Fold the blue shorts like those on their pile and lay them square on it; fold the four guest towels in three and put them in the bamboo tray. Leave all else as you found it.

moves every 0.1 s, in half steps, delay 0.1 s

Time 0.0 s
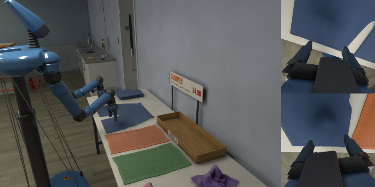C520 R430708678500600500553500415094e376672624 L392702763500600500553500415094e330667718

hold
R514484488501504496500 L504486512502500497500
R537462468502512490500 L510464531506500492500
R552450453505518486500 L512448542508500489500
R556448451504520483500 L513446544506500487500
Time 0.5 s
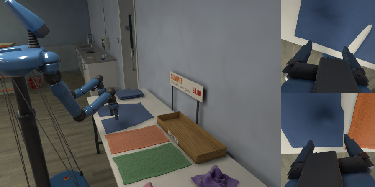C520 R436703674505600501548499412094e376672623 L394697767504600503553500415094e331666719

R556448451504520483500 L515446545506500487500
R556448451504520483500 L514446546509500487500
R556448451504520483500 L512446545509500487500
R556446451503518482500 L512446545508500489500
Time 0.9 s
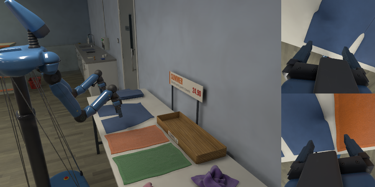C520 R448691663518598503534497406094e379672621 L397686777514599508553500415094e333662725

R556446451503518482500 L514446546508500489500
R556446451504520483500 L513446544509500487500
R556444451504520483500 L512446545508500486500
R554444450503520485500 L512446545506500487500
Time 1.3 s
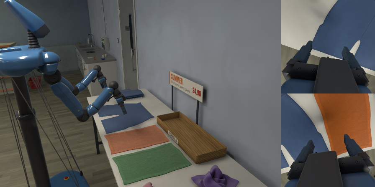C520 R460680652530595503519497402094e385670619 L400674787523596514553500415094e336658730

R553442449503520485500 L513446544508500489500
R553442449504518483500 L514446546509500487500
R554444450504518483500 L514446546509500487500
R553446449504520483500 L512446545508500489500
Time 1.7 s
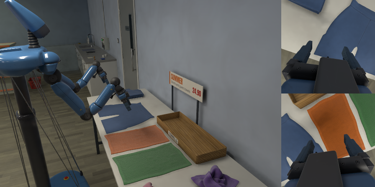C520 R472667641542591501505499400094e392667618 L403662797532593520553500415094e338653737

R539460461501514488500 L510460531506500492500
R517480483499506494500 L504482512
L499496502
R499500502
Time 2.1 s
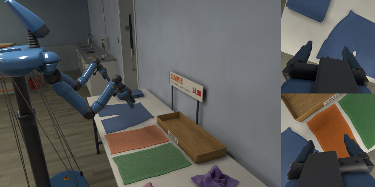C520 R479660635548588498496500400094e397664616 L404655803536590523553500415094e339649741

hold
L500500500
B500500501
B500500508
B500500520
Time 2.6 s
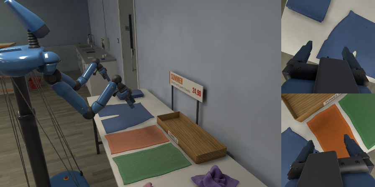C520 R479660635548588498496500400094e397664617 L404655803536590523553500415094e339649741

B500500533
B500500545
B500500555
B500500564
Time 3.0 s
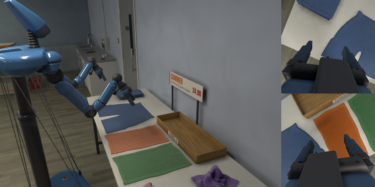C520 R479660651548588502505500400094e398664625 L388655811534590526560501420094e329649744

B500500569
B500500573
B500500574
B500500574
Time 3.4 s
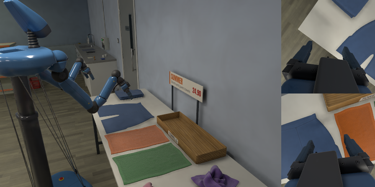C520 R471660687546588512526500403094e398664645 L350655825528590533576500434094e306649746

B500500570
B500500564
B500500556
B500500546
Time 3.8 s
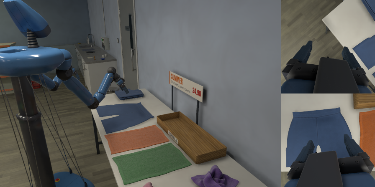C520 R456660721543588521546499411094e394664665 L308655830520590538588500452094e282649744

B500500534
B500500521
B500500509
hold
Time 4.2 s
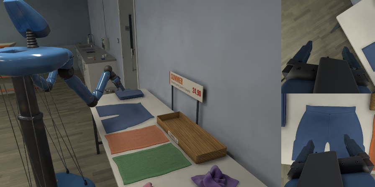C520 R445660737540588526555499417094e390664674 L286655829516590540592500462094e270649741

hold
hold
hold
hold
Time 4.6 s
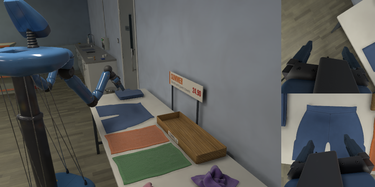C520 R446660737540588526556500417094e390664674 L286655829516590540593500462094e270649741

B501498501
B506493504
B512486507
B519478511
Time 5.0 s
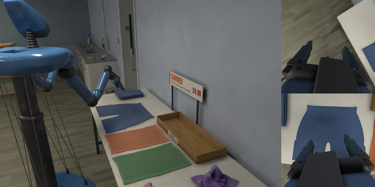C520 R446660738540588527556500417094e391664675 L286655829516590540593500463094e271649741

B524472514
B527468517
B529466518
B530465518
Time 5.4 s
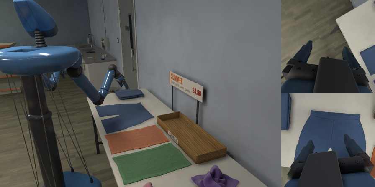C520 R456660749539588528559500419094e404664683 L293655833514590541594500466094e280649744

B529466517
B526469516
B522474514
B517479511
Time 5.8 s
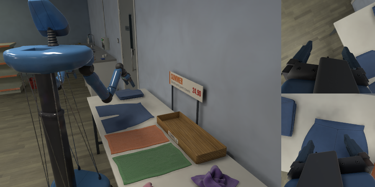C520 R469660764537588530563500423094e419664695 L301655839512590541596500472094e293649749

B512486508
B506493504
hold
hold
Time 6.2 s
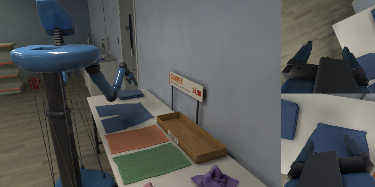C520 R474661771536588531565500424094e426664701 L305655842511590542597501474094e299649752

hold
hold
hold
hold
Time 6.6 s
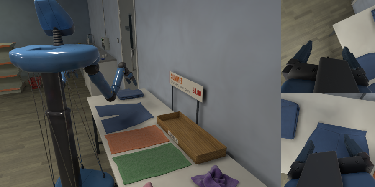C520 R473660770537588531565500424094e426664701 L303655841511590542597500474094e298649752

hold
hold
hold
R498500499 L498502499
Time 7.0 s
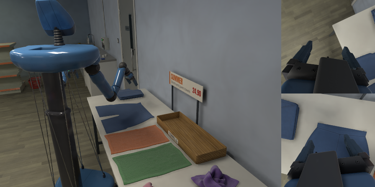C520 R474660770536588531565500424094e426664701 L304655841511590542597500474094e299649752

R500512500e500512500 L500512500e500512500
R502530501e500530500 L502528501e500530500
R500544500e500542500 L500542500e500542500
R500550500e498546496 L500550500e500546497
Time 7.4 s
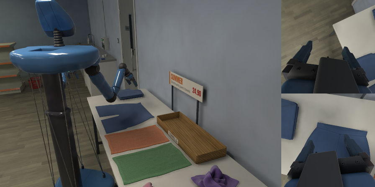C520 R473664770536588531565500424094e426667700 L304659841511590542597500474094e299652752

R500548500e498544496 L500550500e501546496
R500542497e500542497 L501544498e501542498
R500534497e500538503 L500534497e500538503
R500522500e504530508 L498520499e499530504
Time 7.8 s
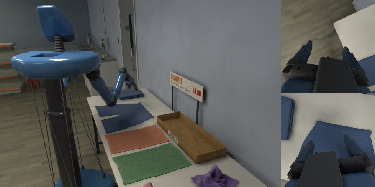C520 R473674770536588531565500424094e426677700 L304669841511590542597500474094e299662751

L500506500
hold
hold
R500500497
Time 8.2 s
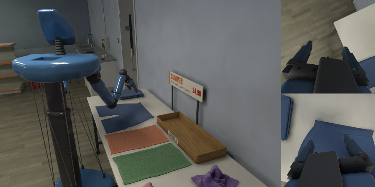C520 R474677770536588531565500424094e426681701 L304672841511590542597500474094e299665752

hold
R502506504500502500497 L509506494499504502497
R504516512499504502500 L528518481498512503500
R505526518498506503500 L545530470496518502494
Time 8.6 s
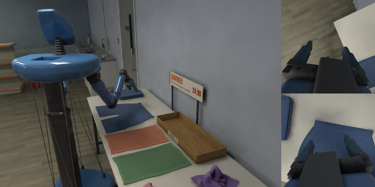C520 R474677770537588531565500424094e426681701 L305672841511590541596501473094e299666751

R507530522497508505500 L555536463495520504500
R507534525498508506491 L560538459494522505494
R507536525498508506500 L564540457494524505500
R508538527497510505496 L565542455494526505496
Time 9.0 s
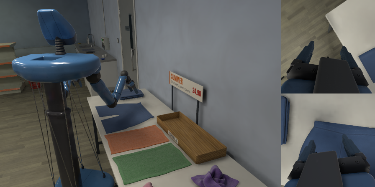C520 R475684775535590527561500420083e426680702 L316680833514592536591503459083e304671746

R508538527497510505500 L568544452494528505500
R507540529498510506495 L569546450492528504495
R508540530498512506500 L572548450491528506500
R508542530498512506496 L573548448493528507496
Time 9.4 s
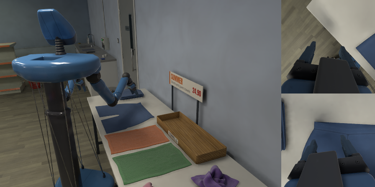C520 R477693781533592522554501416074e427678705 L331690823517594528581504441074e309676739

R508542530498510506500 L573548448494530505500
R509542528497510505495 L572546450494530505495
R509538528497510505500 L570546452494528505500
R508538527498510506496 L568546452494526505496
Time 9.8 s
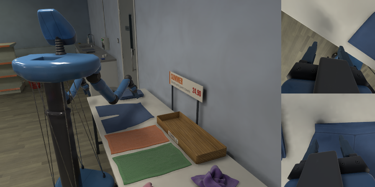C520 R479702788531594517547501412065e429674710 L347700812517597520565504424065e315680733

R508538527498510506500 L565544453492526504500
R506536526497510505497 L563540456492526504497
R504534525497508505500 L559538458494524505500
R506530523499508504497 L555534460494522505497
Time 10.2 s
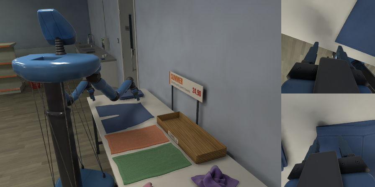C520 R480711794528595512540500408058e431668716 L362710802516598511549502413058e320682728

R505528521499508504500 L550532464495520504500
R504520515499506504500 L537524475496516502500
R503508507 L516512487
R500502500500500500500
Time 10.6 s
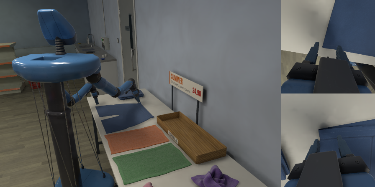C520 R482717799525596509534500406055e433662721 L372717794514599505535500406055e325682725

R498498499
L500498500
hold
R500500500
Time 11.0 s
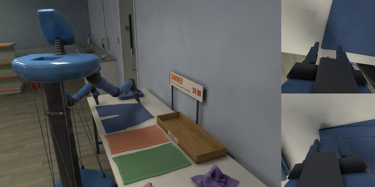C520 R482717799525596509534500406055e434661721 L373718794514599505534500406055e325682725

hold
L500498500
hold
hold
hold
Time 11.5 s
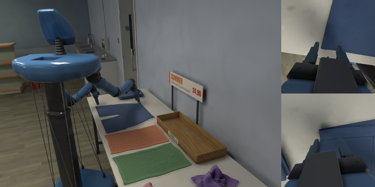C520 R482717799525596509534500406055e434661721 L373717794514599505534500406055e325682725

R500508503500500500497 L500508500
R501518506500500500496 L502518501500500500496
R501524506 L502526501
R500526507 L500528500500500500494
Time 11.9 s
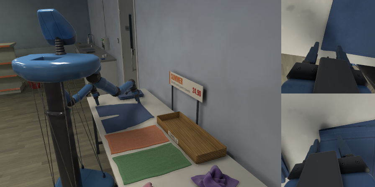C520 R482720800525596509534500406055e434660722 L373720794514599505534500406054e325682725

R500528507 L500528500
R500526507500500500497 L500526500
R501522506 L500524500
R501520506 L499522502
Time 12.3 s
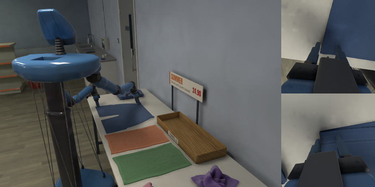C520 R482726801525597509534500406048e435657724 L373726794514599505534500406049e324682724

L500512500
R500508500
hold
R500508500
R500508500500500500492 L500506500500500500492
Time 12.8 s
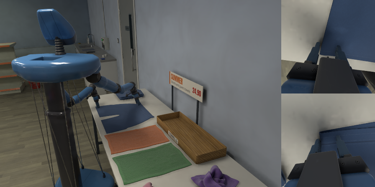C520 R482727802525596509534500406048e435654726 L373728794514599505535500406049e324682724

R500508497 L501506498
R501506496502500501490 L502504497502500501485
R502506494 L503504495
R503506492500500500500 L502504494500500500479
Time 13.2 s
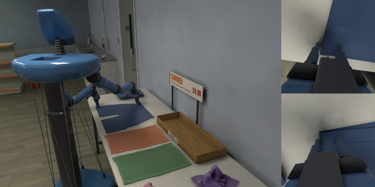C520 R482727801525596509534500406041e435656725 L374728794514599505535500406049e324683724

R503506492500500500490 L502504494
R503506492500500500490 L502504494500500500474
R502504494500500500490 L502504494
R503504492500500500490 L502504494502500501492
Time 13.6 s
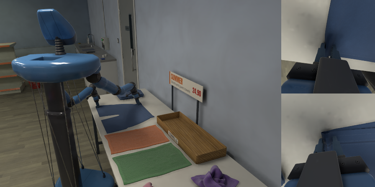C520 R482727800525596509534500406022e435658723 L374728793515599505535500406021e324683723

R505504493500500500494 L502504494
R503504492500500500491 L502504494499500502494
R503504492500500500494 L502504494
R505506493500500500494 L502504494500500500494
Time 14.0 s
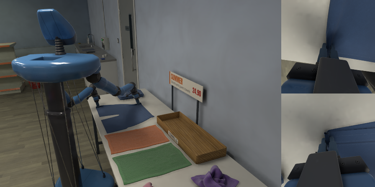C520 R483727799525596510535500406011e435660722 L374727792514599505535500406012e324683722

R505506493500500500494 L503504492500500500494
R503506492500500500495 L503506492499500502494
R503506495499500502495 L502506494499500502494
R502506497499500502495 L500506497499500502495
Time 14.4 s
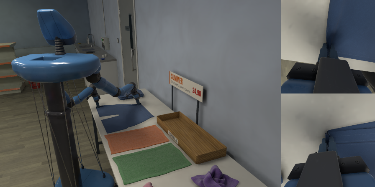C520 R483727798525596510535501406009e434661721 L375727791514599506535501406011e324684722

R502506497
hold
hold
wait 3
R502500497 L504490488504502501500
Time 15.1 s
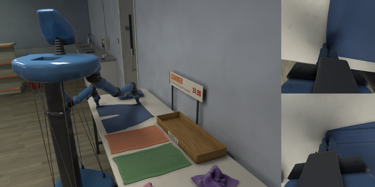C520 R483727798525596510535501406009e435661721 L375727791514599506535501406011e324684721

R503494495500500500500 L506474477510502500500
R503490495503500500500 L508462474514500500495
R502484494504500501500 L509456472514500500495
R502482494504500501500 L510452468517500500495
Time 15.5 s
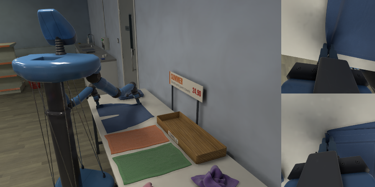C520 R484726797524596511535502406009e434663719 L377721786514598514534508406009e323686717

R502480494504500501500 L511450466519502501500
R502482494503500502500 L513450468519502501500
R503482492503500502500 L514450466517500500500
R505482493504500501500 L514450463517500500490
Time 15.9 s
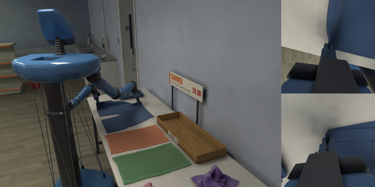C520 R484721796523596514535505406007e434666717 L379710779514595527533521408003e323689710

R503482492504500501500 L513450460517502500500
R503482492506500502500 L515450461517502500500
R504482491506500502500 L513452460517502500500
R504482491503500502500 L513454460514502500500
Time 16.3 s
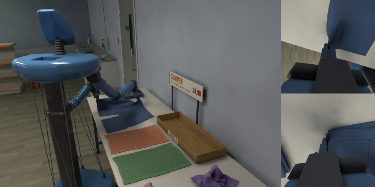C520 R485718794522596518535510407007e434668714 L382699771515591539532533411003e323690705

R502484490503500502500 L515456461513502499500
R504486491504500501500 L515460464513502499500
R504486491504500501500 L511464466512502501500
R503486492503502502500 L510466468512502501500
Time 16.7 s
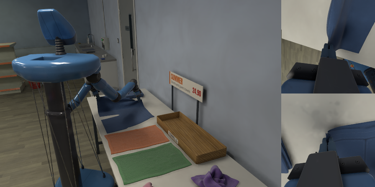C520 R486714792521596521535513407007e435670711 L385690762516586548531542415003e324691701

R503490492503502502500 L509472472510502500500
R501494496 L506484485
hold
L500498500
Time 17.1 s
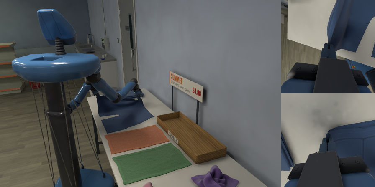C520 R486712791520595523534515407007e435671710 L387685758516583553530547417003e326691698

hold
hold
L500500500502500501500
R501498498
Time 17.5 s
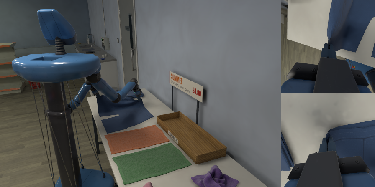C520 R486712791520595523534515407007e435671710 L387685758516583553530547417003e326690698

hold
hold
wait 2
L500498497 B499499500
B496497500
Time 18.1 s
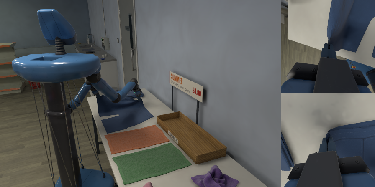C520 R486712791520595523534515407007e435671710 L387685758516583553530547417003e326690698

B489492500
B481487500
R503496495 B473481500
B467477500
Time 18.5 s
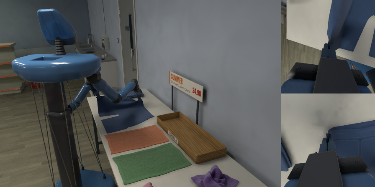C520 R487713787520595522534514407007e437671705 L389686754516584553530547417003e328690693

B463474500
B460472500
B458471500
B457470500
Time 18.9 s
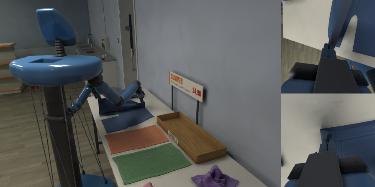C520 R495712768520595523534515407007e444671687 L396685734516583553530547417003e335690675

B458471500
B460472500
B464474500
B469477500
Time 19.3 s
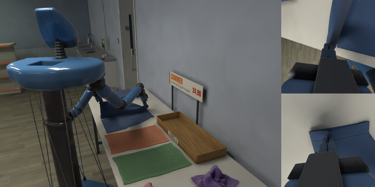C520 R502712746520595523534515407007e451671665 L403685713516583553530547417003e342690654

B474482500
B480487500
B488492500
hold
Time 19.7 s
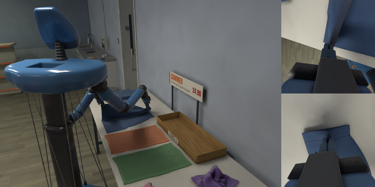C520 R508712732520595523534515407007e456671651 L409685699516583553530547417003e347690640

hold
L498502506
hold
hold
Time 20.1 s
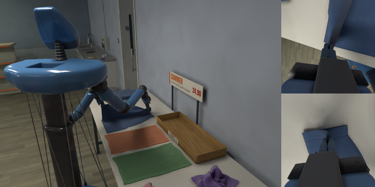C520 R508712732520595522534515407007e457671650 L409685699516583553530547417003e348690639

hold
hold
hold
hold
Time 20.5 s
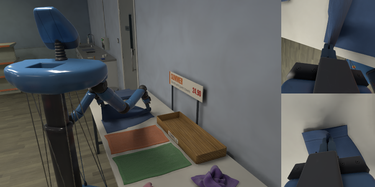C520 R508712731520595523534515407007e457671650 L409685698516583553530547417003e348690639

hold
hold
R499498502 B499499500
R498498506 B497498500
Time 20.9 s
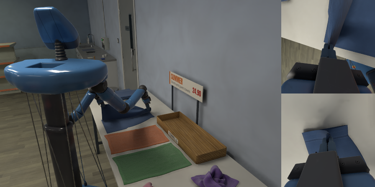C520 R508712732520595523534515407007e457671650 L409685698516583553530547417003e348690639

R496498512 B495497500
R494500515 B492496500
R493500520 B490494500
R494498523 B489493500
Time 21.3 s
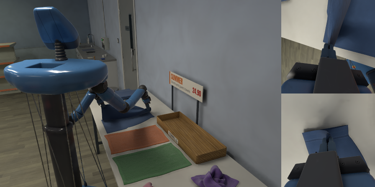C520 R508712732520595522534515407007e457670650 L409685696516583553530547417003e349690637

R493496524 B488493500
R492500526 B488493499
R493498527 B488493499
R493498524 B489493500
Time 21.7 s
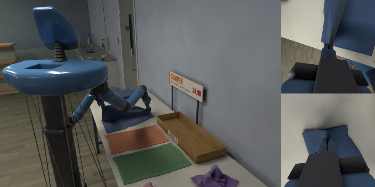C520 R508712731520595522533515407007e459666648 L411685690516583553530547417003e350690631

R494498523 B490494500
R495500518 B491495500
R497498515 B493496500
R496500509 B496497500
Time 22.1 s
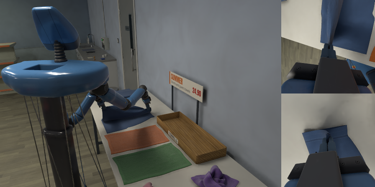C520 R508712731520595522533515407007e461662647 L413685685516583553530547417003e352690626

hold
R500500503
hold
hold
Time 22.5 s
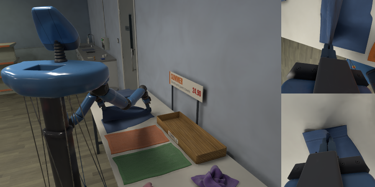C520 R508712731520595522533515407007e461661646 L413685684516583553530547417003e352690625

hold
hold
hold
L500500500
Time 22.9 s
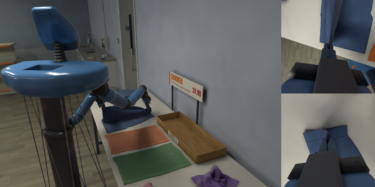C520 R508712731520595522533515407007e461661646 L413685684516583553530547417003e352690625

R500500500 L500502497
R501502496503500500500 L503514485497500500500
R500506493506500502500 L509526472494498501500
R502508490506500502500 L512534465493498503500
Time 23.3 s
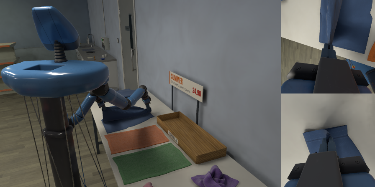C520 R508712731520595523534516407007e461662646 L414687683516584552530546417003e352691624

R504508491506500502500 L514536463492498501500
R504510491508500503500 L514540463491498503500
R502512490508500503500 L514544463491498503500
R501512491509500501500 L514548463489496502500
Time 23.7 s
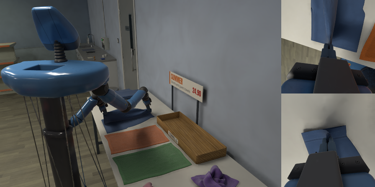C520 R509714729518594528533521408007e461666642 L417695675513587547531542415003e350692621

R501512491509500501500 L515548464489496502500
R504512491509500504500 L513548468489498502500
R504514491509500504500 L512548469489498502500
R503514492510500502500 L511548471488498504500
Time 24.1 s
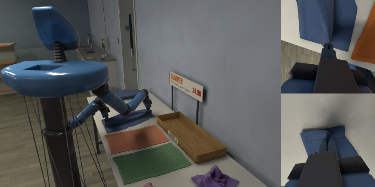C520 R509717727516593534533528410006e461670637 L420706667510591541532536412003e349692619

R500516493508500503500 L509548472489498505500
R502514494508500503500 L510544475491498503500
R503514495508500503500 L508542479489498502500
R503512495508500503500 L507538483491498503500
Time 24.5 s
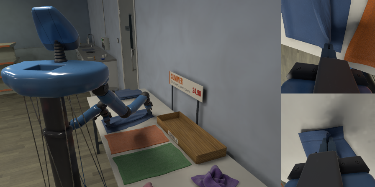C520 R510721725514591540532534412006e461673633 L422716662507594534533530410003e348692618

R501510496506500502500 L506532485493500503500
R500506497504500501500 L502518490494500501500
hold
hold
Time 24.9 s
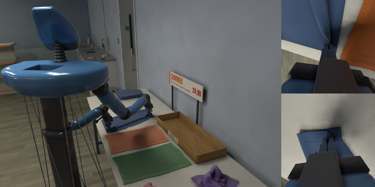C520 R510723725512589544532539413006e460675631 L424723659506596529533525409003e348692618

hold
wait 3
R499500502
hold
hold
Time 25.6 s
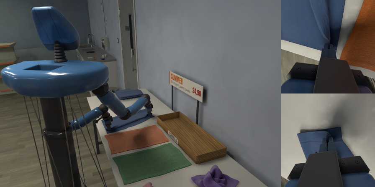C520 R510723725512589545532539414006e460675631 L424723659506596528533525409003e348692618

L500500500
R500500503503500502500 L497502505502500501500
R499502504506500502500 L494504513506500502500
R497504505508500503500 L491506516508500503500
R495504507509500504500 L493508517507500505500
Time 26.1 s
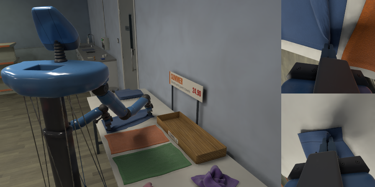C520 R510723725511588546531541414006e460675631 L423723660505595530533527410003e348693618

R497504505510500502500 L493508517506500502500
R497504505508500503500 L494506515506500502500
L496502509
hold
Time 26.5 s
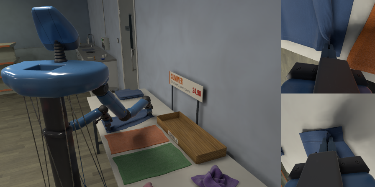C520 R509724726509585552530547417006e460677629 L421725663503594535532532411003e347693618

hold
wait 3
R497502500
hold
hold
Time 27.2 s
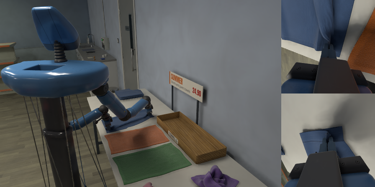C520 R509724727509585552530548417006e460677629 L421725664503593536532533411003e347693618

hold
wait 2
R502496497503500500500 L502496494497500498500
R503492495504500501500 L505492486494500498500
R505490493504500501500 L507488483494500498500
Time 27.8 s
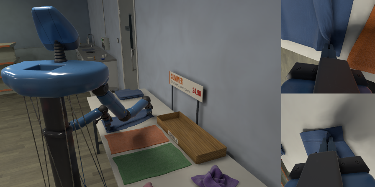C520 R509724726509584553530549418006e460677628 L422724663504594534533531411003e347693618

R504488491503500502500 L507486483494500498500
R504488491503500502500 L505488482492500497500
R503490492504500501510 L507490483492500497510
R502494494504500501505 L505492489494500498508
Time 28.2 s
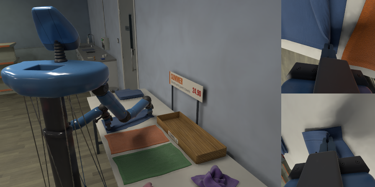C520 R510722724508583556530551419006e460678626 L423722659505595530533526409003e348692618

R503496495502502501517 L502496494496500499519
R503498495 L501498496
R502498494500500500522 L502498497498500499522
R500498493
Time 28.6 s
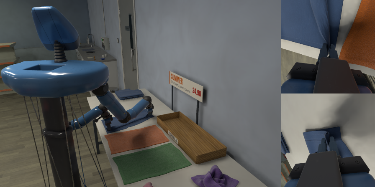C520 R510721723508582557529552420020e460679625 L424721658506596527533524409011e349692618

R502498494500500500517 L500498497498500499530
R502498494 L501498496
R501496491498500499505 L502496497498500499506
R500480483494500498500 L502484497497500498500
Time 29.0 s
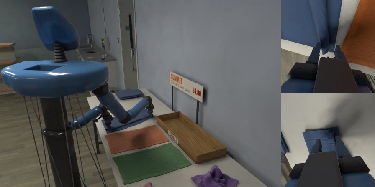C520 R511720722508582557529552420049e460680624 L424721657507596526533522408049e349692618

R498464474491500496505 L504470498496500495505
R496456471489500495500 L505464496496502492500
R493456471488500496505 L505462496497502491505
R493456471486500495500 L504462498497500493500
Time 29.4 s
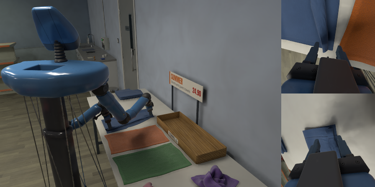C520 R510713716510586551530546417059e459681623 L425714656512597523533518407059e350692619

R494460474488500496500 L506466499497500493500
R499476484 L504480498
R501492496497500500500
hold
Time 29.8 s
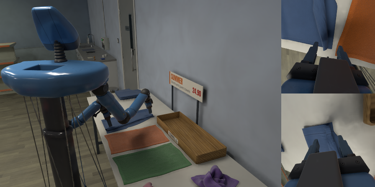C520 R509706712512588545531540414059e459680624 L426709656515596522534516407059e351691620

hold
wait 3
L497500500
hold
hold
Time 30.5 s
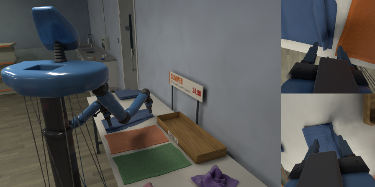C520 R509706712512589545531539413059e459680624 L426709656515596522534516407059e351691620

hold
R487500498498488496503 L495498518500504500500
R475500494495478494505 L489498536500508500500
R469500495493474493500 L486496544502508501500
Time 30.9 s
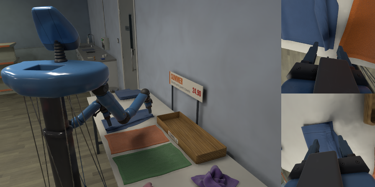C520 R508706712511589544537538415059e459680624 L425709659516596522532516407059e351691620

R467500494493472493508 L485496546502508501503
R467500494495472494500 L485496546502508501500
R467500494496472492503 L487496547503508500500
R467500494494470491500 L487496547503510500500
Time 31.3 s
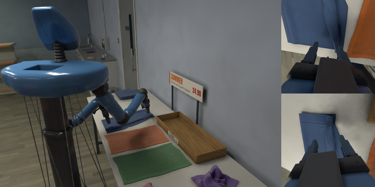C520 R501706711507591542556531423071e456682623 L422708669516596521526517405062e351691623

R466502493493470493500 L486498549502510501500
R466500493493470493500 L486498549503510502500
R463502494493468493505 L487496550504510501500
R463502494493468493500 L488494548503508500500
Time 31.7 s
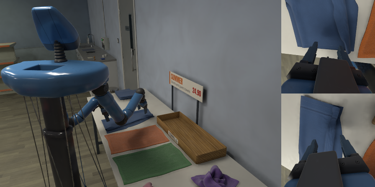C520 R493707709503592539574524437075e454683623 L419707680517596522518519404062e351690627

R464502492493468493500 L488496548502508501500
R466500493494468491500 L488496548502510501500
R465502495492468490505 L488496548503512500503
R463502494494468491500 L490496546504512501500
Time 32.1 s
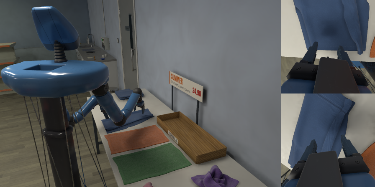C520 R485707708501594534589516456080e451684622 L416706690519596522511520403062e352689632

R461502493495466494503 L490496546503512502500
R460502494496466492500 L492494550505516503500
R457504495497466493500 L492496553504520505500
R457506495499466494500 L491496555504522505500
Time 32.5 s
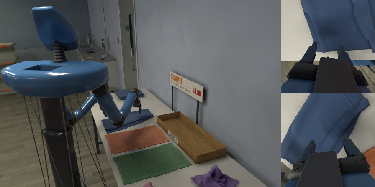C520 R476708706498595531598508480083e448684622 L414706701520595522500523403065e353687637

R455506495499466494505 L492494558505522506500
R455508495499466492500 L492494558507522505500
R455510495499466492500 L493494556505520503503
R457512495499466494500 L493494551504520505500
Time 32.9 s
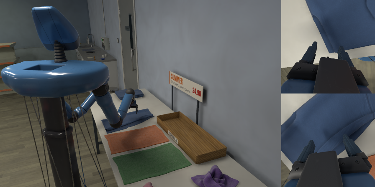C520 R467710705496596529600503506088e444686620 L412705714520596522482526405065e355684644

R460512494499466494504 L496494548505522506504
R463514494499466494500 L496496544507522505500
R465514495499466494500 L497496539505520503500
R470514494497468493500 L497496532504520505500
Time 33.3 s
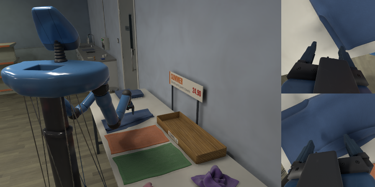C520 R458713704493596526595498532092e441687618 L411704724520596522466528410069e356680651

R475514494497470493500 L497498525504520505500
R482514495499472494500 L499498516505518503500
R487516494501476496500 L498498506505514503500
R492518494500486497500 L499498502503508502500
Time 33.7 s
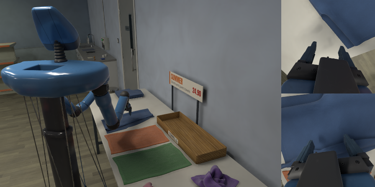C520 R453716703492597524585494552092e439688617 L411704729520596522453529417069e357677655

R493520495
R495522497
R495526497
R498526496
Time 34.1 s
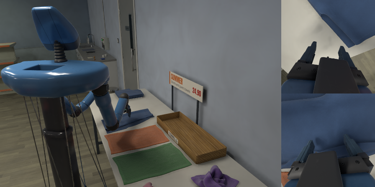C520 R452721702492597523583494556092e438689615 L411704729519595523451529418069e357677655

R500524497
R500514497
hold
hold
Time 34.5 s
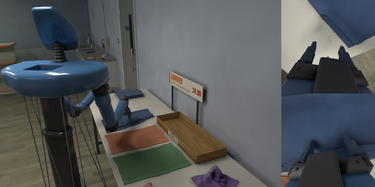C520 R451725701492597523583494556092e438690613 L411704729519595523451529418069e357677655

hold
hold
hold
R501498498
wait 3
R507502490
R514502480
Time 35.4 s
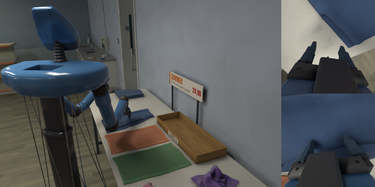C520 R452725701492597523583494556092e438690613 L411704729519595523451529418069e357677655

R516502474
R517500473
R518500471
R518500471
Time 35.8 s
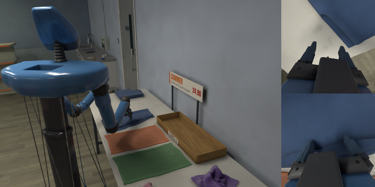C520 R455725696492597523583494556092e438691609 L411704729519595523451529418069e357677655

R518500471
R519500469
R519500469
R520500468
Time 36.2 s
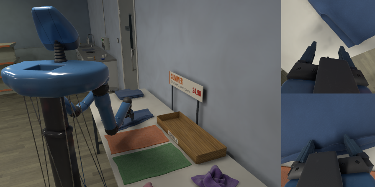C520 R459725689492597523583494556092e438693605 L411704729519595523451529418069e357677655

R518500467
R519498469
R519500469
R519500469
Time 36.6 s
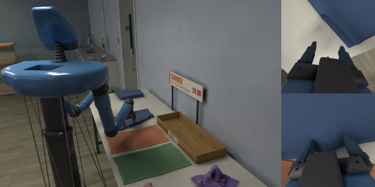C520 R464725682492597523583494556092e438694600 L411704729519595523451529418069e357677655

R517500468
R516500470
R518500471
R517498473
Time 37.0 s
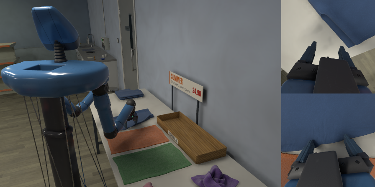C520 R468725675492597523583494556092e437694596 L411704729519595523451529418069e357677655

R516498474
R513500478
R508500486
R502500494
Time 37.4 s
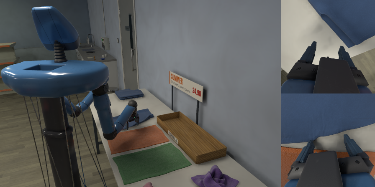C520 R471725670492597523583494556092e436695593 L411704729519595523451529418069e357677655

R501500498500500500500
R500500500
R499496502500500500497
R493472510500502500500
R486448520500506497500
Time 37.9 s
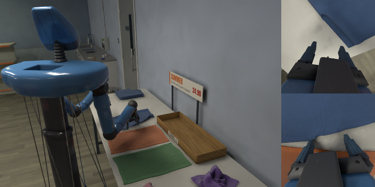C520 R471725670491597523583494556092e436695592 L411704729519595523451529418069e357677655

R479448534499516494491
R472462547496526492485
R468478553497530491500
R469488551499526492500
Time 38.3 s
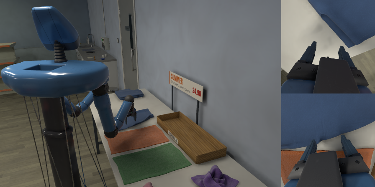C520 R467715677498597522589491546074e438694599 L411704729519595523451529418069e357677655

R481494531498516496500
hold
R500498500
hold
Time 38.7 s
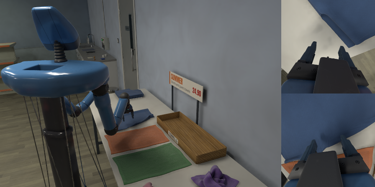C520 R462714684505598521593488534074e437693604 L411704729519595523451529418069e357677655

hold
R499500502
R498500503 L496500502 B500501498
R495500507500498500500 L493500503500498500500 B499501496
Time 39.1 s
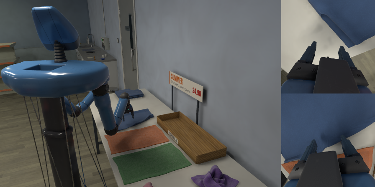C520 R462713684505598521593488534074e437693604 L411704729519595523451529418069e357677655

R494500508 L491498503 B499501494
R493500510500496500500 L488498504500498500500 B499501493
R492498511 L487500505500496500500 B499502492
R491498513501496498500 L485500507500496500500 B498502491
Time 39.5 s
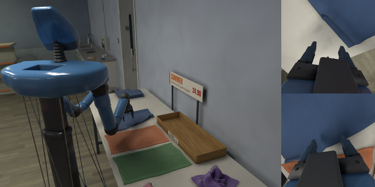C520 R462714684505598521593488534074e437692605 L411703729520595523450530418069e357678655

R489500516501496498500 L481500509500496500500 B498502489
R487500518500494500500 L479500510500494500500 B498503488
R486498520500494500500 L479498510500494500500 B497503486
R485498521500494500500 L476498510500494500500 B497503485
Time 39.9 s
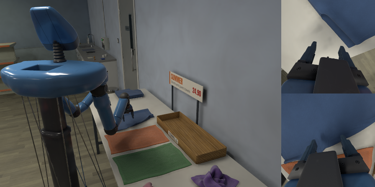C520 R462714684505598521593488534074e437692604 L411704730520595523451529418069e357678656

R484500523500494500500 L472500512500494500500 B497503484
R483500525500494500500 L471500514500494500500 B497504483
R482500526500492500500 L471500514500492500500 B496504482
R481498528500492500500 L470498515500492500500 B496504481
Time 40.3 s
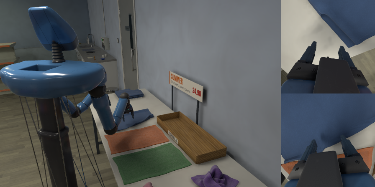C520 R462714684505598521593488534074e436691604 L411704729520595522450529418069e356679656

R479498530502492501500 L468498514500492500500 B496505480
R478498531502492501500 L466498513500492500500 B497505479
R477498533500492500500 L464500516500490500500 B496505478
R477500533500490500500 L463502518500490500500 B496505478
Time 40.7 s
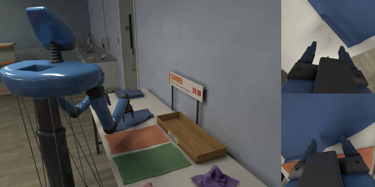C520 R462713684505598521593488534074e435689603 L411703729520595522451529418069e356679657

R477500533500490500500 L463500518500492500500 B496505477
R477498533500490500500 L462498515500492500500 B496505477
R476500534500490500500 L461498517500490500500 B495505476
R476500534500492500500 L461500517502490501500 B495505476
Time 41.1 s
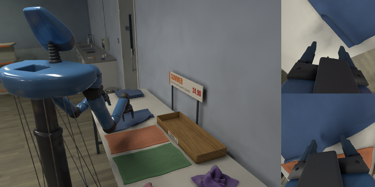C520 R462714684505598521593488535074e434687603 L411704729520595522451529418069e356680658

R475498536502492501500 L460500519502490501500 B496505476
R475498536502490501500 L460500519499490502500 B496505476
R475500536500490500500 L460500519499490502500 B495505476
R476500537500490500500 L460500519500490500500 B495506475
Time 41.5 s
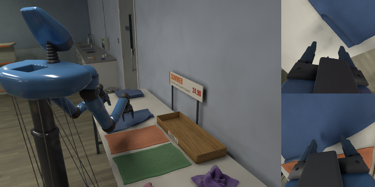C520 R462714684505598521593488534074e433684602 L411704729519596522451529418069e356681658

R476498534500490500500 L461498517500490500500 B496506476
R474498533500490500500 L461498517500490500500 B496505476
R476500534500490500500 L460500519500490500500 B495505477
R479500534500490500500 L464500516500492500500 B495505477
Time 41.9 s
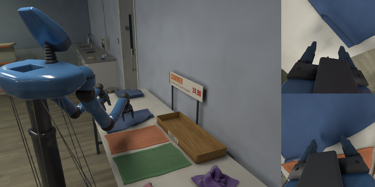C520 R462714684505598520593488534074e431682602 L411704729519596522451529418069e356682659

R478498531501492498500 L464498516500492500500 B496505477
R477498533503492500500 L464500516500492500500 B496505478
R478500531502492501500 L465500515500490500500 B496505479
R479498530500492500500 L468500514500492500500 B496504480
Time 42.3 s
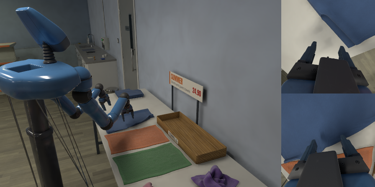C520 R462714684505598521593488534074e429679601 L411704729520595522450529418069e355683660

R481498528500492500500 L468498514500492500500 B497504480
R482500526500492500500 L471498514502492501500 B497504481
R483498527500492500500 L472500515502492501500 B497504482
R483498525500494500500 L474500513500494500500 B497503484
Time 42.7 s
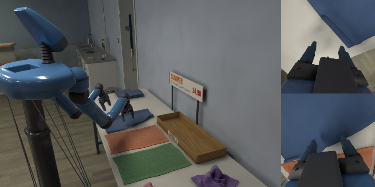C520 R463714684505598521593488534074e428676601 L411703729520595522451529418069e356684660

R485500521500494500500 L476500510500494500500 B497503485
R486500520500494500500 L477500508500494500500 B497503486
R487498518 L480500508500496500500 B497503487
R489498516500496500500 L481498509500496500500 B498503489
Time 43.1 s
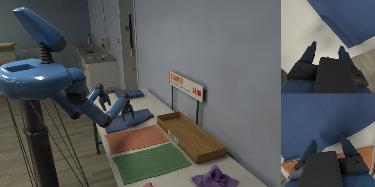C520 R463714684505598521593488534074e427674601 L411704729520595523451529418069e356684660

R490498515500496500500 L484498509500496500500 B498502490
R492500511500496500500 L485500507 B499502491
R493500510 L489500505500498500500 B499502493
R494500508502498501500 L492498504 B499501495
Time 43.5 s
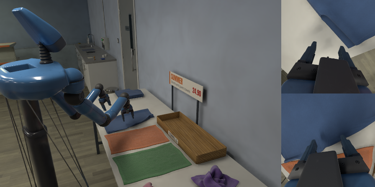C520 R463714684505598520593488534074e426672601 L411704729520595522450529418069e355685660

R495500507 L492500504500498500500 B499501496
R498498503500498500500 B499501497
hold
hold
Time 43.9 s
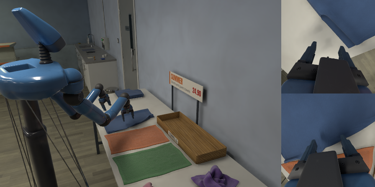C520 R463713684505598521593488534074e426671601 L411704729520595522450530418069e355685661

hold
R500504500497500500500 L517508497498510503500
R497508500494498501500 L534518497494518508503
R497508500492498501500 L544522497495524511500
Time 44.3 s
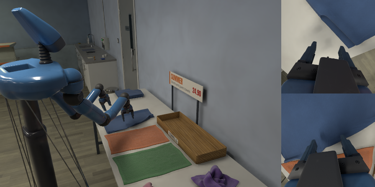C520 R462714684504598520593489534074e426671601 L412704729520596521448528420069e356684661

R497510500491498503500 L549526496494526513500
R497512500489498502500 L552528495492528511500
R496512502489498502500 L555528495492530511504
R494512501489498502500 L555528495494532513500
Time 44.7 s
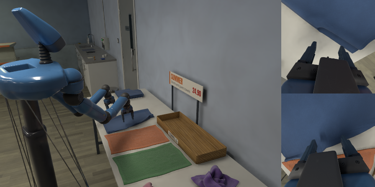C520 R462716684503599513593493536074e426668604 L423710728514598512431519430069e364679665

R497512500491498503500 L555526495494530513505
R497512500492498501500 L551526494494528513500
R497510500492498501500 L549524496492528511500
R496508499492498501500 L544522497493526510500
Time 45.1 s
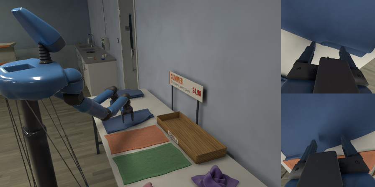C520 R461719684501600505592497538074e427664608 L435717727506600505415507447074e374671670

R497506500492500501500 L537518496494520508500
R497504500 L520510499497512505500
L507502500
hold
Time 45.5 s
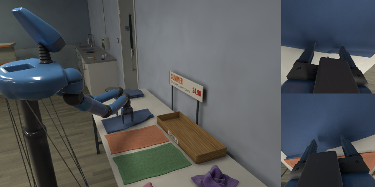C520 R461721685500600500592500539074e428660611 L443721727500600499408499461074e383661674

L498498499
hold
L500498500
R500498500e500510500 Le498512499
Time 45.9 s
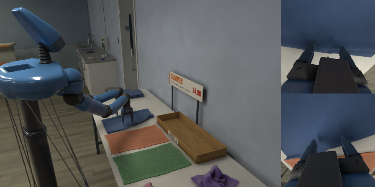C520 R460721684500600500592500539074e428660611 L443721727500600500408500461074e383661674

Re500518500 Le498520499
Re500524500 L498498499e498524499
Re500524500 Le500526500
R500498500e502530501 Le502530501
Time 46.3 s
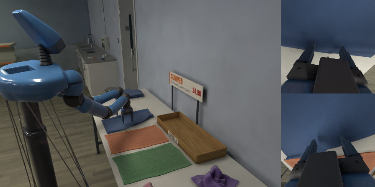C520 R460721684500600500592500539074e428663611 L443721727500600500408500461074e382664674

Re500532503 Le502532501
Re500534503 Le503534502
Re502534504 Le503534502
Re502534504 Le505534503
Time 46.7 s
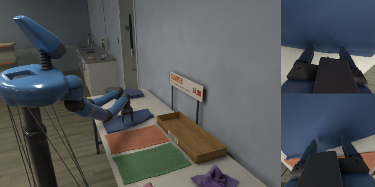C520 R460721685500600500592500539074e428670612 L443721727500600500408500461074e383671674

Re503532507 Le505534503
Re503532507 Le505532503
Re503530507 Le505530503
R500500500e503526507 Le505526503
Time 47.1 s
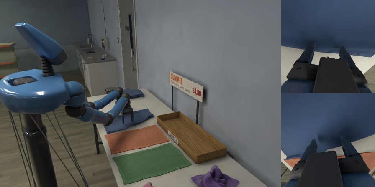C520 R460720685500600500592500539074e429678613 L443720727500600500408500461074e384679675

Re502522504 L500500500e505522503
Re502518504 Le503518502
Re500514503 Le503514502
R500502500
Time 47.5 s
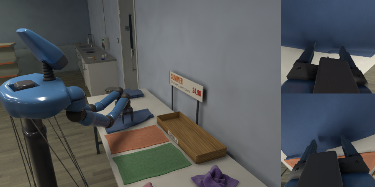C520 R461720685500600500592500539074e429683614 L443721727500600500408500461074e385684676

L500500500
hold
hold
R498500499
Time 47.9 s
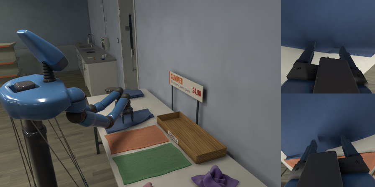C520 R461721685500600500592500539074e429684614 L443721727500600500408500461074e385685676

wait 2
R500508500 L500508500
R501518498 L498518499
R500524497 L500524497
R500524500 L501524498
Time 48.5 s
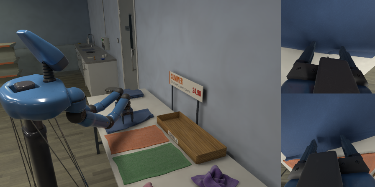C520 R460723684500600500592500539074e429684614 L443723727500600500408500461074e385685676

R500522500 L500524500503500500500
R500520500 L498520499
R498512499500498500500 L498510499
hold
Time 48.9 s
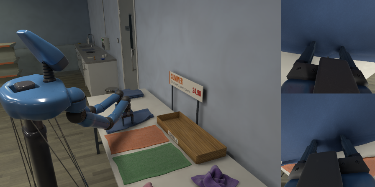C520 R461727684500600500592500539074e429686613 L443727726500600501408500461074e384687675

R500506500500500500500 L500506500
hold
hold
R500504500500500500493 L500504500500500500493
hold
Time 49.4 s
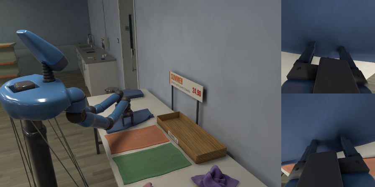C520 R460727684500600500592500539074e429686613 L443727726500600501408501461074e384687675

hold
hold
hold
hold
R500504500500500500492 L500504500499500502492
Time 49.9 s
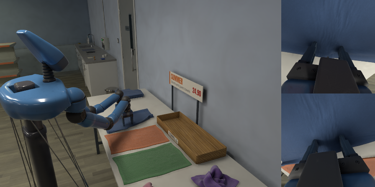C520 R460727684500600501592500539068e429686613 L443727726500600501408501461068e384687675

hold
hold
hold
R500504500500500500492 L500504500500500500492
hold
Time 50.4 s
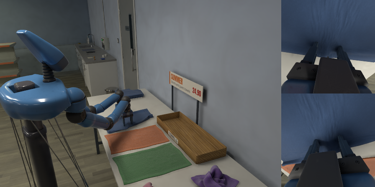C520 R460727684500600501592500539060e429686613 L443727726500600501408500461060e384687675

hold
hold
R500504500497500500492 L499504502500500500492
hold
R500504500500500500500
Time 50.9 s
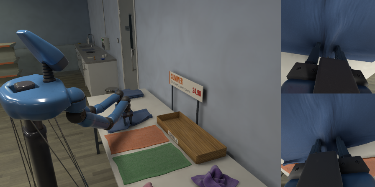C520 R460727684500600500592500539045e429686613 L443727726500600501408500461045e384687675

hold
hold
R500506500500500500492 L500504500500500500492
hold
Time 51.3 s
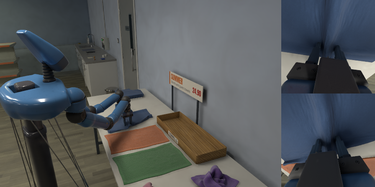C520 R460727684500600500592500539045e429686613 L443727726500600501408501461045e384687675

hold
R501504498500500500492 L500506500499500502492
hold
hold
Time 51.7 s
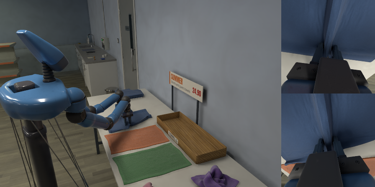C520 R460727684500600501592499539030e429686613 L443727726500600501408500461030e384687675

R500506500499500502492 L499504502500500500492
hold
hold
R500506500498500499492 L500506500500500500491
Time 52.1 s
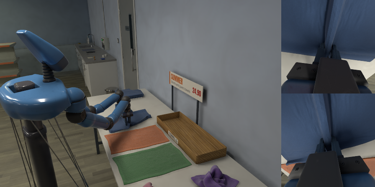C520 R460727684500600501592500539022e429686613 L443727726500600501408501461023e384687675

hold
R498506499
R498506499499500502492 L497506500499500502492
hold
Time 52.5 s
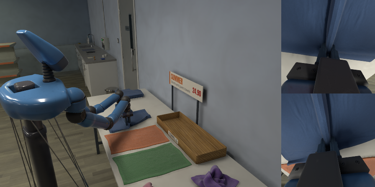C520 R460727685501600500592499539016e429686613 L443727726501600501408501461016e384687675

hold
R501506498500500500493 L500506500499500502493
R501506498500500500493 L500506500499500502493
hold
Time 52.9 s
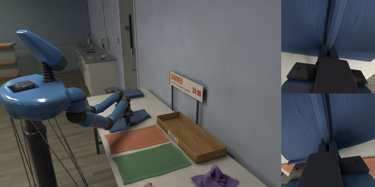C520 R461727685501600501592499540012e429686613 L443727726500600501408501461012e384687675

hold
R498508499
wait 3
R501494498501500496500 L500492500502500494500
R503480500502500490500 L502480501504500488500
R506470502506502485494 L503470502506500485500
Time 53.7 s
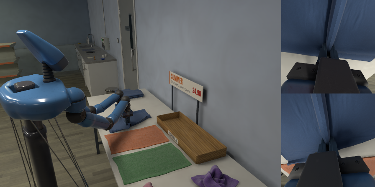C520 R461727684502600501592498540011e428687613 L443727726502600501408502461012e383688675

R506462502507502483494 L506462502507500483500
R506460502508500481494 L506458502508500481500
R508458503508500481500 L508458503508500481500
R510456502507500480500 L509456504508500481500
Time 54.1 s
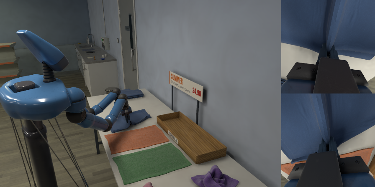C520 R462719685514599507591484539011e425689612 L444719727515599507409516462012e380692674

R510452502507498480500 L509454504507500480500
R512450504507498480500 L509450504505498482500
R514448505507498480500 L512446504505498482500
R517444507507498480500 L514444505507498480500
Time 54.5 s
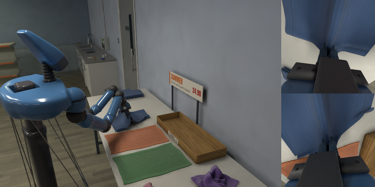C520 R464709686528595512587469538011e423690612 L446709728529595512413531462012e379693674

R520444507507500480500 L514444505508498479500
R521442508508498479500 L517442504508498479500
R523442509508498479500 L518442505507498480500
R526442508508496479500 L518442505507496480500
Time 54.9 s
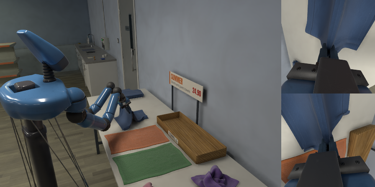C520 R469697688542589518581454537011e422688614 L450697729543589517419546463012e378693674

R528442509507494480500 L518442505507494480500
R532440510507492480500 L519440504507492480500
R536438511507490480500 L520438502507490480500
R541440511507490480500 L520440502508490481500
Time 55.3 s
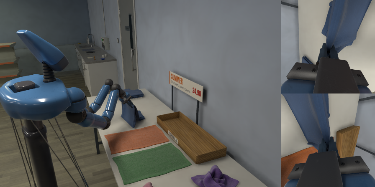C520 R475684690554581524571441538011e423685616 L454684730554581524429559462011e379691675

R542442513507490480500 L522442500508490481500
R542448513507492480500 L523446499507490480500
R541452511507492483500 L521450498505490482500
R540454513505488486500 L520454499506490485500
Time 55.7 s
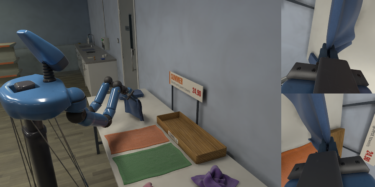C520 R484672693563571532559430540011e426682617 L459672730563571532441570461011e382689675

R540458513504486488500 L520458499505488489500
R541462511505486489500 L518462495504486491500
R538464512504488491500 L519464494504486491500
R536468511504488491500 L519466494504488491500
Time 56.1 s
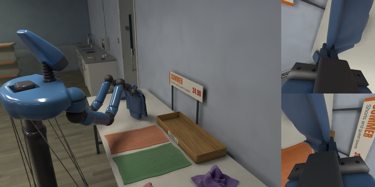C520 R493663696566564541548423542011e430679617 L463663730566564541451577458011e385687674

R535470512504488491500 L516470494504490491500
R535474510503490492500 L516474494503490492500
R530478509503492492500 L515476493503490492500
R518486505 L508484496
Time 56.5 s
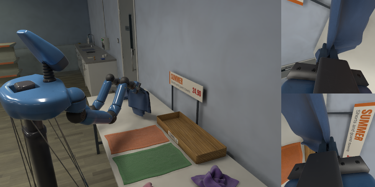C520 R501657699565559548540420544010e435675617 L468657729566558548460581456011e389685671

R507492500501498498500
hold
hold
R498500499
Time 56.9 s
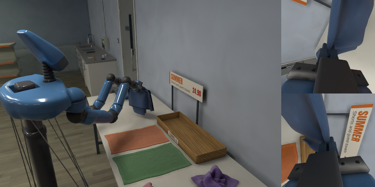C520 R504655699565557550537418544010e437674617 L469655728565557550463582456011e390684670

hold
hold
hold
L498498499
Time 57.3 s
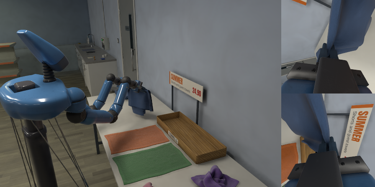C520 R503655699565557550537418544010e437674617 L469655728565557550462582456011e390684670

hold
hold
hold
hold
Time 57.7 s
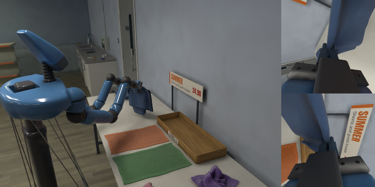C520 R503655699565557550537419544010e437674617 L469655728565557550462582456011e390684670

hold
hold
hold
hold
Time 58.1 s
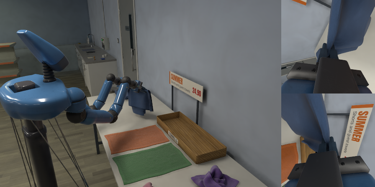C520 R503655699565557550537419544010e437674617 L469655728565557550462582456011e390684670

hold
hold
hold
hold
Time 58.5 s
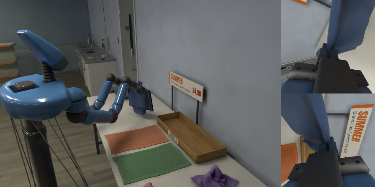C520 R503655699565557550537419544010e437674617 L469655728565557550462582456011e390684670

hold
hold
hold
hold
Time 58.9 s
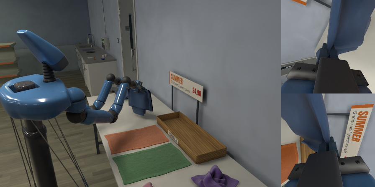C520 R503655699565557550537419544010e437674617 L469655728565557550462582456011e390684670

hold
hold
hold
hold
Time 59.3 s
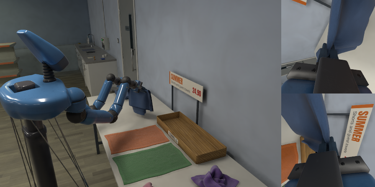C520 R503655699565557550537419544010e437674617 L469655728565557550462582456011e390684670

hold
hold
R514486505502492497500 L503486495502492497500
R528474512502484494500 L508474489502484494500
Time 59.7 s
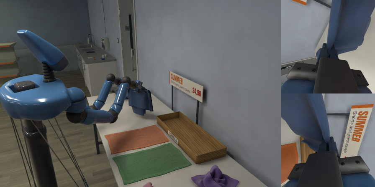C520 R503655699565557550537419544010e437674617 L469655728565557550462582456011e390684670

R537468514503482492500 L510468485503482492500
R536470511505484493500 L511470488505484493500
R523482506503490495500 L505482493502488497500
L498492499
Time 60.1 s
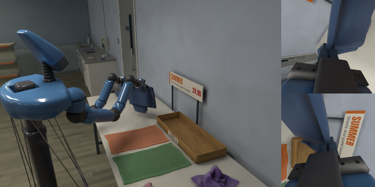C520 R510650703561553559528416547010e442670616 L471649726561553559471584454011e394682667

R500496500501500498495
R500496500500502500495
R502498497500502500495
hold
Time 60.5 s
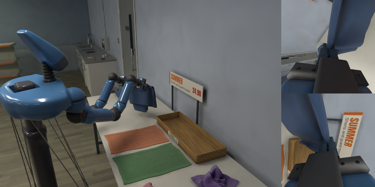C520 R511649703560553560527416547009e443669616 L471649726560553560473584453011e395682666

R502498497
hold
hold
hold
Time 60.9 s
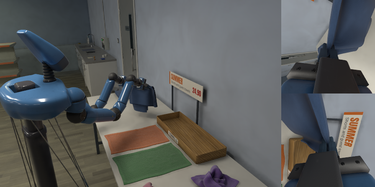C520 R511649703560553560527416547009e443669616 L471649726560553560473584453011e395682666

hold
hold
hold
hold
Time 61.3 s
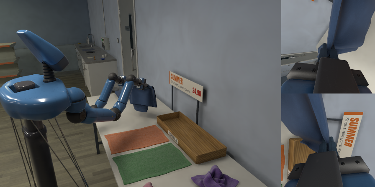C520 R511649703560553560527416547009e443669616 L471649726560553560473584453011e395682666

hold
hold
hold
hold
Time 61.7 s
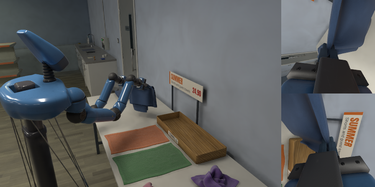C520 R511649703560553560527416547009e443669616 L471649726560553560473584453011e395682666

hold
hold
hold
hold
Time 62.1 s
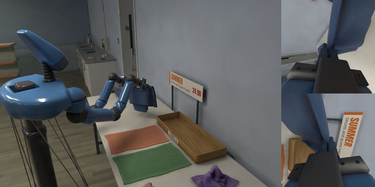C520 R511649703560553560527416547009e443669616 L471649726560553560473584453011e395682666

hold
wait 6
B501501500
B503503502
B505505504
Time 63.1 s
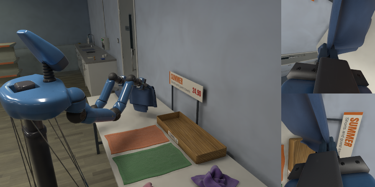C520 R511649703560553560527416547009e443669616 L471649726560553560473584454011e395682666

B507507505
B509509507
B512511508
B514513510
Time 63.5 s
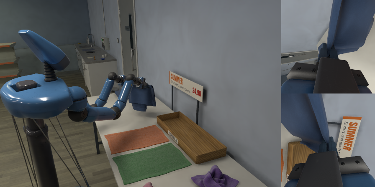C520 R509649711559553561526416547009e443669622 L469649733559553561474584453011e394682671

B516515511
B518517513
B519519514
B521521515
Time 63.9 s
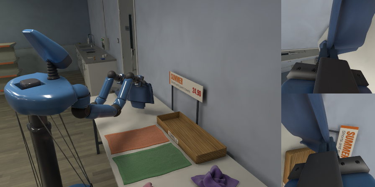C520 R505649727557553563525416548009e442669634 L464649747557553563475584452011e391682682

B523523516
B524524518
B525525519
B527527520
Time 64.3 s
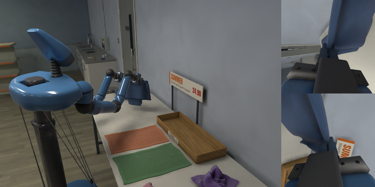C520 R498649749553553566522416549009e440669653 L456649768553553566478584451011e387682698

B529528520
B529529521
B530530522
B530531523
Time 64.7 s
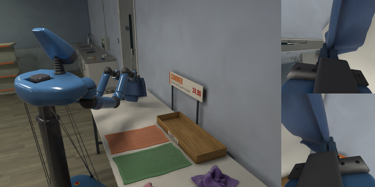C520 R487649776549553569519416551009e436669676 L445649792549553569481584449011e380682717

B531531523
B532531523
B532531523
B532532523
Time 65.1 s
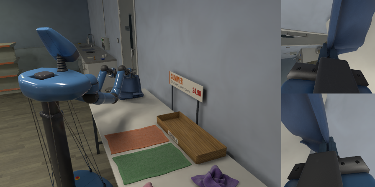C520 R474649805544553573515416552009e430669701 L430649818544553573485584448011e371682739

B532532523
B532532523
B532532524
B531531523
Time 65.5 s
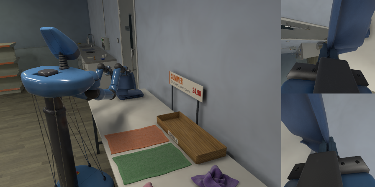C520 R458649833539553576512416553009e422669726 L414649843539553576488584447011e361682760

B530530522
B529529521
B529529521
B528528520
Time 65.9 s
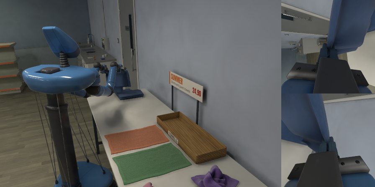C520 R442649859533553578508416553009e412669750 L396649865534553578492584447011e349682779

B527526520
B525524519
B524523517
B522522515
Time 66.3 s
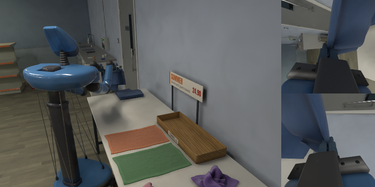C520 R426649880529553580505416554009e403669770 L380649884529553580495584446011e338682795

B521520515
B519518514
B517517512
B515515511
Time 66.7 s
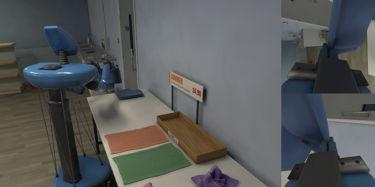C520 R413649896525553581502416554009e394669785 L367649897525553581498584446011e328682807

B513513510
B511510508
B508508506
B506506504
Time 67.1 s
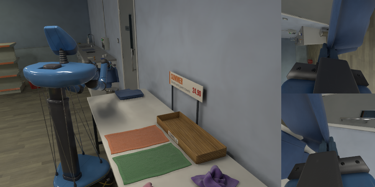C520 R405649905523553582501416554009e389669795 L359649905523553582499584446011e322682815

B504504503
B502502502
hold
hold
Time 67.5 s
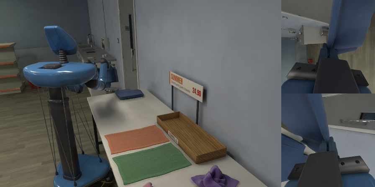C520 R402649907522553582500416554009e387669798 L357649907522553582500584446011e320682817

R500498497 L500498497
hold
hold
L498498499
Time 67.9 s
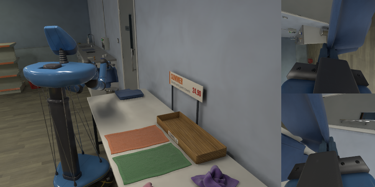C520 R402649907522553582501416554009e387669798 L357649907522553582500584446011e320682817

hold
hold
hold
hold
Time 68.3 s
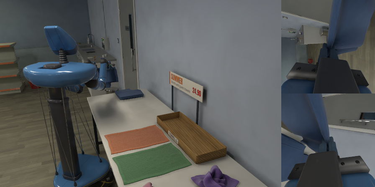C520 R402649907523553582501416554009e386669798 L357649907522553582499584446011e320682817

hold
hold
hold
hold
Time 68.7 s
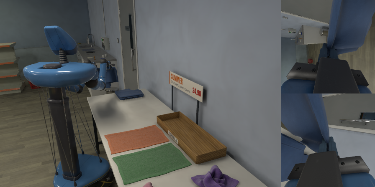C520 R402649907523553582501416554009e386669798 L357649907522553582499584446011e320682817

hold
hold
hold
hold
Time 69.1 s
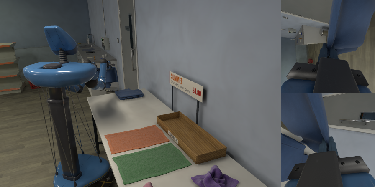C520 R402649907523553582501416554009e386669798 L357649907522553582499584446011e320682817

hold
hold
hold
hold
R514498505501498498500 L513498499503498500500
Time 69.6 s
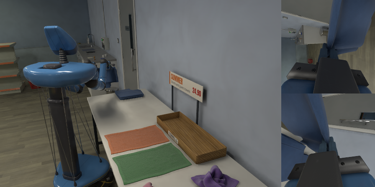C520 R402649907523553582501416554009e386669798 L357649907522553582499584446011e320682817

R526498508504496498500 L526500501504498498500
R535500510506496499500 L533500501506496499500
R536502511506498499500 L536500501506496499500
R536502511506498499500 L537502499507496497500
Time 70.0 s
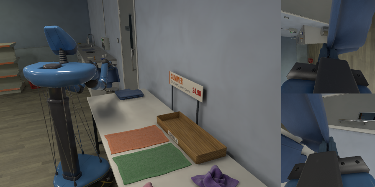C520 R407649909521551584499415552009e390669798 L361649908521551584501585448011e322682816

R538502512507496497500 L536504501507496497500
R538504512507494497500 L539504500507496497500
R540506513507496497500 L542504500507496497500
R542506513507496497500 L544506499508496499500
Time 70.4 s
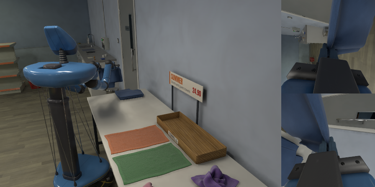C520 R415650912519547586496413548009e395669797 L370650908519547586504588452011e327681813

R544506514508496499500 L544506499508496499500
R544506514508496499500 L543506498508496499500
R544508514507496497500 L543508498507494497500
R545508512507496497500 L546508498507494497500
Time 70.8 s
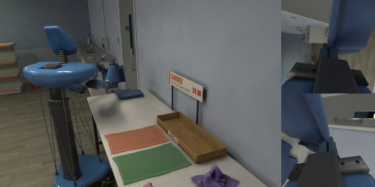C520 R424652915517542589494410544009e400669796 L380652909517542589506590457011e332681810

R545510512508496499500 L546508498508494499500
R547512516507494500500 L547510499507494500500
R548512519507494500500 L550512498507494500500
R549512517507494500500 L548512497507494500500
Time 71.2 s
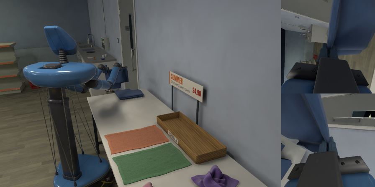C520 R434655919513538592492408539009e407667795 L390655909513537592508592462011e337678807

R549516517506494499500 L546514498507494500500
R546518515506494499500 L544516497506496499500
R544518511508496499500 L538516495506496499500
R535520505508496499500 L530518492506494499500
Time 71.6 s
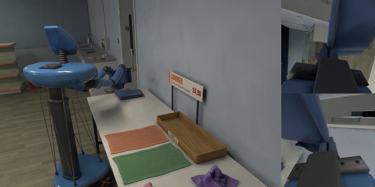C520 R444658922508534594490407534009e413662795 L401659909509533594510594466011e342674805

R532520500506496499500 L524520490506494499500
R524522497 L518522488504496501500
R519526494503500500500 L514524488
R517530490 L509528487
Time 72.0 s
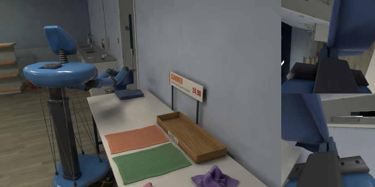C520 R450663923504530595489405530009e417660794 L408664907505529595511595470011e346671803

R515532489 L508532486
R515530489 L505532486
R512528489 L504528488
R509516494 L500516493
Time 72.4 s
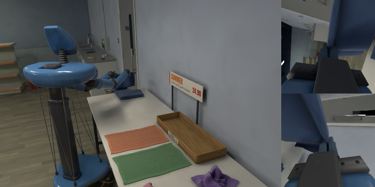C520 R453671921504529595489405530009e418665792 L411670905505529595510595470010e346673801

hold
hold
hold
hold
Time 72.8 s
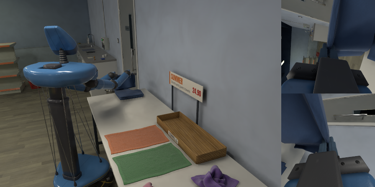C520 R454673920504529595489405530009e419666791 L412673904505529595511595470010e347673800

hold
hold
hold
hold
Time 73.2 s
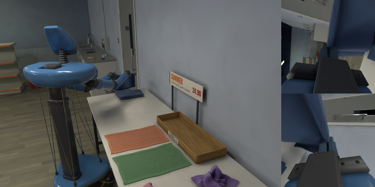C520 R454673920504529595489405530009e419666791 L412673904505529595511595470010e347673800

hold
hold
hold
hold
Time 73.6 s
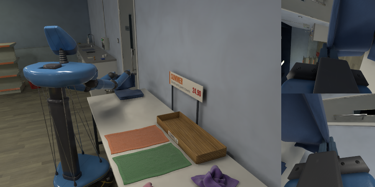C520 R454673920504529595489405530009e419666791 L412673904505529595511595470010e347673800

hold
hold
hold
hold
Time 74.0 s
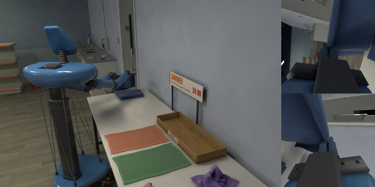C520 R454673920504529595489405530009e419666791 L412673904505529595511595470010e347673800

hold
hold
hold
hold
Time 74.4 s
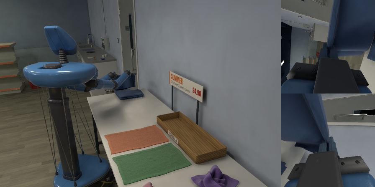C520 R454673920504529595489405530009e419666791 L412673904505529595511595470010e347673800

hold
hold
hold
hold
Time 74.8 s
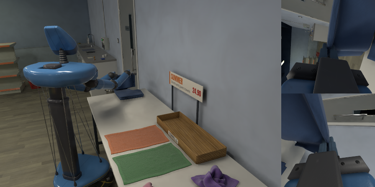C520 R454673920504529595489405530009e419666791 L412673904505529595511595470010e347673800

hold
hold
hold
R508502489498502499500 L499504487498498499500
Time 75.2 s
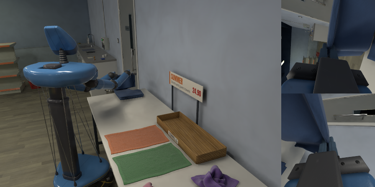C520 R454673920504529595489405530009e419666791 L412673904505529595511595470010e347673800

R516508477497500498500 L507510476497496498500
R521514470497498498500 L513514468496496499500
R522514469496498499500 L515514464496496499500
R524516466494498498500 L515516464494496498500
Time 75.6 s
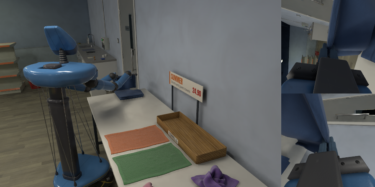C520 R457676915503532595488406532009e420670789 L414675899504532595512594468010e348673798

R525518464494498498500 L516518463491496499500
R524520463494500498500 L517520461491496499500
R524520463492500497500 L517522461492496497500
R522520462492498497500 L517522458492498497500
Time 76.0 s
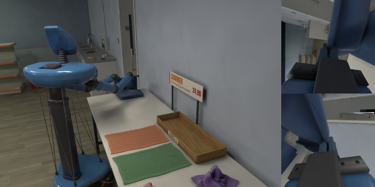C520 R462680907502537593487408537009e422675785 L419680892502537593514592463010e351672795

R523522460492498497500 L515522457491498499500
R520522460492498497500 L515522457491496499500
R517522461492498497500 L511522459493496500500
R516520463492498497500 L510522461493498500500
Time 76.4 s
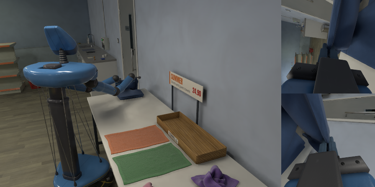C520 R466685899500542591484410542009e424680780 L423685883501542591515590458010e353672791

R515520464493500500500 L509520462492498497500
R515518469494500498500 L508518467492498497500
R511516474494498498500 L506516470494498498500
R506508485 L501510481497498500500
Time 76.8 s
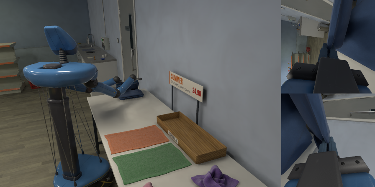C520 R469690891499547589483413546009e426684776 L426689876500547589517587454010e355672788

L497502493
R501498498
hold
hold
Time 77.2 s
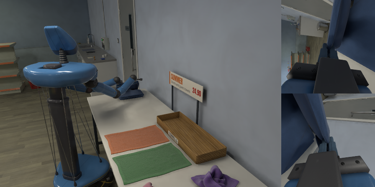C520 R469690890499547588483413547009e426685775 L427690874500547588517587454010e355672787

R503498500 L498500496
R506504492498502499500 L500506490498498499500
R508512481497502498500 L502512480496498499500
R510518475 L506516475496500499500
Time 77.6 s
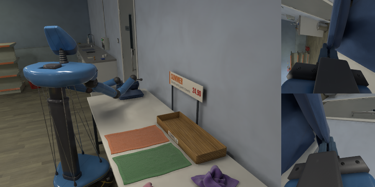C520 R470691889499548588483414547009e426685775 L427691873500548588518587453010e356672787

R511518474497500498500 L506520470496500499500
R512520472495500497500 L506522470496500499500
R513522470495502497500 L507522469494500498500
R512522469495502497500 L508524467
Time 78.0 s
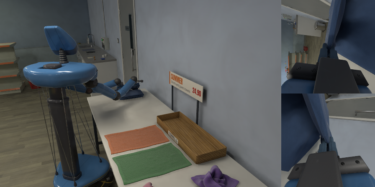C520 R472696883500551586482415550009e426689772 L429696867500550586518585450010e356673784

R513522468495500497500 L508526464494500498500
R514524466494500498500 L508526464494500498500
R513524468 L508524464494498498500
R513526468495502497500 L508526464494498498500
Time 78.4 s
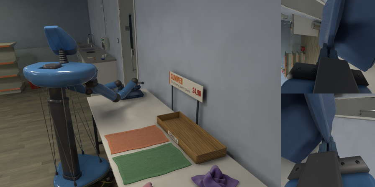C520 R475701876500554584481417553009e426693768 L432701860501553585519583447010e357674781

R513526468495502497500 L508526467
R513524468495500497500 L508524467496500499500
R512522469494500498500 L507522466494500498500
R512520472 L506522467494500498500
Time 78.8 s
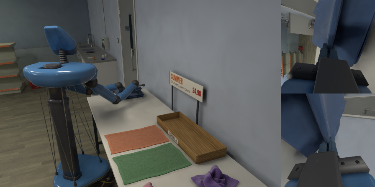C520 R477707869501556583479419555009e426697763 L434706854502556583520581445010e358674778

R511520474497502498500 L506522470496500499500
R510518475497502498500 L507520473496500499500
R509516480497502498500 L504516476
R506510487497500498500 L500510486
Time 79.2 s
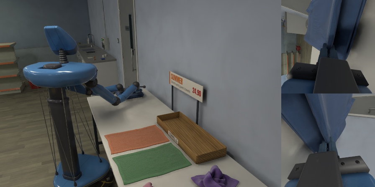C520 R479711864502558581479421557009e426699760 L436711848502558581521579443010e359675776

hold
L497502498
hold
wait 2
R500498500500502500510 L497500498497500500509
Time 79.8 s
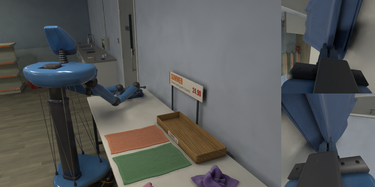C520 R480712863502559581478422558009e426700759 L437712847503558581521579442010e359674775

hold
R501500498500500500511 L497502498498498499510
L498502496500498500500
L500500497500500500497
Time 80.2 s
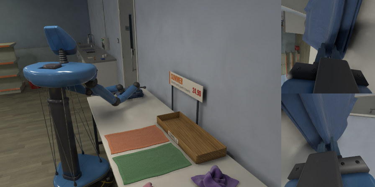C520 R480712862502559581479421558020e426700759 L437712847502559581522578442020e359675775

L498500499500500500490
L497500500500500500497
L498500499499500502504
L500498500
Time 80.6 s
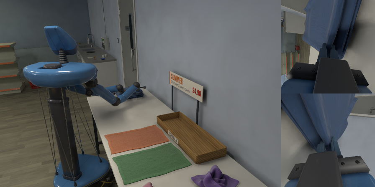C520 R480712862502559581479421558020e426700759 L436712846502559581521578442013e359675775

hold
hold
R500500500
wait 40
R500498500500500500510 L498500499501500498510
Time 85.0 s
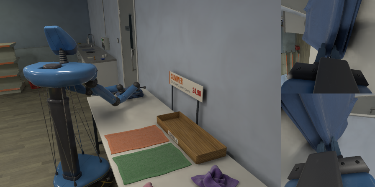C520 R480712862502559581479421558020e426700759 L436712846502559580521578442019e359674775

hold
R500500497 L501500498500500500500
L501500498
hold
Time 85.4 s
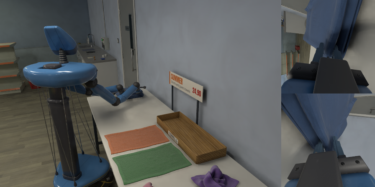C520 R480712862502559581479421558029e426700759 L436712846502559581521579442029e359675775

hold
hold
B496497500
B489490500
R502500497 B480483500
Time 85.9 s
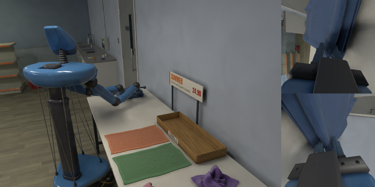C520 R480712862502559581479422558029e426700759 L437712846502559581521578442029e359675774

B473478500
B471476500
B475478500
B483485500
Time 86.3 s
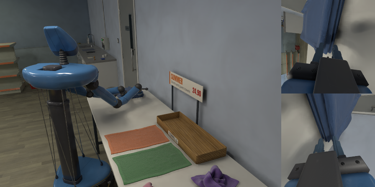C520 R486712846502559581479421558030e431700746 L442712830502559581521579442029e364675761

B493494500
hold
hold
hold
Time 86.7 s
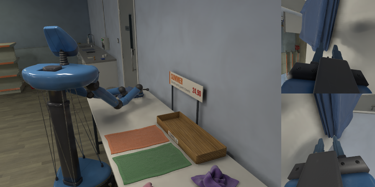C520 R487712843502559581479421558030e433700740 L444712827502559581521578442029e366675756

hold
hold
hold
hold
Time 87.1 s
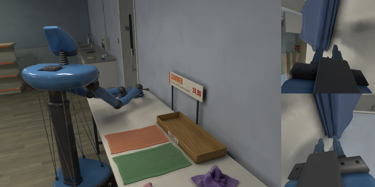C520 R487712843502559581479421558030e433700740 L444712827502559581521578442029e366675756

hold
hold
hold
R501492498 L501492498
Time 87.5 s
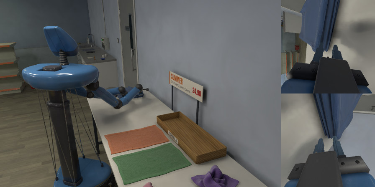C520 R487712843502559581479421558030e433700740 L444712827502559581521578442029e366675756

R500482500e500484500 L500482500e500484500
R500470500e498468499 L500470500e500468500
R498458499e500460500 L498458499e500460500
R498450499e502458501 L498450499e500462500
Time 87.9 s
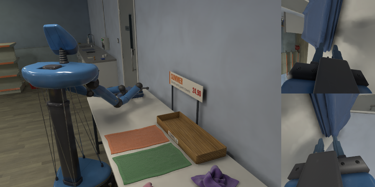C520 R488707843502559581479421558030e433696740 L444707827502559581521578442029e366671756

R500450500e502458501 L498450499e500462500
R500456500e500460500 L498458499e500460500
R500460500e500460500 L500462500e500460500
R500464500e498462499 L500462500e500460500
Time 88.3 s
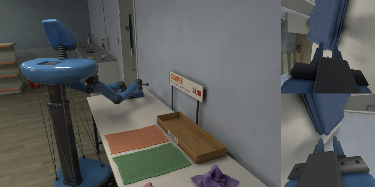C520 R487697843502559581479421558030e434687741 L444697827502559580521578442029e366662756

R498462499e498462499 L500460500e500460500
R498460499e500460500 L498460499e500460500
R500458500e500458500 L498460499e500460500
R500458500e500458500 L500458500e500458500
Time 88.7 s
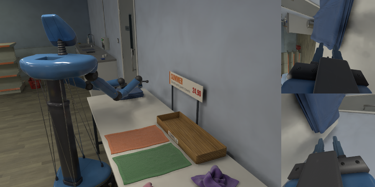C520 R487688843502559581479421558030e434678741 L444688827502559581521578442029e366654756

R500460500e500460500 L500458500e500458500
R500460500e500460500 L500460500e500460500
R498460499e500460500 L500462500e500462500
R498460499e500460500 L500460500e500462500
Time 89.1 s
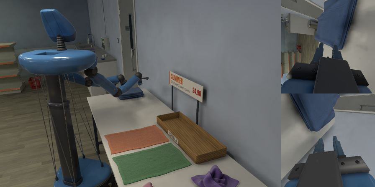C520 R487680843502559581479421558030e434669741 L444680827502559581521578442029e366645756

R500464500e498462499 L498462499e500460500
R500474500e497464498 L498474499e500462500
hold
L500498500
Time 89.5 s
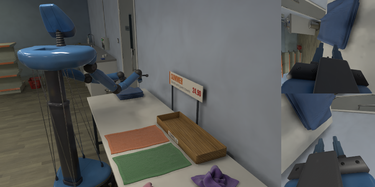C520 R487673843502559581479421558030e433661740 L444673827502559581521578442029e366636756

hold
hold
hold
R493496500499508504500 L489498505497498498503
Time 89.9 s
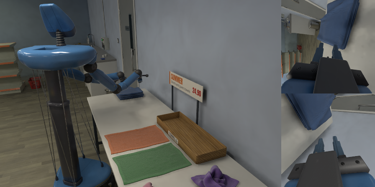C520 R487673843502559581479421558030e433660740 L444673827502559580521578442029e366635756

R487496498498516510504 L477500508493496495504
R484496499496518512500 L470502511492496494500
R483498500496520512506 L470504511491498496506
R483498500497522515500 L470504511491496496500
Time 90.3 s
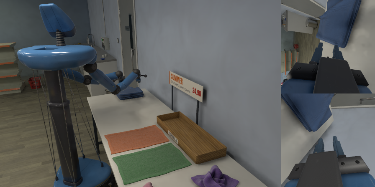C520 R485673843506561579491422561030e431662740 L439673829502563577525575438036e363640757

R481498499497522515508 L470504511492496494503
R482496497497524515500 L468502512490496493500
R481498496496524517500 L465504512489494495500
R478498500495524518500 L464504514489494495500
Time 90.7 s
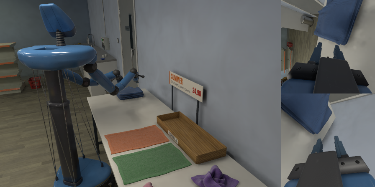C520 R481672843513564576512423563038e427664740 L432674832503569573530569434038e358647759

R478498500496526517505 L465504515490494493505
R478498500497528518500 L462504515489494495500
R478498497496528519503 L462504515487496494503
R478498497495528518500 L461504514487494494500
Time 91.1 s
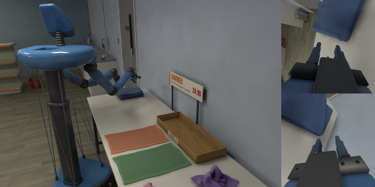C520 R476672843518568571535428560047e424665741 L424676835503574567536561430047e353651762

R478498497495528518503 L461504514487494494503
R475498497495528521500 L461502514489494492500
R475496497495530521503 L460504516489494492503
R475496497496530519500 L460504516487494494500
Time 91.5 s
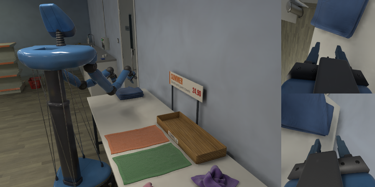C520 R471672842522574563557437553053e421665744 L416676838505580560542552426053e348655765

R475498497495528518503 L460504516487494494503
R475498497493528520500 L461504514487494494500
R475498497495530521503 L460504516487494494503
R472498498496530519500 L460504516486494492500
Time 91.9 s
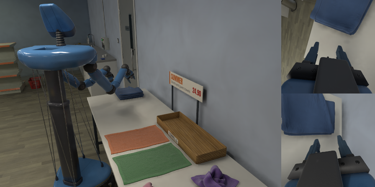C520 R466672841524580555576449540058e419664747 L407677841507585552548543423059e343657768

R473498496495530518500 L461504514487494491503
R473498496495528521500 L461502514489494492500
R475498497495528521505 L461504514487494494500
R475498497495528518500 L461504514487496494500
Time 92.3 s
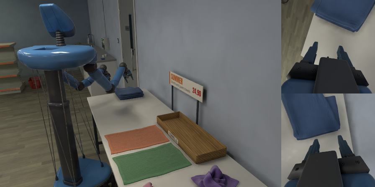C520 R460671841523585547590463523063e417662750 L398678845510589544554532422061e338659772

R475498497495528518503 L462504515489496495505
R475498497496526519500 L464502514489494495500
R475498497497526518500 L465502512489494492500
R475498497496526517500 L465502512489494492500
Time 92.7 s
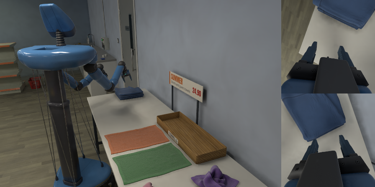C520 R455671840520590539597477504066e416659753 L390679848513592536558522422066e333661775

R477496498496524517505 L466502513489496495505
R478496497496522517500 L469502513491496496500
R478498497496522517500 L470502511491496496500
R480498498497522515500 L472502509492496494500
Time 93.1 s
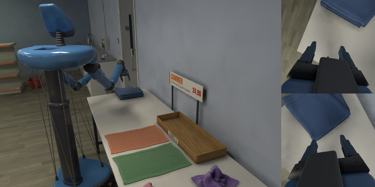C520 R449671839515593533598489486071e415657756 L383680851516594529562513422071e329661778

R481498499496520512504 L472502509492496494504
R481498499496518512500 L473502511491496496500
R482498497496516512500 L477500508491496496500
R490500498497510508500 L487500505
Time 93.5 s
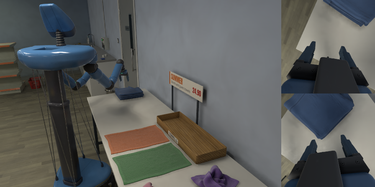C520 R445670839511595529596498471075e415655758 L377680853519595523564506424075e325661781

R497498500500504503500
hold
hold
R501500498
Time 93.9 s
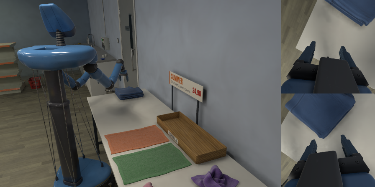C520 R444670839509596528595500468075e415655758 L376681853520596522565504424075e324661782

hold
hold
R500500497
hold
hold
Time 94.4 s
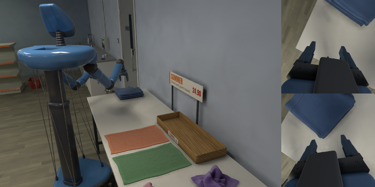C520 R444671839509595528595500468075e415655758 L376681853520596522565504424075e324661782

hold
R500500500 B498498497
B493494489
B485487478
B477480467
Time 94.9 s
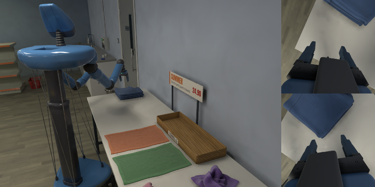C520 R447671837510596528594500467075e416655756 L378681852520596522564504423075e326661781

B470475458
B465471450
B462468445
B461467443
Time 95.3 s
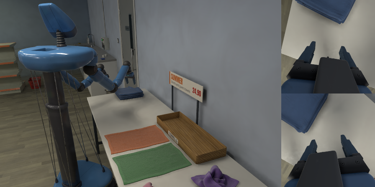C520 R469671806513596526590500456075e428655730 L403681830522596519554504416075e342661766

B460468443
B461469444
B465472449
B470475456
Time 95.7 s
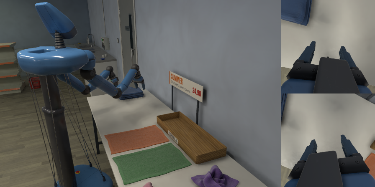C520 R493671759517596524581500441075e440655691 L433681794525596515538504408075e361661742

B476480464
B483485474
B491492486
B497496494
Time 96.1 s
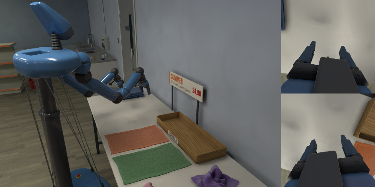C520 R504670726520595523573501432075e443655665 L448680767527596513528505404075e371661725

B497494492
B493487484
B487479474
B482472466
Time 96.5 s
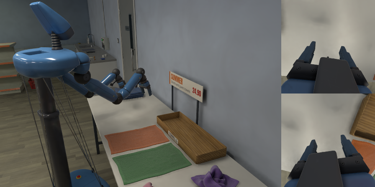C520 R507671720521596521571500430075e445655659 L452681763528596510525504403075e374661720

B478466458
B475462453
B474460449
B473459447
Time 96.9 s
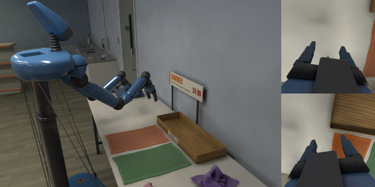C520 R519671680523596519562500422075e450655630 L470681730528596508513504401075e387661699

B472458446
B472459446
B474460448
B476463453
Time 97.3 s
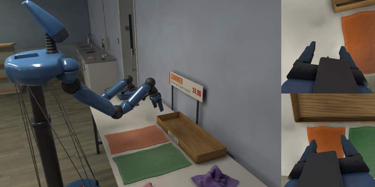C520 R527671630526596515548500412075e450655590 L487681687529596503496504400075e400661669

B479468459
B483473465
B487479473
B492486482
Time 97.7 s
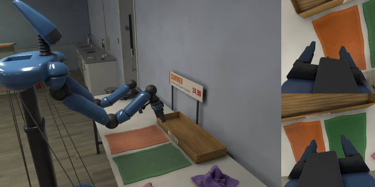C520 R528671588528595512537501407075e446655560 L495680650529596500483505402075e407661645

B496494491
hold
hold
hold
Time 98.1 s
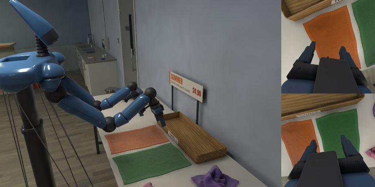C520 R527671577528595511533501406075e445655552 L496680640529596499480505402075e408661638

hold
hold
hold
hold
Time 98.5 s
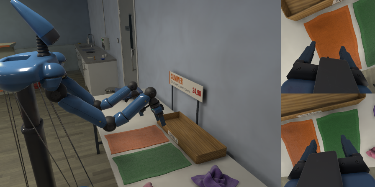C520 R527671578528595510533500406075e445655552 L496681641529596498480504402075e408661638

hold
hold
R479508502497492498497 L480504508503504500497
R458518500495482497496 L462508513506510499496
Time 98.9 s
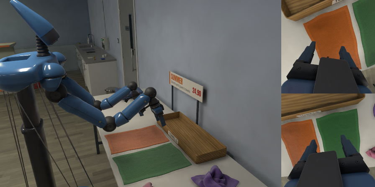C520 R527671578528595510533500406075e445655552 L496681641529596498480504402075e408661638

R446522501495478497500 L451510514507512500500
R443522502492476497500 L447508517509514501500
R442526503492476497497 L446512518509514501496
R441528505492474497495 L446514518510514500495
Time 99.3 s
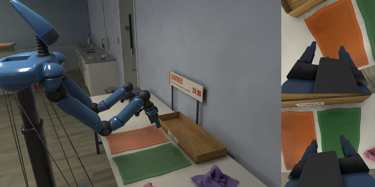C520 R516675578529595510547495412071e436663551 L487683644530596500471509405071e400667639

R438528505491472496500 L444516517510516500500
R436528504491472496497 L441518515509516501497
R434530503491470496500 L440518512510516502500
R433532505491470496497 L440518509512518501497
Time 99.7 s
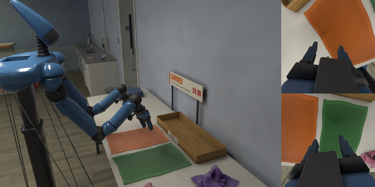C520 R503681579530595510564488424063e424672550 L474686648530595504460516410063e390674639

R433532505491470496500 L441520508510518500500
R433532505491468496497 L441522505510518500497
R432532506491468496500 L444522500512518501500
R435532506491468496497 L447524495512518501497
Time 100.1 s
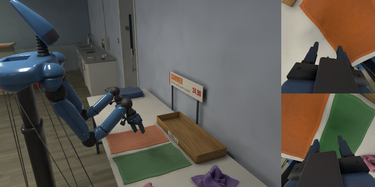C520 R488689580531594511579480443057e410679547 L461691650531595507449523417057e377680638

R435532506491468496500 L448524491512518501500
R435532506491468496497 L449524486512518501497
R437532507490466500500 L452524481508520506500
R437532507489466505500 L453526480502524511500
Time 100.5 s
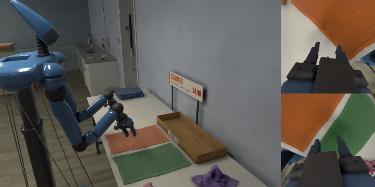C520 R474696582532594511590474465051e396683542 L450696648532594511438530428051e363683636

R439532506490468508500 L453528480501524513500
R442530506489468509495 L454530478501522513495
R444528507489468509500 L456528476501522513500
R445528505490470508497 L456528476501520513497
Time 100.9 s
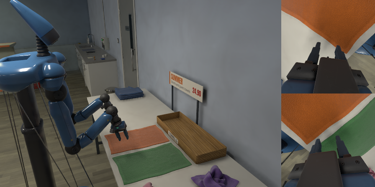C520 R460703583525596511597476491046e388684538 L439702643526596508424525441046e355684635

R448526505490472508500 L457528477501520513500
R452526506490472508500 L460526480500520510500
R458524505493474507500 L462526481500518510500
R459522503493476507496 L465524480500518510496
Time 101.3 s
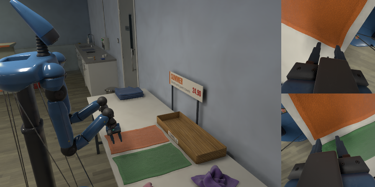C520 R449709584517598507597482515043e383685534 L430708638518598505413519454043e347685635

R462520505491478506500 L468522480500516510500
R468518504494480505500 L471520482501514508500
R479510502498488503500 L484512491
R493502500499496502500 L494504498
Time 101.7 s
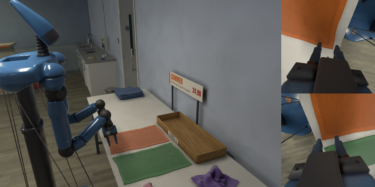C520 R441713585512599504594487532039e380685532 L423713634512599504407513465039e342685635

hold
hold
R502500501
hold
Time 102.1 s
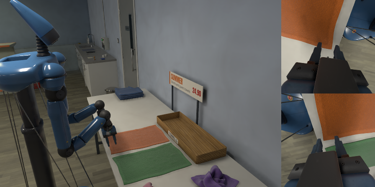C520 R440714585511599504593488534039e379685532 L422714634511599504407512466039e341685635

R500506500 L502506501499502502500
R502518501499500502500 L503518502
R503528502498500503500 L503528502498500503500
R503532502499502504500 L505534503498500506500
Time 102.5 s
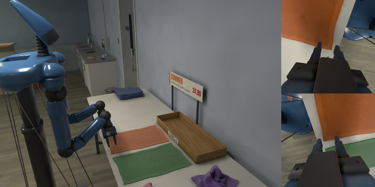C520 R440716585511599504593489534039e380685532 L423715634511599504406511466039e341685635

R503536502499502504500 L507536505
R503536502498502506500 L505536503499502504500
R503534502 L503534502499502504500
R504530501499500504500 L505530503498502503500
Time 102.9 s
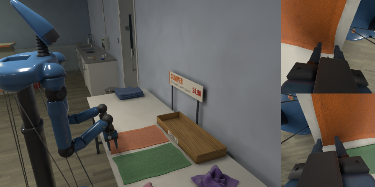C520 R441723586507600502594493533039e380685532 L424723635507600503406507467039e342685635

R503522500 L503522502498500503500
R500510500
hold
hold
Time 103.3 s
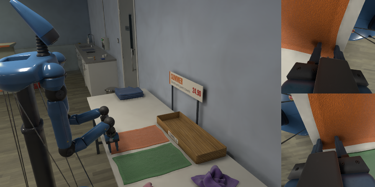C520 R441728586505600502594495533039e381685533 L424728635504600501406505467039e343685635

hold
R502502501500500500494 L502504501500500500494
R503502502500500500490 L503504502501500498490
R504504501 L505502503
R504504501498500499490 L506504502500500500490
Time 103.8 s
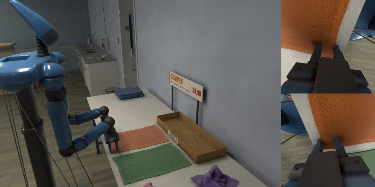C520 R442728586505600502594495533031e381685533 L424728635505600502406505467031e344685635

R506502502498500499492 L506504502500500500492
R506502502500500500490 L505502503500500500490
R504502501 L505504503
R504502501500500500492 L505504503500500500492
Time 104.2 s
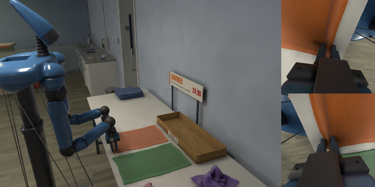C520 R443728587505600502594495533018e382685534 L426728636505600501406505467019e345685635

R504502501
R504504501500500500497 L503504502500500500496
R506504502 L505504503
R506502502 L505504503
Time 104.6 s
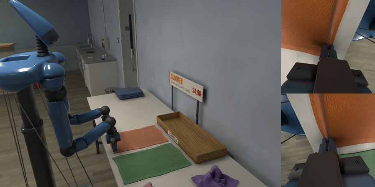C520 R443728587505600502594495533008e382685534 L427728636505600501406505467007e345685635

R506502502 L505504503
R506504502 L505504503
hold
hold
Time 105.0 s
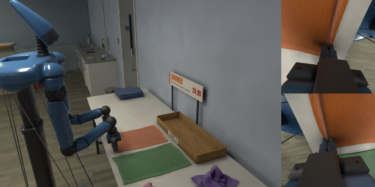C520 R444728587505600502594495533008e383685535 L427728636505600501406505467007e346685635

R501502498
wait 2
R504490501500500497500 L503488502502500497500
R509474501500500493500 L508474503505500493500
R512466504501500491495 L512468504503500492500
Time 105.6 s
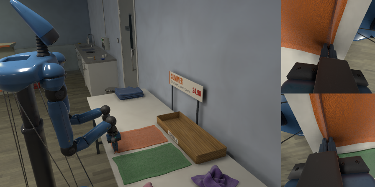C520 R445726588506600502594493533007e383685535 L428726637507600502406507468006e346685635

R512464504504500491500 L514464505503500492500
R515464506504500491500 L515464506504498491500
R518464505503500492500 L517464507504498491500
R523466509503500492500 L523466509503500492500
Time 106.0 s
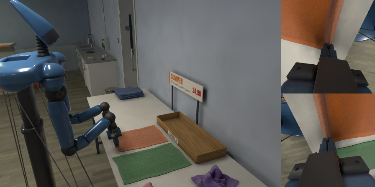C520 R448718589513599505594486533005e384685535 L431718638513599505407514467006e347685635

R529466511501500491500 L529466511502500494500
R535468512500500493500 L534466514503500492500
R539470515502500494500 L539470515503500492500
R541474514502500494500 L541476514
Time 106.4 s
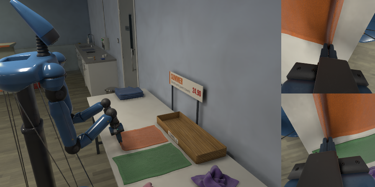C520 R455711591518598506593481532004e388684539 L438711640519598506408520467006e352685635

R543480515 L542480517501500498500
R545486516 L545484516
R547488516499500502500 L546488518499500502500
R547492516499500504500 L546494518499500504500
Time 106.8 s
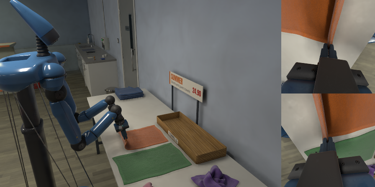C520 R465707595520598506592479532004e395683545 L447707644520598507408521468006e362683636

R547498516498500506500 L546498518498500506500
R546506518496500509500 L547506516498500510500
R546512518495500514500 L546514518495500514500
R543518515494500515500 L542518517494500515500
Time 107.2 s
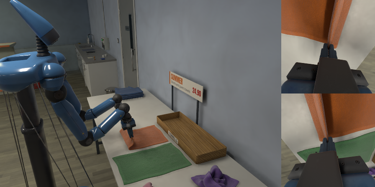C520 R475707599513599504593486533004e406679551 L458707647513599505406514467006e375680637

R540522513494500515500 L539520515494500515500
R534520511496500517500 L534520511494500515495
R528518509496500517500 L528518509496500517500
R523518509494500515500 L523518509496500517500
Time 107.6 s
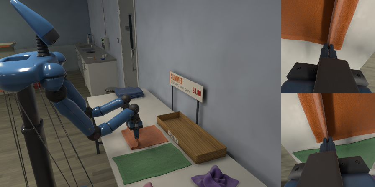C520 R483712601500600500594500533004e417673558 L466712651500600500406500467006e388675640

R521518508494500515500 L521518508494500515500
R520518507494500515500 L520518507494500515500
R518518505494500515500 L517518507494500515500
R514518505494500515500 L515518506494500515500
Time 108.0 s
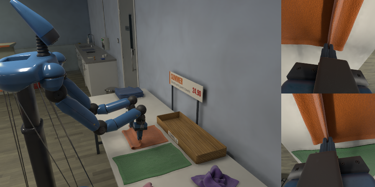C520 R488716603488599495594513533004e427666562 L471716652488599496406487467004e398668643

R511516505494500515500 L514516505494500515500
R509516504495500514500 L509516504495500514500
R508514503495500514500 L505516503496500512500
R506514502496500512500 L503514502496500512500
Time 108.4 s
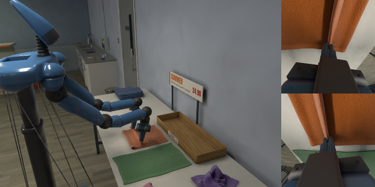C520 R491720604477597492591525532004e435658567 L473720653477597491409475468004e407661645

R503512500498500510500 L504512501496500512500
R501508498498500506500
L500502500
R498498499
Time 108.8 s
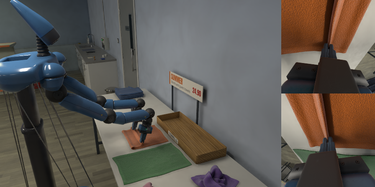C520 R491723604471595490590531532004e441650570 L474723653470595489410469469004e414654646

hold
R497498500499500502500
R500500500
hold
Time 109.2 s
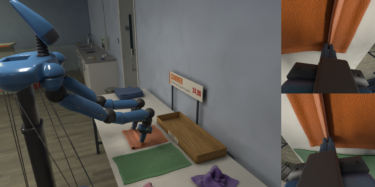C520 R491723604470595489590531531004e442650570 L474723653471595490410469469004e413655646

hold
hold
hold
R498498499 L498498499
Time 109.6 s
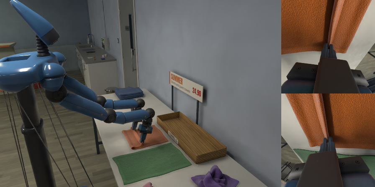C520 R491723604470595489590531531004e442650570 L474723653471595490410469469004e413655646

R498498499 L498498499
hold
hold
R500500500502500497510 L500500500502500497511
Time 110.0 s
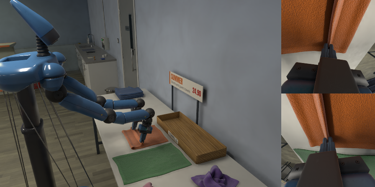C520 R491723604470595489590531531004e442650570 L474723653471595490410469469004e413655646

R502500501503500492525 L502500501503500492526
R503500500502500490500 L502500501504500491500
R502498501502500490540 L502498501504500491540
R502498501504500491500 L502498501501500491537
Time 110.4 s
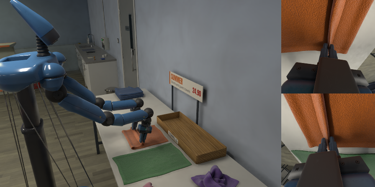C520 R492723604476597491591525532020e439654568 L474723653476597492409475468014e410658645

R503498500504500491500 L503498500501500491500
R503500500 L500500500502500494500
hold
L500500500
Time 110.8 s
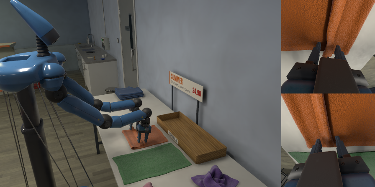C520 R492722605481598493592520532044e435658566 L475722653481598493407480468045e407661645

hold
hold
hold
R494506498504500488500 L494504498504500491500
R490510498508500479500 L491510496508500479500
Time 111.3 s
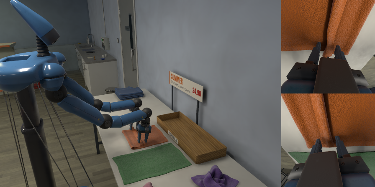C520 R492722605481598493592520532044e436658567 L475723654481598493407480468045e407661645

R488510496508500474500 L491510496509500472500
R496506499508500474500 L497506500508500474500
R504504501508500479500 L503504502507500480500
R512502504506500485500 L512502504506500485500
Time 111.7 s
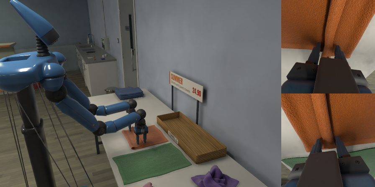C520 R491724604499600499594501533044e424668561 L473724653499600499406499467045e395670642

R523502509504500491500 L524502507504500491500
R534502511502500494500 L534502511502500494500
R540500513501500496500 L539500515502500494500
R539500515501500496500 L539500515
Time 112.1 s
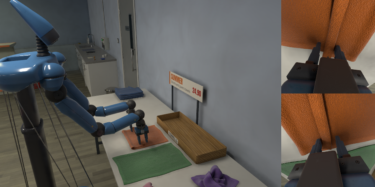C520 R495725606507600503594492533044e424669561 L478725655507600502406508467045e395671642

R537498514502500497500 L537500514502500497500
R535500512 L537498514
R535500512501500498500 L535498512
R535500512 L535498512500500497500
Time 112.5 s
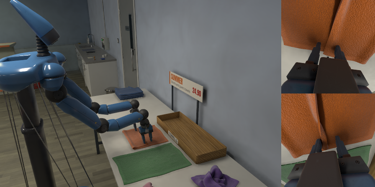C520 R504725609509600503594490533044e431663564 L487725658510599504406510467045e402666643

R534500511500500497500 L532500513
R531498512 L531500512
R525496510501500498500 L528498509501500498500
R521494508502500497500 L521494508502500497500
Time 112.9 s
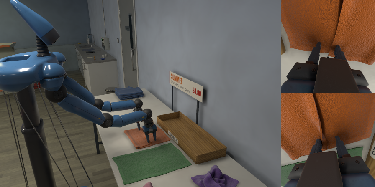C520 R511725611511599503594489533044e438655568 L494725660511599503406511467045e409659645

R520486507 L517484507
R515474506501500496500 L515474506501500496500
R514464505 L514466505
R508466503501500498500 L508466503501500498500
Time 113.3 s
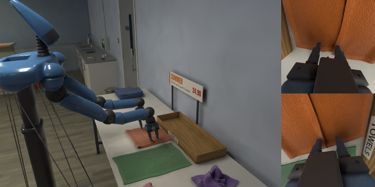C520 R516722613513599504593486533044e441651569 L498722662513599504407514467045e412656646

R506476502 L504476501501500498500
hold
hold
L500500500
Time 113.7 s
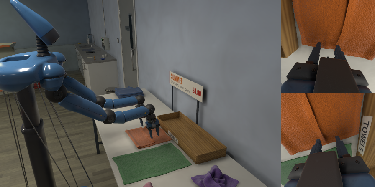C520 R517717613514599505593485533044e441651569 L500717663514599505407515467045e413656646

hold
L500498500
R498498499 L498498499
R497498498 L497498498 B502500500
R492500497 L493500495 B503500500
R489502495 L492500494 B505500501
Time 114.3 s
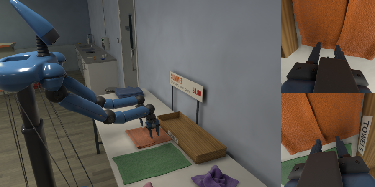C520 R517717613514599505593485533044e441652569 L499717662514599505407515467045e413656646

R489500492 L489500492 B507500501
R487498491 L486500492 B509501501
R482500490500502500500 L482502490500502500500 B510501501
R479500488 L481500489 B511501502
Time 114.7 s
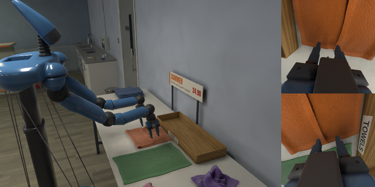C520 R517717613514599505593485533044e441655569 L499717662514599505407515467045e412659646

R478500487 L479500488 B512501502
R476500486 L478500487 B513501502
R474500484 L476500486 B515501502
R473500483 L474500484 B516501502
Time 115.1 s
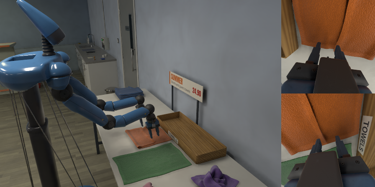C520 R517717613514599505593485533044e441661568 L499717663514599505407515467045e412663647

R473502483500502500500 L474500482 B516501502
R473502483 L473500483500502500500 B515501503
R470498484 L473498483 B516501503
R468498483 L471498482 B516501502
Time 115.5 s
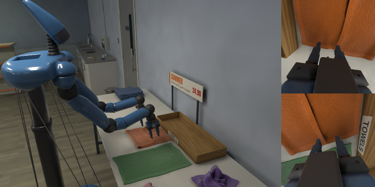C520 R517717614514599505593485532044e441667568 L500717663514599505407515467045e412668648

R471500482 L473500483 B516501502
R473502483 L474502484 B515501503
R474500484500502500500 L476500486499502502500 B515501503
R476500486 L476500486 B514501502
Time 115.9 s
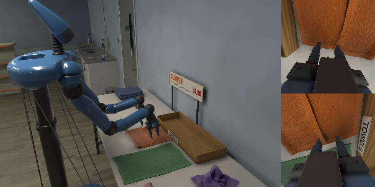C520 R517717614514599505593485533044e442671568 L499717663515599505407515467045e412672650

R476498486 L478498487 B513501501
R478498487 L479500488 B512500501
R481500489 L482498487 B510500502
R485500490 L485498490 B509501502
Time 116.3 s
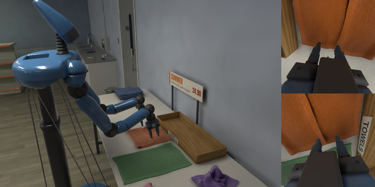C520 R517717614514599505593485533044e443675568 L500717663514599505407515467045e413674651

R487500491 L486500492 B508501501
R487498494 L489500495500502500500 B506500501
R491500496 L492500494 B504500501
R495500497 B503500500
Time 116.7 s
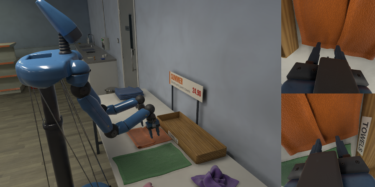C520 R517717614514599505593485533044e444676568 L500717663514599505407515467045e414676652

R497498498500502500500 L497498498
hold
hold
R502498501500500500497 L502500501500500500497
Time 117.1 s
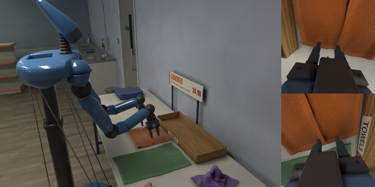C520 R517717614514599505593485532044e444676568 L500717663514599505407515467045e414676652

R519500508499500502500 L519500508499500502500
R537502516499500504500 L537500516499500504494
R550502520498498506500 L548502519498498506500
R553504522497498508500 L551504521497498508497
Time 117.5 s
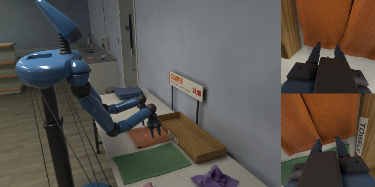C520 R521717615513599504594487533044e448674570 L504717664512599504406513467039e418673653

R550504523497498508494 L550504520497498508500
R544504521497498508492 L542504517498498506500
R536506515498500506500 L534506514498498506500
R526508511498500506500 L526508511497500508500
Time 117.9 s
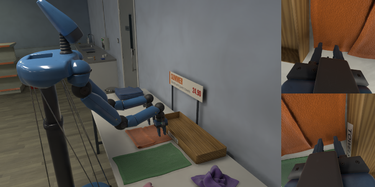C520 R532719620506600502594494534033e461664577 L514719669506600502406507466036e431665656

R520512509498498506500 L519512508498500506500
R515516506 L513516506
R509522504499500502500 L508522506499498502500
R508526503499500502500 L507526505
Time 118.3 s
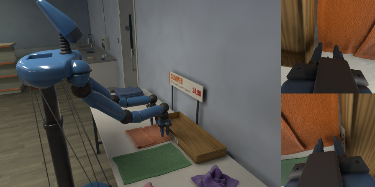C520 R537722622502600501594498535033e468657580 L519722671502600501406502465036e439658658

R505526503499500502500 L503526502499500502500
R502524501 L502524501
R502514501 L500514500499500502500
L501504498500500500497
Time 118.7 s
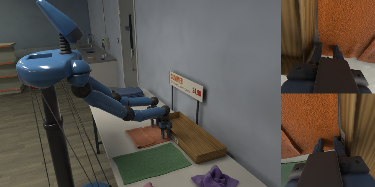C520 R538727623500600500594500535033e471653582 L520728671500600500406500465036e442654659

L498504499500500500508
hold
hold
hold
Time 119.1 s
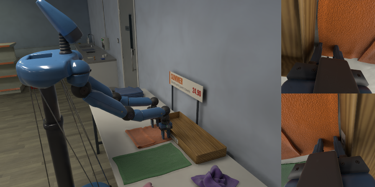C520 R538728623501600500594499535033e471653582 L520728671500600500406500465036e442653659

hold
hold
R498504499500500500494 L498504499500500500494
R497504498500500500490 L497504498500500500490
R494502498 L495504497
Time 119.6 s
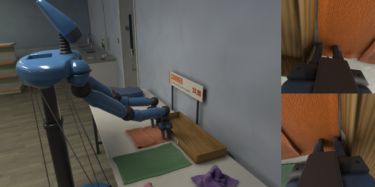C520 R538728623501600500594499535033e471653582 L520728671501600500406501465034e442654659

R492502497499500502490 L492504497499500502490
R494504498499500502492 L494502498499500502492
R494504498500500500490 L494504498500500500490
R494504498500500500494 L494504498500500500495
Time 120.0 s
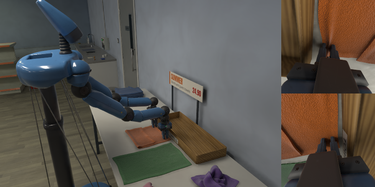C520 R537728623501600500594500535014e470654582 L519728671500600500406500465013e441655658

R492502497500500503493 L494502498502500501494
L494504498
R495504497500500500495 L494504498
L492504497
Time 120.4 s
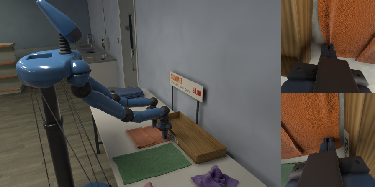C520 R536728622500600500594500535000e469655581 L518728671500600500406500465006e440656658

R494502498
hold
hold
hold
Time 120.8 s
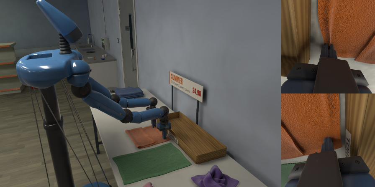C520 R535728622500600500594500535000e468656581 L518728670500600500406500465006e439657658

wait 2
R498494499
R498484499500500500525
R503484500
R508488503500500500540
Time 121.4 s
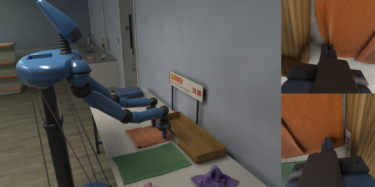C520 R535726622500600500594500535000e468657580 L518728670500600500406500465006e439657658

R508494503499500502540
R508496503500500500540
R504500501500500500531
hold
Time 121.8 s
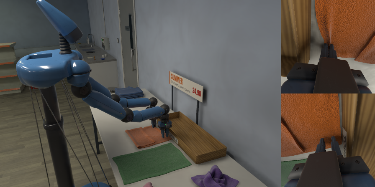C520 R537724622500600500594500535028e469655581 L518728670500600500406500465006e439657658

R500508500
R500514500
R499516502
R500514500
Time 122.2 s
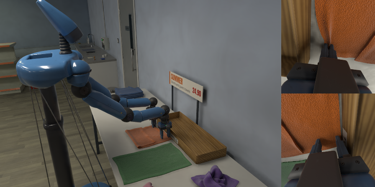C520 R537726622500600500594500535045e470655581 L518728670500600500406500465006e439657658

hold
R500504500
hold
hold
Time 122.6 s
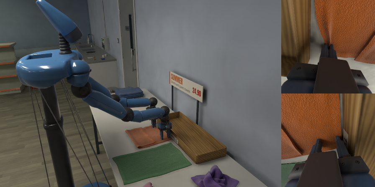C520 R537728623500600500594500535045e470654582 L517728670500600500406500465006e439657658

R498504499500500500493
R497504498500500500490
R496504499500500500490
R494504498500500500490
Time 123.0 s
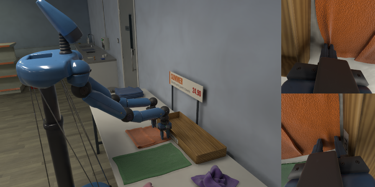C520 R537728622500600500594500535035e469655581 L517728670500600500406500465006e439657658

R494504498500500500490
R495504497500500500490
R495504497
R494504498499500502494
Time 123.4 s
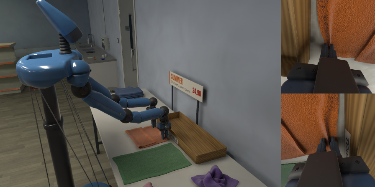C520 R536728622501600500594499535018e468656581 L517728670500600500406500465006e439657658

R494504498
R494504498500500500495
R495504497
R495504497
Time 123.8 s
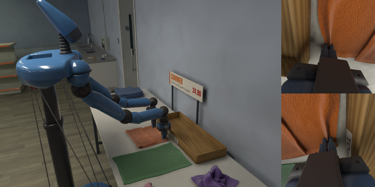C520 R535728622501600500594499535007e467657580 L517728670500600500406500465006e439657658

R492504497
hold
hold
hold
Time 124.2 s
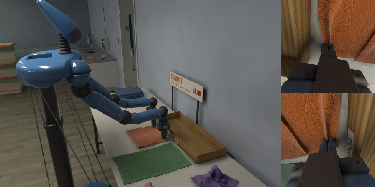C520 R534728622501600500594499535007e466659580 L517728670500600500406500465006e439657658

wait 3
R495490497501500498500 L494488498501500496500
R491476496502500494500 L489474495501502491500
R489468495502502490495 L485466494504502488500
R486464495504502488500 L483462493505502489500
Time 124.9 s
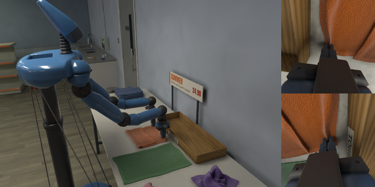C520 R533724621504600501594496535006e464661578 L516724670505600501406505465006e435661657

R483464493506502487500 L479464492506502487500
R480466493505500486500 L477466491505500486500
R477468491505498486500 L472468488505498486500
R471468489506498485500 L468468487506498485500
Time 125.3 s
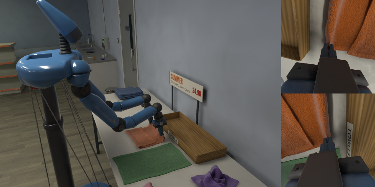C520 R529717620514599505593485534004e455669574 L511716668515599505407516466006e426669655

R466472486506498485500 L461472485506498485500
R464476485506498485500 L458476483506498485500
R461480485506498485500 L457482482506496485500
R458484483506496485500 L454486482505496486500
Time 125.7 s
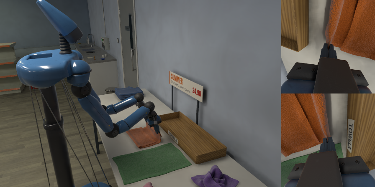C520 R522711617525596510590473534004e445676568 L503710664526596510410528466006e413676651

R458488483505496486500 L454490482505496489500
R458494483505496486500 L452494481505496489500
R457502485505496489500 L452502481505498489500
R457510485505496489500 L454510482505498489500
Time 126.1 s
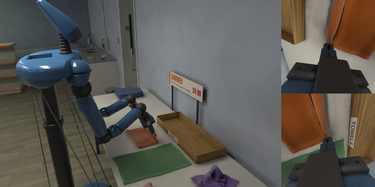C520 R512709613535593514585462536004e433681561 L493709660535593515415538464006e399681649

R460516484505498489500 L458516483504496491500
R463520484504498491500 L458520483503496492500
R466522486503496492500 L461522485503498492500
R469524488502496494500 L466524486502498494500
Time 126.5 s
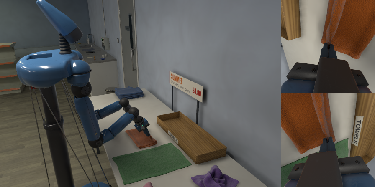C520 R504712609541589518582455536004e421684553 L483712657541589518418545464006e385684647

R472526491 L469526488
R477528491501498498500 L474528489501498498500
R481528492 L477528491501498498500
R483526493501498498500 L480528493
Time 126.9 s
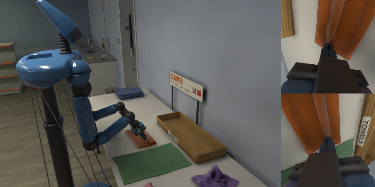C520 R498718607543588520580453537004e413685547 L477718654543588520420547463006e375685647

R491516496 L489516495
hold
R500500500
hold
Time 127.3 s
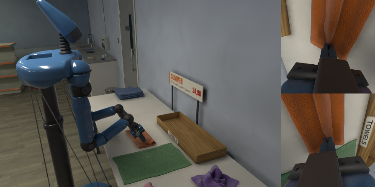C520 R496721607543588520580452537004e410685545 L475721653543588520420547463006e371685648

hold
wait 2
R499500502
hold
hold
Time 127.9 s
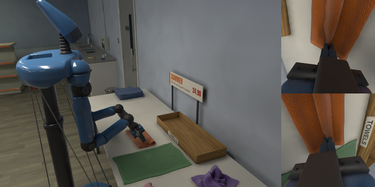C520 R496721607543588520580452537004e410685545 L475721653543588520420547463006e371685648

hold
R502498501496500509510 L500498500496498509507
R504496501490498518522 L500496500490498518521
R509496501490498522500 L502496501490498522500
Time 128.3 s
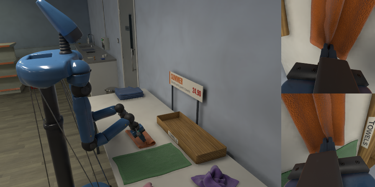C520 R496721607539590518582457538004e412685546 L475720653539590518419543461006e373685648

R508498503488498524535 L503498502488498524533
R505498503488498524500 L502500501488498524500
R503498502488498524528 L502500501488498524526
R506498502490498522500 L502500501490498522500
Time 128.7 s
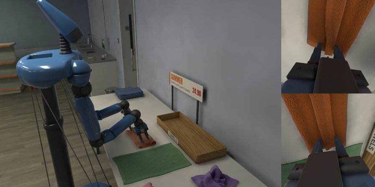C520 R498721607522597511587475543045e422684554 L475721653522597511413525457045e383684647

R508500503491498520514 L503500502491498520515
R508502503490498518500 L504502501491498520500
R506504502490498518503 L504504501492498519503
R503506500491500516500 L502506501491498516500
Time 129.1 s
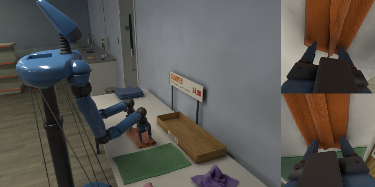C520 R499721608507600504589492545070e431682560 L476721654507600503411508455070e394683648

R500506500492500514500 L498506499492500514500
R494508498494500513500 L494506498495500511500
R491508496496500509500 L491508496496500509500
R488506496498500506500 L488506496497502505500
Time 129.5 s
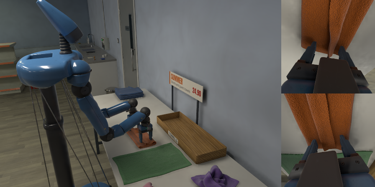C520 R499723608497600498589504546070e437680564 L475723654497600498411496454070e399681649

R485502494499502502500 L486502495499502502500
R477500491500504500500 L481500492500502500500
R471500489500504500500 L477500491500504500500
R465500488500504500500 L471500489500504500500
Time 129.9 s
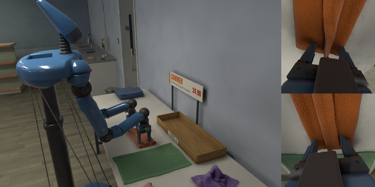C520 R495723606495600498590505544070e435680563 L472723652495600498411495456070e398682649

R460498487501504498500 L470500487500504500500
R459500486501504498500 L469500485500504500500
R459500486500504500500 L469498485501504498500
R460500484500504500500 L468500487501504498500
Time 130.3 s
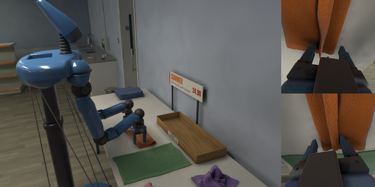C520 R486723603496600498591504541070e428683558 L465723649495600498409495459070e391683648

R464500485500504500500 L471500489500504500500
R468500487500504500500 L475500490500504500500
R474500489 L479500492500504500500
R481498492501502496500 L485498497501502496500
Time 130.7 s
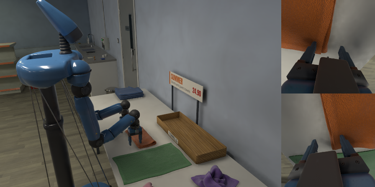C520 R479723600496600499592504539070e421684553 L459723647496600498408496461070e385684648

R489496495503502492497 L491496499503502492497
R492490494504502491500 L494490501504502491500
R496484495505502489500 L496484502505502489493
R498478496505502486500 L498478503505500486500
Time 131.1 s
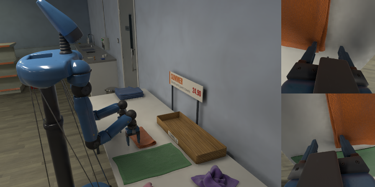C520 R476722599502600501593498537070e416685550 L457722647502600501407502463063e380685647

R500474497505500486493 L496474502505500486497
R500474497506500487500 L499472502506502487500
R502474497505500489500 L500474503505502489500
R502484497502500494500 L500484503502500494500
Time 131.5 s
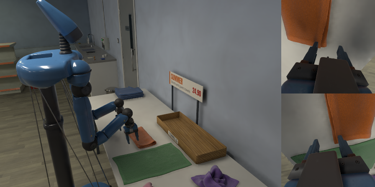C520 R476716598512599505592487536059e412685547 L457716647512599505408513464060e375685647

hold
R500500500
L500500500
hold
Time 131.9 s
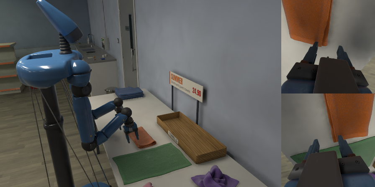C520 R477715598514599505592485536059e412685546 L457715648514599505408515464060e374685647

hold
R507500505503514500500 L506500502498486496500
R513500506507526500500 L513502502496472495500
R517502507507530500500 L516502501493468495500
R517502507507530500500 L516502501493468495500
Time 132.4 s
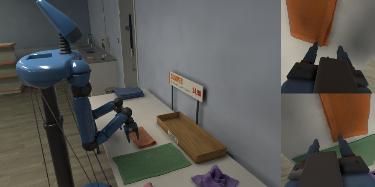C520 R478715599514599507595484527059e412685547 L458715648515599505413516454060e375685647

R516502509507532500500 L515502503495466494500
R514500508509532501500 L515502503495466494500
R516500509509532501500 L515502503493466495500
R516500509507532500500 L518500503493464495500
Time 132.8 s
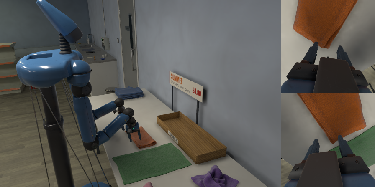C520 R481715600515598509599484503059e414685548 L462715648518598505428516433060e376685647

R517502507507534500500 L518500503495464494500
R517502507510534500500 L518502503495466494500
R519502508510532500500 L517502504493466495500
R516500509507532500500 L517500504493464495500
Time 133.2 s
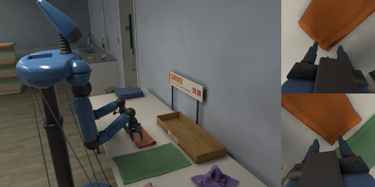C520 R485716602518598511596485476059e415685549 L466716649520598505449515415060e378685647

R516500509507534500500 L515502503495464494500
R517502507509534501500 L516502501495464494500
R517502507509534501500 L518500503493464493500
R517502507509532501500 L517500504493464493500
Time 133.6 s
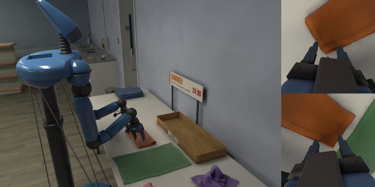C520 R489716604520597512587488452059e417685550 L469716650522597507475513404060e380685647

R517502507508532499500 L517502504493464495500
R517500507508532499500 L517502504493466495500
R516500509509532501500 L515502503495466494500
R517502507509532501500 L515500503495466494500
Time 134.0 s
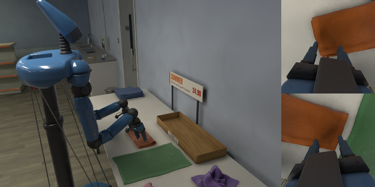C520 R493717605523596513572492431059e419684552 L473717651525597508502508400060e383684647

R515502506507532500500 L515500503495466494500
R515500506507532500503 L515502503495466494500
R517500507507530500500 L515502503493468495500
R515502506507526500500 L512500504495472497500
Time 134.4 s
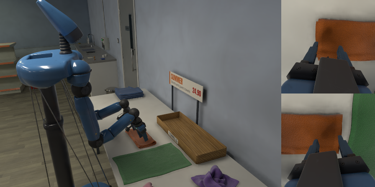C520 R496717607525596513553497415059e421684553 L476717651527596511529503404060e384684647

R508500503504516501500 L508500503497482498500
R502500501
hold
hold
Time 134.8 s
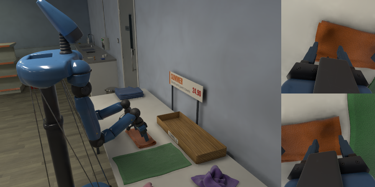C520 R499717608527596512542500409062e422684554 L478717652527596512542500409060e386684647

hold
hold
R501510498 L500510500
R501520498 L499520502
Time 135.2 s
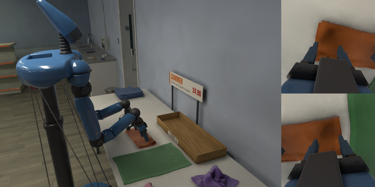C520 R499718608527596512542500409062e422684554 L478717652527596512542500409060e386684647

R503524500 L499526502500498500500
R503526500 L499528502
R503526500500498500500 L499526502
R501522498 L499522502
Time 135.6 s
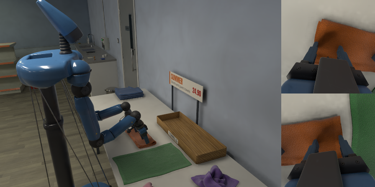C520 R499723608527596512542500409062e421684553 L478723652526596512542500409060e385684647

R500514500500500500497 L500512500
hold
hold
R501502498500498500496
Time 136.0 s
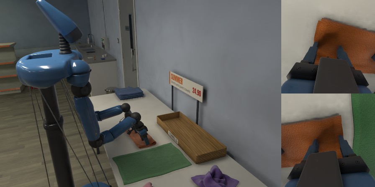C520 R499725608527596513542500409062e421684553 L478725652527596512542500409060e384684647

R501502498500498500509
hold
hold
R500502500498500499495 L500504500500500500493
R499502502498500499490 L501504498500500500490
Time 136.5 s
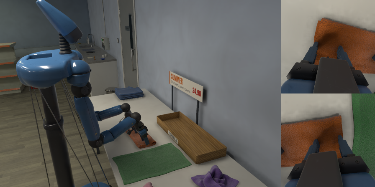C520 R499725608527596513543500410059e421684553 L478725652527596512542500409060e384684647

R499502504500500500490 L501502496500500500490
R499502504500500500490 L501502496500500500490
R499502504500500500490 L502504497
R498502503500500500490 L502504497502500501490
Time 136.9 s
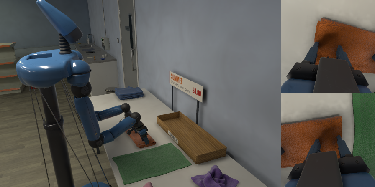C520 R499725608527595513543500410050e421684553 L478725652527595512543499409051e384684647

R498502503500500500490 L502502497502500501490
R498502503500500500490 L501502498500500500490
R498502503499500502490 L501502498500500500490
R499502502499500502490 L501504498500500500490
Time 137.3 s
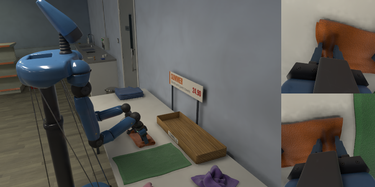C520 R499725609527595513543500410042e421684553 L479725651527595512542500409032e385684647

R500504503500500500490 L501504498500500500490
R500504503498500499490 L500504497502500501490
R498502503498500499490 L500504497500500503490
R499504502500500500490 L501504498500500503491
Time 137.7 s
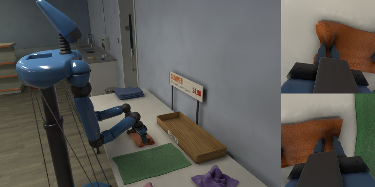C520 R498725610527595513543500410032e421684554 L479725650528595512543500409018e385684647

R499504502500500500490 L501504498500500500491
R499504502499500502490 L500504500500500500493
R499504502499500502490 L500504500502500501493
R500504500498500499490 L500504500502500501493
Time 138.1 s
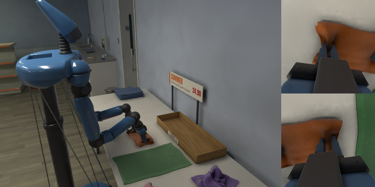C520 R498725610527595513543501410022e421684554 L479725649527595512543499410013e385684647

R501504498498500499492
R501504498499500502492
R501504498499500502493
R501504498498500499493
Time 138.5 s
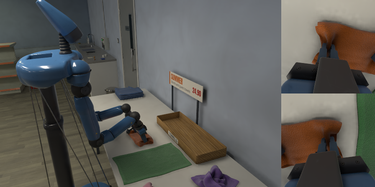C520 R498725611527595513543501410014e421684554 L479725649527595513543500410013e385684647

R501504498498500499493
hold
R501502498 L500502500
R502488497 L502488501
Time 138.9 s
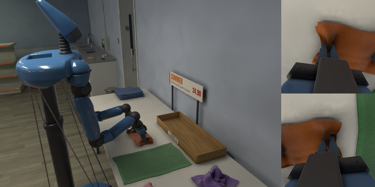C520 R498725611527595513543500410013e421684554 L479725649527595513543500410013e385684647

R504472498 L502470501
R506460499 L503458502
R507452500500500497500 L507452505501500498500
R510448502 L510448507
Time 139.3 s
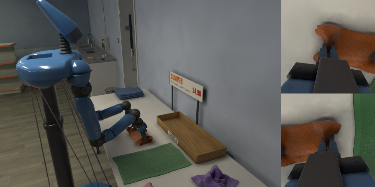C520 R499719611527595513543500410013e422684555 L480718649527595512543499409012e387684647

R514448505501502496500 L513446509502500497500
R521446508 L522446513504502498500
R529444511501504496500 L532446517504504498500
R534448514501504496500 L538448519502504497500
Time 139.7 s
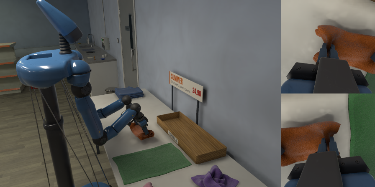C520 R502707613529595514542500409013e426683558 L484707651530595513542500409012e392683647

R536452515501504496500 L541452521502502497500
R539458515501504496500 L543460523503502495500
R540464516501504496500 L543466523503504495500
R542468517501502496500 L543470523
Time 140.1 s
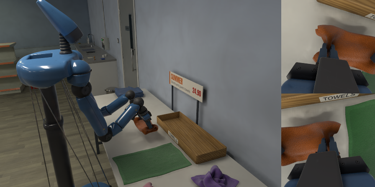C520 R510698616532594514539500408013e434680564 L493698656533593513540499408012e402681647

R545472516501502496500 L546472522502502497500
R546478518501504496500 L547478523
R546482518 L546482522504504498500
R543484515500502497500 L544486521
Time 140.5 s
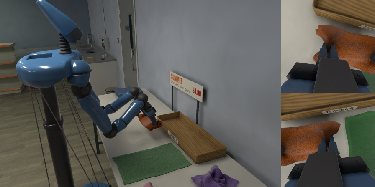C520 R519693621535593514538500407013e442677569 L503693660535593514538499408012e412677649

R539488515500502497500 L538490519501502498500
R524492507 L524494512
R509496501501502498500 L507496505
hold
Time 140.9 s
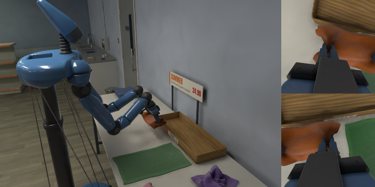C520 R526691623536592514537500407013e447673573 L510691663536592513537499407012e418674650

hold
L499498502
hold
R509498501 L508498506
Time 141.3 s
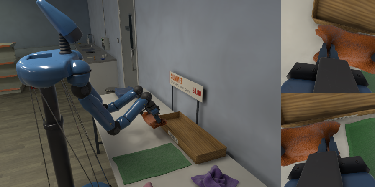C520 R526691623536592515537501407013e447673572 L510691663536592514537499407012e418674650

R526494508 L527494514501502498500
R545490516500502497500 L544490521502502497500
R557488520 L556490525
R563488522501502496500 L562488526502502497500
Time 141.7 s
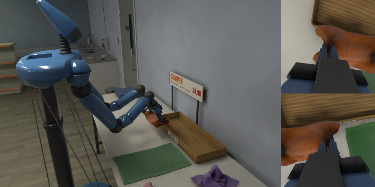C520 R532690626537592515536500407013e451671575 L517690666537592514536499407012e422671651

R569488524 L568488528502502497500
R570488525501502496500 L570490529502502497500
R572490526501502496500 L571492530503502495500
R574492527502502494500 L573494532503502495500
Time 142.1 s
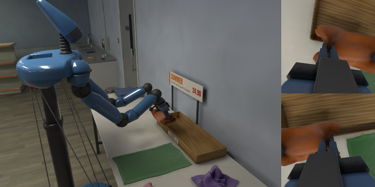C520 R547688632539591515535500406012e461663580 L532688671539591514535499406012e433663654

R575494525502502494500 L573494532503502495500
R572494523502500494500 L570494529503500495500
R567494523502500494500 L567494527502500494500
R564496520500502493500 L563494525502502494500
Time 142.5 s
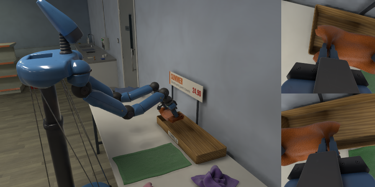C520 R562688638542589516535501406012e471652585 L547688678542590515535500406012e444652657

R558496518500502493500 L557496523503502495500
R544494514 L542496520503500495500
R523494506 L521496512
hold
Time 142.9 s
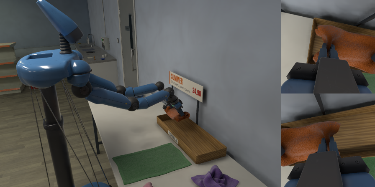C520 R573688642544588516535500406012e479638589 L558688682545588516535499406012e452639660

hold
L499496502
R500500497
R501508498e498512499 L500508503e500508500
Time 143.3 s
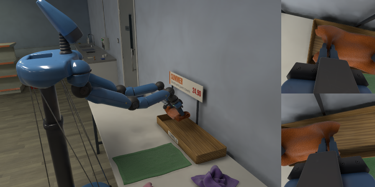C520 R573687642545588517535500406012e479637589 L558688682545588516535499406012e453639660

R501522498e500524500 L500522503e500524500
R502536497e500538500 L499536502e500538500
R502546497e500544500 L499546502e500544500
R501554498e498546499 L499554502e500544500
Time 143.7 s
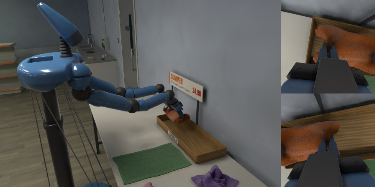C520 R573694642545588517535500406012e479642589 L558694682545588516535499406012e453643660

R501548498e498544499 L500546503e500542500
R500540497e500544500 L498540503e500542500
R500536497e498542499 L498536503e499540502
R500538497e500540500 L498538503e500540500
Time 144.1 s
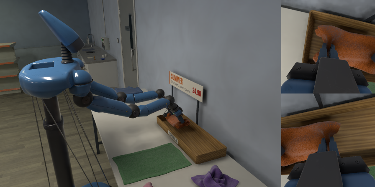C520 R573705642545588517535500406012e479652589 L559705682545588516535499406012e453653660

R501538498e500540500 L499540502e500540500
R501538498e500542500 L499540502e500540500
R501534498e500542500 L499534502e500540500
R501522498e500540500 L499522502e500538500
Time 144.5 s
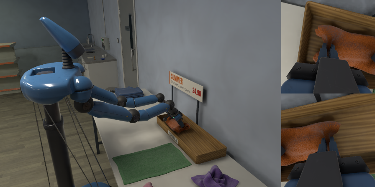C520 R573714642545588517535500406012e479661589 L559714682545588516535499406012e453662660

R501506498
hold
R500496497
hold
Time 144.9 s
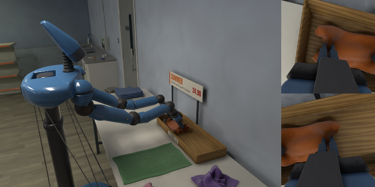C520 R573715642545588517535500406012e479665589 L559716682545588516535499406012e453667660

hold
hold
hold
hold
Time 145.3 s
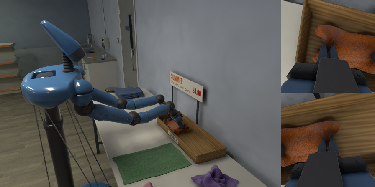C520 R573716642545588517535500406012e479666589 L559716682545588516535499406012e453667660

R498504496 L496504502500502503500
R496512495499500502500 L493512503
R493518495497500505500 L492516501499500504500
R492518494497502505500 L493518500498500506500
R493518493497502505500 L493518500500500507500
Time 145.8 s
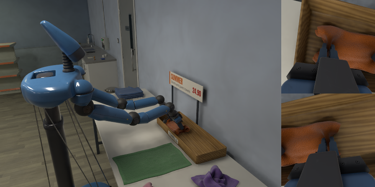C520 R572718641543589516535500406013e479665589 L557718681543589515534500406012e453667660

R493518493497500505500 L490518500501502506500
R495516494497500505500 L490516500499502504500
R495516494 L492516501499500504500
R496510495498500503500
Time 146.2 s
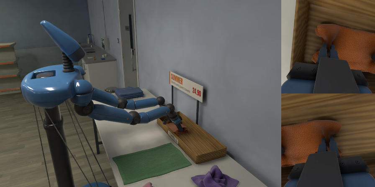C520 R571722641540591515534500406013e480664589 L556722681540591514534500406012e454665660

R498508496 L498508503
hold
L498506503
R501508496497502500510 L498506503500500503510
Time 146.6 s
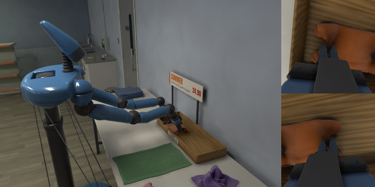C520 R570722641539591515535501406013e480664589 L556723681539591514534500406012e454665660

R502506494497502500507 L497506505500500503508
R500506493499500502515 L497506508502500501516
R501506491 L496504509
R502502494498500499513 L498502506500500500514
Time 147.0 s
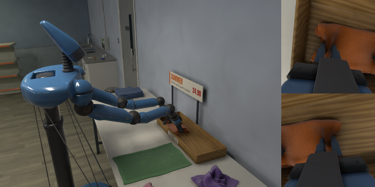C520 R570723640539591515534501406022e480664589 L555723682539591514534500406022e454665660

R503502492 L498502506
R502502494499500502523 L499500504499500502508
R502502494 L497502505
R502500494500500500508 L498502503500502500508
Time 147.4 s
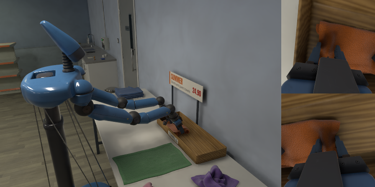C520 R571723639538591514534500406043e480665588 L555723683538591514534500406044e454665661

L498502506
R501500496500500500508 L498500506500500500509
R502500494 L498500506
hold
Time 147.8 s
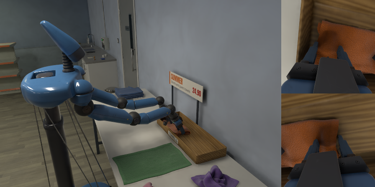C520 R571723637538591514534500406059e480665588 L554723684538591514534500406060e453666662

R501500498 L499500502
L499500502
hold
hold
hold
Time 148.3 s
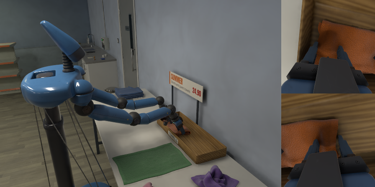C520 R571723637538591514534500406059e480665587 L554723684538591514534500406060e453666662

R500492500e500492500 L500492500e500492500
R500478500e500478500 L500478500e500478500
R500464500e500466500 L500464500e500466500
R498452499e500462500 L500452500e498462499
R498448499e498462499 L498448499e498462499
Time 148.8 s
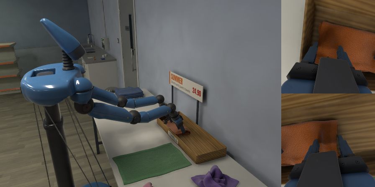C520 R572719637538591514534500406059e480661588 L554719684538591514534500406060e453662662

R498454499e500462500 L498454499e498462499
R500462500e500462500 L500460500e500462500
R500466500e500462500 L500466500e500462500
R500462500e500462500 L500462500e500460500
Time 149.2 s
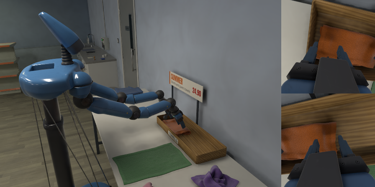C520 R572708637538591514534500406059e480653587 L554708684538591514534500406060e453653662

R498462499e500462500 L500462500e500460500
R498462499e500462500 L500462500e500462500
R500464500e500462500 L498464499e498464499
R500464500e500462500 L498464499e498464499
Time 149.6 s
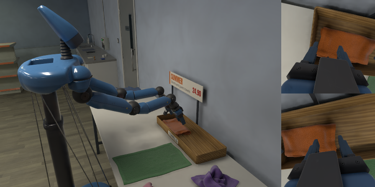C520 R572700637538591514534500406059e480645587 L554700684538591514534500406060e453645662

R500472500e499460502 L500472500e500460500
R498486499e499474502 L500486500e500472500
hold
hold
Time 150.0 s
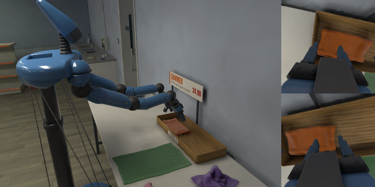C520 R572694637539591514534500406059e480637587 L554695684538591514534500406060e453637662

R502498501
hold
hold
B499497500
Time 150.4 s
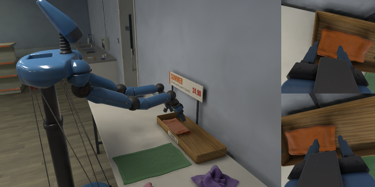C520 R572695637538591514534500406059e481637587 L554695684538591514534500406060e453637662

B496491500
B493483500
B490475500
B488468500
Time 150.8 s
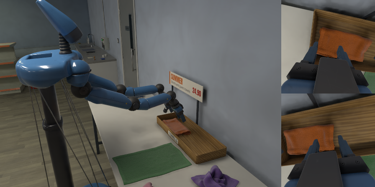C520 R571695634538591514534500406059e480637584 L554695681538591513534500406060e453637658

B485462500
B483457500
B481453500
B480451500
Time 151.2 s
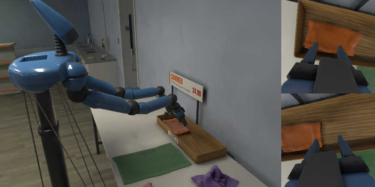C520 R571695616538591514534500406059e480637566 L554695663538591514534500406060e453637641

B479449500
B479447500
B480447500
L500498500 B480449500
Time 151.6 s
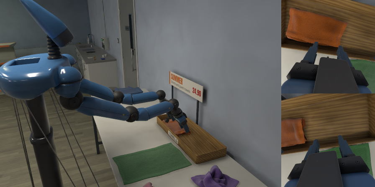C520 R570695591538591514534500406059e479637542 L553695639538591514534500406060e452637616

B481452500
B482456500
B484460500
B486466500
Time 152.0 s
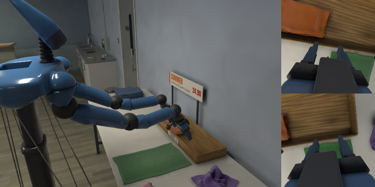C520 R570695568538591514534500406059e479637519 L553695615538591514534500406060e451637593

B489472500
B492479499
L499502504500500500500 B495486500
B497494500
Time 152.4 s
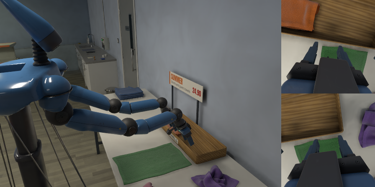C520 R569694554539591514534500406059e478637505 L552694601538591514534500406060e451637579

hold
hold
hold
hold
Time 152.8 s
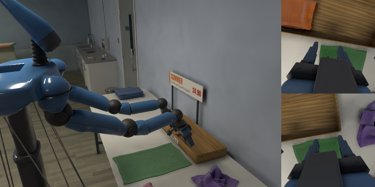C520 R569695553538591514534500406059e478637503 L552695600538591514534500406060e451637578

hold
hold
hold
hold
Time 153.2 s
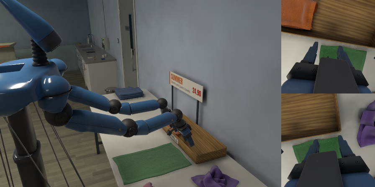C520 R569695552538591514534500406059e478637503 L552695600538591514534500406060e451637578

hold
R476496488 L474496492502504501500
R451494476499498502500 L448494481503510502500
R431494466498496503500 L429494472505514503500
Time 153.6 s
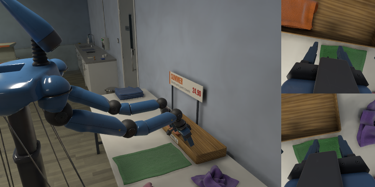C520 R568694552538591514534500406059e476640502 L550694600538591514533501405060e449641577

R423490463497496500500 L421490469504516505497
R417492459497496500500 L412492468505516506500
R413492457498496503497 L409492466505516506500
R410492457497496505500 L408492465505518506500
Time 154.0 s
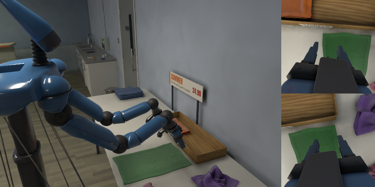C520 R552693544537592514537499407059e464659495 L534693593537592513522505403057e435658573

R410492457495496504500 L406492466505518506500
R412492455496496502500 L406492466505518506500
R412492455498496503500 L406492466505518506500
R414492459498496503500 L411492467505518506497
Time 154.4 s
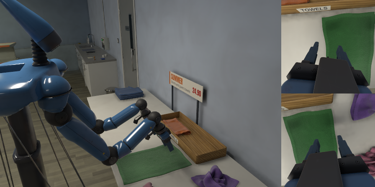C520 R533691534535593513540498408056e451670488 L514691586536593512508510401057e421670570

R420492461498496503500 L417494469505516506500
R429494465498496503500 L425494472505514506500
R439494469496498502500 L434494476504512505500
R462496481496498502500 L460496487502508504500
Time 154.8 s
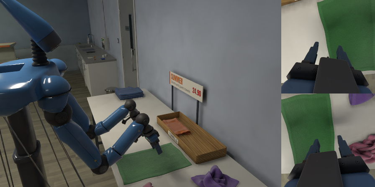C520 R515689526533593513542497409056e439677482 L496689579534593512496514401054e409677566

L486500495
R499500502
R502502501
R500500500
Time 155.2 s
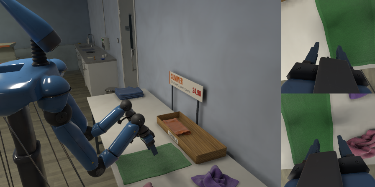C520 R510689524533594512543496410056e436679480 L490689578533594512492515401054e405678566

hold
hold
hold
hold
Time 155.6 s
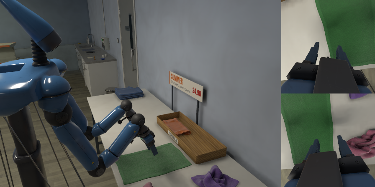C520 R510689524532594512543496410056e436679480 L491689578532594512492515401054e405678566

hold
hold
R486504495497490500497 L486504495503508502500
R472510491493478500495 L471510492505518503497
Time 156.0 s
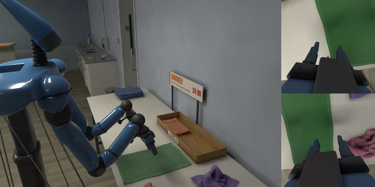C520 R510689524532594512543496410056e436679480 L491689578532594512492515401054e405678566

R466514489491472499500 L465512490507524505500
R465512490490472498500 L465512490507524505500
R465514490490470498500 L465514490507524505500
R468516490491470499496 L467516492507524505500
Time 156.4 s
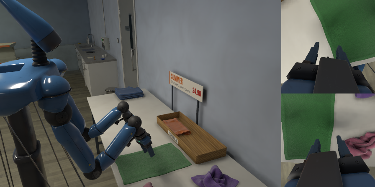C520 R504691522531594512559490420051e431681477 L484691576531594511476519405054e399680565

R468518490491470499500 L466518489507524505497
R465518490490470498500 L466518489507524505495
R464518489488470499500 L466518489508524506500
R465518490488468499500 L466518489508526506500
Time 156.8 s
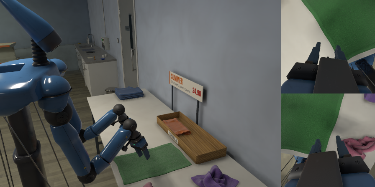C520 R497695519530595512576484437047e424683473 L477695574530595510459523412046e392683564

R465520490488468499500 L468520487507526505500
R467520492490468498497 L468520487507526505500
R466522493490468500500 L468520487507526507500
R466522493489468502496 L468522487504524508497
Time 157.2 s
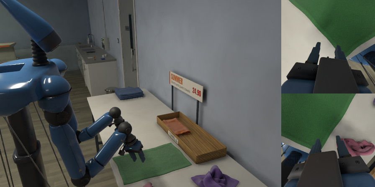C520 R489699517528595510588478459047e418684469 L469699571529595510441526423046e384684564

R467522492489466505500 L469524485503524509500
R467522492491466506500 L469524485502524511500
R466524493491468506500 L469524485500524510500
R467526494490468508500 L470524487500524510500
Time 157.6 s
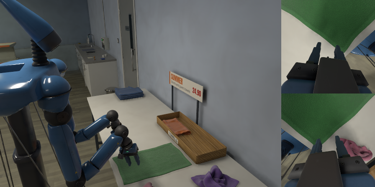C520 R481704516523597510596479484043e413684465 L462705568523597508426523436043e378684563

R467526494490468508500 L470524487502522511500
R469524493493468507500 L470526487502522511500
R470524494493468507500 L473526486500522510500
R473526493491470506500 L475526487500520510500
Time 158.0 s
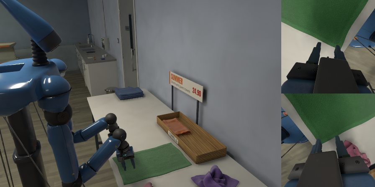C520 R474710514516598508598483510043e409685462 L456710565517598505415517451043e373685563

R473526493491472506500 L476524488500520510500
R475522494491474506500 L478522490500518510500
R484514499495484504500 L486514492501512506500
R496504499
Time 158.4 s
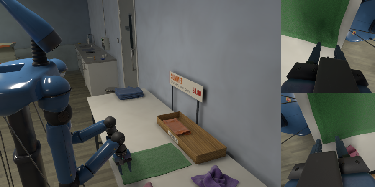C520 R468716513510599504594489532043e407685460 L451716562510599503407511464043e370685563

hold
hold
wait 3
L502500501
hold
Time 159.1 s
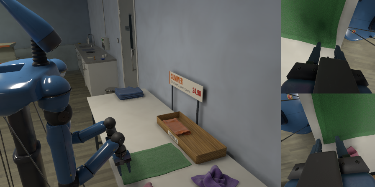C520 R468716513510599504594490534043e407685460 L450716562510599503406510466043e369685563

hold
hold
R504514498498498503500 L498514499498498503500
R508528496498496506500 L500528497498496506500
R508536496498496506500 L501536496498496506500
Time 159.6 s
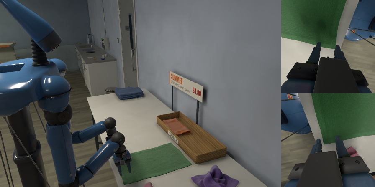C520 R468717513509600503593491535043e407685460 L450718562509600503407509466043e370685563

R507540497498496506500 L501540496497496505500
R504538498 L498538499
R501532498 L500532500
R498518499 L500518500
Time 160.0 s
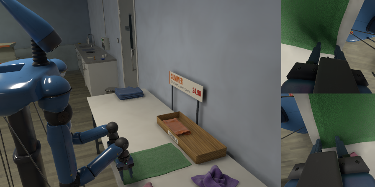C520 R470726512504600502593495537043e408685461 L450726561505600501407505463043e369685563

R498506499
R500504500500500500497 L500504500500500500497
hold
hold
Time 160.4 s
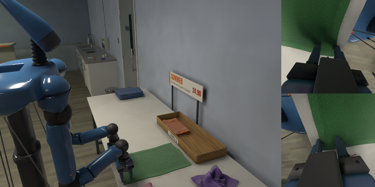C520 R470728512505600502593495537043e407684460 L450728561505600501407505463043e369684563

R500504500500500500508 L500504500500500500509
hold
L500504500
hold
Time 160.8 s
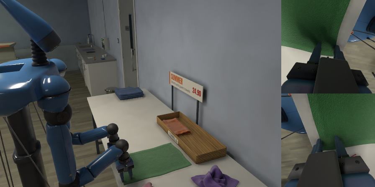C520 R470728512504600502593495537040e407685460 L450728561505600501407505463040e369685563

hold
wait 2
R502502501500500500494 L502504501500500500494
R504502501500500500490 L503504502500500500490
R506504502 L506504502501500498490
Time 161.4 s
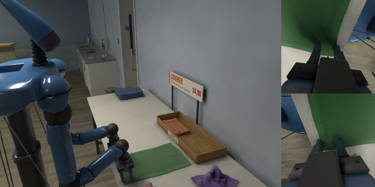C520 R470728512504600502593496537041e408685461 L450728561504600501407505463042e370685563

R506504502501500498490 L506504502501500498490
R506502502501500498490 L505504503500500500490
R506502502498500499490 L505504503500500500490
R506504502498500499490 L505504503500500500490
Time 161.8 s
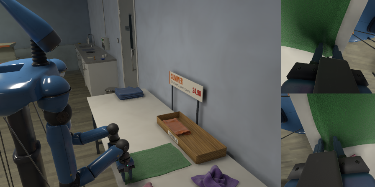C520 R471728512504600502593495537031e408685461 L451728561505600501407505463032e370685563

R505502503500500500490 L505504503500500500490
R505502503 L505504503500500500490
R506504502 L508504503500500500490
R506502502500500500490 L508504503501500498490
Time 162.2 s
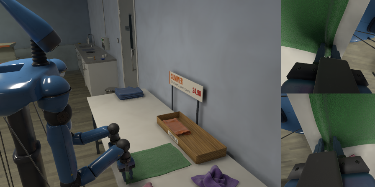C520 R472728513504600502593495537022e409685462 L452728562505600501407505463023e371685563

R508502503500500500490 L505504503501500498490
R508502503500500500490 L505504503500500500491
R506502502500500500493 L505502503502500501493
R502502501500500500494 L503502502502500501493
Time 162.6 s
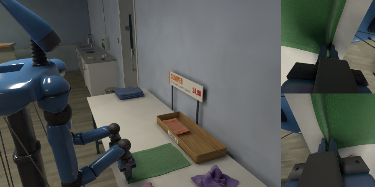C520 R473728513504600502593495537012e410685462 L453728562505600501407505463013e372685563

R500502500 L502504501
hold
hold
R500504500500500500490 L500504500500500500490
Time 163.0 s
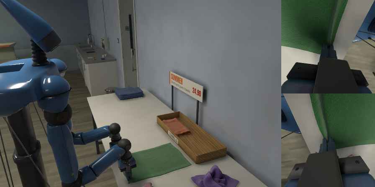C520 R473728513504600502593495537006e410685463 L454728562505600502407505463006e373685563

hold
R500502500
hold
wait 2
R504486501501500496500 L503488502501500496500
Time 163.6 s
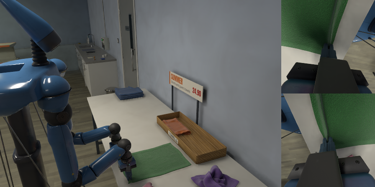C520 R473728513504600502593495537004e410685463 L454728562505600502407505463004e373685563

R508470503503500492500 L508472503503500492500
R512462504504500491500 L513462506504498491500
R515460506504500491500 L515458506504498491500
R519460508504500491500 L520458507504500491500
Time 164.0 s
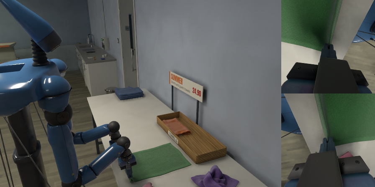C520 R475723514509600504592490537004e410685462 L455723563509600503408510463004e373685563

R525462510502500490500 L525460510504500491500
R532462510502500490500 L531462512504500491500
R537462514503500492500 L537464514503500492500
R543466515503500492500 L542468517503500492500
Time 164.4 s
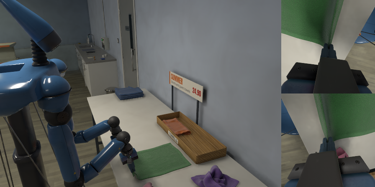C520 R480714516516598506591483537004e413684465 L461714565516599506409517463004e377684563

R546472518502500494500 L546472518505500493500
R549480517 L548478519502500497500
R551484518500500500500 L551484518500500500500
R552488519500502503500 L552490519498500503500
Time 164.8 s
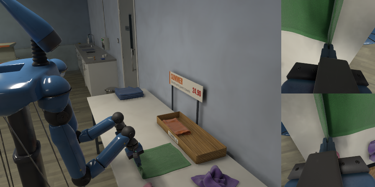C520 R490708519520598508591479537004e421683471 L470708569520598508409521464004e386684563

R552494519498502506500 L552496519498500506500
R551506518496500509500 L550504520496500509500
R549514517494500513500 L548512519496500512500
R546518518495500514500 L546520518495500514500
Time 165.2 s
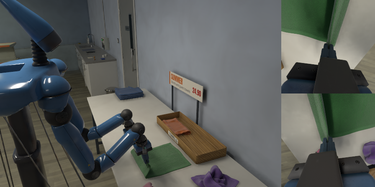C520 R501707524515599506592484536004e432680478 L482707573515599506408516463004e400680565

R542522517495500514500 L543524515494500515500
R537524514494500515500 L537524514494500515500
R532524510493500517500 L531522512493500517500
R528524509493500517500 L526524511493500517500
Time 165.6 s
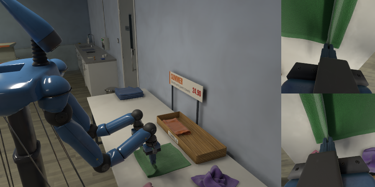C520 R511712527503600501593497537004e444675485 L491712576503600502407504463004e413675568

R523526509493500517500 L525526510493500517500
R520526507494500515500 L521526508494500515500
R517526507494500515500 L517524507495500514500
R514524505494500513500 L514524505494500513500
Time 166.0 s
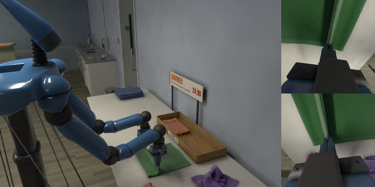C520 R516718529490599496592511537004e454668490 L497718579490599496408489463004e424668570

R512520504495500511500 L510522502495500511500
R506512502 L506512502497500508500
R502504501
hold
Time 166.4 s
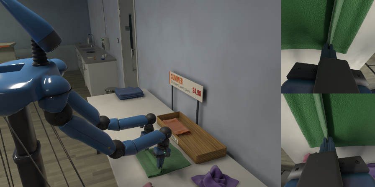C520 R519722530482598493591519536004e461662493 L499722579482598493409481464004e431663572

R498498499499500502500
hold
hold
hold
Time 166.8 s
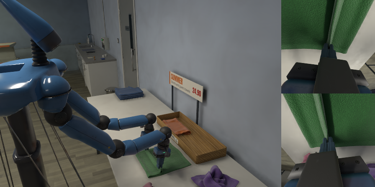C520 R519722530482598493591520536004e461661493 L499722579482598493409481464004e431663572

hold
R500500500502500494512 L500500500502500494513
R500500500506500487529 L502500501504500488529
R500498500506500485500 L500500500506500485500
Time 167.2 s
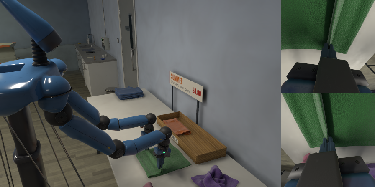C520 R519722530483598493591518536004e460662493 L500722580484598493409482463004e430663572

R502498501506500485540 L500498500508500486540
R502502501506500485540 L500502500508500486532
R500504500506500485535 L502504501506500485524
R500506500505500486500 L502506501505500486500
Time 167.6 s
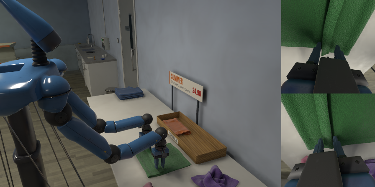C520 R519723531495600498593505537039e454668490 L500723580495600498407495463050e424668570

R502506501506500487500 L503506500505500486500
R506506502505500489500 L504506501505500489500
R509506504503500492500 L508506503503500492500
R515504506 L514504508
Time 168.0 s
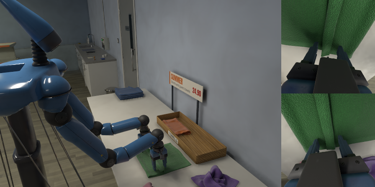C520 R520724531505600502593495537059e450671487 L500724580505600502407505463060e419672569

R521502508 L522502510
R529500511501500498500 L531500512501500498500
R534500514 L534500514
R536498515 L536498515
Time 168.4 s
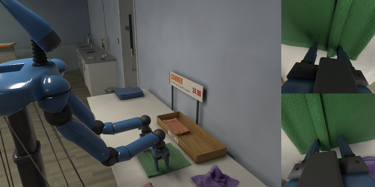C520 R524725533507600503593493537059e453669489 L505725582507600503407507463060e422670570

R537498514 L537498514
R532500513 L534498511
R526500511 L528498509
R519496508500500497500 L519496508501500498500
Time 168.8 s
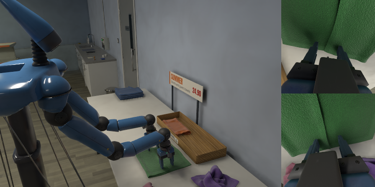C520 R532725536507600503593493537059e460663493 L513725585507600503407507463060e430664572

R510490502501500496493 L509494504501500496493
R504482501 L503482502
R502472501502500497484 L502472501502500497484
R503464502502500497500 L503464502502500497500
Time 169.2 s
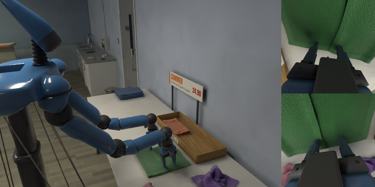C520 R535723537509600503593491537053e462661494 L516723586509600503408509463060e432662572

R502466501501500496500 L503464500501500496500
R500476500 L502476501
hold
hold
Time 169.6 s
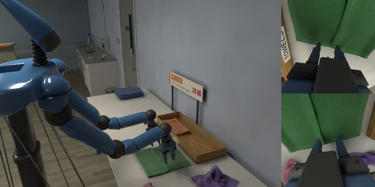C520 R536716537511599504592488537043e461662493 L516716586511599504408512463044e431663572

hold
B501500500
B505500500
B512500500
B518500500
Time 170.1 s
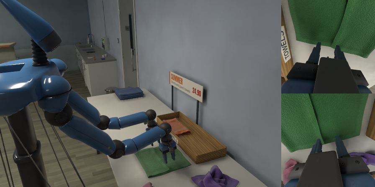C520 R536716537511599504592488537043e461662493 L517716587511599504408512463044e431663572

L504504501 B522501500
B525501500
B528501500
B529501500
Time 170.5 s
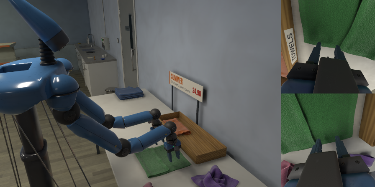C520 R545716541511599504592488537043e470662497 L526716590511599504408512463044e440663576

B529501500
R500500500 B527500500
B525500500
B521501500
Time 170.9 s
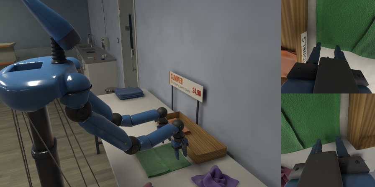C520 R557716546511599504592488537043e482662502 L537716595511599504408512463044e452663580

B517501500
B511500500
B505500500
L497496498
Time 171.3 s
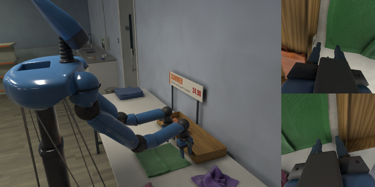C520 R564717549511599504592488537043e489662504 L545717598511599504408512463044e459663583

hold
hold
hold
hold
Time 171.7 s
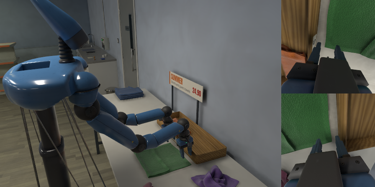C520 R564716548511599504592488537043e489662504 L544716597511599504408512463044e459663583

R497514498498500506500 L495514497498500506500
R493526493496498512500 L491526491496500512500
R493534493494498515500 L490532490494500515500
R493538495494498515500 L491536491494498515500
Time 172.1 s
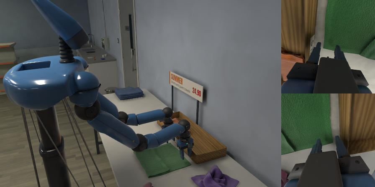C520 R563719548507600503593493537043e491661505 L544719597507600503407507463044e461662583

R495538497 L493540495
R498534499499500502500 L497536498
R498520499 L498520499
L500504500
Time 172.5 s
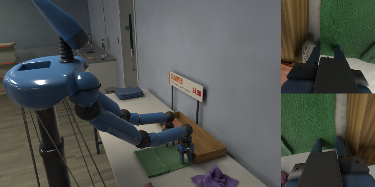C520 R562728547500600500592500538043e494656507 L542728595500600500408500462044e464658584

R498506499
hold
R500504500500500500493 L500504500499500502492
R497504500 L497504500
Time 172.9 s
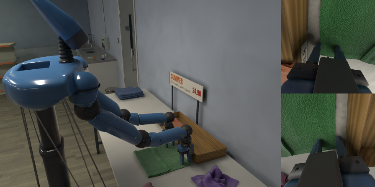C520 R562728547500600500592500538043e495656507 L542728595500600500408500462044e464658584

R496504499500500500490 L496504499500500500490
R494504498 L494504498500500500490
R494504498 L494504498500500500490
R494504498500500500490 L494504498
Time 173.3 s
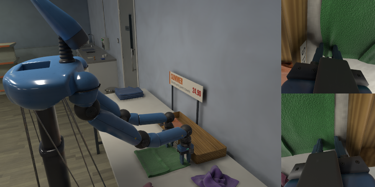C520 R562728547500600500592500538033e494657506 L542728595500600500408500462029e464659584

R494504498500500500490 L494504498500500500494
R495504497500500500494 L492504497
R494504498499500502490 L494504498500500500494
R494504498 L494504498
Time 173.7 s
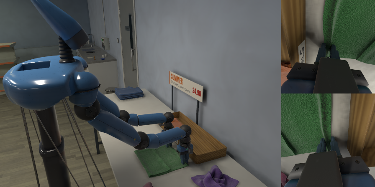C520 R561728546500600500592500538018e493658506 L541728595500600500408500462018e462660584

R494504498500500500494 L494504498500500500495
R492504497 L492504497
hold
R495504497 L494504498
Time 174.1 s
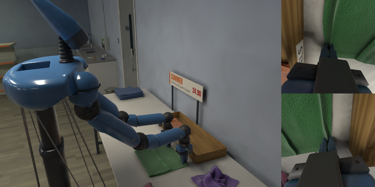C520 R560728546500600500592500538007e492660505 L540728594501600500408501462007e461661583

R492504497 L492504497
hold
hold
hold
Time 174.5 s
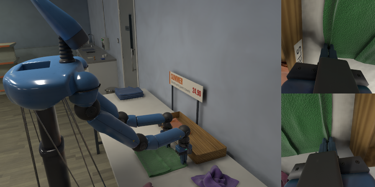C520 R559728546500600500592500538007e491661505 L539728594501600500408501462007e460662583

hold
hold
R495490497502500497500 L494490498502500497500
R489474495504502491500 L489476495503500492500
R483464493504502488500 L485464494505502489500
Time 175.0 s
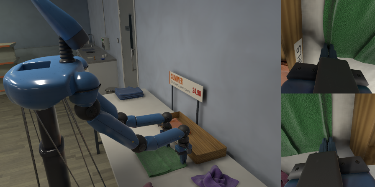C520 R558726545502600501592498538007e489662504 L538726594502600501408503462006e459663583

R479460492505500486495 L480460493506502487500
R475460490505500486500 L477462491506500487500
R472462488506500487500 L474462489505500486500
R468464487506500487500 L469464488505500486500
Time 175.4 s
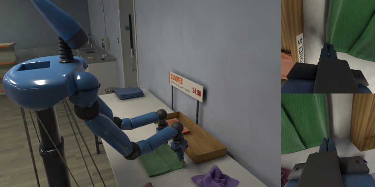C520 R554718543513599505592487537005e480670500 L534718592512599505408513463006e450670580

R463466486506502485500 L465466488505502486495
R460470484506502485500 L461470485506502485500
R455474484505500486500 L458474483506500485500
R452480481505500486500 L454478482506500487500
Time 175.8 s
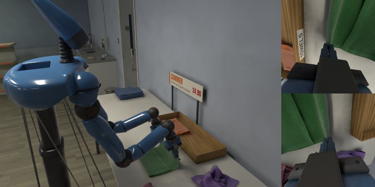C520 R545711540523597509590475535004e469677494 L526711589524597509410525465006e438677578

R450484480505502486500 L449482482506502487500
R448488481505502489500 L450488480504502488500
R448492481505502489500 L450494480504502488500
R449502479504502491500 L449502482504502491500
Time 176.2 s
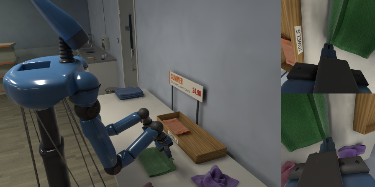C520 R534707536532594513588465533004e456682486 L515707585533594512413535466004e424682575

R448512481502500494500 L449510482503500495500
R449518482501500496500 L452516481502500497500
R454522482501502496500 L455522484
R458526483500502500500 L460526484
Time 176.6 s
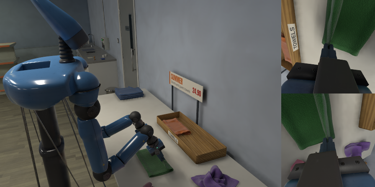C520 R523710531537592514586461532004e444684478 L504710581537592514414539468004e410684574

R460528484 L463528484499502502500
R466530486499500504500 L466530486498502503500
R469532488498500506500 L469532488497502505500
R472532491497502508500 L475532490498502506500
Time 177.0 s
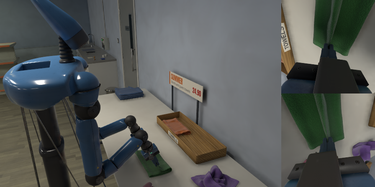C520 R515716528535593513587462532004e436685472 L496716578535593513413537468004e400685575

R477530491498502506500 L479530492498500506500
R487518494 L488518496
R495506497
hold
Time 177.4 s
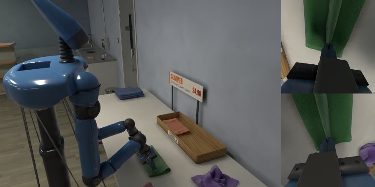C520 R511721527532594512588466532004e433684469 L493721576532594511412534468004e396684575

hold
hold
R502498501497500508512 L500498500497500508512
R502496501494500515528 L500496500495500514528
R503496502493500517500 L504496501495500518500
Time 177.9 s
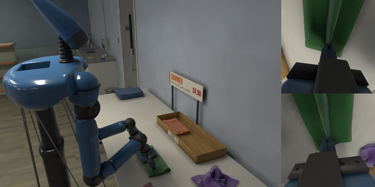C520 R511721527529595510590470532004e434684470 L493721576529595510411530467004e398685575

R503498502493500517538 L504498501493500520540
R504498501493500520500 L504498501493500520537
R504500501493500520527 L503500502495500518540
R504502501493500520500 L505502503493500520500
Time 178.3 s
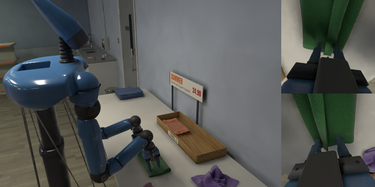C520 R512721527515599505593484533054e441684476 L494721576515599506407516466047e407684574

R506504502493500520508 L506502502492500519515
R503506502493500517500 L504504501493500517500
R500508500494500515500 L498508499494500515500
R494508498495500514500 L494510498495500514500
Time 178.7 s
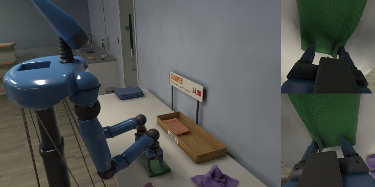C520 R512722527501600500594499534069e449684481 L495722577501600500406501466070e416683575

R488508496496500509500 L488510496498500510500
R482506495 L483506493
R477502491 L477502491
R469498488 L471498489
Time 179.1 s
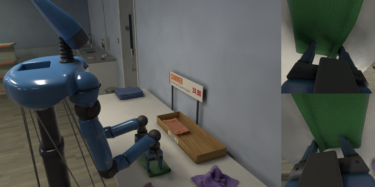C520 R510724526495600498594505534069e450683482 L492724576495600499406495466070e417683575

R463498486501500498500 L463498486
R460500487 L459500486500500497500
R459500486 L459500486
R461500485 L460500487
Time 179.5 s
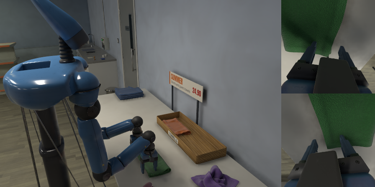C520 R502723524496600499594504534069e443684478 L484723573496600499406496466070e410684574

R465500488 L465500488
R471500489500500500500 L472500491
R480498493501500498500 L480498493501500498500
R491496496503500492500 L489494495503500492500
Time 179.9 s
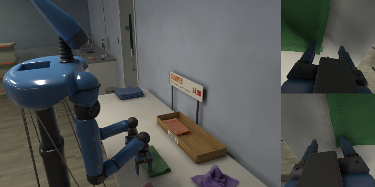C520 R494723521497600499594504534070e437685473 L477723570497600499406497466070e402685574

R497490498505500486496 L497490498505500486496
R498482499506500485500 L500482500506500485500
R500474500507500483492 L500474500506500485492
R503470502505500482500 L503470500505500482500
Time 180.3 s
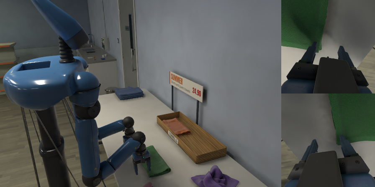C520 R494720520507600503594493534069e433684469 L476720570507600503406507466062e396684575

R502470501506500485500 L502472501506500485500
R502482501 L502482501504500491500
R500494500
hold
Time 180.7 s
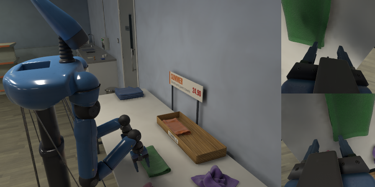C520 R494715521515599506593483533061e430684466 L476715570516599506407517466062e392684576

hold
hold
R500500500
hold
L500498500
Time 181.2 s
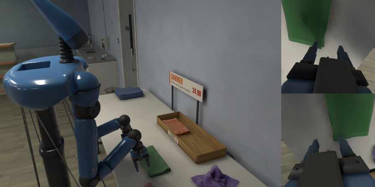C520 R494715521515599506593484533061e430684466 L476716570516599506407517466062e392684576

hold
R502500501500502500500 L502500501500498500500
R513500506503514500500 L512500504497486498500
R525500510506526499500 L525500506493474495500
R531500515507530500500 L531500507493468495500
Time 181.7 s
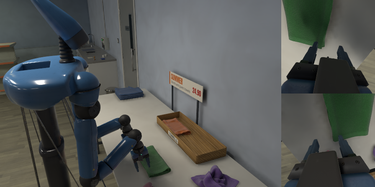C520 R495716521516599506594483529061e431684467 L477715570516599506409517462062e393684575

R531500515509532501500 L532500510493466495500
R530500513509534501500 L530500509493466495500
R528500512507534500500 L529500508493466495500
R528500512508534499500 L527500507493464495500
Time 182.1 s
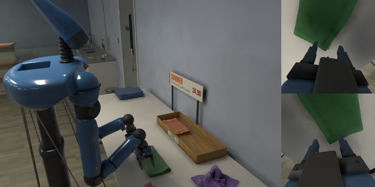C520 R502716524517598508598483504061e435685471 L484716572518598505422517440062e398685575

R526500511510534500500 L527500507495464494500
R525500513509534501500 L525500506493464493500
R525500513509534501500 L524502507492464494500
R525502510509534501500 L524502507493464495500
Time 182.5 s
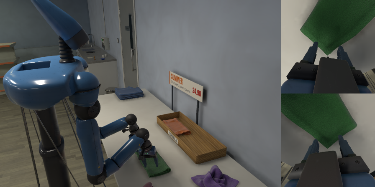C520 R508716527519598510596484477061e438685474 L490716574521598505442517420062e402685574

R523502509508536499500 L523502506493464495500
R520502509508536499500 L519502504492464494500
R517502507509536501500 L518502505493464493500
R517502507509536501500 L515502506495462494500
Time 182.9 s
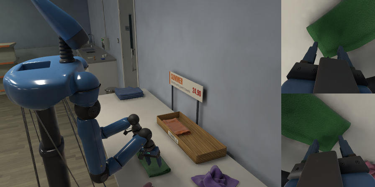C520 R513717529521597511586486451061e441684476 L495717575523597506467513406062e406684574

R516502509510534500500 L515502506493462495500
R513504506510534500500 L515502503492464494500
R512504504509536501500 L512504504492464494500
R509504504509536501500 L508504503492464494500
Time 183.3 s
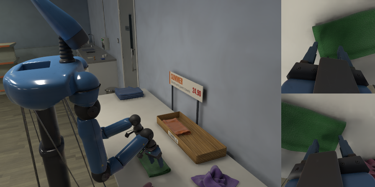C520 R516717531524596512570491429061e442684477 L499717576525596508496509401062e408684574

R508504503509534501500 L508504503493464495500
R506504502507534500500 L506504502493464495500
R504504501507532500500 L504504501495466494500
R502508501507524500500 L502508501496474495500
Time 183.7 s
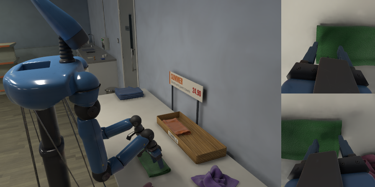C520 R518718531526596511549497413061e443684477 L501718577526596509523503403062e408684574

R500512500504516501500 L500510500497484498500
R500516500 L498516499
R500522500 L498524499
R498528499 L500528500
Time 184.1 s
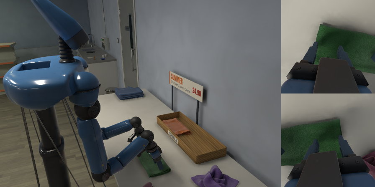C520 R519721532527596511537500407061e442684477 L501721577527596511537500407062e408684574

R500526500 L500526500
R500516500 L500516500
hold
hold
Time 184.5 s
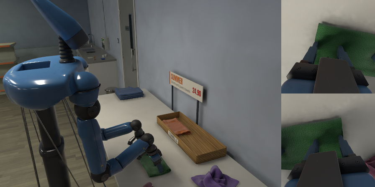C520 R519725532527596511537500407061e442684476 L501725577527596511536500407061e406684574

hold
R499504502500500500492 L500504500500500500492
R498504503500500500490 L501504498500500500490
R498504503500500500490 L501504496500500500490
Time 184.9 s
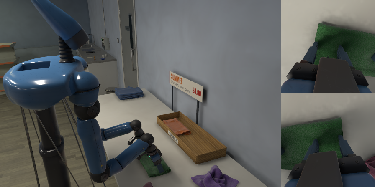C520 R519725532528596511537500407061e441684476 L501725577528596511536500407061e406684574

R500504503499500502490 L502504497500500500490
R500504503499500502490 L502504497499500502490
R499504502500500500490 L501504498499500502490
R499504502500500500490 L501504498502500501490
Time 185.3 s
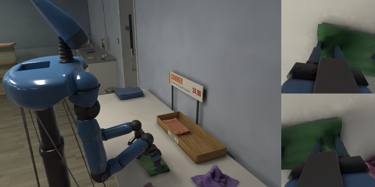C520 R518725533527596511537500407043e442684477 L501725576528596510537500407042e407684574

R499504502500500500490 L501504498502500501490
R498504503499500502490 L502504497500500500490
R498504503499500502490 L501504498500500500490
L500504497500500500490
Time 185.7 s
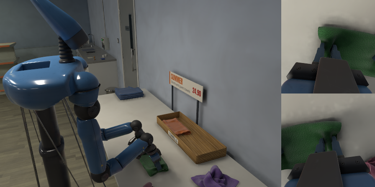C520 R518725533527596511536500407025e442684477 L502725575528595511537500407024e407684574

R499504502498500499490 L500504497502500501490
R498504503 L501504498
R499506504500498500492 L502504497499500502493
R499506504499498502492 L502504497499500502493
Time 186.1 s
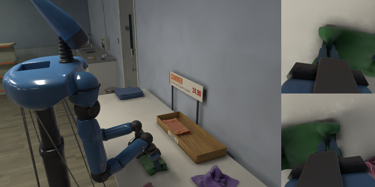C520 R518725534528595511536500407015e442684477 L502725575528595511537500407014e407684574

R498504503499500502493 L501504498500500500493
R499506502502500501493 L501504498500500500493
R499506502502500501493 L501504498500500500494
hold
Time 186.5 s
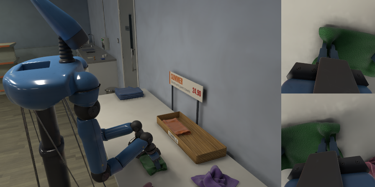C520 R518725534528596511537500407013e442684477 L502725574527596511537500407012e408684574

hold
R500504500
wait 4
R502488501500500500500 L502486501
R503468502 L503466502500502500500
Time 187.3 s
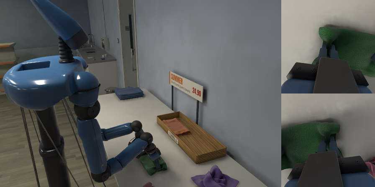C520 R517725534528596511537500407013e442684477 L502725574528596511537500407013e408684574

R505456503 L506454502
R507452505501500498500 L509450504501500498500
R513448506 L513448506502500497500
R518446510502500497500 L518448510502500497500
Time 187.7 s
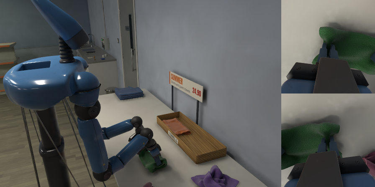C520 R519717535528595511537500407013e444684479 L503717575528595511536500407012e410684574

R525446513501502496500 L527446514501500496500
R533446516501502496500 L533446518501500496500
R538450519502500497500 L540450520502500497500
R541456521502500497500 L543456523502502497500
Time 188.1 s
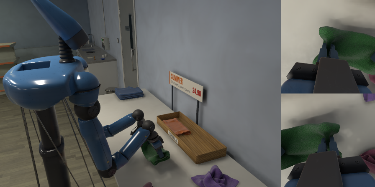C520 R524705538531594512536500407013e450683484 L508705577531594512536500407012e418683574

R543462523501502496500 L544462524502502497500
R544466521501502496500 L546466522502500497500
R544472521502500497500 L546472522501500496500
R546476522502500497500 L547476520501500496500
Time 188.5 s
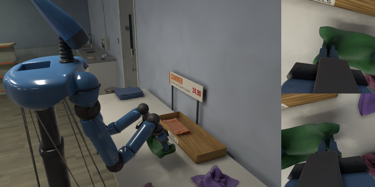C520 R533696543533593512535500406013e459680491 L518696582533593513535500406012e429680575

R547478523 L547480520
R547482520502502497500 L547482520502502497500
R545488519 L544486521
R539490517 L539490517
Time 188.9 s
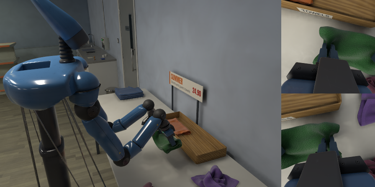C520 R544692547535593513535500406013e468676497 L529692587535593513535500406012e438676576

R522494510501500498500 L523494509
hold
hold
L497498500
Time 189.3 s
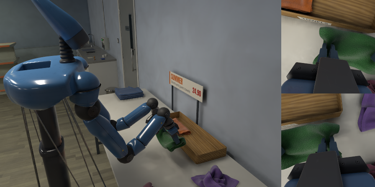C520 R549691550536592514535500406013e472674499 L534691590536592513535500406012e443674577

hold
hold
hold
L498502499
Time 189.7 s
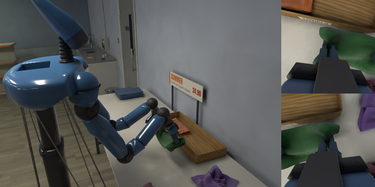C520 R549691550536592514535500406013e471674499 L534690590536592514535500406012e443674577

hold
hold
hold
hold
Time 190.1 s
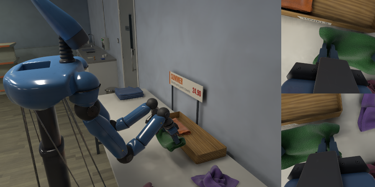C520 R549691550536592514535500406013e471674499 L534691590536592514535500406012e443674577

R519496508 L518496510500500497500
R537494516501500498500 L539494517
R550494523 L550494523501500498500
R556494525500500497500 L554494523
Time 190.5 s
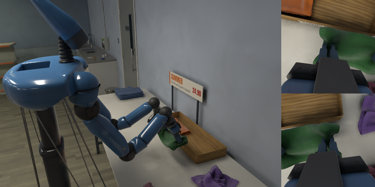C520 R554690552537592514535500406013e474672501 L539690592537592513535500406012e445673578

R559492524 L560492525502500497500
R560492525502500497500 L562490526
R563492525 L562492526501502496500
R565494526502502497500 L565494526
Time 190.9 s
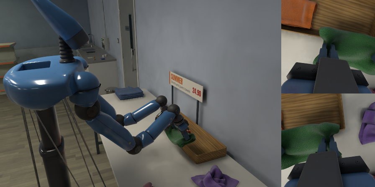C520 R568689558538591514535500406013e483665506 L553689598538591514535500406012e455666580

R567494527502502494500 L568496525501500496500
R568496525502500494500 L569496526502500494500
R566496524503500495500 L568496525
R563496525503500495500 L564496523502500494500
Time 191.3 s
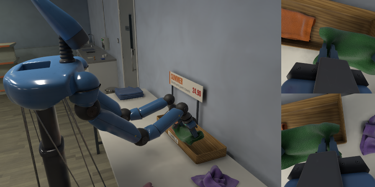C520 R582688564541590515534500406013e493656511 L568688604541590515534500406012e466657584

R560496522502500494500 L560496522502500494500
R557498520 L557496520502500494500
R553498518502500497500 L552496517
R546496515503500495500 L544498514502500497500
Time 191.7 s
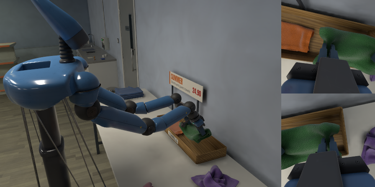C520 R595688569543589515534500406013e502643515 L581688608544589516534500406012e475644586

R526498508 L526498508
L508498503
hold
hold
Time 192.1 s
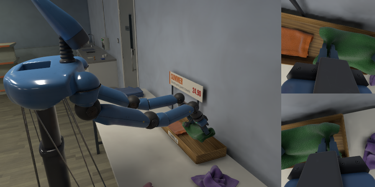C520 R600688570545588517534500406013e507634517 L586688610545588517535500406012e480635587

hold
hold
hold
R500504500e502502501 L498506499e500508500
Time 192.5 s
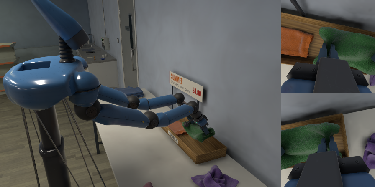C520 R600688570545588517534500406013e506634517 L586688610545588517535500406012e480636587

R500516500e502514501 L498518499e499520502
R500532500e502530501 L500532500e500534500
R500544500e500540500 L500544500e500542500
R500550500e500540500 L500550500e500542500
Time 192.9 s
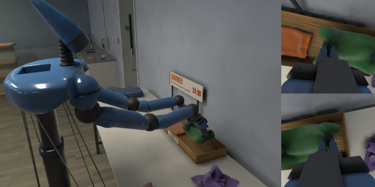C520 R600693570545588516534500406013e507637517 L585693610545588517534500406012e480639587

R500544500e500538500 L500546500e500538500
R500538500e500538500 L500538500e500538500
R498536499e500538500 L500534500e500540500
R498536499e500538500 L498534499e499540502
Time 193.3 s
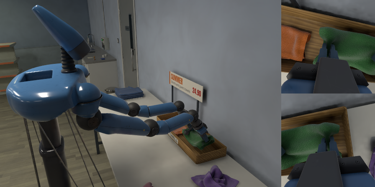C520 R600703570545588516534500406013e507646517 L586703610545588517535500406012e480648587

R500534500e500538500 L500534500e499540502
R500536500e500540500 L500538500e500542500
R500538500e500540500 L500538500e499542502
R497534500e500540500 L500534500e499542502
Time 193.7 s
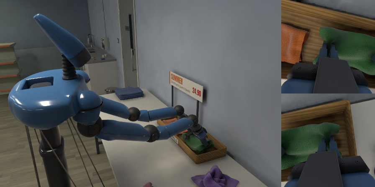C520 R600712570545588516534500406013e507655517 L586712610545588517534500406012e480657587

R497522500e500538500 L500522500e499540502
R498510499e502524501 L498510499
hold
R498498499500500500500
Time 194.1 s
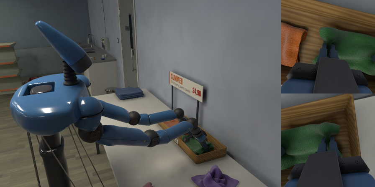C520 R600716570545588516534500406013e506662517 L586716610545588517535500406012e480664587

hold
hold
R498506499 L497506500
R494514498499500502500 L494512498499500502500
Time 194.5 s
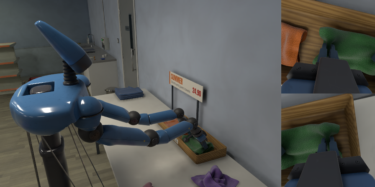C520 R600716570545588516534500406013e507662517 L586716610545588517534500406012e480664587

R492518497499500504500 L492516497498500503500
R491518496499500504500 L491518496498502503500
R491516496499500504500 L490518498498502503500
R490518498499500504500 L490518498498500503500
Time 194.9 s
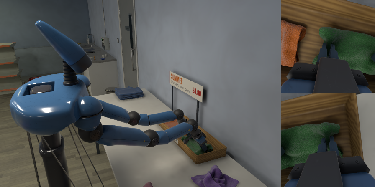C520 R599720569542589516534500406013e506662517 L584720609543589515534500406012e480665587

R492516497498500503500 L491516496499500504500
R492514497 L492514497499500504500
R494508498500500503500 L497508498
R497506498
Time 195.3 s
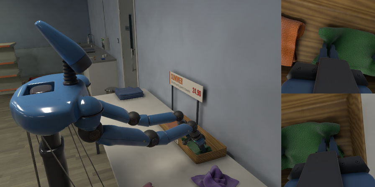C520 R597723569541590515534500406013e506662517 L582723609540590515534500406012e480665587

hold
hold
R500506497500500500510 L499504502500500500510
R501506496500500500515 L498506503500500500516
R502508494 L497506505
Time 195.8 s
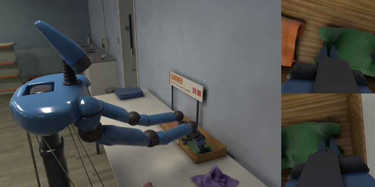C520 R597723569540590515534500406013e506663517 L582723609541590515534500406012e480665587

R503508492499500502524 L497506508499500502525
R502506494 L497508508
R501504496500500500508 L498504506500500500519
R502504494 L498504503
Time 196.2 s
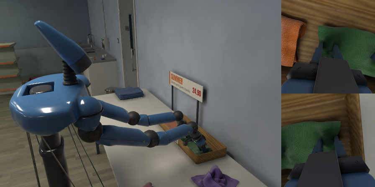C520 R597723568540590515534500406037e507663517 L582723610540590514534500406037e480665588

R502504494500500500509 L498504503500500500509
R502504494 L498504506
R502502494499500502508 L498504506500500500509
R502502494 L498502506
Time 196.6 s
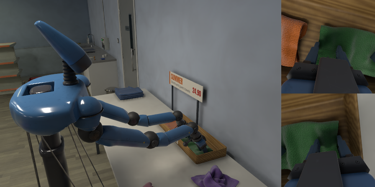C520 R598724567540590515534500406054e506664516 L581724611541590514534499406054e479666589

R501502496 L499502504
hold
R502502497 L498502503502500501497
L498502503502500501496
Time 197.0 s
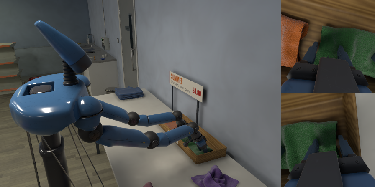C520 R598724566540590515534500406062e507664515 L581724612541590514534499406062e479666589

L500502503502500501509
hold
hold
L499502502500500500500
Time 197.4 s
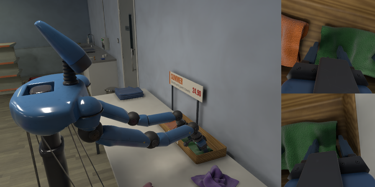C520 R598724566540591515534500406062e507663515 L581724612540590514534500406059e479666589

hold
hold
hold
R501494498e498496499 L500494500e503488500
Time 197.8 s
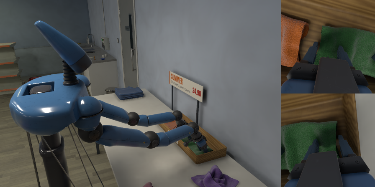C520 R598724566540591515534500406062e507663515 L581724612541590514534499406061e479666589

R501480498e498482499 L500480500e503474500
R501466498e500466500 L500464500e500462500
R500452500e500460500 L500452500e500458500
R497446500e497462500 L498448499e500458500
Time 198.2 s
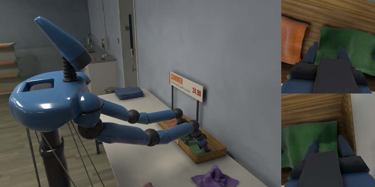C520 R598718565540591515534500406062e507660515 L581718612540590514534500406061e479662589

R497450500e497462500 L498450499e500458500
R500458500e500460500 L499458502e500458500
R500460500e500460500 L499460502e500460500
R500458500e500460500 L500458500e500458500
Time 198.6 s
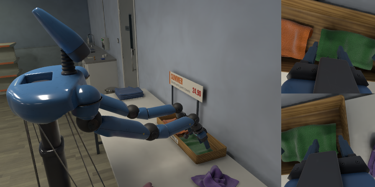C520 R598708566540591515534500406062e506651515 L581708612540590514534500406061e479653589

R500460500e500458500 L500458500e500456500
R500460500e500458500 L500458500e500456500
R500460500e500460500 L498462499e500458500
R500468500e500460500 L498470499e500458500
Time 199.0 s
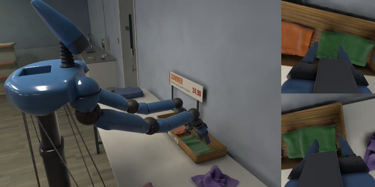C520 R598699566540591515534500406062e507642515 L581699612540590514534500406061e479644589

R500484500e500472500 L500484500e500470500
L500496500
hold
hold
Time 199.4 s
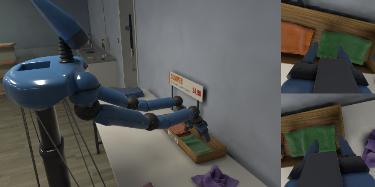C520 R598696566540591515534500406062e507635515 L581696612540590514534500406061e479638589

hold
hold
R498498499 B497497500
B490491500
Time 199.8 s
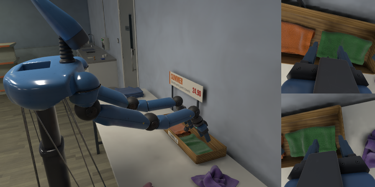C520 R598696566540591515534500406062e507635515 L581696612540590514534500406061e479638589

B482483500
B475476500
R496492492501500498500 B469469500
B464465500
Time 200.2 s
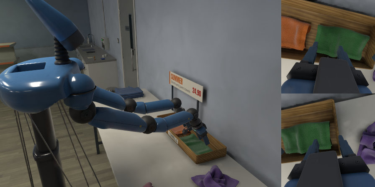C520 R593696556540591514534500406062e503636507 L576697602540590514534499406061e475638581

R498496496 B462463500
B462463500
B464465500
B467469500
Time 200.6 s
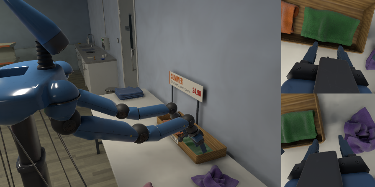C520 R583696534540590515534500406062e493636486 L566696580540590514534500406061e465638560

B472473499
B478479499
B486487500
B494495500
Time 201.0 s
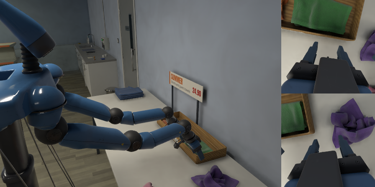C520 R576695518540590515534500406062e485636470 L559695565541590515534500406061e457638544

hold
hold
hold
hold
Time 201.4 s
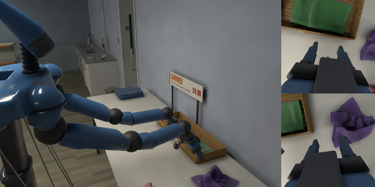C520 R576696519540591514534500406062e484636469 L559696566540590514534500406061e456638542

hold
hold
hold
hold
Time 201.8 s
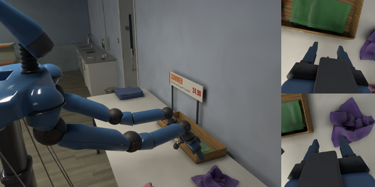C520 R575696518540590515534500406062e484636469 L558696564541590514534500406061e456638542

hold
R481500485 L485500487502508501500
R460498467499500502503 L466496472503518502497
R443498456 L453496462505524503500
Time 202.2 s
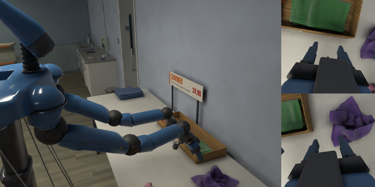C520 R573696517540591514534500406062e482640467 L556696563540591513530501405061e455641542

R437496451499500502504 L449496457507526505500
R430500446 L446498455507528505500
R430500444500500503500 L444498454507530505500
R426500441499500504500 L443500453507532505500
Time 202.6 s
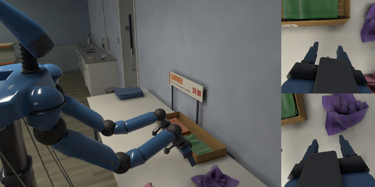C520 R559695506539591514534500406066e471658459 L545695554540591509510506401058e445655538

R421500438498500503503 L438498449508534506496
R418500436498500503500 L435498447508534506500
R417498434 L435498447507534507500
R417498434498500503500 L436498445507534507500
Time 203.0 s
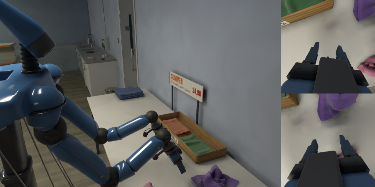C520 R542695492537592514534500406069e458671450 L532695543539592505484512402054e434665534

R418500436499500504503 L436498448507534505496
R420500437499500504500 L436498448507536505500
R420500437498500503500 L436498448508534506500
R423498439498500503500 L438498449507532507500
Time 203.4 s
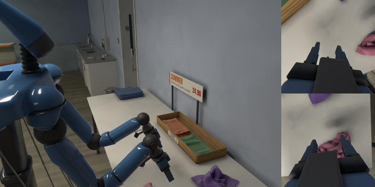C520 R525695478535593513534500406072e443679441 L517694531536593500458516410050e425672530

R425498440498500503500 L441498452505532506500
R428500445498500503500 L446498455507530505500
R433500449499500504503 L448498459507528505496
R439500450 L451498461507526505500
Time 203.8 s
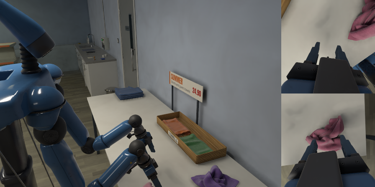C520 R509695466534593512534500406072e430683433 L505694521532595497438519424050e417676526

R445500457498500503500 L456498465504524505500
R465500473 L473500479502514504500
R487500491 L490500493
hold
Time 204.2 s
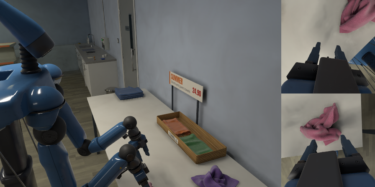C520 R499694458532594512534500406075e419685428 L497693515529596496428519433046e412678524

L502500501500500500500
hold
hold
hold
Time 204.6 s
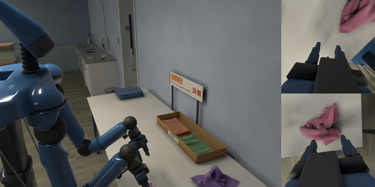C520 R500695459532594512534500406075e419685428 L497693515529596496428519433046e412678524

L500500500
hold
hold
L501500498
hold
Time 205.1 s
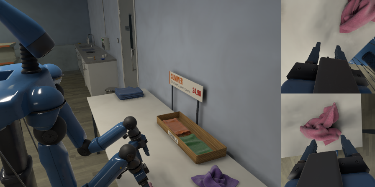C520 R500695458532594512534500406075e419685428 L497693515529596496428519433046e412678524

hold
hold
R491520499499492502494
R480540498498486503485
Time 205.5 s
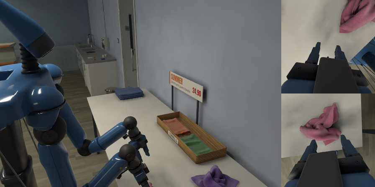C520 R500695459532594512535500406075e419685428 L497693515529596496428519433046e412678524

R472554495498482506500
R470558494497478508481
R469562495495476507500
R471560497497478505493
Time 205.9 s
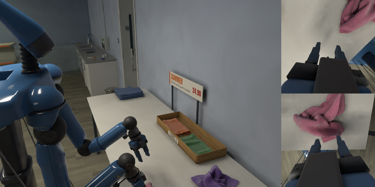C520 R494707457525596514549500413051e412685425 L497693515529596496428519433046e412678524

R472554498497480505500
R475546497497482505500
R487526498
R496508499
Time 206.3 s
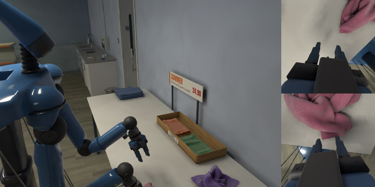C520 R488718457520597515561500421044e405684423 L497693515529596496428519433046e412678524

R500500500
hold
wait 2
R503510502500498500500
R507520507500496500500
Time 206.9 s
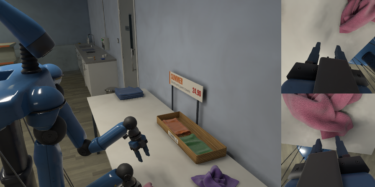C520 R488719457520597515561500421044e404684423 L497694515529596496428519433046e412678524

R510526510500496500500
R510528510500496500500
R510528507
R507524505500498500500
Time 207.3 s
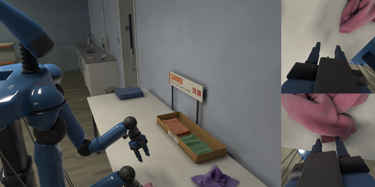C520 R490724459519597515563500422044e405684423 L497694515529596496428519433046e412678524

R503514502
R502504501500500500497
hold
hold
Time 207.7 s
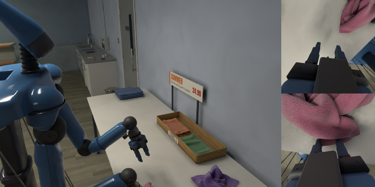C520 R491727459519597515564500423044e406684423 L497693515529596496428519433046e412678524

hold
hold
hold
R501502498500500500496
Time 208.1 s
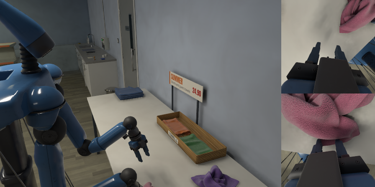C520 R491727459519597515564500423041e406684423 L497693515529596496428519433046e412678524

R502502497500500500490
R502504497
R503504495502500501493
R503502495
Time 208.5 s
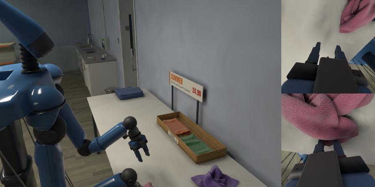C520 R491727459519597515564500423025e406684423 L497693515529596496428519433046e412678524

R503502495500500500494
R503504495
R503504495500500500494
R503502495
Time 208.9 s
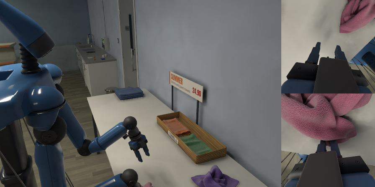C520 R492727458519597516564500423013e407684424 L497693515529596496428519433046e412678524

R502504497500500500495
R502504497
R502502494
R503504495
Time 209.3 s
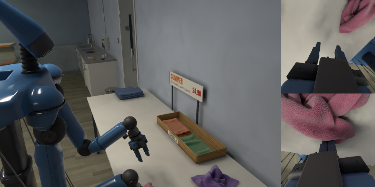C520 R493727457519597516564500423007e407684424 L497693515529596496428519433046e412678524

R502504497
hold
hold
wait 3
R501484496501502498500
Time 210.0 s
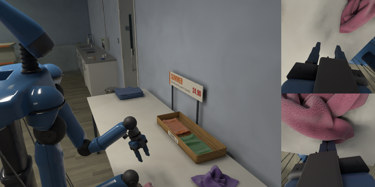C520 R493727457519597516564500423007e407684424 L497693515529596496428519433046e412678524

R500464493503504495500
R500452493505504493495
R500446493505502493500
R503442492505502493500
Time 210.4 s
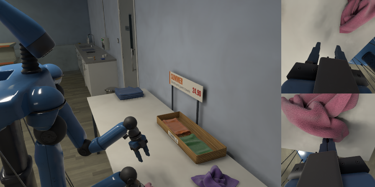C520 R493719455523596518562500422006e406684424 L497694515529596496428519433046e412678524

R507442490506504492500
R511440491509506491500
R514438490508504489500
R517436490509504487500
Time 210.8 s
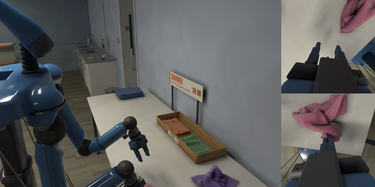C520 R495706454529593522560500420004e407684425 L497693515529596496428519433046e412678524

R520436489510506485500
R524438487510506485500
R528440488510506485500
R531442490509506487500
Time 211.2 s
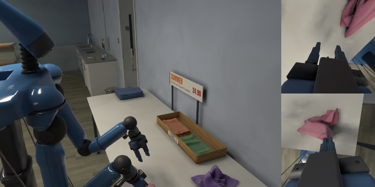C520 R500692451540587528557500418004e409685426 L497693515529596496428519433046e412678524

R532444488509504487500
R532446488509504487500
R532450488506506487500
R532456488506504487500
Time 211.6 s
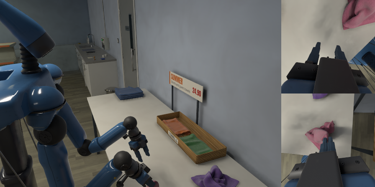C520 R507680449549581532554500416004e416685427 L497694515529596496428519433046e412678524

R528462491507504490500
R516478494
hold
R500498500501500498500
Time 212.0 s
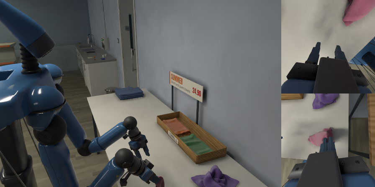C520 R512674447554577533552500415004e423684427 L497694515529596496428519433046e412678524

hold
hold
hold
hold
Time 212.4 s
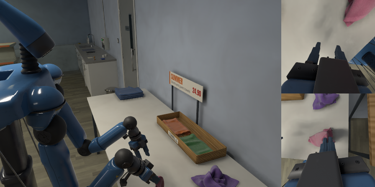C520 R512674447555576534553500415004e422684427 L497693515529596496428519433046e412678524

hold
hold
hold
hold
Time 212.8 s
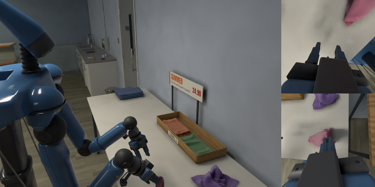C520 R512674447555576534553500415004e422684427 L497693515529596496428519433046e412678524

hold
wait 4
R511484508502500497500 L494498523
R522468518503500495500 L488498545500502497503
R527460524505500493500 L484498557501502496500
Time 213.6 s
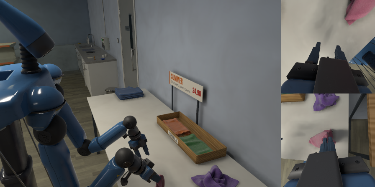C520 R513671448556575535553500415004e424684427 L496693518529595496428519434046e411678525

R529456528506498492500 L484498562502502497504
R530452531506498492500 L484496565502502497500
R529450532507498490500 L484496565502502497500
R528448534507498490500 L483496566502500497500
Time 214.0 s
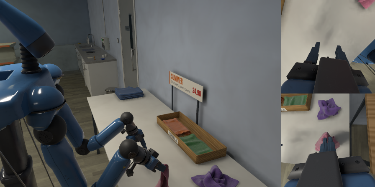C520 R520662454560571538554500416004e434683428 L493693532532595496427522435050e407680529

R528446537507498490500 L483496566502500494503
R527444541505498489500 L485494567502502494500
R526442543506498487500 L484496569502502497500
R526442543508498489500 L486496569502502497500
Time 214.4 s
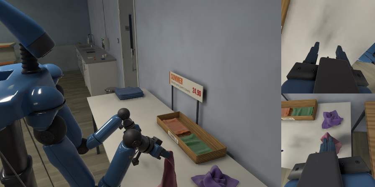C520 R526650463564564542555500417004e444680431 L489692546536593497427526436053e404681533

R525440544508498489500 L487494567503502495503
R522440545508498489500 L487494564503502495500
R521438544508498489500 L486494561501502496500
R518438547510496490500 L490494559501500496500
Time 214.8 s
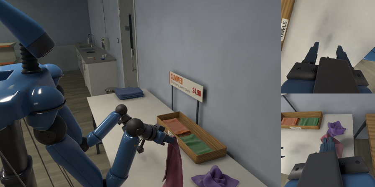C520 R531637473568556547557500418004e454675436 L486691561539592498427529438056e402681537

R516438550511494488500 L490494559501500496503
R514440554509494487500 L490494556501502496500
R510440556509494487500 L491492555501502496500
R506440558509494487500 L492492553500502497500
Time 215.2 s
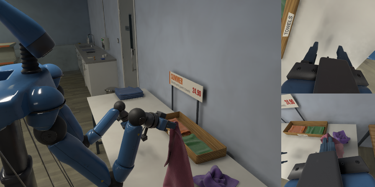C520 R535623484571546553560500420004e462670442 L484690574542591497428531439059e402681541

R503440558511494488500 L493492549500502497503
R503442558510494490500 L492492546501502496500
R502444557508494489500 L494492544
R497448557508494489500 L496492541500500497500
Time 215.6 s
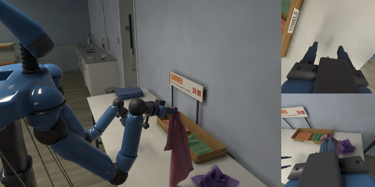C520 R536611497572537559563501423004e467665449 L483688584544590496428533440062e403679546

R495450555510494490500 L496492537500502497500
R495452553509494491500 L498492535501502496500
R493454551507494490500 L498492530501500496503
R493458549507496490500 L498494528
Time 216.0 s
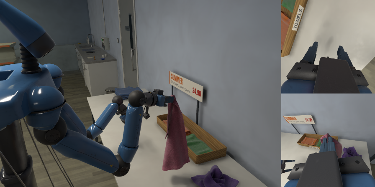C520 R535600509572528564567500425004e470660457 L482686593547588495428535440062e404678551

R493462541507496493500 L498494523501502498500
R496478524 L501496513
R500492507 L499498504
R501498498501500498500
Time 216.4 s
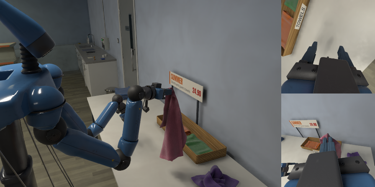C520 R534594517571522566568500427004e470656463 L482686597547588495428536441065e405677553

hold
hold
hold
hold
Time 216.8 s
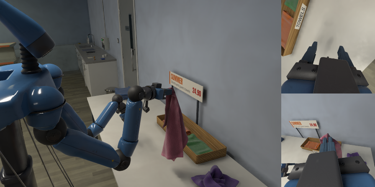C520 R535594516572522566568500427004e470656463 L482685597547588495428536441065e405677553

hold
B500501500
B499504500
B499508500
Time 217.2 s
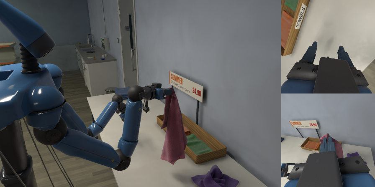C520 R534594516572522566568500427004e470656463 L482685597547588496428536441065e405677553

B499511500
L498500503498500499500 B498514500
B497518500
B497521500
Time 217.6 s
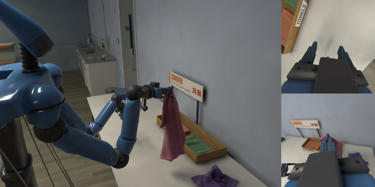C520 R532594521572522566568500427004e468656467 L480685601548588495428536441065e403677557

B497524500
B497527500
B497530500
B496533500
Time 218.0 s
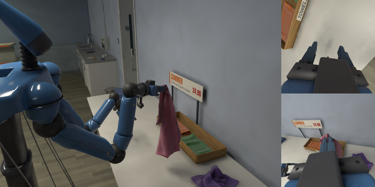C520 R527594531572522566568500427004e463656476 L474685611548588495428536441065e398677567

B495536500
B495539500
B495541500
B495543500
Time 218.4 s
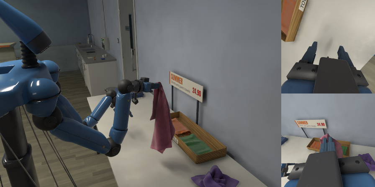C520 R519594546572522566568500427004e456656490 L467685626548588495428536441065e391677581

R499500502 B494546500
B494548500
B494550500
B494551500
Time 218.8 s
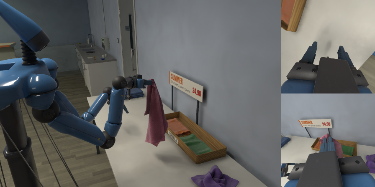C520 R510594564572522566568500427004e447656508 L458685644548588495428536441065e382677599

B493553500
B493555500
B493557500
B493557500
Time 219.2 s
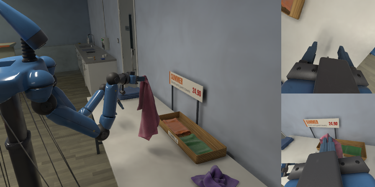C520 R499594585572522566568500427004e436656529 L447685666548588495428536441065e371677620

B492558500
B492559501
R498498499500498500500 B492560500
B493560500
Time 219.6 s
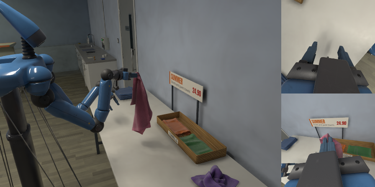C520 R487594609571522567568500427004e424656552 L434685689548588495428536441065e359677643

B493560500
B493560500
B492560500
B492559500
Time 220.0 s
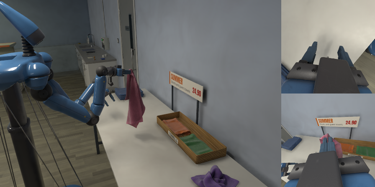C520 R475594633571522567568500427004e412656576 L423685713548588495428536441065e347677667

B492559500
B493558500
B493557500
B493556500
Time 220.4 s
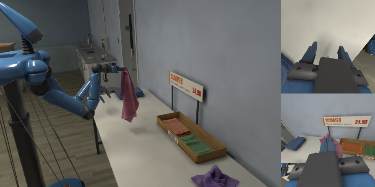C520 R462594656571522567568500427004e400656599 L410685736548588495428536441065e335677690

B493555500
B493554501
B494551501
B494550500
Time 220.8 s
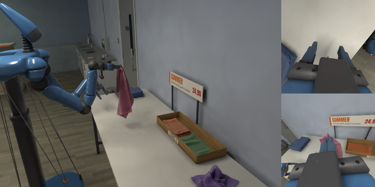C520 R451594678571522567569500427004e389656621 L399685758548588495428536441065e323677712

B494547500
B494546500
B495543500
B495541500
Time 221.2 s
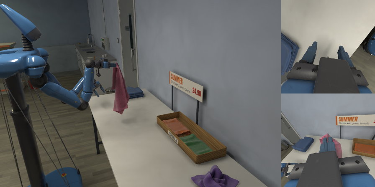C520 R442594696571522567569500427004e379656640 L390685777548588495428536441065e314677731

B495538500
B495535500
B496532500
B496530500
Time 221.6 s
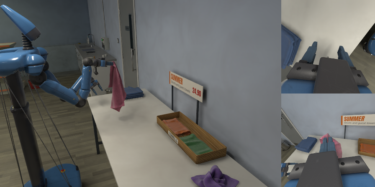C520 R434594711571522567569500427004e371656655 L382685791548588495428536441065e306677746

B497527500
B497524500
B498520500
B498517500
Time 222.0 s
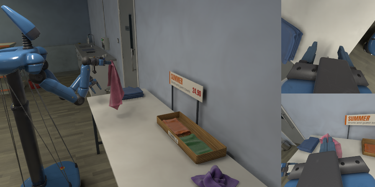C520 R429594722571522567569500427004e366656666 L377685802548588495428536441065e300677757

B498514500
B498511500
B499507500
hold
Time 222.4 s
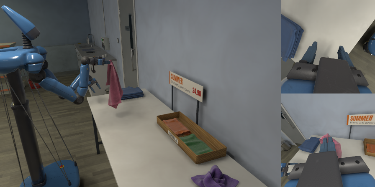C520 R426594727571522567569500427004e363656672 L374685807548588495428536441065e297677763

hold
hold
hold
hold
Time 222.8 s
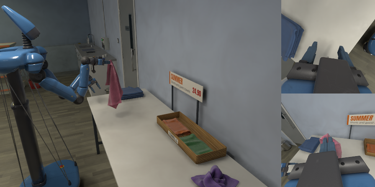C520 R427594726571522567569500427004e362656673 L374685807548588495428536441065e297677763

hold
hold
hold
hold
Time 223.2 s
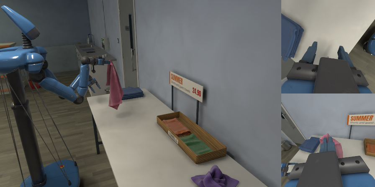C520 R426594727571522567569500427004e362656673 L374685807548588495428536441065e297677763

hold
hold
hold
hold
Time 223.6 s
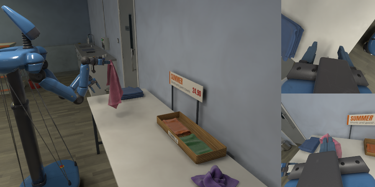C520 R426594727571522567569500427004e362656673 L374685807548588495428536441065e297677763

hold
hold
hold
hold
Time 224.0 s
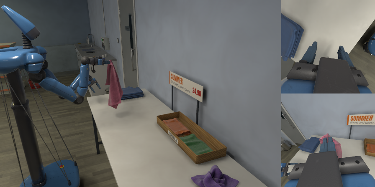C520 R426594727571522567569500427004e362656673 L374685807548588495428536441065e297677763

hold
hold
hold
hold
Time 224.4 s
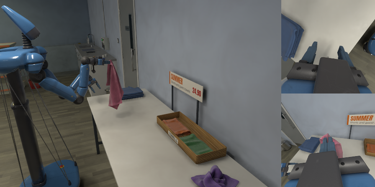C520 R426594727571522567569500427004e362656673 L374685807548588495428536441065e297677763

hold
hold
hold
hold
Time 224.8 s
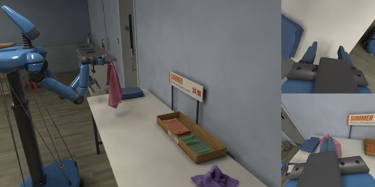C520 R426594727571522567569500427004e362656673 L374685807548588495428536441065e297677763

hold
hold
hold
hold
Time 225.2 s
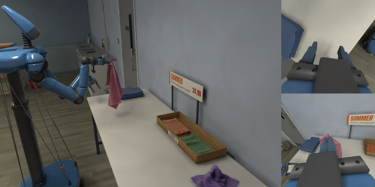C520 R426594727571522567569500427004e362656673 L374685807548588495428536441065e297677763

hold
hold
hold
hold
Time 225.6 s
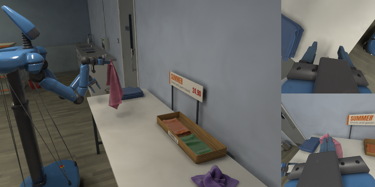C520 R426594727571522567569500427004e362656673 L374685807548588495428536441065e297677763

hold
hold
R501502498493498495500
R502504497484498491500
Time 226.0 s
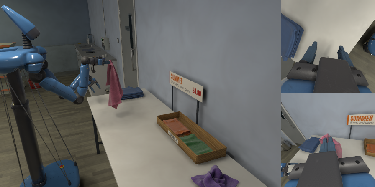C520 R426594727571522567569499427004e362656673 L374685807548588495428536441065e297677763

R502506497481498489500
R502508497479498488500
R503508495478498487500
R503506495476500488500
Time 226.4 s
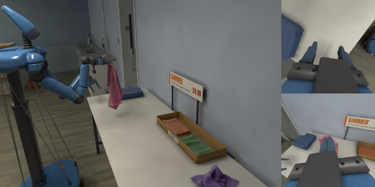C520 R427596726572526564569483430004e363656673 L374685807548588495428536441065e297677763

R503508495475500487500
R503508495474498484500
R503508495474498484500
R503510495473498486500
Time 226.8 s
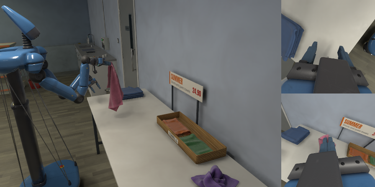C520 R428597725574530560567463435004e363655674 L374685807548588495428536441065e297677763

R503510495471498485500
R505508493471498485500
R505508493471498485500
R505508493473498483500
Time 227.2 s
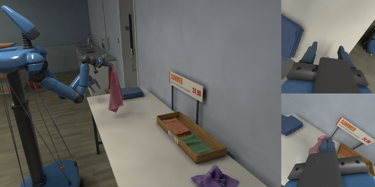C520 R429600724577534554562443447004e362655676 L374685807548588495428536441065e297677763

R505508493471498482500
R505508493470498484500
R503508495471498485500
R503508495471498485500
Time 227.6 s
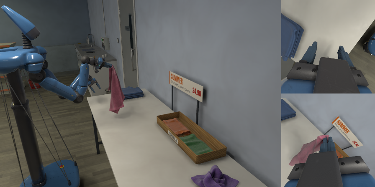C520 R430602722580535548555426462004e361655677 L374685807548588495428536441065e297677763

R505508493473500483500
R505508493473498483500
R505506493473498486500
R505504493475498487500
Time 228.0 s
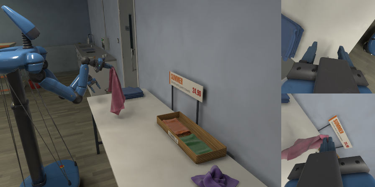C520 R432604721584535542546413480004e358657677 L374685807548588495428536441065e297677763

R503506495476498486500
R503506495476498486500
R503504495478498487500
R503504495479500488500
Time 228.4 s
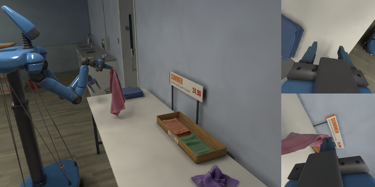C520 R433605720587533536537407497004e357658678 L374685807548588495428536441065e297677763

R502506497481500489500
R502504497482498490500
R501502498489498495500
R501500498497500498500
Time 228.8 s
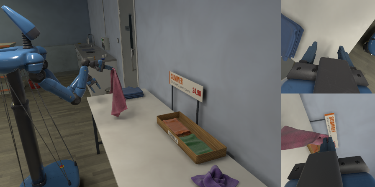C520 R433606719589532533530405511004e355659677 L374685807548588495428536441065e297677763

hold
hold
hold
hold
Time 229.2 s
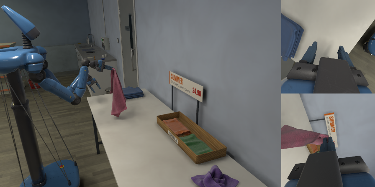C520 R433606719589531533530405511004e355660677 L374685807548588495428536441065e297677763

hold
hold
hold
L500498497498500499500
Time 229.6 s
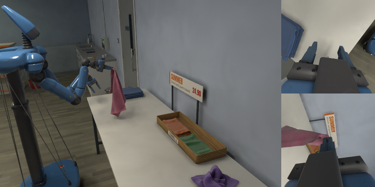C520 R433606719589531533530405511004e355660677 L374685807548588495428536441065e297677763

L497496483495496494500
L495492469489494488500
L493488458487492484500
L493486454485490482497
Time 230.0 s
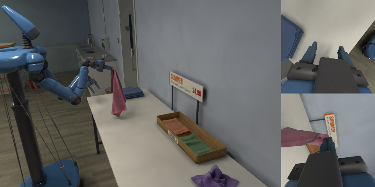C520 R434606719589532533530405511004e355660677 L373684802553584492432537437065e295678761

L494484449482490480500
L496484446480490479500
L497484442482490477500
L496482439482488477500
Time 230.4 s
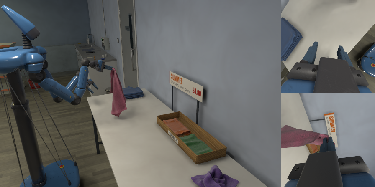C520 R433606719589531533530405511004e355660677 L372681791566574487444538427062e287682754

L497478437479488478500
L499478436480488476500
L500478434480488476500
L498476433477490477497
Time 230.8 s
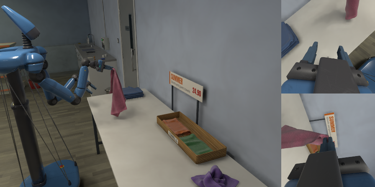C520 R433606719589531533530405511004e355660677 L372677777579559484457535416062e276684743

L499476431474494477500
L502476428473496479497
L503474429474496482497
L502474431474496482500
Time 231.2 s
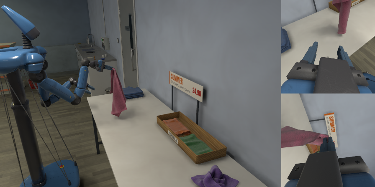C520 R433606719589531533530405511004e355660677 L372671762588542479467524409059e264685733

L504474432477496481500
L505474433477496481500
L506474436478496482500
L506476439480496483500
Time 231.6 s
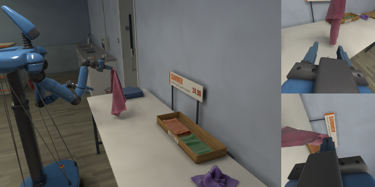C520 R433606719589531533530405511004e355660677 L373666747594525476473511404059e253683729

L507478444480498486500
L504482452484498489500
L503488471491498491500
hold
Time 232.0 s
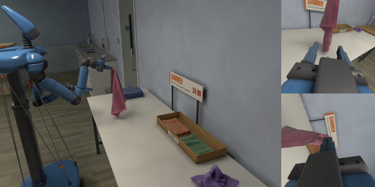C520 R433606719589531533530405511004e355660677 L374661735596513476476500403059e246681731

hold
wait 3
R500498500
R500498503500502500500 L502500501
R504498505500504500500 L504498501500496500500
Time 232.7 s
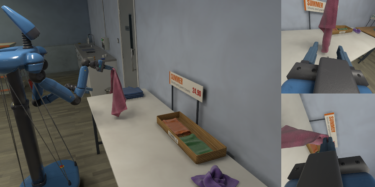C520 R433606719589531533530405511004e355660677 L375661735596512476476500403059e245681732

R505498506498506499500 L507498500500494500500
R506498509498506499500 L510500500500494500500
R508498510500508500500 L513500502500492500500
R509498511500510500500 L515500503499490502500
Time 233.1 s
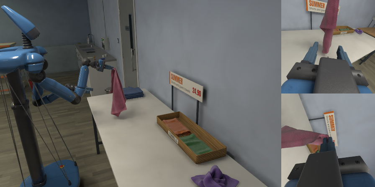C520 R435606721590532529530405510004e354659679 L376661735597512479479500402059e246681733

R511500512499512502500 L515498503500488500500
R511500512499512502500 L518498503500488500500
R511498515500514500500 L519498501500486500500
R513498516500514500500 L520500502500486500500
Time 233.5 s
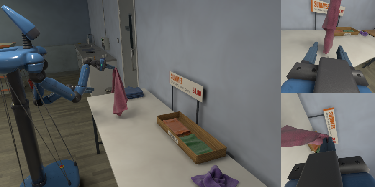C520 R437606723592533521532405507004e354656683 L380661736598512487487500401059e248682735

R515498518500514500500 L520498502500486500500
R515496518500516500500 L522498503500484500500
R515498518500518500500 L522498503500484500500
R513498519502516501500 L522498503500484500500
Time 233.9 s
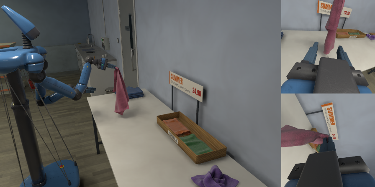C520 R440606727594533510533406504004e354652688 L385661736599512499499500400059e252683738

R515498518500516503500 L522498503500484500500
R515498518499518502500 L523498502500484500500
R513498519500518500500 L523498502500482500500
R513498519500516500500 L522498503500482500500
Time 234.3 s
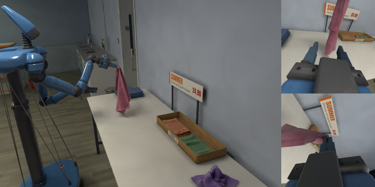C520 R444605731594534498534406499004e355646693 L390661737599512511511500401059e259684739

R513498519500516500500 L522498503500484500500
R515498518502516501500 L522498503500486500500
R513498516502514501500 L520498502500486500500
R511498515500514500500 L518498503500486500500
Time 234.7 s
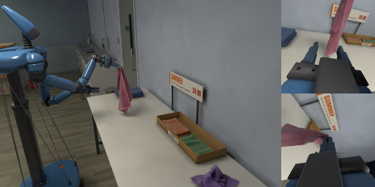C520 R447605735593535486534406495004e356639698 L395660738597512523523500403059e266685738

R511498515500514500500 L516498501500486500500
R510498514500512503500 L516498501500486500500
R508498513500512503500 L516498501500488500500
R506498512500510500500 L513496502500490500500
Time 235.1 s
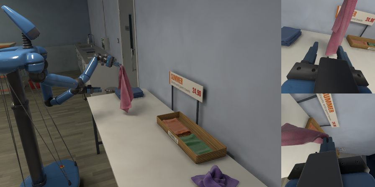C520 R450605739590536476534407491004e357632702 L399660738594512533533500406059e273685737

R506498512500508500500 L512498501500492500500
R506498509500508500500 L510498500500492500500
R504496505 L507500500500494500500
R502498504502504501500 L504500501500496500500
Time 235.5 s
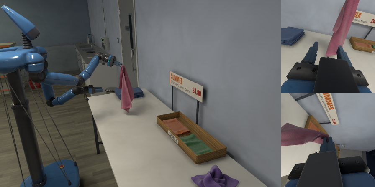C520 R451605741588536470534407489004e358626705 L402660738591512540540500408059e278684735

hold
hold
hold
L500498500
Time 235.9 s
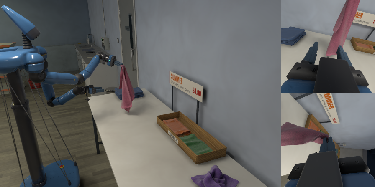C520 R452605742588537468535407488004e359624705 L403660739590512541542500409059e279684735

hold
R500500500501502498500
hold
R500498500500500500500
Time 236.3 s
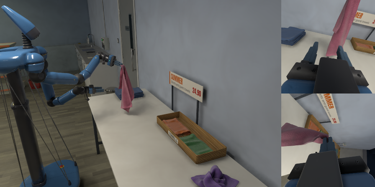C520 R452605742588536468534407487004e359623705 L403660739590512541542500409059e279684735

hold
hold
hold
hold
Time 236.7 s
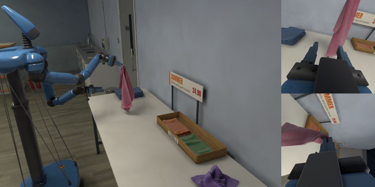C520 R452605742588536468534407488004e359623705 L403660739590512541542500409059e279684735

hold
hold
hold
hold
hold
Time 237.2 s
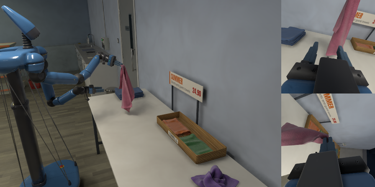C520 R452605742588536468534407488004e359623705 L403660739590512541542500409059e279684735

hold
hold
hold
hold
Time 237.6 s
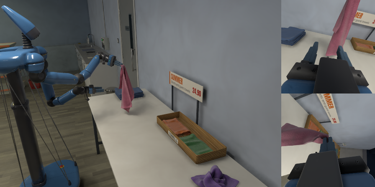C520 R452605742588536468534407488004e359623705 L403660739590512541542500409059e279684735

hold
hold
hold
hold
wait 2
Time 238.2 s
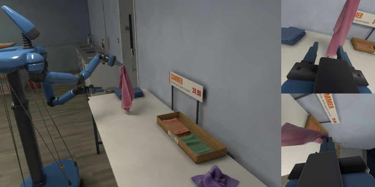C520 R452605742588536468534407488004e359623705 L403660739590512541542500409059e279684735

hold
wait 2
L509498497500500500497
L518496495500498500494
L525496493
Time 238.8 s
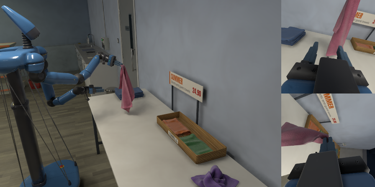C520 R452605742588536468534407488004e359623705 L403660738590512541542500409059e280684735

L530496492501498498489
L535494492
L538494495500498500495
L539494496500498500500
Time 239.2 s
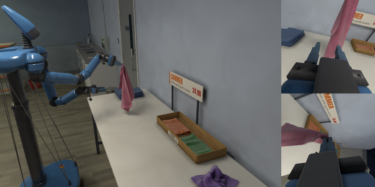C520 R452605742588536468534407488004e359623705 L410659737590511543543500410048e287683733

L542494495500498500496
L543496498
L543496501501498498497
L543496505
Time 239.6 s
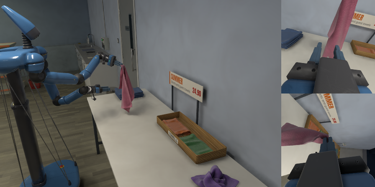C520 R452605742588536468534407488004e359623705 L419658736589511544544500410039e296681730

L543496508500498500500
L541498511500498500500
L540500513500498500497
L539500515
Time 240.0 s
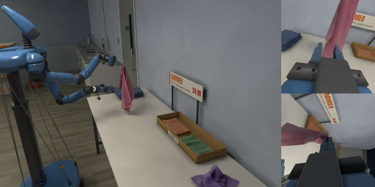C520 R452605742588536468534407488004e359623705 L429657738588510546546500411036e304678729

L539500515
L536500515
L533502516
L530500516
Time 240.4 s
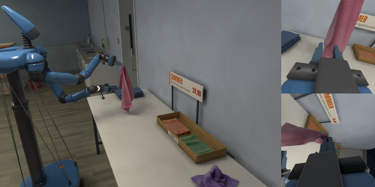C520 R452605742588536468534407488004e359623705 L438657742588510546547500412033e311675729

L526502516
L522500510
L518500510
L510498507
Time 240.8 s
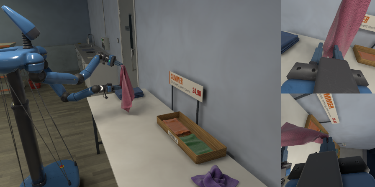C520 R452605742588536468534407488004e359623705 L444658745588511546546500411033e316672730

hold
L498500499
hold
hold
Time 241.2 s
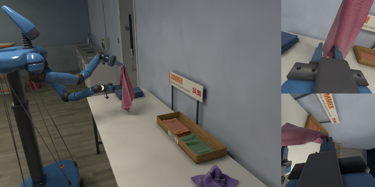C520 R452605742588536468534407488004e359623705 L445658746588511546546500411033e317672730

hold
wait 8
L500500500501500498492
hold
L498500499
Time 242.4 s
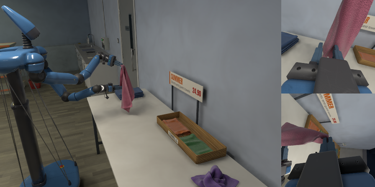C520 R452605742588536468534407488004e359623705 L445658746588510546546500411033e317672730

hold
hold
hold
L497498500500500500494
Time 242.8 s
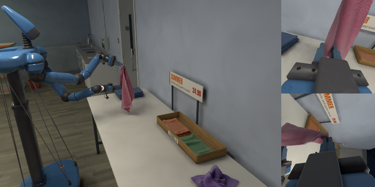C520 R452605742588536468534407488004e359623705 L445658746588510546546500411025e316672730

hold
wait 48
L500498500500500500493
L498498499
hold
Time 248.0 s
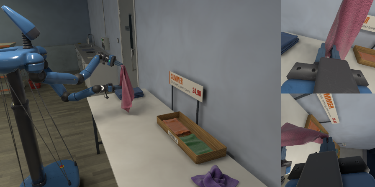C520 R452605742588536468534407488004e359623705 L445658746588510546546500411019e316672730

hold
L500500500
hold
L500500500500500500496
L498498499
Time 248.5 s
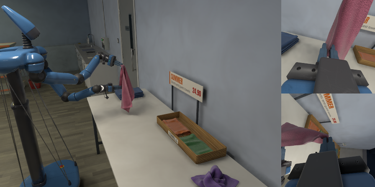C520 R452605742588536468534407488004e359623705 L445658746588510546546500411012e316672730

L498498499500500500497
hold
hold
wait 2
L497500500500500500490
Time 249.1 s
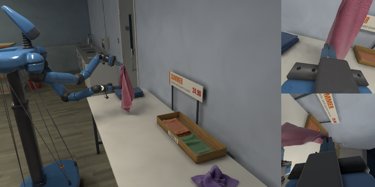C520 R452605742588536468534407488004e359623705 L445658745588510546546500411003e316672730

hold
hold
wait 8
L498496499
hold
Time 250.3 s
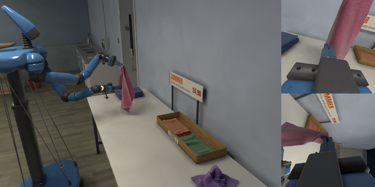C520 R452605742588536468534407488004e359623705 L444658746588510546546500411003e316672730

hold
hold
hold
hold
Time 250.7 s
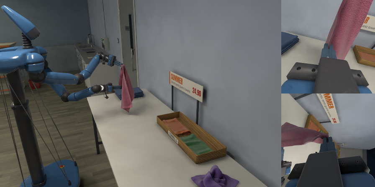C520 R452605742588536468534407488004e359623705 L444658745588510546546500411003e316672730

hold
hold
L500500503502502501500
R501498498500498500500 L503498507505502503500
R504498498500496500500 L503498509508502506500
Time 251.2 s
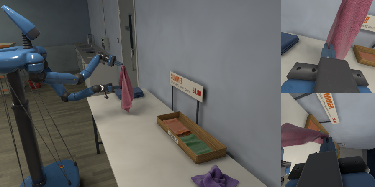C520 R452605742588536468534407488004e359623705 L444658746588510546546501411003e316672731

R505500496500494500500 L502496511510502507500
R505500496500494500500 L501496513511504508500
R505500496500494500500 L502494514511504508500
R507500497502494501500 L504494515513504509500
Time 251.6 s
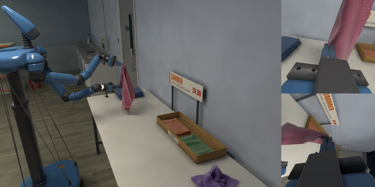C520 R453605741589537472535407489004e359625704 L445657749589512544543511410003e316672732

R508498496502492501500 L505494518515504510500
R508498496500492500500 L505492518516504511500
R509500494500492500500 L505490518518504510500
R511500495502490501500 L505490521518504510500
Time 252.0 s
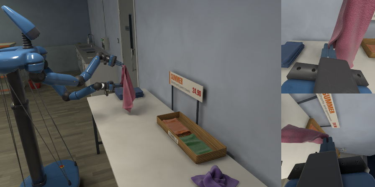C520 R455605741590537477536407491004e360627702 L446656752589513543539524411003e317671733

R511500495502490501500 L507488522518506513500
R511500495500490500500 L506486523520506514500
R512500494500490500500 L506486523520506514500
R512502494499490502500 L506486523520506514500
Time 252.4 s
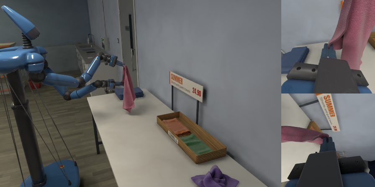C520 R458605740591538485537407494004e361630700 L448653757590516542533540414003e319670736

R512502494500490503500 L506484526520506514500
R512500494502488501500 L506482526521506515500
R513500492500488500500 L506478526521508515500
R515502493499488502500 L505476528521510515500
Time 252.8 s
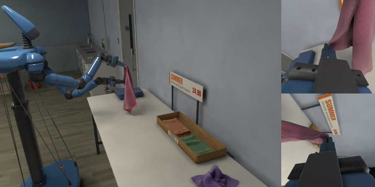C520 R461606738592539492539408496004e363632697 L449650763590519540523556420003e322669738

R513502495500488503500 L505474531520510517500
R513500495500488503500 L505470531520508517500
R513502495499488502500 L507470529521508515500
R513502492500488500500 L508468527521508515500
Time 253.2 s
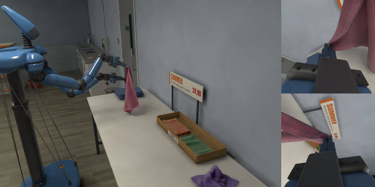C520 R464606737591540500540409500004e365633694 L451644770590524537511570429003e326666742

R514504490502488501500 L507468525520508517500
R515504493500488503500 L509466519520510517500
R515504493499488502500 L511466515521510515500
R515506493499488502500 L512468514521510515500
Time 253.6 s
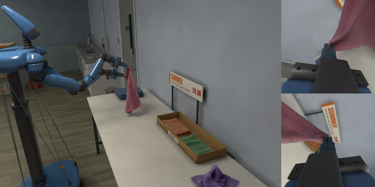C520 R467607735591541509541409504004e368635690 L453637775589529535497580440003e331661745

R515506493499488502500 L513468509519510515500
R516504491499490502500 L513468506519510515500
R516504491500490503500 L513468506519510515500
R516506491500490503500 L513468506517508514500
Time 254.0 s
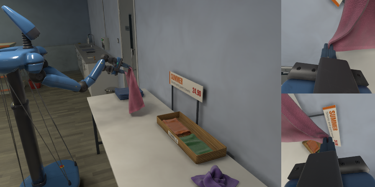C520 R471609734589542516542409508004e370635687 L456630777588534533483587454003e337654747

R516506491499490502500 L511468505515508513500
R516508491499490502500 L511470505516508511500
R516508491500490500500 L511470505516508511500
R515506493500492500500 L509472504514508512500
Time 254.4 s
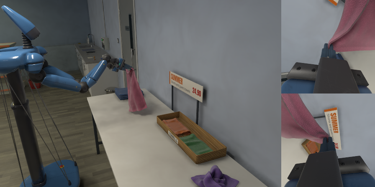C520 R474610732587544522542410511004e373636684 L459623778586539532472590466003e343648749

R515506493499492502500 L508472503512508511500
R513506495499492502500 L509474501513508509500
R512506494499494502500 L507476500511506508500
R512506494499494502500 L507478500509506509500
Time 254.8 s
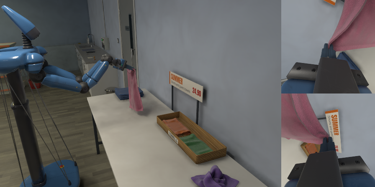C520 R478612731585545527542410514004e375636681 L461618779585543531463590477003e347641750

R511504495 L506480499510506507500
R508504496500496500500 L504484501508504506500
R505504496500496500500 L503486500507502505500
hold
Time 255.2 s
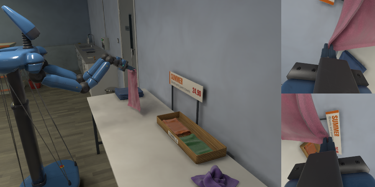C520 R480613730584545530542411515004e376635679 L462614779584545531458589483003e349636751

L501496498
L500498500
hold
hold
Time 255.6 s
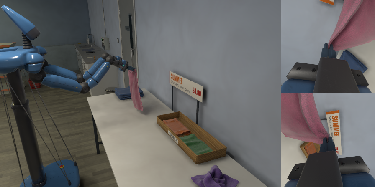C520 R480614729584545530542411515004e376635678 L462613779584545531458589484003e350635750

hold
hold
hold
hold
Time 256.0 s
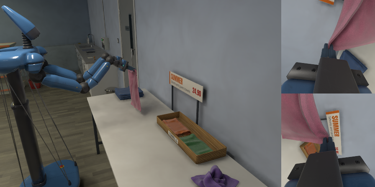C520 R480614730584545530542411515004e376635678 L462613779584545531458589484003e350635750

hold
hold
hold
hold
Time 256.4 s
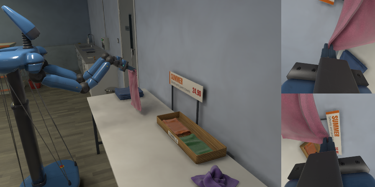C520 R480614730584545530542411515004e376635678 L462613779584545531458589484003e350635750

hold
hold
hold
hold
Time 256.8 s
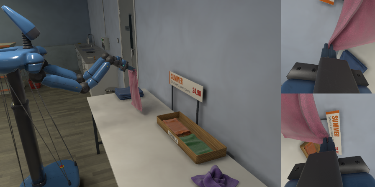C520 R480614730584545530542411515004e376635678 L462613779584545531458589484003e350635750

hold
hold
hold
hold
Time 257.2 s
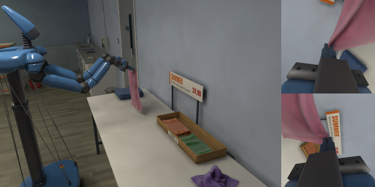C520 R480614730584545530542411515004e376635678 L462613779584545531458589484003e350635750

hold
hold
hold
hold
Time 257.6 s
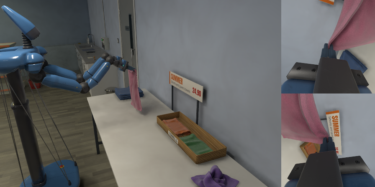C520 R480614730584545530542411515004e376635678 L462613779584545531458589484003e350635750

hold
hold
hold
hold
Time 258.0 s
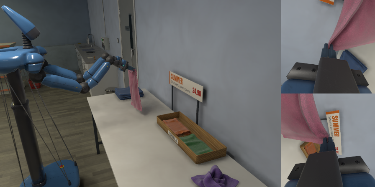C520 R480614730584545530542411515004e376635678 L462613779584545531458589484003e350635750

hold
hold
hold
hold
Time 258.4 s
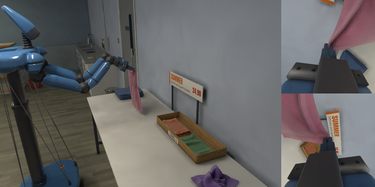C520 R480614730584545530542411515004e376635678 L462613779584545531458589484003e350635750

B502499500
B505496500
B510493500
B515491500
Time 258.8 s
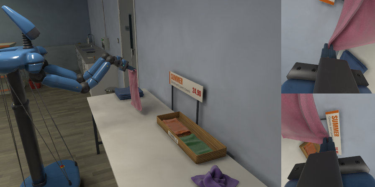C520 R481613729584545530542411516004e377635678 L463613779584545531458589484003e351635750

B519489499
B521487499
B524485500
B526484500
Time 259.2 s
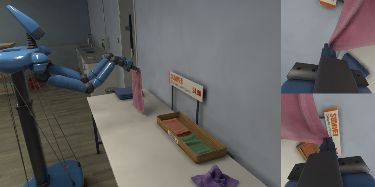C520 R492614727584545530542411515004e386635676 L474614776584545531458589484003e360635748

B527484500
B527484500
B527483500
B526484499
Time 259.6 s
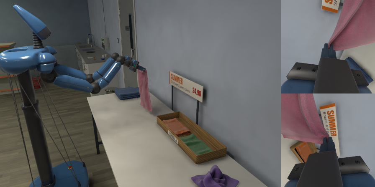C520 R505614724584545530542411515004e400635674 L488613773584545531458589484003e374635746

B524485499
R498498499 B521487500
B518489500
B514491500
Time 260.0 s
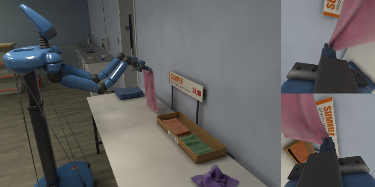C520 R518614721584545530543411515004e412635671 L500614770584545531457589484003e386635743

B510494500
B506497500
hold
hold
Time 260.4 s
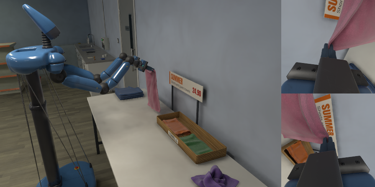C520 R522614720584545530543411515004e418635670 L505614770584545531457589484003e392635742

hold
hold
hold
hold
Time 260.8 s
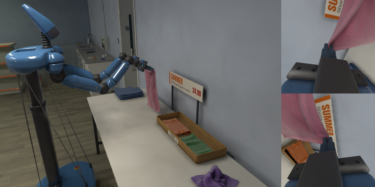C520 R521613720584545530542411515004e417635670 L504613770584545531458589484003e392635742

hold
hold
hold
R487506494499500502500 L487506498
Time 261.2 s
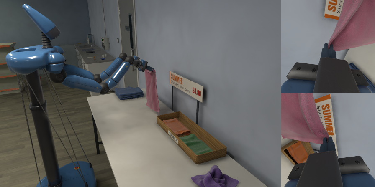C520 R522614720584545530542411515004e418635670 L504613770584545531458589484003e392635742

R479516488 L477518494500500503500
R473524486498500503500 L471524492499500504500
R471526485498498506500 L469526493498500506500
R470528484498498506500 L467528492498500506500
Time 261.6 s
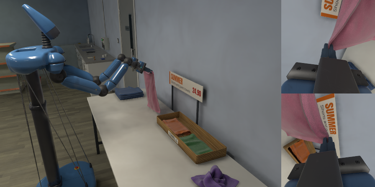C520 R517618718583547530544412516004e416639669 L499617769583547530456588484003e389639741

R468530483498500506500 L465530490498500506500
R465534483498500506500 L464534489498500506500
R463536484495500507500 L461536490498500506500
R461538483495500507500 L459538489498500506500
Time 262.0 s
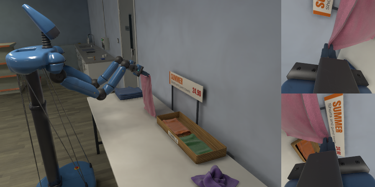C520 R510625714581551530548414517004e412647666 L491625766581551530452586483003e385646740

R461538483497500508500 L458540487497500508500
R458542483497500508500 L457542485497500508500
R455544484497500508500 L455544484497500508500
R455546484497500508500 L454546485498500510500
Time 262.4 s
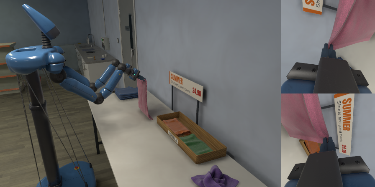C520 R501634711578556528552417519004e406654663 L482634763578555529448583481003e379654739

R454546482496500509500 L453548484498500510500
R454548482496500509500 L453548484496500509500
R451550483496500509500 L453548484497500508500
R451550483498500510500 L451550483496500509500
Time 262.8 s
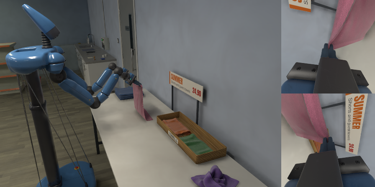C520 R491645707574561527557421521004e399662660 L472644760574561527443579479003e371662737

R451550483498500510500 L449550482498500510500
R449552482495500511500 L449552482498500510500
R449552482495500511500 L449552482496500512500
R449552482496500512500 L449552482495500511500
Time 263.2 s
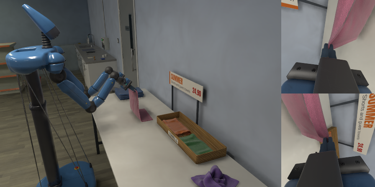C520 R480656703569567525563426523004e391669656 L461656756570567526437574477003e362669735

R449552482496500512500 L449552482495500511500
R448552481495500511500 L449552482496500512500
R448552481495500511500 L449552482496500512500
R449552482496500512500 L449552482496500512500
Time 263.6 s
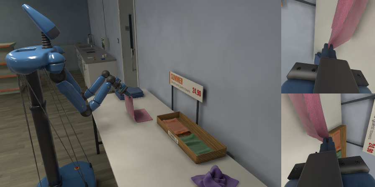C520 R469667699564573523569432525004e382675651 L450667752564573523431568475003e352675733

R449550482496500512500 L449552482495500514500
R451550483496500512500 L449550482496500512500
R451550483494500513500 L449550482496500512500
R451548483494500513500 L451548483495500511500
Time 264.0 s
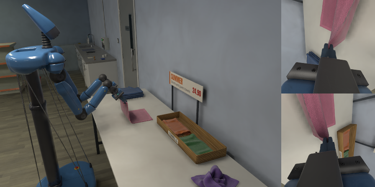C520 R458679695557579521575439527004e373679646 L439679748557579521425561473003e342679731

R451546483496500512500 L453546484494500513500
R452544481495500514500 L454546482495500514500
R454544482494500515500 L454544482495500514500
R455544484494500515500 L454542482494500515500
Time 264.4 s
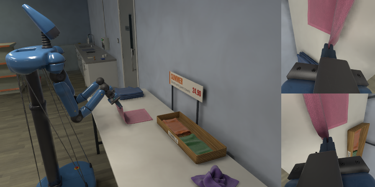C520 R447689691549585518580448529004e365682641 L428689744550585518420553471003e333682730

R457542485495500514500 L455542484494500515500
R457538485495500514500 L457540485494500515500
R459536486495500514500 L459536486495500514500
R460534487495500514500 L460534487496500512500
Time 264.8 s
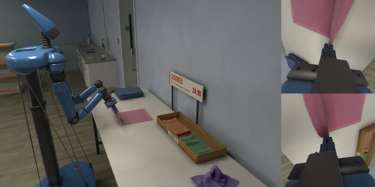C520 R438698687540590515585457531004e359684637 L419698741540591514415543469003e326684730

R463532486495500514500 L463532486496500512500
R465530488496500512500 L468530487496500512500
R469528488496500509500 L469528488495500511500
R471524489496500509500 L471526489496500509500
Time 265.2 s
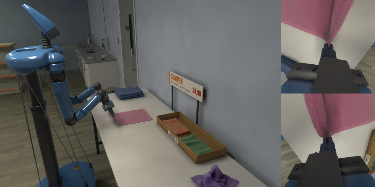C520 R430705685532594512588466532004e355684633 L411705738532594512412534468003e320684729

R475520490497500508500 L474520492497500508500
R485512494498500506500 L485512494
hold
hold
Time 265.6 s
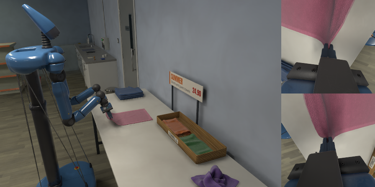C520 R425709683527596510590471533004e352685631 L406709736528595510410530467003e317685729

hold
hold
R500500500
R504498501 L503498502499500502500
R517496504499500502500 L517496507
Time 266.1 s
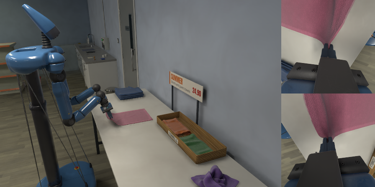C520 R426709683527596510590471533004e353685631 L407709736528595510410530467003e317685729

R528494509498500503500 L529494511499502504500
R535494512499502504500 L535494512498502506500
R538494512498502506500 L540494513
R541494511498502506500 L541494514499502504500
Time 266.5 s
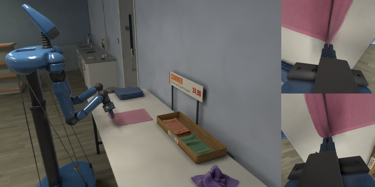C520 R431708685526596509591473532004e358684635 L412708738526596509409527468003e324684730

R542494513498502506500 L543494515498502506500
R542494513498502506500 L546494515497502508500
R544496514497502508500 L547494516497502508500
R547498513496502509500 L549498517497502508500
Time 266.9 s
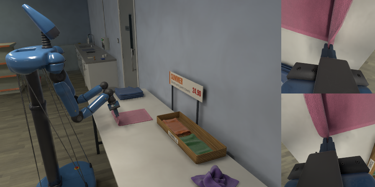C520 R440707688521597508592477531004e368682641 L422707741521597507408523469003e336681731

R547504513495502511500 L549502517498500510500
R546512515495502514500 L547510516496502512500
R546516515495502514500 L547516516495502514500
R542520513495502514500 L546520515495502514500
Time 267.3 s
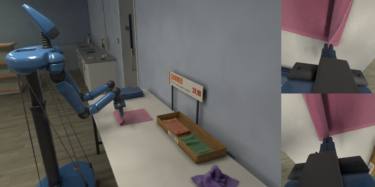C520 R451708691513599504594487531004e380677648 L432708745514599505406514469003e350676734

R538522512497500515500 L542522513495502514500
R534524511496500517500 L535522512496502517500
R530524509496502517500 L532522510495500518500
R526524508496502517500 L529524511495500518500
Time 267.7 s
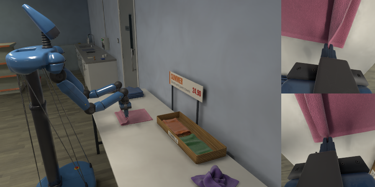C520 R459713694501600500595499530004e391670653 L442713748502600501405502470003e363669737

R521524508494500515500 L525526510496502517500
R518524505494500515500 L521526508494502515500
R517524504495502514500 L518526505495500514500
R515522503496502512500 L515524506495500514500
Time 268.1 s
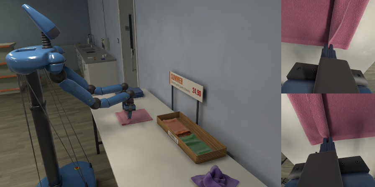C520 R464719695488599496595512529004e401661658 L448718750488599496405488471003e375658739

R510518502498500510500 L510520502498500510500
L504510501498500506500
R500502500499500502500
R496500499
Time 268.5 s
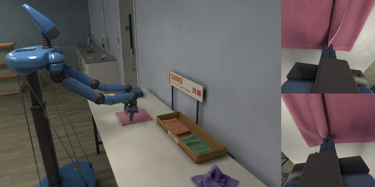C520 R467723696481598495594520528004e408653661 L450723751481598494406480471003e385647741

R497498500
hold
hold
L499500502
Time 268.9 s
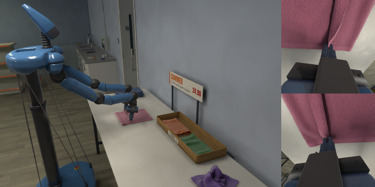C520 R467722696481598494594520528004e408653661 L450723751481598494406480472003e385646742

hold
hold
hold
hold
hold
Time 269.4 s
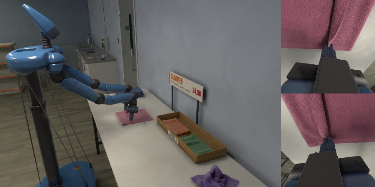C520 R467722696481598494594520528004e408653661 L450723751481598494406480472003e385647742

R500500500502500494513 L500500500502500494514
R502500501504500488530 L502500501505500486531
R500500500506500485500 L500500500506500485500
R500498500506500485540 L500498500506500485540
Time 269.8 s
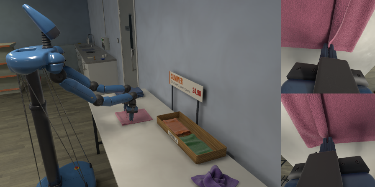C520 R467723696487599496595514529004e406657660 L450723751487599496405487471012e381652741

R500502500504500483540 L501502498504500483533
R502504501504500483540 L501504498504500483526
R503506500505500486527 L502506501505500486500
R503506500504500488500 L502506501504500488500
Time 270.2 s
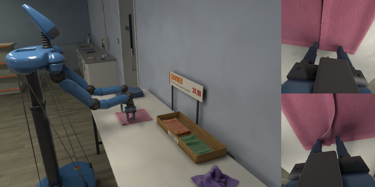C520 R467723696499600500596501529044e399664657 L450723751499600500404499471060e373660739

R504506501502500490500 L504506501502500490500
R508506503503500492500 L509506504503500492500
R515504506502500494500 L515506506502500494500
R523502506 L523502506
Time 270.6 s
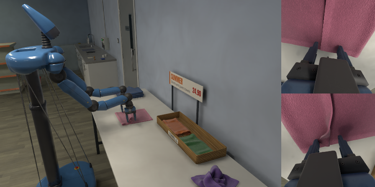C520 R469725697506600502596493529059e396666655 L452725752506600502405507471060e369663738

R530500509 L530500509
R536500511 L536498511
R539498510 L538500512
R538498509 L538498512
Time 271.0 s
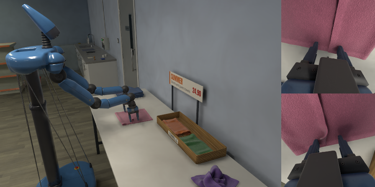C520 R476725699507600502595493529059e401662658 L459725754507600502405507471060e375658740

R534500511 L535498510
R528498509 L529498508501500498500
R518496505501500498500 L518496505
R510492502501500496493 L509492504501500498492
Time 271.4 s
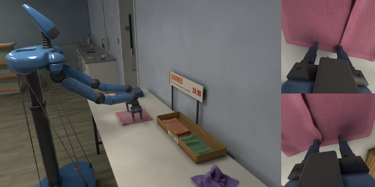C520 R483725701507600502596493529059e409653661 L466725756507600502405508471060e385646742

R506482502501500496500 L504482501501500496500
R502472501501500496484 L503472500501500496484
R502464501502500497500 L502464501501500496500
R500464500502500497500 L502462501502500497500
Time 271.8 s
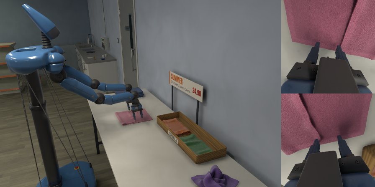C520 R484720701510599503595490529048e409653661 L467720756510599503405510471044e384647742

R500478500 L500478500
R500492500
L500500500
hold
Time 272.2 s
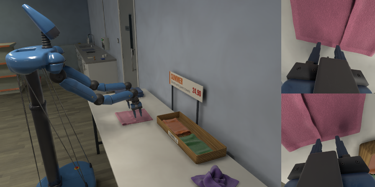C520 R484716701511599504595488529043e407655660 L467717756511599504405512471044e382649741

L500498500
hold
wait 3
B503500500
B507500500
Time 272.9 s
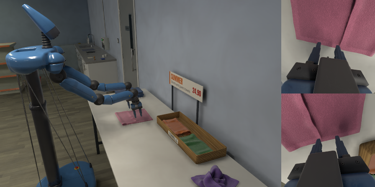C520 R484716701511599504595488529043e407655660 L467716756511599504405512471044e383649741

B513499500
B518498500
B523498501
B526498501
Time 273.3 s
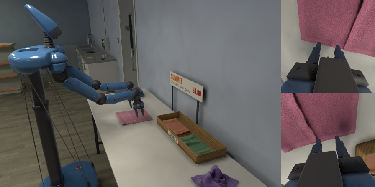C520 R490716703511599504595488529043e412655662 L473716758511599504405512471044e387649742

B527497500
B528497500
B527498500
B526498500
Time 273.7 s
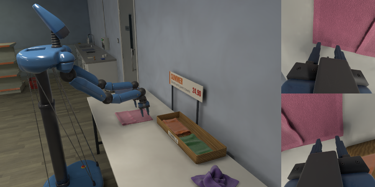C520 R502716706511599504595488529043e424655665 L485717761511599504405512471044e399649746

B523498500
B520498501
B515499501
B510499500
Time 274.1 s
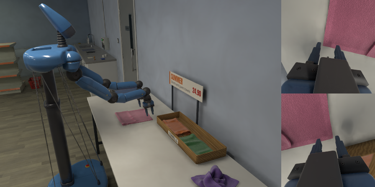C520 R512717709511599504595488529043e434655668 L495717764511599504405511471044e409649748

B505499500
hold
hold
hold
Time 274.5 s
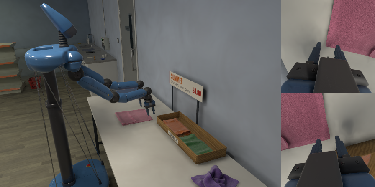C520 R513716709511599504595488529043e437655669 L496717765511599504405511471044e412649749

hold
hold
R500502500 L500502500
R500512500e500514500 L500512500e500514500
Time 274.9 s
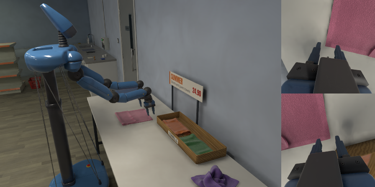C520 R513716709511599504595488529043e437655668 L496717765511599504405512471044e412649749

R498528499e500530500 L498528499e500530500
R498538499e500540500 L500538500e500540500
R500534500e500538500 L500534500e500538500
R502522501e500524500 L500522500e500526500
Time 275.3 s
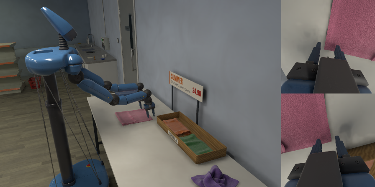C520 R513723709511599504595488529043e437660668 L496723765511599504405512471044e412655749

hold
hold
hold
hold
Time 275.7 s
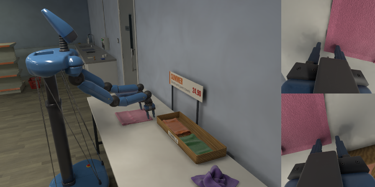C520 R513725709511599504595488529043e437663668 L496725765511599504405512471044e412658749

hold
R488502506498500506500 L494502491498500506500
R478502511495500514500 L489502485496500512500
R480504511494500515500 L489502485495500514500
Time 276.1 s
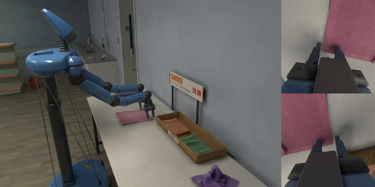C520 R512725710508600503595492529043e437663669 L496725763508600503405508471044e412657749

R487508505495500514500 L491506489495500514500
R492514501 L495512494
R497516500 L498516499
R497512500 L497512500
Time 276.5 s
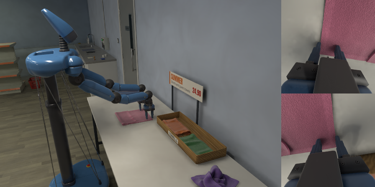C520 R509727711500600500596500529043e440657672 L494727761500600500404500471044e417650749

L497504500500500500497
hold
hold
L500504500499500502496
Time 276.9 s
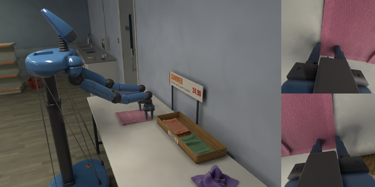C520 R509728712500600500596500529043e440657672 L494728761500600500404500471043e417650749

hold
L500504500500500500503
hold
hold
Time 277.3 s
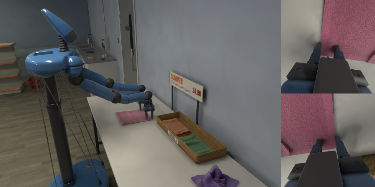C520 R509728712500600500596500529043e440657672 L494728761500600500404500471042e418649749

hold
R498504499500500500493 L497504500500500500493
R496504499500500500490 L496504499500500500490
R494504498500500500490 L494504498500500500490
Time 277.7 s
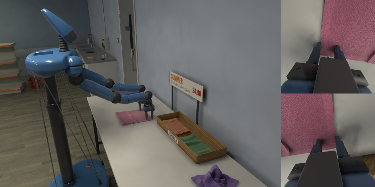C520 R509728711500600500596500529043e440657672 L494728761500600500404500471043e417649749

R494504498500500500490 L494504498
R494504498 L493504500
R494504498500500500490 L494504498500500500490
R494504498500500500490 L494504498500500500490
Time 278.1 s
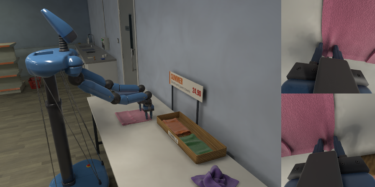C520 R508728711500600500596500529027e439659672 L493728761500600500404500471033e416652749

R495504497500500500490 L494504498500500500490
R494504498 L493504500
R494504498500500500493 L494504498500500500490
R494504498 L494504498500500500490
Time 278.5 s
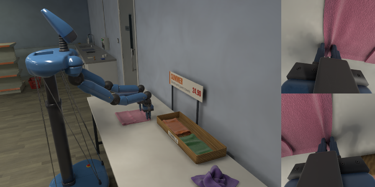C520 R507728711500600500596500529008e438661671 L492728761500600500404500471023e414655748

R495504497 L494504498499500502490
R494504498 L494504498499500502490
R494504498 L493504500
hold
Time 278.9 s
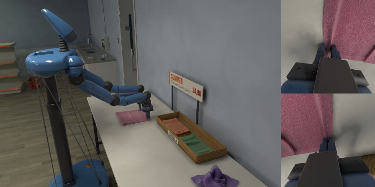C520 R506728711501600500596499529006e437662670 L491728760500600500404500471016e413656748

L497504500500500500493
L498504499500500500493
hold
R498504499
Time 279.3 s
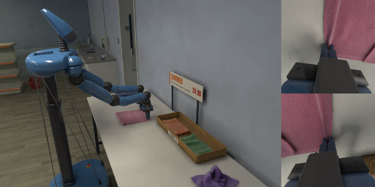C520 R506728711501600500596499529006e437662670 L490728760500600500404500471006e412657748

hold
L500504500500500500490
hold
R498502499 L497502500
R494490498502500497500 L494490498501500496500
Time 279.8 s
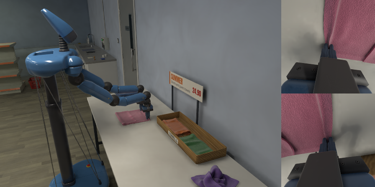C520 R506728710501600500596499529006e437662670 L490728760500600500404500471004e412657748

R488476496503500492500 L490476498504500491500
R482464495504500488500 L483464496504500488500
R480460493505500486500 L479458492505500486500
R476460493505500486500 L474460492505500486500
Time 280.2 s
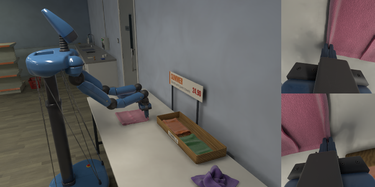C520 R503722710507600503595492529006e431669668 L488722760507600502405507471004e406665747

R472462491503500485500 L470464491505500486500
R466466489503500485500 L466464489503500485500
R462466488505500486500 L463464486504498483500
R459468486505498486500 L459470486506498485500
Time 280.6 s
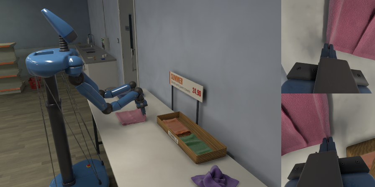C520 R496714708518598506594481529006e422677663 L481714757519598505406519471004e395675744

R454474485503498485500 L453476484505500486500
R453480484503500485500 L450480484505500486500
R450484484505500486500 L448482483505500486500
R448488483504500488500 L448488483504500488500
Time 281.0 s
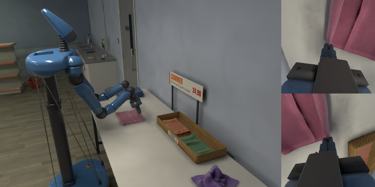C520 R486708704530595509591469528006e410684658 L471708754529595509409531471004e382683741

R447494482502500490500 L445494484502500490500
R447502482503500492500 L445502484503500492500
R445510484502500494500 L447510482502500494500
R450518484501500496500 L451518483501500496500
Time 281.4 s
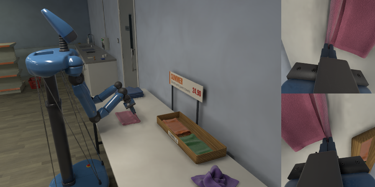C520 R474708700537592512588462528006e398690651 L459708750536593511412538472004e368689739

R453524484 L453522484501498496500
R457526485 L456526486501498498500
R460526487500498503500 L460528487500500503500
R464530489499498504500 L465530488498500506500
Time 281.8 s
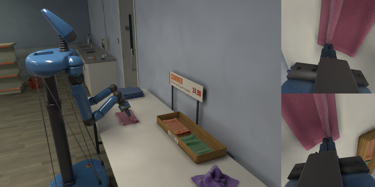C520 R464713697538592512588460528006e388692644 L448713747538592512413540472004e355692737

R468532490498500506500 L468532490498500506500
R472532491497500508500 L471532492498500506500
R477530494498500506500 L476530493498500506500
R486520495 L486518495
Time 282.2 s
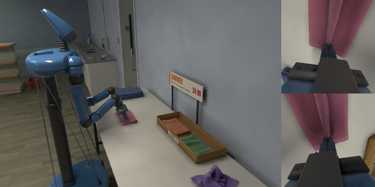C520 R458720695533594511589465529006e382693640 L442720745533594511411535471004e348693737

hold
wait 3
L500500500
R500500500
Re497486498 L500502500e493486500
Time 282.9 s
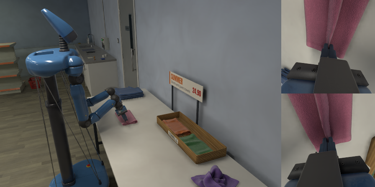C520 R457721694533594511589465529006e381693639 L441721744532594511411534471004e346693737

Re493472495 Le490474500
Re493468493 L498500499e488468499
Re493470495 Le490470500
Re495474497 L500498500e493474500
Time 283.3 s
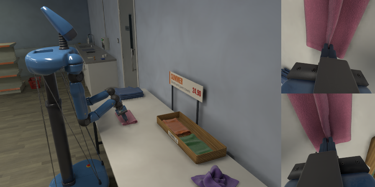C520 R457721695533594511589466529006e380689638 L441721744532594511411534471004e345689737

Le496484499
hold
hold
hold
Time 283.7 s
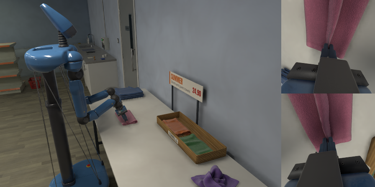C520 R457722694533594511589465529006e379685637 L441721744533594511411534471004e344685737

hold
R500494500497500508510 L500496500497500508512
R502492501494500515526 L500494500495500514528
R503494502495500518500 L504494501493500517500
R504496501495500518540 L504498501493500520540
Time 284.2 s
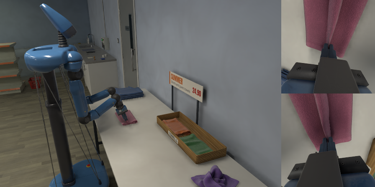C520 R457721695528596509591471529006e382685639 L441721744528596509409529471004e347685737

R504498501493500520540 L503498502495500518536
R503500502493500520540 L504500501495502518539
R503502502493500520539 L506500502493502520500
R506502502493500520529 L506502502493500520514
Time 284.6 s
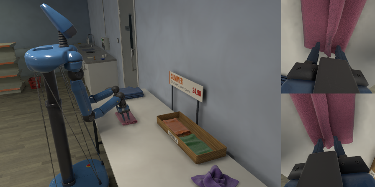C520 R458720695513599504594486530041e389684645 L442721744514599504406515470056e356684738

R504506501495500518500 L503506502493498520500
R500508500494500515500 L500508500495500518500
R492510497495500514500 L492508497496500512500
R488508496498500510500 L486510495497500508500
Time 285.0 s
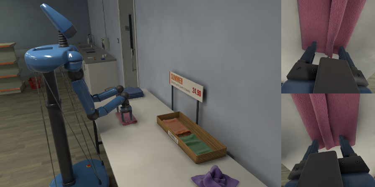C520 R458722695500600500595500531070e396682649 L443722745499600500405499470070e365681739

R482504495 L482506495
R476500493 L479500492
R468500490 L471498489
R465500488 L462500488
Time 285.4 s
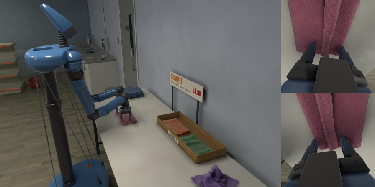C520 R455723694495600499595505531070e395682649 L439723744496600498405496470070e364682739

R460500487500500497500 L459500489
R458498487 L458500487501500498500
R460498487 L459500486
R465500488 L462500488
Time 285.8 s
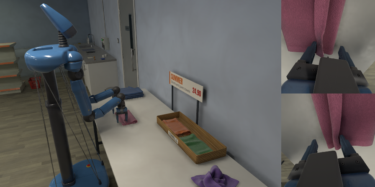C520 R446723691497600498595504531070e388684644 L430723741497600499405496470070e355684738

R472500491 L472500491
R480500493501500498500 L482498495501500498500
R490496498503500492500 L490496498503500492500
R496490499505500486495 L496490499504500488496
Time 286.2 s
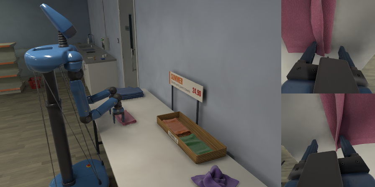C520 R440723689497600499595503531070e383685640 L424723739497600499405497470070e348685737

R498482499506500485500 L498482499504500483500
R500474500504500483492 L501474498505500482492
R502468501504500483500 L502470501504500483500
R503470502506500485500 L503470502505500486500
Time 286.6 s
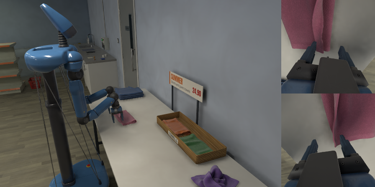C520 R439719689508600502595491531070e378685636 L423719739509600503405510470070e342685737

R502482501504500491500 L502482501504500491500
hold
hold
hold
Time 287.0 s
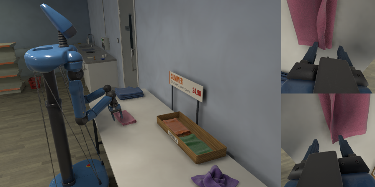C520 R440715689516599505594483530062e376685634 L424715739516599505406517470062e339685737

hold
hold
L509504497498498503508
L517508493498496506515
L521514490497496508500
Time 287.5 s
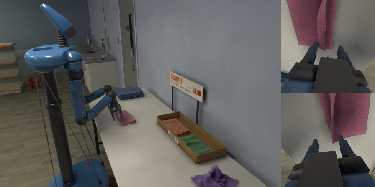C520 R440715689516599505594483530062e376685635 L425716739515599505406516470062e341685737

L517520490496496509516
L510524492498496510500
L503526495497498508500
L498524496498498506500
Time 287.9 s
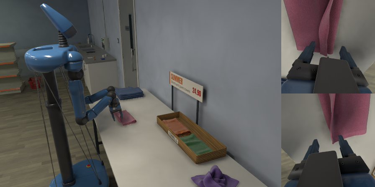C520 R440715689516599505594484530062e376685635 L428720737508600503406509466078e347685737

L495522497499500504500
L493514495499500502500
L491504496
L490498498
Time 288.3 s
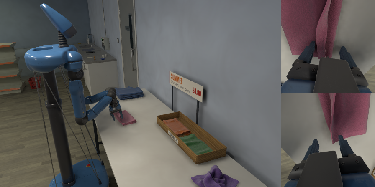C520 R440715689516599505594484530062e376685635 L427725736505600502406505466078e347685737

L490498498
L491496496
L491492496501500498496
L491490496
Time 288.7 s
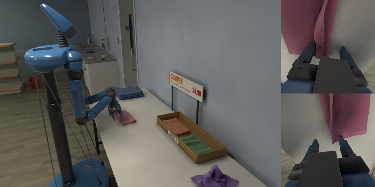C520 R440715689516599505594484530062e376685635 L425724735505600502406505466078e345685737

L491490496500500497494
L492490497500500497500
L492490497502500497497
L490492498
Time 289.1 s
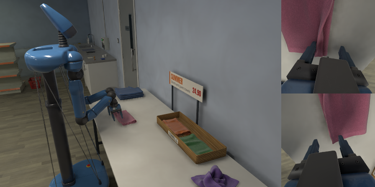C520 R440715689516599505594484530062e376685635 L423722734507600502406507466072e342685737

L490494498501500498496
L491496496500500497500
L491496496
L494498498501500498500
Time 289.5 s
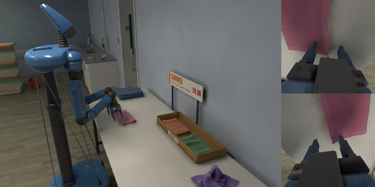C520 R440715689516599505594484530062e376685635 L421721733509600503407509466065e340685737

hold
L500500500
hold
R502498501500502500500 L500498500500498500500
R506496502503512500500 L506492502497488498500
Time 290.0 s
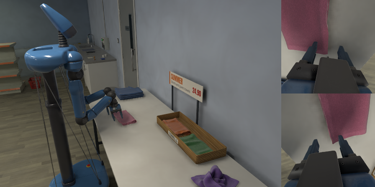C520 R440715689516599505594484530062e376685635 L421721733510599504407510466065e339685737

R511496505506522499500 L512484504496474495500
R514496508507526500500 L514480505496468495500
R514494508509528501500 L513480506496468495500
R514494508509528501500 L513482506495466494500
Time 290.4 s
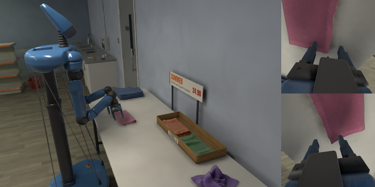C520 R442714690517598506597483516062e377685636 L423718734512599503414512451065e340685737

R514496508507528500500 L514484505495466494500
R514498508506528502500 L514486505495466494500
R515498506507530500500 L514490505496466495500
R515498506509530501500 L515494506496466495500
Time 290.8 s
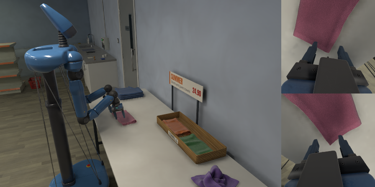C520 R445714692517598508598483494062e379685637 L426714735516599503430513430065e342685737

R516500509509530501500 L515498506495464494500
R518500510507530500500 L517500507495464494500
R519500508507530500500 L517500507495464494500
R520502509509530501500 L518502510495464494500
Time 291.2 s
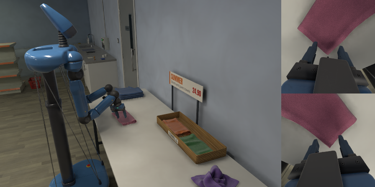C520 R449714694519598510594485470062e381685639 L429714736519598504452512413065e343685737

R520502509509530501500 L518504510495464494500
R520504509507530500500 L519504508495464494500
R520504509507530500500 L519504508495464494497
R520504509509530501500 L519504508495464494500
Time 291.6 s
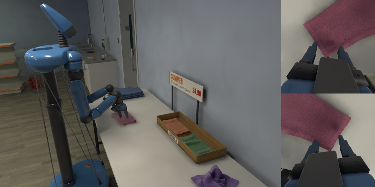C520 R453714696520597511585488449062e384685641 L433714738522597505478510403065e345685737

R520506509510532500500 L517504507495464494500
R517508507507532500500 L517506507495464494500
R515506506507530500500 L514508508496464495500
R514506508509530501500 L513508506496464495500
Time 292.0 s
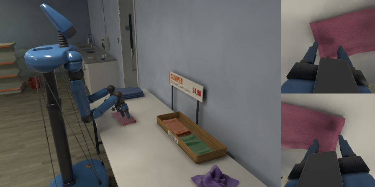C520 R458716698523597512570492429062e385684642 L437716740525597508506506400062e347685737

R513508506509530501500 L509508504495464494500
R509508504507530500500 L507508505495464494500
R504510501507528500500 L505510503495466494500
R502512501506518499500 L502512501498478496500
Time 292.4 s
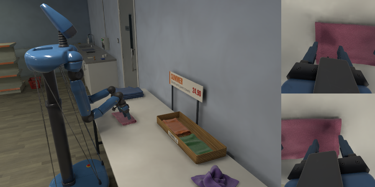C520 R460718699525596512552498415062e386684643 L439718742526596511534502406062e348685737

R500514500503508500500 L500514500500490497500
R500518500 L500518500
R500522500 L500522500
R500524500 L500526500
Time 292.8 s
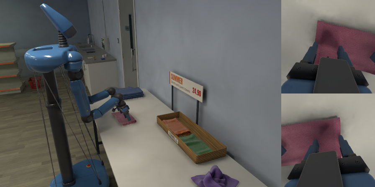C520 R461721699526596513544500410062e385684642 L440721742527595513544500410062e346685737

R500524500 L500524500
R498516499 L500514500
hold
hold
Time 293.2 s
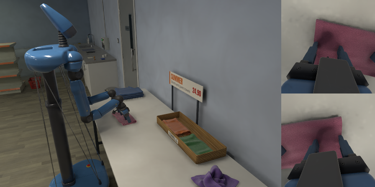C520 R461725699526596513544500410062e385684642 L440725742527595513544500410062e346685737

hold
R499502502500500500490 L501502498499500502492
R498502503500500500490 L500502497499500502490
R498502503499500502490 L501502496500500500490
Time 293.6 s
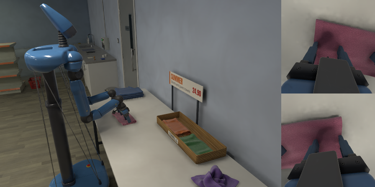C520 R461725699527595513544500410062e384684641 L440725741527596513544500410061e346685737

R498502503499500502490
R499502502500500500490 L502504497500500500490
R498502503500500500490 L502504497500500500490
R498502503500500500490 L502502497500500500490
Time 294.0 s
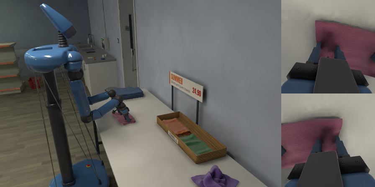C520 R460725700527596513544500410042e385684642 L440725741527595513544500410042e346685737

R499502502500500500490 L502502497499500502490
R499502502499500502490 L501502498499500502490
R499502502499500502490 L501502498502500501490
R499504502498500499490 L501504498502500501490
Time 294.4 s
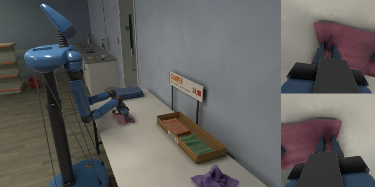C520 R460725701526596513544501410024e385684642 L441725740527596512544499410024e347685737

R499504502498500499490 L500504497500500500490
R497504500499500502491 L498504499500500500490
R499504502499500502492 L498504499502502501491
R499504502498500499493 L500506500500500503492
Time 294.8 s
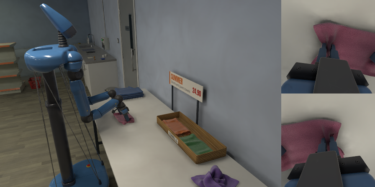C520 R459725701526596513544501410014e385684642 L441725739528595513544499410015e347685737

R499504502498500499493 L500506500500500503492
R500504500499500502493 L500504500502500501493
hold
R500504500 L497506500499500502493
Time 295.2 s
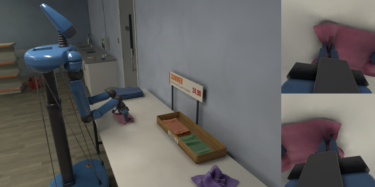C520 R459725702526596513544500410013e385684642 L441725739527595513544500410013e347685736

L497506500499500502493
L499506502502500501493
hold
hold
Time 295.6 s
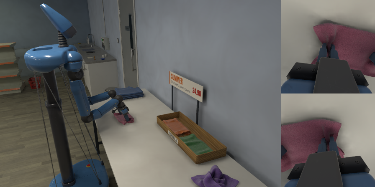C520 R459725702526596513544500410013e385684642 L441725739527595513544500410013e347685736

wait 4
R500486500 L499486502
R502468501500500500500 L500468503
R506456502500500497500 L505456503500502500500
R509452501 L509450504
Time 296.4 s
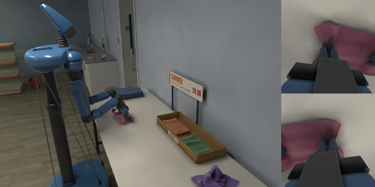C520 R459722702526596513544501410013e386684643 L441722739527595513544500410013e348685736

R512448501500502497500 L515446506501502498500
R517448504 L519446508502502497500
R526446508502502497500 L528446512502502497500
R532446510502504497500 L537448514502504497500
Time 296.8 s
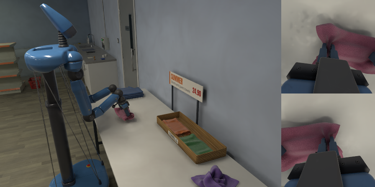C520 R462711703528595513543500410013e389684646 L445710740529595513543499410013e353684736

R538450512501504496500 L543450515503504495500
R542456513501504496500 L546456518503504495500
R544462514501504496500 L548462519502504497500
R546466515501502496500 L549468517502504497500
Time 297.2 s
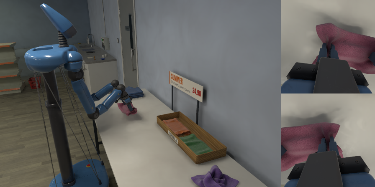C520 R470700706531594514541500409013e397681652 L454700743532594513540499409013e364682737

R546470515501502496500 L549472517
R547474516501504496500 L551474518502504497500
R547480516 L551478518
R547484516501502498500 L550484520502504497500
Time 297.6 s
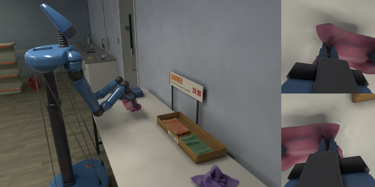C520 R480693709534593514538500408013e405678658 L465693747534593514538499408013e375678738

R546488515502502497500 L546488518
R540490513501502496500 L541490514
R523494506 L523494509501502498500
hold
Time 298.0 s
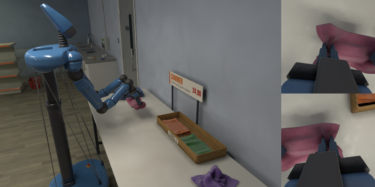C520 R490691713536592514537500407013e412674662 L475690751536592514537499407013e384674739

L500500500
R498500499 L498500499
hold
B500498500
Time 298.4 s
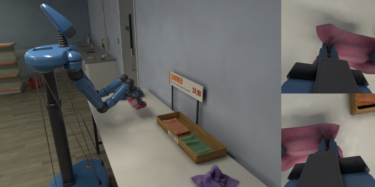C520 R491690713536592514537500407013e413673662 L476690751536592514537499407013e384674739

B500493500
B500484500
B500475500
B500467499
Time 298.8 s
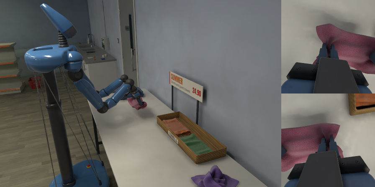C520 R492690711536592514537499407013e414673659 L477690749536592513537499407013e385674736

B500459499
B500453499
B500448499
B500444499
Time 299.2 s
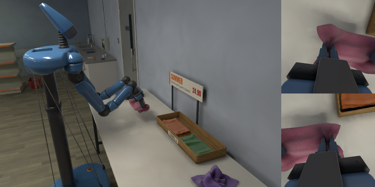C520 R498690694536592514537500407013e420673643 L483690732536592513536499407013e391674720

B501440499
B501438499
B500438499
B500438499
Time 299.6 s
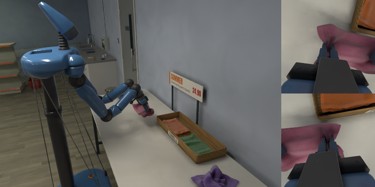C520 R507690669536592514536500407013e429673618 L492690707537592513536499407013e400674696

B500440499
B500443500
B500447500
B501452499
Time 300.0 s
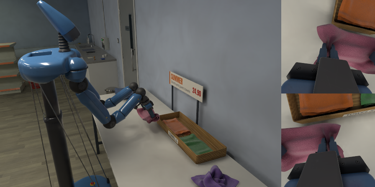C520 R516690643536592514536500407013e438673593 L501690681536592514536499407013e409674670

B501459499
B500466499
B500473500
B500482500
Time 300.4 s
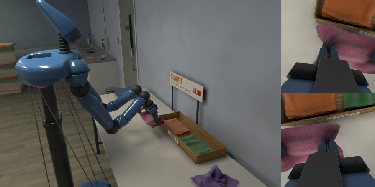C520 R523691625536592514536500407013e444673575 L508690663536592514536500407013e416674653

B500491500
hold
L498500506
hold
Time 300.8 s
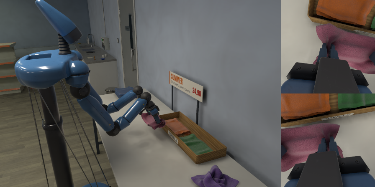C520 R524690620536592514536500407013e446673571 L510690658536592514536500407013e418674648

hold
hold
hold
hold
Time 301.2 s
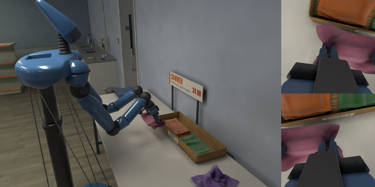C520 R524690621536592514536500407013e446673571 L510690659537592513536499407013e418674648

hold
hold
R518494510 L516494511
R535486520501500498500 L535488520501500498500
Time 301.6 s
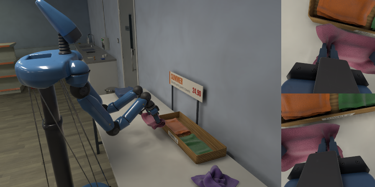C520 R524690621536592514536500407013e446673571 L510690659537592513536499407013e418674648

R546484525 L548484526
R552484527500502497500 L550484530501502498500
R557484527501502496500 L554484531502502497500
R558484528 L558484533502502497500
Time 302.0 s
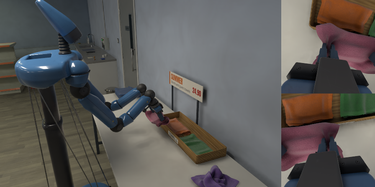C520 R534687626537592514535500406013e453668575 L519687664537592513536499407013e426669650

R561484528501500496500 L560486532502502497500
R563488529501502496500 L563488532502502497500
R565492529501502496500 L565492533502502497500
R568494528501500496500 L565496533503502495500
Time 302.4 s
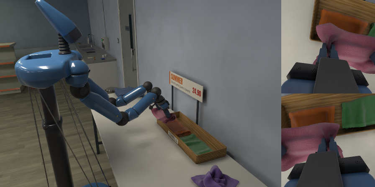C520 R547685632539591514535500406013e462659581 L532685671539591514535499406013e436661654

R568496525502500494500 L563498529503502495500
R566496521502500494500 L562496526503500495500
R561496518502500494500 L562496524503500495500
R558496518 L558496521503500495500
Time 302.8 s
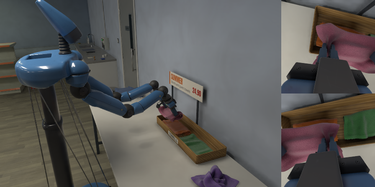C520 R561684638542589515534500406013e471648586 L547684677542590515535500406013e445650657

R555496516501500496500 L552498519503502495500
R547496513501500496500 L545498516
R527498507 L526498508501500498500
L508496503501500498500
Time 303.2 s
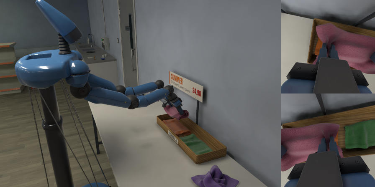C520 R573684642544588516535500406013e479633589 L558684681544588516534500406013e453637659

hold
L497498500
hold
R501502498 L499504502
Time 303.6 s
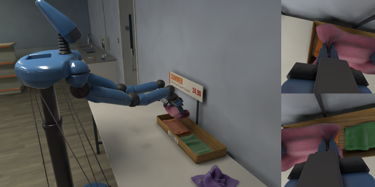C520 R574684643545588517535500406013e480631590 L560684681545588516535500406013e454636659

R501510498e498514499 L499512502e500512500
R500524497e498530499 L499524502e500528500
R500540497e498542499 L498538499e500540500
R502550497e500542500 L500550500e498544499
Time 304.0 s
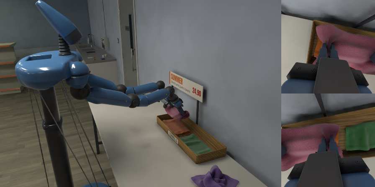C520 R573687643545588517535500406013e480634589 L560687681545588516535500406013e454638659

R502552497e500544500 L499552502e500546500
R501546498e500546500 L499548502e500546500
R500542497e498546499 L497544500e500546500
R500540497e498544499 L497542500e498544499
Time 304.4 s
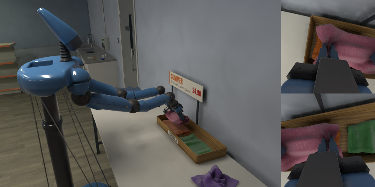C520 R574698643545588517535500406013e480644589 L560698681545588516535500406013e454648659

R500540497e500542500 L497540500e500542500
R501540498e500542500 L499540502e500542500
R501540498e500544500 L499540502e500544500
R501532498e498546499 L499534502e500544500
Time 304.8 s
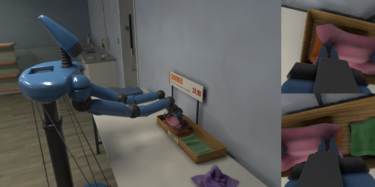C520 R574707643545588517535500406013e480653590 L560707681545588516535500406013e454657659

R500518497e498534499 L498520499e500532500
R500506497
L497498500
hold
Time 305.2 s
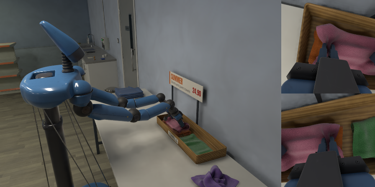C520 R574712643545588517535500406013e480660590 L560712681545588516535500406013e454664659

hold
hold
R498508496 L496508499
R495514494499502502500 L494514498500500503500
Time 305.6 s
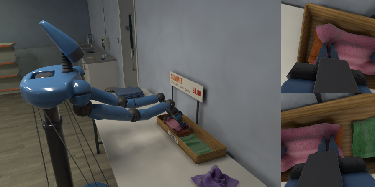C520 R574712643545588517535500406013e480659590 L560712681545588516535500406013e454664659

R493516493498502503500 L492518497499500504500
R493518493498500503500 L492518497499502504500
R493522493498500503500 L490520498499502504500
R493522493498500503500 L490520498499500504500
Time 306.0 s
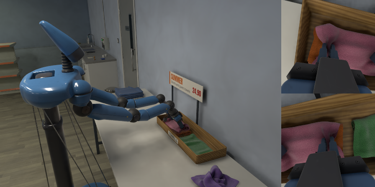C520 R572715642543589516534500406013e480660589 L558716681543589515534500406013e454664659

R493520493498500503500 L491520499499500504500
R493518493498502503500 L492518497
L494512498500502503500
R499508494
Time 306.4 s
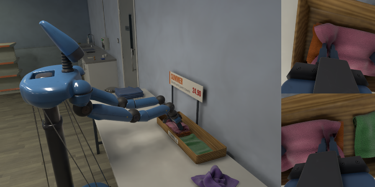C520 R571719641541590515534500406013e480660589 L557719680541590514535499406013e454664659

hold
hold
hold
R500504493499500502510 L497506505502500501510
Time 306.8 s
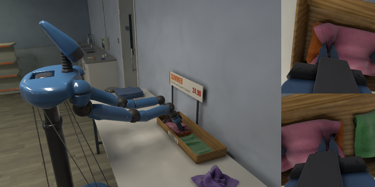C520 R571719641541590515534500406013e480660589 L557719680541590514534499406013e454664659

R502504490499500502515 L496506509502500501515
R502506487 L494506513
R502506487497500500515 L495506511502500501516
R501504491 L495504507
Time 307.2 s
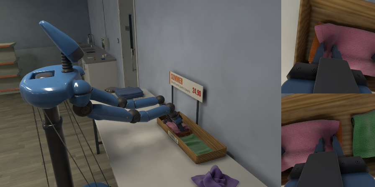C520 R571719639541590515534500406034e480661588 L556719682541590514534500406034e454665660

R501502491500500500508 L495502507502500501508
R501502491 L496502509
R503502492499500502508 L497500508500500500508
R504502491 L497502508
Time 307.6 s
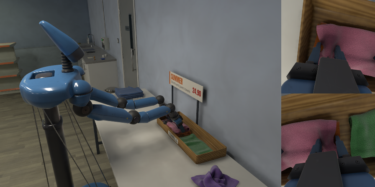C520 R572720637541590515534500406050e480662587 L555720683540590515534500406050e453665660

R503500492500500500508 L497502508500500500508
R501500491 L496500509
R503500492 L497500508
hold
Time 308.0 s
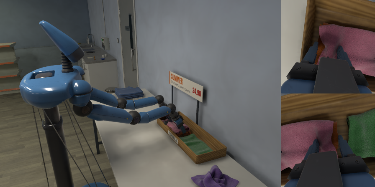C520 R573720636540590515534500406060e480663586 L555720685540590515534500406060e452666661

hold
R500502497
hold
hold
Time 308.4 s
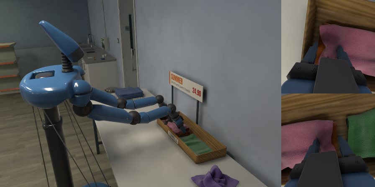C520 R573720635540590515534501406061e480663586 L555720685540590515534500406060e452666661

R504498498498500499500 L500498503
R506496499500500497500 L502496504501500498500
R506496499501500496500 L504496505502500497500
R506496499 L505496503
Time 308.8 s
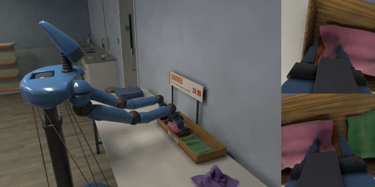C520 R573719636541590515534500406060e480663586 L555719686541590515534500406060e452666662

R507496497500500497500 L505494503502500497500
R505496496501500496500 L505496503502500497497
R503500495 L502498504
R503500495500500497497 L502498504501500498496
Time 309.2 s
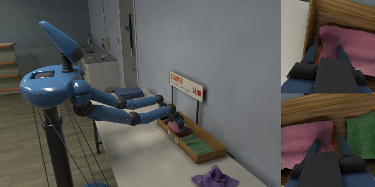C520 R574719635543589516534500406060e480664585 L556719686543589515534500406060e452667661

R503498495
R503500495 L502500504501500498497
R505500493 L501500506
R505500493498500499494 L500502507502500501496
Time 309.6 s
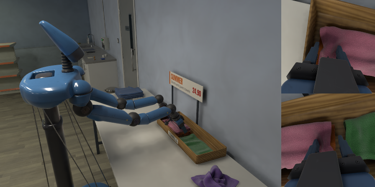C520 R575718634544588516534500406058e480665585 L556718687544588516534500406054e452667662

R505500493
R505502493500500500497 L501500506501500498496
R506502492 L500500507
R505500489498500499496 L499502509500500500495
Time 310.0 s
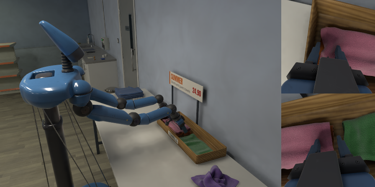C520 R576718633544588516534500406052e480665584 L556718688545588516534500406047e452667662

R505500489 L500502507
R504502491500500500495 L499502509502498501494
R506502492 L499500509
R506502492498500499496 L497500508501500498494
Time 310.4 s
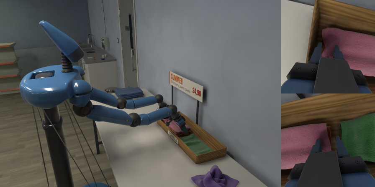C520 R577718631544588517534500406044e481665583 L556718689544588516534500406037e452666663

R504500491 L498502506
R504502491501500498495 L498504506500500500494
R504502491 L497502508
R503500492
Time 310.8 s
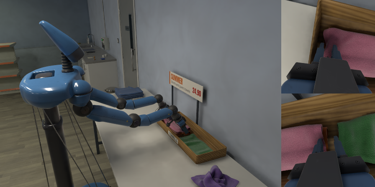C520 R578719629545588517534500406035e481666582 L556718691545588516534500406026e451667663

R502498497 L498502503
hold
L499500502
hold
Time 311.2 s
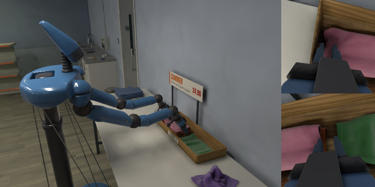C520 R578719628545588517534500406035e481667581 L555718691545588516534500406026e451668664

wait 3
R500494500 L499496502
R500482500e500482500 L499484502e498486499
R500468500e500464500 L500468500e498468499
R500454500e500456500 L500454500501500498500e500458497
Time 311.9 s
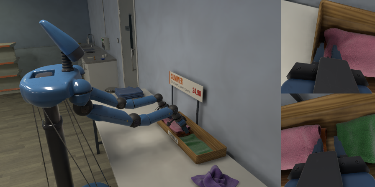C520 R578716628545588517534500406035e481665581 L555716691545588516534500406026e451667664

R498446499e500458500 L498446499e501458498
R498448499e500458500 L498446499e501458498
R500456500e499458502 L501454498e501456498
R500460500e499458502 L501460498e501456498
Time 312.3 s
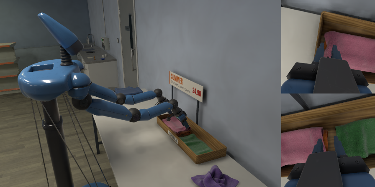C520 R578705628545588517534500406035e481656581 L555705691545588517534500406025e451657664

R500458500e499458502 L500458500e500456500
R498458499e499458502 L499458502e500456500
R498458499e500456500 L497458500e500456500
R500458500e500456500 L498458499e500456500
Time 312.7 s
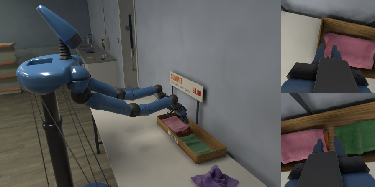C520 R578696628545588517534500406035e481646581 L555696691545588517534500406025e451648664

R500466500e500456503 L500468500e500456500
R500482500e499472502 L500482500e500472500
hold
hold
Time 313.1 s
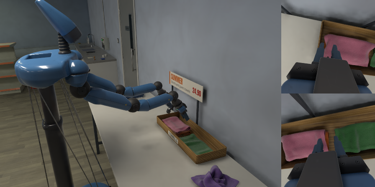C520 R578690628545588517534500406035e481638581 L555690691545588517534500406025e451639664

hold
hold
hold
R489496495499500502500 L491496491500502503500
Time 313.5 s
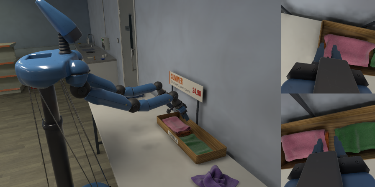C520 R578690628545588517534500406035e481638581 L555690691545588517534500406025e451640664

R479498492498500503503 L483498483499502504504
R469498488497500508500 L473500476498502506500
R463498484496500509504 L466498472497504508507
R455498481496500509500 L461496465498504510500
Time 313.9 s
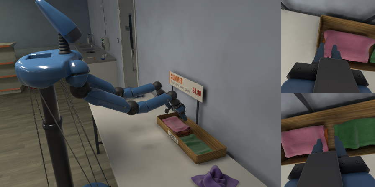C520 R573690626542590515534500406039e479642580 L551690687542589515532501405025e449643662

R450498480498500510500 L457498460496504512510
R446496479496500512500 L454498458495504514500
R443498477495500514505 L452498457495506514504
R441498476495500514500 L450498456495506514500
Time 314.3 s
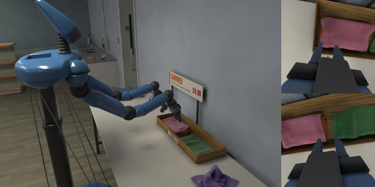C520 R562689622534593513534500406044e473650578 L541690679534593511529501404040e445650659

R441498476494500513500 L449498455497506515503
R441498476494500513500 L449496455497506515500
R443498477495500514503 L450496456496506512503
R446496479495500514500 L454498458496504512500
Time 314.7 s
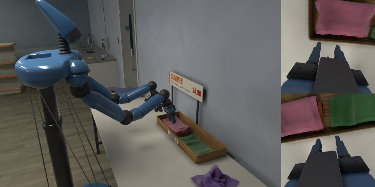C520 R549689616525596509534500406047e468657576 L530689669525597507524501403046e440655655

R449498479495500514500 L456498462496504512500
R454498482496500512500 L461498465496504512500
R460498484496500509500 L466498469498504510504
R468498487497500508500 L471498475499504509500
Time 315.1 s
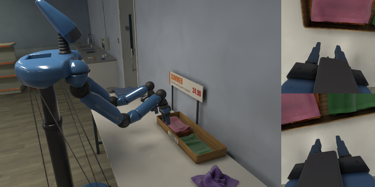C520 R539689612517598506534500406047e464661574 L521689661517598504521500402050e437659652

R475500490498500506503 L478498482498502506500
R486498495 L488498489
R496498499499500502500
hold
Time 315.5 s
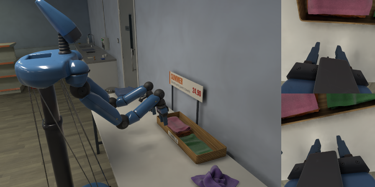C520 R534688610514599505534500406050e462663573 L517688657514599503520500402050e436661650

hold
hold
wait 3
L501498498
hold
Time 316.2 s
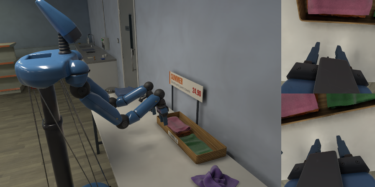C520 R534688610513599505534500406050e462663573 L517688657514599503520500402050e436661650

hold
hold
B500498500
B500493500
B500486500
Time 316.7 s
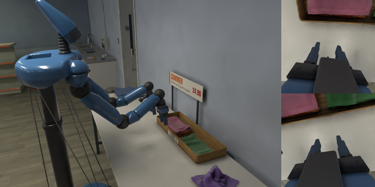C520 R534688610513599505534500406050e463663573 L518688657514599503520500402050e436661650

B500478501
B500470501
B500463501
B500457501
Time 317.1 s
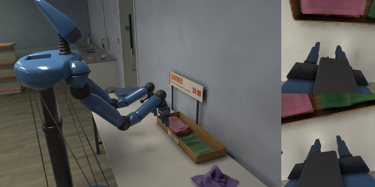C520 R537688603513599504534499406050e466663564 L520688649514599503520500402050e439661642

B500452501
B500448501
B500444501
B500440502
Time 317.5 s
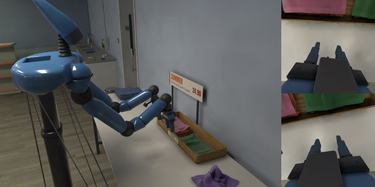C520 R544688583513599505535500406050e473663545 L527688630514599503520500402050e445661622

B500437502
B500436502
B500436501
B500436501
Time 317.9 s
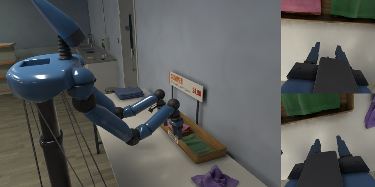C520 R554688558513599505535500406050e482663520 L536688605514599503521500402050e454661597

B500437501
B500440502
B500443502
B500447501
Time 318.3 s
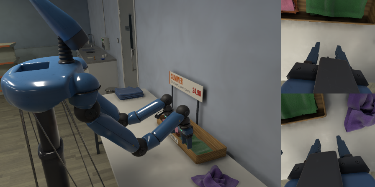C520 R563688533513599505536500407050e492663494 L546688579514599503521500402050e464661571

B500451501
B500456501
B500462501
B500469501
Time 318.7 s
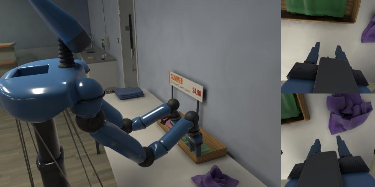C520 R571688512513599505536500407050e499663474 L553688559514599504522501402050e471661551

B500477501
B500484500
L498500506 B500491500
hold
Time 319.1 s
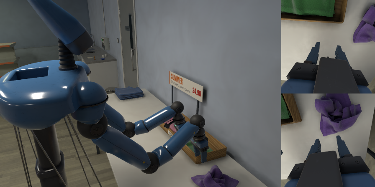C520 R575688502513599505536500407050e503663464 L557688549513599504522501402050e475661541

hold
hold
hold
hold
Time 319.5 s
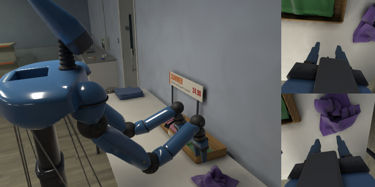C520 R574688502513599505536500407050e503663463 L557688549514599503522500402050e475660540

hold
R503500500500508500500 L496496499502500494500
R505500503502518501500 L489492502502500487500
R505500503502522501500 L485490504503500485500
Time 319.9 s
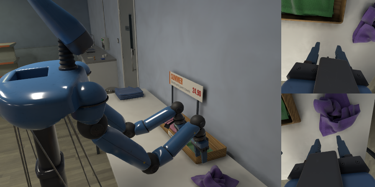C520 R575689502513599505534500406050e504662463 L557688548515599504522500402050e474661540

R506500502500524503497 L485488504504500483500
R508502503500526503497 L484486501504500481500
R508502503502528501500 L483486500504500481500
R509502504502530501500 L482486502505500479500
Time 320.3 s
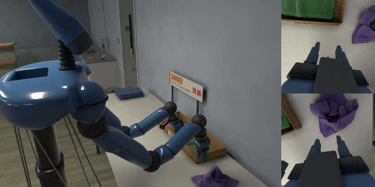C520 R576689503512599503516501401050e505661464 L553685549528596506522500402050e467667539

R510502502502530501500 L481484503505500479500
R510502502500532503500 L481484503506502477500
R508502503502534504500 L481484503504502476500
R509502504503534502500 L479484502504500476500
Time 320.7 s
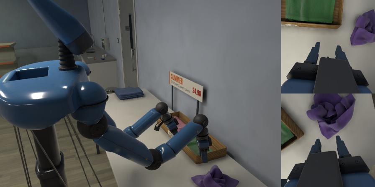C520 R579690503511599501493502400047e507659466 L549682550544590510521500402050e457673538

R510502502502534501500 L479482502504500476500
R510502502500534503500 L479480502506500475500
R509502504502534504497 L478480504506500475500
R511502505503536502497 L479482502506500475500
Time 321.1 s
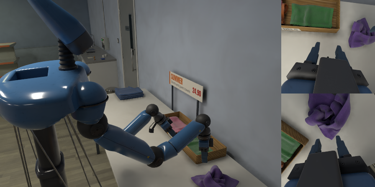C520 R581690504509600500467503406047e509656467 L545678550559579513521500402050e446679537

R509502504502536501500 L479480502506500475500
R509502504500536503500 L476480503506500475500
R509502504500536503500 L476480503506502475500
R510502502503534502500 L476480503506502475500
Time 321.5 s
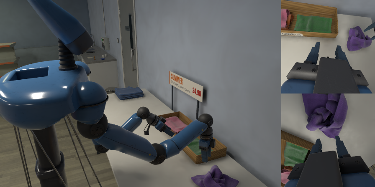C520 R583691505506600499442503419044e512653468 L540674551574566516521500402050e433683536

R512502504503534502500 L477480501506500475500
R509502504500534503500 L477478501506500475500
R509502504500534503500 L477480501504500476500
R509502504502532501500 L478482504504500476500
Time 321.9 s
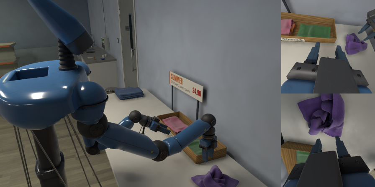C520 R586692506504600499423502437044e515649469 L535669551585550518520500402050e419684535

R509502504502530501500 L479480502506500477500
R509500504503530502500 L479482502505500479500
R508502503502528504500 L480482501505500479500
R508502503500526503500 L482484502504500481500
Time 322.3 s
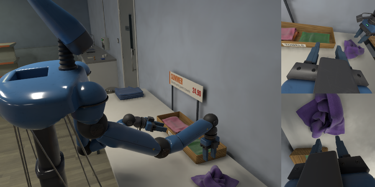C520 R588692507502600499410502457044e517646470 L530665552592534519520500402050e407684534

R508500503502524501497 L483486500503500482500
R506502502502522501500 L484486501504500483500
R506502502502520501500 L486488502503500485500
R503500502500512500500 L492492501501500491500
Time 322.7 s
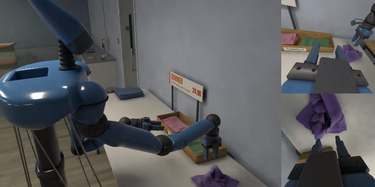C520 R589693508500600500403500475044e519643470 L526662552596521520520500402050e398683533

hold
hold
hold
hold
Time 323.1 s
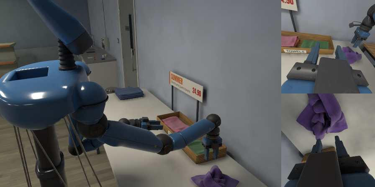C520 R590693508500600500402500480041e520642470 L525661552596517520520500402050e395683533

R500498500
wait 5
L497500500
hold
hold
hold
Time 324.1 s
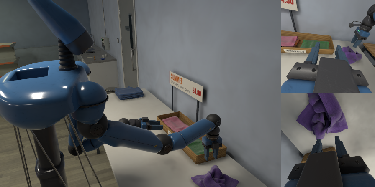C520 R590693508500600500402500480041e520642470 L525661552596517520520500402050e395683533

R500504500 L500504500
R500518500e500518500 L500516500e500518500
R500534500e500536500 L500534500e501536498
R498546499e500546500 L500546500e498544499
R500548500e500544500 L502548501e496542499
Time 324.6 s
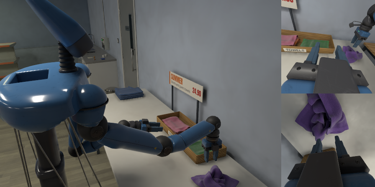C520 R590697508500600500402500480041e520646470 L525665552596517520520500402050e395686533

R500548500e500542500 L500548500e497540498
R500536500e500540500 L498538499e500540500
R500520500e502534501 L498520499e506536499
hold
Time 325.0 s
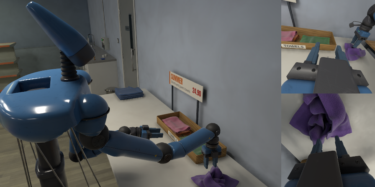C520 R590707508500600500402500480041e520655470 L525676553596517520520500402050e395695533

hold
L500500500
hold
hold
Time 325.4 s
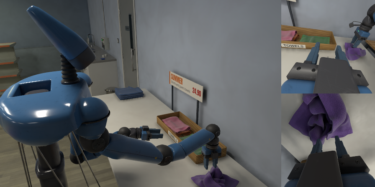C520 R590708508500600500402500480041e520657470 L525676553596517520520500402050e395698533

R499502504498500499500
R498504510494500498500
R498506513492500497500
R498508510492500497500
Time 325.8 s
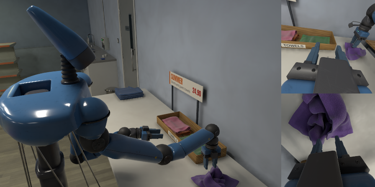C520 R590708509501600498402500480041e520656472 L525676552596517520520500402050e395698533

R498510510492500497500
R499512509491500496497
R500516507491500496500
R498516506491500496500
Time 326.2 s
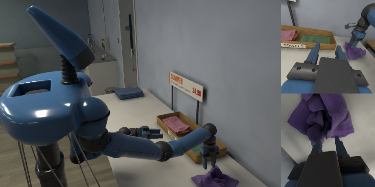C520 R589711511503600492402501480041e519654475 L525676553596517520520500402050e395698533

R498516503491502496500
R499518502492500497500
R500520500494500498493
R500522497497500498488
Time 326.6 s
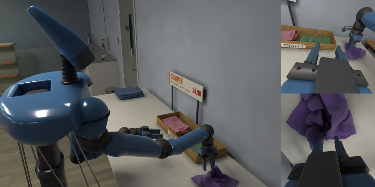C520 R589715512505599485402502480038e519652477 L525676553596517520520500402050e395698533

R498522496
R498522496500500500496
R497520498
R498518499
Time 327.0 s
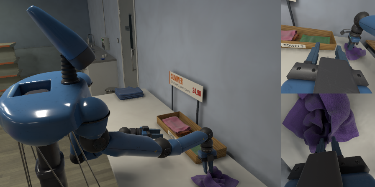C520 R589720512506598483402503480022e519652478 L525676553596517520520500402050e395698533

hold
R500502500
hold
hold
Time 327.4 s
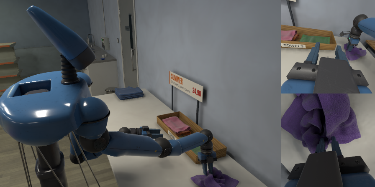C520 R589722511506598483402503480022e519652478 L525676553596517520520500402050e395698533

R500500500500500500495
hold
hold
hold
R500500500500500500496
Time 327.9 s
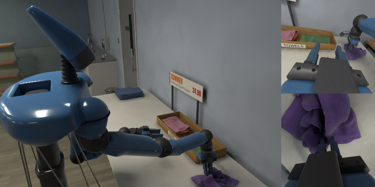C520 R589722511506598483402503480017e519652478 L525676553596517520520500402050e395698533

hold
R500500500
R500500500500500500496
hold
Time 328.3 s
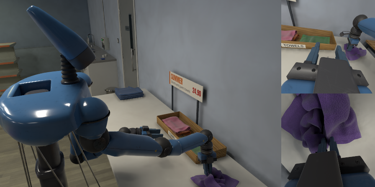C520 R589722512506598483402503480013e519651478 L525676553596517520520500402050e395698533

R500500500500500500497
hold
R500500500500500500503
R500500500500500500497
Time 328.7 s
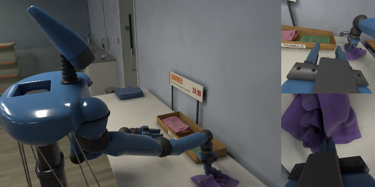C520 R589722512506598483402503480006e519651478 L525676553596517520520500402050e395698533

hold
R500498500500500500497
hold
hold
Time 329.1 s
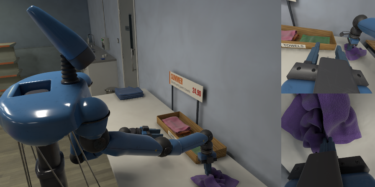C520 R589722512506598483402503480005e519651478 L525676553596517520520500402050e395698533

R500500500
R502500501500500500490
hold
hold
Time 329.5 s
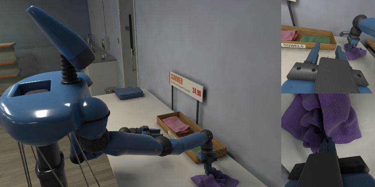C520 R589722512506598483402503480005e520650478 L525676553596517520520500402050e395698533

hold
hold
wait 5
R498486499509496501500
R498470496515490503500
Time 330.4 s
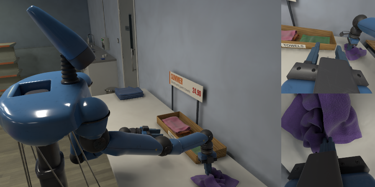C520 R589722512506599484402503480004e520650478 L525676553596517520520500402050e395698533

R496460495519486504500
R496456495521484505500
R495454494514478500500
R495452494509474494500
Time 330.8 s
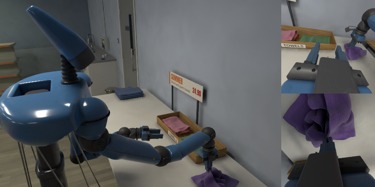C520 R588713511505600499405504469004e517660472 L525676552596517520520500402050e395698533

R493452495504472491500
R493452493501470488500
R493454493499468487500
R495456494500470486500
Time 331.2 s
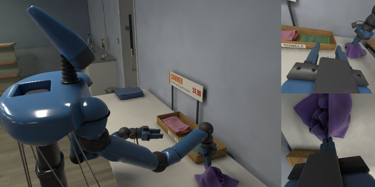C520 R587703509512599504415513449004e513666469 L525676553596517520520500402050e395698533

R493460495499472487500
R493462495498474489500
R493466495500476490500
R495472497501480491500
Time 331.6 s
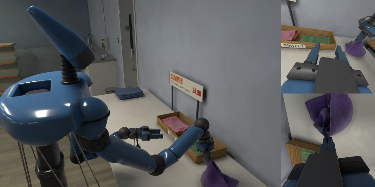C520 R586694508521598507429520433004e511669468 L525676553596517520520500402050e395698533

R497484498
R498496499498496499500
hold
R500500500500500500500
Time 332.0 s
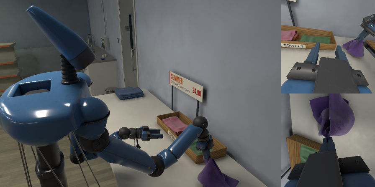C520 R585691508523597508434522428004e510670467 L525676552596517520520500402050e395698533

hold
hold
R500500500
hold
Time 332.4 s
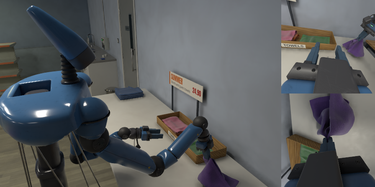C520 R585691508523597508434522428004e510670467 L525676553596517520520500402050e395698533

hold
hold
hold
hold
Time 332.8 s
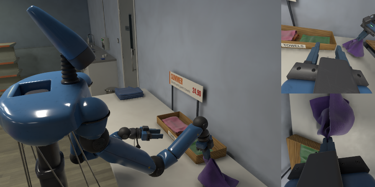C520 R585691508523597508434522428004e510670467 L525676553596517520520500402050e395698533

hold
hold
hold
hold
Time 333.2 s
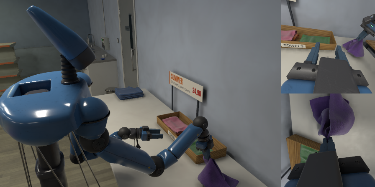C520 R585691508523597508434522428004e510670467 L525676553596517520520500402050e395698533

R500496500500498497500
R498486499496490492500
R494474498494480488500
R494468498491474484500
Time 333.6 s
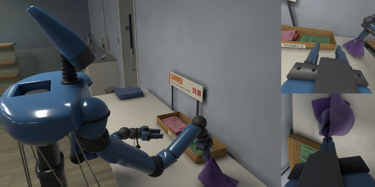C520 R585689508526596508439523424004e509671467 L525676553596517520520500402050e395698533

R494466498490474483500
R496464499490474483500
R494466501491474484500
R494466501491474484500
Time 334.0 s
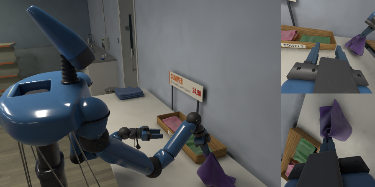C520 R584682508537593508458524412004e507673468 L525676553596517520520500402050e395698533

R494464501490474483500
R496464502488472482500
R495464504489472480500
R495464507491472481500
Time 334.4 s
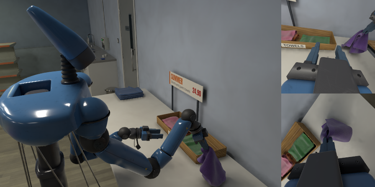C520 R583674508547588509480521404004e505674469 L525676553596517520520500402050e395698533

R497464505490472483500
R497464505488472482500
R498464506485474482500
R497462508481476482500
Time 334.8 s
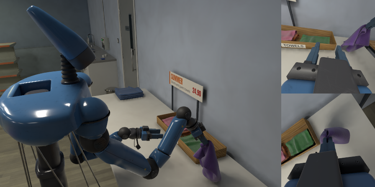C520 R582667509556582513503514401003e503675469 L525676553596517520520500402050e395698533

R497460508478478482500
R497462508477478481500
R498462510477478481500
R496464509475478483500
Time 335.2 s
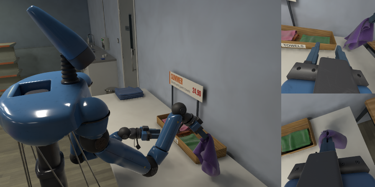C520 R581658511565576511521496402003e502674472 L525676553596517520520500402050e395698533

R496462509475478483500
R496462512477478481500
R496462512478480482500
R495464511477480484500
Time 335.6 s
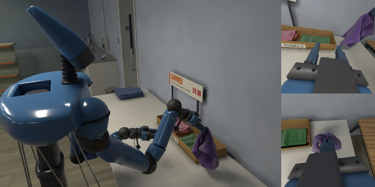C520 R581650513573568509535475410002e501673475 L525676553596517520520500402050e395698533

R495464511475478483500
R495464511477478481500
R495466511475480483500
R495468511473482486500
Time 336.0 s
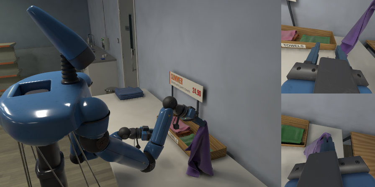C520 R580643516580560510544454423002e499673478 L525676553596517520520500402050e395698533

R495468511469486488500
R496468512469488488500
R499470512469488488500
R499470512469488488500
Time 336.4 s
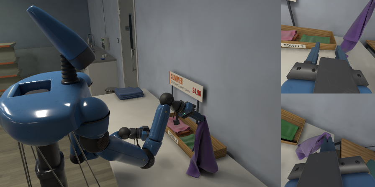C520 R579636518584554506546434440002e498670482 L525676553596517520520500402050e395698533

R499470512469488488500
R501470513471488489500
R500472514471488489500
R501472516471488489500
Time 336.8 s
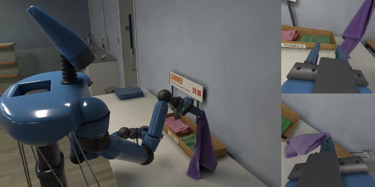C520 R579629521588548502545419462002e498668486 L525676553596517520520500402050e395698533

R501474516471488489500
R502474514471488489500
R501474513472490491500
R501474513474490489500
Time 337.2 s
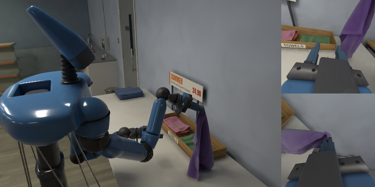C520 R579624524591541500541410485002e497665489 L525676553596517520520500402050e395698533

R501478513475490490500
R501488508485494494500
R500496503
hold
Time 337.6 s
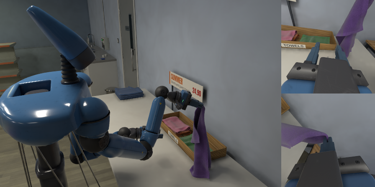C520 R580620527593536499536407500002e496664491 L525676553596517520520500402050e395698533

hold
hold
R500490500e500492500 L500492500e498492499
R500476500e500476500 L500476500e498476499
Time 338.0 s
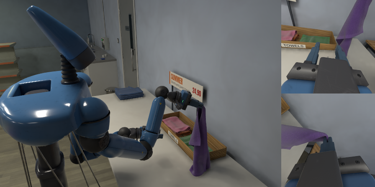C520 R580620527593536499536407500002e496664491 L525676553596517520520500402050e395698533

R498460499e500462500 L500460500e500462500
R498452499e502454501 L498452499e501458498
R498448499e503452502 L498450499e503458500
R500454500e502456501 L500454500e501458498
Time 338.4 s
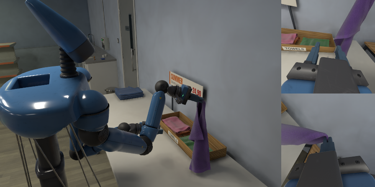C520 R580611527593536499536407500002e497657491 L525667553596517520520500402050e396691533

R500466500e498464496 L500466500e496458499
R500484500e498480496 L500484500e494472498
hold
hold
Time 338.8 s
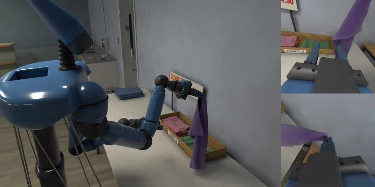C520 R580605527593536499536407500002e496649491 L525661553596517520520500402050e395683533

hold
hold
hold
B500501500
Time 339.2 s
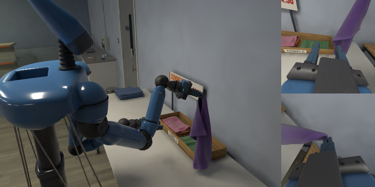C520 R580605527593536499536407500002e496649491 L525661553596517520520500402050e395683533

B500502500
B499504500
B498507500
B496511500
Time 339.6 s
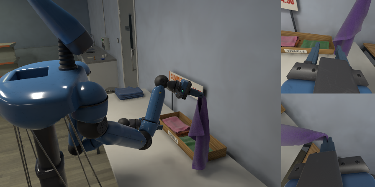C520 R579605528593536499536407500002e496649491 L525661553596517520520500402050e395683533

B496514500
B495516500
B495519500
B494522500
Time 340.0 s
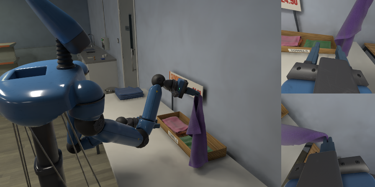C520 R575605533593536499536407500002e492649496 L520661559596517520520500402050e391683538

B493524500
B492526500
B491529500
B490532499
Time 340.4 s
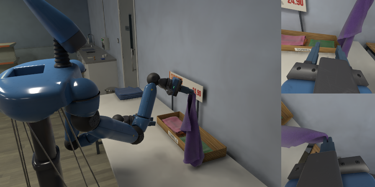C520 R568605542593536499536407500002e486649505 L514661568596517520520500402050e385683547

B490534499
B490536500
B489538500
B488540500
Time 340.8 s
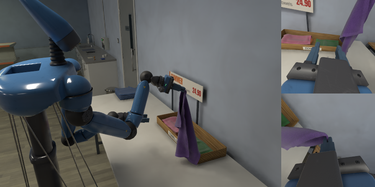C520 R558605555593536499536407500002e476649517 L504661581597517520520500402050e375683559

B487542500
L497498500 B487544500
B487546499
B486548500
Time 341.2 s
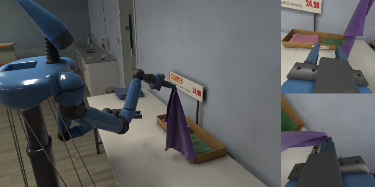C520 R547605570593536499536407500002e465649532 L492661596597517520520500402050e364683574

B485549500
B485549500
B485550499
B485552500
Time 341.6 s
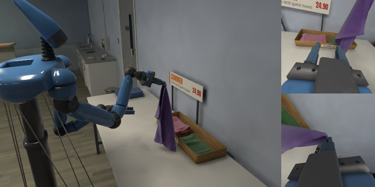C520 R533605588593536499536407500002e451649550 L478661614597517520520500402050e350683592

B485553500
B485553500
B484553499
B484554499
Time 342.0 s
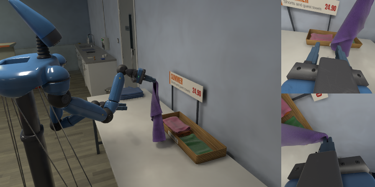C520 R519605608593536499536407500002e437649569 L464661634597517520520500402050e336683612

B484554500
B484554500
B484554500
B484553499
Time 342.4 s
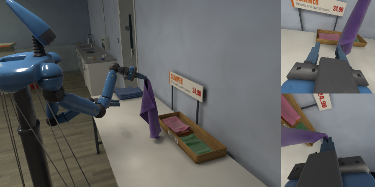C520 R504605627593536499536407499002e422649589 L449661653597517519520500402050e321683631

B485553500
B485552500
B485552500
B485550499
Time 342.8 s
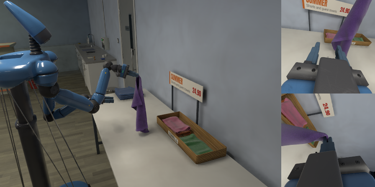C520 R489605647593536499536407500002e407649609 L435661673597517519520500402050e307683651

B485549499
B486548500
B486547500
B487545500
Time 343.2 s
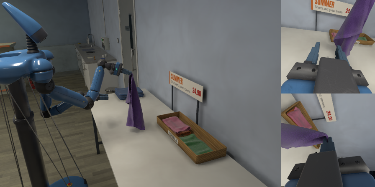C520 R476605664593536499536407499002e394649627 L421661690597517519520500402050e293683669

B487544500
B488542500
B488540499
B489537499
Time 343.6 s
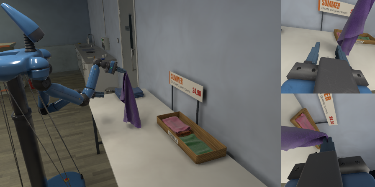C520 R464605680593536499536407499002e382649643 L409661707597517519520500402050e281683686

B489536500
B490533500
B491531500
B492529500
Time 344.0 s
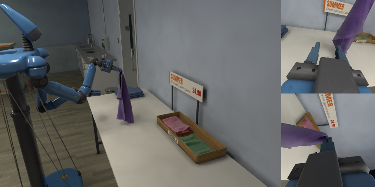C520 R454605693593536498536407499002e372649656 L400661719597517519519500402050e271683699

B492526500
B493523500
B494521500
B495518500
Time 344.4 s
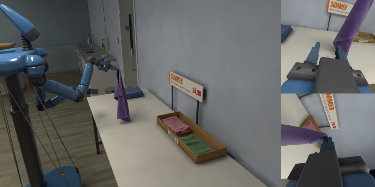C520 R447605702593536499536407499002e365649666 L393661729597517519519500402050e264683708

B495515500
B496512500
B497510500
B498507500
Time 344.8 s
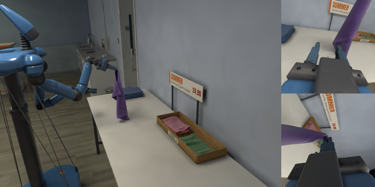C520 R443605708593536498536407499002e360649672 L389661734597517519519500402050e259683714

B499504500
hold
hold
hold
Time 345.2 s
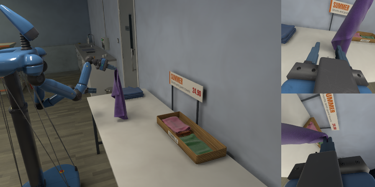C520 R442605709593536498536407499002e359649673 L388661735597517519519500402050e258683716

hold
hold
hold
hold
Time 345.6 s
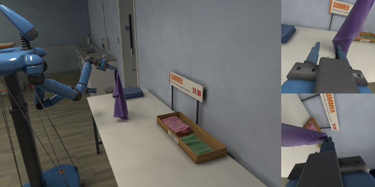C520 R443605708593536499536407499002e359649673 L388661735597517519519500402050e258683716

hold
hold
hold
hold
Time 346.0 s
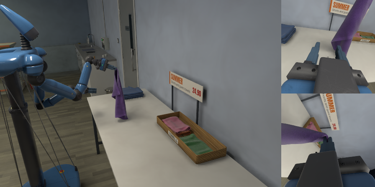C520 R443605708593536499536407499002e359649673 L388661735597517519519500402050e258683716

hold
hold
hold
hold
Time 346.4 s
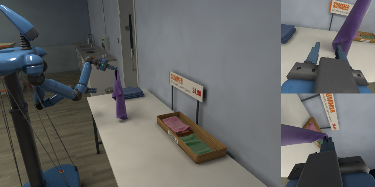C520 R443605709593536499536407499002e359649673 L388661735597517519519500402050e258683716

hold
hold
hold
hold
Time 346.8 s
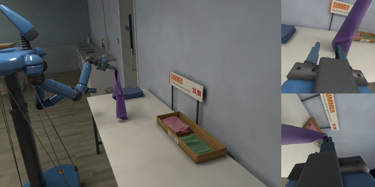C520 R443605709593536499536407499002e359649673 L388661735597517519519500402050e258683716

hold
hold
hold
hold
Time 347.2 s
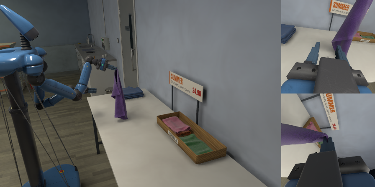C520 R443605709593536499536407499002e359649673 L388661735597517519519500402050e258683716

hold
hold
hold
hold
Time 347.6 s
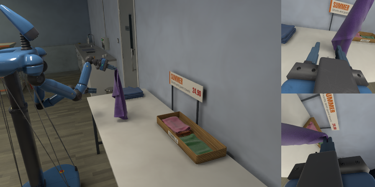C520 R443605709593536499536407499002e359649673 L388661735597517519519500402050e258683716

R500496500 L500496500
R500486500e500486500 L500486500e500486500
R498470499e500470500 L500470500e498468499
R498458499e500460500 L498460499e498458499
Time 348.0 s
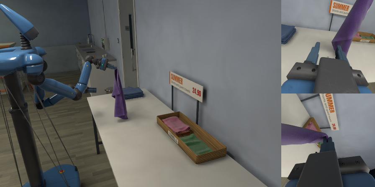C520 R443603709593536499536407499002e359648673 L388659735597517519519500402050e258682716

R498458499e500460500 L498460499e498458499
R498468499e498468499 L498468499e498466499
R500484500 L500484500e500482500
hold
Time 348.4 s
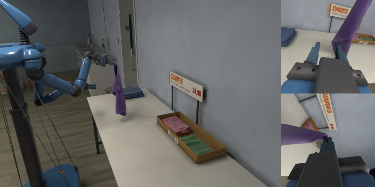C520 R442595708593536499536407499002e359639673 L388651735597517519519500402050e258673716

hold
hold
hold
hold
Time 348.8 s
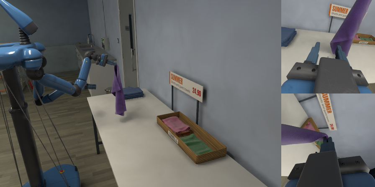C520 R443595709593536499536407499002e359639673 L388651735597517519519500402050e258673716

hold
hold
R500500500501500498500
R502500501503502500500 L503500500
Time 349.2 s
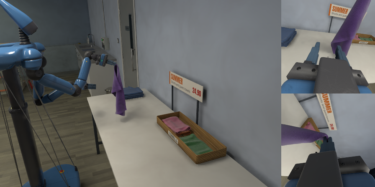C520 R443595709593536499536407499002e359639673 L388651735597517519519500402050e258673716

R502498501506504499500 L504498498
R500498503508504499500 L505498496
R502500504508504499500 L505498496500498500500
R505498503508504499500 L505498496
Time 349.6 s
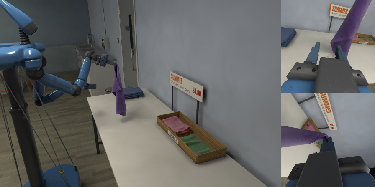C520 R443595709593535498535407494002e359639673 L389651734597517519520500402050e259673716

R505498503511506498500 L507500497
R505498503511506498500 L508500496
R504498505512508496500 L509498494501498498500
R504498505515508496500 L511498495
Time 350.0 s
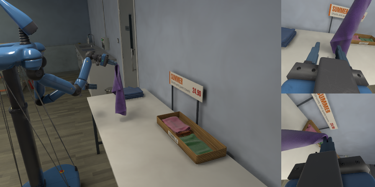C520 R444595710594535496534407485002e359638674 L391651734596517520521500402050e261673717

R505498506517508497500 L511500495500498500500
R508498506518510498500 L512498494
R508498506518510498500 L512498494501498498500
R505498506518510495500 L512500494
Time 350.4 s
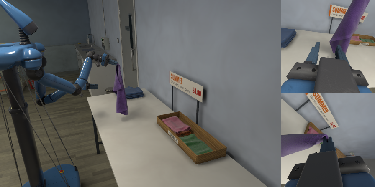C520 R446595711594533494530409471002e359637675 L393651732596516522522500402050e264674717

R505498506519510497500 L512498494500498500500
R507500507519510497500 L515496493498498499500
R508498506519512497500 L515498493
R508498506521512498500 L515500493500498500500
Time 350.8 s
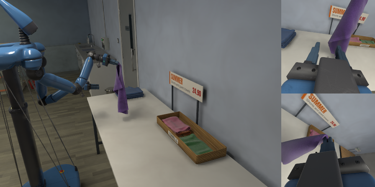C520 R447595713594532491525414456002e360636676 L396651731596516523523500403050e267674718

R509498509522512496500 L515498493501496498500
R509498509522512496500 L515498493
R507498507522512496500 L515500493500498500500
R507498507522512496500 L516498491500498500500
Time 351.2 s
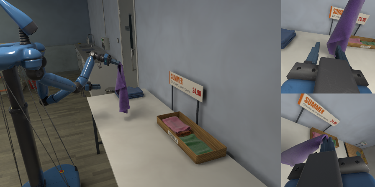C520 R450595714594531488518422440002e360634677 L400651730596515525525500403050e270674718

R509500509522512496500 L516498491501498498500
R510498507522512496500 L515498493501498498500
R508498506522512496500 L515498493500498500500
R507500507524512497500 L516498491500496500500
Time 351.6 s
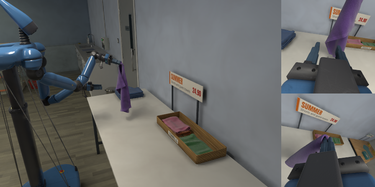C520 R452595716594531484510433427002e361631679 L403650728595514527527500404050e274675718

R507500507524512497500 L516498491
R507498507522512496500 L515498493500498500500
R507498507521512495500 L515498493501498498500
R507498507519512497500 L513500492
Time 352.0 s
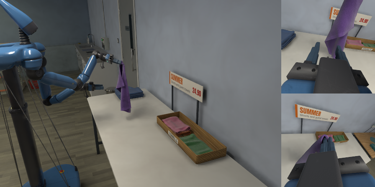C520 R453595718593532481501446416002e362628680 L407650726595514529529500404050e278675718

R507500507521512498500 L513498492500498500500
R508500506521510498500 L515498493
R508498506519510497500 L515498493500498500500
R508498506519510497500 L512498494501498498500
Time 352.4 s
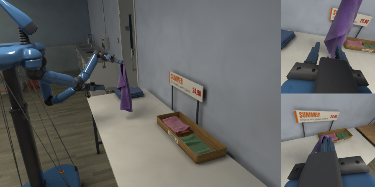C520 R455595719592533478492460409002e363624682 L410650725594514530531500405050e282675717

R505500506519510497500 L512498494500498497500
R505500506517510497500 L512500494
R505498506517510497500 L509500494500498500500
R504498505514508498500 L509498494
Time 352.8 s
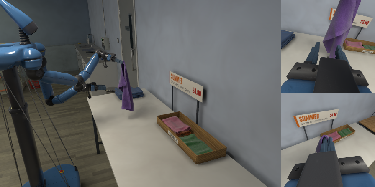C520 R457595721591534475484473405002e364621683 L413650724594512532532500405050e285674717

R504500505514506498500 L511498495500498500500
R505500503514506498500 L508500496
R505500503511506498500 L508498496
R502498504510506500500 L507498497500498500500
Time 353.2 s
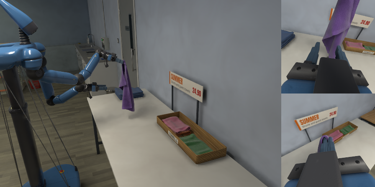C520 R458595722590535474479483404002e365618684 L415650723594513533533500406050e287674716

R502498504508506499500 L505498496
R502498501508504499500
R502500501506502499500 L504500498
R500498500504502498500 L503500500501500498500
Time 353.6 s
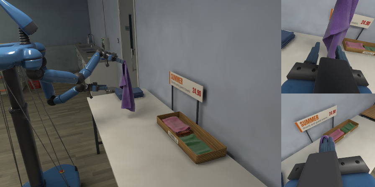C520 R459595723589536473475489404002e365616685 L416650722593513534534500406050e289674716

hold
R499500502
hold
R500498500
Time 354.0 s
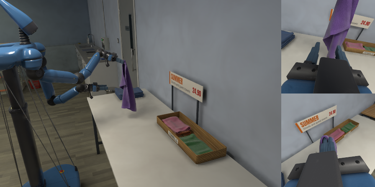C520 R459595723589536473474490404002e365616685 L416650722593512534534500406050e289674716

hold
hold
hold
hold
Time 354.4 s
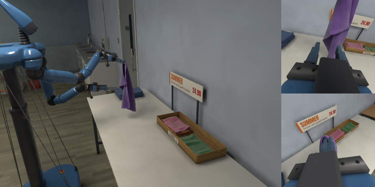C520 R459595723589536473474490404002e365616685 L416650722593512534534500406050e289674716

hold
hold
hold
hold
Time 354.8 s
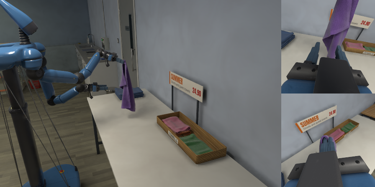C520 R459595723589536473474490404002e365616685 L416650722593512534534500406050e289674716

hold
hold
hold
hold
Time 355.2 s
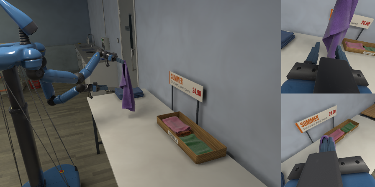C520 R459595723589536473474490404002e365616685 L416650722593512534534500406050e289674716

hold
hold
hold
hold
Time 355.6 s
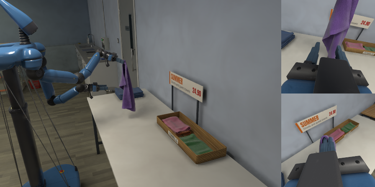C520 R459595723589536473474490404002e365616685 L416650722593512534534500406050e289674716

hold
hold
hold
hold
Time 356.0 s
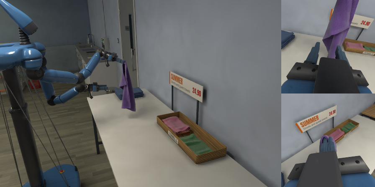C520 R459595723589536473474490404002e365616685 L416650722593512534534500406050e289674716

hold
hold
hold
hold
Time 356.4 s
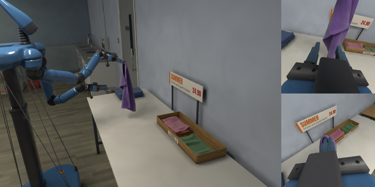C520 R459595723589536473474490404002e365616685 L416650722593512534534500406050e289674716

hold
hold
hold
hold
hold
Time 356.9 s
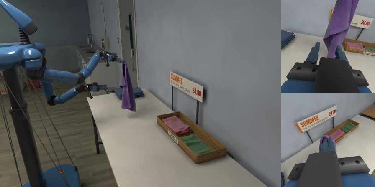C520 R459595723589536473474490404002e365616685 L416650722593512534534500406050e289674716

hold
hold
hold
hold
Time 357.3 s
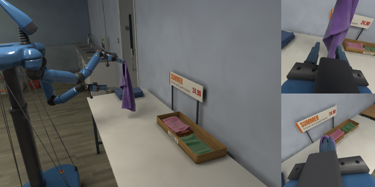C520 R459595723589536473474490404002e365616685 L416650722593512534534500406050e289674716

hold
hold
hold
hold
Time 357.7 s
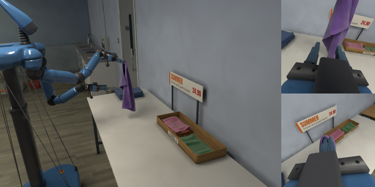C520 R459595723589536473474490404002e365616685 L416650722593512534534500406050e289674716

hold
R498500499502500501500
R498500499502500504500
R501500498504500505500 L500500497
R501498498504500508500
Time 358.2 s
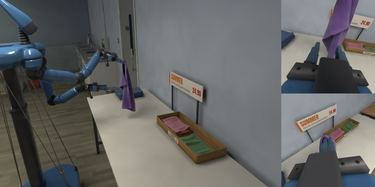C520 R459595723589538473475491404002e366616685 L416650722593512534534500406050e289674716

R500500497505498511500 L501500498
R498500499506498512500 L501500498
R501502498507498515500 L500502497
R502500497507498515500
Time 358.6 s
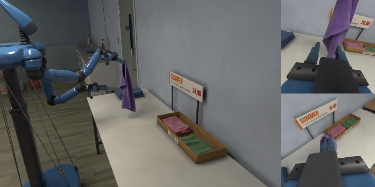C520 R459595722585546476476493403002e367613685 L417650722593512534534500406050e289674716

R502500497507496517500 L500502500
R501502498509496519500 L501502498
R501500498511498520500 L500504497
R500500497510496521500 L500504497
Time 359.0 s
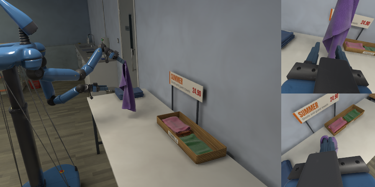C520 R459596722579558481480496402002e370608684 L417651721593512534534500406050e289674716

R500500497511496522500
R500502497511496522500 L501502498
R500500497511496522500 L501502496
R500500497511496522500 L501502496
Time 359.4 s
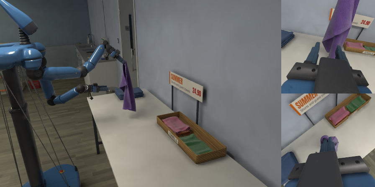C520 R460596721568572488483500402002e375602682 L417651721593512534534500406050e289674716

R501498498511496522500 L500502497
R500500497511496522500 L501504498
R498500499510496521500
R500498497510496521500 L500502497
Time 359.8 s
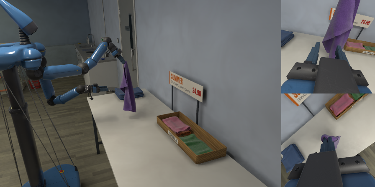C520 R460596721555583496485505401002e379595679 L417652720593512534534500406050e289674715

R500498497510496521500 L500502497
R500498497511496520500 L500502497
R498498499510496517500 L500502497
R498498499509498516500
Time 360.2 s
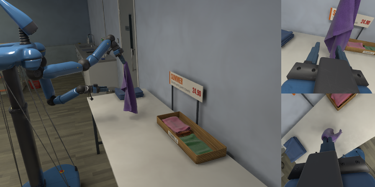C520 R460596721542591503487510401002e383587676 L417653720593512534534500406050e289674715

R500498500507498515500 L500502500
R500496500505498513500 L500502500
R498498499505498511500
R498498499504498508500 L500500497
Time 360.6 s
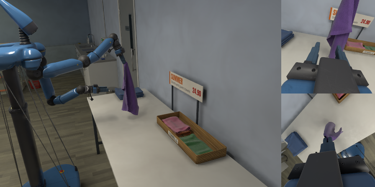C520 R460596721531595508487513402002e386579673 L417653720593512534534500406050e289674715

R498498499504498505500
hold
R500500500502500501500
hold
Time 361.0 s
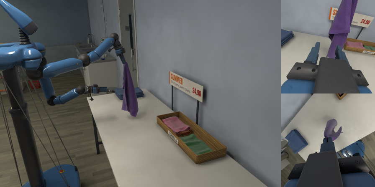C520 R460596720528595510487514402002e386577672 L417653720593512534534500406050e289674715

hold
hold
hold
hold
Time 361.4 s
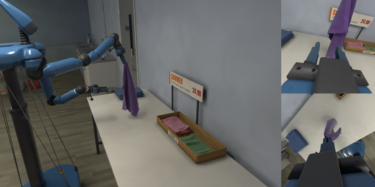C520 R460596720528595510487514402002e386577671 L417653720593512534534500406050e289674715

hold
hold
hold
hold
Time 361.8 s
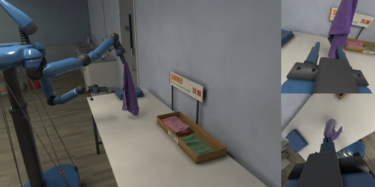C520 R460596720528595510487514402002e386577671 L417653720593512534534500406050e289674715

hold
hold
hold
hold
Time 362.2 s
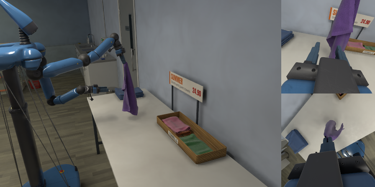C520 R460596720528595510487514402002e386577672 L417653720593512534534500406050e289674715

hold
hold
hold
hold
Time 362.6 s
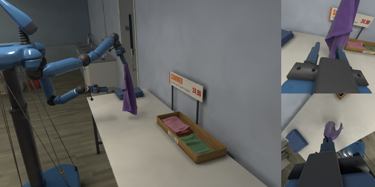C520 R460596720528595510487514402002e386577672 L417653720593512534534500406050e289674715

hold
hold
hold
hold
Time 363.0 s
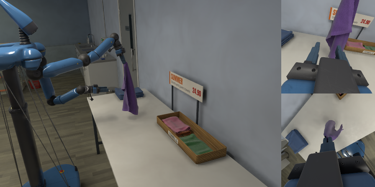C520 R460596720528595510487514402002e386577672 L417653720593512534534500406050e289674715

hold
hold
hold
hold
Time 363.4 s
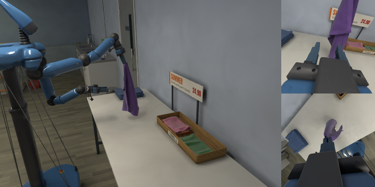C520 R460596720528595510487514402002e386577672 L417653720593512534534500406050e289674715

hold
hold
hold
hold
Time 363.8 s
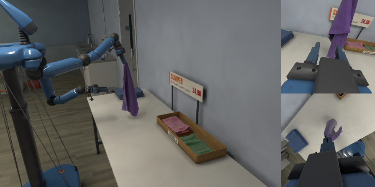C520 R460596720528595510487514402002e386577672 L417653720593512534534500406050e289674715

hold
hold
hold
hold
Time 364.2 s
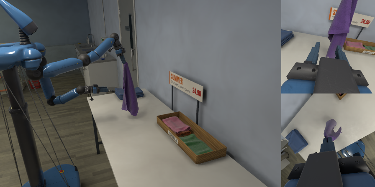C520 R460596720528595510487514402002e386577672 L417653720593512534534500406050e289674715

hold
hold
hold
hold
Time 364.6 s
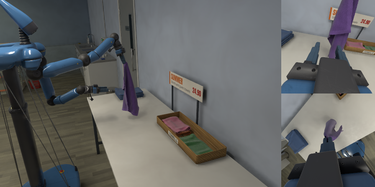C520 R460596720528595510487514402002e386577672 L417653720593512534534500406050e289674715

hold
hold
hold
hold
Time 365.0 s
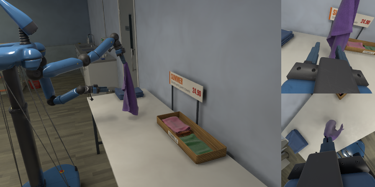C520 R460596720528595510487514402002e386577672 L417653720593512534534500406050e289674715

hold
hold
hold
hold
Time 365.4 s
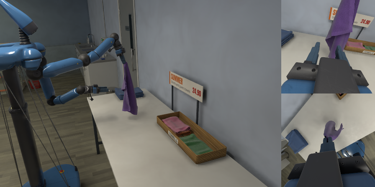C520 R460596720528595510487514402002e386577672 L417653720593512534534500406050e289674715

hold
hold
hold
hold
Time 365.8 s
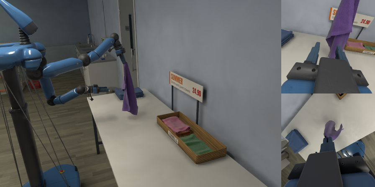C520 R460596720528595510487514402002e386577672 L417653720593512534534500406050e289674715

hold
hold
hold
hold
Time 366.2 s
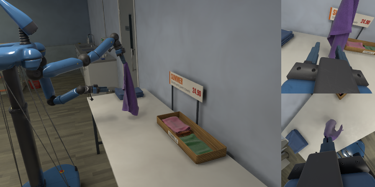C520 R460596720528595510487514402002e386577672 L417653720593512534534500406050e289674715

hold
hold
hold
hold
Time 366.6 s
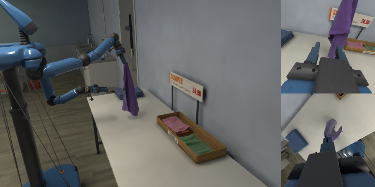C520 R460596720528595510487514402002e386577672 L417653720593512534534500406050e289674715

hold
hold
hold
hold
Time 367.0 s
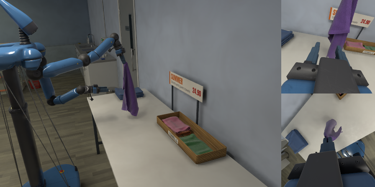C520 R460596720528595510487514402002e386577672 L417653720593512534534500406050e289674715

hold
hold
hold
hold
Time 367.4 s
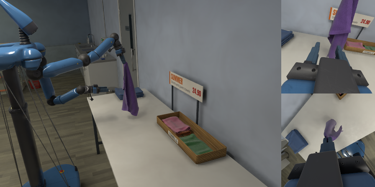C520 R460596720528595510487514402002e386577672 L417653720593512534534500406050e289674715

hold
hold
hold
hold
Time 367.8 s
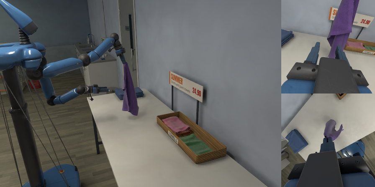C520 R460596720528595510487514402002e386577672 L417653720593512534534500406050e289674715

hold
hold
hold
hold
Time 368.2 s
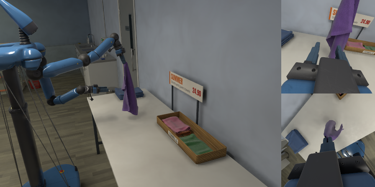C520 R460596720528595510487514402002e386577672 L417653720593512534534500406050e289674715

hold
hold
hold
hold
hold
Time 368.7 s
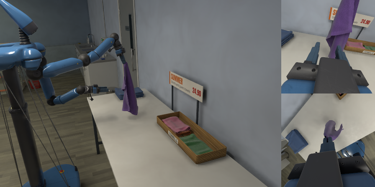C520 R460596720528595510487514402002e386577672 L417653720593512534534500406050e289674715

hold
hold
hold
hold
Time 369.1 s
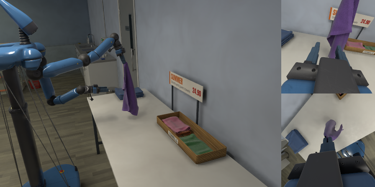C520 R460596720528595510487514402002e386577672 L417653720593512534534500406050e289674715

hold
hold
hold
hold
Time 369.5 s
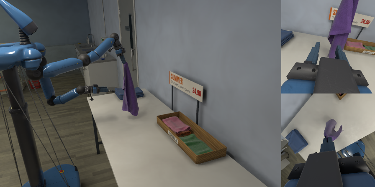C520 R460596720528595510487514402002e386577672 L417653720593512534534500406050e289674715

hold
hold
hold
hold
hold
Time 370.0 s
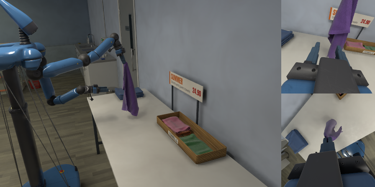C520 R460596720528595510487514402002e386577672 L417653720593512534534500406050e289674715

hold
hold
hold
hold
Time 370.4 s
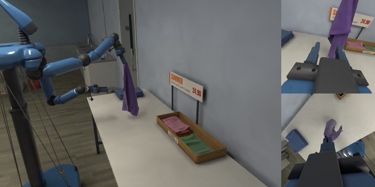C520 R460596720528595510487514402002e386577672 L417653720593512534534500406050e289674715

hold
hold
hold
hold
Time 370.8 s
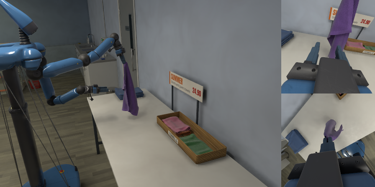C520 R460596720528595510487514402002e386577672 L417653720593512534534500406050e289674715

hold
hold
hold
hold
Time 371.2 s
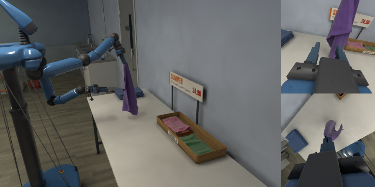C520 R460596720528595510487514402002e386577672 L417653720593512534534500406050e289674715

hold
hold
hold
hold
hold
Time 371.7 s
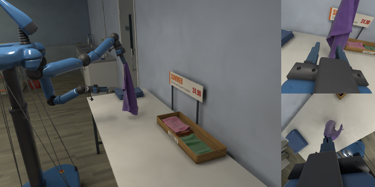C520 R460596720528595510487514402002e386577672 L417653720593512534534500406050e289674715

hold
hold
hold
hold
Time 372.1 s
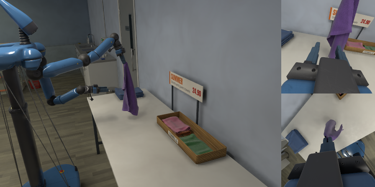C520 R460596720528595510487514402002e386577672 L417653720593512534534500406050e289674715

hold
hold
hold
hold
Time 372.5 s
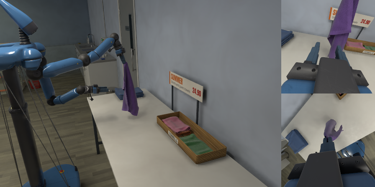C520 R460596720528595510487514402002e386577672 L417653720593512534534500406050e289674715

hold
hold
hold
hold
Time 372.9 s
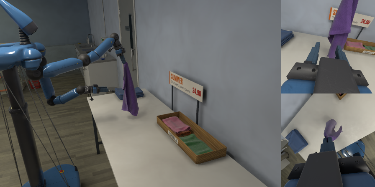C520 R460596720528595510487514402002e386577672 L417653720593512534534500406050e289674715

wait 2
R498498499500502500500
R498498499502504501500 L498500499
R500498500502506501500
R500498500502508501500 L497500498500498500500
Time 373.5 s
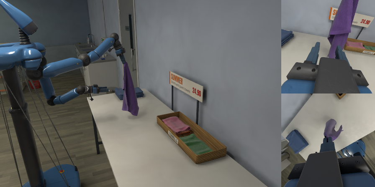C520 R460596720528596510485515402002e386576671 L417654720593512534534500406050e289674715

R500498500504510501500
R498498499504512501500 L500500497
R498500499503512502500 L500500497
R500500500503514502500 L498500496500498500500
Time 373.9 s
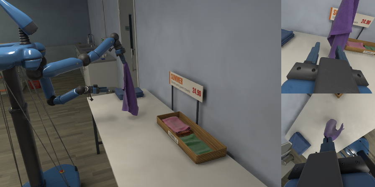C520 R460596720528596510477517404002e386576671 L417654719593512535535500406050e289674715

R500498500504516501500 L495500497
R500498500504518501500 L496500495500498500500
R497500500506518502500
R498498499506520502500 L498500496500498500500
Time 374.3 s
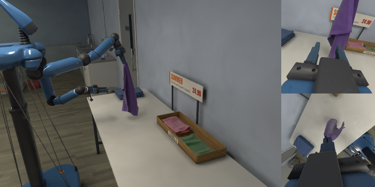C520 R460596720527596510465519408002e386576671 L416654718593512536536500407050e289674715

R500500500505522503500 L496500495
R500498500505522503500 L496500495500498500500
R498498499506522502500 L498500496500498500500
R498500499506522502500 L498498496500498500500
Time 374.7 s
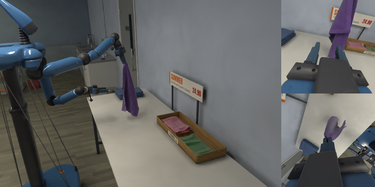C520 R460596720527596509451522416002e386574671 L416654717592512537538500407050e289674715

R500500500508522503500 L496498495500498500500
R500498500508524503500 L497500493500498500500
R500498500506524502500 L499502494500496500500
R500500500506524502500 L498500496
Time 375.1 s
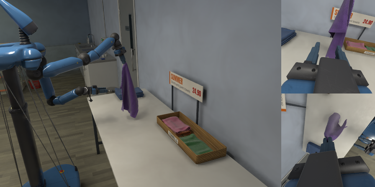C520 R460596720527596510436525427002e386575671 L416654716591512539539500408050e289674714

R500500500508524503500 L496500495500498500500
R498500499508524503500 L497500493500498500500
R498500499505524503500 L499500494500498500500
R500500500505524503500 L499500494500498500500
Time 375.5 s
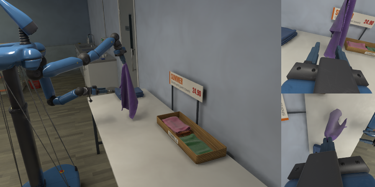C520 R460597720526596510424527441002e386575671 L415654715591512541541500409050e290674714

R500500500506524502500 L498500496500496500500
R498502499506522502500 L498500496
R498504499505522503500 L498500496500496500500
R500506500505522503500 L499502494
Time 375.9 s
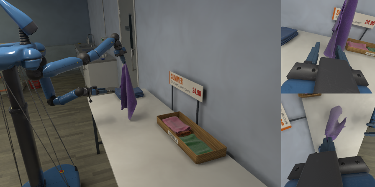C520 R460597720526596509414527457002e386574671 L415655714590512543543500410050e290674713

R500508500506522502500 L499500494500498500500
R498508499506520502500 L498500496500498500500
R498508499505518503500 L500500497500496500500
R500508500505518503500 L500502497
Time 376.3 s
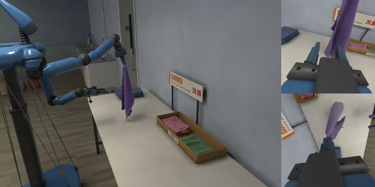C520 R460599720525596509408527472002e386575671 L415655713589512545545500411050e291673713

R500508500503516502500 L501500496500498500500
R498508499503516502500 L498500496500498500500
R497508500504514501500 L500500497
R499506502504512501500 L500500497500498500500
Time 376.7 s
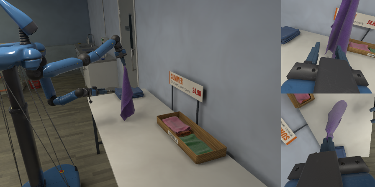C520 R460601720524597509405526485002e387576671 L415655713588512546547500411050e292673712

R500506500502510501500
R498504499502508501500 L500500497
R498502499502508501500
R500502500 L498498499500498500500
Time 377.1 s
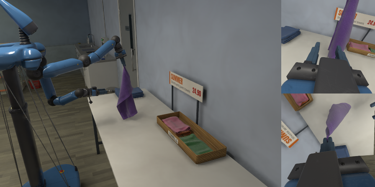C520 R459603720524597509404525492002e387578671 L415655712587512547547500412050e292673712

R500500500500504500500 L498498499
hold
L500500500
hold
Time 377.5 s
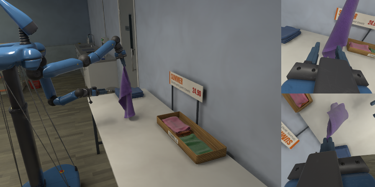C520 R460603720524597508403525494002e387578671 L415655712587512548548500412050e293673712

hold
hold
hold
hold
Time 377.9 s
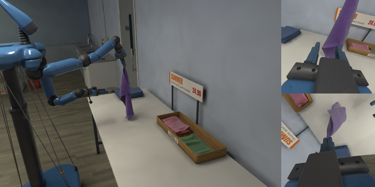C520 R460603720524597508403525494002e387578671 L415655712587512548548500412050e293673712

hold
hold
hold
hold
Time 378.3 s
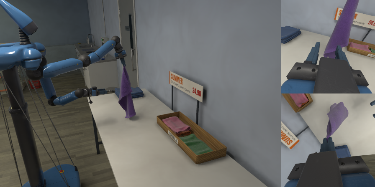C520 R460603720524597508403525494002e387578671 L415655712587512548548500412050e293673712

hold
hold
hold
hold
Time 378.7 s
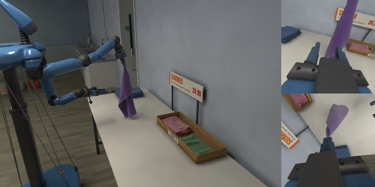C520 R460603720524597508403525494002e387578671 L415655712587512548548500412050e293673712

hold
hold
hold
hold
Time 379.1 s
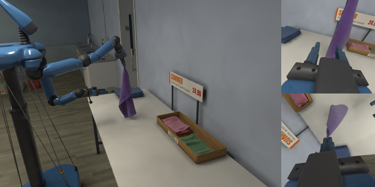C520 R460603720524597508403525494002e387578671 L415655712587512548548500412050e293673712

hold
hold
hold
hold
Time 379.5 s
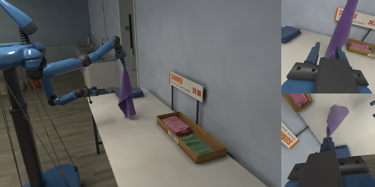C520 R460603720524597508403525494002e387578671 L415655712587512548548500412050e293673712

hold
hold
hold
hold
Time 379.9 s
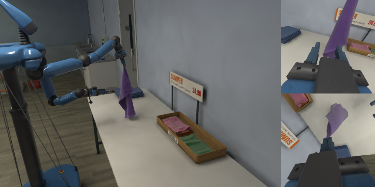C520 R460603720524597508403525494002e387578671 L415655712587512548548500412050e293673712

hold
hold
hold
hold
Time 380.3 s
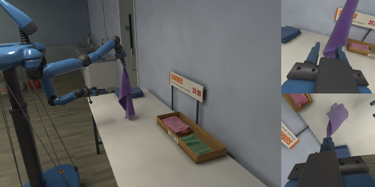C520 R460603720524597508403525494002e387578671 L415655712587512548548500412050e293673712

hold
hold
hold
hold
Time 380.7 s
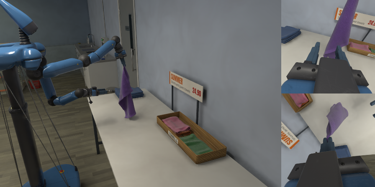C520 R460603720524597508403525494002e387578671 L415655712587512548548500412050e293673712

hold
hold
hold
hold
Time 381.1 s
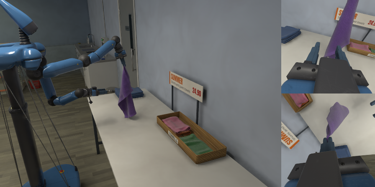C520 R460603720524597508403525494002e387578671 L415655712587512548548500412050e293673712

hold
hold
hold
hold
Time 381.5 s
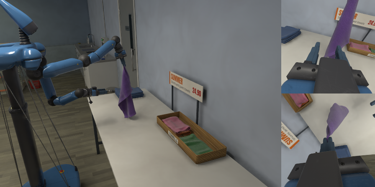C520 R460603720524597508403525494002e387578671 L415655712587512548548500412050e293673712

hold
hold
hold
hold
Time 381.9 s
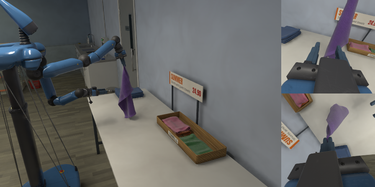C520 R460603720524597508403525494002e387578671 L415655712587512548548500412050e293673712

hold
hold
hold
hold
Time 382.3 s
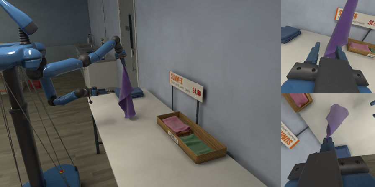C520 R460603720524597508403525494002e387578671 L415655712587512548548500412050e293673712

hold
hold
hold
hold
hold
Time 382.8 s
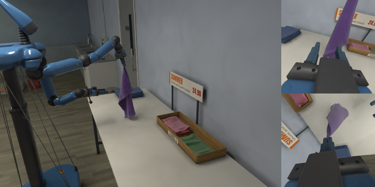C520 R460603720524597508403525494002e387578671 L415655712587512548548500412050e293673712

hold
hold
hold
hold
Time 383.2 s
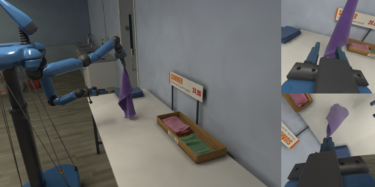C520 R460603720524597508403525494002e387578671 L415655712587512548548500412050e293673712

hold
hold
hold
hold
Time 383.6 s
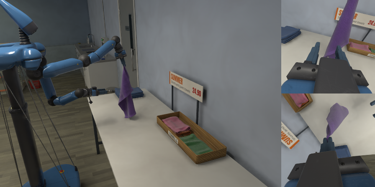C520 R460603720524597508403525494002e387578671 L415655712587512548548500412050e293673712

hold
hold
hold
hold
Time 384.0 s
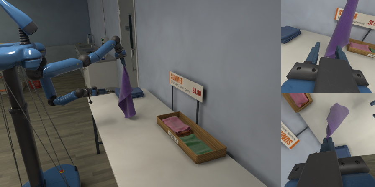C520 R460603720524597508403525494002e387578671 L415655712587512548548500412050e293673712

hold
hold
hold
hold
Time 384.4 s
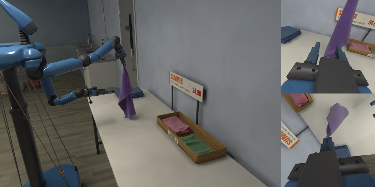C520 R460603720524597508403525494002e387578671 L415655712587512548548500412050e293673712

hold
hold
hold
hold
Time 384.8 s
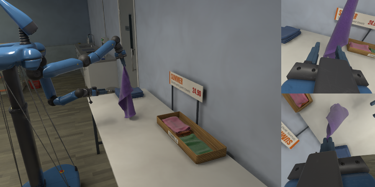C520 R460603720524597508403525494002e387578671 L415655712587512548548500412050e293673712

hold
hold
hold
hold
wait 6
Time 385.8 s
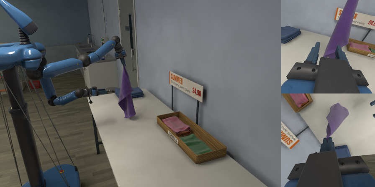C520 R460603720524597508403525494002e387578671 L415655712587512548548500412050e293673712

hold
hold
hold
hold
hold
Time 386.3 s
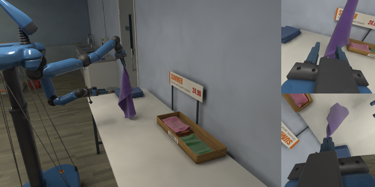C520 R460603720524597508403525494002e387578671 L415655712587512548548500412050e293673712

hold
hold
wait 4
R498498499500496500500
R498496499500492500500 L499500502500502500500
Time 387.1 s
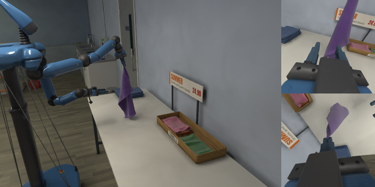C520 R460603720524597508403525494002e387578671 L415655712587512548548500412050e293673712

R497496498497490500500
R497494498497488500500 L499498502500502500500
R497492498496486499500 L498496503500504500500
R496492495496484499500 L498498503500504500500
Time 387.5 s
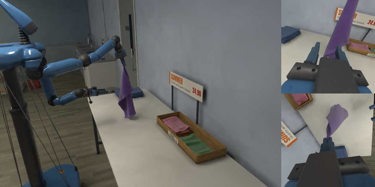C520 R459602720523597509404524486002e387578671 L415655712588512547547500412050e292673712

R496494495496482499500 L498500503500504500500
R496494495494480501500 L498500503500504500500
R495492494494478501500 L498498503500504500500
R495492494494476501500 L498498506500506500500
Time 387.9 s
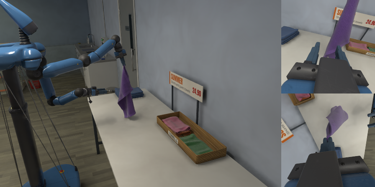C520 R459601719522597508407524473002e387577671 L414655713589512544544500410050e291673713

R496492495493474500500 L498498506500506500500
R493492495493472500500 L498498503500506500500
R493492495493470500500 L497498505500506500500
R496494495493470500500 L498498506501506498500
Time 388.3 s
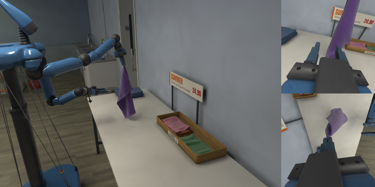C520 R458599718521598508414522454002e387576670 L414655714591512540540500408050e289674714

R496494495493468500500 L498500506500506500500
R496496495493466500500 L497500505500506500500
R498498496493466500500 L497498505500506500500
R499500494491466499500 L498496506500508500500
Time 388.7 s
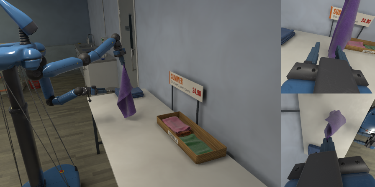C520 R457598717519598507428519433002e387575670 L414655715593512536536500407050e287674715

R499500494492466497500 L497498508500508500500
R498500496494464498500 L497500508500506500500
R498500496494464498500 L497500505500506500500
R499498494494464498500 L497498505500508500500
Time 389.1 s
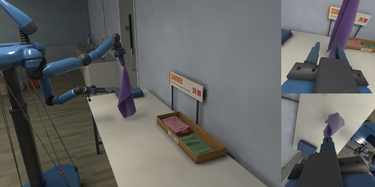C520 R457599716518598507448516416002e388576670 L413655717594512531531500405050e284674716

R499498494492464497500 L497498508500508500500
R498498496492462497500 L498498506500508500500
R498498496491462499500 L497498508500508500500
R498498496493464500500 L497498508500508500500
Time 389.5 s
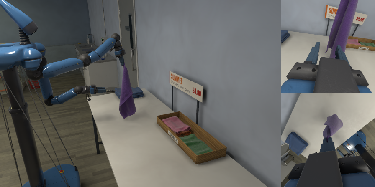C520 R457599715518598507474512404002e388577670 L413654718596512525525500403050e282674717

R500498497494464498500 L495498507500508500500
R500500497494462498500 L497498505500508500500
R500500497492462497500 L497500505500506500500
R500498497492464497500 L497500508500506500500
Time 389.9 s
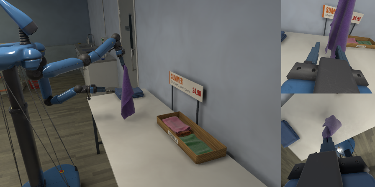C520 R457599715517598507502506400002e388576669 L412654720597512519519500402050e280675717

R498498499494466498500 L497498508500508500500
R498498499494466498500 L497498508500508500500
R498500499494466498500 L497498505500506500500
R498500499494466498500 L497498505498506499500
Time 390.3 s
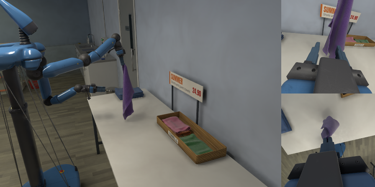C520 R457599714517598506529501404002e388576669 L412654721598513514514500401050e279675718

R498502499494468498500 L497498505498506499500
R500502500494470498500 L497498505501506498500
R500504500496470499500 L497498505501506498500
R500504500496472499500 L497498505500506500500
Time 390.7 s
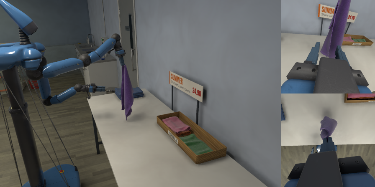C520 R457599714517598506551496414002e388576669 L411654723599512509509500400050e278675718

R498506499496474499500 L498500506500506500500
R498506499497474498500 L498500503500506500500
R500506500497476498500 L498500503
R500504500496478499500 L498498503500504500500
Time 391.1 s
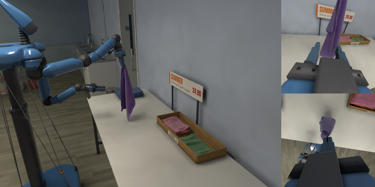C520 R456601714516598506568494427002e388578669 L411654724599511504505500400050e277675718

R500502500496480499500 L498498503500504500500
R498504499497482498500 L498498503500504500500
R498504499498486499500
R500504500498488499500 L499498502500502500500
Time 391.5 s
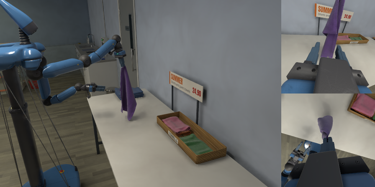C520 R457602714516599506578491438002e388579669 L410654724599512502502500400050e277675718

R500502500498488499500 L499498502500502500500
R500502500498490499500 L499498502500502500500
hold
hold
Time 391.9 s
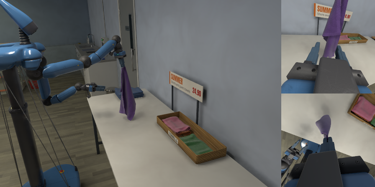C520 R457603714516598506583490445002e388580669 L410653725599512500500500400050e277675718

hold
R498498499
hold
hold
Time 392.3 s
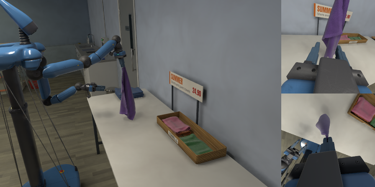C520 R457603714516598506583489446002e388580669 L410653725599512500500500400050e277675718

hold
hold
hold
hold
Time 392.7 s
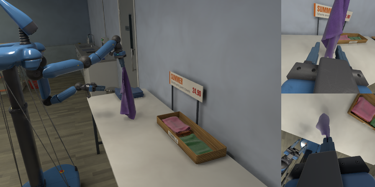C520 R457603714516598506583489446002e388580669 L410653725599512500500500400050e277675718

hold
hold
hold
hold
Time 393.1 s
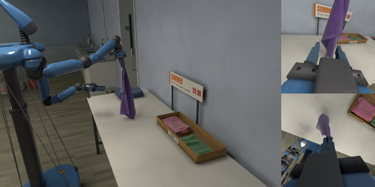C520 R457603714516598506583489446002e388580669 L410653725599512500500500400050e277675718

hold
hold
hold
hold
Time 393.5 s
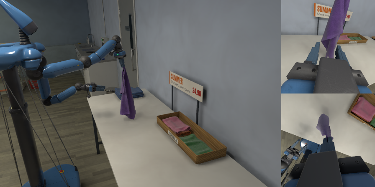C520 R457603714516598506583489446002e388580669 L410653725599512500500500400050e277675718

hold
hold
hold
hold
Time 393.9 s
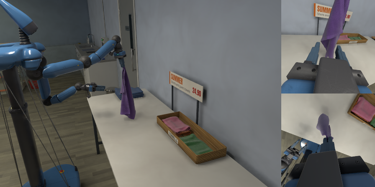C520 R457603714516598506583489446002e388580669 L410653725599512500500500400050e277675718

hold
hold
hold
hold
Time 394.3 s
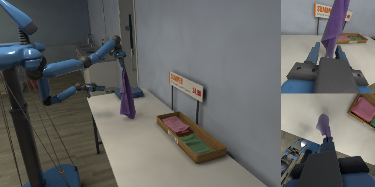C520 R457603714516598506583489446002e388580669 L410653725599512500500500400050e277675718

hold
hold
hold
hold
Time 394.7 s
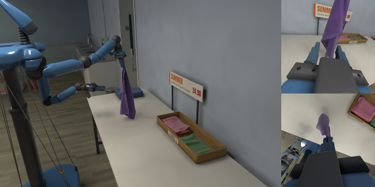C520 R457603714516598506583489446002e388580669 L410653725599512500500500400050e277675718

hold
hold
hold
hold
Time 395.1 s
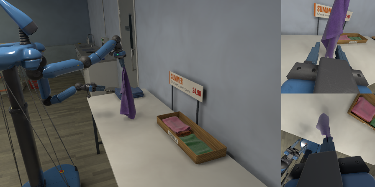C520 R457603714516598506583489446002e388580669 L410653725599512500500500400050e277675718

hold
R500498500500502500500 L498500499
L500500497
R498496499500504500500 L501500496500498500500
R498494499500506500500 L501498496
R498494499500508500500 L499498494500498500500
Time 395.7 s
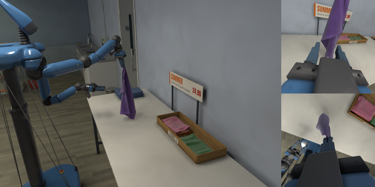C520 R457602714516599506582490444002e388580669 L410654725599512501501500400050e277675718

R498494499500508500500 L500498493500496500500
R498494499500510500500 L500500493
R501492498500510500500 L500500493500496500500
R501492498500510500500 L499500492500496500500
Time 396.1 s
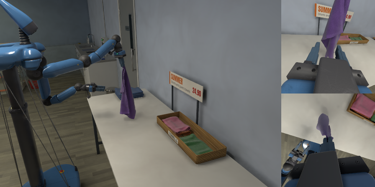C520 R457601714517599504578490438002e388578669 L410653723599512503503500400050e277675718

R498494499500512500500 L500498490500496500500
R498496499500514500500 L500498490500496500500
R500494497500514500500 L500498490500494500500
R500494497500516500500 L500500490500494500500
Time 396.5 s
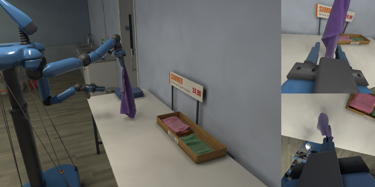C520 R457600714517599503572490432002e388576670 L410653721599512506506500400050e277675718

R498498499500518500500 L501500488500494500500
R498500499500518500500 L501500488500494500500
R498498499500518500500 L499500487500494500497
R497498498500518500500 L499500487500494500497
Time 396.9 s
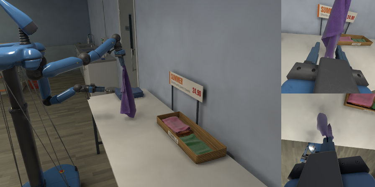C520 R457600713517599501563490423002e387574670 L411653719599512511511500401050e278675718

R496498499501518498500 L499498487500494500500
R496500499501520498500 L501498488500494500500
R497500498500520500500 L502498487500494500500
R497498498499520502500 L500498486500494500500
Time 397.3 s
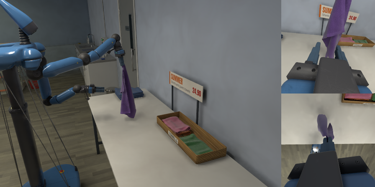C520 R456600713517598499551490415002e387575670 L411653716598512515516500401047e279675718

R497498498500520500500 L500500486500494500500
R495498497500520500500 L500500486500494500500
R495500497500522500500 L499498487500492500500
R494498498500522500500 L499498487500492500500
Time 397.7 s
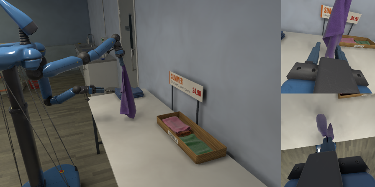C520 R455600712516599496538490408002e387573671 L411653713597512520520500402047e281675717

R494500498500520500500 L500500486500494500500
R497498498500520500500 L500500486500494500500
R497498498500520500500 L499498487500494500500
R494498498500520500500 L501498488500494500500
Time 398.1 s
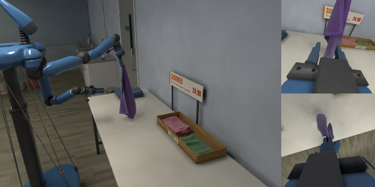C520 R454600712515599493523490403002e386571671 L411653710596512525526500403047e283674716

R494498498500520500500 L501500488500494500500
R494498498500520500500 L500498486500494500500
R494498498501520498500 L500498486500492500500
R495500497501520498500 L499498487500494500500
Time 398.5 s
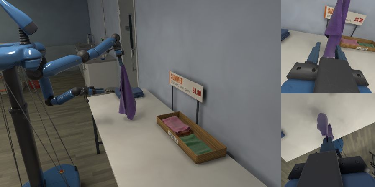C520 R453600712514599491508490401002e385569671 L411653708595512530530500405047e285674715

R495500497500520500500 L499498487500494500500
R494500498499518502500 L501500488500494500500
R494500498500516500500 L501500488500494500500
R494502498500516500500 L498498489500494500500
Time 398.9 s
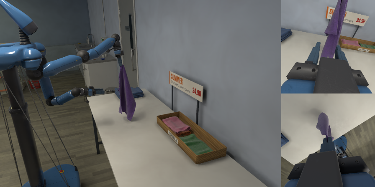C520 R452600711513599489493490401002e385569672 L411653705593512535535500406047e287674713

R494506498500516500500 L500498490
R496504499500516500500 L500500490500496500500
R496506499500516500500 L500500490500494500500
R496500499500514500500 L500498493
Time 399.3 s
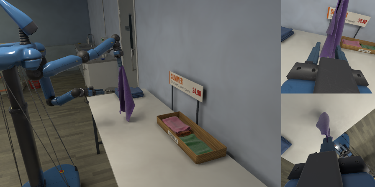C520 R451601711511599488481490402002e385570672 L411653703592512538538500408047e289674712

R496504499500512500500 L500498493502496501497
R496502499500510500500 L499500492502496501497
R496504499500510500500 L499500492500498500500
R498502499500510500500 L501498496498498499500
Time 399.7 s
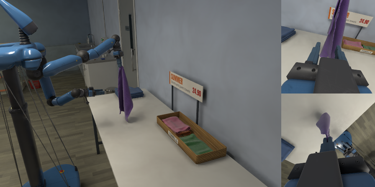C520 R451602711510599487472490405002e385570672 L411653701590512541541500409044e291673711

R498502499500508500500 L500498497500498500500
R498500499500506500500 L500498497500498500500
R497502500498504499500 L499500494500498500500
L500500497
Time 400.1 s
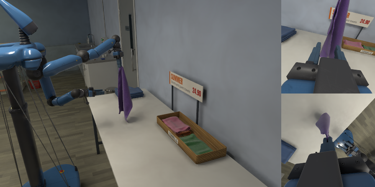C520 R450603711509599486466490406002e385569672 L411653700590512543543500410044e292673710

R498500499500502500500
hold
hold
hold
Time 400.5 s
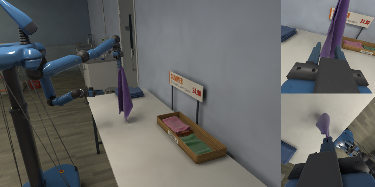C520 R450603710509599485465489407002e385569672 L411653700589512543543500410044e292673710

hold
hold
hold
hold
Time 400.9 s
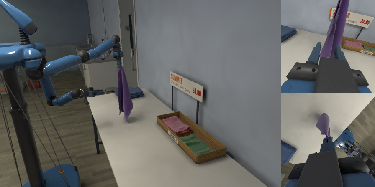C520 R450603710509599486465489407002e385569672 L411653700589512543543500410044e292673710

hold
hold
hold
hold
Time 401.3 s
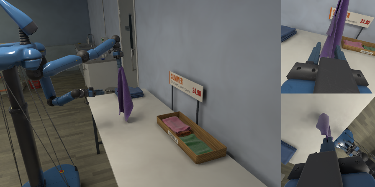C520 R450603710509599486465489407002e385569672 L411653700589512543543500410044e292673710

hold
hold
hold
hold
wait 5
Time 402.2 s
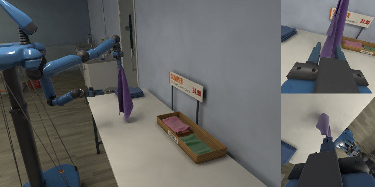C520 R450603710509599486465489407002e385569672 L411653700589512543543500410044e292673710

hold
hold
hold
hold
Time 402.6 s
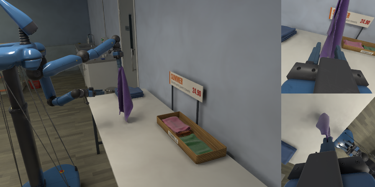C520 R450603710509599486465489407002e385569672 L411653700589512543543500410044e292673710

hold
hold
hold
hold
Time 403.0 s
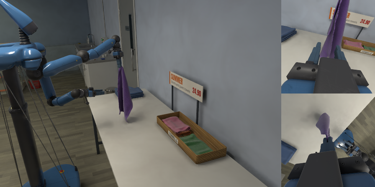C520 R450603710509599486465489407002e385569672 L411653700589512543543500410044e292673710

hold
hold
hold
hold
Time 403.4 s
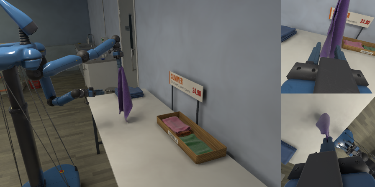C520 R450603710509599486465489407002e385569672 L411653700589512543543500410044e292673710

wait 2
L503494502500500503500
L509488504500500507496
L516486509499502512500
L519486511501502513493
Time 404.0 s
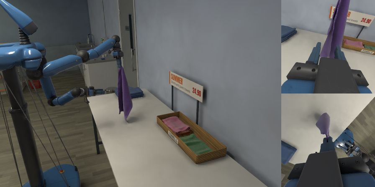C520 R450603710509599486465489407002e385569672 L413651700589515543543502410044e294673709

L521488512502502514500
L522490513501502516497
L527492517502502518500
L529494518502502518497
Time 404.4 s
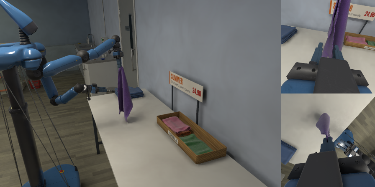C520 R450603710509599486465489407002e385569672 L418649703588525542541507409034e300671708

L529496518501500520500
L532498517501500520497
L532500517502502518500
L532502517502502518500
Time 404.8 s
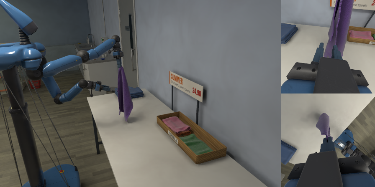C520 R450603710509599486465489407002e385569672 L425649707583537541539514409028e310668706

L532506517501502513500
L532506517501500506497
L529512515
L527514514
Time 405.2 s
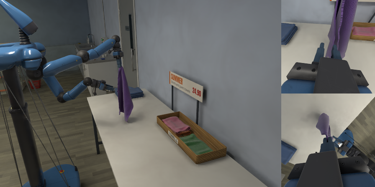C520 R450603711509599486465489407002e385569672 L432650711580543541537518409025e317664706

L524514512
L519512508
L508508506
hold
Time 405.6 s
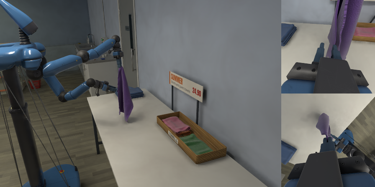C520 R450603710509599486465489407002e385569672 L437653714580543541537518409025e320663707

hold
hold
hold
hold
hold
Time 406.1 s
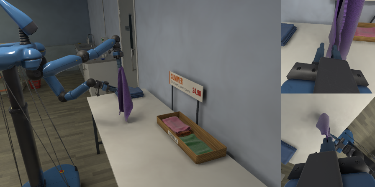C520 R450603710509599486465489407002e385569672 L437653714580543541537518409025e320663707

hold
hold
hold
hold
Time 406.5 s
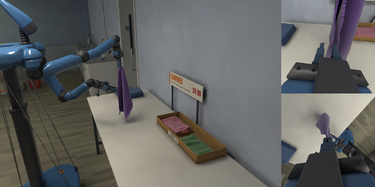C520 R450603710509599486465489407002e385569672 L437653714580543541537518409025e320663707

hold
hold
hold
hold
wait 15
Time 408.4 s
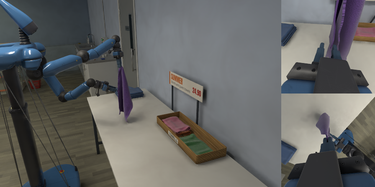C520 R450603710509599486465489407002e385569672 L437653714580543541537518409025e320663707

hold
hold
hold
hold
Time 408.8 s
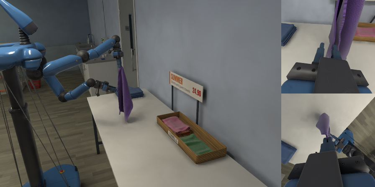C520 R450603710509599486465489407002e385569672 L437653714580543541537518409025e320663707

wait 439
L501500498
L502500497
L503500495
L503500495
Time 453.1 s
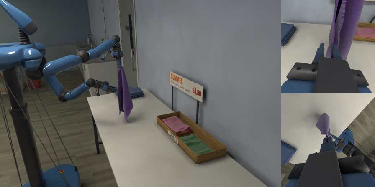C520 R450603710509599486465489407002e385569672 L437653713580543541537518409025e320663707

L502502497
L504502498
L506502499
L504502501
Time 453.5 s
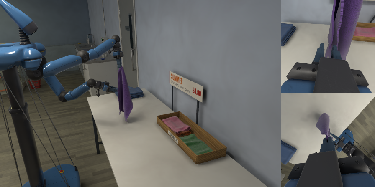C520 R450603710509599486465489407002e385569672 L438654713580543541537518409025e321663707

L505504503
L508504506
L509504504
L509504504
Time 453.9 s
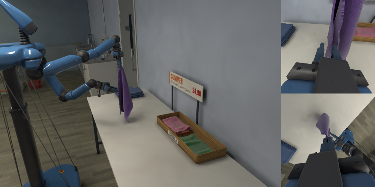C520 R450603710509599486465489407002e385569672 L440655713580543541537518409025e321662707

L509504504
L508504506
L508504506
L508504506
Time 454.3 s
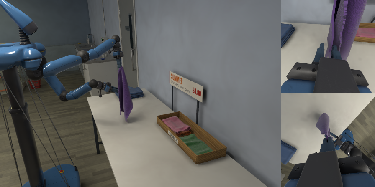C520 R450603710509599486465489407002e385569672 L442656714580543541537518409025e323661707

L507504505
L507504505
L507502505
L507502505
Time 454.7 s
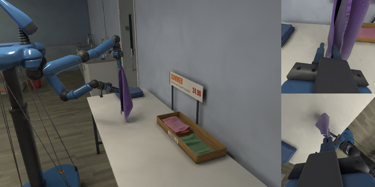C520 R450603710509599486465489407002e385569672 L444657716580543541537518409025e324661707

L507502505
L507502505
hold
hold
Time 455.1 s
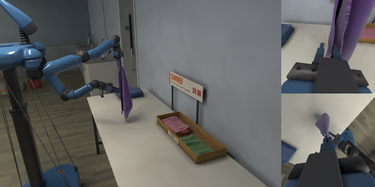C520 R450603710509599486465489407002e385569672 L445658717580543541537518409025e325660708

hold
hold
hold
L500500497
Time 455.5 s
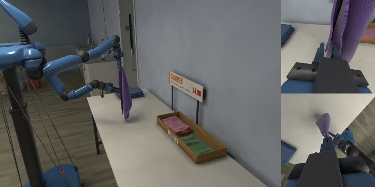C520 R450603710509599486465489407002e385569672 L445658717580543541537518409025e325660708

hold
L498498499
hold
hold
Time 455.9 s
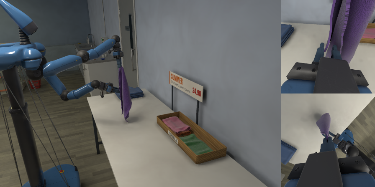C520 R450603710509599486465489407002e385569672 L445658716580543541537518409025e325660708

hold
hold
hold
hold
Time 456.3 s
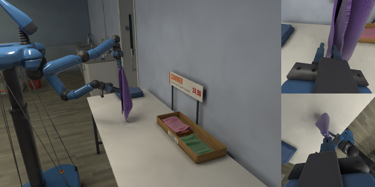C520 R450603710509599486465489407002e385569672 L445658716580543541537518409025e325660708

hold
hold
hold
hold
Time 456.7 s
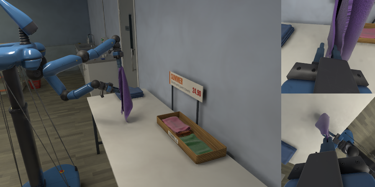C520 R450603710509599486465489407002e385569672 L445658716580543541537518409025e325660708

hold
hold
hold
hold
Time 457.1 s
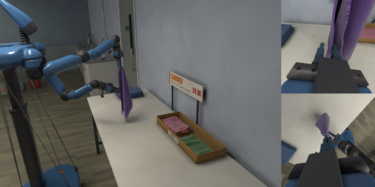C520 R450603710509599486465489407002e385569672 L445658716580543541537518409025e325660708

hold
hold
hold
hold
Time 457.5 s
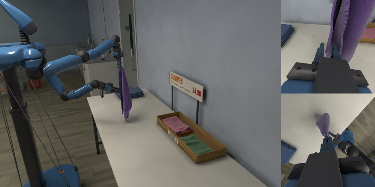C520 R450603710509599486465489407002e385569672 L445658716580543541537518409025e325660708

hold
hold
L500500500499500502494
hold
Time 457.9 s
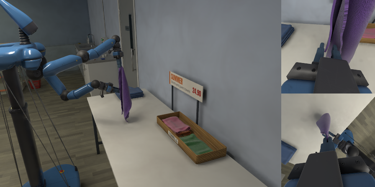C520 R450603710509599486465489407002e385569672 L445658716580543541537518409025e325660708

L499498502
hold
hold
L500500500501500498495
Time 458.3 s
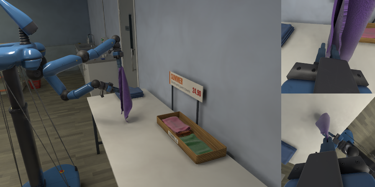C520 R450603710509599486465489407002e385569672 L445658717580544541537518409019e325660708

hold
L499500502
L499498502500500500496
hold
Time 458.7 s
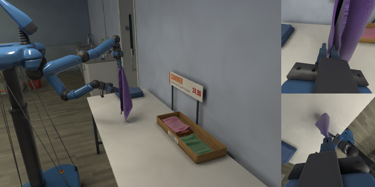C520 R450603710509599486465489407002e385569672 L445658717580543541537518409010e325660708

hold
L499498502500500500497
hold
L499500502
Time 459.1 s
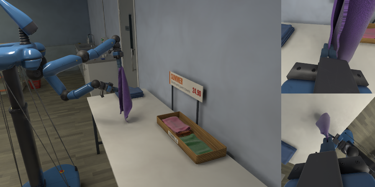C520 R450603710509599486465489407002e385569672 L445658717580543541537518409005e325660708

hold
L499500502500500500495
hold
hold
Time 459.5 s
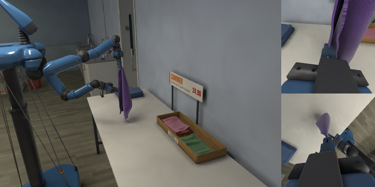C520 R450603710509599486465489407002e385569672 L445658718580543541537518409003e325660708

L500498500
hold
hold
hold
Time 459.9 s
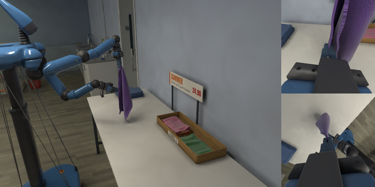C520 R450603710509599486465489407002e385569672 L445658718580543541537518409003e325660708

hold
hold
hold
R503498500500494497500 L498498506502502501500
R507496500498488496500 L499496512505504503500
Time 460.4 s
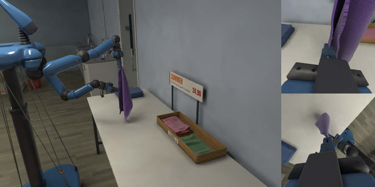C520 R450603710509599486465489407002e385569672 L445658718580543541537518409003e325660708

R510496500498486496500 L501494516507506505500
R511496498499484494500 L500492517508506503500
R513498499499482494500 L499492519509506504500
R516498499497480493500 L501492520511506505500
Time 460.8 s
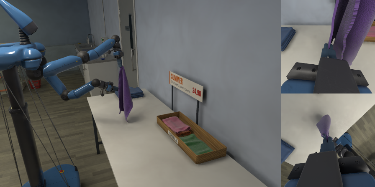C520 R452602710514598486475490404002e385572672 L445657721581543540533523408003e325661710

R516494499497478493500 L501490523511506505500
R517496500497476493500 L501490523511508505500
R520498499497474491500 L503488524513508506500
R520498499497474491500 L503488527513508506500
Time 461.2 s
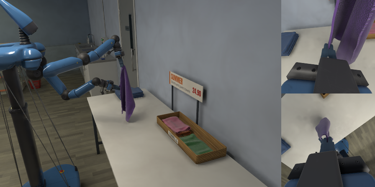C520 R456602710521597487490489401002e386575672 L446655725581544539527532409003e325661712

R522496500497472491500 L503486527514508508500
R522496500497472491500 L504484525514510508500
R523498499497470491500 L506484526514510508500
R523498499497468491500 L507484529514510508500
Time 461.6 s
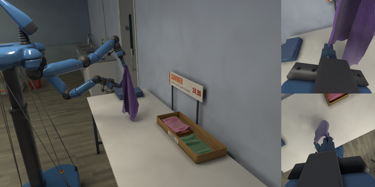C520 R461601710530595490510486401002e386580672 L447652731581544538519542411003e327660714

R523498499497468491500 L508482530516510509500
R523498499495468489500 L509480528517510507500
R524498497494468488500 L512480528517510507500
R524498497492468487500 L512478528517510507500
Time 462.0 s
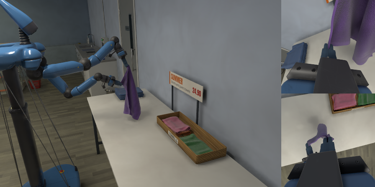C520 R466601710539592496533482407002e387586671 L449648738582544537510553416003e329658717

R524498497491470484500 L515476530517510507500
R524498497491470481500 L516476533517512507500
R525502496490468483500 L517474531517512507500
R525502496490470483500 L519472533517510507500
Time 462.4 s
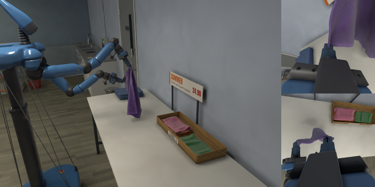C520 R472601710549587500551472419002e388592670 L452643744582544536500564423003e333655720

R526502494491470481500 L520470531517510507500
R526504494491470481500 L518470530517512507500
R523506494488470482500 L519470528519512508500
R521504498488470482500 L519470525519510508500
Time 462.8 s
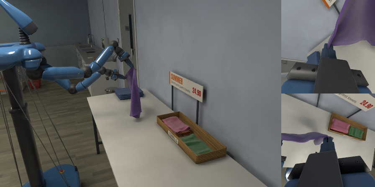C520 R477602708560580507563458435002e388600667 L456637751583544535490573432003e338650724

R519504497490470483500 L518470523517510507500
R518506495490470483500 L516470519517512507500
R518506495488472482500 L516470516517512507500
R518504495487476481500 L515468513515510506500
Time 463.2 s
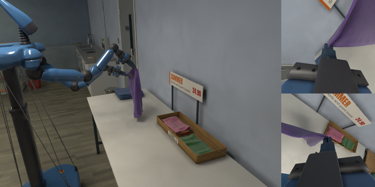C520 R482603708567573515570445454002e388608664 L461631757583544534480581444003e343645727

R515504496485478480500 L515468513515510506500
R513506495482480480500 L514470512515510506500
R513508495482480480500 L512470511515510506500
R512506496484480481500 L512470511515510506500
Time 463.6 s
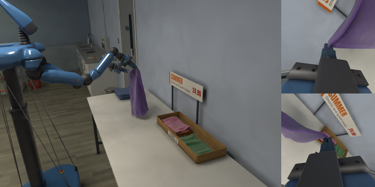C520 R486605707574564519567431474002e387614662 L464625760583544533472585456003e348640729

R512506496485482482500 L510472510514508508500
R512508496485484482500 L510474510513508506500
R509506497487484484500 L510474507512508504500
R507508497487484484500 L508474506512508504500
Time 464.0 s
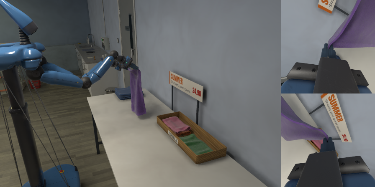C520 R489607706579556523559420491002e386620659 L467619762583545532465588467003e351634731

R507506497489486485500 L505476506511508505500
R507506497489486488500 L505476506511508505500
R507506497489488488500 L507480505509506504500
R504506498491488489500 L505480503510506502500
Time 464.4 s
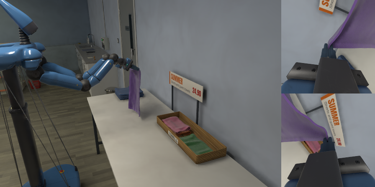C520 R491608706582550527550414505002e385624657 L469614763584545531460589477003e354630733

R504506498491490491500 L503482502508504503500
R503502500493492493500 L503486502506504502500
R500502500496496495500 L502490501
hold
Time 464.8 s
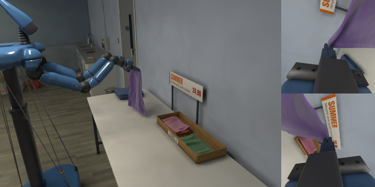C520 R492610705584546530544411515002e384627655 L470610764584545530458589484003e355627733

hold
hold
L498500499502500501500
hold
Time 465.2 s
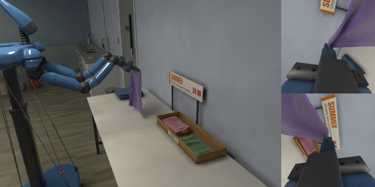C520 R492610705584545530543411515002e384627655 L470610764584545530458589484003e355627733

hold
hold
hold
hold
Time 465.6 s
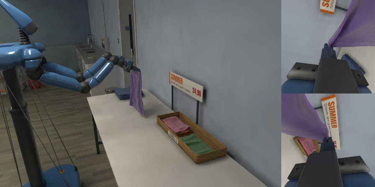C520 R492610705584545530543411515002e384627655 L470610764584545531457589485003e355627733

hold
B502500500
B506500500
B511499500
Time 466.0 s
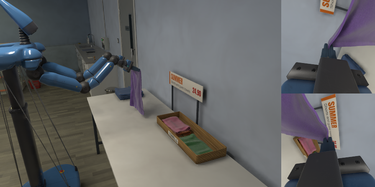C520 R492610705584545530543411515002e384627655 L470610764584545531457589485003e355627733

B515498500
B518498500
B520498500
B523498500
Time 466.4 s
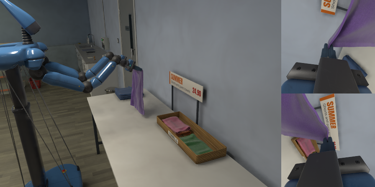C520 R497610707584545530543411515002e390627657 L476610766584545531457589485003e361627735

B525498500
B526498500
B527497499
B528497499
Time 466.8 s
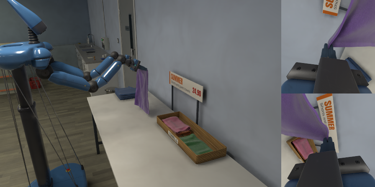C520 R508610710584545530543411515002e400627660 L486610768584545531457589485003e372627738

B528497500
B526498500
B524498500
B522498500
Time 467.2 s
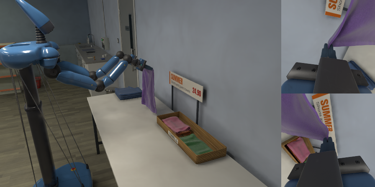C520 R520610712584546530543411515002e412627663 L499610771584545530457589485003e384627741

B520498500
B517498500
B514499500
B510499500
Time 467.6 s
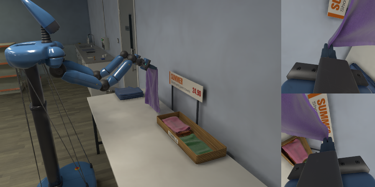C520 R529610715584545530543411515002e421627665 L507610774584545530457589485003e392627743

B506499500
hold
hold
hold
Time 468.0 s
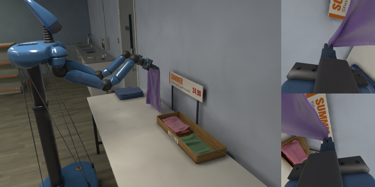C520 R532610716584546530543411515002e424627666 L511610774584545530457589485003e395627744

hold
hold
hold
hold
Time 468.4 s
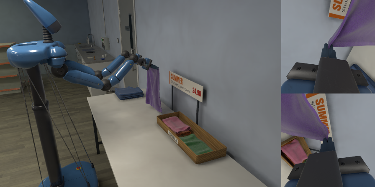C520 R531610715584545530543411515002e424627666 L510610774584545530457589485003e395627744

hold
hold
hold
hold
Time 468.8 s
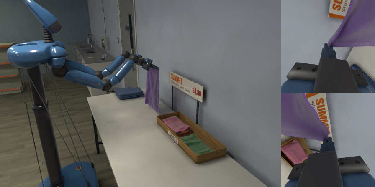C520 R532610715584545530543411515002e424627666 L510610774584545530457589485003e395627744

hold
hold
hold
hold
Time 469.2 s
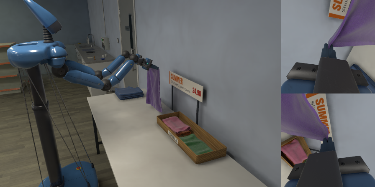C520 R532610715584545530543411515002e424627666 L510610774584545530457589485003e395627744

hold
hold
hold
hold
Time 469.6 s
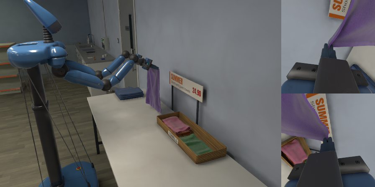C520 R531610715584545530543411515002e424627666 L510610774584545530457589485003e395627744

hold
hold
hold
hold
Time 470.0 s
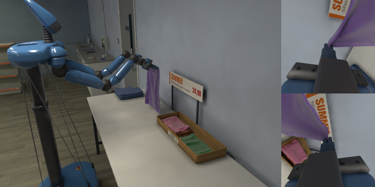C520 R532610715584545530543411515002e424627666 L510610774584545530457589485003e395627744

hold
R491504496 L490504498
R480508493499500502500 L480508493499500502500
R474510492498500503500 L474512492499500504500
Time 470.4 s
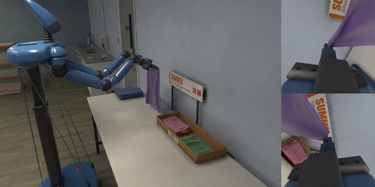C520 R531610715584545530543411515002e423628665 L509610774584545530457589485003e395628743

R472510491498500503500 L471512492499500504500
R471516489 L470514491498500503500
R468518490499498504500 L470516491498500503500
R466520489 L468520490499500504500
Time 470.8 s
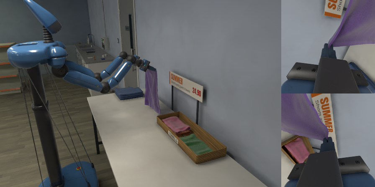C520 R525613713583548530545412516002e420633664 L503613772583548530455588484003e392633743

R468520487498500503500 L466522489499500504500
R465524488497500505500 L464524489499500504500
R461526485497500505500 L462526488498500506500
R460530484498500506500 L460530487497500508500
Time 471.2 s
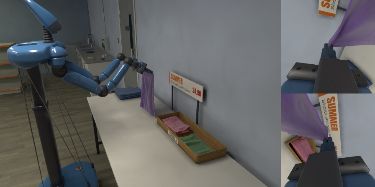C520 R518618711581551530548414517002e416639663 L496618770581550530452586483003e388639741

R460534484497500508500 L459534486497500508500
R460538484497500508500 L457538485497500508500
R457542485497500508500 L457542485497500508500
R455544484497500508500 L455546484497500508500
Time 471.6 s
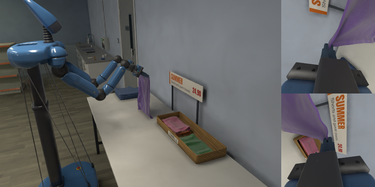C520 R509626707578555529552416519002e411646660 L487626767578555528448583481003e382646740

R454546482496500509500 L454548482497500508500
R453550484496500509500 L453550484497500508500
R453552484497500508500 L453550484497500508500
R452554481497500508500 L451552483498500510500
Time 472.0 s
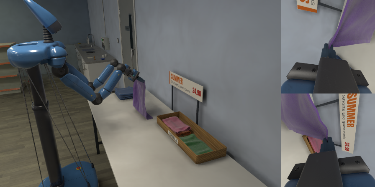C520 R499636703575560527557420521002e404654657 L477636763575560527444580479003e374654738

R450554480496500509500 L452554481498500510500
R449554482496500509500 L450554480496500509500
R449552482496500509500 L449552482496500509500
R449552482498500510500 L449552482496500509500
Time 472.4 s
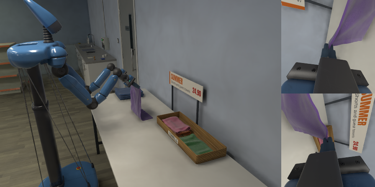C520 R488648699571566526561424523002e394661652 L466648759571566526438576478003e364661735

R449552482498500510500 L449552482496500509500
R449552482496500509500 L448552481498500510500
R449552482496500509500 L448552481498500510500
R448552481495500511500 L449552482496500509500
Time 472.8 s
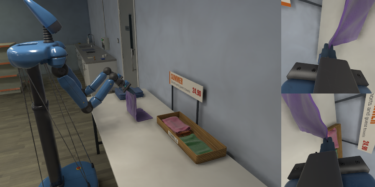C520 R477660695566571524567429524002e385667647 L455660755566571524433570476003e353667733

R448552481496500512500 L448552483495500511500
R449552482498500510500 L449552482496500512500
R449550482496500509500 L449550482498500510500
R449548482496500509500 L449550482496500509500
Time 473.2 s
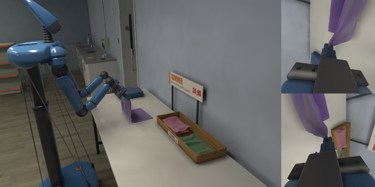C520 R466671691561576522572435526002e375671641 L444671751561576522428564474003e342671731

R449548482496500509500 L449548482496500509500
R451548483498500510500 L449546482496500509500
R451544483498500510500 L451544483498500510500
R453542484496500512500 L454542482496500512500
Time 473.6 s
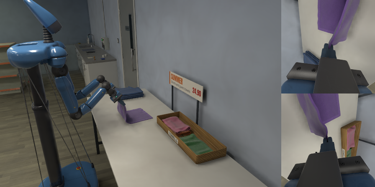C520 R455682687555581520576441528002e365674635 L433682747555581520424559472003e331674730

R454542482495500514500 L454542482495500514500
R455540484494500513500 L455542484494500513500
R457538485495500511500 L457538485495500511500
R457536485496500512500 L457536485496500512500
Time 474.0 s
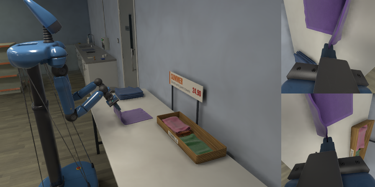C520 R444691683548586517581449529002e358674630 L423691743548586517419551470003e322674729

R457534485496500512500 L457534485496500512500
R460532484495500511500 L460532487495500511500
R463530486496500509500 L463530486496500509500
R465528488498500510500 L465528488496500509500
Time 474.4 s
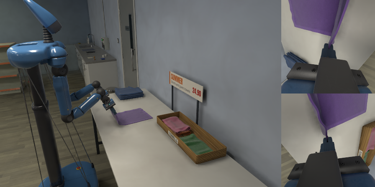C520 R435699680540590514585457531002e352675626 L413699740541590515415543469003e315675728

R466528489498500510500 L466528486496500509500
R469526488497500508500 L469526488496500509500
R471524489497500508500 L471522489497500508500
R472520491497500508500 L472520491497500508500
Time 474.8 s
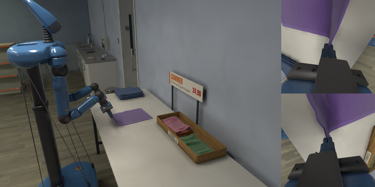C520 R428705677534593512588463532002e348674623 L406705737534593512413537468003e310674728

R477516491497500508500 L477518491498500506500
R486510495 L486510495499500504500
hold
hold
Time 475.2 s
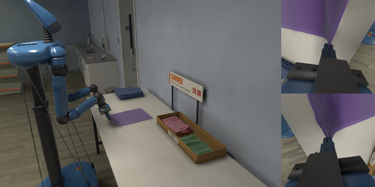C520 R423709676530595511589468532002e346674621 L401709736531595511411532467003e306674728

hold
hold
R514496505499498502500 L511496505499500502500
R528492509 L523492509498498503500
R535490512499498504500 L531492512499498504500
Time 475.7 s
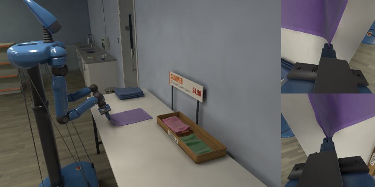C520 R424708676530595511589468533002e347674622 L402708736530595511411532467003e308674728

R539492515498498506500 L534492514499498504500
R540492516498498506500 L536492515498496506500
R540490516497496505500 L537490514498496506500
R542490517497496505500 L539490515498498506500
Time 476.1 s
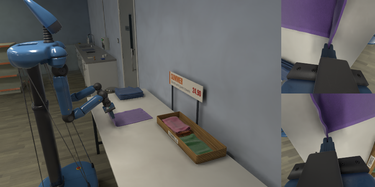C520 R432707679526596510590472535002e355675628 L409707739526596510411528465003e318675728

R545490519498498506500 L540490516497498505500
R548492519498498506500 L542490517497496505500
R548494519498496506500 L542494517498496506500
R548498519497496508500 L542500517497496508500
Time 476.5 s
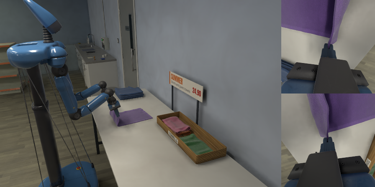C520 R442705683522597509590476537002e367673636 L418705742522597509410524463003e330674730

R548502519497496508500 L542504517496496509500
R548510519496498509500 L540510516495496511500
R548516519495498511500 L540518516495498511500
R546520518495496511500 L540522516495498511500
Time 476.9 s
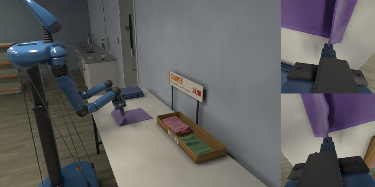C520 R453706687515599507590483540002e379670643 L427706746515599507410516459003e343671732

R543522515496496509500 L537524516495496511500
R540524516496498509500 L532524513495496511500
R536524515495498511500 L529524511495498511500
R532526513494498513500 L526526511495498511500
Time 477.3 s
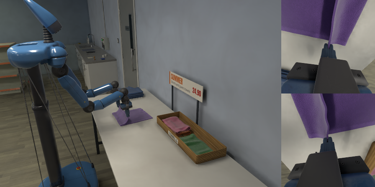C520 R463711691507600503590492542002e391664649 L436711750506600503410507457003e354666735

R531528512494498513500 L525528510494498513500
R528530512495498511500 L523528509495498511500
R525530510495498511500 L520528509495498511500
R521528508495498511500 L517526507496498509500
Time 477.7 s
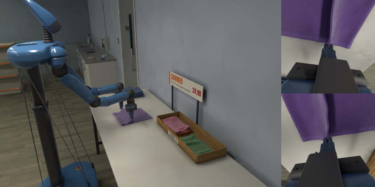C520 R470717694497600499590503544002e402656655 L441718752497600499410497456003e365660738

R517524507496498509500 L514522505497500508500
R508514503 L506514502497500505500
L502504501
R498500499
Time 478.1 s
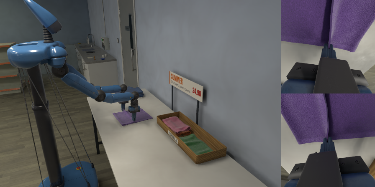C520 R473722696491599496589510545002e411647659 L444723753491599495411490455003e372655740

hold
hold
hold
hold
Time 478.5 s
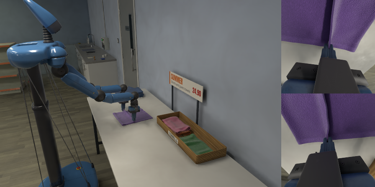C520 R473722695491600496589510545002e411647659 L444722753491599495411490455003e372655740

L500500500
L500500500
hold
hold
R500500500500500497511 L501500498502500497511
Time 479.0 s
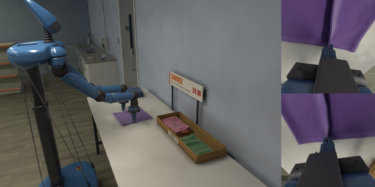C520 R473722695491600496589510545002e411647659 L445723753491599495411490455003e372655740

R502500501502500494524 L503500500503500495524
R502498501505500493500 L502500501503500492500
R500498500505500493536 L502498501503500492532
R500500500503500492500 L500500500505500493500
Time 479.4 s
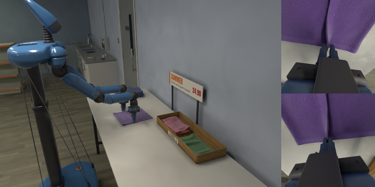C520 R474722696495600497589506545010e408649658 L445723753495600497411494455020e370656739

R502502501504500491521 L502502501506500492512
R503504502504500491500 L502504501504500491500
R503508500504500491500 L502506501504500491500
R504508501505500493500 L505506503504500491500
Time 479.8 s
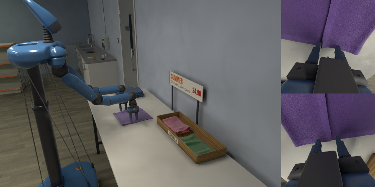C520 R474723696501600500589499545046e405653656 L445723753501600500411501455046e367659738

R508506503503500495500 L508506506503500492500
R513502506503500495500 L511504505
R516502509502500497500 L516502509501500498500
R524500512 L524500512
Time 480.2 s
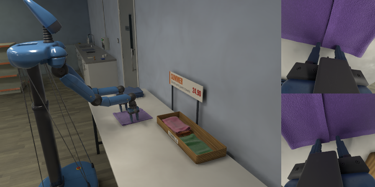C520 R476724697506600503589494545046e404654656 L447725754506600503411506455046e365660738

R527498514500500497500 L527500514501500498500
R527498514 L527498514
R525500513501500498500 L525498513501500498500
R520498509 L520498509502500497500
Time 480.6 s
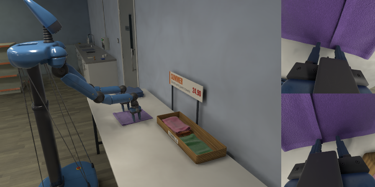C520 R481725699507600503589492545046e409649659 L453725757507600503411508455046e371656739

R513494506501500498500 L513496506
R508484506502500497500 L508484503
R505474503502500497497 L508472503501500496497
R503464502502500497500 L504464501
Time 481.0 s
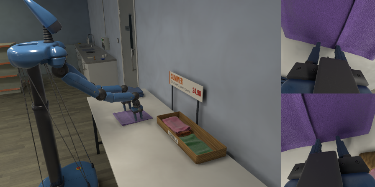C520 R485723701508600505589490545046e412645660 L456724759508600504411509455046e374654740

R502462501 L500462500502500497500
R500474500500500497500 L500474500
hold
hold
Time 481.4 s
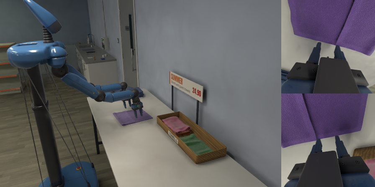C520 R485716701511599505589488545043e410647659 L457716759511599506411512455043e372655740

hold
hold
hold
L500498500
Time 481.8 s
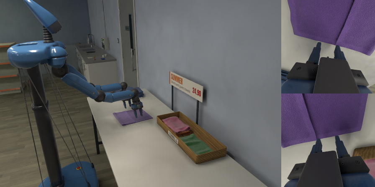C520 R485716701511599505589488545043e410648659 L457717759511599505411512455043e372655740

hold
hold
L500498500
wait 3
B501500500
B505501500
B512503500
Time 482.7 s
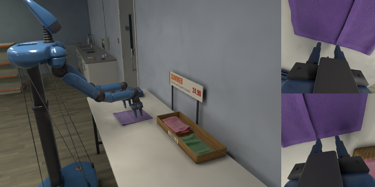C520 R485716702511599505589488545043e410648659 L457716759511599506411512455043e372655740

B518504500
B523505500
B526506499
B528506499
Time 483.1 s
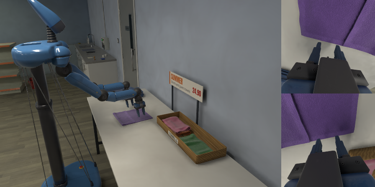C520 R493716706511599505589488545043e416648663 L464716764511599506411512455043e378655744

B528506500
B526505500
B523505499
B519504499
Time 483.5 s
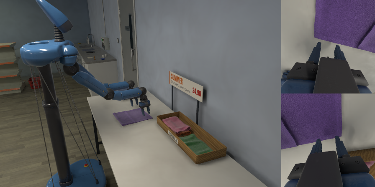C520 R503716712511599505589488545043e427648670 L475716770511599505411512456043e389655750

B514503500
R498498499 B508502500
hold
hold
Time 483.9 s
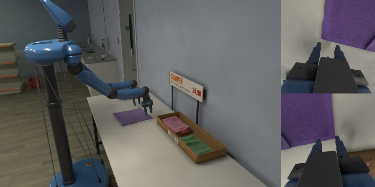C520 R508717715511599505589488545043e432647673 L480717773511599505411512456043e395655754

hold
hold
hold
hold
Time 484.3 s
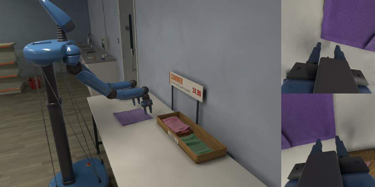C520 R507716715511599505589488545043e432647673 L479716773511599506411512456043e395655754

hold
R498496499e498508499 L498496499e500508500
R498496499e498518499 L498496499e500516500
Re498528499 Le500526500
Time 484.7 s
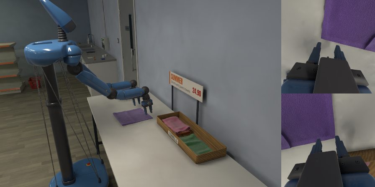C520 R508716715511599505589488545043e432648673 L479716773511599505411512456043e395655754

Re498534499 Le500530500
Re498536499 Le502534501
Re500536500 Le502534501
Re500536500 Le503534500
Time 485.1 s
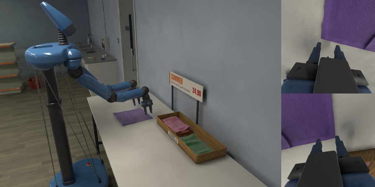C520 R508716715511599505589488545043e432655673 L479716773511599505411512456043e395662754

Re502532501 Le504530501
Re502524501 Le504524501
R500500500 L500500500
Re500506500 Le502506501
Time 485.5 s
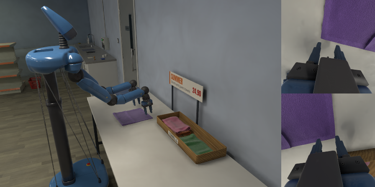C520 R508716715511599505589488545043e432662673 L479716773511599505411512456043e395668754

hold
hold
hold
hold
R501508506498500503500 L508506489498500503500
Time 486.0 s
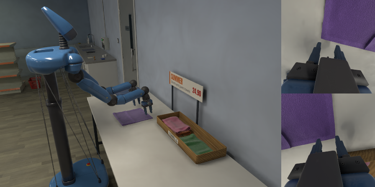C520 R508716715511599505589488545043e432663673 L479716773511599505411512456043e396669754

R502518511497500508500 L516514477497500508500
R502524511495502511500 L521522473496500509500
R503528509495502511500 L520526475495502511500
R501528508496502509500 L515528479495502511500
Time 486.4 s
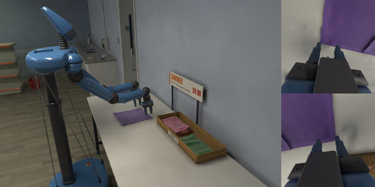C520 R508720717506600503589494544043e435658675 L482719769506600503411507456043e400665753

R500530507497500508500 L511530484494500508500
R499528504 L507532490
R499524502 L503530495
R499514502500500500500 L501518496
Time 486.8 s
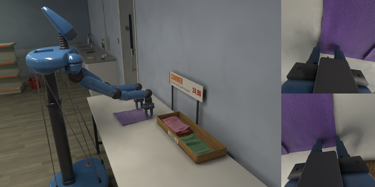C520 R508726718500600500590500544043e441650679 L485726765500600500410500456043e407658753

R500504500
hold
hold
R498504499500500500493 L497504500500500500493
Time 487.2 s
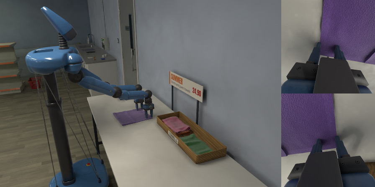C520 R508728718500600500590500544043e442648680 L485728765500600500410500456043e407658753

R495504497500500500490 L496504499500500500490
R495504497500500500490 L494504498500500500490
R493504495 L492504497
R492504497500500500490 L492504497
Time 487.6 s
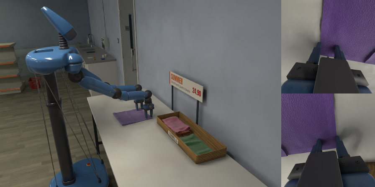C520 R508728718500600500590500544038e441650679 L485728765500600500410500456043e407659753

R494504498500500500490 L494504498500500500490
R495504497499500502490 L494504498500500503490
R495504497499500502490 L496504499502500501490
R495504497 L494504498500500500500
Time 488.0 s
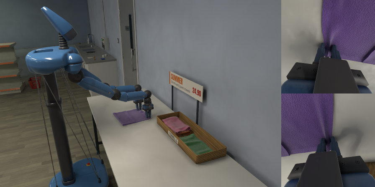C520 R507728718500600500590500544018e439652678 L484728764500600500410500456023e406660752

R494504498500500500494 L494504498500500500494
R492504497 L492504497
R493504495 L492504497
R493504495 L494504498
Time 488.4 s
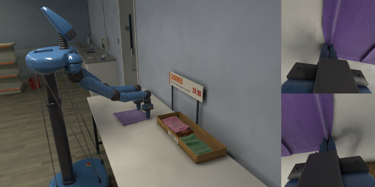C520 R506728717500600500590500544006e438654678 L483728764500600500410500456007e404661752

L494504498
R495504497
hold
hold
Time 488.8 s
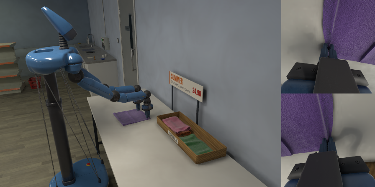C520 R505728717500600500590500544006e437656677 L482728763500600500410500456007e403662752

hold
hold
R494490498502500497500 L492490497502500497500
R489476495503500492500 L486476495503500492500
R483466493505500489500 L485466494504500491495
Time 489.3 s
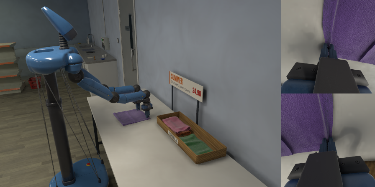C520 R505726716502600501590498544006e436658676 L482726763502600501410502456007e402664751

R481462492506500487500 L483464493505500489500
R478464490506502487500 L480464491506500487500
R476466488505502489500 L476466488506500487500
R472466488505500489500 L474466489506500487500
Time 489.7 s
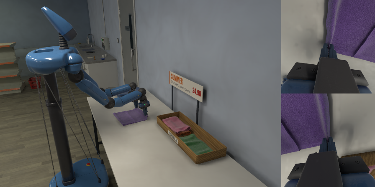C520 R500718714511599506589487543006e427668671 L478718761511599505411512457007e394671749

R468466487506500487500 L470468487506502487500
R463470484506500487500 L465470483506502487500
R459474481505500486495 L461472483506500487500
R458478480505500486500 L457476482506500487500
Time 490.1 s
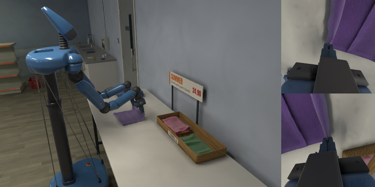C520 R493711711521597510588477542006e417676666 L471712758521597510412523458004e384678746

R456482479506500487500 L455482481506500487500
R454486478505500489500 L455486481505500489500
R452488478505502489500 L454488478505500489500
R452494478506502492500 L454494478504500491500
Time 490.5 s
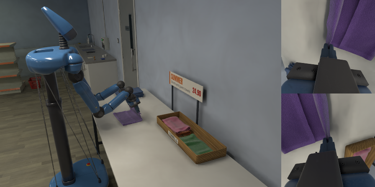C520 R483708707530594514585467541004e405683660 L461708754530594514415533459004e372684744

R453500480505500493500 L453500480503502492500
R453508480502500494500 L453508480503502495500
R454514478501500496500 L455514481503500495500
R458520480502500497500 L458520480
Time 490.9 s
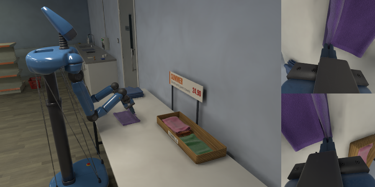C520 R473708702535592516583461539004e393687653 L450708749535592517416538461004e359687742

R458522483502500497500 L459522481501500496500
R463524484500502500500 L464524482500500500500
R465526483498502503500 L465526483499502504500
R469528485497500505500 L469528485498502506500
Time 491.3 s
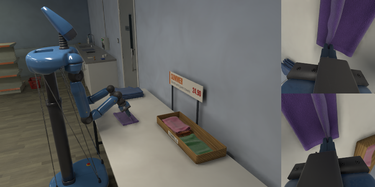C520 R464713698536592516584461538004e383689646 L442713745536592517417539461004e348689742

R472530488498500506500 L474530489497500505500
R475530490498500506500 L475530490497500505500
R480528491 L480528491497500505500
R487518494499500502500 L487518494
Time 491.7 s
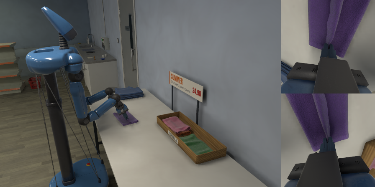C520 R458720695532594515585465539004e378690643 L436720742532594515415535461004e342690742

hold
hold
hold
R502496501498500506510 L502496501499500504510
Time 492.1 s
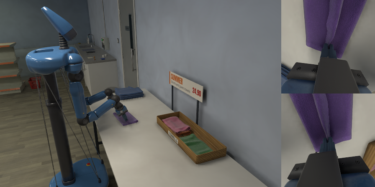C520 R457721695531594514585465539004e376690642 L435721742531594514415534460004e341690742

R502494501496500509516 L503494502497500508516
R503494502496500509500 L504494501496500509500
R503496502495500511526 L502496501495500511531
R502496501495500511500 L502496501495500511500
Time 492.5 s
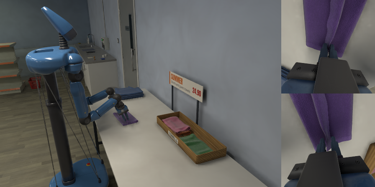C520 R457720695525596512587472540027e380689644 L436720742525596512413528460016e344689742

R498496499495500511518 L500498500495500511529
R498498499495500511500 L498498499494500513500
R497500498494500513524 L496500499494500513523
R497500498495500511500 L496500499495500511500
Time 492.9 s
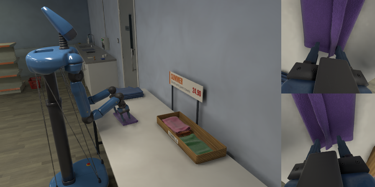C520 R457720695517598508589481541058e385689647 L436720742517598507411518459058e350689742

R495502497495500511526 L495502497496500512526
R494502498495500511500 L495502497496500512500
R494502498496500509500 L495502497496500509500
L494502498
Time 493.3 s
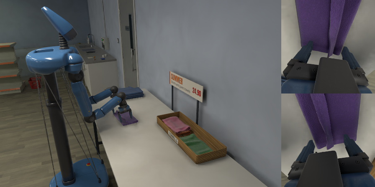C520 R456720694509600504590490542091e388688650 L435720741508600504410509458091e354688742

R498500499
hold
hold
hold
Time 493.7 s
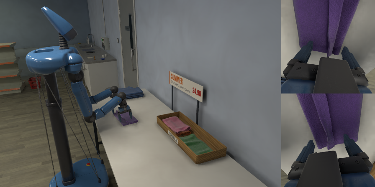C520 R456721694508600503590492542091e389688650 L434721741507600504409508458091e354688742

hold
hold
L500502500
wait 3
R491506503499500502500 L491502496
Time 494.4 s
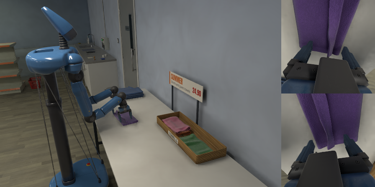C520 R456721694508600503590492542091e389688650 L434721741507600504409508458091e354688742

R484510506 L484504491499500502500
R481512506499500502500 L482506490
R481512506499500504500 L482506490
R485510504 L481506492
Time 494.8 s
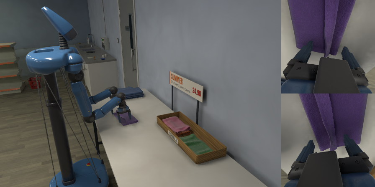C520 R453722695507600503591493542091e387688649 L431722740507600503409507458091e352689742

R489506502 L481504492
R491506499 L481502492
R491506499499500502500 L481502492501500498500
R491502499 L485502494
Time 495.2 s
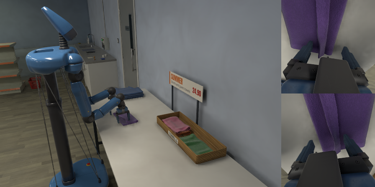C520 R450724696505600503591494542091e386689649 L427723738507600503409507458091e348689742

R492500497501500498500 L487500494501500498500
R491500496 L487500494501500498500
R491500496 L487500494500500497496
R494496498 L491498496500500497500
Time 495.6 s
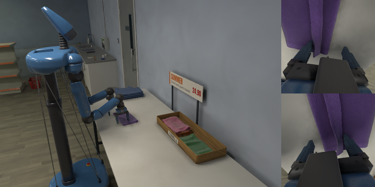C520 R449725695505600503591494542091e384689647 L424723737508600504410509458091e344689742

R494494498 L492498497501500498493
R494492498501500498500 L493498495501500498500
R495492497500500497496 L493498495502500497500
R495492497500500497500 L492496497
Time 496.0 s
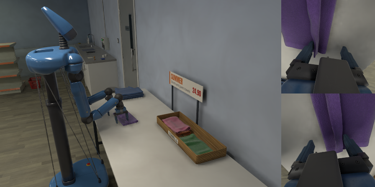C520 R447724695506600503591493542091e383689647 L422723736510599505410511458084e341690742

R494492498501500498494 L492496497501500498495
R492492497501500498500 L492498497501500498500
R492492497501500498497 L492498497500500497497
R492492497502500497500 L491498496500500497500
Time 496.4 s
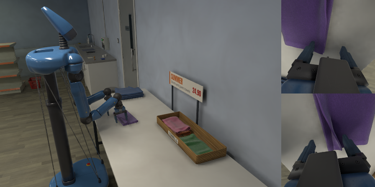C520 R446722694508600503590492542085e382689646 L421722735512599506410513458079e339690743

R491492496502500497497 L492498494501500498496
R489494495501500496500 L493500495502500497500
R489496495501500496495 L492500497502500497497
R489498495502500497500 L491500496
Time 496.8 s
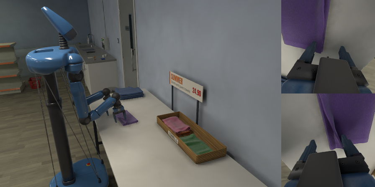C520 R444720693510599504590489542079e379689644 L419722734514599506410515458073e336690743

R489500495502500497495 L491498496501500498496
R491502496 L492500497501500496500
R489502495502500497496 L492500497501500496500
R486500492 L491498496502500497500
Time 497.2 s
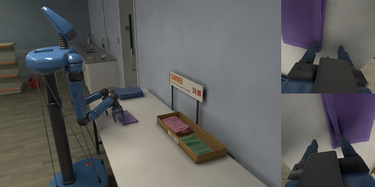C520 R442721692513599506590486542069e376690641 L417722733516598507411518459066e333689744

R483500493501500496496 L491496496502500497496
R483500493502500494500 L491496496502500497500
R485498494503500495500 L492496497502500497500
R491500496
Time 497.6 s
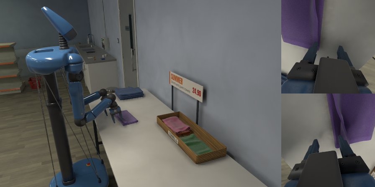C520 R438721691516598507589482541061e372689637 L415722732519598509411521459062e331689744

hold
hold
hold
R504490498
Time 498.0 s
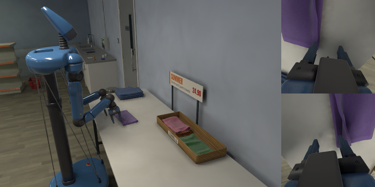C520 R437721690517598508589481541061e370689636 L415721732519598510411522459062e330689745

R509480494499500502503
R515476493
R519478497499500502505
R525486496498500503500
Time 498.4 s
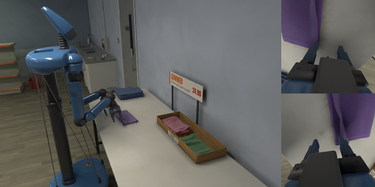C520 R439717689516598508589482541061e372689638 L415721732519598509411522459062e330689745

R532496496498500503508
R538502497498500503500
R540502499498500503511
R534504497498500503500
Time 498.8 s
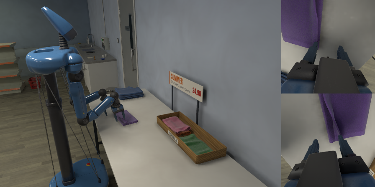C520 R446716688514599506590485541063e378690643 L415721732519598509411522459062e330689745

R524508497499500504505
R515516496498500506500 L498500499
R508522496497500505504
R504526498498500503500
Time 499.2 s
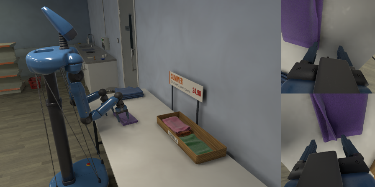C520 R452718688510599505590489542077e383689645 L415721732519598509411521459062e330689745

R500526497498500503500
R493516495
R489506495
R487502494501500498500
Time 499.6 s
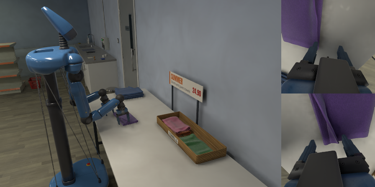C520 R452723687507600503590492542081e383689645 L415721732519598509411522459062e330689745

R487502494
R487500494501500498500
R489496495
R490496498
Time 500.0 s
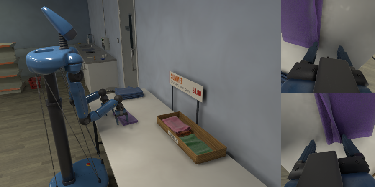C520 R449723686508600504590491542081e379689643 L415721732519598509411522459062e330689745

R488496496501500498496
R489496495
R491496496500500497493
R491496496501500496500
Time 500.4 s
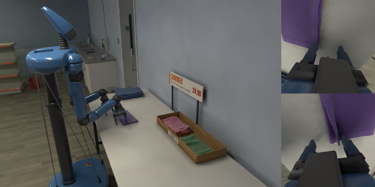C520 R447723685509599505590489542078e377690642 L415721732519598509411521459062e330689745

R491498496502500497497
R491500496502500497500
R491502496502500497496
R489502495502500497500
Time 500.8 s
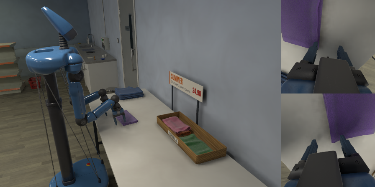C520 R445722684512599506590487542071e374690640 L415721732519598509411522459062e330689745

R489502495501500496497
R489502495501500496500
R487502494502500497497
R487500494502500497500
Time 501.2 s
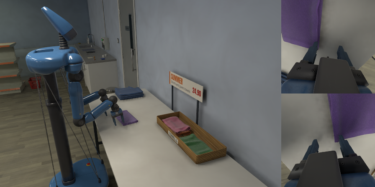C520 R442723683515599507589483541064e370689637 L415721732519598509411522459062e330689745

R487498494502500497500
R486490495
R488482496501500498500
R494486498
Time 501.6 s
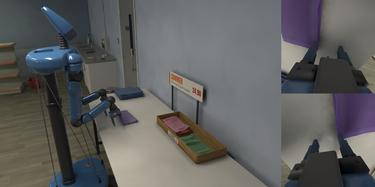C520 R439722681517598508589481541061e366689634 L415721732519598509411522459062e330689745

hold
hold
R508490506503514500500 L508490503497486498500
R515482510506528502500 L515480506493474495500
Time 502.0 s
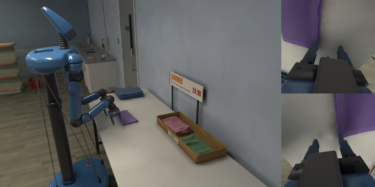C520 R438720681518598508589480541061e365689634 L415721732519598509411522459062e330689745

R517480514508532503500 L520476507492468494500
R517482514508532503500 L521480508493466495500
R519482515509532501500 L520482507493466495500
R518486513509532501500 L519482508492466494500
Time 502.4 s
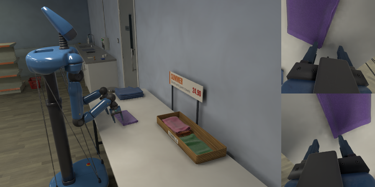C520 R442716684519598510596480519061e370689637 L419717734521597509424522439062e334689744

R518488513509534501500 L519486508492466494500
R517492514509534501500 L521490508493464495500
R519496515509534501500 L521496508493464495500
R521500515509534504500 L523500509492464494500
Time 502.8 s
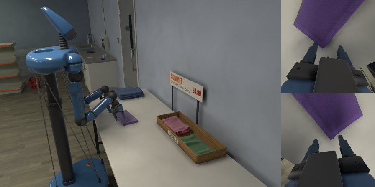C520 R446714687520597511598481493061e374690640 L423714735522597509444520420062e338690743

R523500516509534504500 L525500510492464494500
R523500519509536501500 L525502510492464494500
R523502519509536501500 L526504511492464494500
R525504520509536501500 L526504511492464494500
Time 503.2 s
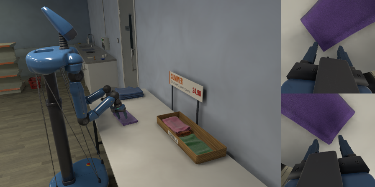C520 R451714691521597512593484466061e378690643 L428714737523597509469517407062e342690742

R526506518509536501500 L526504511492464494500
R526506518510534502500 L528504509493462493500
R522506518510534502500 L526506508493462493500
R520506517509536501500 L523508509493464495500
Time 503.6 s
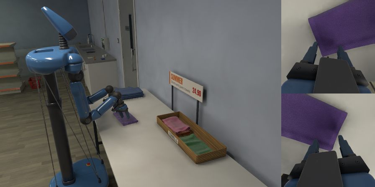C520 R457715695523596513580489441061e382689645 L434715740525596510497512401062e346689742

R520508514509536501500 L520508509492464494500
R516508511510534502500 L516508509492464494500
R511508508510534502500 L511508505492464494500
R508508506509534501500 L508510503493466495500
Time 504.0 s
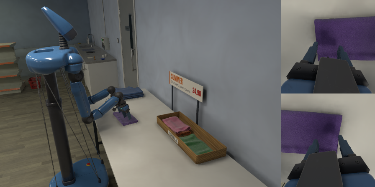C520 R461717698525596513561495421061e385689647 L439717742526596512525505403062e349689742

R505512503506524502500 L504512501495476497500
R502514501504514501500 L503512500497486498500
R500518500 L500518500498492499500
R500522500500502500500 L500524500
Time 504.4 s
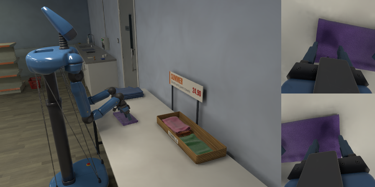C520 R462720699526595514545500411061e385689647 L440720742526596513543501410062e350689742

R500526500 L500526500
R498526499 L500526500
R500516500 L497516500
hold
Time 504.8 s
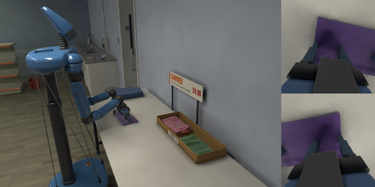C520 R462725699527595513544500410061e383689646 L440725742526596513545500411062e348689742

hold
hold
R499502502500500500492 L500504500500500500492
R498502503500500500490 L501504498500500500490
R498504503499500502490 L501504496500500500490
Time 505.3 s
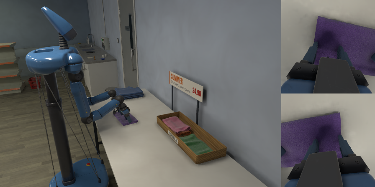C520 R462725699527595513544500410061e383689646 L440725742527595513545500411061e348689742

R498504503 L501504496499502502490
R498502503 L501504498499502502490
R498502503500500500490 L501504498500500500490
R498502503500500500490 L502504497502500501490
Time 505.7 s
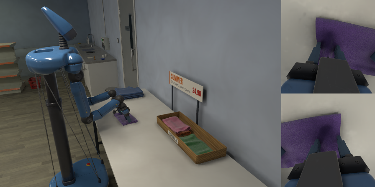C520 R462725700526596513544500410052e384689647 L441725741527596513544500410042e348689742

R499504502498500499490 L502504497502500501490
R500504503498500499490 L501504498500500500490
R498504503500498500490 L501504498499500502490
R498502503500498500490 L500506500500500503490
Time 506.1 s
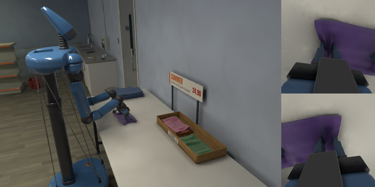C520 R461725701527595513544500410033e383689647 L441725740527595513544500410025e349689741

R499504502499500502490 L498504499502500501490
R499504502499500502490 L500504497500500500491
R500504500498500499491 L501506498500500500491
R500504500498500499492 L500504500502500501493
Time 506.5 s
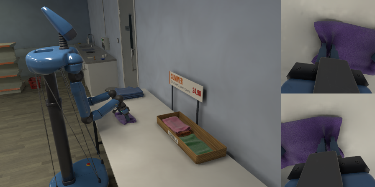C520 R461725702526595514544501410016e384689647 L442725740527595513544499410015e349689741

R500504500499500502493 L500504500502500501493
R500506500499500502493 L500504500500500503493
R501506498498500499494 L500504500500500503494
hold
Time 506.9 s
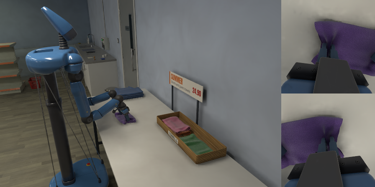C520 R460725702526596514544501410013e384689647 L442725739527596513544500410013e349689741

hold
hold
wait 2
R501488498 L500488503500500500500
R503472500 L500470503
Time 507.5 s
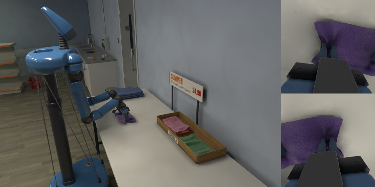C520 R460725702527595513544500410012e383689647 L442725739526596513544500410013e350689741

R504462501500500500500 L505460503
R506456502 L507456505503500500500
R509454504500502497500 L510452507503502500500
R511452505 L513450509502502497500
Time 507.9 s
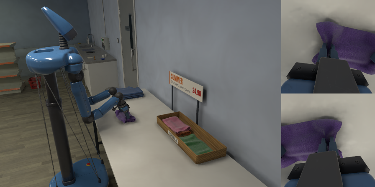C520 R461718702527595514544501410012e386689649 L443718740527595513544500410012e352689741

R516450509500502497500 L520450514502502497500
R524450512501504496500 L527452517502502497500
R531450515501504496500 L535452520502504497500
R535452517502502497500 L538456522502504497500
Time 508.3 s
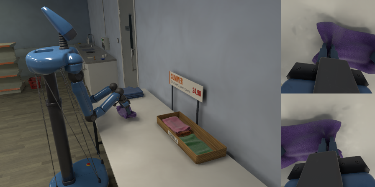C520 R465708704529595514542500409012e391688653 L447707742529595513542500409012e359687741

R535458517502502497500 L538462522502502497500
R537464516501504496500 L538466522502502497500
R539466517501504496500 L541470521502504497500
R541470519501504496500 L543474523
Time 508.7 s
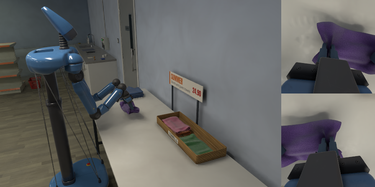C520 R472699709532594515540501408012e399685659 L456698747532594514540500409012e368685741

R542474517 L543476523502502497500
R543476518500502497500 L544478521502504497500
R543480518500504497500 L544482521
R542484517501504496500 L542486520501502498500
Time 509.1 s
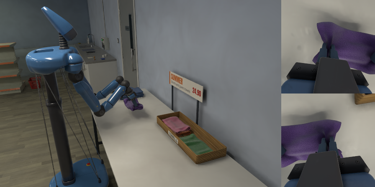C520 R481693713534593515539501408012e407681664 L465693751534593514538500408012e377681743

R540486516 L540490520502502497500
R534490514500502497500 L535494517502504497500
R521492508 L520496509
L507498505
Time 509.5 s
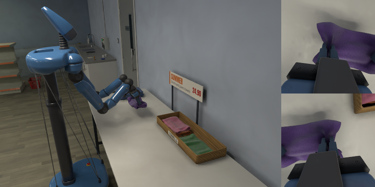C520 R489691717536592514537500407012e413677668 L474691755536592514537500407012e384678744

hold
hold
hold
B499499500
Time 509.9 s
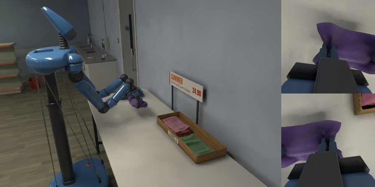C520 R490690717536592514536500407012e413677668 L475691756536592514536500407012e385677745

B499496500
B500490500
B501484500
B500478500
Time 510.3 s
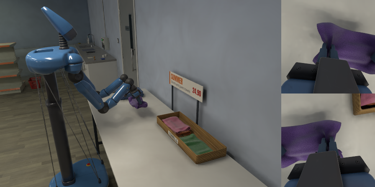C520 R491690716536592514536500407012e414677667 L475691755536592514536500407012e386677743

B500473500
B500468500
B500463500
B500459499
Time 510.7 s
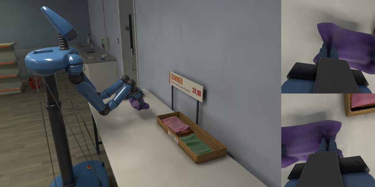C520 R495690705536592514536500407012e418677656 L480691744536592514536500407012e390677732

B500455499
B500451500
B500446500
B500443500
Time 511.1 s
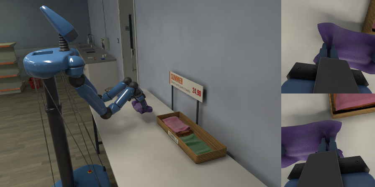C520 R501690686536592514536500407012e425677637 L486691725536592514536500407012e396677713

B500440500
B500438500
B500436499
B500435499
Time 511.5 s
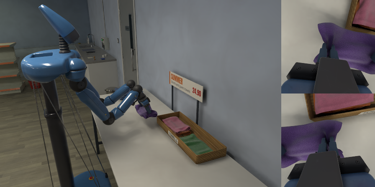C520 R510690661536592514536500407012e433677612 L495691700536592514536500407012e405677689

B500434500
B501434500
B500434500
B500434499
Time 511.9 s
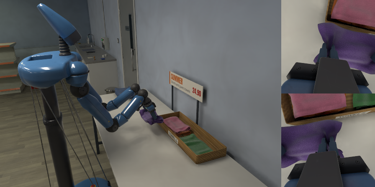C520 R520690634536592514536500407012e443677585 L505691673536592514536500407012e415677661

B500434499
B500436500
B500439500
L497500500500500500500 B500441500
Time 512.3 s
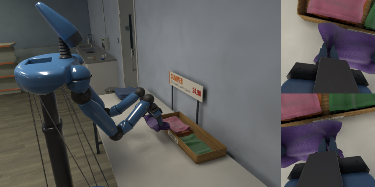C520 R530690606536592514536500407012e453677558 L515691645536592514536500407012e425677634

B500444499
B500447500
B500451500
B500455500
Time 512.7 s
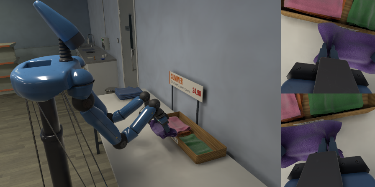C520 R539690582536592514536500407012e461677534 L524691621536592514536500407012e434677611

B500459499
B501464500
B501469500
B500474500
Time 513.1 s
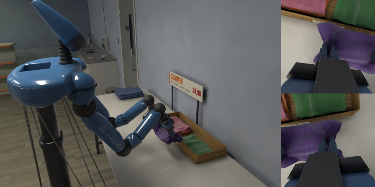C520 R545690565536592514536500407012e468677517 L530690604536592514536500407012e440677593

B499480500
B500486500
B500491500
hold
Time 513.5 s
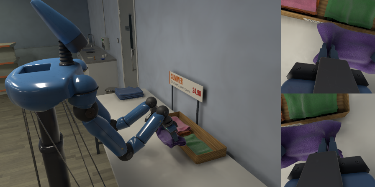C520 R548690556536592514536500407012e471677508 L533690595536592514536500407012e443677585

hold
hold
hold
hold
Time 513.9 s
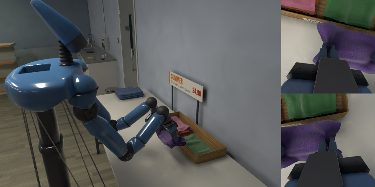C520 R548690556536592514536500407012e471677507 L533691595536592514536500407012e443677584

hold
R522492503 L521492505
R544484511501500498500 L545484512501500498500
R560482515501502498500 L561482518
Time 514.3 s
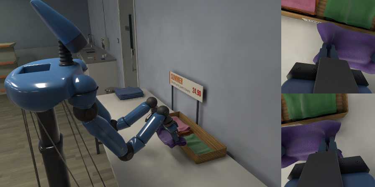C520 R550690556536592514536500407012e472676508 L535690595536592514536500407012e445676584

R567482515501502496500 L567484520502502497500
R572482516 L569484519
R575482515501502496500 L574484520501502496500
R576486517501502496500 L577488522502502494500
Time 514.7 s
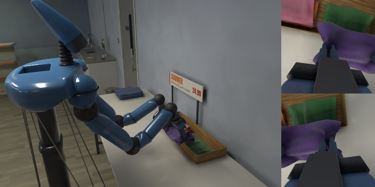C520 R564687560538591515535501406012e482669512 L549686599537592514535500406012e456668586

R578490518501502496500 L577494522
R579494519502500494500 L576498524503502495500
R578496521502500494500 L578498525503502492500
R574498520500500493500 L574500523503500492500
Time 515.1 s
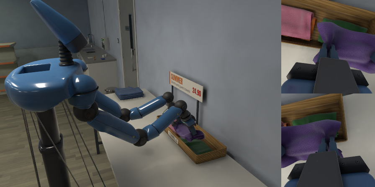C520 R580685565540590516535501406012e492658516 L566685604540590515534500406012e467657588

R571498518500500493500 L568500521
R563500515502502494500 L561502521503500495500
R554500513502502494500 L553502518502500494500
R531498507501500496500 L530502509
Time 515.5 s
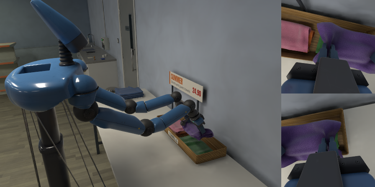C520 R595685569543589516534501406012e501645520 L581685608543589516535500406012e477642590

L509500504
hold
hold
hold
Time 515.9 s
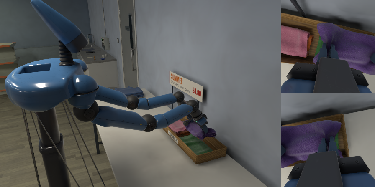C520 R599686571545588517535501406012e504640521 L585685610545588516535500406012e479637591

R502502497 L498504499
R502512497e500510500 L500514500e498514499
R502524497e500526500 L499528502e500530500
R501538498e500540500 L497542500e500542500
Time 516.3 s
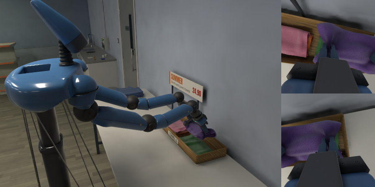C520 R599687570545588517535501406012e504641521 L585686610545588516535500406012e479638591

R501548498e500542500 L499552502e498544499
R500548497e500542500 L499552502e500544500
R501542496e500542500 L500546500e500542500
R501540496e500542500 L498542499e500544500
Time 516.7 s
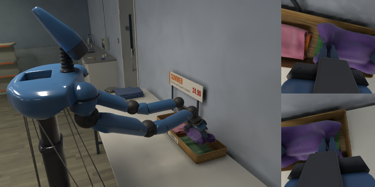C520 R599697571545588517535501406012e504650521 L585697610545588516535500406012e479647591

R500538497e500540500 L497540500e498544499
R500536497e500538500 L497540500e498542499
R501534498e500536500 L499538502e500540500
R502532497e502538501 L500534500e500540500
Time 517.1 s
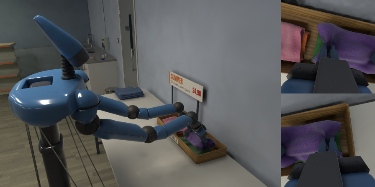C520 R599706571545588517535501406012e504659521 L585706610545588516535500406012e479656591

R501522496e502538501 L500524500e500540500
L498512499
L497502500
R500496497
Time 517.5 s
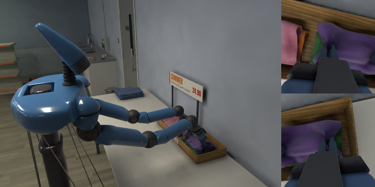C520 R599712570545588517535501406012e504666521 L585711610545588516535500406012e479663591

hold
hold
hold
R500506497 L496510499
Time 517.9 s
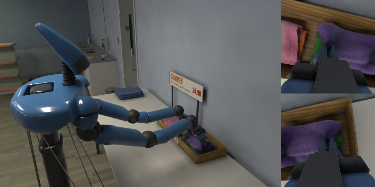C520 R599711570545588517535501406012e504666521 L585711610545588516535500406012e479663591

R496512495498500503500 L493516500500502503500
R495518494 L491522499499502504500
R495518494496502502500 L491522499499500504500
R493522493495502504500 L491526499499500504500
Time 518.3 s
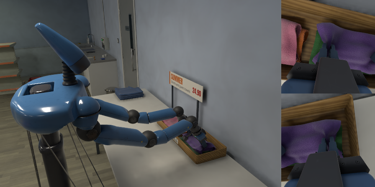C520 R599714570543588517535501406012e504666521 L584714609544589516534500406012e479663591

R493520493497500505500 L490524500499500504500
R495518494498500503500 L490522500499500504500
R495516494 L491520499
R496510495497500500500 L494514501
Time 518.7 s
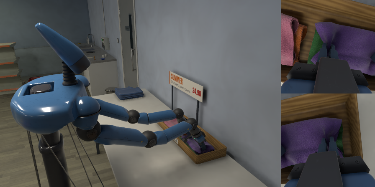C520 R597718570541590515534500406012e504666521 L583718609541590515534500406012e479663591

hold
hold
hold
hold
R501502491499502502510 L497502505500500503510
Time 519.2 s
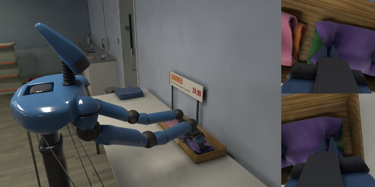C520 R597719570541590515534500406012e503666521 L582719609541590515534500406012e479664591

R504500488499502502515 L496500509500500503515
R505498486497500500500 L495500511
R503498485497500500521 L494500513502500501514
R502498490 L497500508
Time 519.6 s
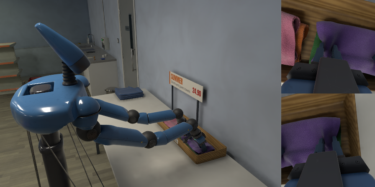C520 R597719568540590514534500406033e504666520 L581719610540591515534500406034e479663592

R503498492500500500507 L495500507500502500507
R503498492 L495500507
R503500492498500499508 L497502508500500500508
R502500490 L497502508
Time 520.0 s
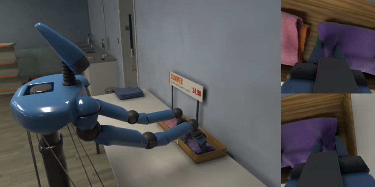C520 R598718566540590514534500406048e504667519 L581719612540591514534500406049e478665593

R501500491500500500508 L497500508500500500508
R503500492 L496500509
R502500494 L497500508
R501500496
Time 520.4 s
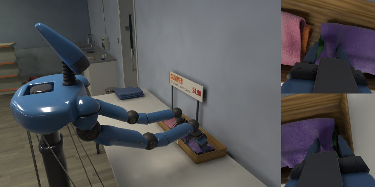C520 R598718564540590514534500406058e504667518 L580719614540591514534500406059e478665594

hold
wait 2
R501498498 L499498502503500500500
R502498497500500497497 L500496503502500497497
R502498497
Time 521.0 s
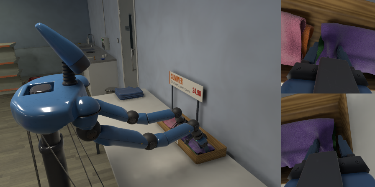C520 R599718564540590514534500406058e504667518 L580719614540590515534500406059e477666594

R502498497500500497496 L499498504501500498496
R502498497
R501500496
R503500495 L500500503
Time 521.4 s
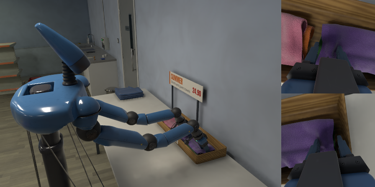C520 R599718563542590514534499406055e504669517 L580718615542590515534500406055e477667594

R503500495500500500495 L499500504501500498495
R502500494
R502500494500500500496 L498502503502500501497
L499500504
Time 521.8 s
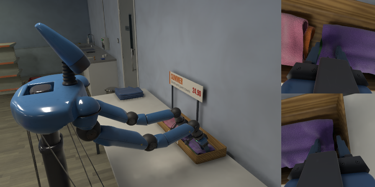C520 R599718562542590515534500406050e504669517 L580718615542589515534500406050e476668594

R501500496500500500496 L498500506500500500496
R502500494 L497500508
R502500494498500499496 L497502508500498500495
R502500494 L497500508
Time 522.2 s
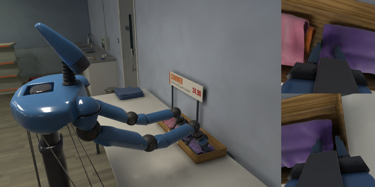C520 R600718561542590515534500406043e504669516 L580718616542589515533500406044e476668595

R502502494500500500495 L497500508502500501495
R503502492 L497502508
R502502494500500500495 L498500506501500498495
R501500496 L497500508
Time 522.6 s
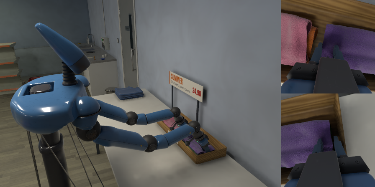C520 R600718560542589515534500406035e504670516 L579718618542589516534501406035e476668595

R501500496498500499495 L496500509500500500495
R501500496 L495502511
R502500494 L494502508
hold
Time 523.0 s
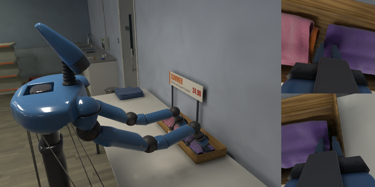C520 R601718559543589515534499406025e504670515 L579718620543589516534500406026e475670596

hold
hold
hold
R499494502 L500494500
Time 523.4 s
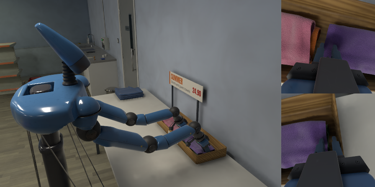C520 R601718558543589515534499406025e504670515 L578719620542589516534500406026e475670596

R500482500e498486499 L500484500e500482500
R500468500e498468499 L500468500e500466500
R500456500e498460499 L500454500e500458500
R498450499e500462500 L497448500e500460500
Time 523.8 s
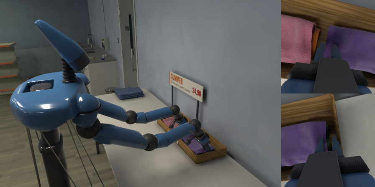C520 R601713559543589514534499406025e504667515 L578714620542589516534500406026e475667596

R498452499e500462500 L500454500e500462500
R500460500e500462500 L500462500e500462500
R500462500e500462500 L500462500e500462500
R500464500e498462499 L500464500e500462500
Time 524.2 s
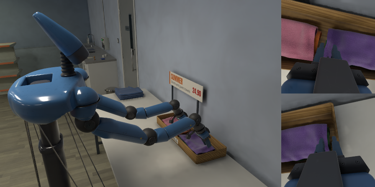C520 R601703558543589514534499406025e504658515 L578704620542589516534500406026e475658596

R500464500e498464499 L498464499e500462500
R498464499e498464499 L498464499e500462500
R498458499e498462499 L500460500e500460500
R500460500e500460500 L500458500e500460500
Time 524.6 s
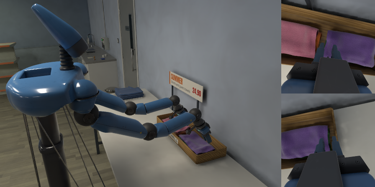C520 R601695558543589515534499406025e504650515 L578696620542589516534500406026e475650596

R499462502e500462500 L500460500e500462500
R499470502e498464499 L500470500e498464499
R500482500e498470499 L500482500e498470499
hold
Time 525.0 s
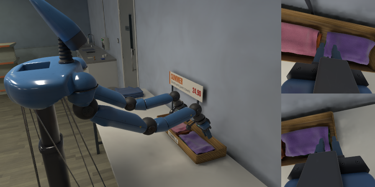C520 R601688559543589514534499406025e504642515 L578688620542589516534500406026e475641596

hold
hold
L500498500
hold
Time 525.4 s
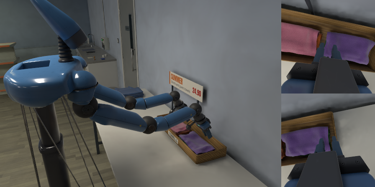C520 R601688558543589514534499406025e504640515 L578688620542589516534500406026e475639596

R493496500500500500504 L493496500500500500505
R484494501500500503500 L486494500499498502500
R475494504499500504512 L476494500499498504513
R467492506498500506500 L468492500498498506500
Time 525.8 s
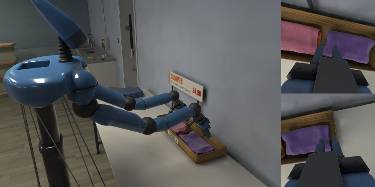C520 R599687559541590515534500406033e503641515 L576687620541590516535500406037e474641596

R458492507497498508510 L462492503497496508510
R453490508497498508500 L457490502496496509500
R451490507496500509512 L453490501496496509511
R448490508498500510500 L448490501496496509500
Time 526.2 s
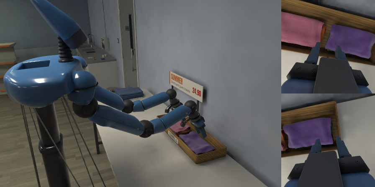C520 R589685560536592513535500406054e499646515 L568686620536592514537500407055e470646596

R445490508498500510511 L448490501495496511511
R445490508496500512500 L447488502495496511500
R445490508495500511510 L450488502496496509510
R447490509496500509500 L451490500496496509500
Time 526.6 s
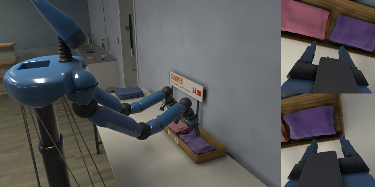C520 R578683562529595511534500406077e495650517 L556683621529595512540500408077e466652597

R453490508498500510508 L456490501496496509508
R458492507499500509500 L460492501496496509500
R465494505498500506505 L467492502497496508504
R472494502498500506500 L473494501498498506500
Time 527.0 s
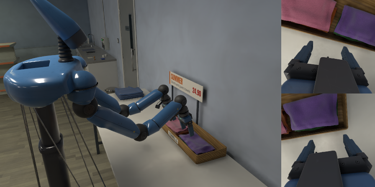C520 R568681564523597509535501406094e492653518 L547682621522597510542500409093e463655597

R482496502 L483496500499498504500
R492498501499500502500 L493498500
hold
hold
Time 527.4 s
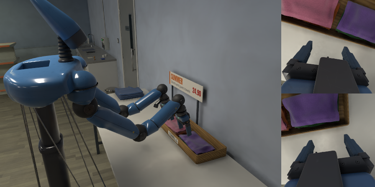C520 R564681564521598508534500406094e491654518 L544681621520598510543500410093e462656598

hold
hold
hold
L499498502
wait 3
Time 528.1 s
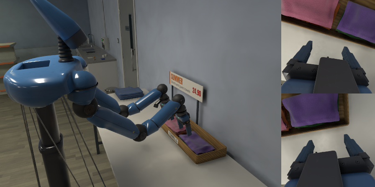C520 R564681564521598508534500406094e491653518 L544681621519598510543500410093e462656598

hold
hold
hold
hold
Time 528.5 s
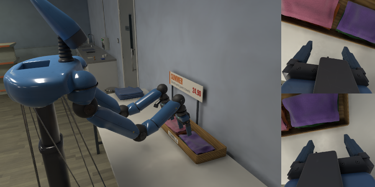C520 R565681564521598508534500406094e491653518 L544681621519598510543500410093e462656598

hold
hold
hold
hold
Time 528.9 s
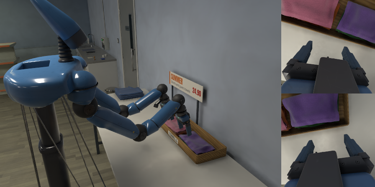C520 R564681564521598508534500406094e491653518 L544681621519598510543500410093e462656598

done
